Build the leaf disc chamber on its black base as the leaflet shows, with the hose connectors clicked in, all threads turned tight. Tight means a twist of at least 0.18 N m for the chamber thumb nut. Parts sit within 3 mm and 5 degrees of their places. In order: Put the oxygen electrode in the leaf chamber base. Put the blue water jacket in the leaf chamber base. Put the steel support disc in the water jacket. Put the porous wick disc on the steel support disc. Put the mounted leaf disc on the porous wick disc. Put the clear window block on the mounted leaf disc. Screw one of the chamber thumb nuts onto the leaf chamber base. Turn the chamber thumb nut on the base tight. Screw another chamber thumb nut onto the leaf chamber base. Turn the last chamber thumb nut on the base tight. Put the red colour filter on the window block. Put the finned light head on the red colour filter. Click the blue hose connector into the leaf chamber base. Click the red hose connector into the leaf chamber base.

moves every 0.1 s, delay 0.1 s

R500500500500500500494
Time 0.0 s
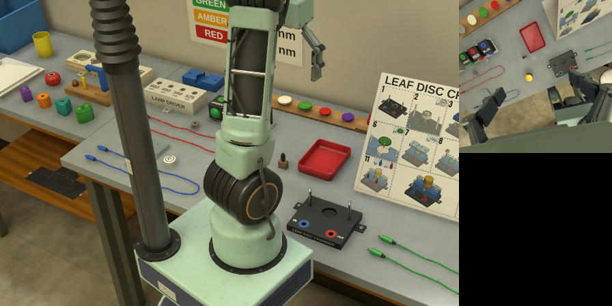C537 R520677564500600501571500429138e501590480

R494502501500502500500
R484506502500505500487
R471512504500508500500
R459517506500510500486
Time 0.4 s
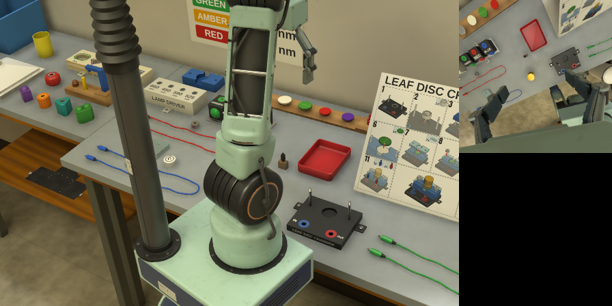C537 R516679566500600501567500426123e501590481

R450522507500511500500
R444525508500512500485
R444527508501513500500
R444528508501514500483
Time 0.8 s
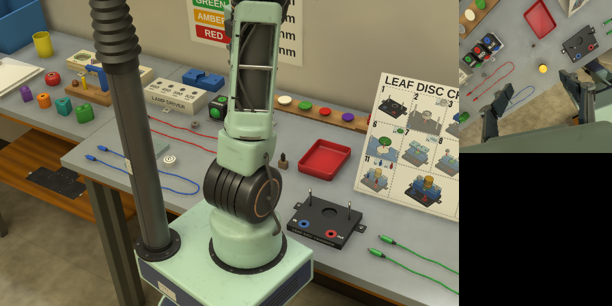C537 R495689574501600500553500415103e503592489

R445530508500514501500
R445532508500515501482
R447534508501515501500
R448535508501515501483
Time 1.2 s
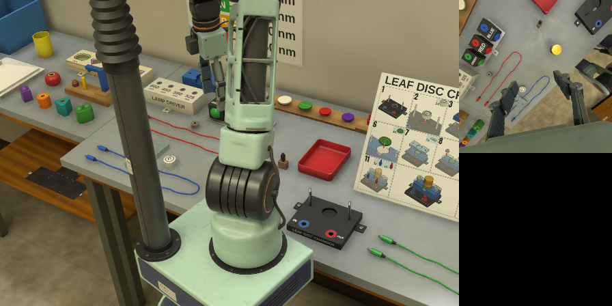C537 R472702583501600499534499406080e501598505

R451537507501515500500
R453541507501514500485e473525531
R456544506501513501500e473528529
R461548506501513501488e471530526
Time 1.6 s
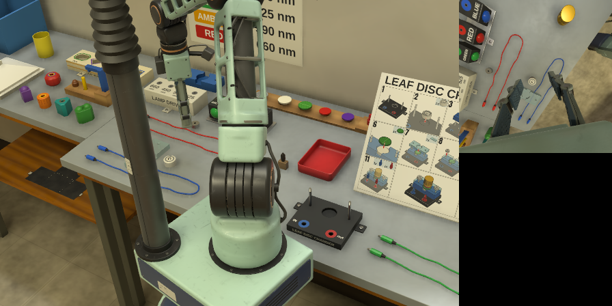C537 R452719590501600500513499401058e493608522

R468550505501512501500
R478549504501511501496
R487543503501509501500
R495531502501506501500
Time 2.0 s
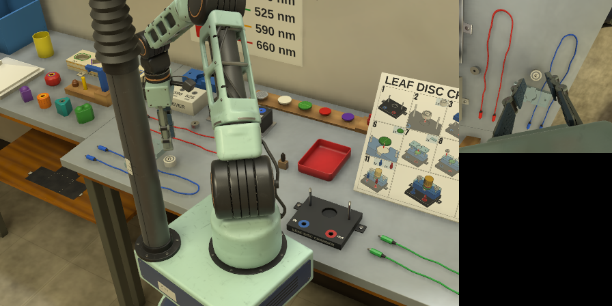C537 R440741595501600499496499400048e483621534

R500517501501503501500
hold
R501501501500500500500
hold
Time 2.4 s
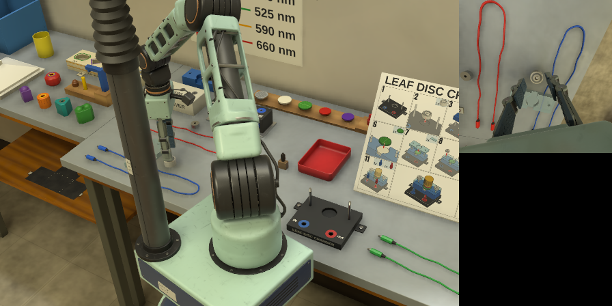C537 R439747595500600500492500400048e480626537

hold
R500504499
R499511498
R499515498
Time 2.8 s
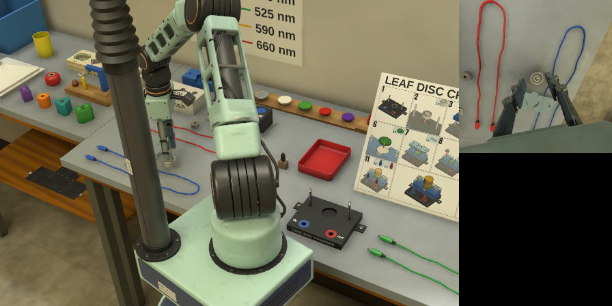C537 R439748595500600500492500400048e480626538

R500515500
R501510500
R500504500
hold
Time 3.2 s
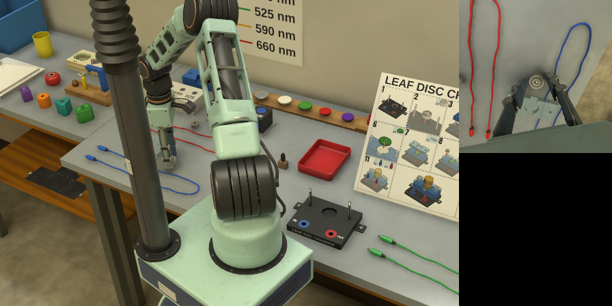C537 R439754595500600500492500400048e479629540

R500500500500500500482
R500500500
hold
hold
R500500500500500500495
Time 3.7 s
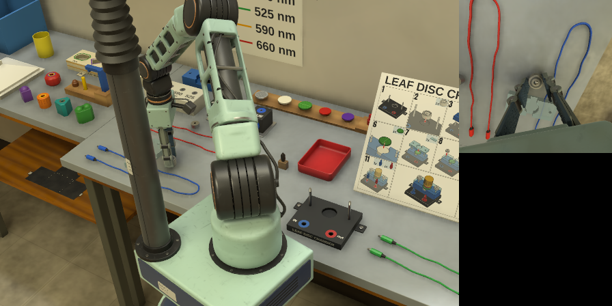C537 R439754595500600500492500400033e479629540

hold
hold
R500489500
R501478500
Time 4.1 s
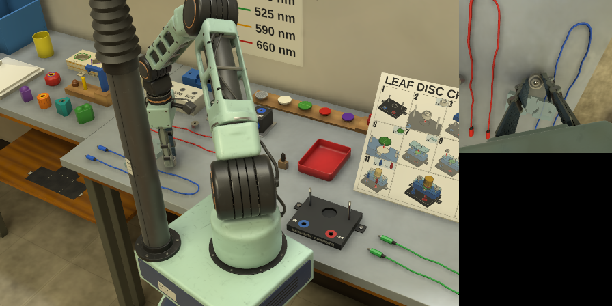C537 R439754595500600500492500400032e479629540

R510468497e515480490
R521466493e522473486
R537467487e529467481
R549471482e534465475
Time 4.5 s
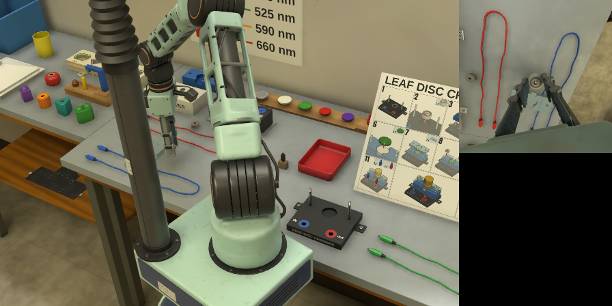C537 R443742593500600501492501400032e484621534

R556478479e535468472
R558483479e533472471
R558487479e530475470
R559489479e527478469
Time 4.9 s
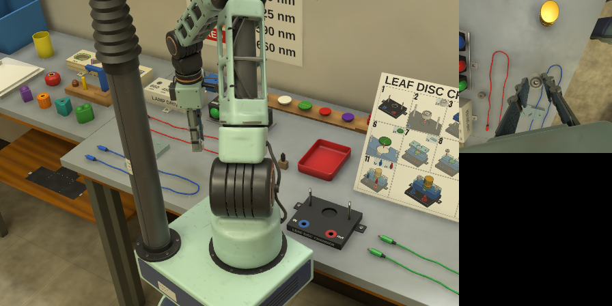C537 R464731579500600501492501400032e495606519

R560491478e525480468
R560493478e522483468
R559495478500500500500e518486469
R560496478
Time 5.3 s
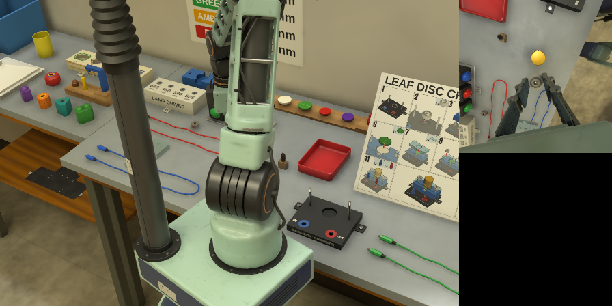C537 R487727564500600501492501400032e503597502

R560497478
R560499478
R560501478
R560503479
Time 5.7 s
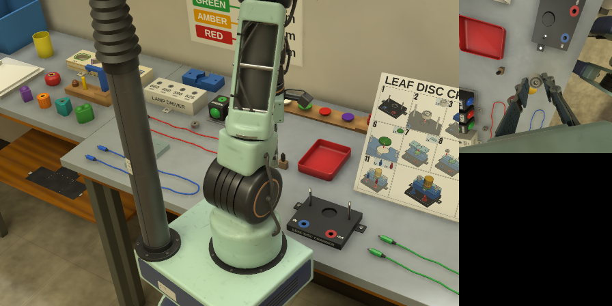C537 R510726549500600501492501400032e506592488

R558507479500500499500
R554510480
R541514485
R527520490
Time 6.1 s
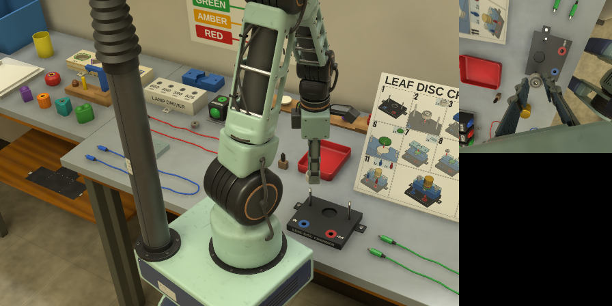C537 R533729534500600502492502400032e510592482

R513529496
R504535499
R499532500
R499524500
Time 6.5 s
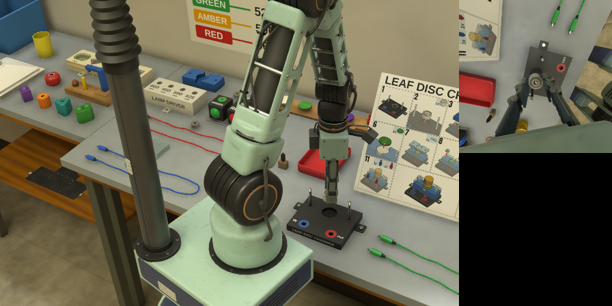C537 R540741530500600501492501400032e520596488

R500512500
Re504502502
R499500500
hold
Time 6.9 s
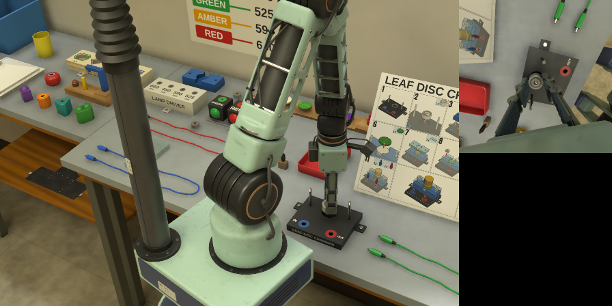C537 R539748530501600501492501400032e524599493

hold
hold
R501501500
R501503499
R500504499
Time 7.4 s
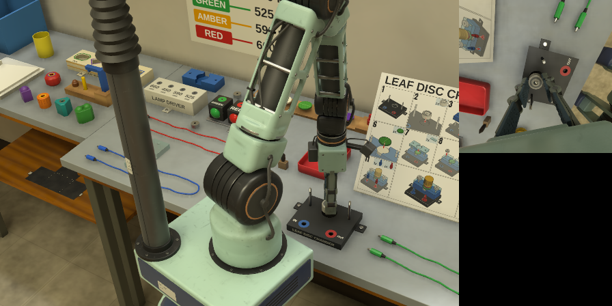C537 R539748530501600501492501400032e524599493

R500503499
R500503500
R500504500
R500504500
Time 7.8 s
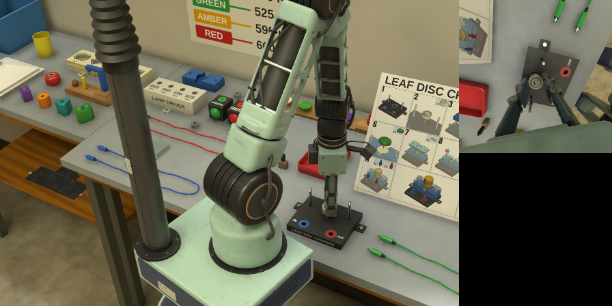C537 R539749530501600501492501400032e525600494

R500504500
R500504500
hold
R500501500
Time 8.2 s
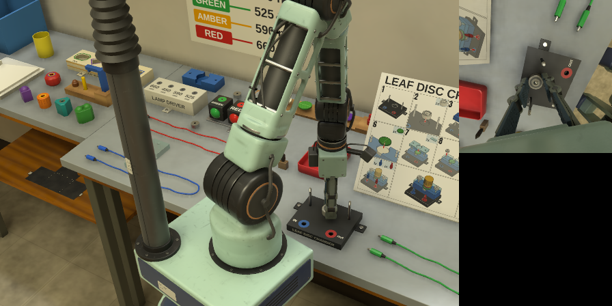C537 R539751530501600501492501400032e526601496

R500500500500500500511
hold
hold
hold
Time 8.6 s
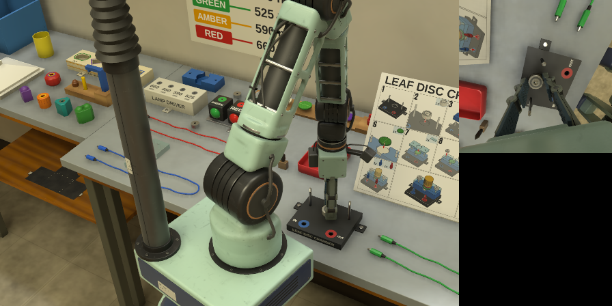C537 R539751530501600501492501400040e526601496

hold
hold
R500491500
R500480500
R500469500
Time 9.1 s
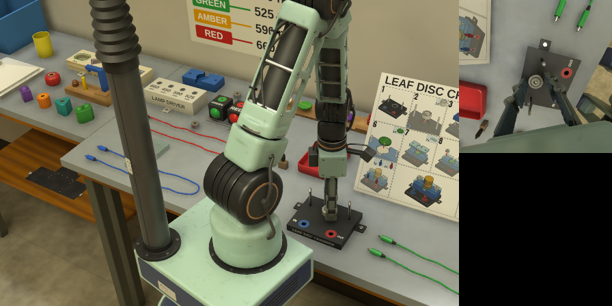C537 R540750530501600501492501400044e525600495

R500464500
R500468501
R500477500499500501500
R500488501
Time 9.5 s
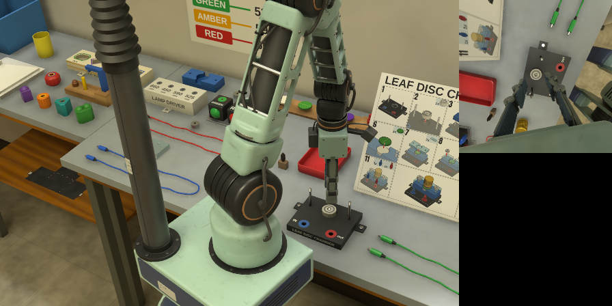C537 R539736530501600501492501400044e517594485

hold
hold
hold
hold
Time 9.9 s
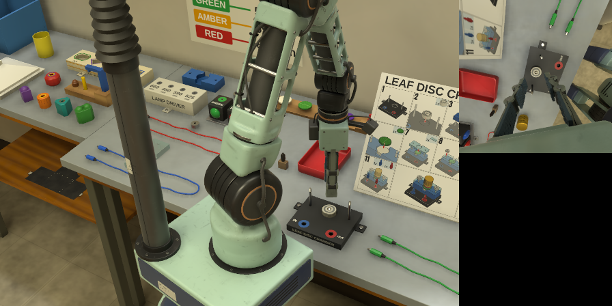C537 R539733530500600500492500400044e515593483

B500502501
B500505501
R500500500 B501509502
B501512503
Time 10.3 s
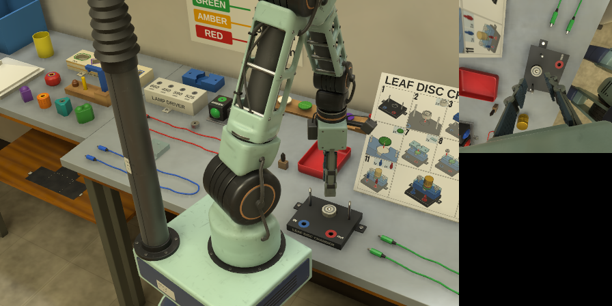C537 R538733531500600500492500400044e514593484

R500500500 B502515505
B502519506
B502522506
B502525507
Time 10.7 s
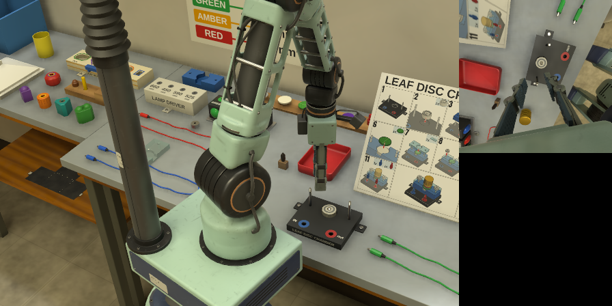C537 R533733537500600501493500400044e510593489

B502528508
B503530509
B503532509
B503534509
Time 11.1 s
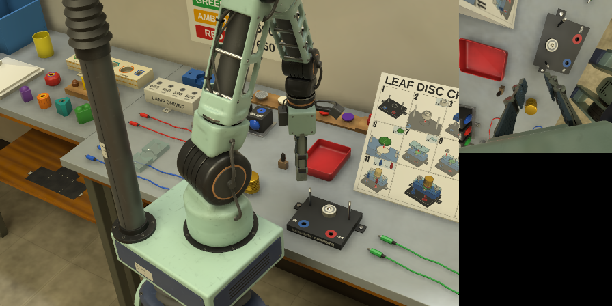C537 R523733548500600500496500400044e501593499

B503536510
B503537511
B503538511
B504538511
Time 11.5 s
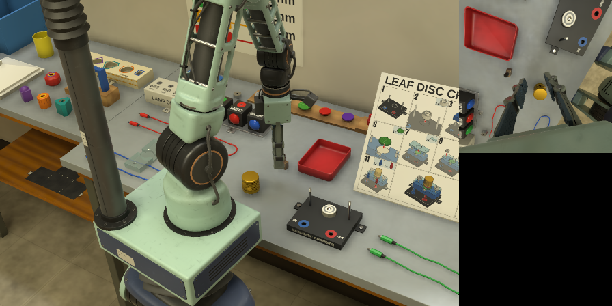C537 R510733561500600500499500400044e490593511

B504539511
B503539511
B503539511
B503538511
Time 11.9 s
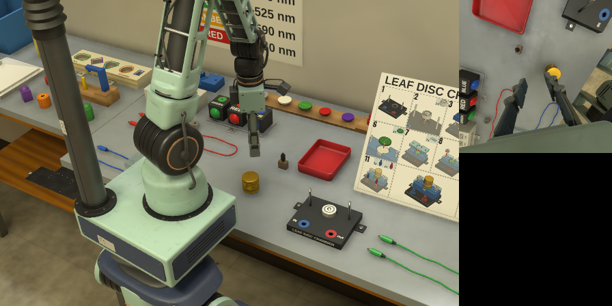C537 R495733575500600500502500400044e477593524

B503536510
B503535510
B503534510
B503532509
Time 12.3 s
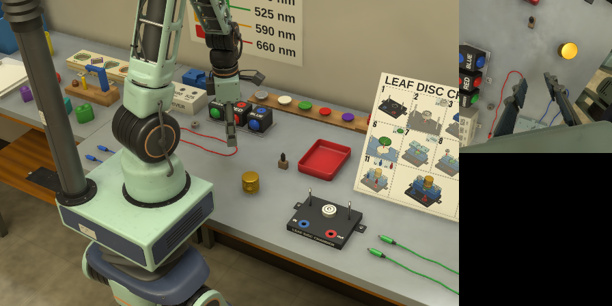C537 R481733587500600500506500400044e465593536

B503530508
B503527508
B502525507
B502522506
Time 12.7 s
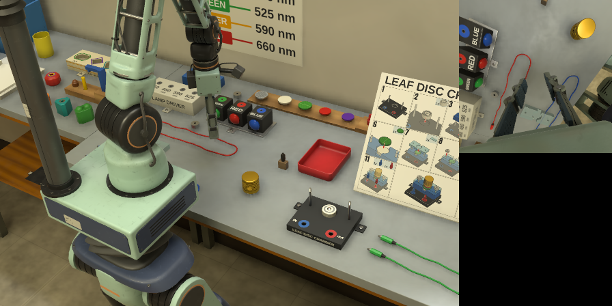C537 R470733597500600500508500400044e454593546

B502519505
B502515505
B501512504
B500508502
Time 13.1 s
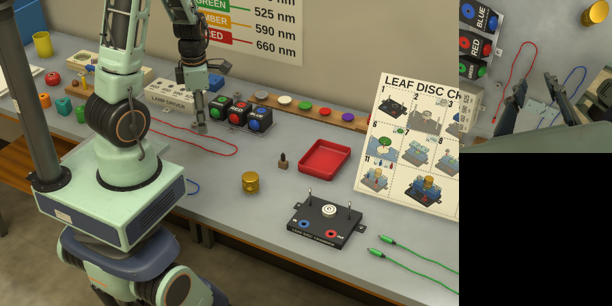C537 R463733603500600500510500400044e447593552

B500505501
hold
hold
hold
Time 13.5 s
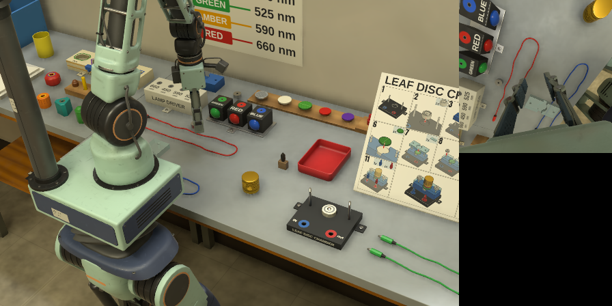C537 R461733604500600500510500400044e445593553

hold
hold
R500492504500502500500
R500485512500504500504
R499483528500506500500
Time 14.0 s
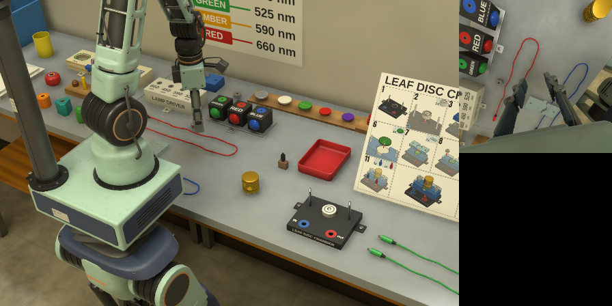C537 R461732605500600500509500400044e445593553

R498486545500509500508
R497490557500511500500
R497494562500511500504
R497496565500512500500
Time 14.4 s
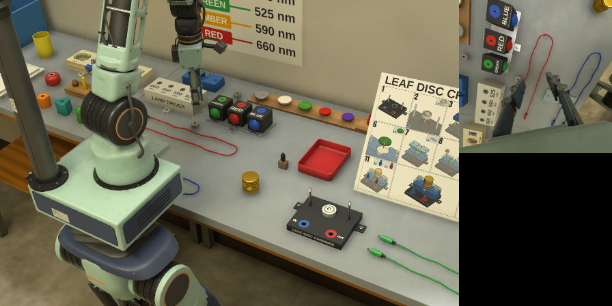C537 R461725622500600500496500400052e446595560

R498499565500513500505
R497501565501514500500
R497503565501514499504e504531542
R497504566501514499500
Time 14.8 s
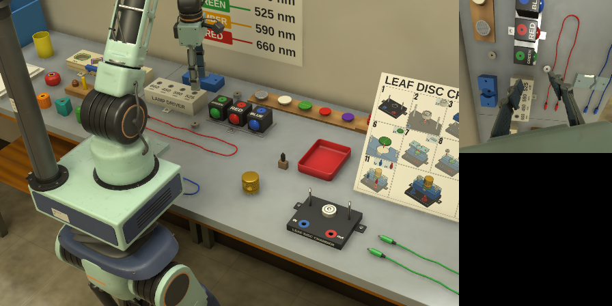C537 R461725650499600499477499403062e450606578

R498506565501513500504
R497508565502512500500
R498511563502512499500
R498515556501510499503
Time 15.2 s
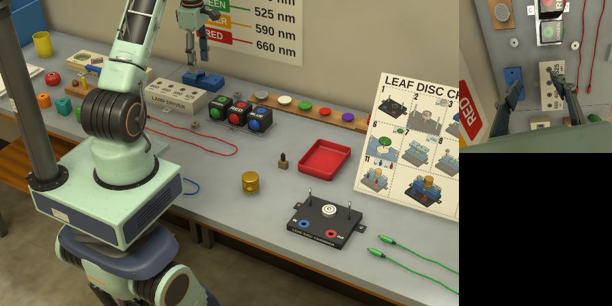C537 R461727678499600499458499409070e450624598

R498519547501508500500
R499525530502506500500
R500529514502504499500
R501527505
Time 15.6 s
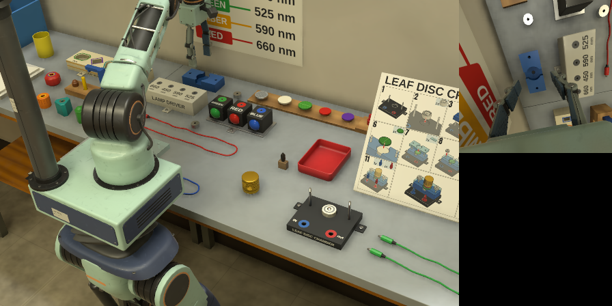C537 R460735698499600499447499416073e447649613

R501524502
R501515501
hold
R500499500
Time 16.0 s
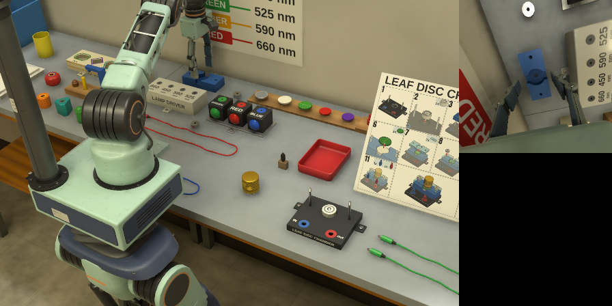C537 R461745699500600500445500416073e447655615

hold
R500501500
R500509499500501500500
R500519499
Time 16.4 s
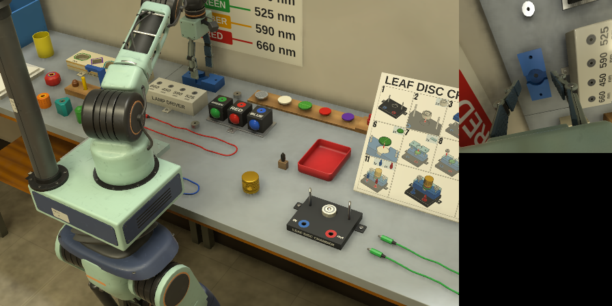C537 R461745699500600500445500416073e447654614

R500522499500501501500
R500520500
R500512500500500500500
R500504500
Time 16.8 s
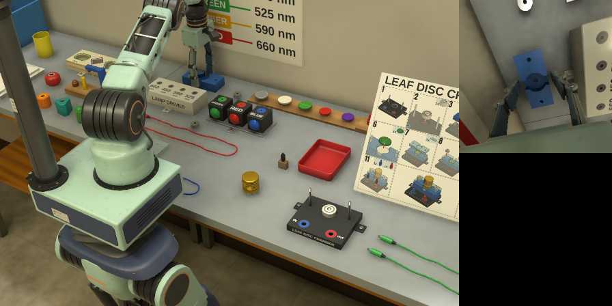C537 R461753698499600500444500417073e447658615

hold
R501500500500500500474
R500500500
hold
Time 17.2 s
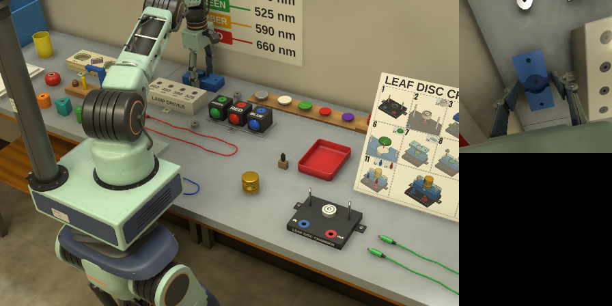C537 R461754698500600500444500417072e447659616

hold
hold
hold
hold
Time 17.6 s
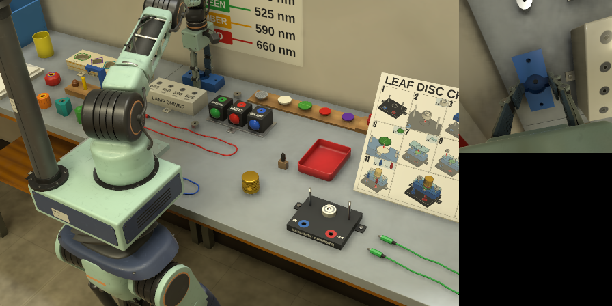C537 R461755698500600500444500417055e447659615

hold
hold
hold
R500489500
R500477500
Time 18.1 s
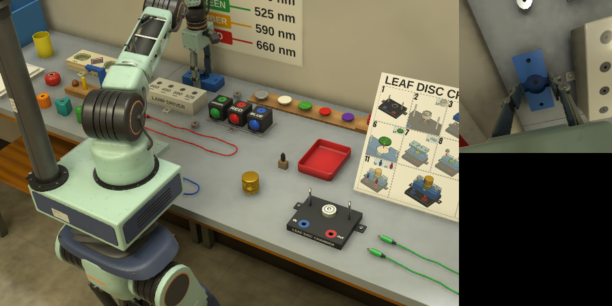C537 R461754698500600500444500417055e447659615

R500462500
R500454500
R501455498
R503463494
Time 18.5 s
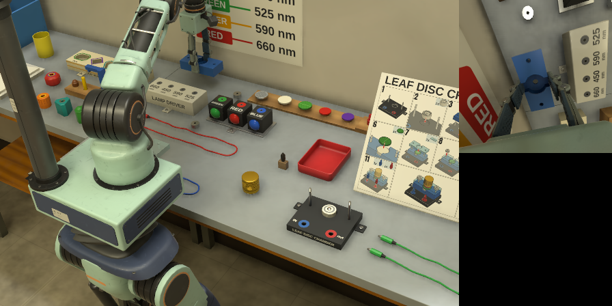C537 R461738698500600500444500417055e446651614

R510472481e512465483
R517477467
R524481454
R527485448
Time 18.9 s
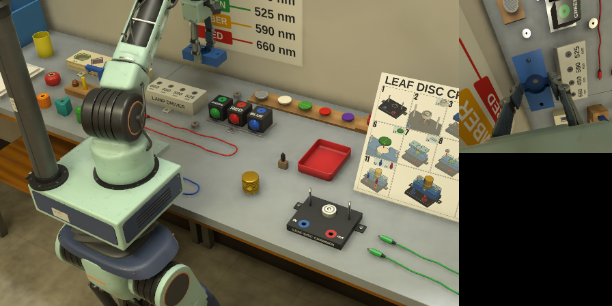C537 R466726688500600501444501417055e450636606

R528488444
R528491444
R529493444
R528494444
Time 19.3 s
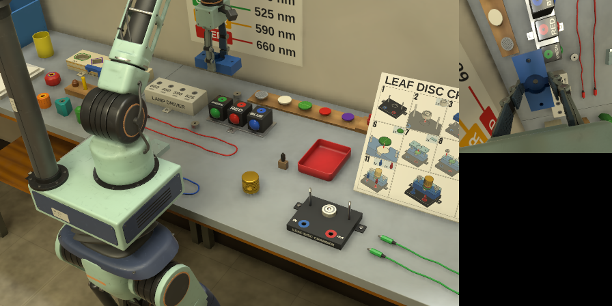C537 R477722664500600501444501417055e455616589

R528495444
R529496444
R529497445e506483465
R529498444
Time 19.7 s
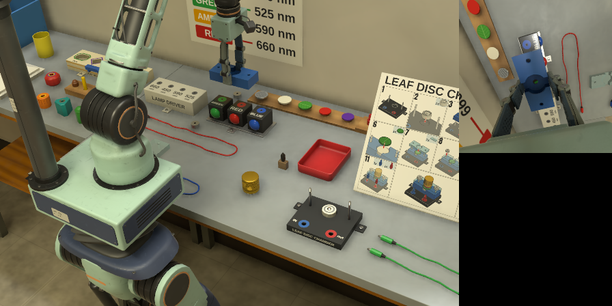C537 R488720639500600501444501417055e456605573

R528498444
R528498445
R529499445
R529500445500501500500
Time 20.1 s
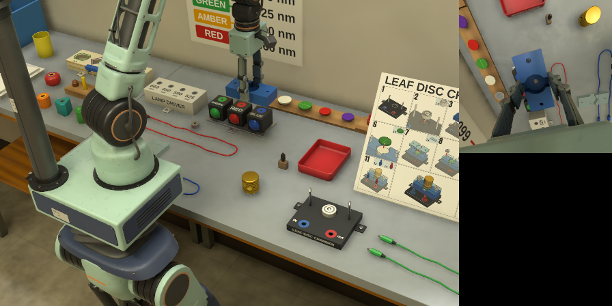C537 R500719614500600501444501417055e457599558

R529501444
R529501444
R529502444
R528503445
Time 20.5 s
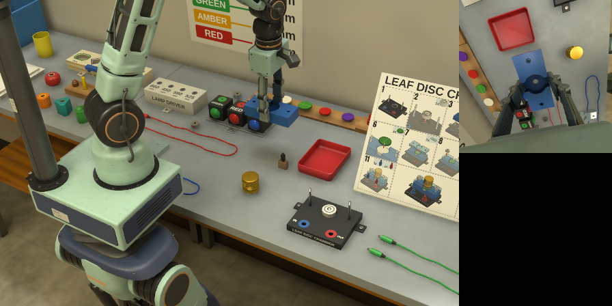C537 R512720589500600501444501417055e457596548

R528504445
R529505445
R529506445e513503481
R528507445
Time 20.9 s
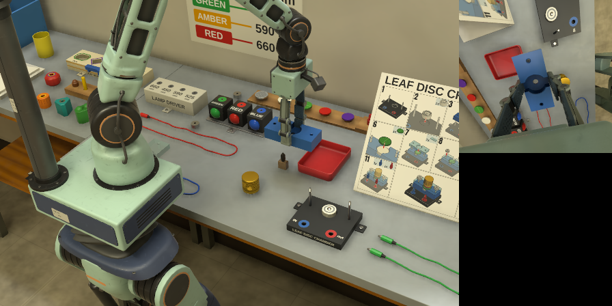C537 R523722564500600501444501417055e460596541

R528509446500500499500
R527512447
R526515451
R522518459
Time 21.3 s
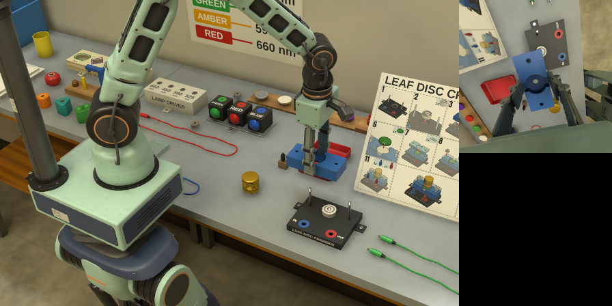C537 R534727540500600501444501417055e467599532

R514519473
R506517487
R501510497
hold
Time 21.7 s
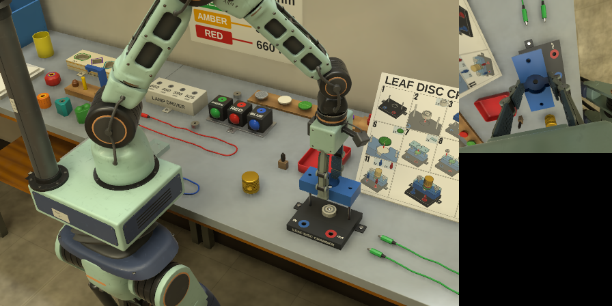C537 R539735530500600501444501417055e475604527

hold
R500499500
hold
R500500498
R500501497
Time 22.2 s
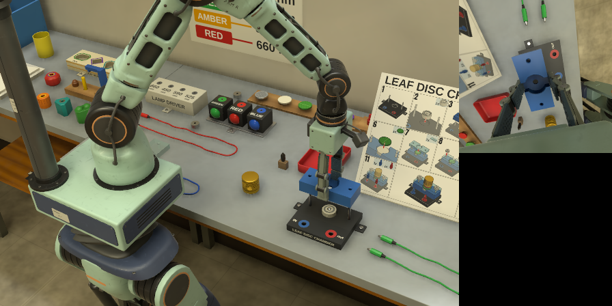C537 R539735530501600501444501417055e476604528

R500503498
R500503500
R500503500
R500503500
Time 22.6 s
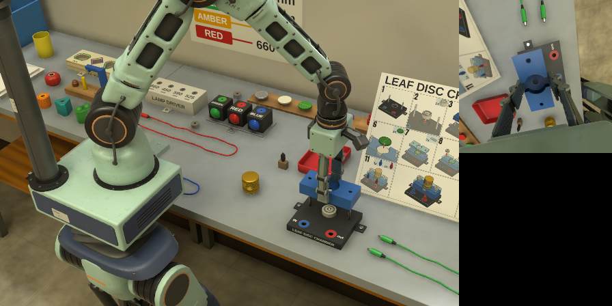C537 R539736529501600501444501417055e476604527

R500504500
R500504500
R500503500
R500502500
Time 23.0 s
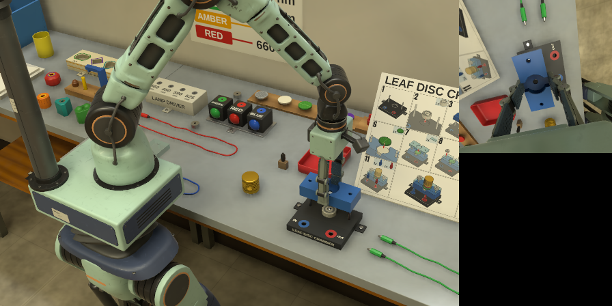C537 R539738529501600501444501417055e477605527

R500502500
hold
R500501500
R500501500
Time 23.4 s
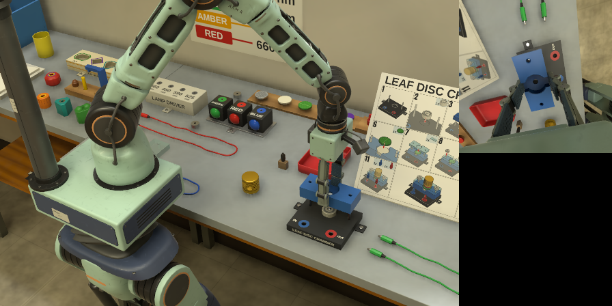C537 R539739529501600501444501417055e478606527

R500502500
R500502500
R500503500
R500504500
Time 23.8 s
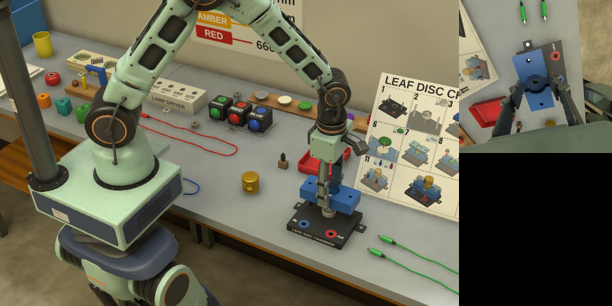C537 R539740529501600501444501417055e478606527

R500505500
R500505500
R500505500
R500505500
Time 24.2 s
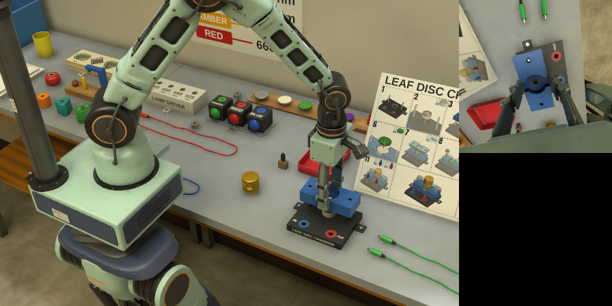C537 R539742529501600501444501417055e480607527

R499505500
R499505500
R500505500
R501505500
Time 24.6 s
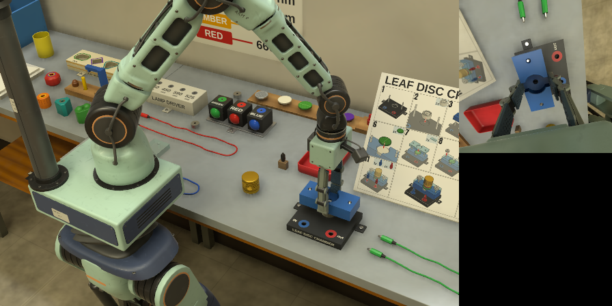C537 R539745529501600501444501417055e481608527

R501505500
R500505500
R500505500
R500505500
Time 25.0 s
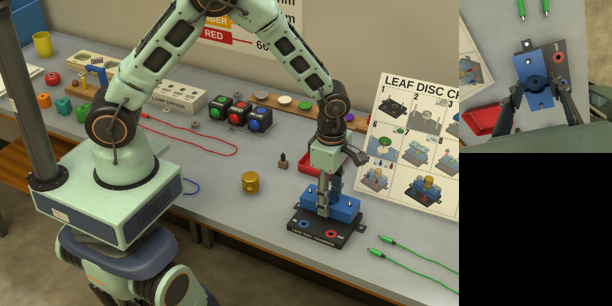C537 R539747529501600501444501417055e483610527

R500505500
R500505500
hold
R500502500
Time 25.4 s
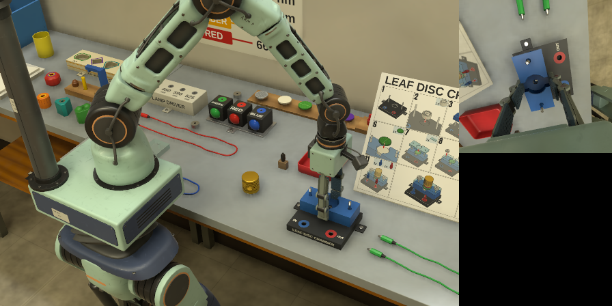C537 R539750529501600501444501417055e484611527

hold
R500501500500500500510
hold
hold
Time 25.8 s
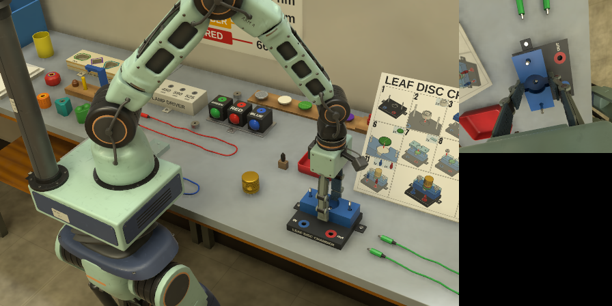C537 R539750529501600501444501417060e485611527

hold
hold
hold
R500491500e495495496
R500479500
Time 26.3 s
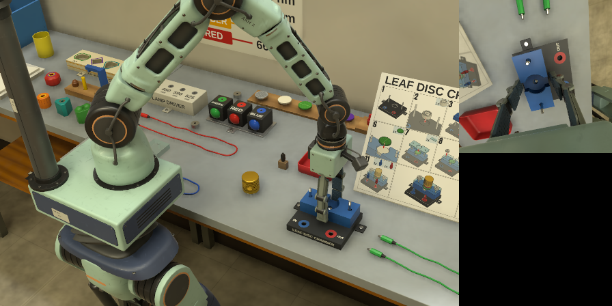C537 R539750529501600501444501417066e485611527

R500468499
R499464502
R498467509
R495474518
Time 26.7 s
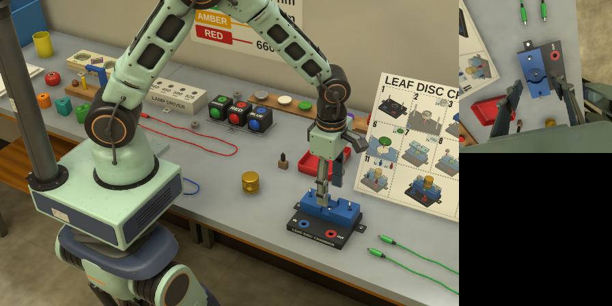C537 R539736530501600501444501417066e477605527

R491480533
R488483546500500500497
R485486555
R484490557
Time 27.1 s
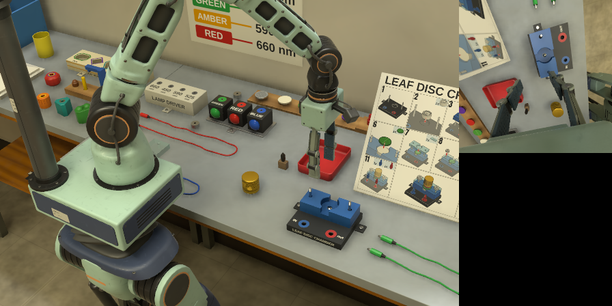C537 R536727546501600501444501417066e470600533

R484493558500500501500
R484495559500500501496
R484496559
R484497559e500504519
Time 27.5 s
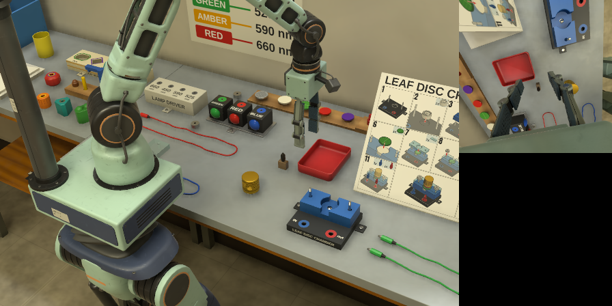C537 R529724572501600500444500417062e467599543

R484498560
R484499558
R483501560
R484502559500500500497
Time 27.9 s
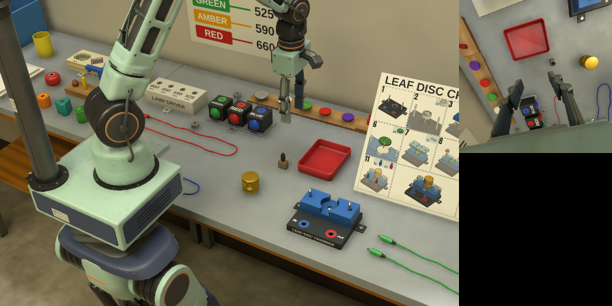C537 R523723598500600500444500417062e467602552

R484503559
R484505559
R484506559
R484508559501500500496
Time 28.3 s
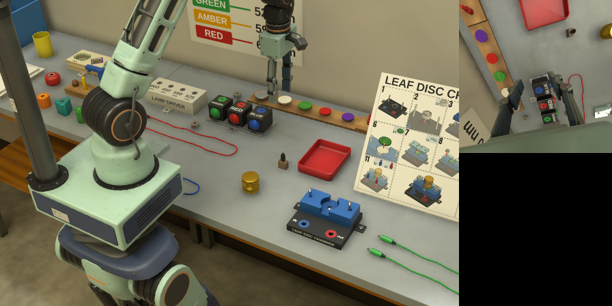C537 R517725624500600499444499417062e468608566

R484510558
R484513558e503529533
R485518557
R486522553
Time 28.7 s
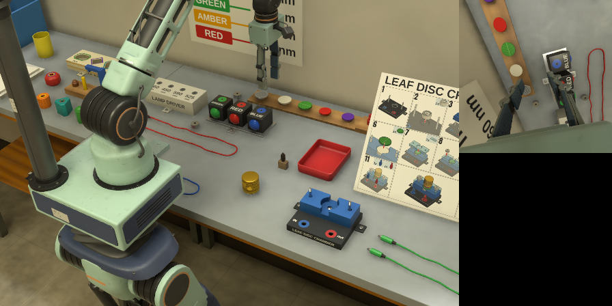C537 R511730650500600499444499417058e470619581

R487528545
R490532535
R495530519
R499523507
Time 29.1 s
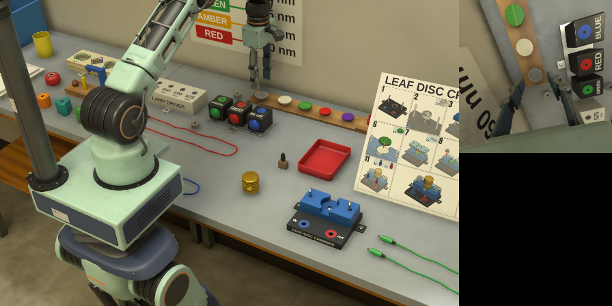C537 R507742668500600499444499417058e470636596

R501512501
hold
hold
hold
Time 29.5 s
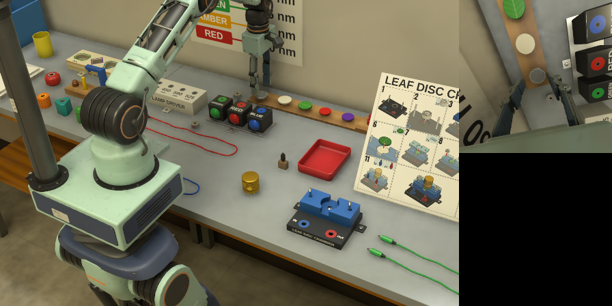C537 R507747669500600500444500417058e470640598

hold
hold
R500505496
R500509493
R500511495
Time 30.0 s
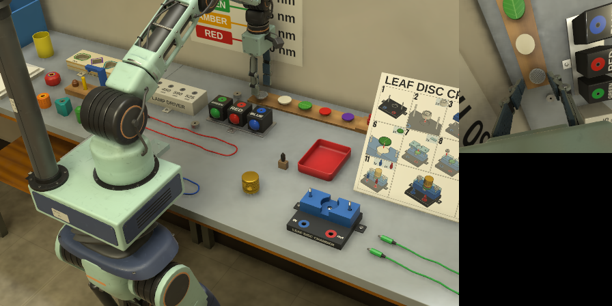C537 R507748668500600500444500417058e470640598

R500511499
R500508500
hold
hold
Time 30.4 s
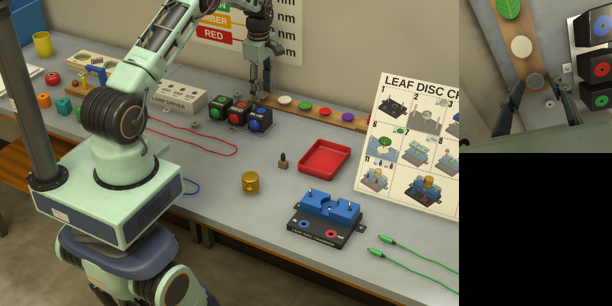C537 R507752667500600500444500417058e471641598

R500500500500500500482
hold
hold
hold
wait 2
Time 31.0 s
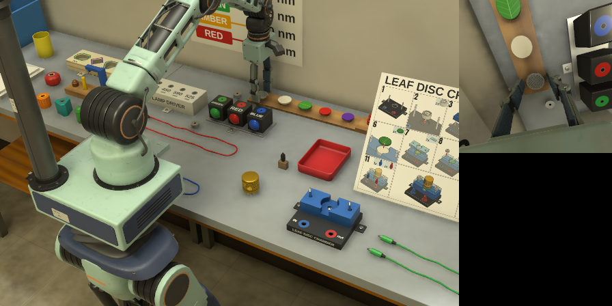C537 R507752667500600500444500417054e471641598

hold
R500500500500500500497
hold
hold
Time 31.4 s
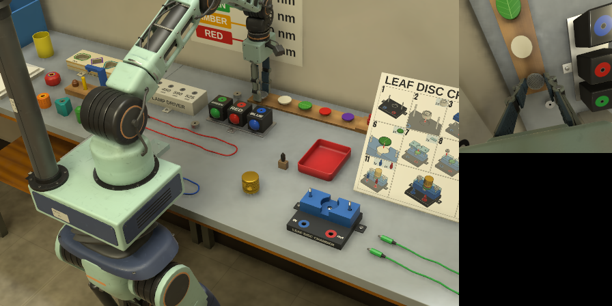C537 R507752667500600500444500417041e471641598

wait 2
R500489500
R500478498
R502467490
R506461479
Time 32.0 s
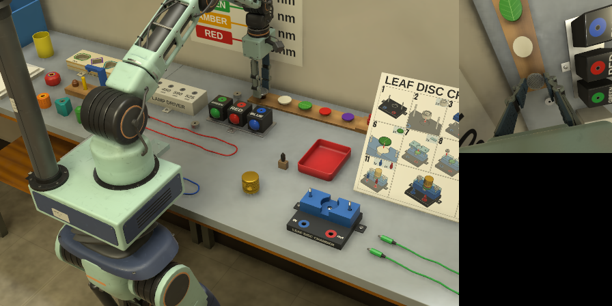C537 R507747666500600500444500417040e470638597

R511462465
R514469452
R516477444e504464461
R516482441e504468460
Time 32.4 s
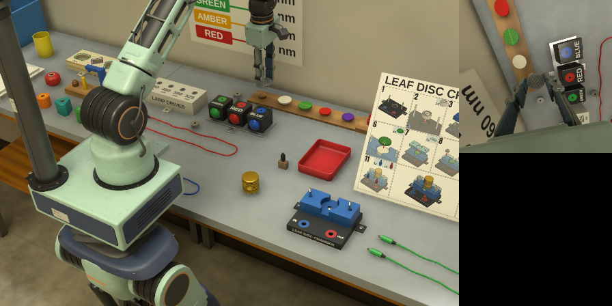C537 R510732652500600501444501417040e469622585

R516486441
R517489441
R517492439
R517494440
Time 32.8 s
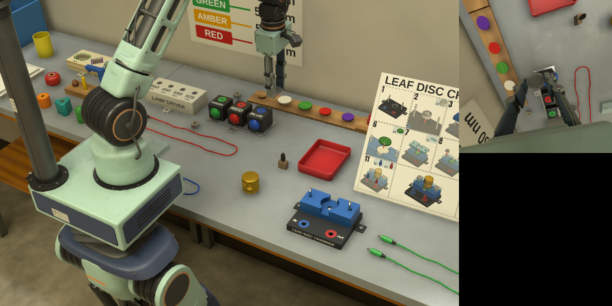C537 R517726626501600501444501417040e469609568

R517496440
R517497439
R517498439
R517499440
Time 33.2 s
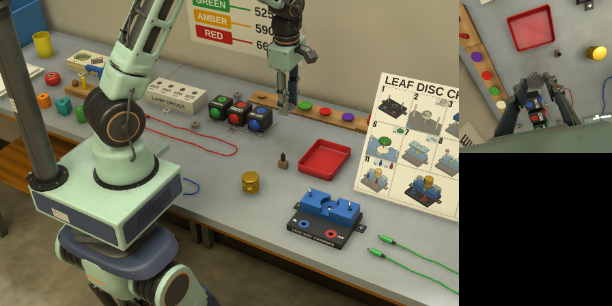C537 R523724599500600501444501417040e467602554

R517501440
R517502440
R517503440
R517505440e506499475
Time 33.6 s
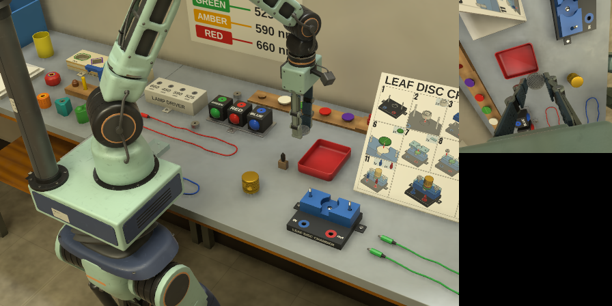C537 R529724572500600501444501417040e467599544

R517508440
R517510440500500500500
R516513444
R514516450
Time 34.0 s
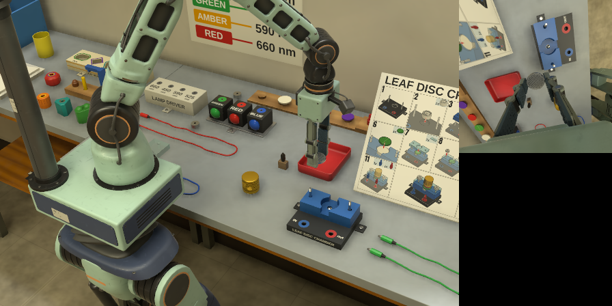C537 R535727546500600501444501417040e470600533

R510521466
R506524480499500499500
R502524492
R500521498
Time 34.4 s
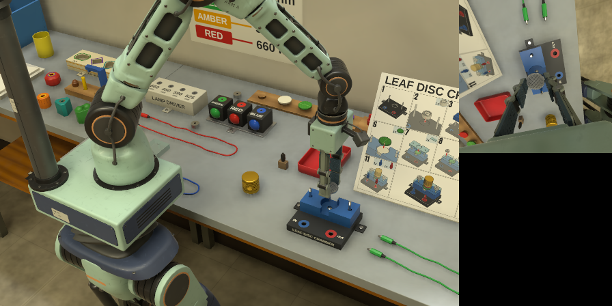C537 R539736530500600501444501417040e477605527

R500512501
R500504501
hold
hold
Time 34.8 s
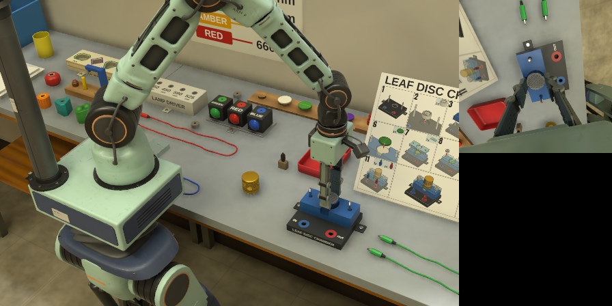C537 R540742529501600500444501417040e480607527

hold
R500501500
R500502500
R500503500
R500503500
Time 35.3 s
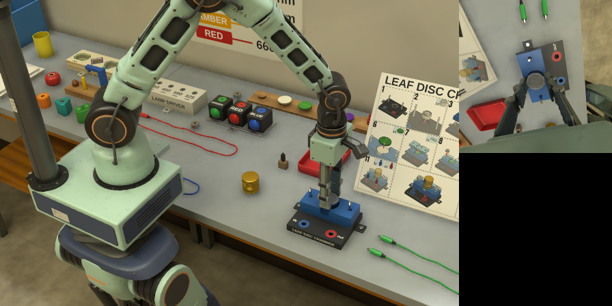C537 R539742529501600500444501417040e480607527

R500503500
hold
hold
R500500500500500500510
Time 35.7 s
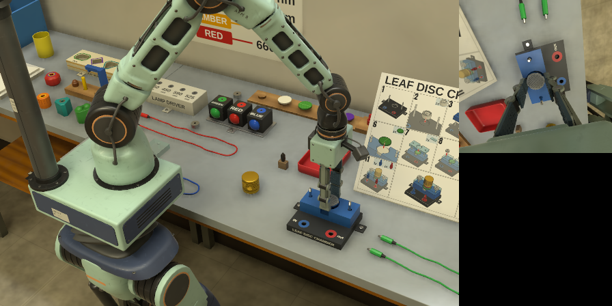C537 R539743529501600500444501417040e481608527

hold
hold
hold
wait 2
R500489500
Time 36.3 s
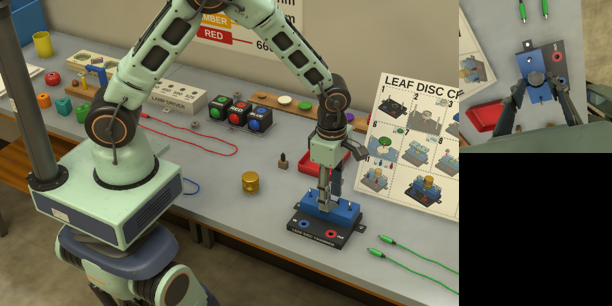C537 R539744529501600500444501417051e481608527

R500479501
R500474504
R499475511
R496477526
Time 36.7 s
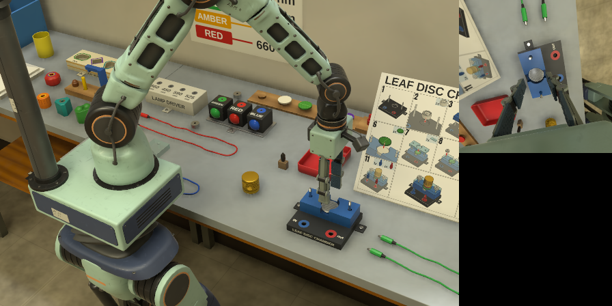C537 R539736530501600500444501417051e477605528

R493481542
R491486553
R491489558e494498519
R490492561
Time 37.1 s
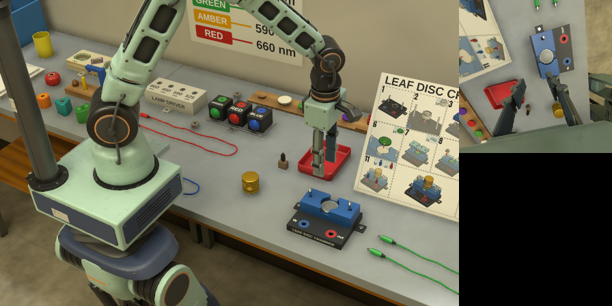C537 R537728546501600500444501417051e471601535

R490494561500500500503
R490496562
R490498562
R490499560
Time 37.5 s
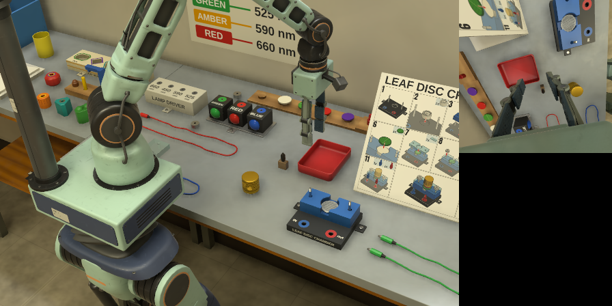C537 R534725573501600499444500417054e470602545

R490500561
R490502561
R490504562
R490505562e508519529
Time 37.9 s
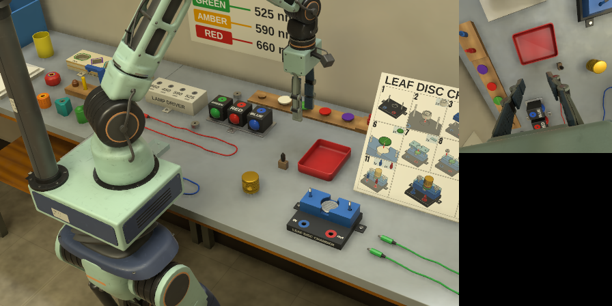C537 R531725600501600499444500417054e472606557

R490507560
R490509560501500500500
R490512560
R490516560
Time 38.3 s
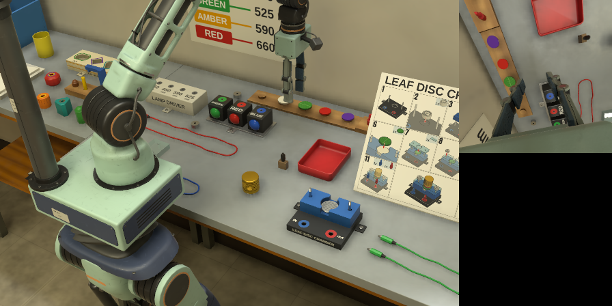C537 R528727627500600499444500417054e475616571

R491521557501500500503
R493527548
R494532538
R497529522
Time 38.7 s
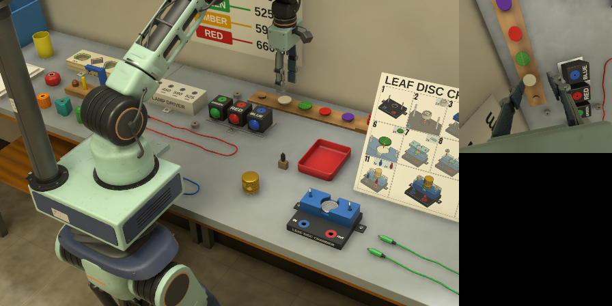C537 R524736651500600499444499417057e477632587

R499523509
R501512501
hold
R500500500
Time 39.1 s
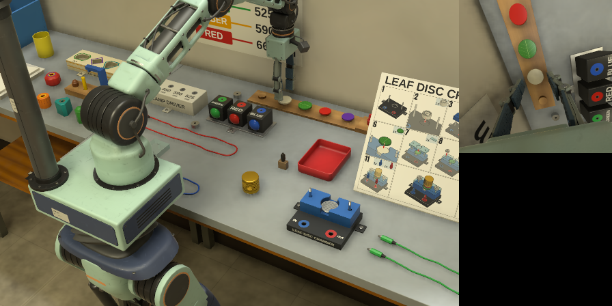C537 R524746657500600500444500417057e478640592

R500500500
R500501500
R501505500
R500510500
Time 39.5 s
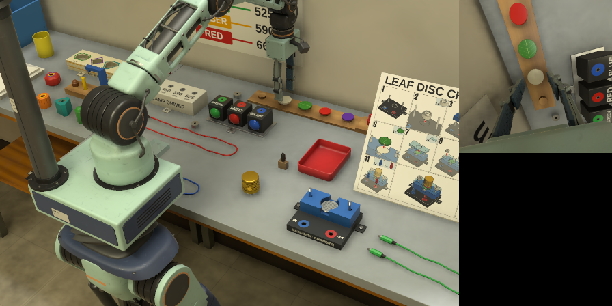C537 R524747657500600500444501417057e478640592

R500512500
R500510500
R500506500
R500502500
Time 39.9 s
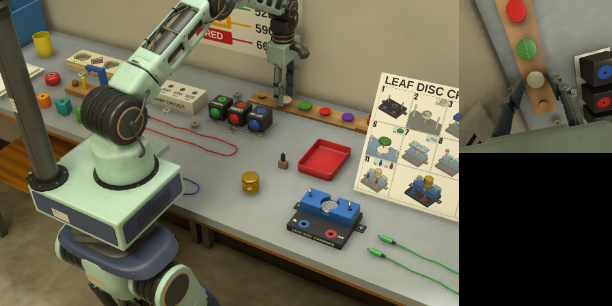C537 R524751657500600500444500417057e478642593

hold
R500500500499500500482
hold
R500500500
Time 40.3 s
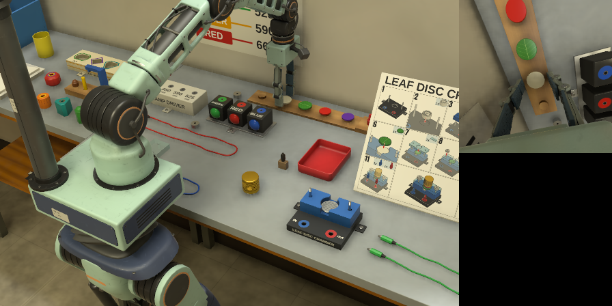C537 R524751658500600500444500417054e478643593

hold
hold
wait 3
R500490500
R501478497
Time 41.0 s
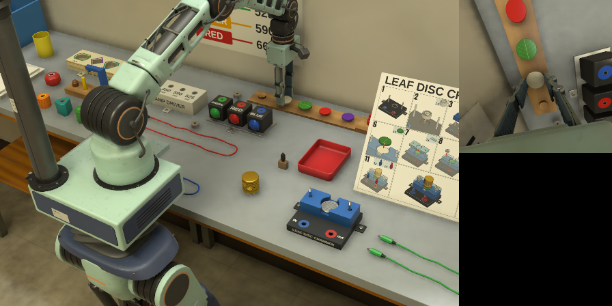C537 R524751657500600500444500417041e478643593

R502467487
R504462474
R507464459e501459468
R509471448
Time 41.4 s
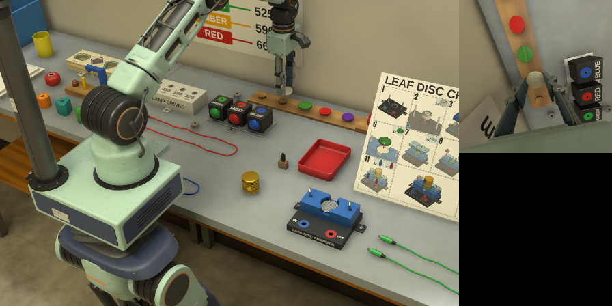C537 R524739652500600500444500417041e476632588

R510479442
R510484440
R510488440
R510490438
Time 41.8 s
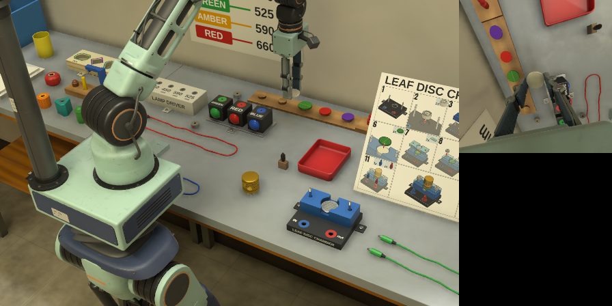C537 R528729628501600500444501417041e475616571

R510492439
R511494438
R510497438500500500500
R510499439
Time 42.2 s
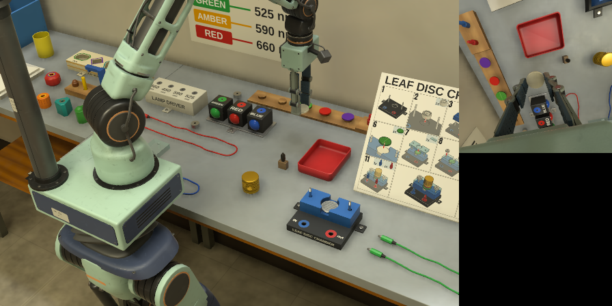C537 R531725600501600500444500417041e472606557

R510500439
R511501438
R510502438e501496472
R510504438
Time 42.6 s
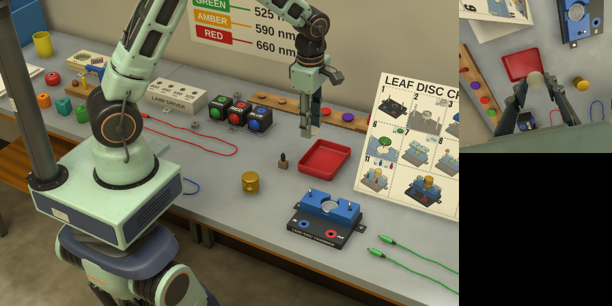C537 R534725573501600501444501417041e470601545

R511507438
R510509439
R509513443
R508516449500500500500
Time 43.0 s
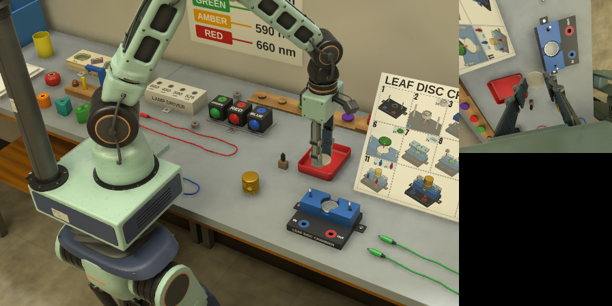C537 R538728546501600500444501417041e471601534

R506520464
R504523479
R501524492
R500521499
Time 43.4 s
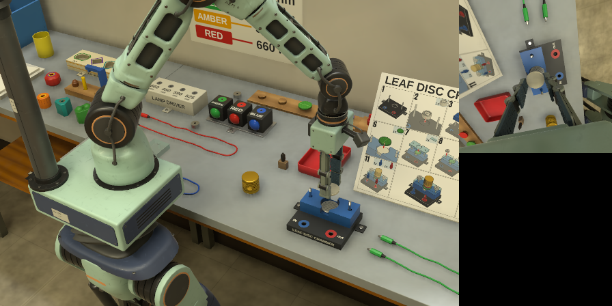C537 R540736530500600501444501417041e477605527

R500513501
hold
hold
hold
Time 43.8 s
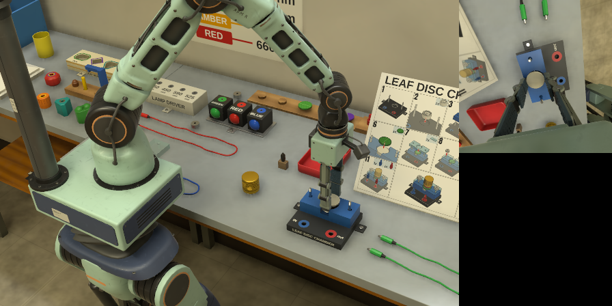C537 R540742529501600500444501417041e480608527

R500500500
R499501500
R499503500
R499504500
R500503500
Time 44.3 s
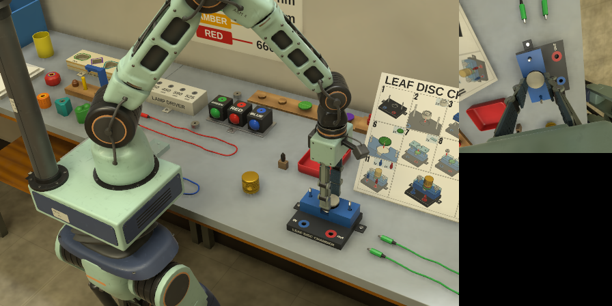C537 R539743529501600500444501417041e480608527

hold
R500500500500500500510
hold
hold
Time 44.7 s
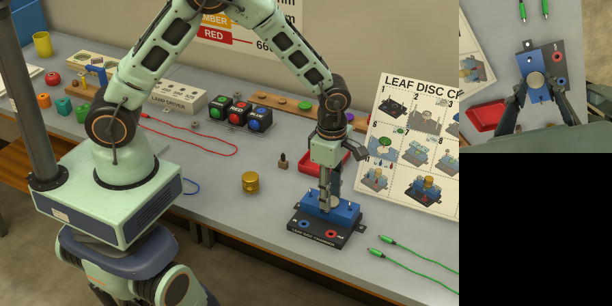C537 R539744529501600500444501417043e481608527

hold
hold
hold
R500490500
R500479501
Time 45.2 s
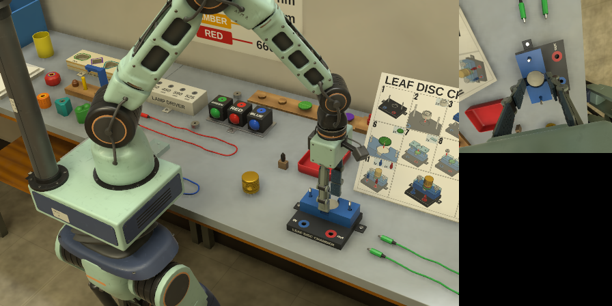C537 R539744529501600500444501417051e481608527

R500474504
R500475511
R499480527
R498485543
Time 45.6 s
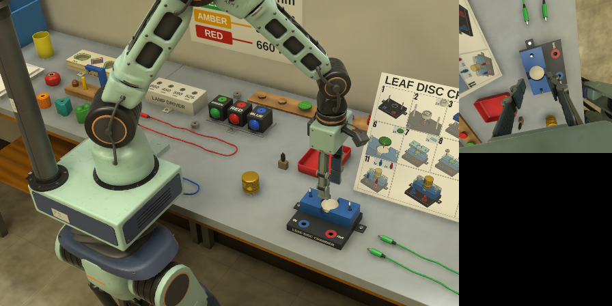C537 R539734531501600500444501417051e475604528

R498490555e497499519
R498494560
R497497561
R497499562500500500503
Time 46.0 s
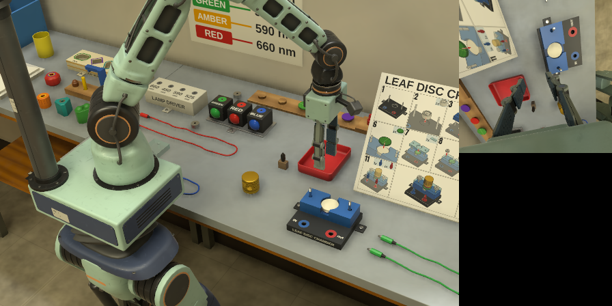C537 R539729554501600500444500417051e473603537

R497501563
R497502563
R497503563
R497504563
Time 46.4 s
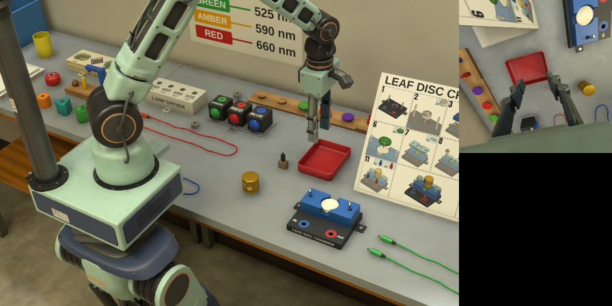C537 R539729581500600500444500417054e476607549

R497506562e509519529
R497507562
R498509562
R498510562
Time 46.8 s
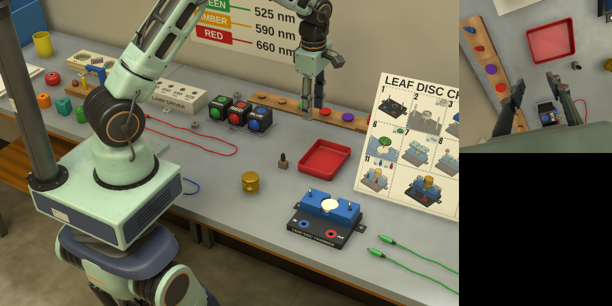C537 R539731608500600500444500417054e480615563

R497513561
R497516560
R498520554
R498523546
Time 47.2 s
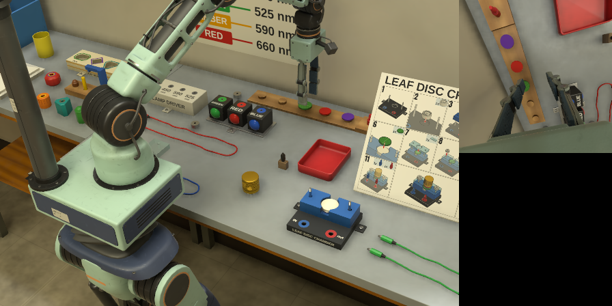C537 R539736635500600500444500417054e483630579

R499523529
R500520513501500500500
R501511503
hold
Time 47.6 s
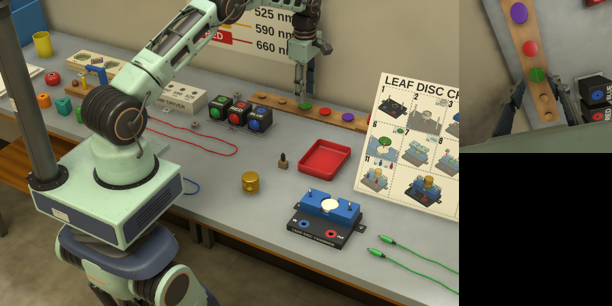C537 R538746649500600500444499417054e484644588

hold
hold
hold
R500505497
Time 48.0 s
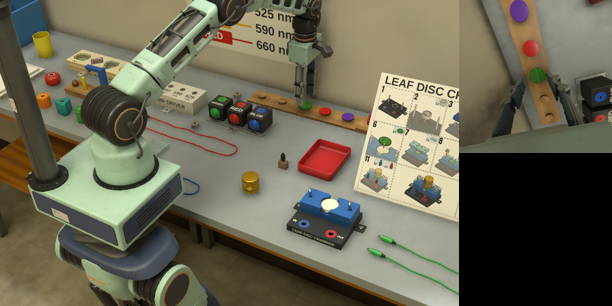C537 R539747649500600500444500417054e484644588

R500510493
R501513494
R501512498
R500508500
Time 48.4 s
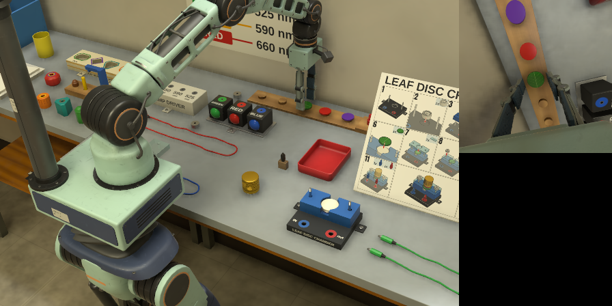C537 R539750647500600500444500417054e485644588

hold
hold
R500500500500500500485
hold
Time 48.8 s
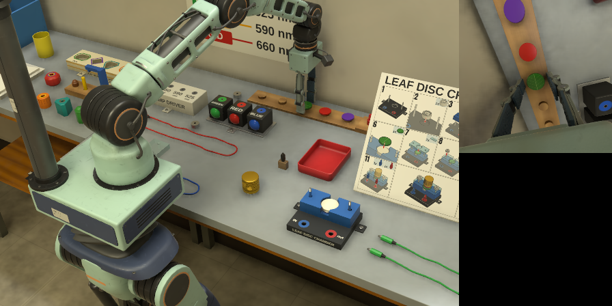C537 R539752647500600500444500417054e485645588

hold
hold
hold
hold
R500490500
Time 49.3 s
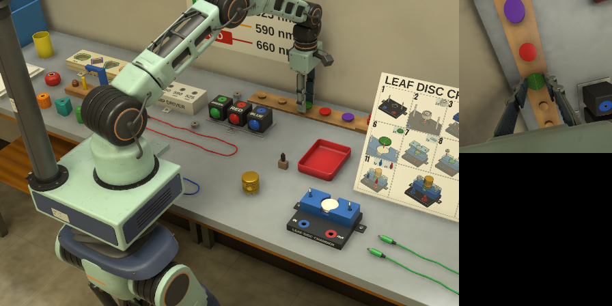C537 R539752647500600500444500417041e485645588

R500479497
R501471484
R502470469e499465476
R503472455e499459468
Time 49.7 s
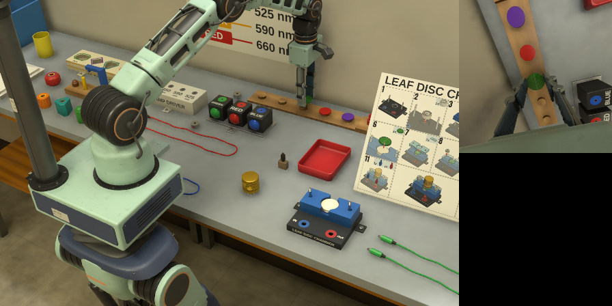C537 R539745644500600500444500417041e484639585

R502477445e497459464
R503482440
R503486438
R503489438
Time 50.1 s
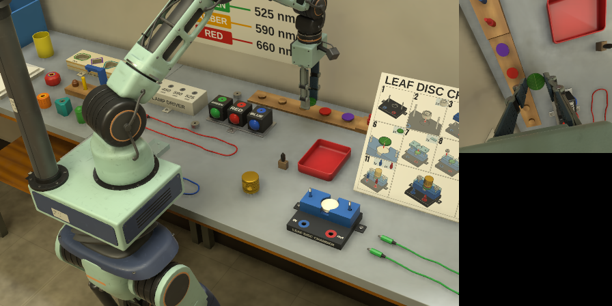C537 R539734622501600501444501417041e482621570

R503490437
R503492438
R503494438
R503495437499500500500
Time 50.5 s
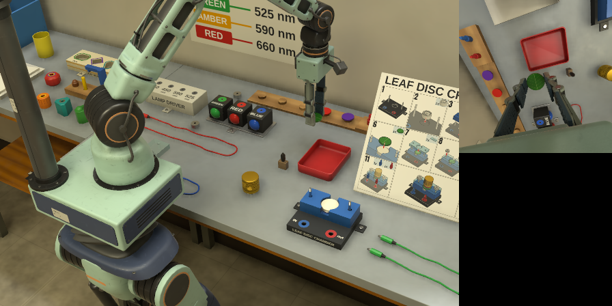C537 R539730594501600501444501417041e478610555

R503496437
R503498437e496490470
R503500437
R504501437
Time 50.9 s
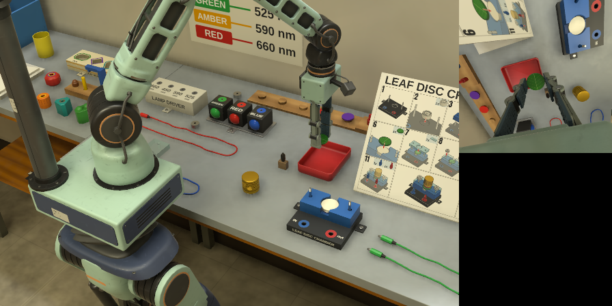C537 R539729567501600500444501417041e474604542

R503504437
R503507441
R503511449
R502517465
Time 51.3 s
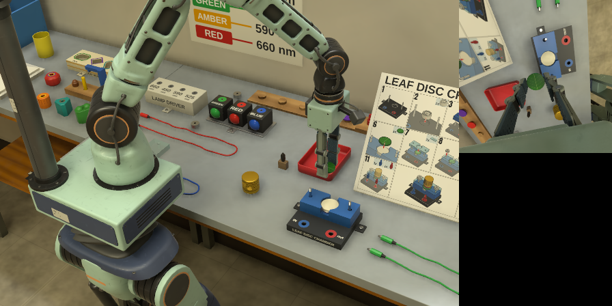C537 R540730540501600500444501417041e474602531

R501521480
R500523492
R500521498
R500513501
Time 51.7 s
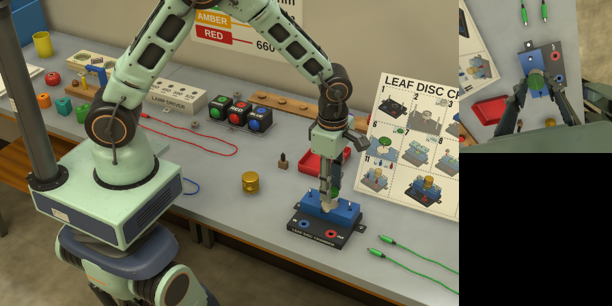C537 R540739529500600500444500417041e478606527

hold
hold
hold
hold
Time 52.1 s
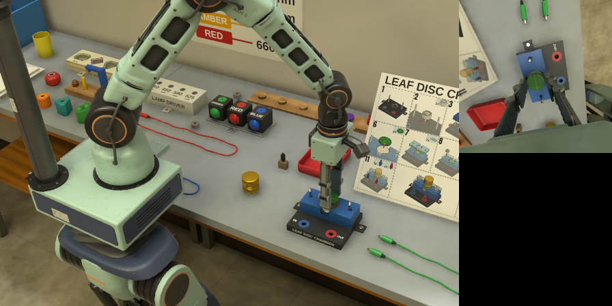C537 R540742529501600500444500417041e480607528

R500501500
R500502499
R500503499
R500503500
R500502500
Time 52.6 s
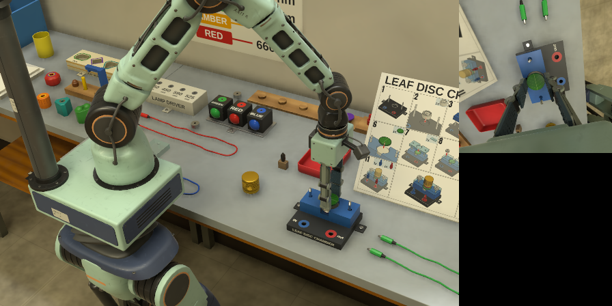C537 R540743529501600500444500417041e481608527

R500501500500500500510
hold
hold
hold
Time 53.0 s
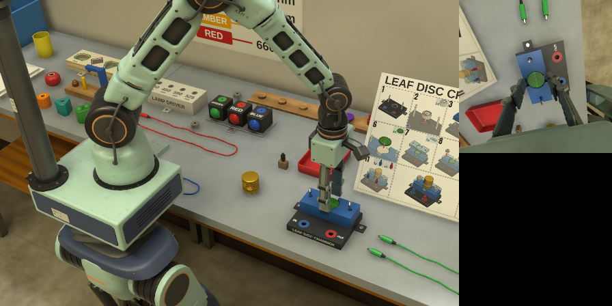C537 R540743529501600500444500417051e481608527

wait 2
R500490500
R500480500
R498474503500497500500
R493475507500494500503
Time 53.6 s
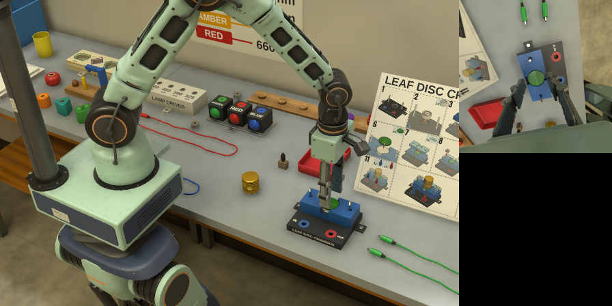C537 R540739529501600500444500417051e478606528

R481479517500491500500e478485501
R469483528500489500504
R461488535500487500500
R457493539500485501500
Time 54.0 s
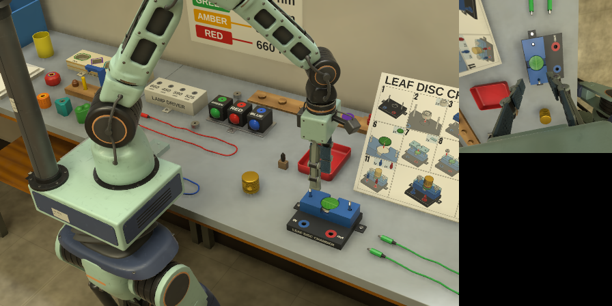C537 R532730536501600500455500411055e468599529

R455496540500483501500
R454497541500482501504
R453498540500482501500
R453500539500481501500
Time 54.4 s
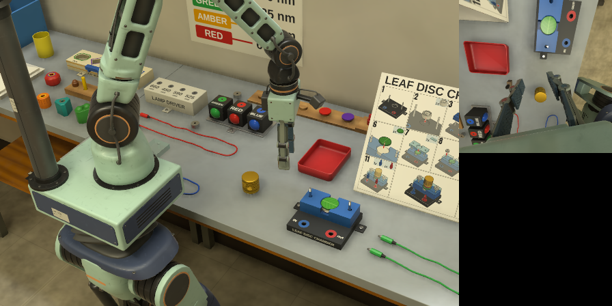C537 R514727555501600500478500402059e456593535

R453501537500480501500
R452502536501479501505
R451503535501479501500
R450505534500480501500
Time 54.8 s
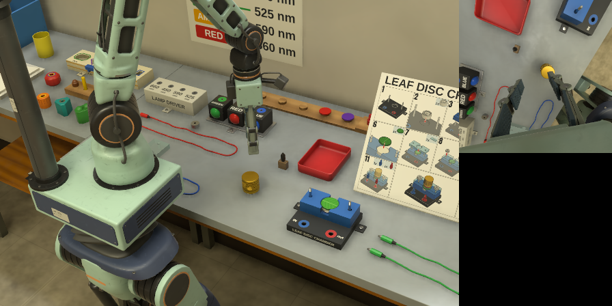C537 R494728572501600499508499400064e447591539

R449506532500480501500
R447506530501479501505
R445507527501480501500
R446509524501481501500e499502511
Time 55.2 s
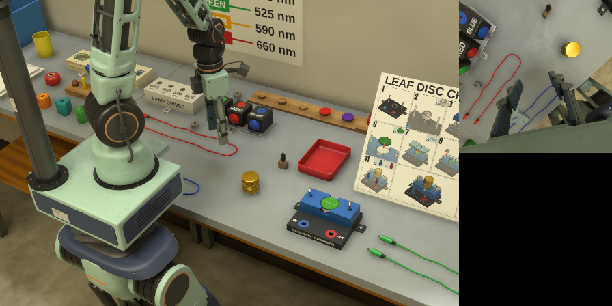C537 R471730587501600499539499408069e442590543

R445511522500481501500
R444512520500482502503
R443514517501483502500
R444517513501485501500
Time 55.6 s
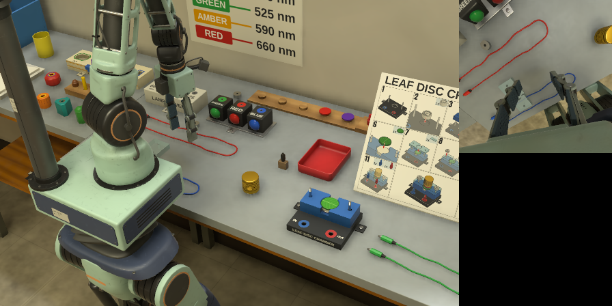C537 R448734598501600499563499422072e441591550

R449521509500486501500
R458524507500488501500
R473524504501491501500
R488520501501494501500
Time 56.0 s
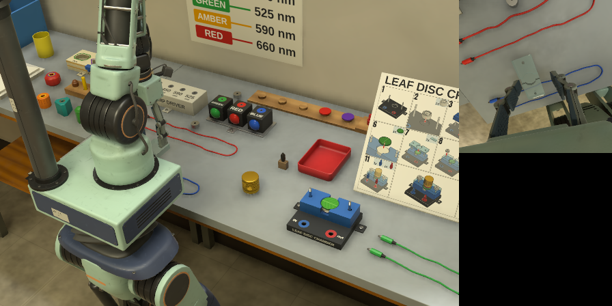C537 R426743603501600499578499438072e439595565

R497511499500497501500
R500503500500499501500
hold
hold
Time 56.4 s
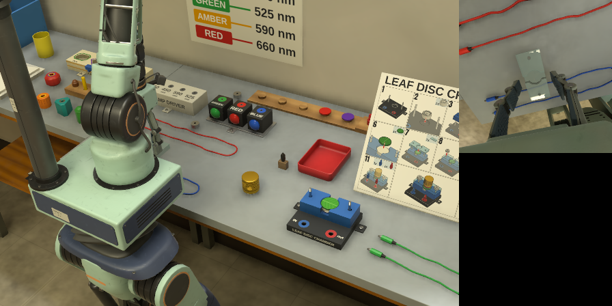C537 R423748603500600500582500442072e438598571

R499508501
R499515501
R499517501
R500514500
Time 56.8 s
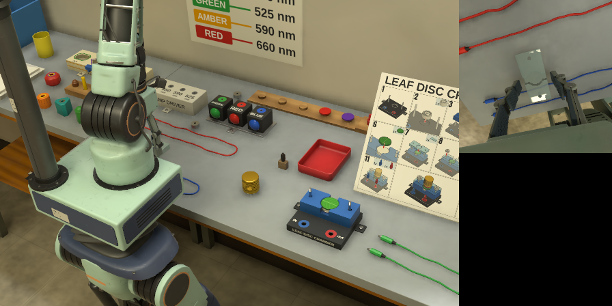C537 R422752604500600500582500442072e438600575

R500508500
hold
hold
R501500500500500500476
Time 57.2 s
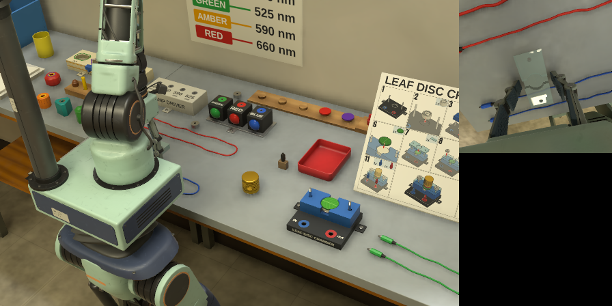C537 R422756604500600500582500442072e436603579

hold
R500500500
hold
hold
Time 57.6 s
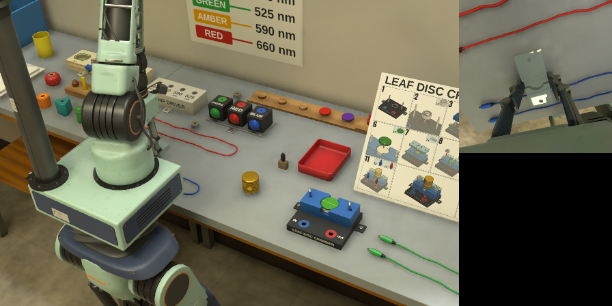C537 R422756604500600500582500442056e436603579

hold
hold
R500500500500500500490
hold
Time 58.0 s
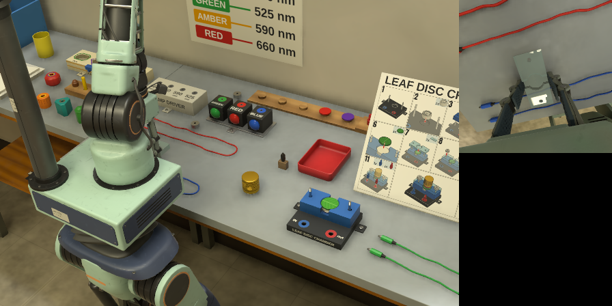C537 R422756604500600500582500442055e436603579

hold
hold
hold
R500490500500501500500
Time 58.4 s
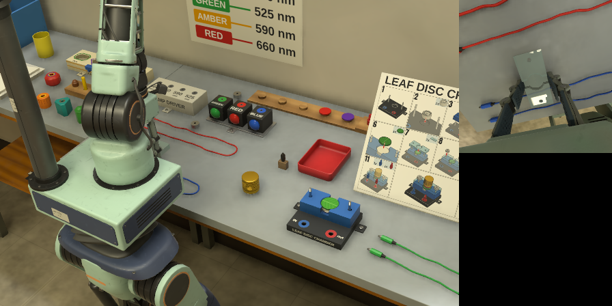C537 R422756604500600500582500442055e436603579

R503478499500502500500
R513467495500506500500
R526463491500510500500
R539465486500513500500
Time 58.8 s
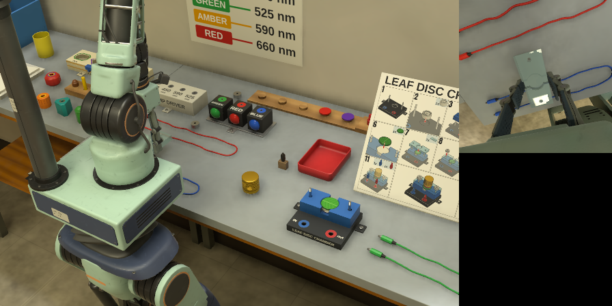C537 R426745602500600500578500437055e439597569

R548471482500514500500
R553476479500516500500
R555480478499518500500
R556484476499519499500
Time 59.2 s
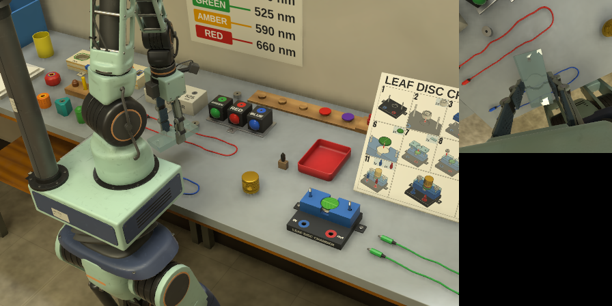C537 R447733593499600501562501421055e438590547

R556487475499520499500
R556488473499520499500
R557490472499521499500
R556492470500522498500
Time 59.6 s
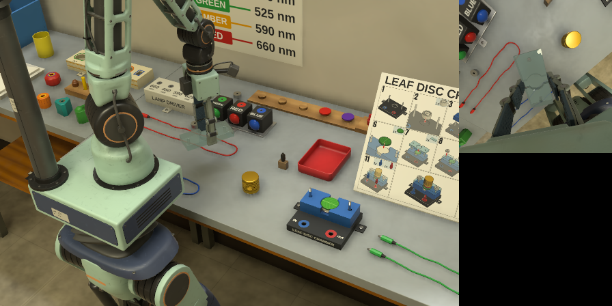C537 R470727581499600500536501407055e436588540

R556494469499522498500
R555495468499522499500
R555496467499521499500e524505493
R554498465499521499500e526506491
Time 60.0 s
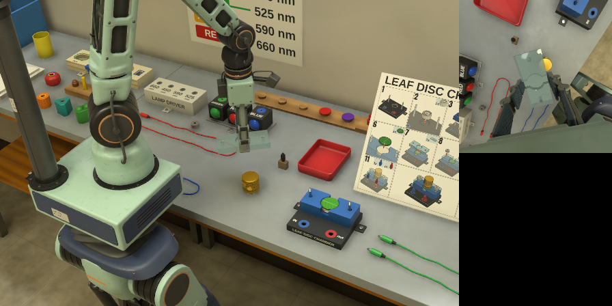C537 R493725567499600501504501400055e442589537

R553499464499521499500
R552501464499520499500
R552503463499519499500
R551506461500518498500
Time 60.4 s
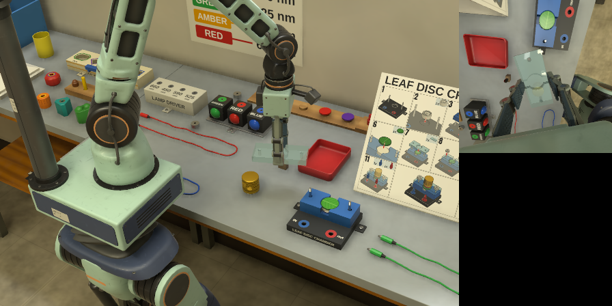C537 R515724550499600500474500404055e454593533

R549509461500517498500
R543513464499515499500
R536517469499513499500
R524519479499510499500
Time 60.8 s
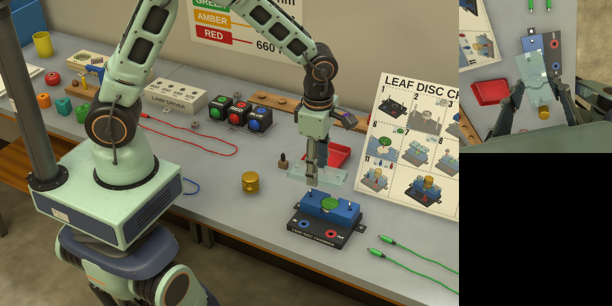C537 R534729533500600500451500413055e468599529

R512518490500507499500
R504511498
hold
R499500501
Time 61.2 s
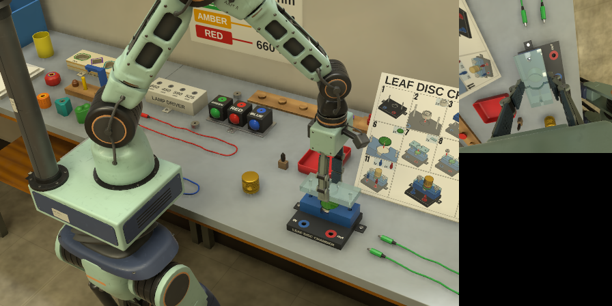C537 R539735529501600500444501417055e476604527

hold
hold
R500501500
R501502499501500501500e503502494
R501503499
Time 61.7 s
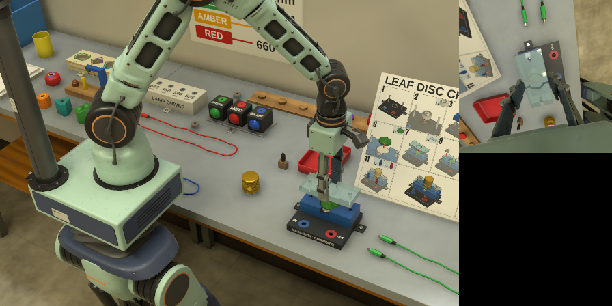C537 R539735529501600500444501417055e476604527

R500503499
R500503501
R500503501
R500504500
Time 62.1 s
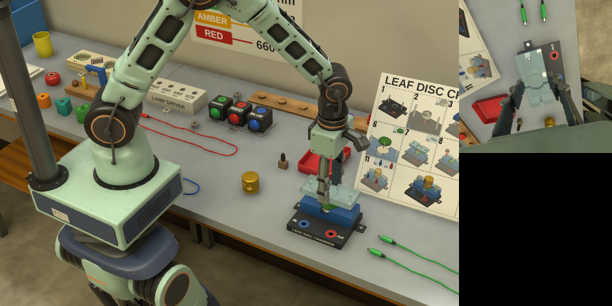C537 R539737529500600501444501417055e477605526

R499505500
R499504500
R500503500
R500502500
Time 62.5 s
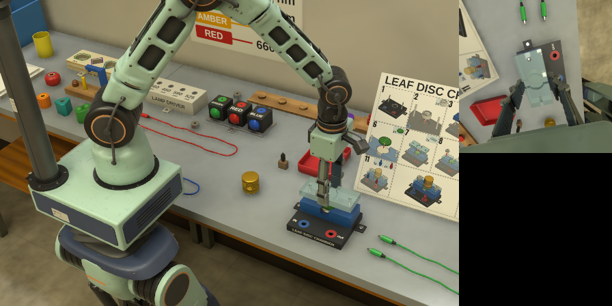C537 R539739529500600501444501417055e478606526

R500502500
R500502500
hold
R500501500
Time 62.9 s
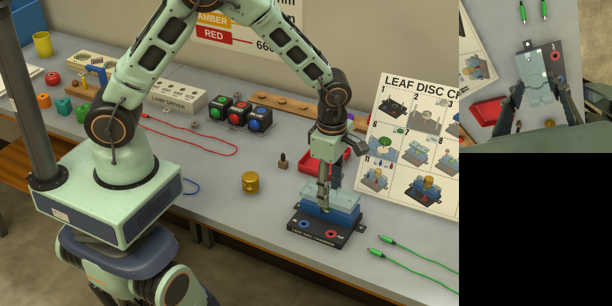C537 R539740529500600501444501417055e479606526

R500501500
R500502500
R500502500
R500503500
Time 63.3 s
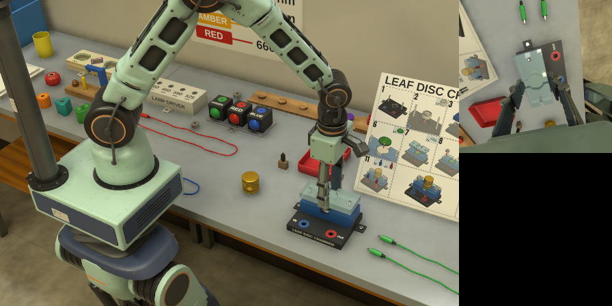C537 R539740529500600501444501417055e479607526

R500504500
R500505500
R500505500
R500503500
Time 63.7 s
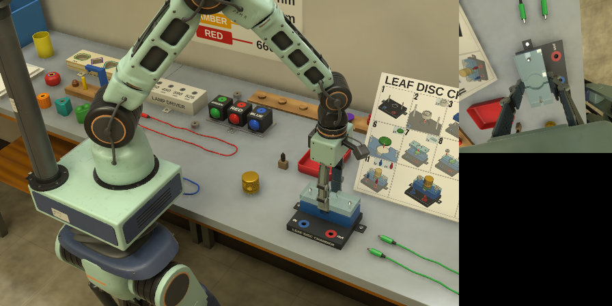C537 R539742529500600501444501417055e480607526

R500501500
hold
R500501500500500500510
hold
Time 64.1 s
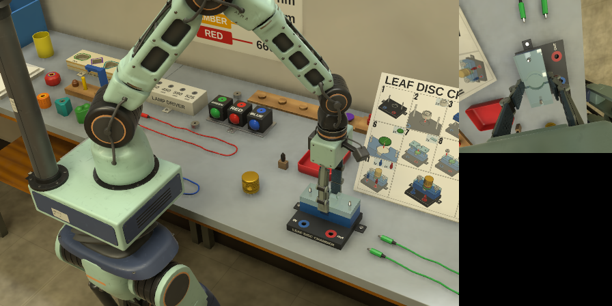C537 R539743529500600501444501417055e481608526

R500500500
hold
hold
hold
R500490500
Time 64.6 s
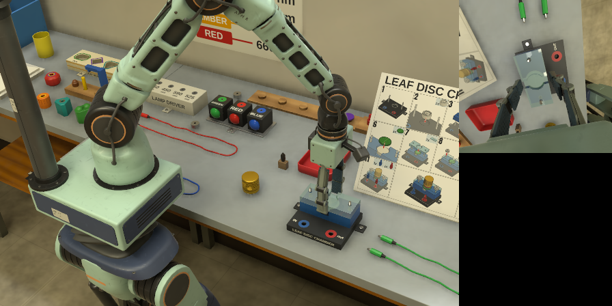C537 R539743529500600501444501417065e481608526

R500479500500499500500
R498474504500496500500
R496474511500491500497
R490477525500484500500
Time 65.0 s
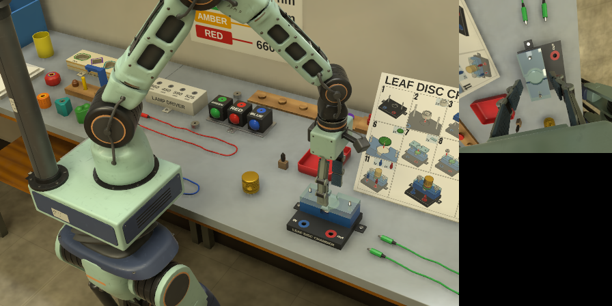C537 R539736529500600501446501416065e476604526

R484481539500479500496
R480486550500476500500
R478489555500473500500
R478492557500470500500
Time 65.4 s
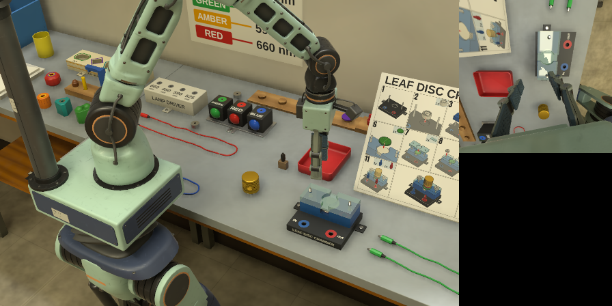C537 R533727545501600501473501404061e469599531

R477494557500469500495e495498511
R477495558500467500500
R477496557500465500500
R477498558500464500500
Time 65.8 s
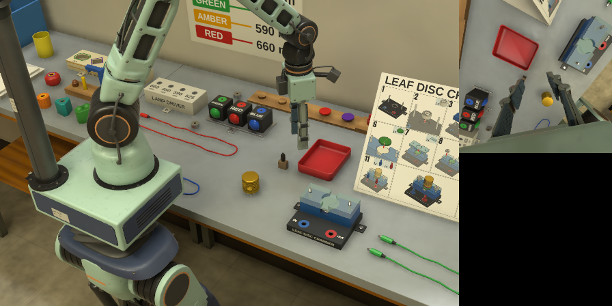C537 R524724571501600500520500402056e466598537

R478499557501464501495
R478500557501463501500
R478500557501462500500
R477501558501462500500
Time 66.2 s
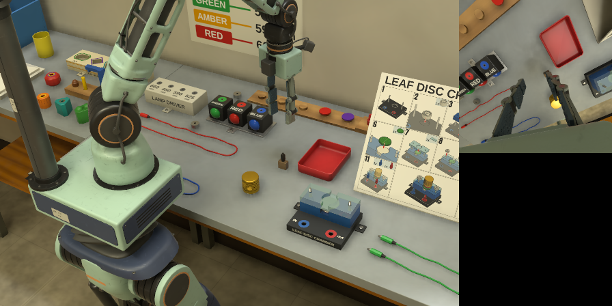C537 R516724596500600500569500427051e469601545

R477501557500463500495
R477502558500463500500e515519526
R477503559501464500500
R478505557501465500500
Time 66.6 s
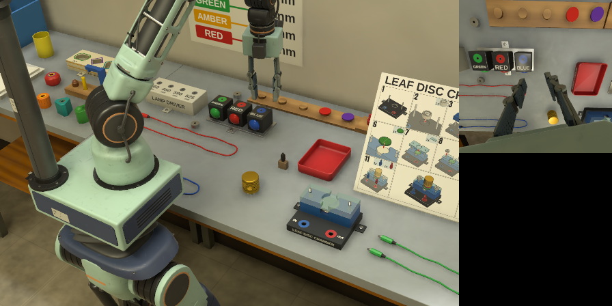C537 R506724622500600499597500476046e474607555

R477506558501465500496
R477507558501468500500
R477508557501470500500
R477511556501472500500
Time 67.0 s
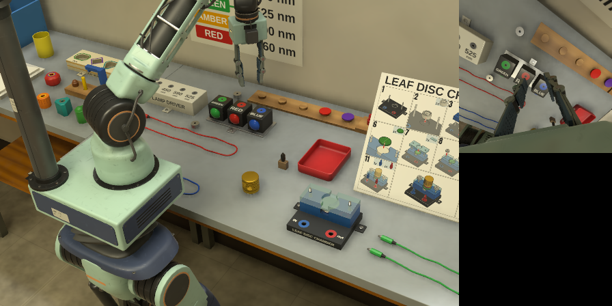C537 R498726647500600500596500527042e479619571

R479515554501474500497
R483518545501477500500
R487522534501480499500
R493528518501487499500
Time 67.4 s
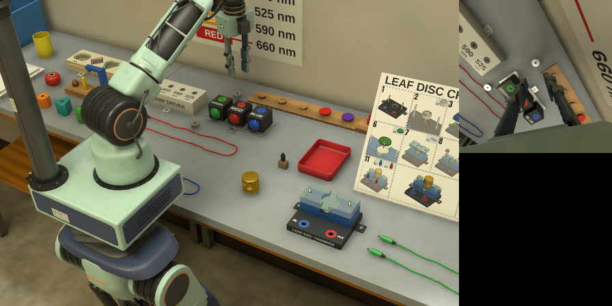C537 R489733670499600499578501563039e478635588

R497532506501494500500
R501530500e507515503
R501523499
R501513500
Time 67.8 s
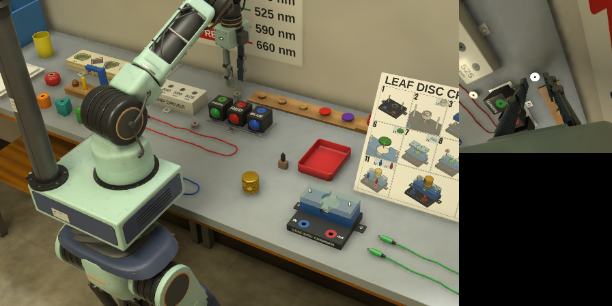C537 R488745675500600499569501572039e478644594

R500504500
hold
hold
R501506497
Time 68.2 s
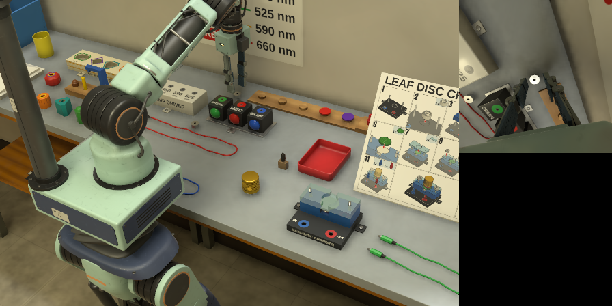C537 R488748675500600500570500572039e479646594

R501513495500499500500
R500515496
R500514498
R500508500
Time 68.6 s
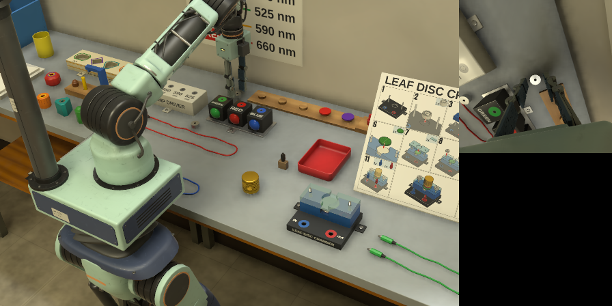C537 R488753674500600500569500572039e480647594

hold
hold
R499500500500500500482
hold
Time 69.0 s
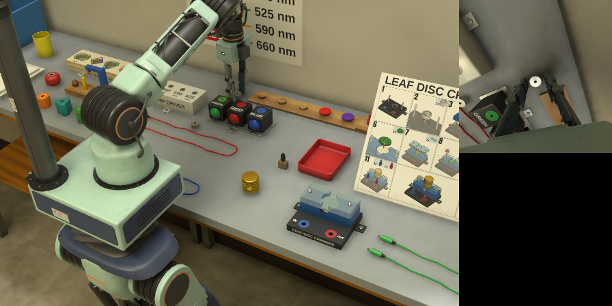C537 R488755674500600500569500572039e480648595

R500500500
hold
hold
hold
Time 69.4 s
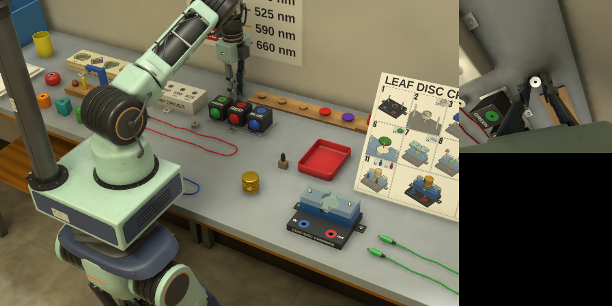C537 R488755674500600500569500572024e480648595

R500490500500500500496
R500479500
R500467500
R501462497
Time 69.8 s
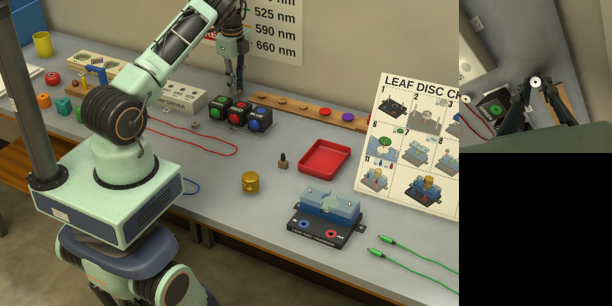C537 R488749674500600500569500572024e479645594

R506463487500499500500
R512468474500498500500
R518473461500497500500e514471464
R522478451499496501500
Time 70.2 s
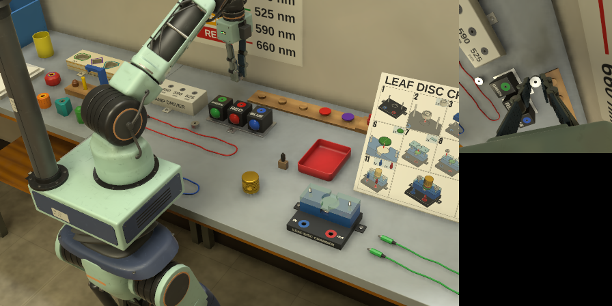C537 R491734666501600501568499574024e480634586

R525483447499496501500
R525486446499496501500
R525489444499496500500
R525491444499496500500
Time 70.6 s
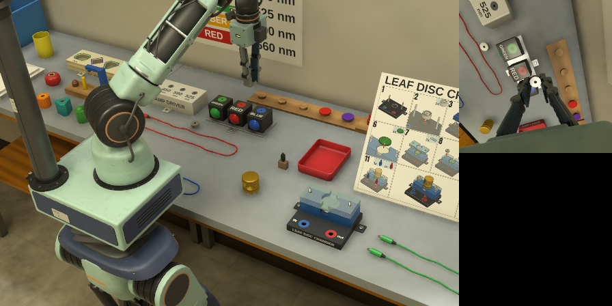C537 R501727643500600501563499578024e484621566

R525492445499495500500
R525493445499495500500e502486457
R526495444500495500500e501488457
R526496444500495501500
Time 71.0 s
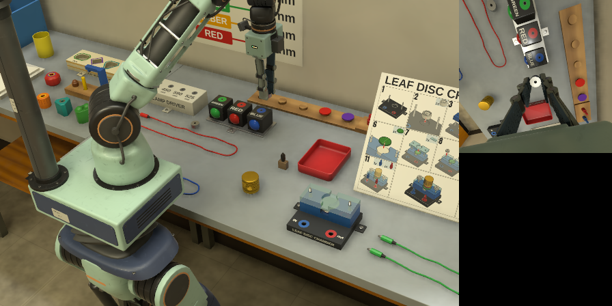C537 R511723618501600500557499582024e484613547

R525497446499495501500
R525498445499495500500
R525498445500495499500
R525499444500495500500
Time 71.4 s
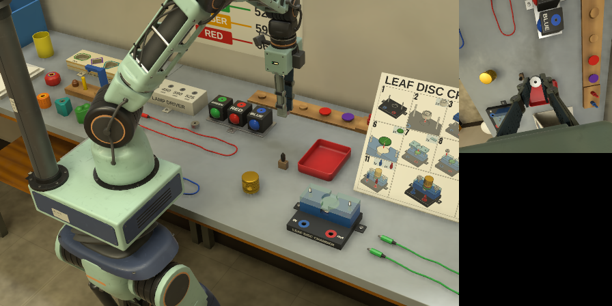C537 R521722593501600501551499586024e481608530

R525500445499495500500
R526501445499495500500e497502468
R525502445499495500500e498504468
R525503445500495500500e498505470
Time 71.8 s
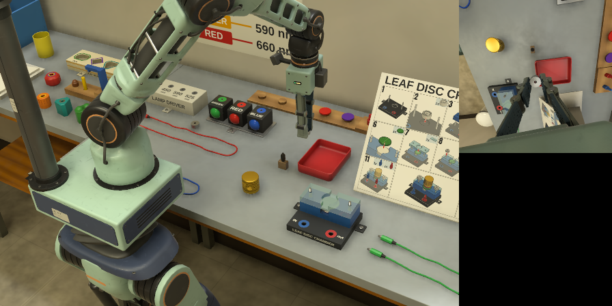C537 R531722568500600501544499590024e478607515

R526504445500496499500e498506472
R526505445499496499500e499509472
R525508446499496499500
R524510447499496500500
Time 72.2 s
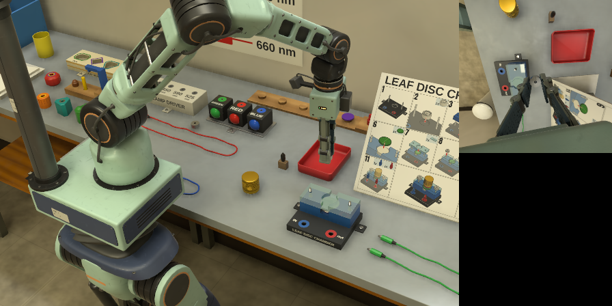C537 R541724544501600501538499593024e477610502

R522513451500497500500
R519517459500498499500
R512519473499498499500
R506517488
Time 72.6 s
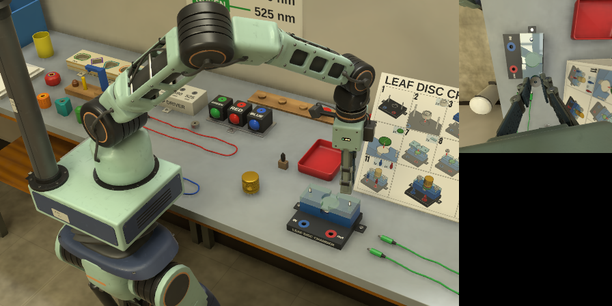C537 R549731523501600501534499594024e478617492

R502510497
hold
hold
hold
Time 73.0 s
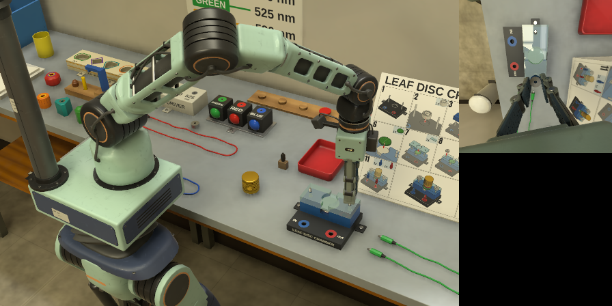C537 R550735522501600500533500594024e480620491

hold
R500500500
R499502500
R498503500
R499504500
R500503500
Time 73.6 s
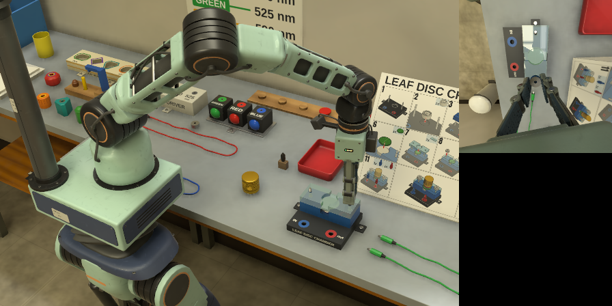C537 R549735522501600500533500594024e480620491

R500503500
R500503500
R500504500
R500503500
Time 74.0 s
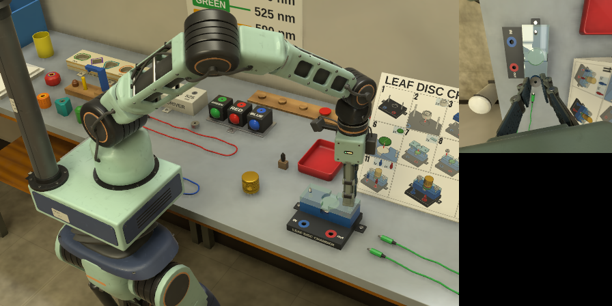C537 R549737522501600500533500594024e481620491

R500503500
R500502500
R500502500501500501500
hold
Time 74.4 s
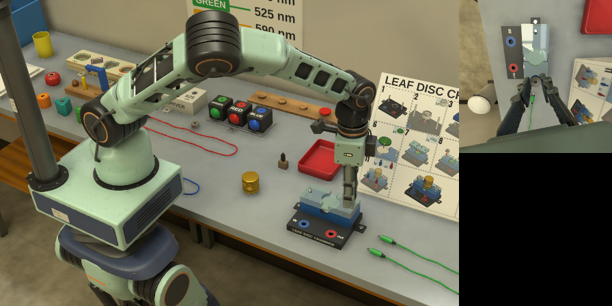C537 R549738522501600500533500594024e481621491

hold
R499501500500525500500
R499501500500549500500
R499501500500558501500e500490517
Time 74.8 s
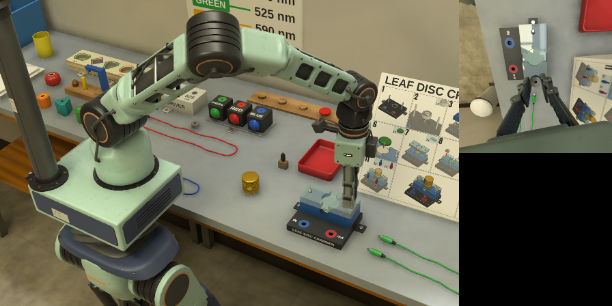C537 R549738522501600501546499589024e482620492

R499501500500559501500
R499501500500559501500
R499501500500559501500
R499501499500559501500
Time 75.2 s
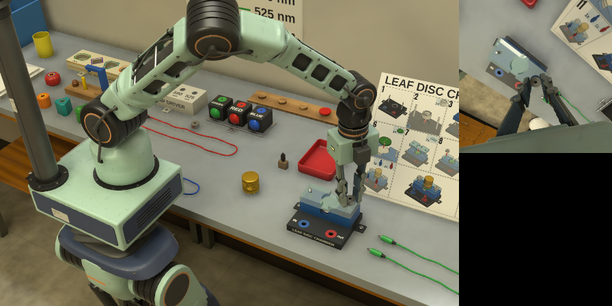C537 R550738522501600501598499522024e482616500

R499501499499559501500e501494518
R499501499499559501500
R498501499500560501500
R498501499500559501500
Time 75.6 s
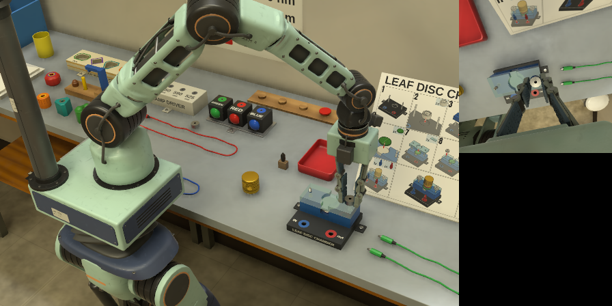C537 R550738522501600500578499438024e482612508

R498501499500559501500
R498501499500559501500
R498501499500559502500
R498501499500559502500e502500516
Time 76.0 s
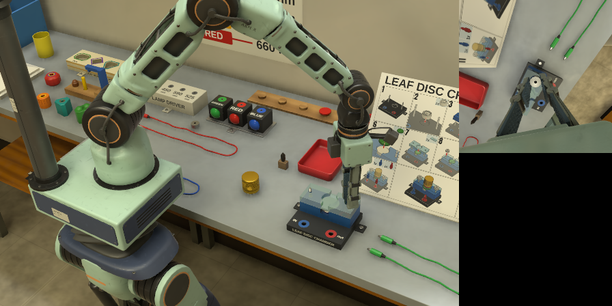C537 R550738522502600500502500400024e482610517

R498501500500559501500
R498501500500560500500
R498501500500560501500
R498501500500559501500
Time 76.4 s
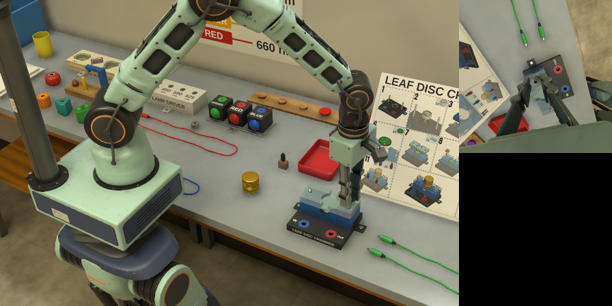C537 R550738522501600500424501436024e483610525

R498501500500558501500
R498501500500559501500e501502517
R499501500500560501500
R499501500500559501500
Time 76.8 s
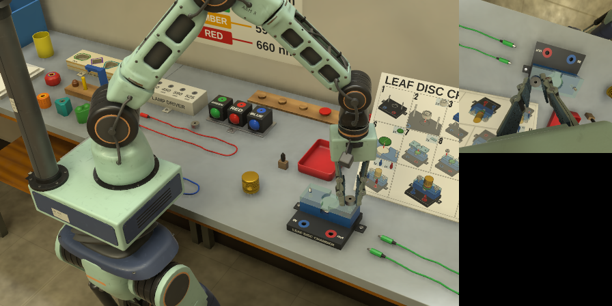C537 R550738522501600501402501519024e484610533

R499501500500558501500
R499501499500558501500
R499501499500555501500e502505517
R499501499499535501500
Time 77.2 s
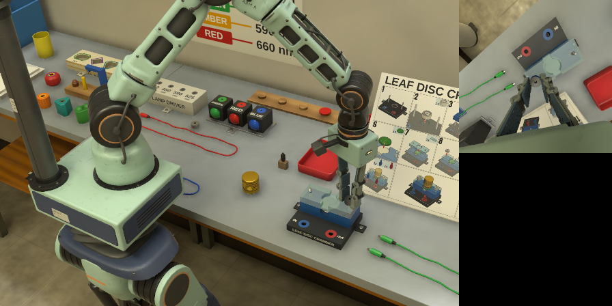C537 R549738522501600501452500588024e484612542

hold
hold
hold
R499501499500500500511
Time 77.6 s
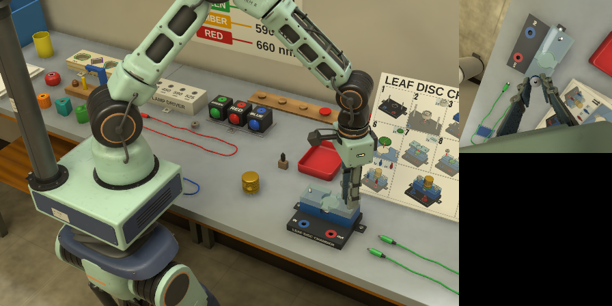C537 R549738522501600500481500598024e485613544

hold
hold
hold
R501500500500486500500
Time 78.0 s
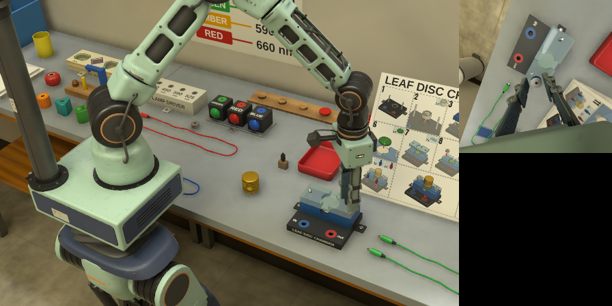C537 R549739522501600501482500598035e485613544

R500500500500462500500
R500500500500446500500
R500500500500442500500e499496479
R501500500500441500500
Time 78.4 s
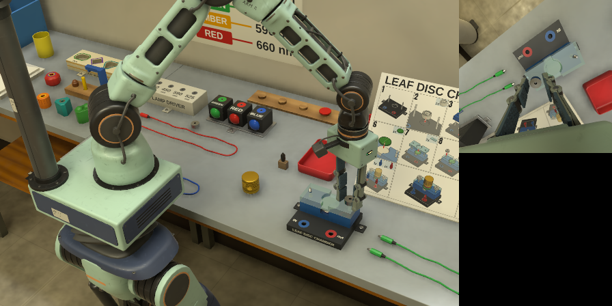C537 R549739522501600500431500572035e485612540

R500499500500441499500
R500500501500442499500
R500500501500442500500
R500500500500441500500e500499479
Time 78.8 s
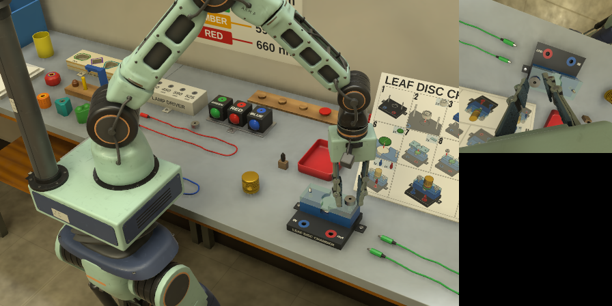C537 R549739522501600500400501492035e484610532

R500500500500441500500
R500500499500442500500
R500500500500442500500
R500500500500440500500
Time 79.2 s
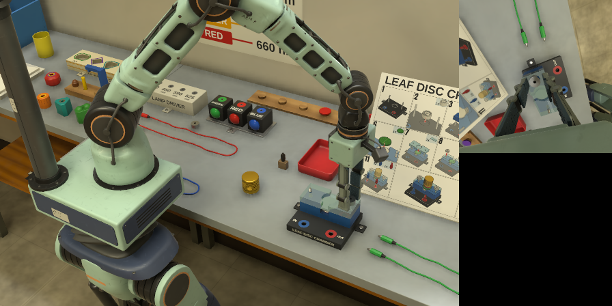C537 R549738522501600500443500418035e483610524

R500500500500440500500e500503478
R500500500500442500500
R500500500500441500500
R499500501500441500500
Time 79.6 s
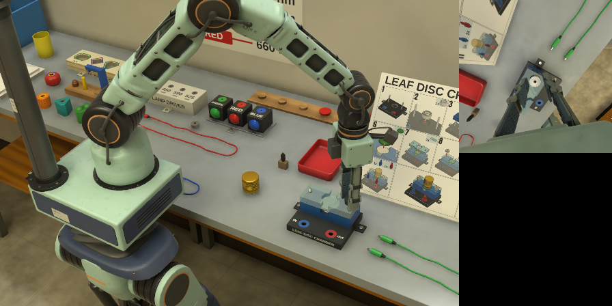C537 R549738522501600500528500404035e483611515

R500500500500442500500
R500501500500442500500
R500501500500441500500e500508477
R500500500500441500500
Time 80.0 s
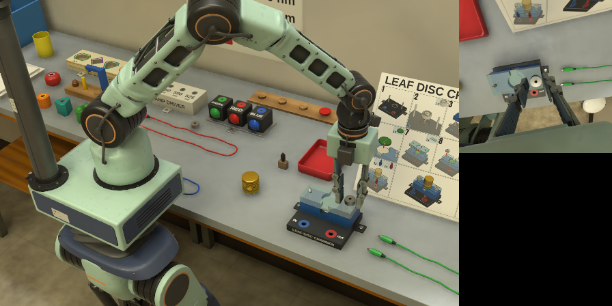C537 R549739522501600500592499461035e482613508

R500499500500441500500
R500500500500442500500
R500501500500442500500
R500500500500441500500
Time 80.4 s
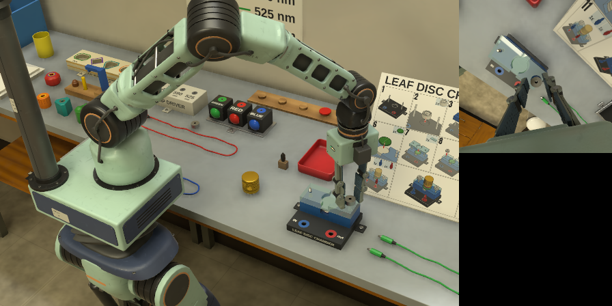C537 R549739522501600500589500546035e482617499

R500500500500440500500e500513477
R500500500501455500486
R500500500501478500500
hold
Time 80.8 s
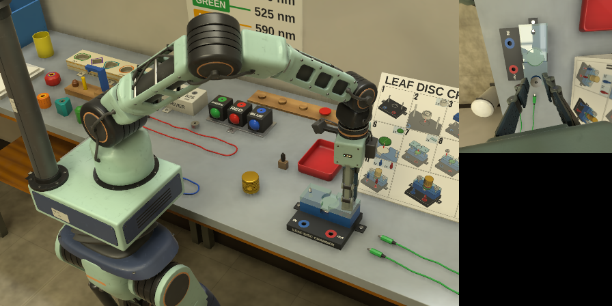C537 R549738522500600501534499594030e482622490

hold
R500500500500514500500
R499500500500537500500
R499501500500553500496
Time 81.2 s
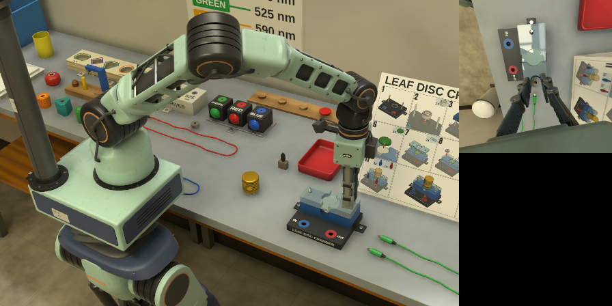C537 R549738522501600501546499589024e482621490

R499501500500559501500
R499501500500559501500
R499501499500559501500e501492518
R499501499500559501500
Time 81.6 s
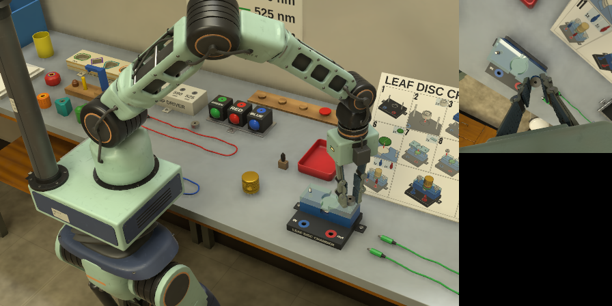C537 R550738522502600501598498521024e482616499

R499501499500559501500
R499501499500559501500
R498501499500559502500
R498501499500559502500e501497518
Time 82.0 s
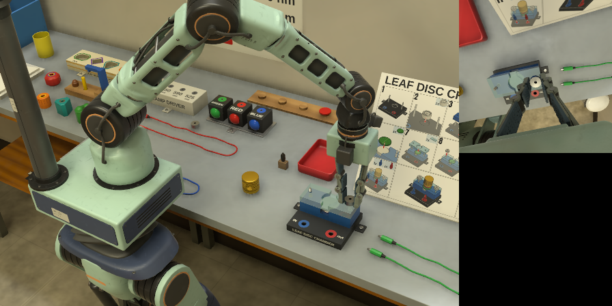C537 R550738522502600501578499438024e482613507

R498501499500559502500
R498501499500559501500
R498501499500560501500
R498501499500559501500
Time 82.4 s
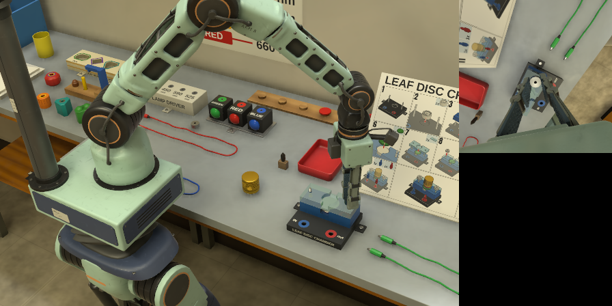C537 R550738522502600501502501400024e483611516

R498501500500559502500e502499517
R498501500500559502500
R498501500500559501500
R498501500500559501500
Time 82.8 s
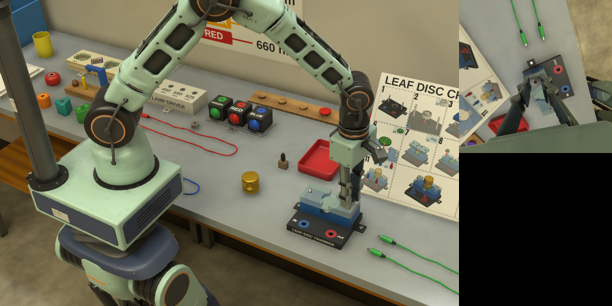C537 R550738522501600501423501436024e483610524

R498501500500559501500
R498501500500559501500e500501517
R498501500500558501500
R499501500500559501500
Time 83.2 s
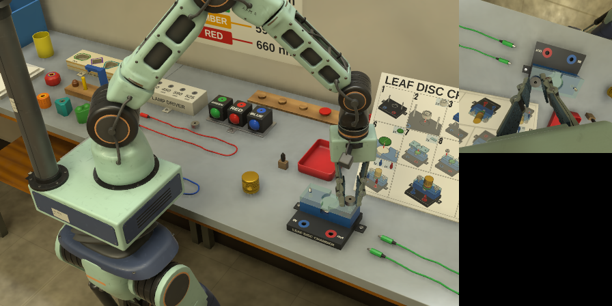C537 R550739522501600501402501519024e484610532

R499501500500559501500
R499501500499559501500
R499501500500559501500e501505518
R499500499500546501500
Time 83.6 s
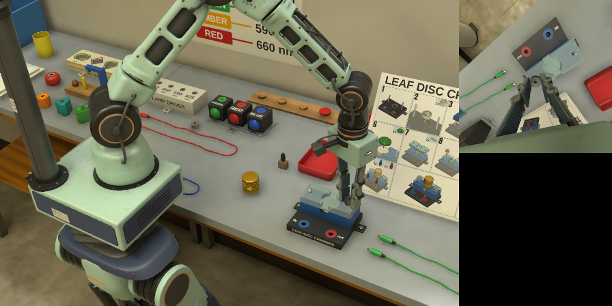C537 R549739522501600500452500588024e484612541

R499500499500523501500
hold
hold
R499500499500499500511
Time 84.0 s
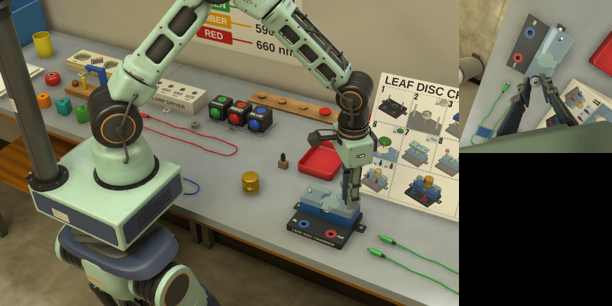C537 R549739522501600501482500598024e485613544

hold
hold
hold
R501500501500495500500
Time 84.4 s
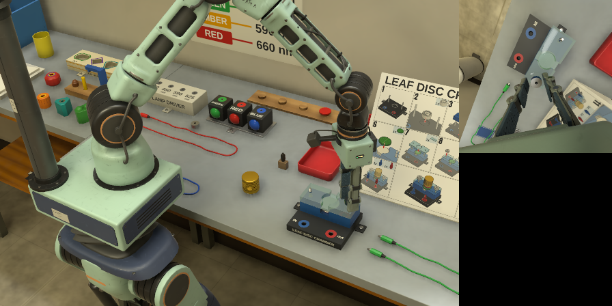C537 R549739522501600501481500598035e485613544

R500500500500475500500
R500500500500454500500
R500500499500443500500
R500500500500441500500
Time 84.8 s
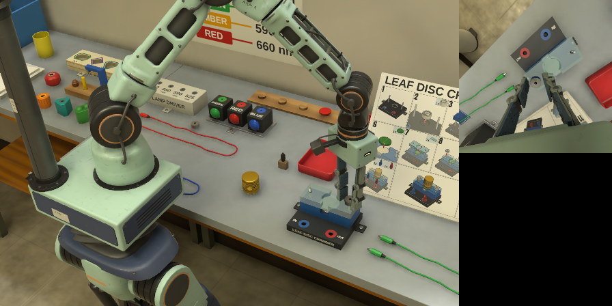C537 R549739522501600501439500580035e485612541

R500500500500441499500e499496479
R500500500500441499500
R500500500500441500500
R501500501500441500500
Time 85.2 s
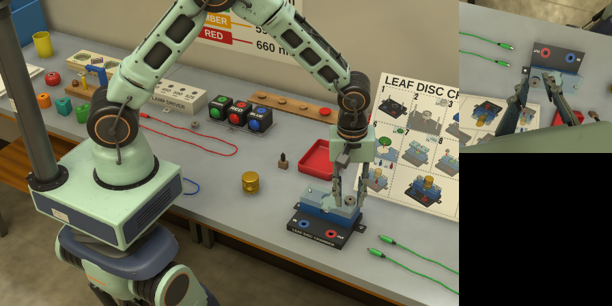C537 R549739522501600500400501503035e484610533

R501500500500440500500
R500500500500441500500e500500478
R499500500500442500500
R500500500500441500500
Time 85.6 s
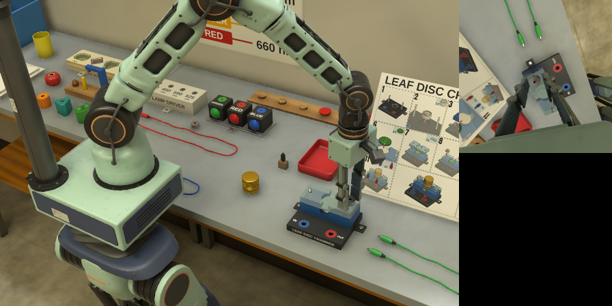C537 R549739522501600500435501424035e483610525

R500500500500441500500
R500500500500441500500
R499501500500441500500
R500501500500442500500e500505478
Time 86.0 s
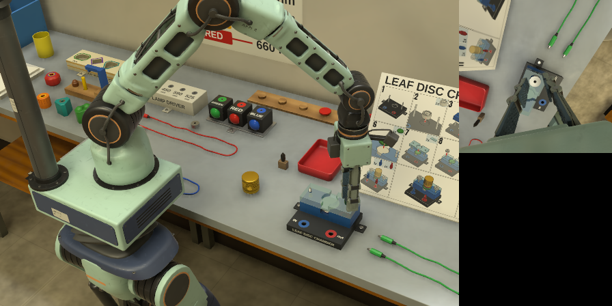C537 R549739522501600500518500402035e483611517

R500500500500442500500
R500499500501442500500
R500500501500441500500
R500500500500441500500
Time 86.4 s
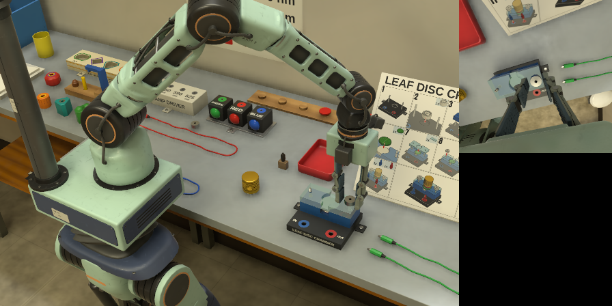C537 R549739522501600500587500451035e482613508

R500500500500441500500
R500500500500441500500e500510477
R500500500500441499500
R500500500500441500500
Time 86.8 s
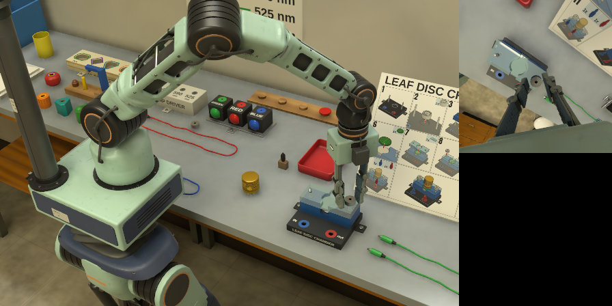C537 R549739522501600500593499537035e482616499

R500500500500441500500
R501500500500445500486
R500501500500466500500
R500500500500488500500
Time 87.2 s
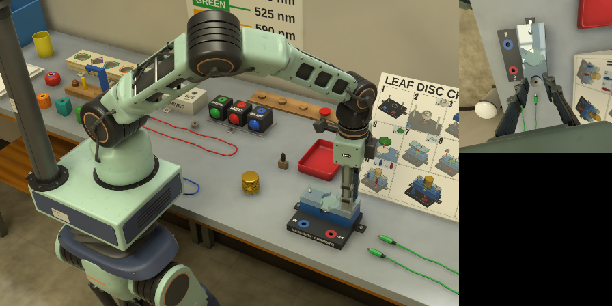C537 R549739522501600500537500593033e482621491

hold
R499500500501505500500
R499500500501525500500
R499500500500547500496e500491513
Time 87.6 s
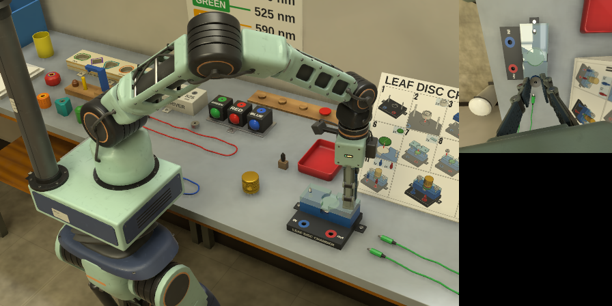C537 R549739522501600501539499592024e482621490

R499500500500558501500
R499500500500559501500
R499500500500559501500
R499500500499559501500
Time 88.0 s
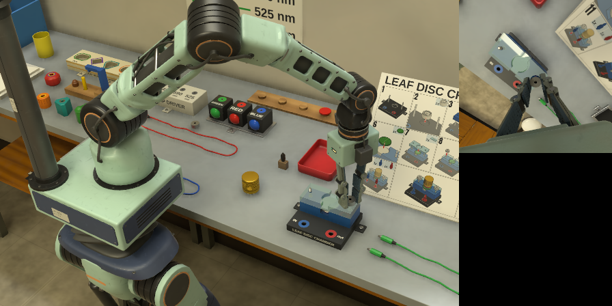C537 R550739522501600501595499532024e482617497

R499500500499559501500
R499500499500559501500e500494518
R499501499500559501500
R499501499500559501500
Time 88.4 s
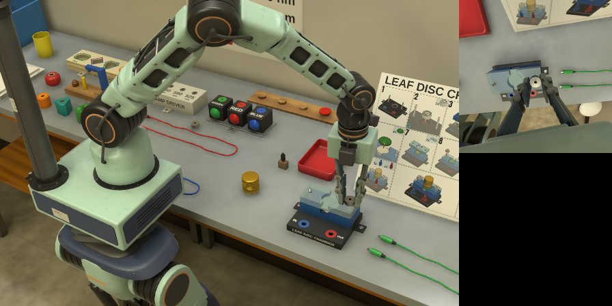C537 R550739522502600501585499447024e482613506

R498501499500559501500
R498501499500559501500
R498501499500559501500e501498517
R498501500500559502500
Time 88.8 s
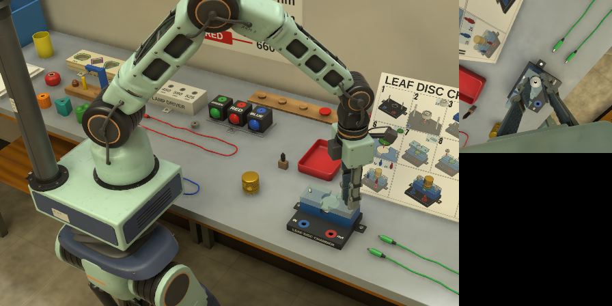C537 R550739522502600500512500401024e483611515

R498501499500559501500
R498501500500559501500
R498501499500559501500
R498501499500559501500
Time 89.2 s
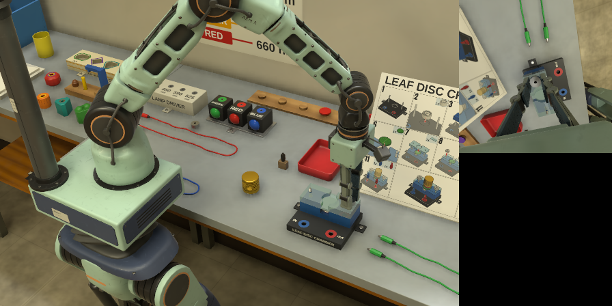C537 R550739522501600500431501427024e483610523

R498501500500560501500e501500517
R498501500500559501500
R498501500500559501500
R499501499500559501500
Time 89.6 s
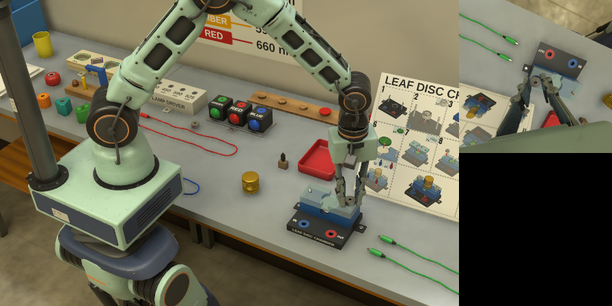C537 R550739522501600501400501508024e484610531

R499500499500559501500
R499500499500559501500e501504518
R499500499500560501500
R499500499500555501500
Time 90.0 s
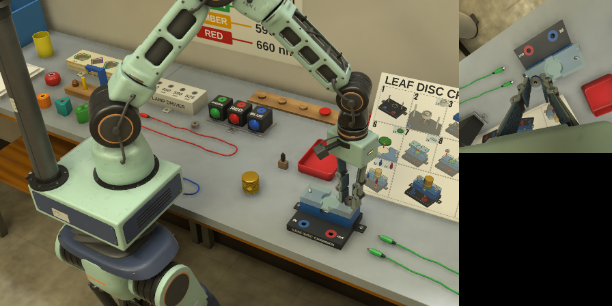C537 R550739522502600501443500582024e484612539

R499500499499535501500
hold
hold
hold
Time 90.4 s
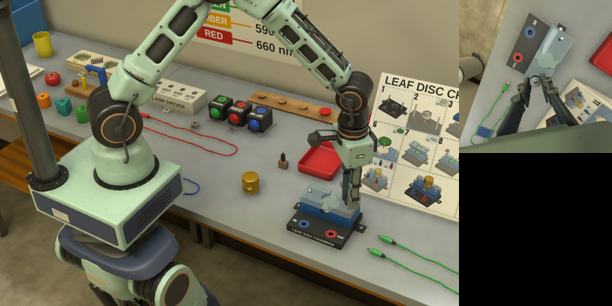C537 R550739522501600500482500598024e485613544

R499500499500500500511
hold
hold
hold
R500500500500486500500
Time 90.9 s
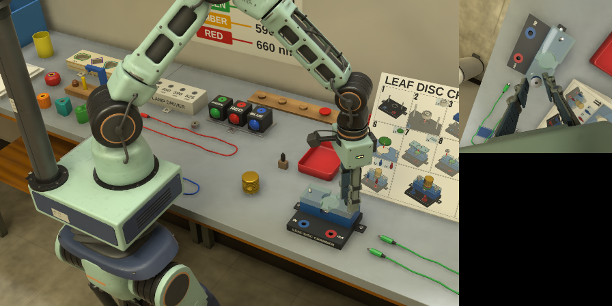C537 R549739522501600501482500598035e485613544

R500500500500462500500
R500500500500446500500e500496481
R500500500499441500500
R500500500500441500500
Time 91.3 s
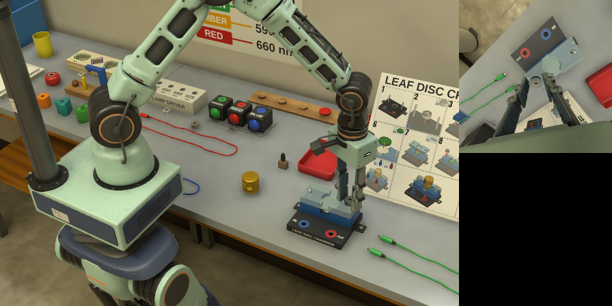C537 R549739522501600501439500579035e485612540

R500500501500441500500
R501500500500442500500e500498478
R500500500500441500500
R500500500500441500500
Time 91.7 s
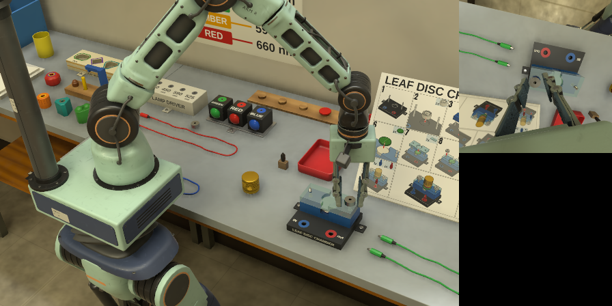C537 R549739522501600500400501503035e484611532

R499501501500441500500
R500500500501442500500
R500500499501441500500
R500500500500441500500
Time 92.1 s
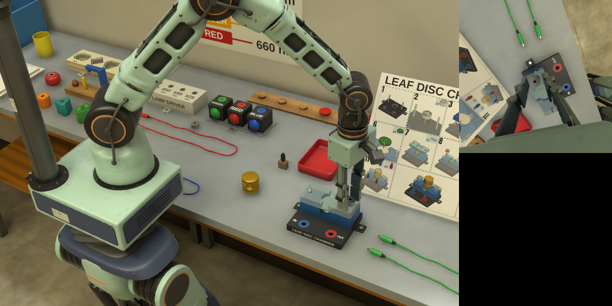C537 R549739522501600500434501424035e483610524

R500500501500441500500e500503479
R500500500500440500500
R500500499500441500500
R500500500500442500500
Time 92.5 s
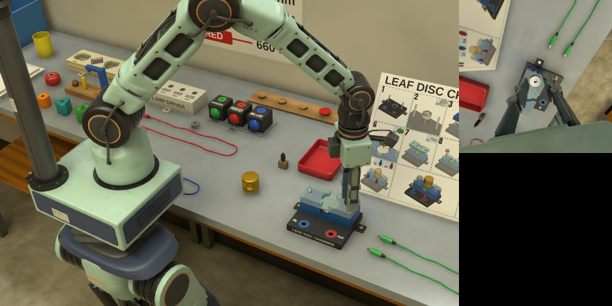C537 R549739522501600500518500402035e483611515

R500500501500441499500
R500500500500441500500e500506478
R500500500500440500500
R501500500500441500500
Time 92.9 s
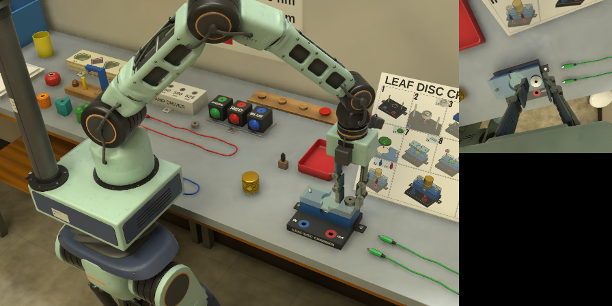C537 R549739522501600500587499451035e483613507

R499501500500442500500
R500500500500442500500
R500500500500440500500e500511477
R500500500500441500500
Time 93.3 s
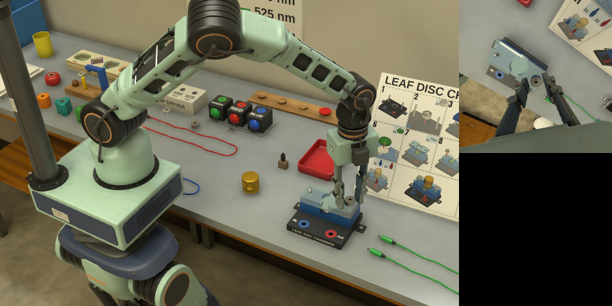C537 R549739522501600500593499537035e482617498

R500501500501442500500
R500500501501454500486
R500500500500478500500
hold
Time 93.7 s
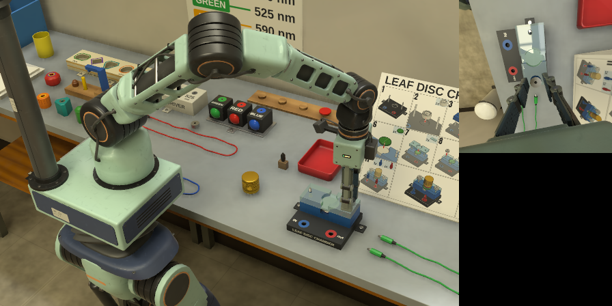C537 R549739522500600500537499593035e482622490

hold
hold
hold
R500500500500513500496
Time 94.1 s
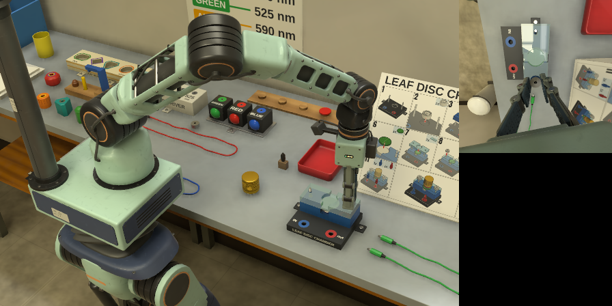C537 R549739522500600500533500594024e482622490

R500500500500537500500
R500500500500554500500e499490516
R500500500500558500500
R499500499500559500500
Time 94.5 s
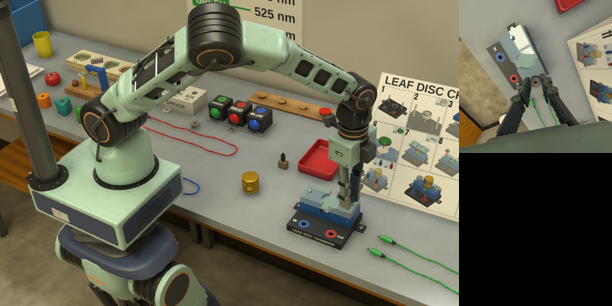C537 R549739522501600500579499561024e482619494

R499500499500559500500
R499500499500559501500
R499500499500559501500
R499500499499560501500e501494519
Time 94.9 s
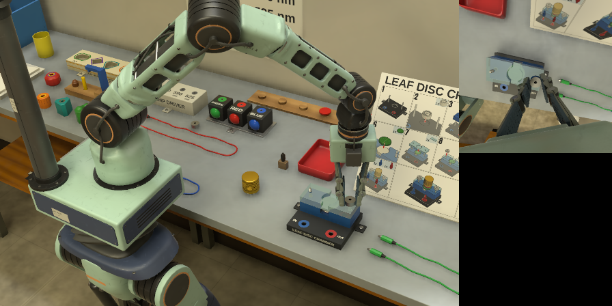C537 R550739522501600501597499478024e482615503

R498501499499559501500
R498501499500559501500
R498501499500559501500
R498501499500559501500
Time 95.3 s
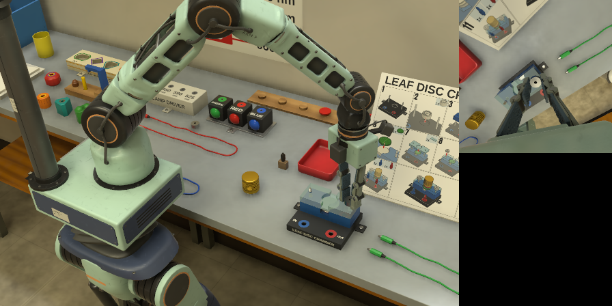C537 R550739522502600500545500410024e483612511

R498501499500560501500
R498501499500559501500
R498501499501559501500e501499515
R498501500501559501500
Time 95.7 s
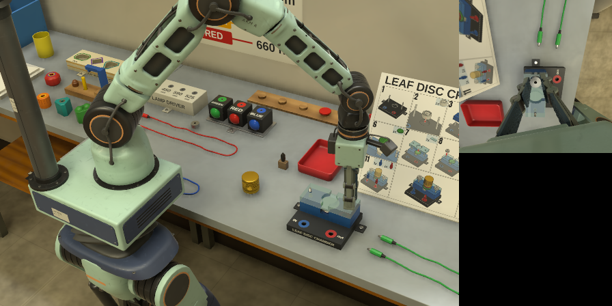C537 R550739522502600500458501409024e483611521

R498500500500559501500
R498500500500559501500
R498500500500559501500
R498500500500559501500e501502516
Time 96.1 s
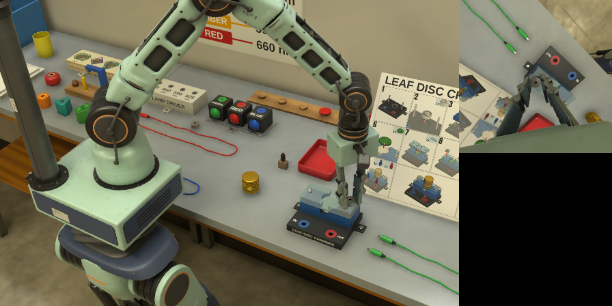C537 R550739522501600500403502475024e484610528

R498500500500558501500
R499500500500558501500
R499500500500559501500
R499500500500550501500
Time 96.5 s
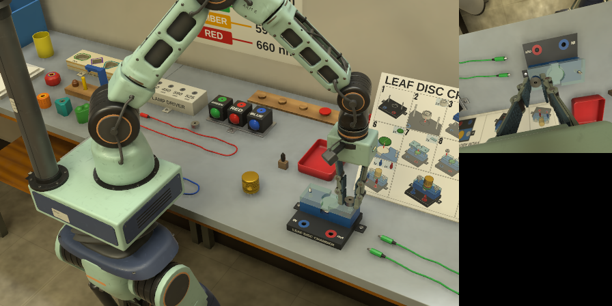C537 R549739522501600501419501559024e484611536

R499500500500535501500
R499500500500523501500
R499500500500520500500
R500500499500519500500
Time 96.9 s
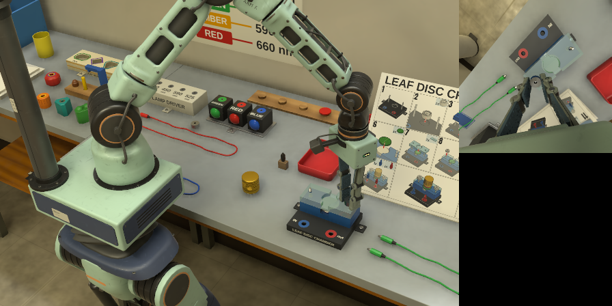C537 R549739522501600500458500591024e485612542

R500500499500519500500
R500500499500515501500
R500500499500507501500
hold
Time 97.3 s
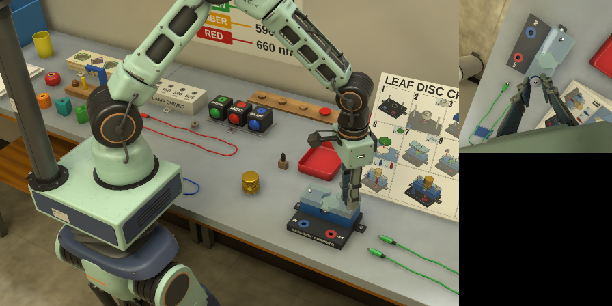C537 R549739522501600501481500598024e485613544

hold
R500500499500500500511
hold
hold
hold
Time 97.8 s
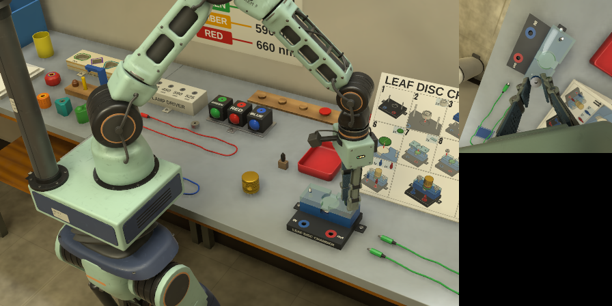C537 R549739522501600500481500598031e485613545

R500500501500487500500
R500500501500464499500e499495485
R500500500500447499500
R499500500500443500500
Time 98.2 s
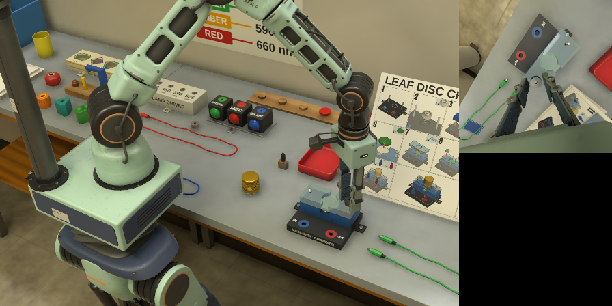C537 R549739522501600500458500591035e485613542

R500500501500442500500
R501500500500442500500
R500500499500442500500
R500500500500442500500e499498478
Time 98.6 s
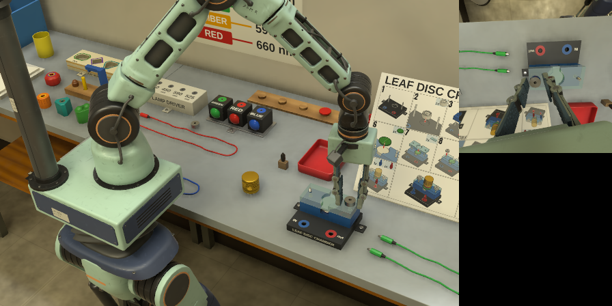C537 R549739522501600500403501526035e484611534

R500500501500442500500
R500500500500443500500
R500500500501442500500
R500500500501442500500
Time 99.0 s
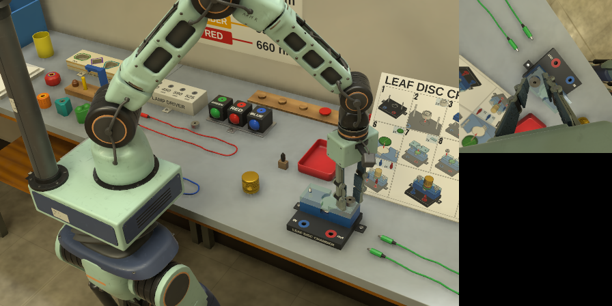C537 R549739522501600500418500443035e484611526

R500500500500455500482
R500500500500479500500
R499500501500494500500
hold
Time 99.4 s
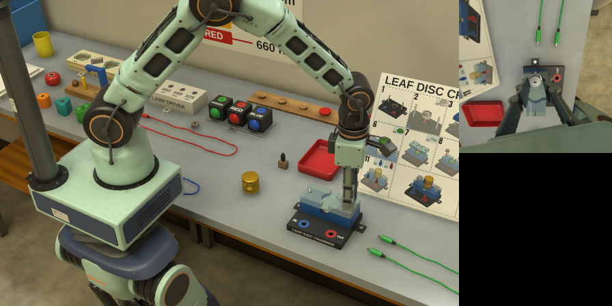C537 R549739522501600500467500406025e483611520

hold
hold
R499500499500501500490
hold
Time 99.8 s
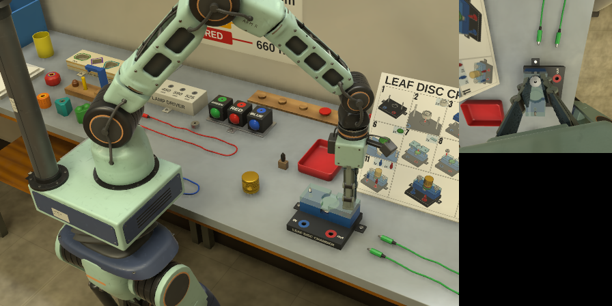C537 R549739522501600500468501405023e483611520

R499500499500514500500
R499500499500537500500
R499501499500554500500e501500514
R499500499500560501500
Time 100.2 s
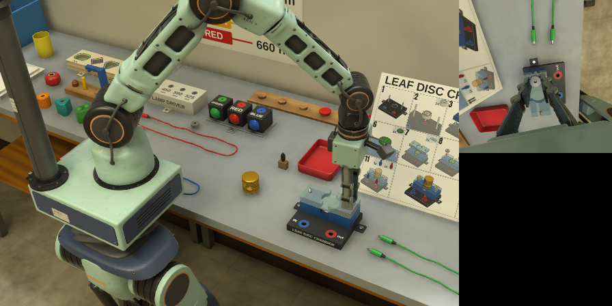C537 R549739522501600500445501416023e483610523

R499500499500560501500
R499501499500560500500
R499501498500559500500
R499501498500558501500
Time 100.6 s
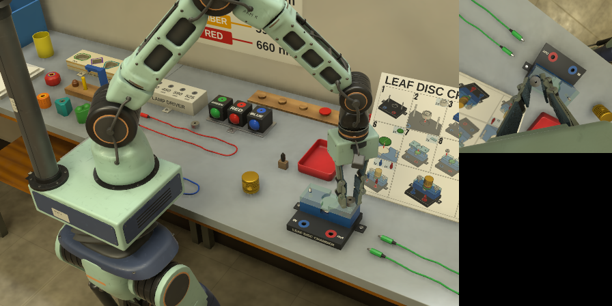C537 R550739522501600501401501489023e484611530

R499500498500554501500e501502516
R498500498499548501500
R498500498499540501500
R498500498500531501500
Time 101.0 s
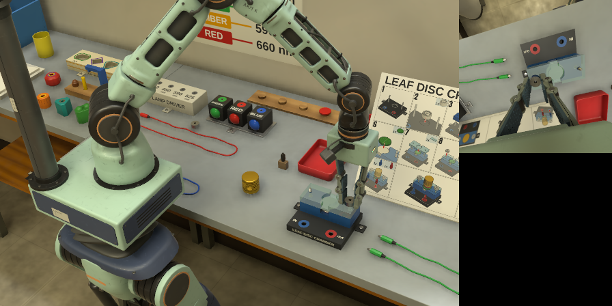C537 R550739522502600501422501562023e485611537

R498500498500524501500
R498500499500518501500
R498500499500511501500
R498500499500506501500
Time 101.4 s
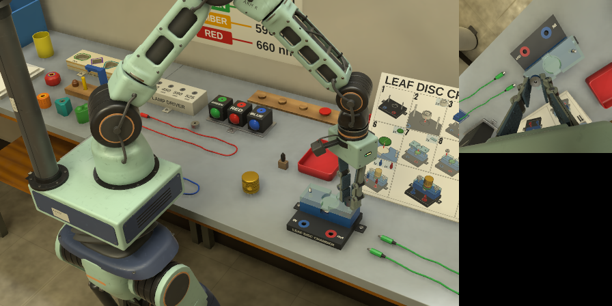C537 R550739522502600501449500586023e485612541

hold
hold
R500500500500500500500
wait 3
R500500500500500500511
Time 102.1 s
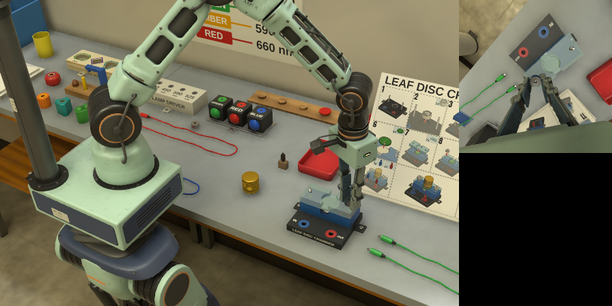C537 R550739522502600501452500588023e485612542

hold
hold
hold
R500499500
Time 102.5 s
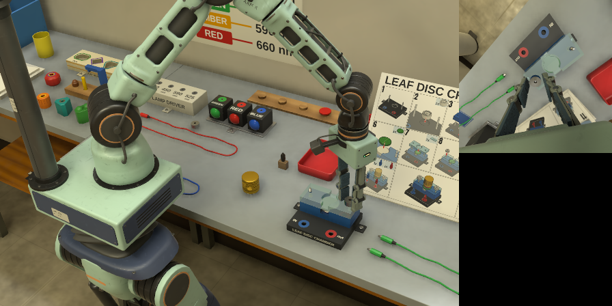C537 R550739522502600501452500588034e485612542

R499492499
R498483499500499500500
R493478506500491500500
R486478515500481500500
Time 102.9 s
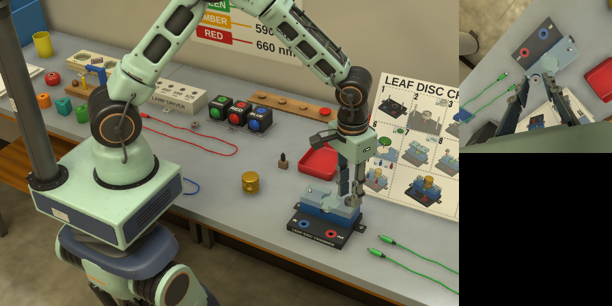C537 R549734522502600501450500587034e483610541

R475480528500474500500
R465483538499469500500
R460487545499465500500
R458491548500462501500
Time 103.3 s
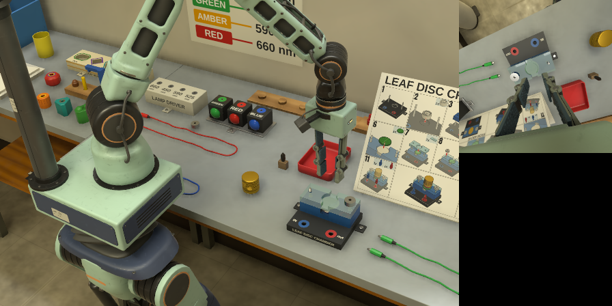C537 R537726536502600500420502559034e471602543

R458494547500460501500
R458495547500458501500
R458496547500456501500
R458497548500454501503
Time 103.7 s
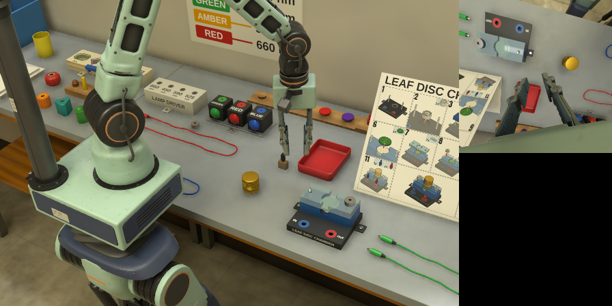C537 R520724557502600501400502502034e457595545

R458498547500453500503
R458499547500452500500
R458500547500451501500
R458501547500452501500
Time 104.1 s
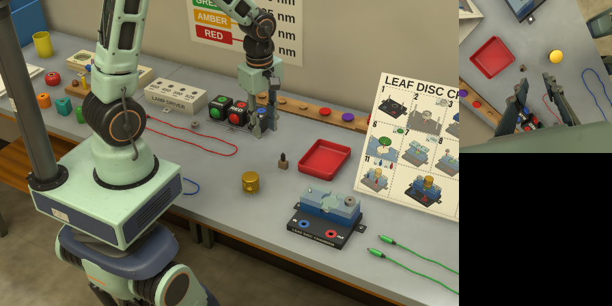C537 R502723579502600500424502435037e448592546

R458502548500452501500
R458502547500454501500e500502510
R459503547500455501500
R459505547500456501500
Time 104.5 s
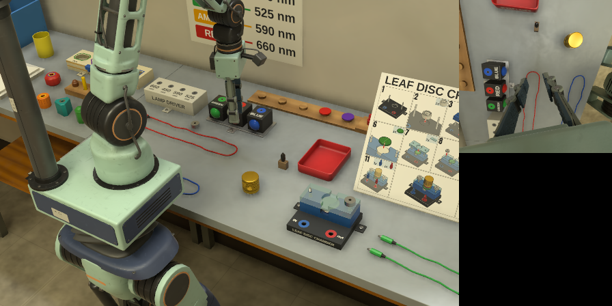C537 R485724600501600500485500401037e446592550

R457507548500458501500
R458508547501460501500
R459511547501463501500
R461514545500466501500
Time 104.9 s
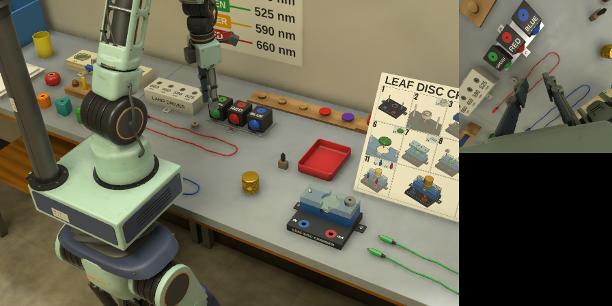C537 R467727621501600500547499412037e447595560

R467517537500470501500
R476521527501474501500
R488528514502484501500
R496535505501493500500
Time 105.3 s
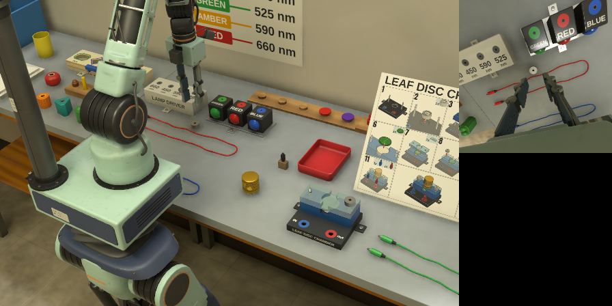C537 R455735637500600500579500439037e451603573

R500533500
R500526499
R501515499
hold
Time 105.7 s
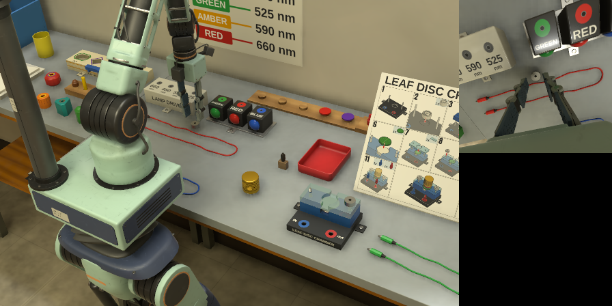C537 R455748637500600500581500441037e453609582

R500500500
hold
hold
R500506500500501500500
R500512500500502500500e506508506
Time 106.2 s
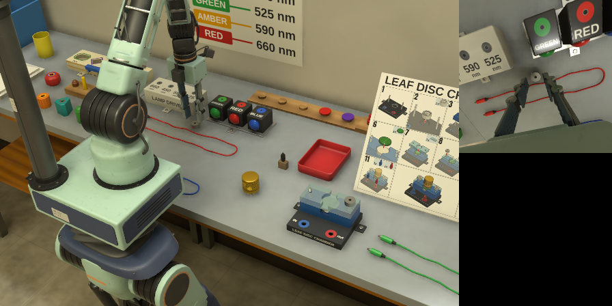C537 R455749637500600500581500441037e453610582

R500515501e506509508
R501513500e502507507
R500508500
R500503500
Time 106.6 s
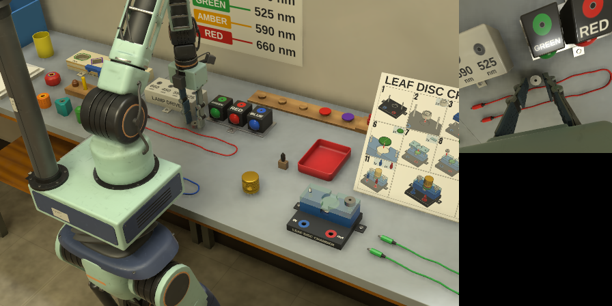C537 R455754637500600500580500439037e455613585

hold
R500500499500500500484
hold
hold
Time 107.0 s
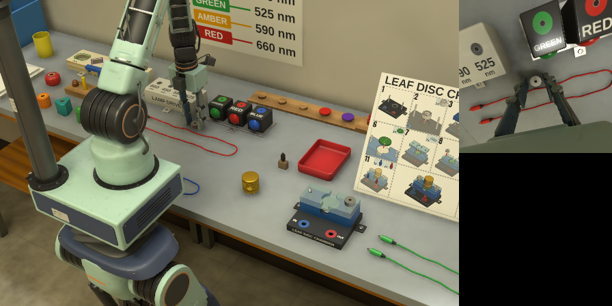C537 R455755637500600500580500439035e455614586

hold
R500500500500500500496
hold
hold
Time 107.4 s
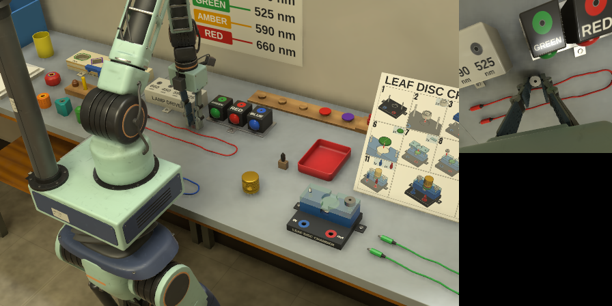C537 R455755637500600500580500439024e455614586

R500489500
R500477500
R500465500
R500459499
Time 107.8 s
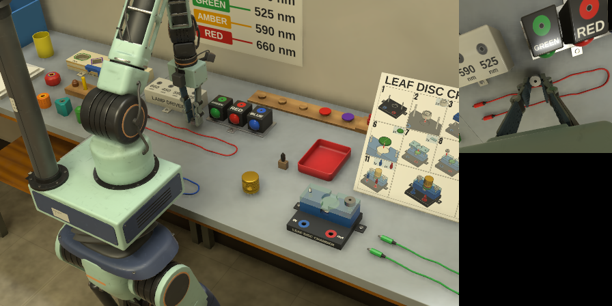C537 R455750637501600500580500439024e454611583

R504461495500495500500
R509469488500490501500
R520476475499485501500
R530481463499480500500
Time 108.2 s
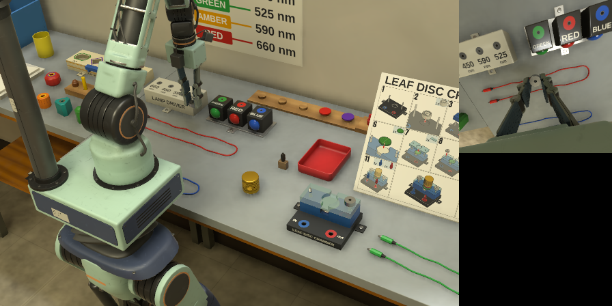C537 R457734634500600501584500446024e452602571

R536484455500477500500
R538488452500475500500
R540492451499472500500
R539494451499471500500
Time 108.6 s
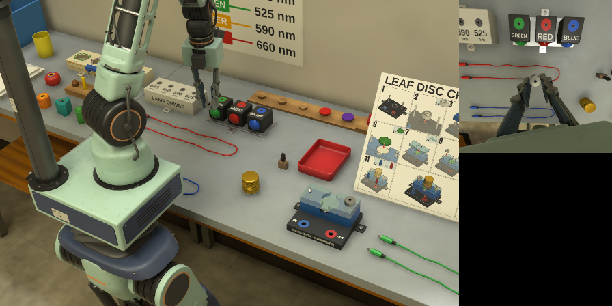C537 R471727615500600501597500476024e453596554

R539495450499469500500
R539496450499469500500
R540497450499468500500
R541498450500467499500e506499475
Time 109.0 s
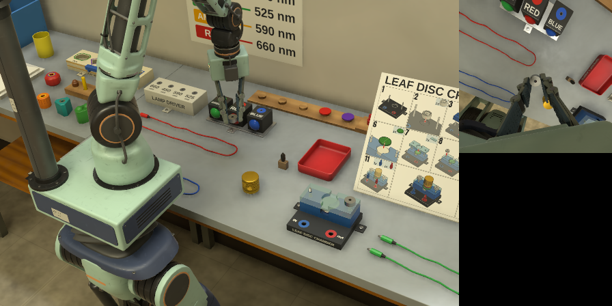C537 R487725593500600501598500520024e452593541

R540500450500467499500e509501475
R540501450500468499500
R540503451499470499500
R540504450499470499500
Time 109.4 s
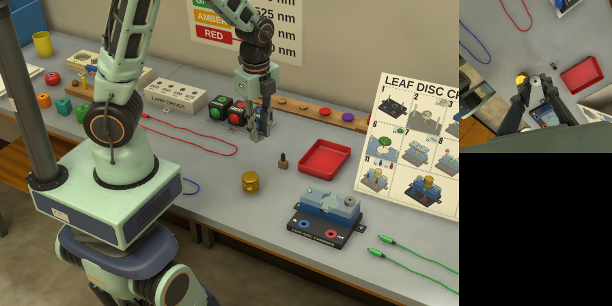C537 R503725570500600501577499563024e455593530

R540506451500472499500
R540508452500474499500
R535511456499477499500
R530515462499479499500
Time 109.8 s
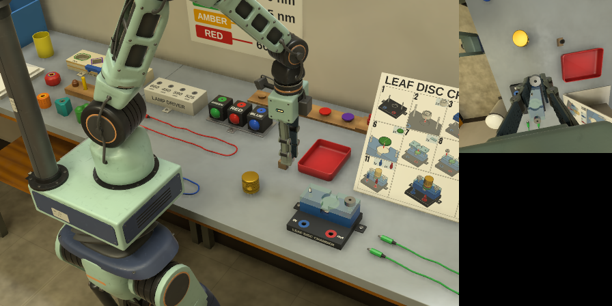C537 R520727548500600501545499589024e463597518

R520517475499484499500
R511517488500489499500
R504510497
R501503500
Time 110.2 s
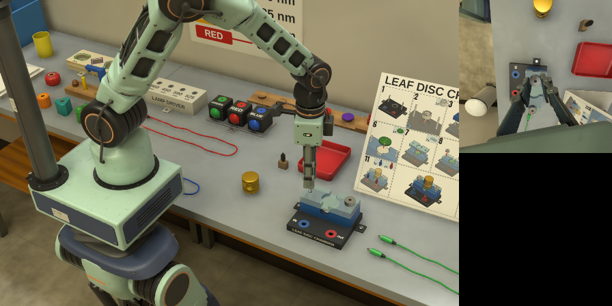C537 R529734536500600501522499598024e471603510

hold
hold
hold
R499502501
R499503501
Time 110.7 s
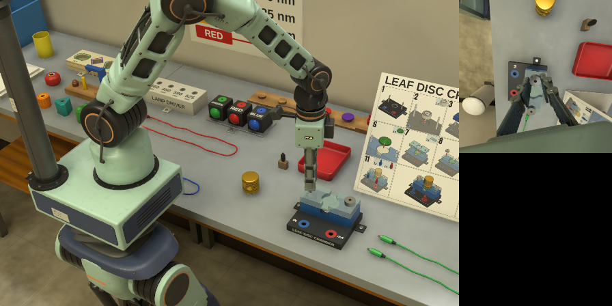C537 R529735536501600500521499598024e471603510

R500504501
R500503500
R500503500
R500503500
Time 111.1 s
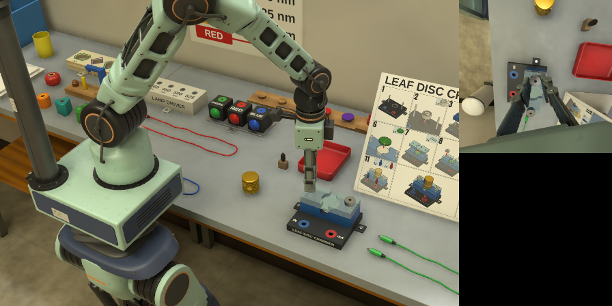C537 R529736536501600500521499598024e472604510

R500504500
R499504500
R499503500
R499502500
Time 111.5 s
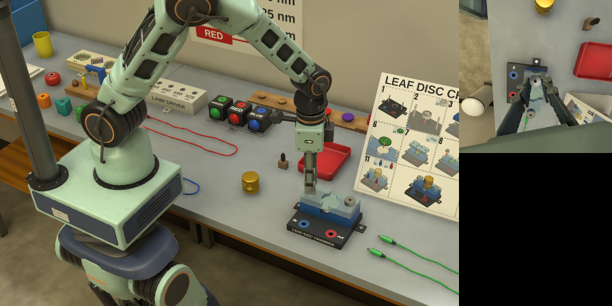C537 R529738536501600500521499598024e473605510

hold
hold
R499502500499524501500
R499502500499549501500
R499502500500559501500
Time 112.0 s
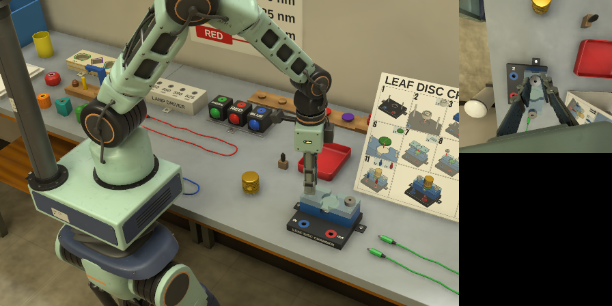C537 R529738536501600500534500594024e473604512

R499502500500560500500e499497516
R499502500499560500500
R500502501499560501500
R500502501500560501500
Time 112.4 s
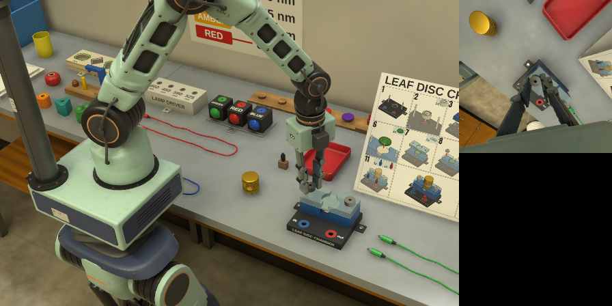C537 R529738536501600500594499534024e473602519

R500502501500559500500
R500502501499559500500
R500502501499560500500
R500502500500560500500
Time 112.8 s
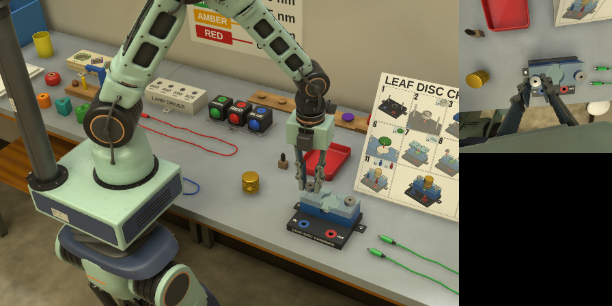C537 R528738536500600500586500449024e472601527

R501502500500560500500
R501502500500559500500
R501502500499559500500
R501502500499560500500
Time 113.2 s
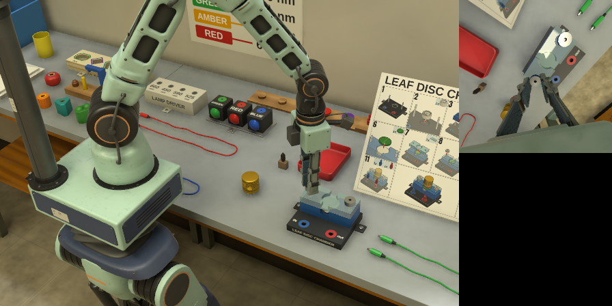C537 R528738536500600500514500401024e472601534

R501502499499560500500
R501502499499560500500
R501502499499560500500e499502515
R501502499499560500500
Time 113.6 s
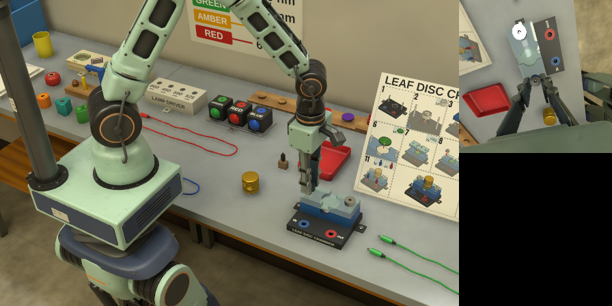C537 R528738537500600500433500426024e472602542

R501502498499560500500
R501502498499560500500
R500502498499560500500
R500502498499560500500
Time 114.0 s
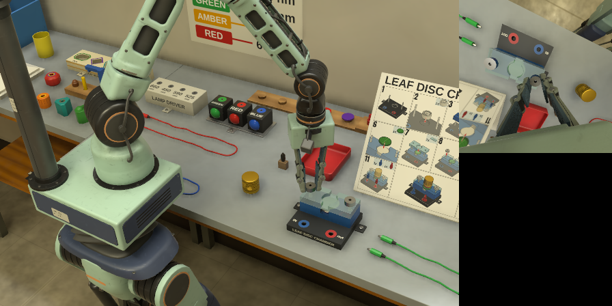C537 R529738537500600501400500505024e471603549

R500502498499560500500
R500502498499560500500
R500502498499556501500
R500502498499536501500
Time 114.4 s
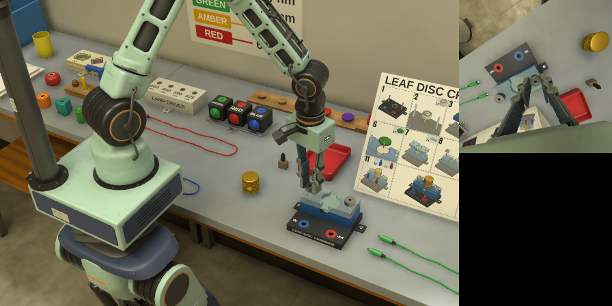C537 R529738537501600501441500581024e471605557

hold
R500502499499502500500
hold
hold
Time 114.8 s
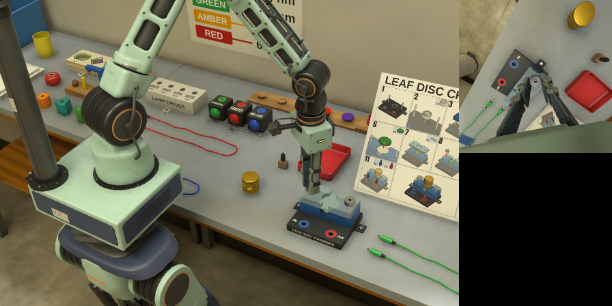C537 R529738537500600501469500595024e471607561

R500500500500500500500
hold
hold
hold
R500500500500500500511
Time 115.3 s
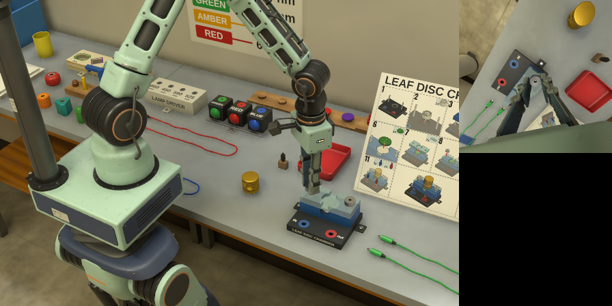C537 R529738537500600500469500595024e471607561

hold
hold
hold
R500500500500498500500
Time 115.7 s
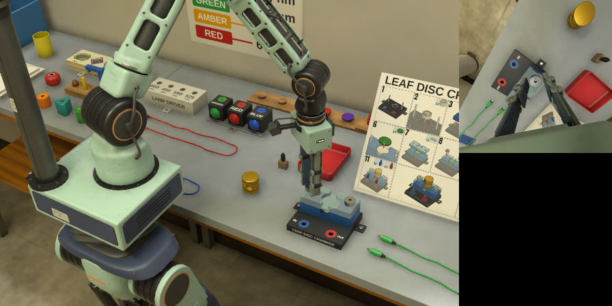C537 R529738537500600500469500595035e471607561

R500501499500480500500
R500501499500457500500
R500501499500445500500
R500500499500442500500
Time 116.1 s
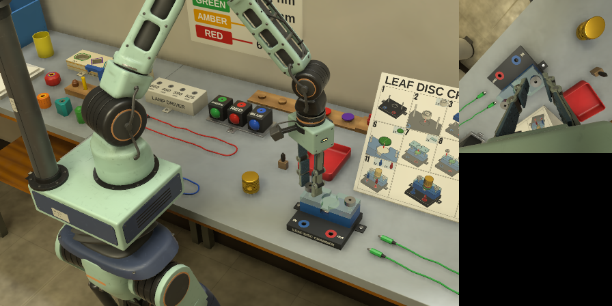C537 R529739536500600500441500581035e471606558

R500500500500441500500
R500500500500441500500
R499500500500442500500
R500500500501441500500
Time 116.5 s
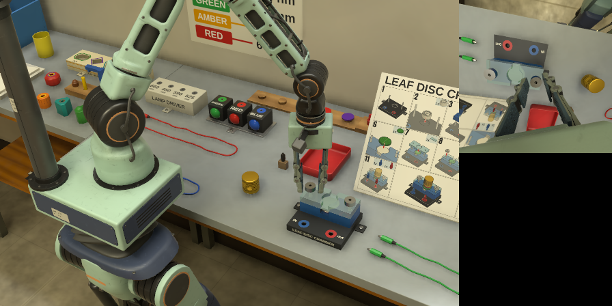C537 R529739536500600500400500506035e471603550

R500500500501441501500
R500500500500441501500
R500500501500442500500
R500500501501441500500
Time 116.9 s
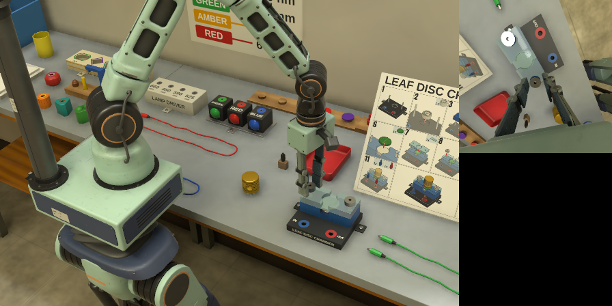C537 R529739536500600500432500426035e472602542

R500500500501441500500
R500500499500442500500
R500500500500441500500
R500500500500441500500
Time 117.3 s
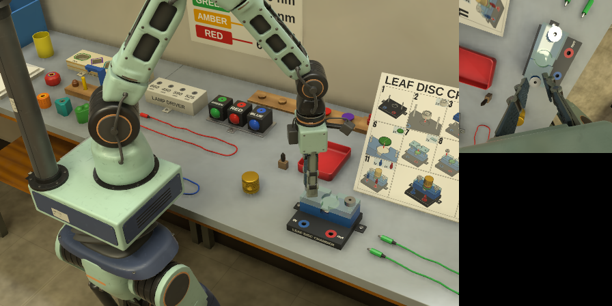C537 R529739536500600500514500401035e472601535

R500500500500442500500
R500500500501441500500e503501479
R500500500501441501500
R500500500500442500500
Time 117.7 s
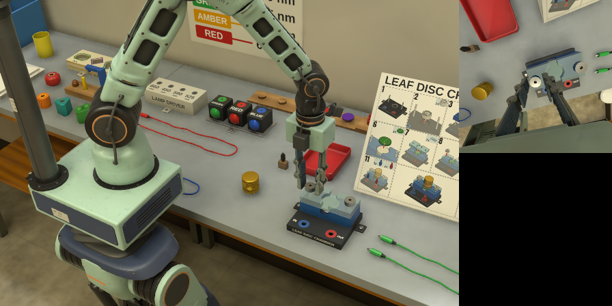C537 R529739536501600500586500449035e472602528

R500501501500441500500
R500500501500441500500
R500500499501441500500
R499500500501441500500
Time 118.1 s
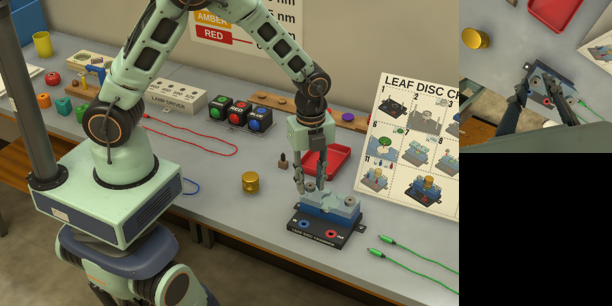C537 R529739536500600500594500534035e473603520

R500500500500441500500
R500500500500443500486
R500500500500462500500
R500500500500485500500
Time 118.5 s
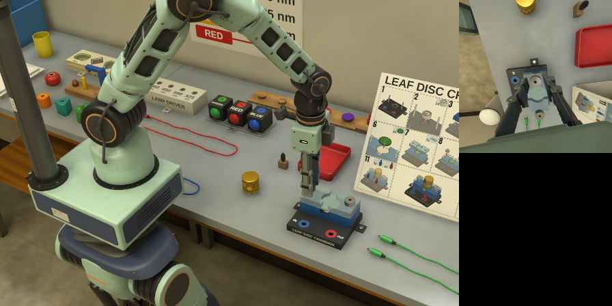C537 R529739536500600500534500594035e474604512

hold
R500500500501500500500
hold
R500500500500502500496
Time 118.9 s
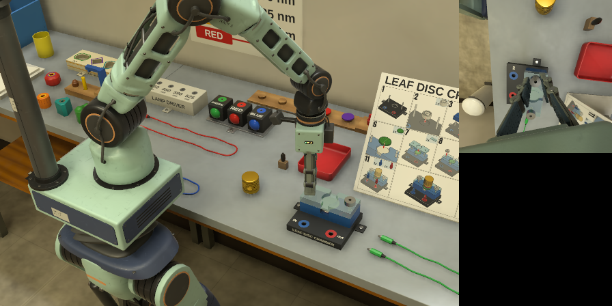C537 R529739536500600500521500598024e474605511

R500500500500520500500
R500500500500543500500
R500500500499556500500
R500500500499558500500
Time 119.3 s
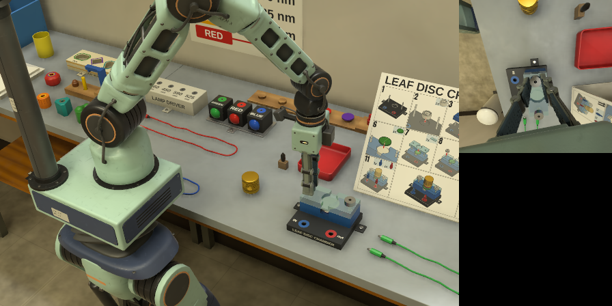C537 R529739536500600500550500586024e474604514

R500501500499559500500
R500501500499559500500e499498515
R500501500500559500500
R500501500500559500500
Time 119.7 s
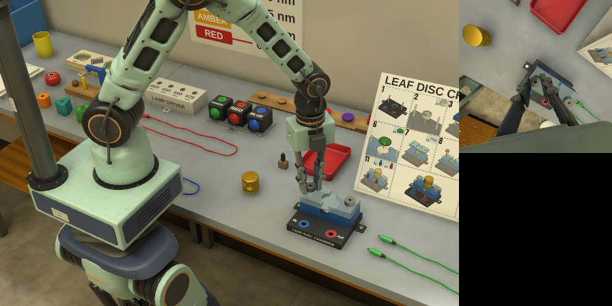C537 R529739536501600500599499516024e473602522

R500501500500559501500
R500501500500559501500
R500501500499559500500
R500501500499559500500
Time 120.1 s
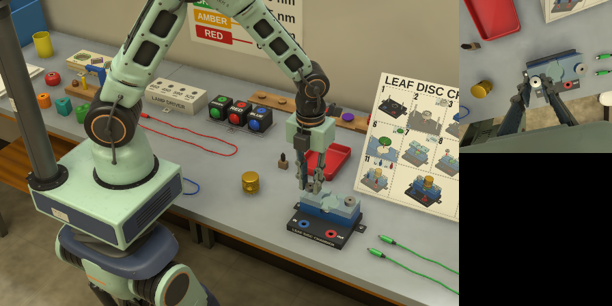C537 R529739536500600501575500434024e472602528

R500501500500559500500
R500501499500558500500
R500501499499558500500
R500501499499559500500
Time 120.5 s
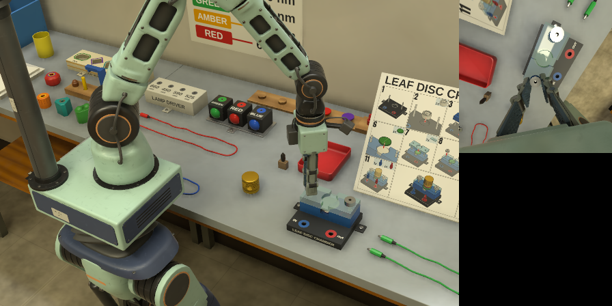C537 R529739536501600500496500400024e472601536

R500501499500559500500
R500500499500558500500
R500500499499558500500
R500500499499559500500
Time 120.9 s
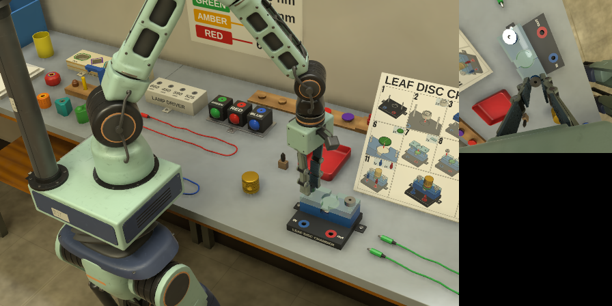C537 R529739536501600501420501440024e472602544

R500500499499560500500e500504516
R500500499499559500500
R500500499500558500500
R500500499500559500500
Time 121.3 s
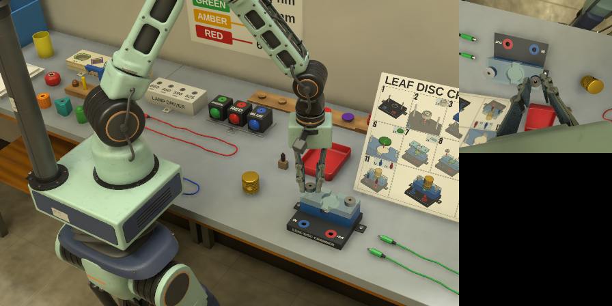C537 R529739537501600500403501524024e471604551

R500500499499559500500
R500500499499557501500
R500500499500538500500
R500500499499516500500
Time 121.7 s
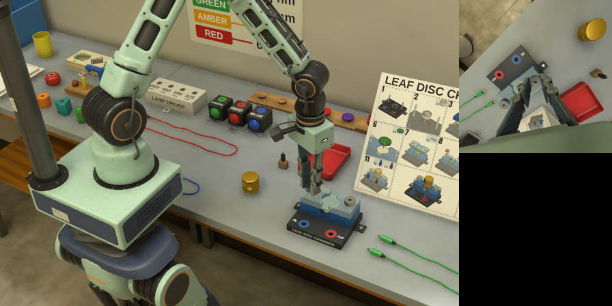C537 R529739537500600500456500590024e471607560

hold
hold
R500500499500499500511
hold
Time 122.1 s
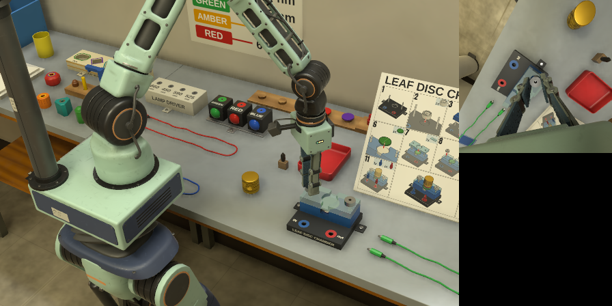C537 R529739537500600500470500595024e471607562

hold
hold
R500500500500498500500
R500500500500480500500
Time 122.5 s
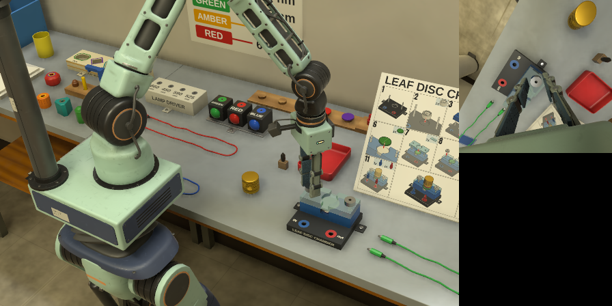C537 R529739536500600500469500595035e471607562

R500500500500457500500
R500500500500445500500
R500500500500442500500
R500500500500440500500
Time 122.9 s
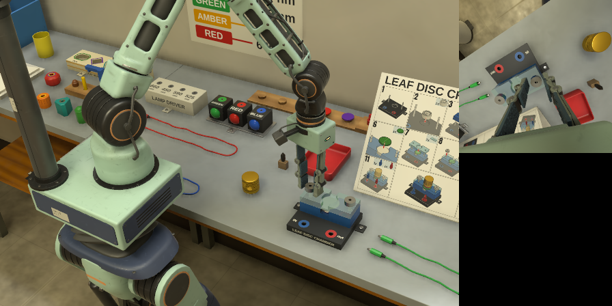C537 R529739536500600500426500567035e471605556

R500500500501441500500
R500500500501441501500
R500500500500441500500
R500500501500442500500
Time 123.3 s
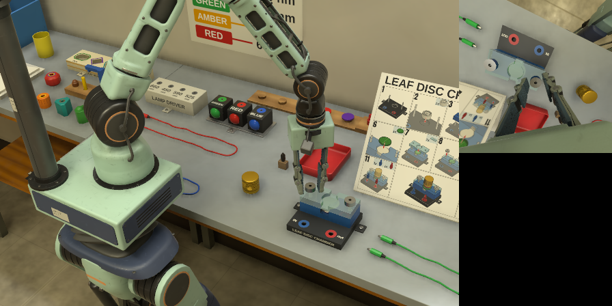C537 R529739536500600500401500483035e472603548

R499500500500442500500
R500500500501441500500
R500500500501440501500
R500500500500442500500
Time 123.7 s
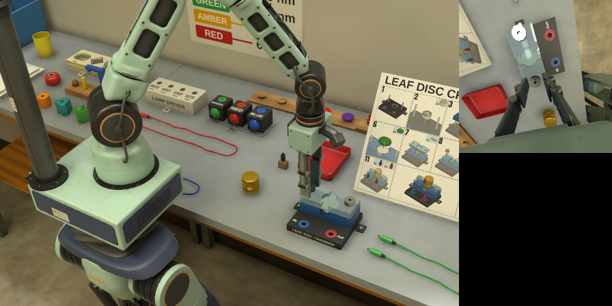C537 R529739536501600500451500413035e472602540

R500500500500441500500
R500500500500441500500
R500500500500441500500
R500500500500442500500e502501480
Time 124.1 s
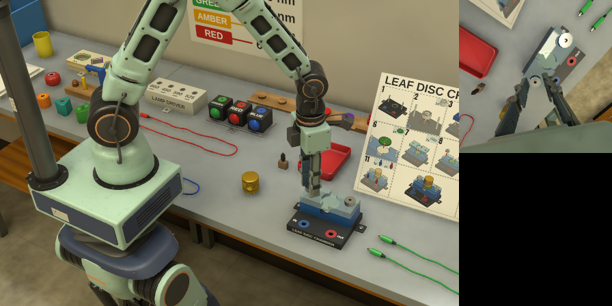C537 R529739536501600500537499407035e472601534

R500500500501441501500
R500500500501442501500
R500500500500441500500
R500500500500442500500
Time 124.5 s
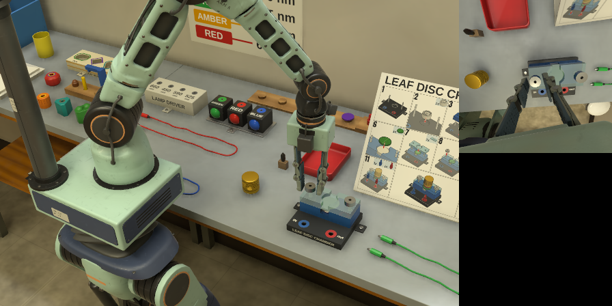C537 R529739536500600500595500469035e473602525

R500500500501441500500
R500500500501441500500
R499500500500441500500
R500500501500442500500
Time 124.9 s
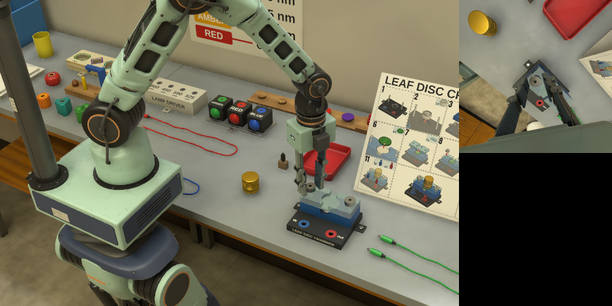C537 R529739536500600500584500554035e473603518

R500500500501443500486
R500500500501461500500
R500500500500485500500
hold
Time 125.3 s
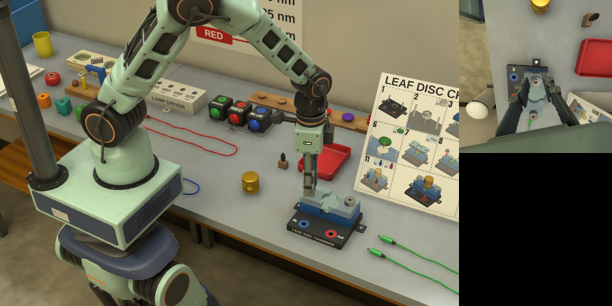C537 R529739536500600500523500597026e474605510

R500500500500500500500
hold
R500500500500502500496
R500500500500520500500
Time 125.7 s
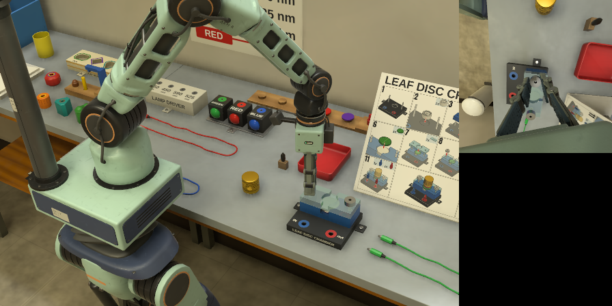C537 R529739536500600500521500598024e474605510

R500500500500543500500
R500500500500556500500
R500500500500559500500
R500501500499559500500
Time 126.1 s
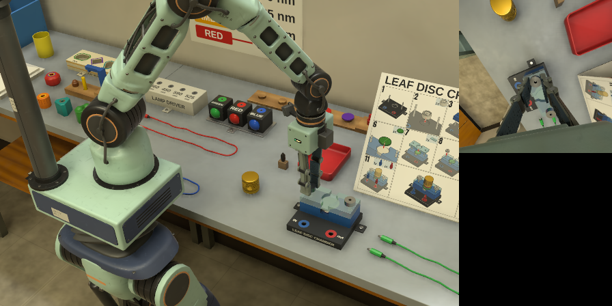C537 R529739536500600500575500566024e474604515

R500501500499559500500
R500501500499559500500
R500501500499559500500
R500501499499558500500
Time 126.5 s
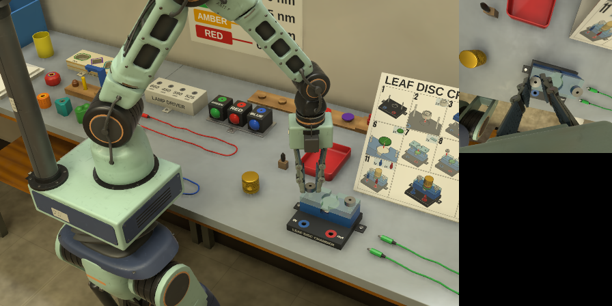C537 R529739536501600500598499482024e473602524

R500501499500559500500e499500513
R500501499500559500500
R500501499500558500500
R500501499499559501500
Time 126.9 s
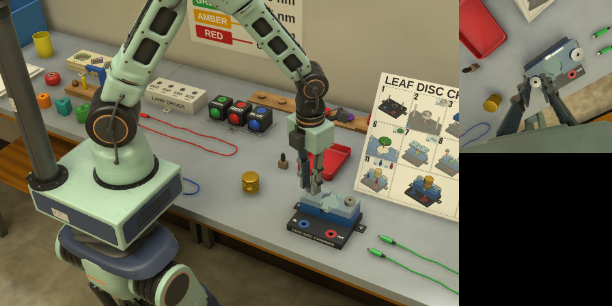C537 R529739536501600500549500413024e472602531

R500501499499559501500
R500501499499559500500
R500501499499559500500
R500501499499560500500
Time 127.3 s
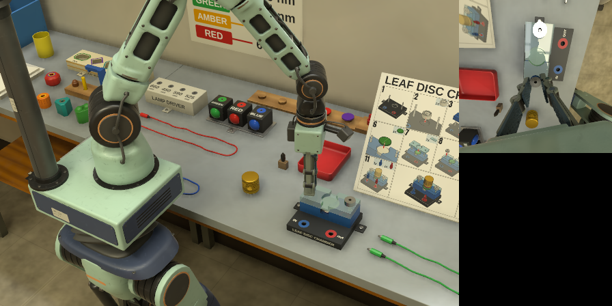C537 R529739536500600500464500407024e472602538

R500501499499558500500
R500501499499559500500
R500501499499559500500
R500501499499559500500
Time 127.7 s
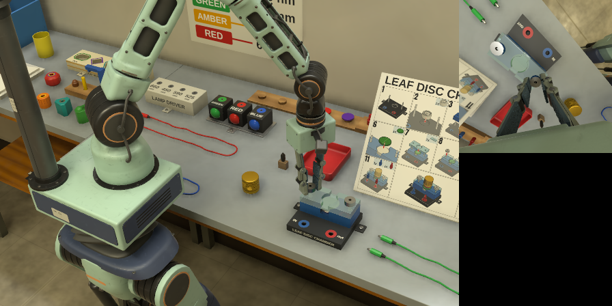C537 R529739536500600501405501469024e472603546

R500501499499559500500e499505517
R500500499499559500500
R500500499499559500500
R500500499499559501500
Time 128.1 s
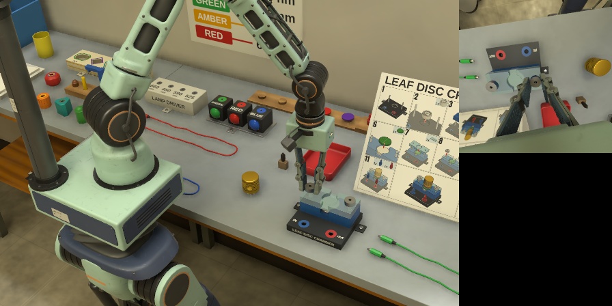C537 R529739536501600501416500554024e471604553

R501500499499557500500
R501500499499539500500
R501500499499516500500
hold
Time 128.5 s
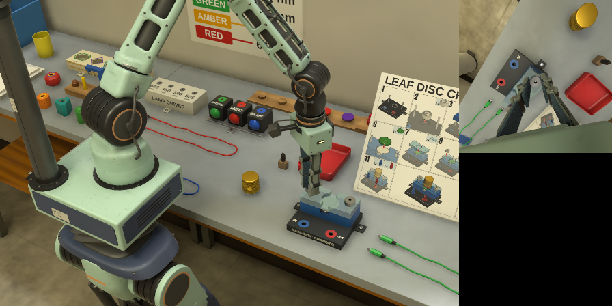C537 R529739536500600500468500595024e471608562

hold
R501500499500499500511
hold
hold
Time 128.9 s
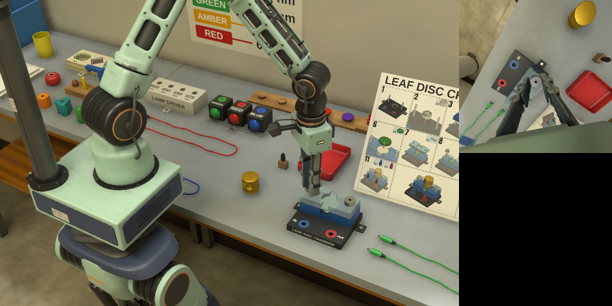C537 R529739536500600500470500595031e471608562

hold
R499500501500498500500
R499501500500480500500
R500501500500457500500
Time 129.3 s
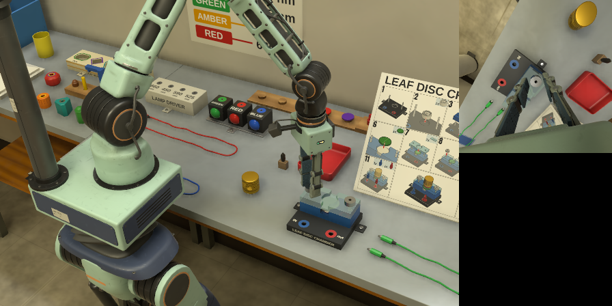C537 R529739536500600500465500594035e471608562

R500500500500445500500
R500499500500441500500
R499500500500441500500
R500500500501441500500
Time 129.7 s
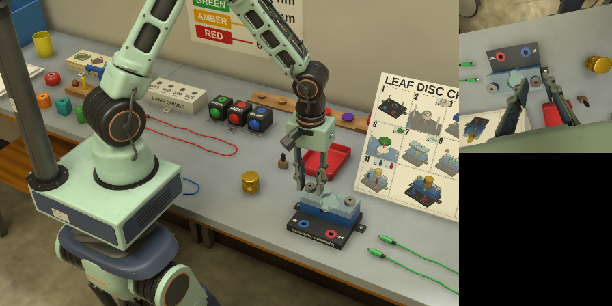C537 R529739536500600500407500538035e472605555

R500500500501441500500
R501500500500441500500
R500500500500441500500
R500500500500442500500
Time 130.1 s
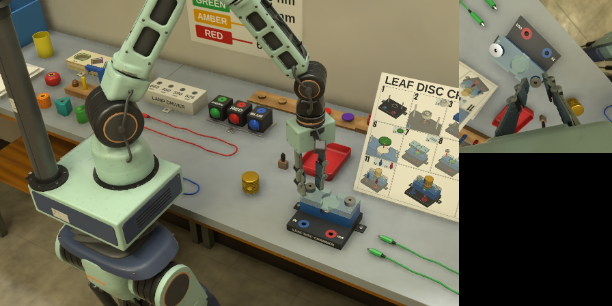C537 R529739536500600500412500452035e472603547

R500500500501441501500
R500500500500441501500
R500500500500441500500e502498479
R499500500501442500500
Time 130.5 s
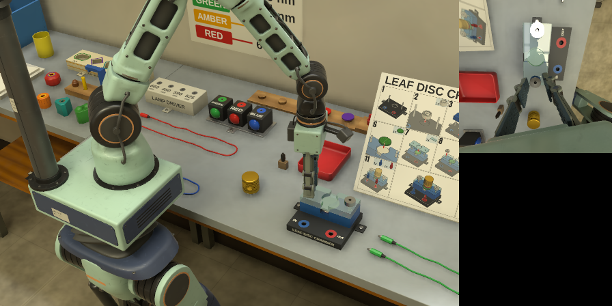C537 R529739536500600499481499402035e472602539

R500500500501441500500
R500500500500441500500
R500500500500442500500
R499500500500442501500
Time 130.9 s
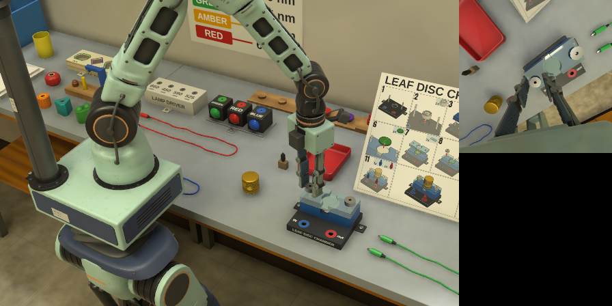C537 R529739536501600500564499423035e473602531

R500500500500441501500
R500500500501440500500
R500500500501441500500
R500500500500442500500
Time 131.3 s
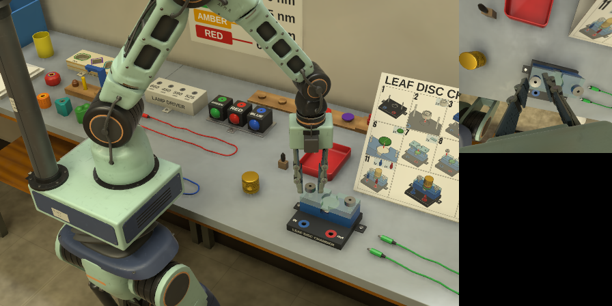C537 R529739536500600500600500502035e473602523

R501500501500442500500
R500500500501441500500
R500500500501441500500
R500500500501443500486
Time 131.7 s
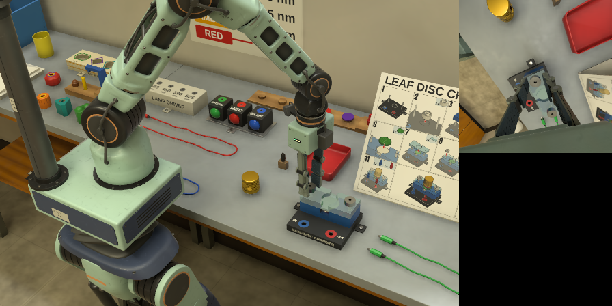C537 R529739536500600500562500578035e474604516

R500500500500461500500
R500500500500484500500
hold
R500500500500502500500
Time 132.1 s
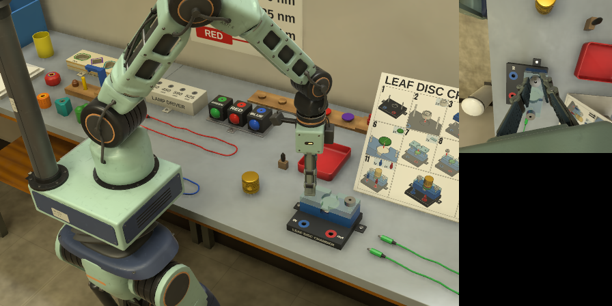C537 R529739536500600500520500598024e474605510

R500500500500521500496
R500500500500544500500
R500500500500556500500
R500500500500558500500
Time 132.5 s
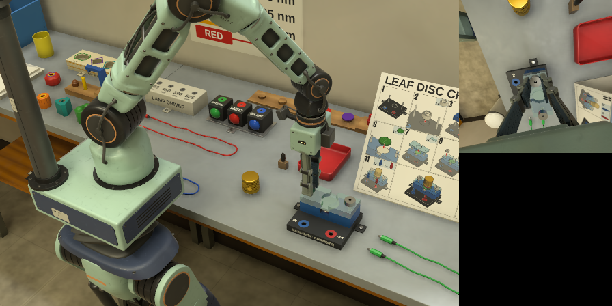C537 R529739536500600500559500580024e474604514

R500500500499559500500
R500500500499559500500
R500500500499558500500
R500500500499559500500
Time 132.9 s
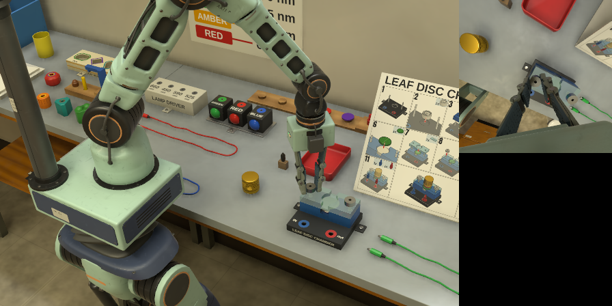C537 R529739536501600500600499506024e473602522

R500500500500560500500e499499514
R500500500500558500500
R500500500500558500500
R500500500500559500500
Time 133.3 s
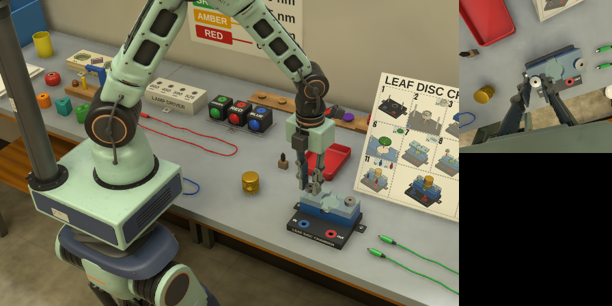C537 R529739536501600500567500426024e473602529

R501500500500559500500
R501500500499559501500
R501500499499559501500
R501500499499558500500
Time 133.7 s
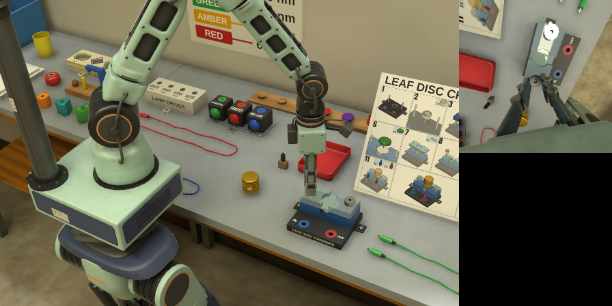C537 R529739536500600500485500401024e473602536

R500500499499559499500
R500500499499559499500
R500500499499559500500
R500500499499560500500
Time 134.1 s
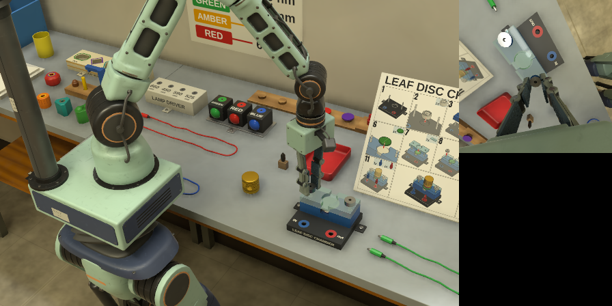C537 R529739537500600501414500449024e472602544

R500500499499560500500e499504517
R500500499499558500500
R500500499499559500500
R500500499499559500500
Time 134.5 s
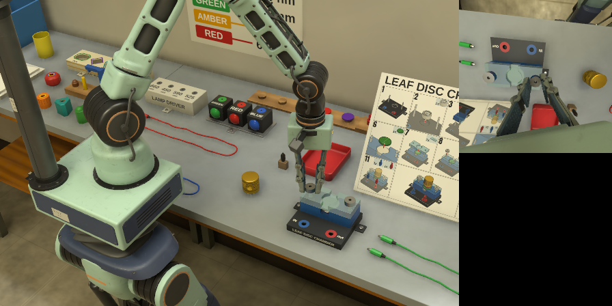C537 R529739537500600501406500535024e472604551

R500500499499558500500
R500500499499557500500
R500500499499540500500
R500500499499516500500
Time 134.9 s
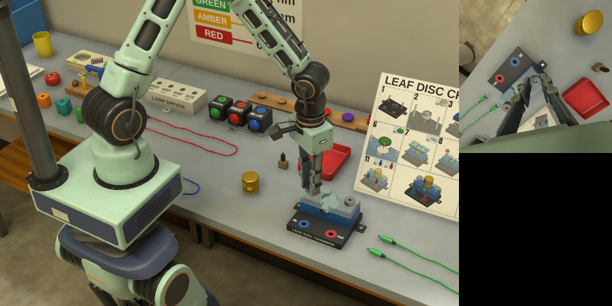C537 R529739537500600500463500593024e471607561

hold
hold
R500500499500500500511
hold
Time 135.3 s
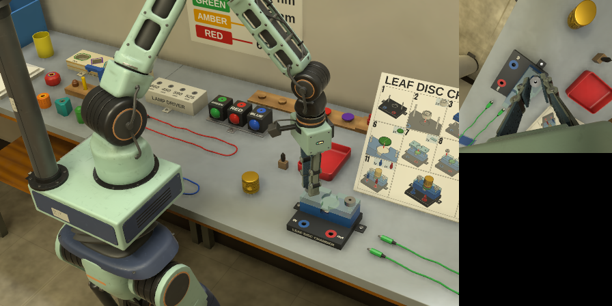C537 R529739537500600500470500595024e471608562

hold
R499500500499499500500
R499500500499490500500
R500500500500468500500
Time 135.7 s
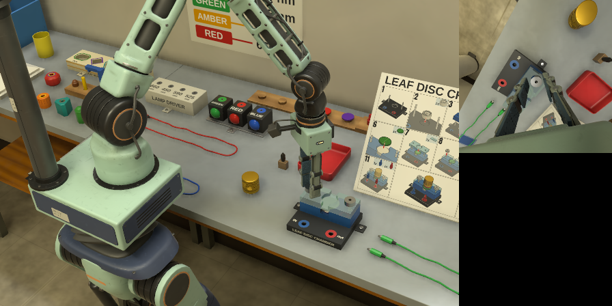C537 R529739536501600500468500595035e471608562

R500501500500450501500
R500500500500443501500
R500500501501442500500
R500500500501442500500
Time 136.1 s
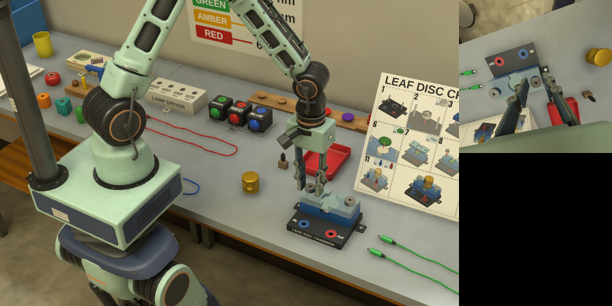C537 R529739536500600500413500549035e472606556

R500500500500442500500
R500500500500441500500
R500500500501443500500
R500500500501442501500
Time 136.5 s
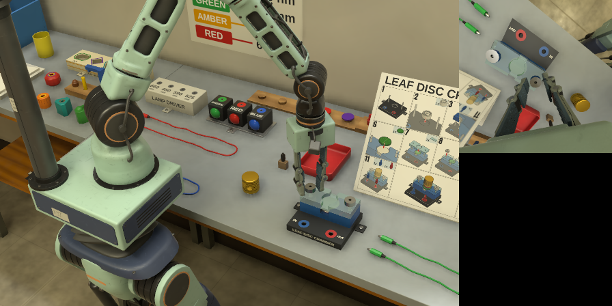C537 R529739536501600500407500464035e472603548

R500500500500442500500
R500500500500442500500e501498479
R500499500500452500482
R500499500501473500500
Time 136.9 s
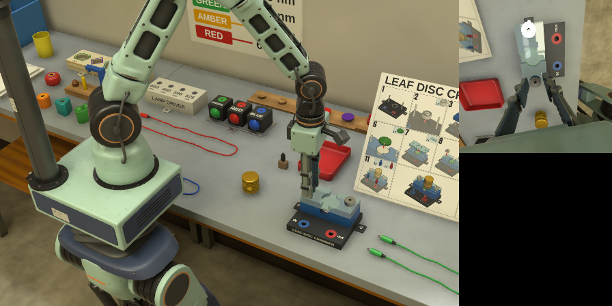C537 R529739536500600500465500406035e472602540

hold
hold
hold
hold
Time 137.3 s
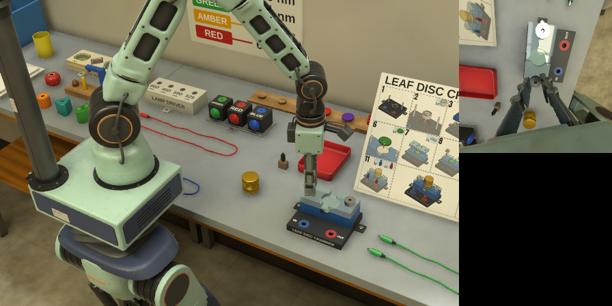C537 R529739536501600500479500402024e472602537

R499501500500510501490
R499501499500532501500
R499501499499551500500
R499501500499559500500
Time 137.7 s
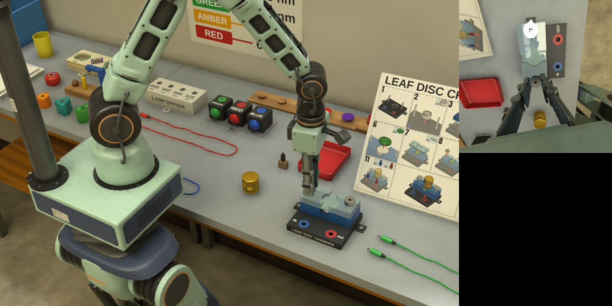C537 R529739536500600500450501413023e472602539

R499501500499560500500
R500501500499560500500
R500501500500559501500
R500501500500557501500
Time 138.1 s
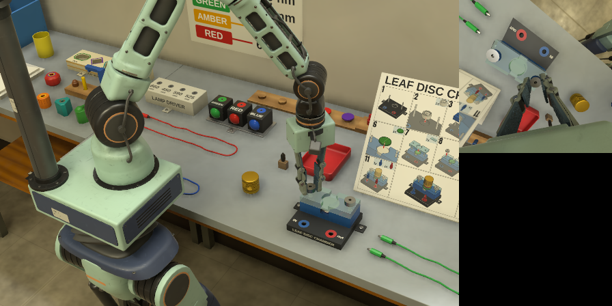C537 R529739536501600500401501485023e472603547

R500501500499553500500
R500501500499547500500
R501501500499541500500
R501501500499532500500
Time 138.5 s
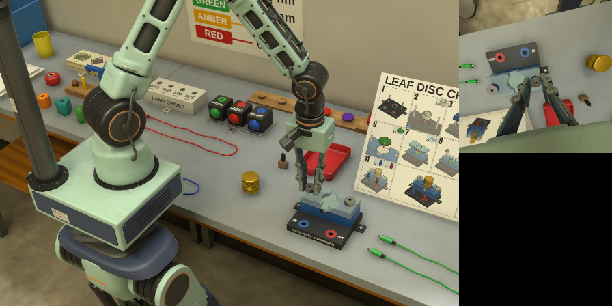C537 R528739536501600500417500556023e471605554

R501501500500524500500
R501501500500518500500
R501501500500512500500
hold
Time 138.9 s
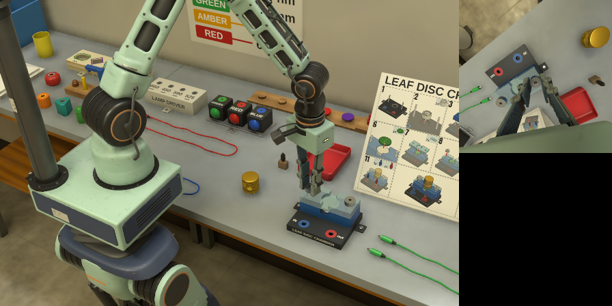C537 R528739536500600500440500580023e471606559

R501500500500502500500
hold
hold
R501500499500501500511
hold
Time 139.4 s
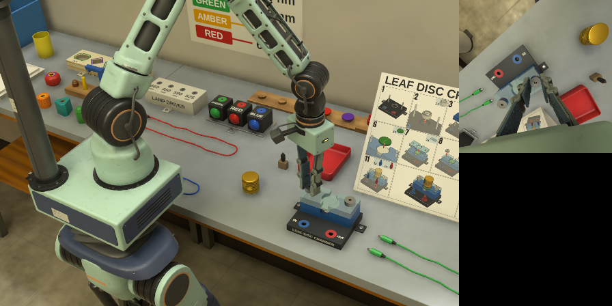C537 R528739536500600500442500582023e471607559

hold
hold
R500497500
R500489500500499500500
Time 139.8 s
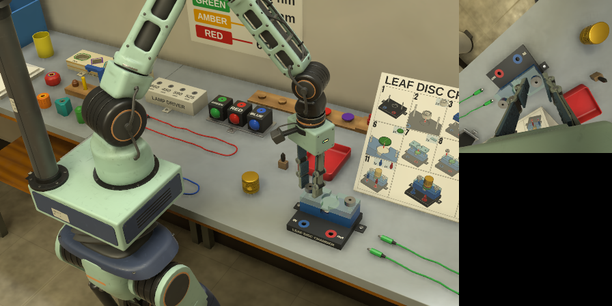C537 R529739536500600500443500582034e471607559

R500483503500496500500
R502481511500491500500
R505483523500485500503
R508487539500479500500
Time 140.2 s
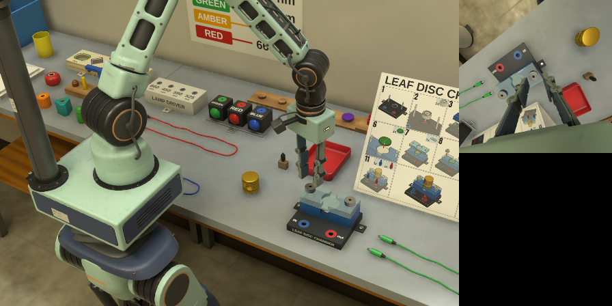C537 R529732539501600500435500576034e467604559

R509491551500476501504
R511495558500474501500
R512499559500472500500
R511501559500470500500
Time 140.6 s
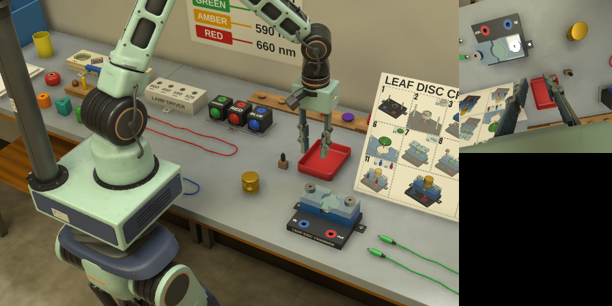C537 R535728561500600500412500548039e465605564

R511502559501469500504
R512504560501467500500
R511505559501467500500
R511506559501468500500
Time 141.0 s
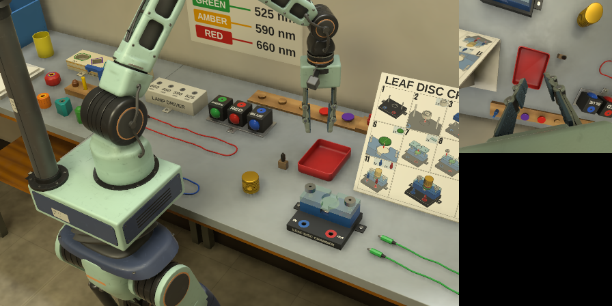C537 R541730587499600499400499501043e468611572

R512508559501468499504
R512510559501468499500
R511512559501470500500
R511514558501472500500
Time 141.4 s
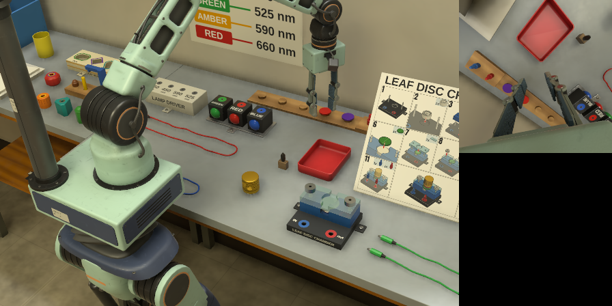C537 R546733613500600499411499454047e474622580

R511518554501474500503
R510522549501476500500
R508524537502481500500
R505522522502486499500
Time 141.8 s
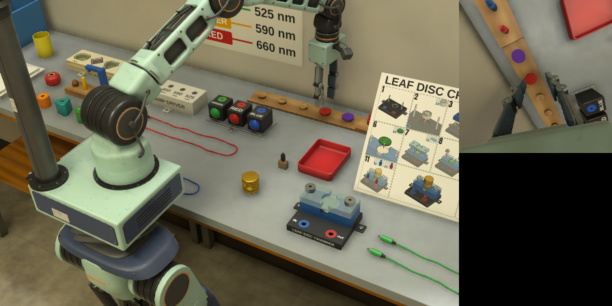C537 R552741635499600499435499424050e482641588

R502517508501492499500
R501508502
hold
R500499500501500500500
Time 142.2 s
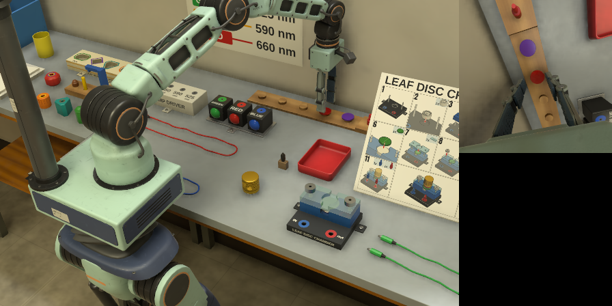C537 R553747639500600499443499418050e485650591

hold
R500500500
R500502499
R499507495
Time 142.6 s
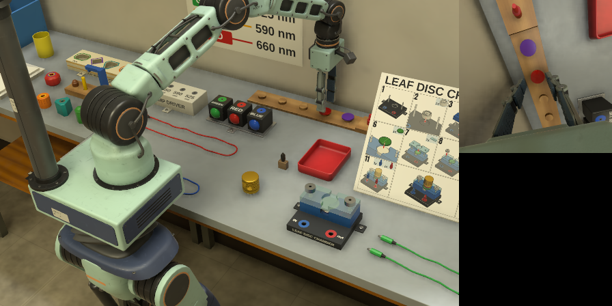C537 R552747639500600500443500418050e485650590

R499511494
R500511497
R500510499
R500506500
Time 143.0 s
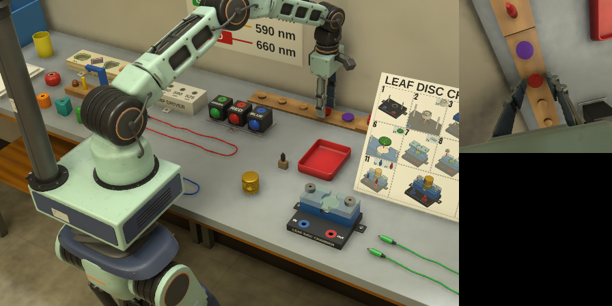C537 R552751637500600500443500418050e485650590

hold
hold
R500500500500500500483
hold
hold
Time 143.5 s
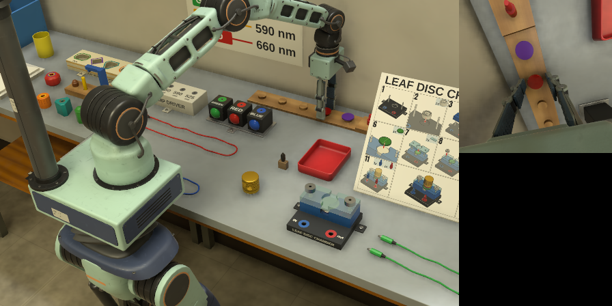C537 R552752637500600500443500418047e485651590

hold
hold
hold
R500490499
R500479496
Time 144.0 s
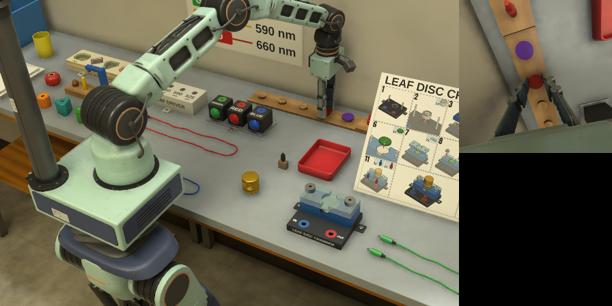C537 R552752637500600500443500418035e485651590

R499471485
R498469470
R497471455
R496476445
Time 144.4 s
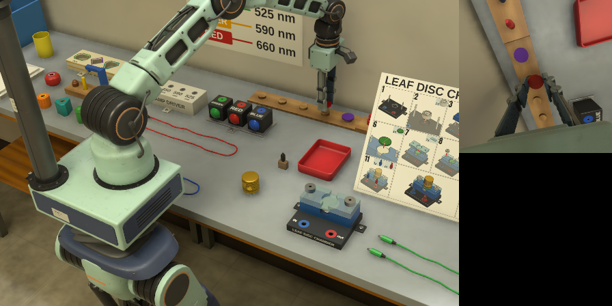C537 R552742631500600500443500418035e483639586

R495481440
R495485438
R495488437e494469467
R495490437e495472467
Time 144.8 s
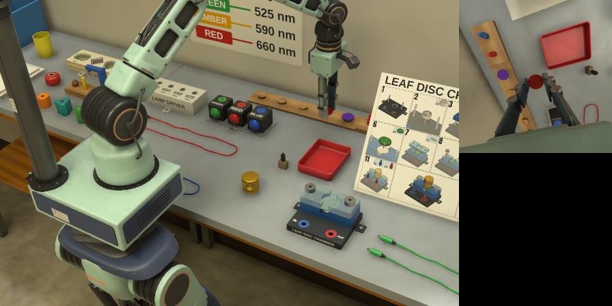C537 R549733606500600501443501418035e478620574

R495492438
R495493438
R495495437
R495497437
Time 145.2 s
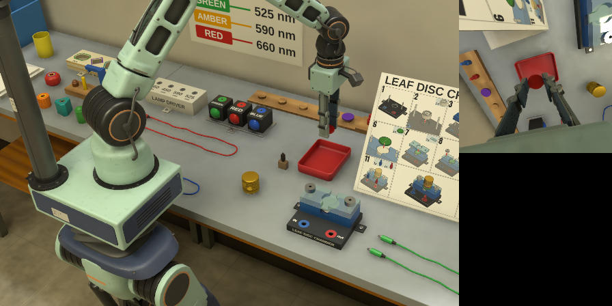C537 R545729578500600501443501418035e475609560

R495499437
R495500438
R495503439
R496507442
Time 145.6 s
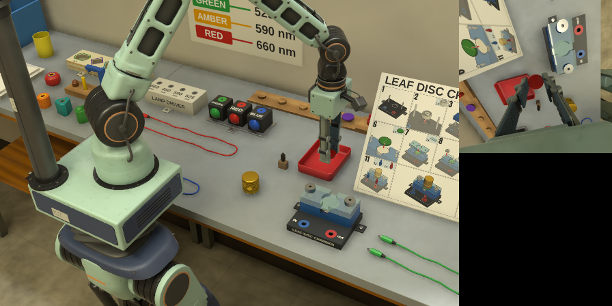C537 R542728551500600500443500418035e473604548

R497513453
R497516468
R498519484
R500518495
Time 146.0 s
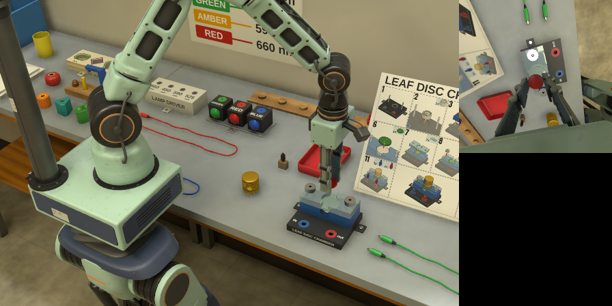C537 R539733530500600500443500418035e476604540

R500512500
hold
R500500500500500499500
hold
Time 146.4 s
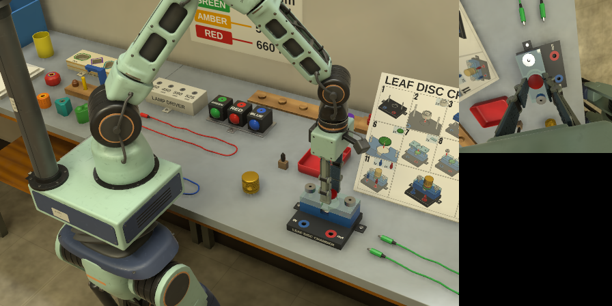C537 R539738529500600500443500418035e479606540

hold
hold
R500502500
R501503500
R501503500
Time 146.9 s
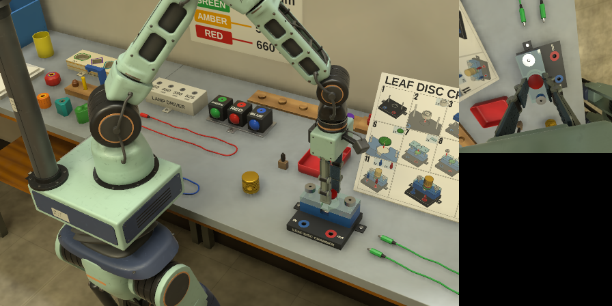C537 R539739529501600500443500418035e478606540

R500502500
hold
R500500500500500500510
hold
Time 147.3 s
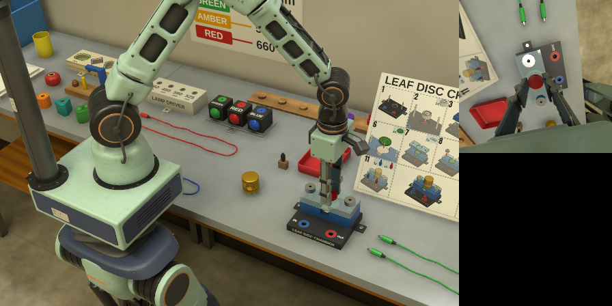C537 R540740529500600500443500418035e479607540

hold
hold
hold
hold
R500491500
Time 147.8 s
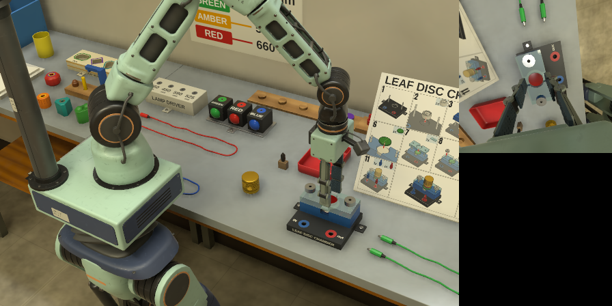C537 R540740529500600500443500418045e479607540

R499481501
R493479504500500500503
R485482509500500500504
R471487519
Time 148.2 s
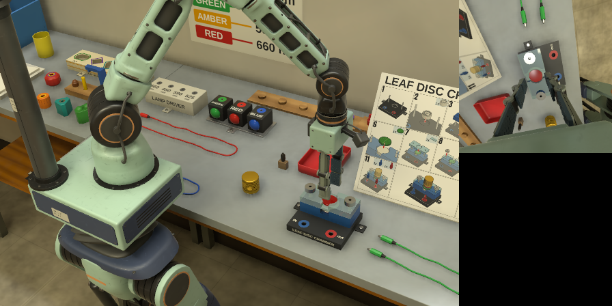C537 R539734530501600500443500418045e475604540

R458492527500500500503
R450497532
R447501533500500501503
R447506534
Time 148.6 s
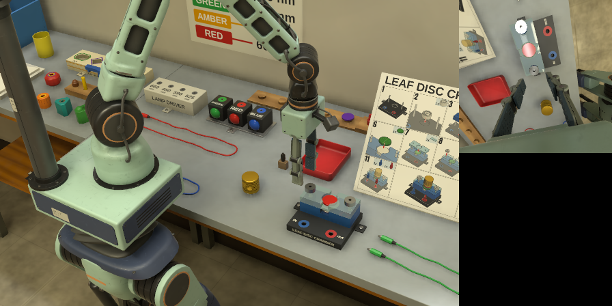C537 R523730541501600500443501418052e461596543

R449509533
R453514530
R460517525500500501503
R473520516
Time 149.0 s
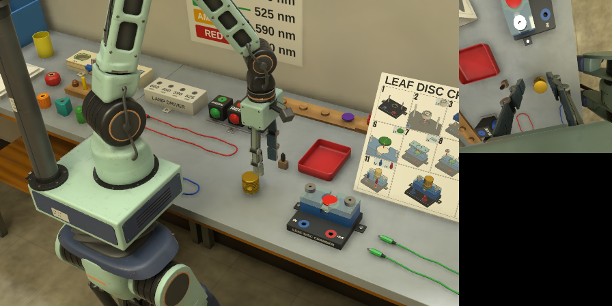C537 R501734556501600500443500418055e450593546

R487518508
R496511503
hold
hold
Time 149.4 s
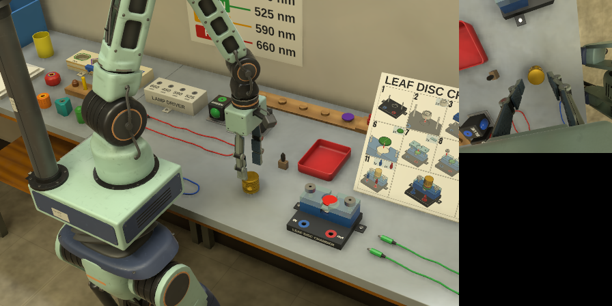C537 R494741561500600500443500418058e453594550

hold
R500510499
R500520498
R500523499
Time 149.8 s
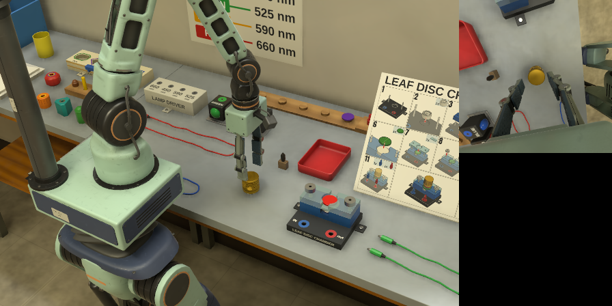C537 R494742561500600500443500418058e454595550

R500519500
R499511500
hold
hold
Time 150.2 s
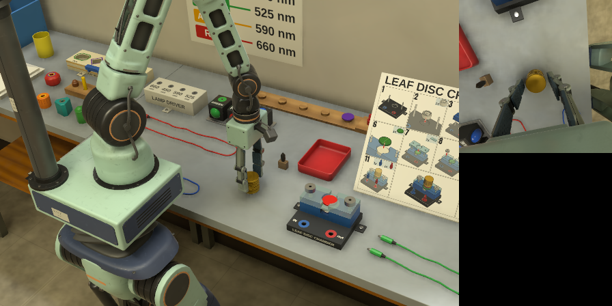C537 R494750561500600500443500418058e462599554

R500499500500500500482
hold
hold
hold
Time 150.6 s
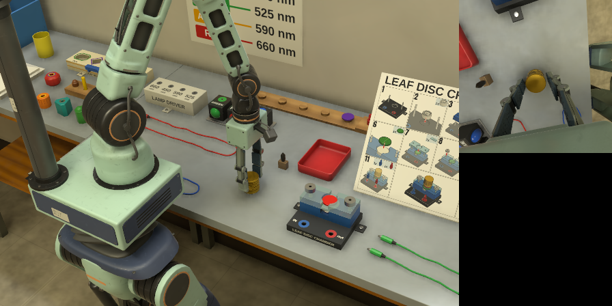C537 R494750561500600500443500418049e462599553

hold
hold
R500491500500500500496
R502481499
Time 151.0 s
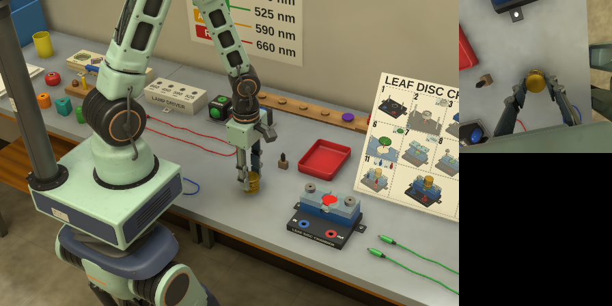C537 R494750561500600500443500418043e462599553

R508470495
R517464490
R528464483
R537468477
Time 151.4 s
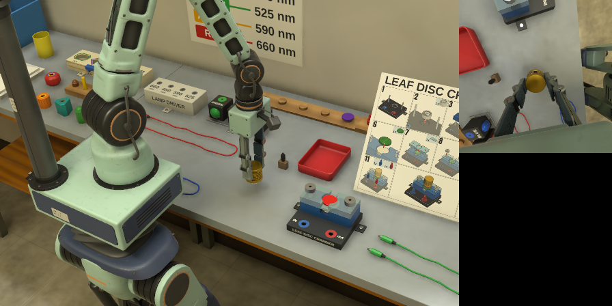C537 R497738558500600500443500418043e452594548

R543475473
R545481472
R547486471500500499500
R548489471
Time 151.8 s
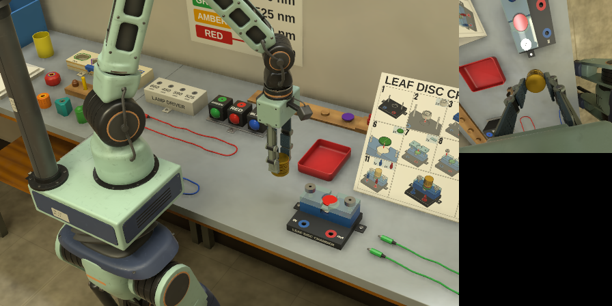C537 R514727546499600500443500418043e454593543

R547495471e529512494
R543501473
R533509479
R522514487
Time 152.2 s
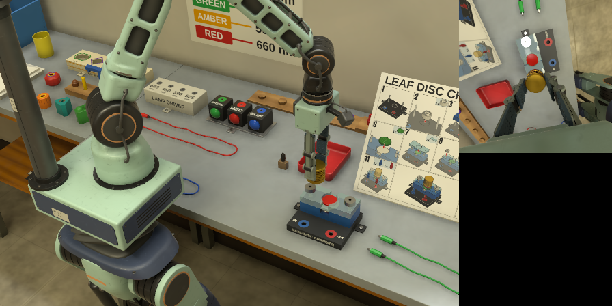C537 R534724533500600500443500418043e467599541

R510517494
R503516498
R499510500
R499503501
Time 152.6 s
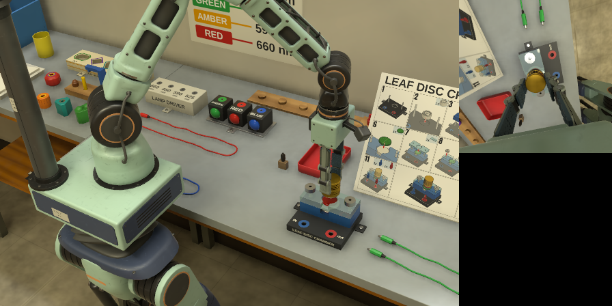C537 R540731529500600500443500418043e474603540

hold
hold
R500500500
R500501500
R500503500
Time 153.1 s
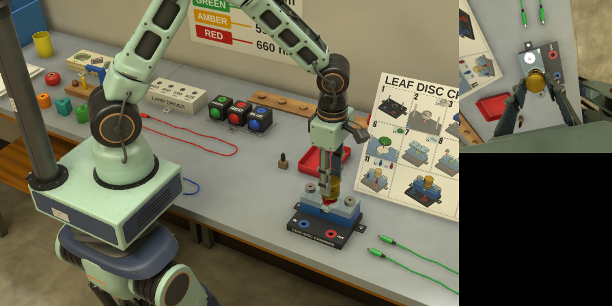C537 R539732529501600500443500418043e475604540

R500503500
R500503500
R500503500
R500503500
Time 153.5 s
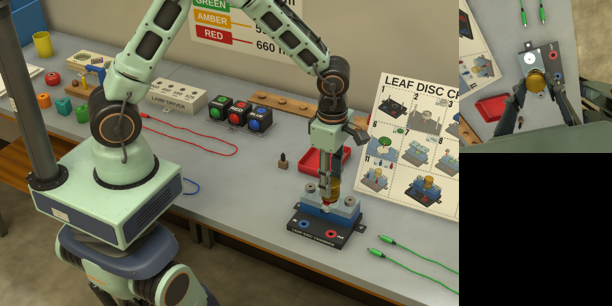C537 R539733529500600500443500418043e475604540

R500503500
R500503500
R500503500
R501503500
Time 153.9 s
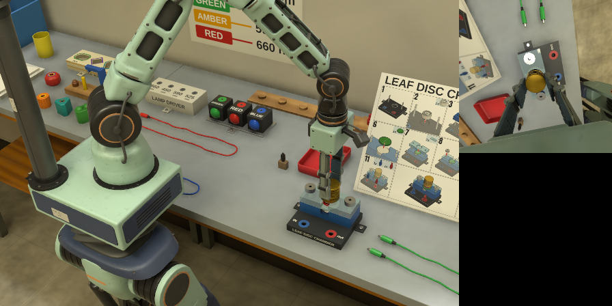C537 R539735529501600500443500418043e476605540

hold
R500501500500500499510
hold
hold
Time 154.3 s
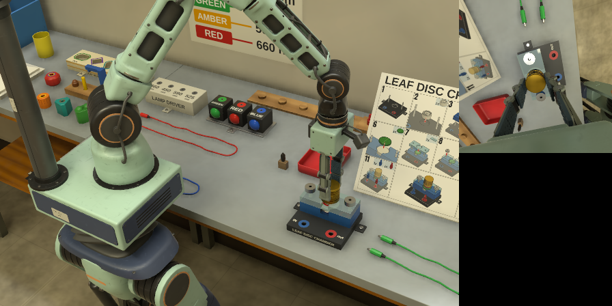C537 R539735529501600500443500418044e477605540

hold
R500500500
hold
hold
R500489500
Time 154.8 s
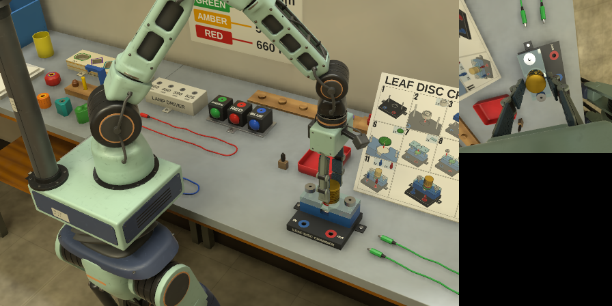C537 R539736529501600500443501418053e476605540

R500479500500500501500
R500475500
R500479500
R501487500
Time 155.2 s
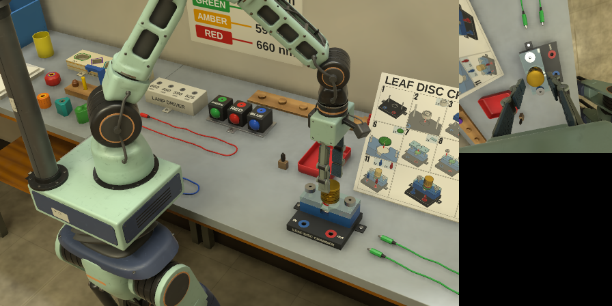C537 R539727529501600500443500418053e473602540

hold
R500500500
hold
hold
B500496500
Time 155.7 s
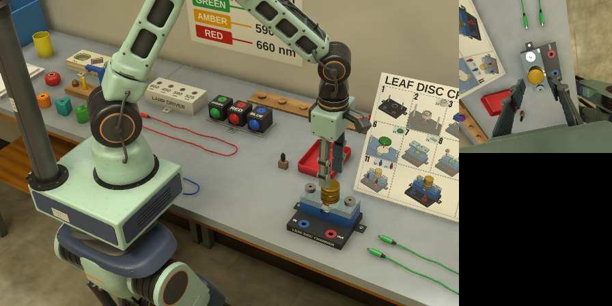C537 R540725529500600500443500418053e471601540

B501489500
B502482500
B502476500
B503471501
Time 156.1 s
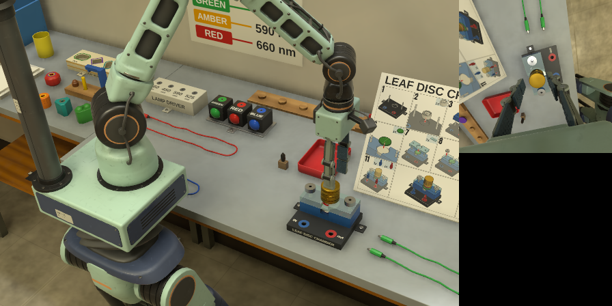C537 R543725527500600500443500418053e475601538

B503468501
B503467500
B503467500
B503471500
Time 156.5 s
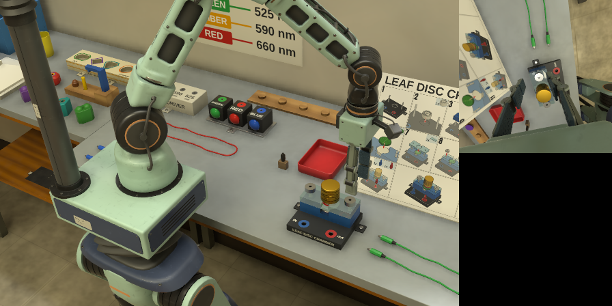C537 R555725521500600500443500418053e486601531

B502475501
B501481501
B501488500
hold
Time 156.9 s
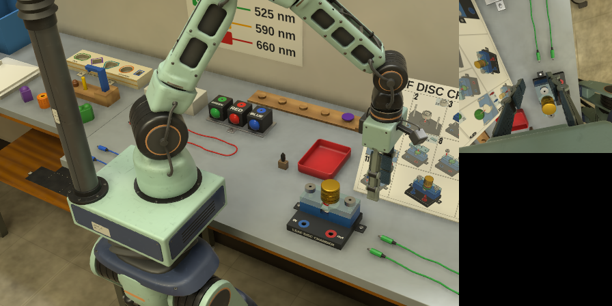C537 R565725515500600500443500418053e496601526

hold
hold
hold
hold
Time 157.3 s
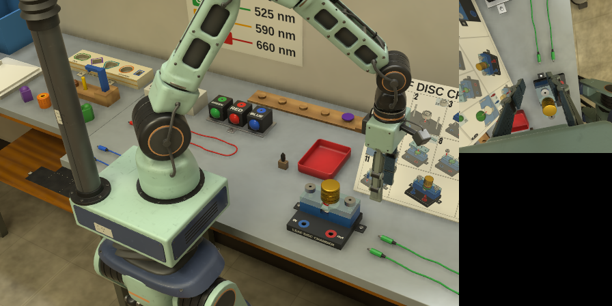C537 R565725515500600500443500418053e497601526

hold
R499492504
R497485510
R493485524
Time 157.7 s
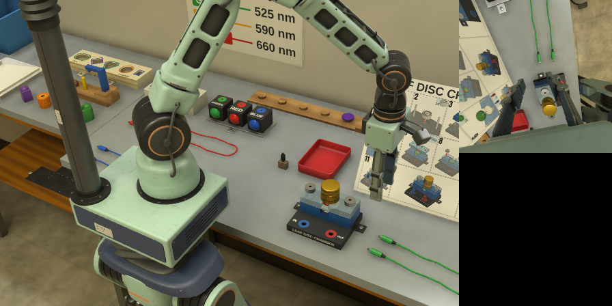C537 R565724515500600500443500418053e496601526

R489491538500499500497
R487499550500498500500
R485505556500498500495
R485508558500498500500
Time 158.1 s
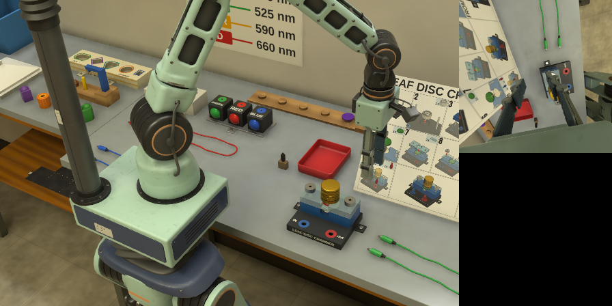C537 R562720531501600500444500417050e491598530

R485509558500497500497
R486508557500497500500
R488507555500497500497
R492507555501497500500
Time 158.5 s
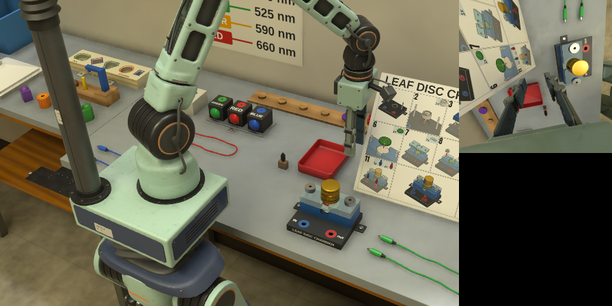C537 R556723556501600499447500415045e489600540

R496507555501497501497
R503506554501497500500
R509505553501497500500
R515505553500497500497
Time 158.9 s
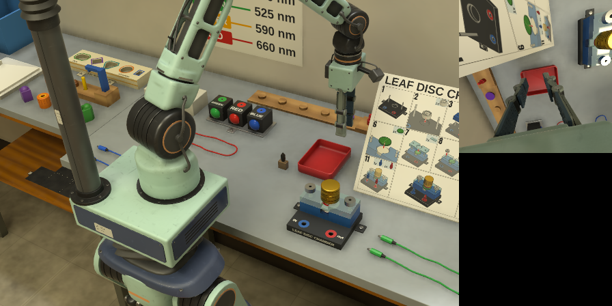C537 R556726580500600499451500413038e491605550

R522505552500497500495
R528506548501498500500
R533507541501498499500
R542508531501498499500
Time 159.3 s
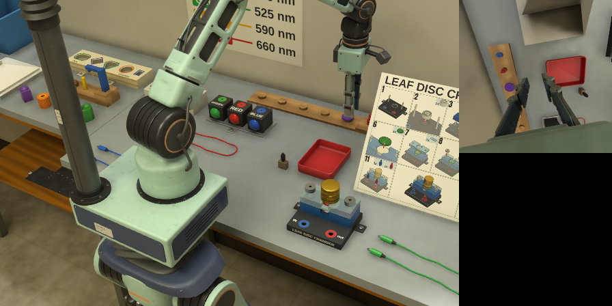C537 R565728602499600499455499411033e499618562

R548511521501498500497
R549516512501498500500
R544520508
R531521506
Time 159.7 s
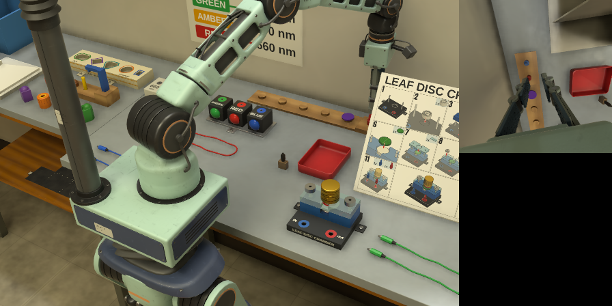C537 R584733612499600499457498410031e513640568

R516518504
R507509502
R502502501501499499500
hold
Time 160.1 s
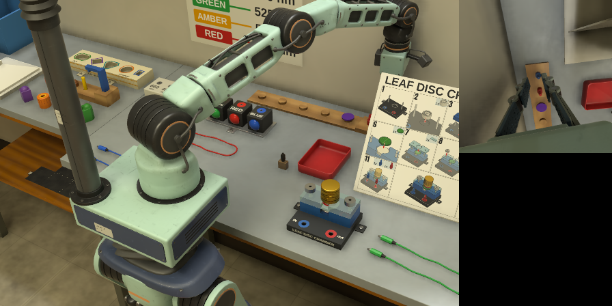C537 R593740613499600499458499409030e520655568

hold
hold
hold
R498505497
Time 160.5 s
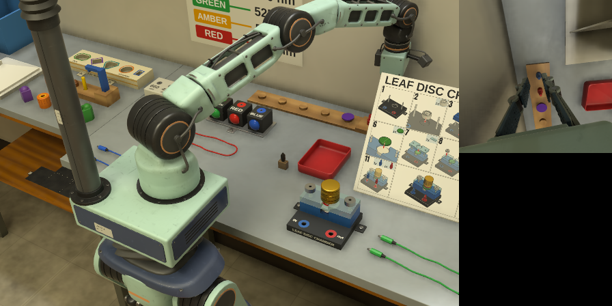C537 R593740613500600500459500409030e520654568

R495511494
R495518495
R498522498
R500521500
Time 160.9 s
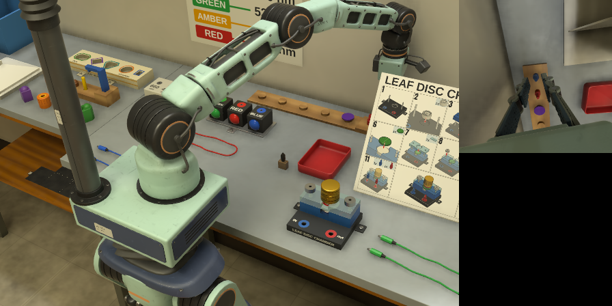C537 R592745612500600500459500409030e519652568

R500516500
R500508500
hold
hold
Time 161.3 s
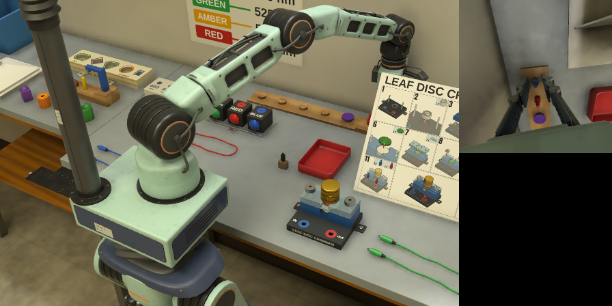C537 R591752612500600500459500409030e520656568

R500500500500501500478
hold
hold
hold
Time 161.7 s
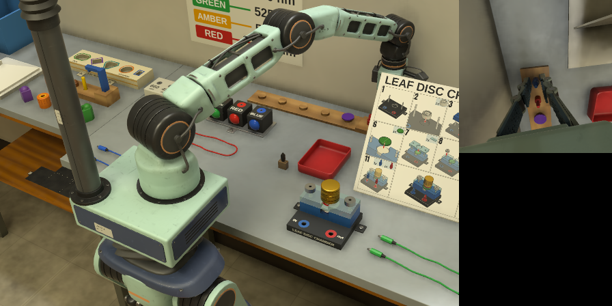C537 R592752612500600500458500409017e520656568

hold
hold
hold
hold
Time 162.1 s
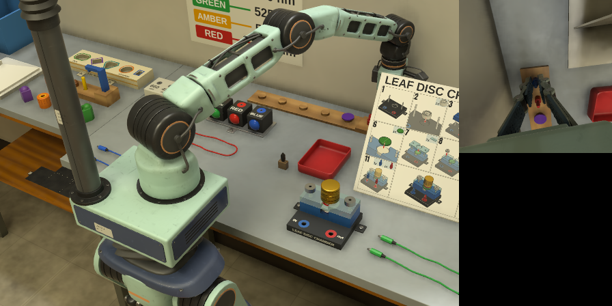C537 R592752612500600500458500409014e520656568

R500490500
R500477500
R499465499500498500500
R495458497500496500500
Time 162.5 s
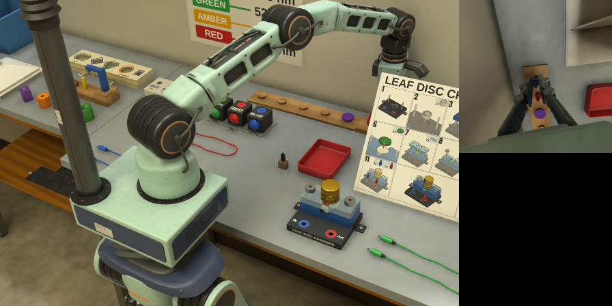C537 R592745612500600500458500409014e519653568

R485452493500493500500
R475449487499491500500
R468453480499490500500
R466461475499490501500
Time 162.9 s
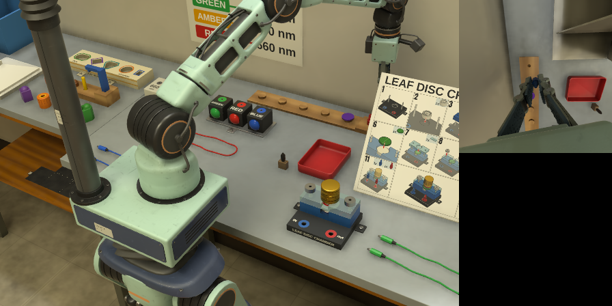C537 R584725608501600500468501405014e512635565

R465473467499489501500
R466484460499488501500
R465492453500487501500
R466496448500486501500
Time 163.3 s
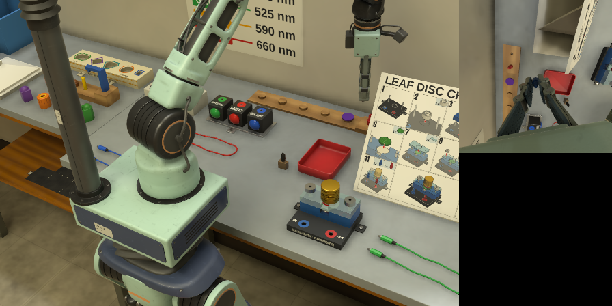C537 R568714593501600500485500401014e499612555

R467499445499486501500
R469500445499487501500
R470502444499486501500
R471503442499486501500
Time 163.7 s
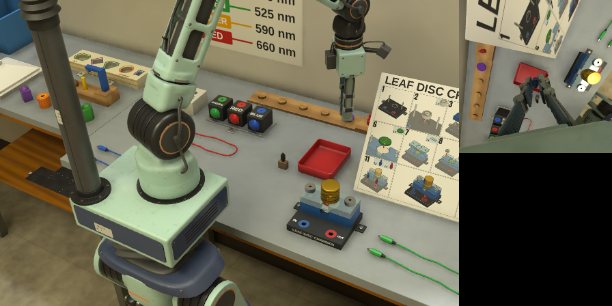C537 R553714570501600501506501400014e486599540

R472504443499486501500
R472506444499487500500
R471509444499487500500
R471512445499488501500
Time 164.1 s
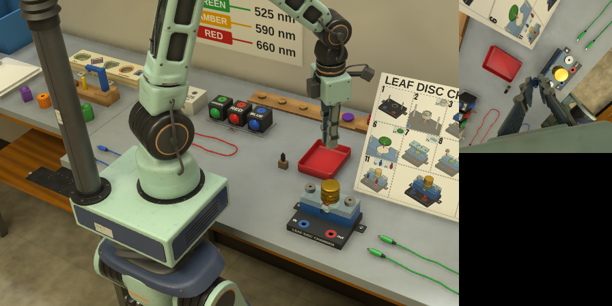C537 R540716546502600501527500404014e475591528

R470516448499488501500
R470521452499489500500
R477527464499490500500
R486534478499491501500
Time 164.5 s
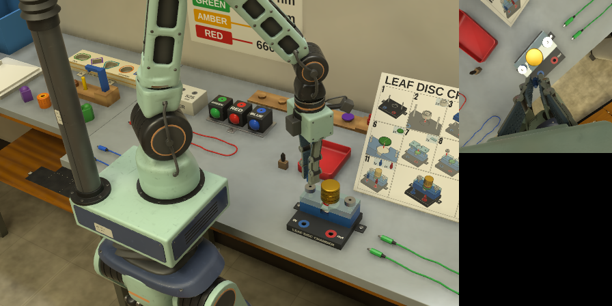C537 R526724525502600501543500410014e467589520

R494542490499493501500
R498545497499495500500
R500537500
R500525501
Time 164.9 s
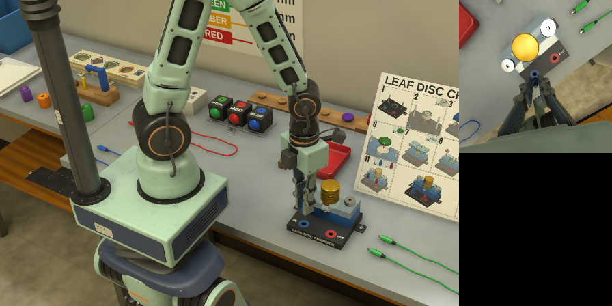C537 R523742521500600499551499414014e481593522

R500512500
R500504500
hold
hold
R500501501
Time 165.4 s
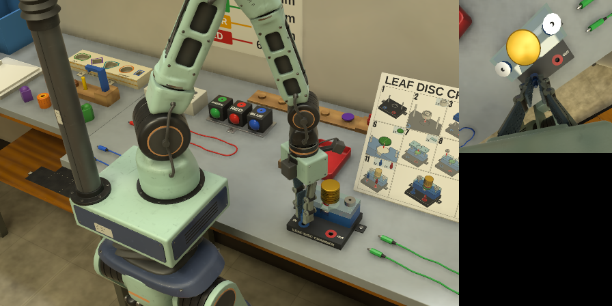C537 R523747521501600499551499414014e489596523

R499503501501500500500
R499503501
R500503500
R500503500
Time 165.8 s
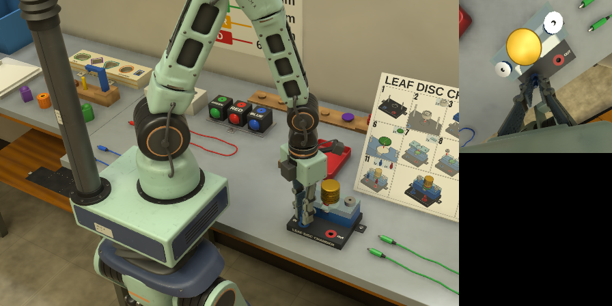C537 R523748521501600500551500414014e490597523

R500504500
R500504500
R500505500
R500507500
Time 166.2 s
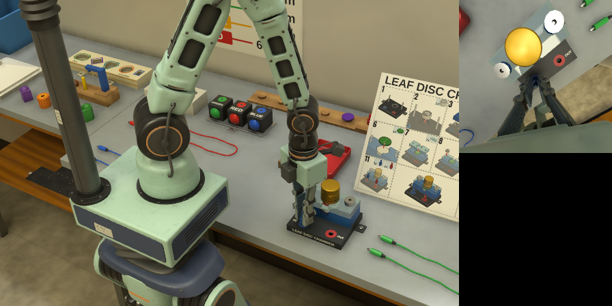C537 R523750521501600500551500414014e491598523

R499508500
R499510500
R499512500
R499513500
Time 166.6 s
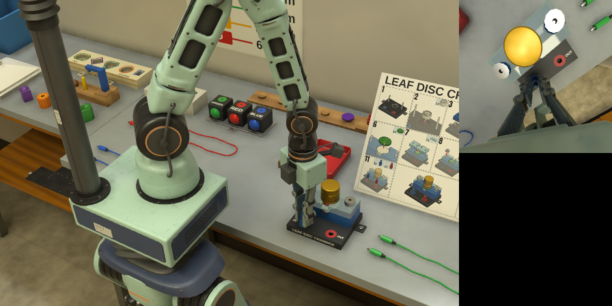C537 R523751521502600500551500414014e492598522

R499512500
R499511500
hold
hold
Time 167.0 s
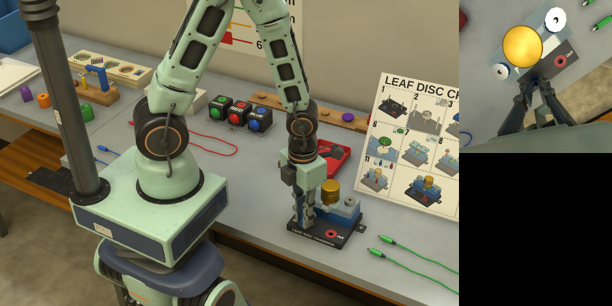C537 R523752521502600500551500414014e494599522

hold
R499508500
R500505500
R500502500
R500500500
R500499500
hold
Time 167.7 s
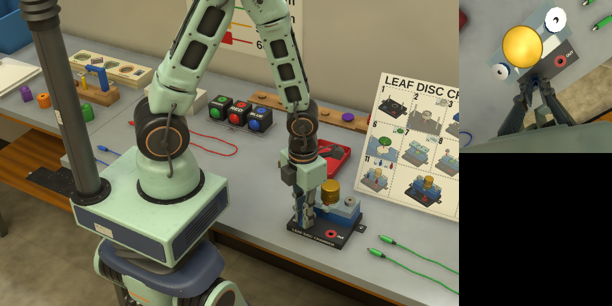C537 R523752521501600500551500414014e493599523

hold
R500500500
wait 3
R500500500500500500510
hold
hold
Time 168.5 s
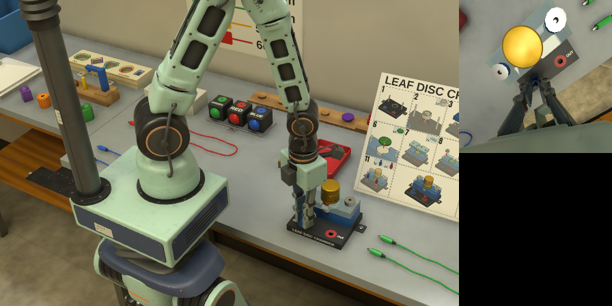C537 R523751521501600500551500414018e494599523

hold
R500496500
R500487500
R500474500
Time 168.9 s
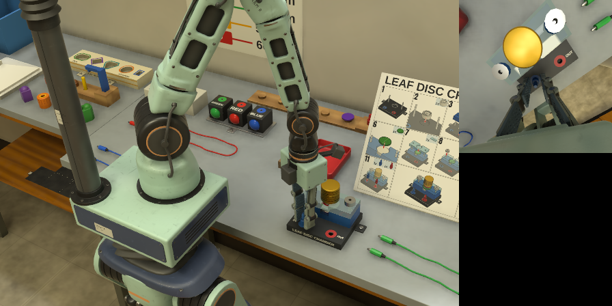C537 R523750521501600500551500414025e493598523

R500460500
R500455501
R500459501
R502468507
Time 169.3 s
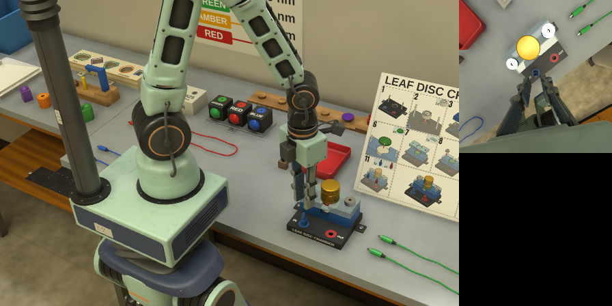C537 R523733521502600501551500414025e476591521

R507476521500499500500
R511483537500498500500
R516489549500498501500
R519493557500498501500
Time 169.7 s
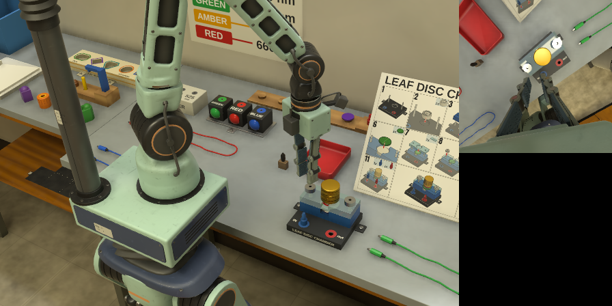C537 R527723532502600500553499415025e467589521

R522496560500497500500
R523498560500497500503
R525501558501497500500
R528503558501497500500
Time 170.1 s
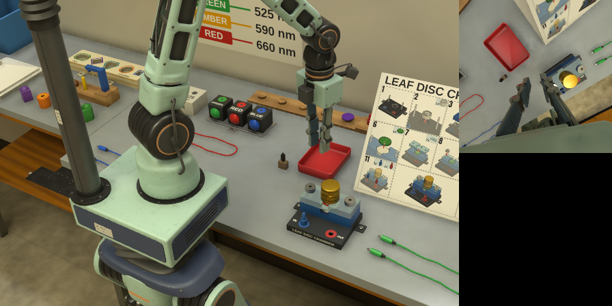C537 R537722558501600499556499417028e476592530

R529504557501497500500
R530505555
R532506554501497499500
R534507553501497499500
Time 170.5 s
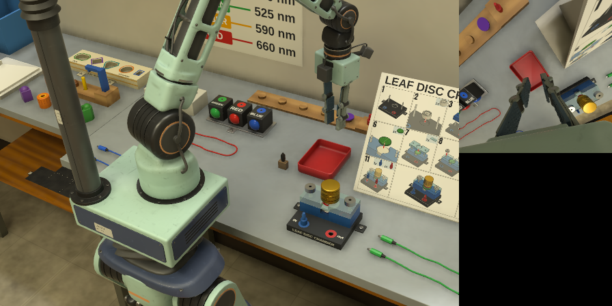C537 R551723582500600499559500419028e489601543

R536509552501497499500
R537512551501497500500
R539514549
R539518546501498499503
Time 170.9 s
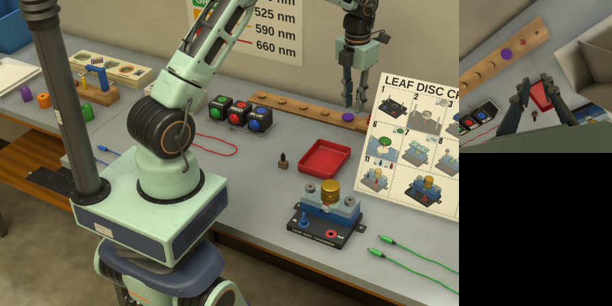C537 R567727604499600499563500422028e502616557

R536522541501498499500
R529524532501498499500
R519523518
R509518507501499499500
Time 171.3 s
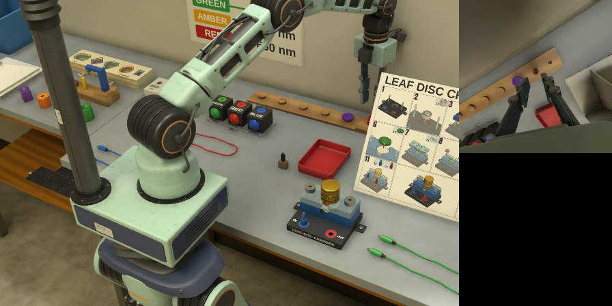C537 R581737620499600499565500424031e514641568

R503509501
hold
hold
hold
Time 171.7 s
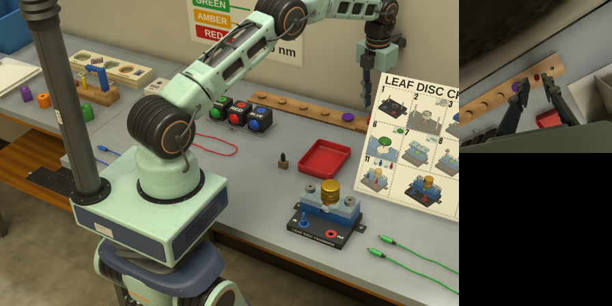C537 R582740620500600500565500424031e516647569

R498505497
R495511494
R496518495
R499523498
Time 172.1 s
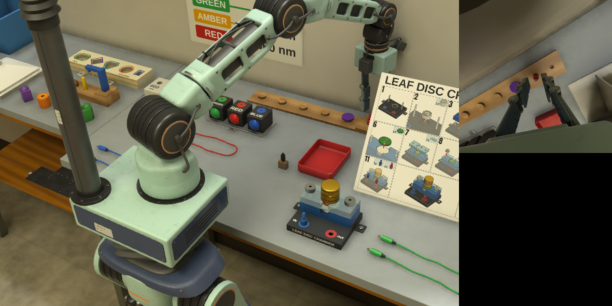C537 R581743619500600500565500424031e515645569

R500522500
R500516500
R500507500
hold
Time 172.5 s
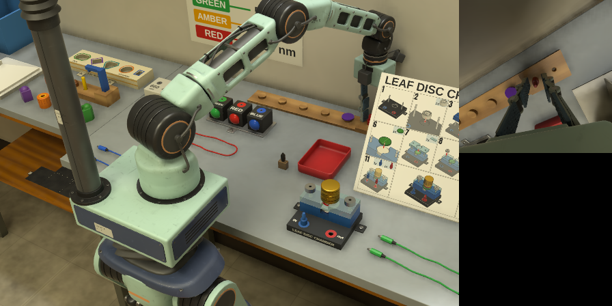C537 R581752619500600500565500424031e516649569

hold
R500499500500500499477
hold
R500500500500500500500
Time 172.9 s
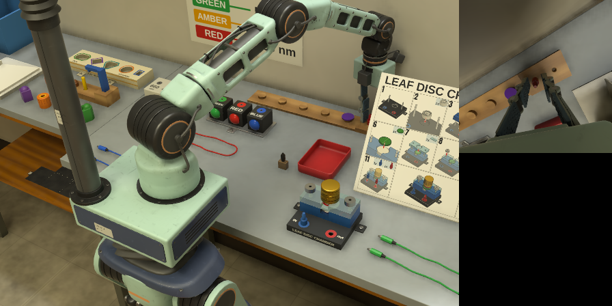C537 R581751619501600500565500424027e516649569

R500501500
hold
hold
hold
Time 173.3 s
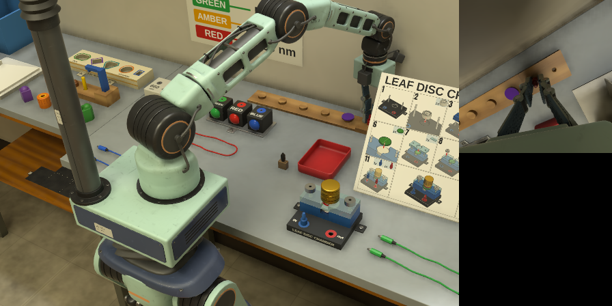C537 R581751619500600500565500424015e516649569

hold
hold
hold
R500491500
R499480499
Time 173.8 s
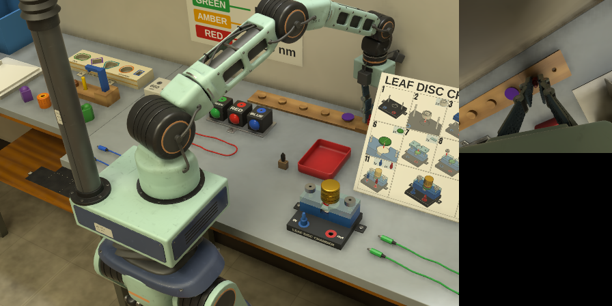C537 R581751619500600500565500424014e516649569

R491469492
R481465482
R472465472
R467470464
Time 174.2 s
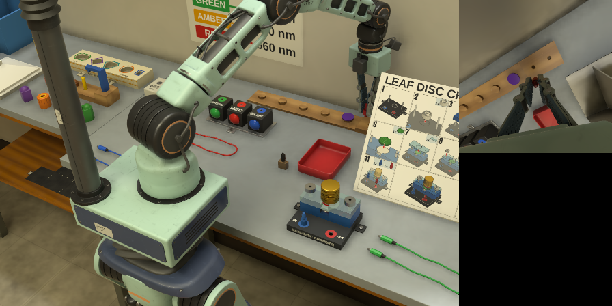C537 R575738614501600501565500424014e512636566

R465476457
R467480453
R470483450
R473486448
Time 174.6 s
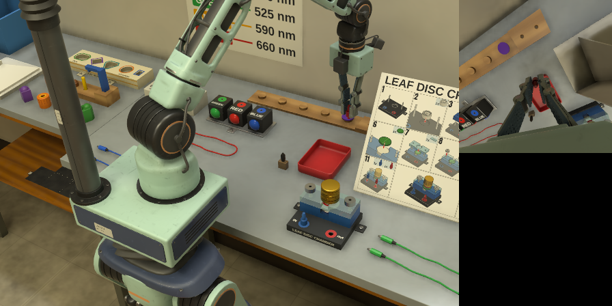C537 R560728596501600501565500424014e500613555

R476488445
R479490443
R482491443
R485493443
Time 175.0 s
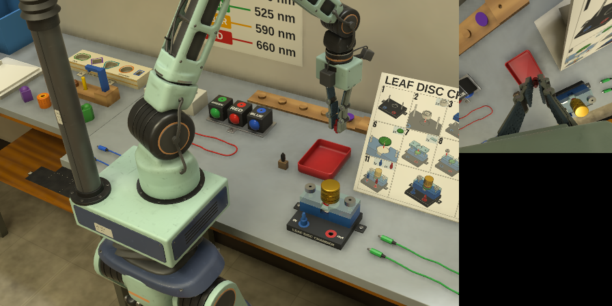C537 R549723572501600501565500424014e489600541

R488495442
R489496440
R491498440
R492500440499500500500
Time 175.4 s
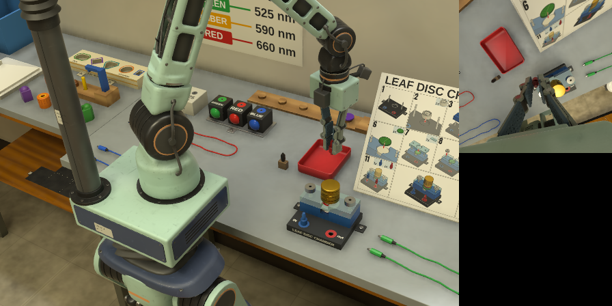C537 R543721547501600501565500424014e480593529

R494503441
R494506442
R495511448
R496516456
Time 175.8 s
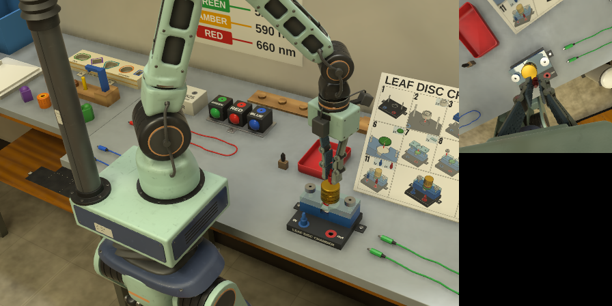C537 R539723521501600501565500424014e476591521

R498522473
R499528488
R500536497
R500540500
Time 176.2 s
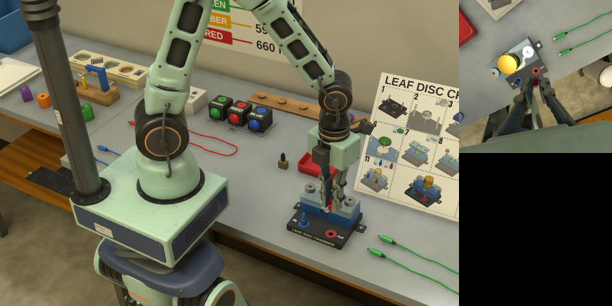C537 R538733511501600500565499424014e482593519

R500534500
R499524500
R500512500
hold
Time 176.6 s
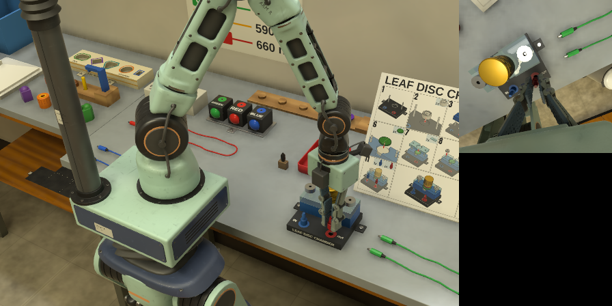C537 R537747511501600500565499424014e495599519

hold
hold
R500501500
R500503500501500500500
R500504500
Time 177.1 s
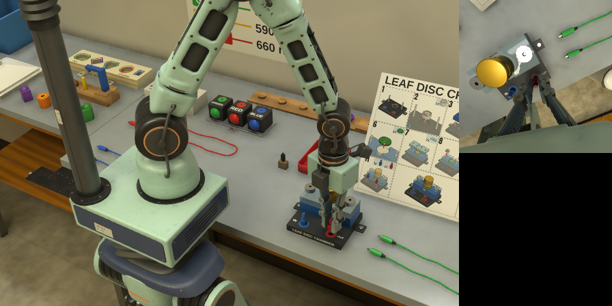C537 R538747511501600500565499424014e496600519

R500503500
R500503500
R500503500
R500504500
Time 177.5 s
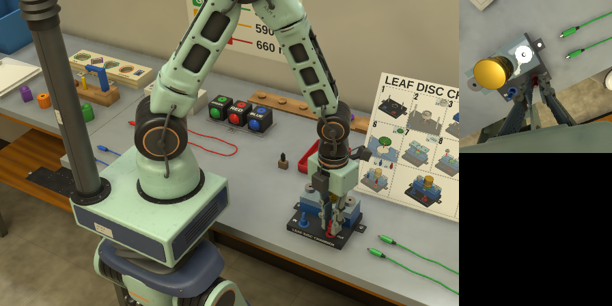C537 R538749511501600500565500424014e497601518

R500505500
R500507500
R500509500
R500510500
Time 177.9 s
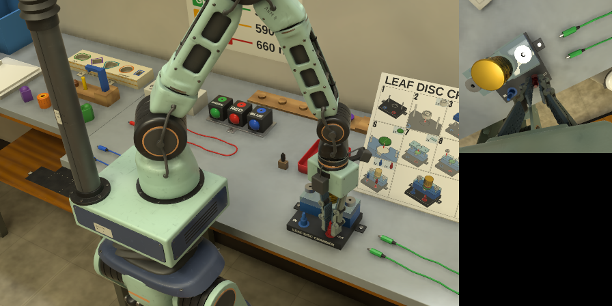C537 R538750511501600500565500424014e498601518

R499512500
R499513500
R499514500
hold
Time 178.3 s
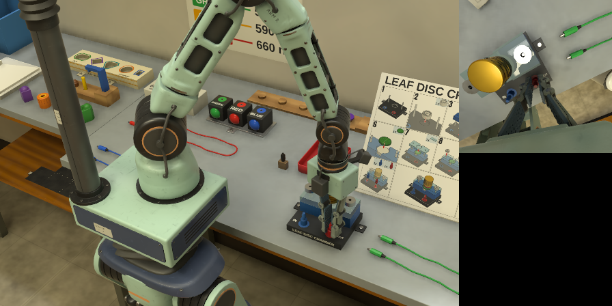C537 R538751511501600501565499424014e499602517

hold
R500509500
R500506500
R500503500
R500500500
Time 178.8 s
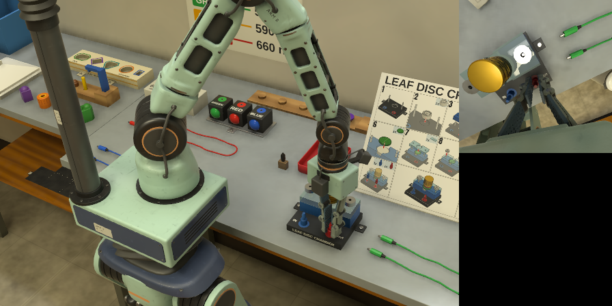C537 R538751511501600501565499424014e499602517

R500499500
hold
hold
R500499500500500500511
hold
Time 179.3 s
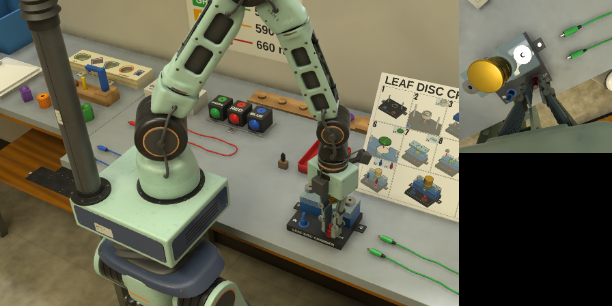C537 R538751511501600501565500424014e499602517

hold
hold
R500495500
R500485500
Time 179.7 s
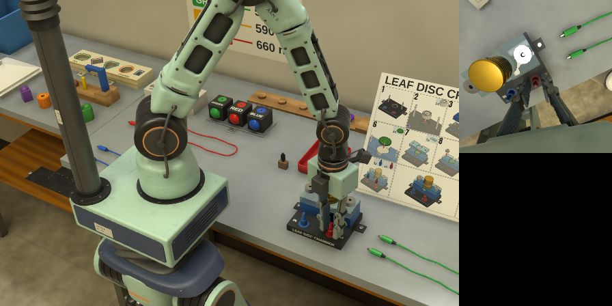C537 R538751511501600501565500424026e499602517

R500470500500500500507
R500456500
R500447500500500500538
R500445500
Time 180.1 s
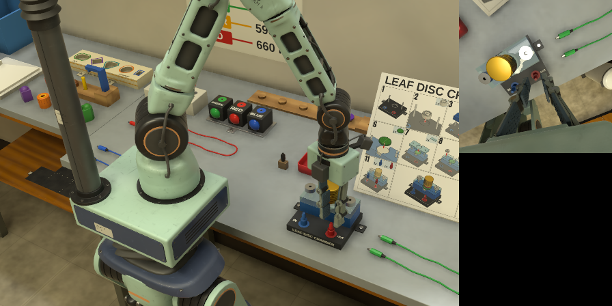C537 R538738511501600501565500424033e488596518

R500453500500500501540
R501465499500500502538
R501479499
hold
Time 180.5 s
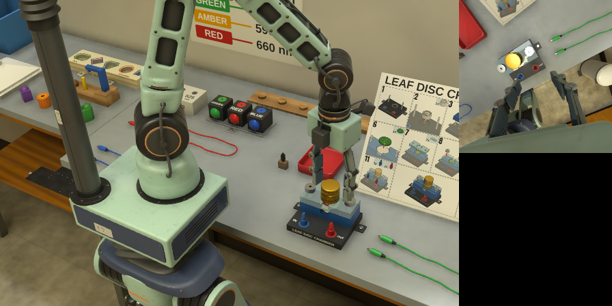C537 R538718511501600501565500424080e472590517

hold
hold
hold
hold
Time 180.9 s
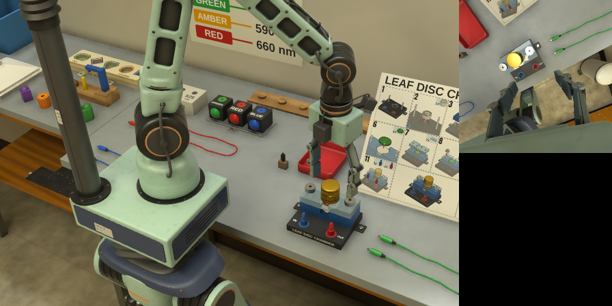C537 R538716511500600501565500424090e471590517

hold
hold
hold
hold
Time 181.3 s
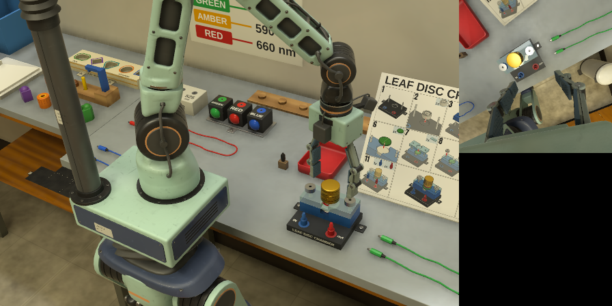C537 R538716511500600501565500424090e471590517

hold
hold
hold
hold
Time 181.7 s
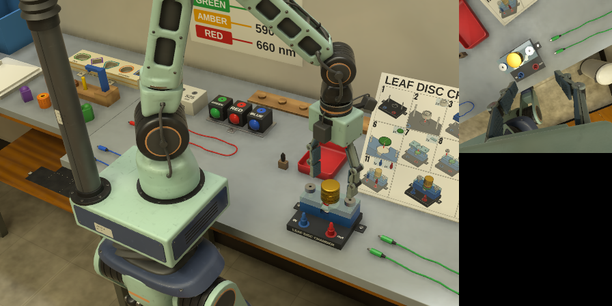C537 R538716511500600501565500424090e471590517

done
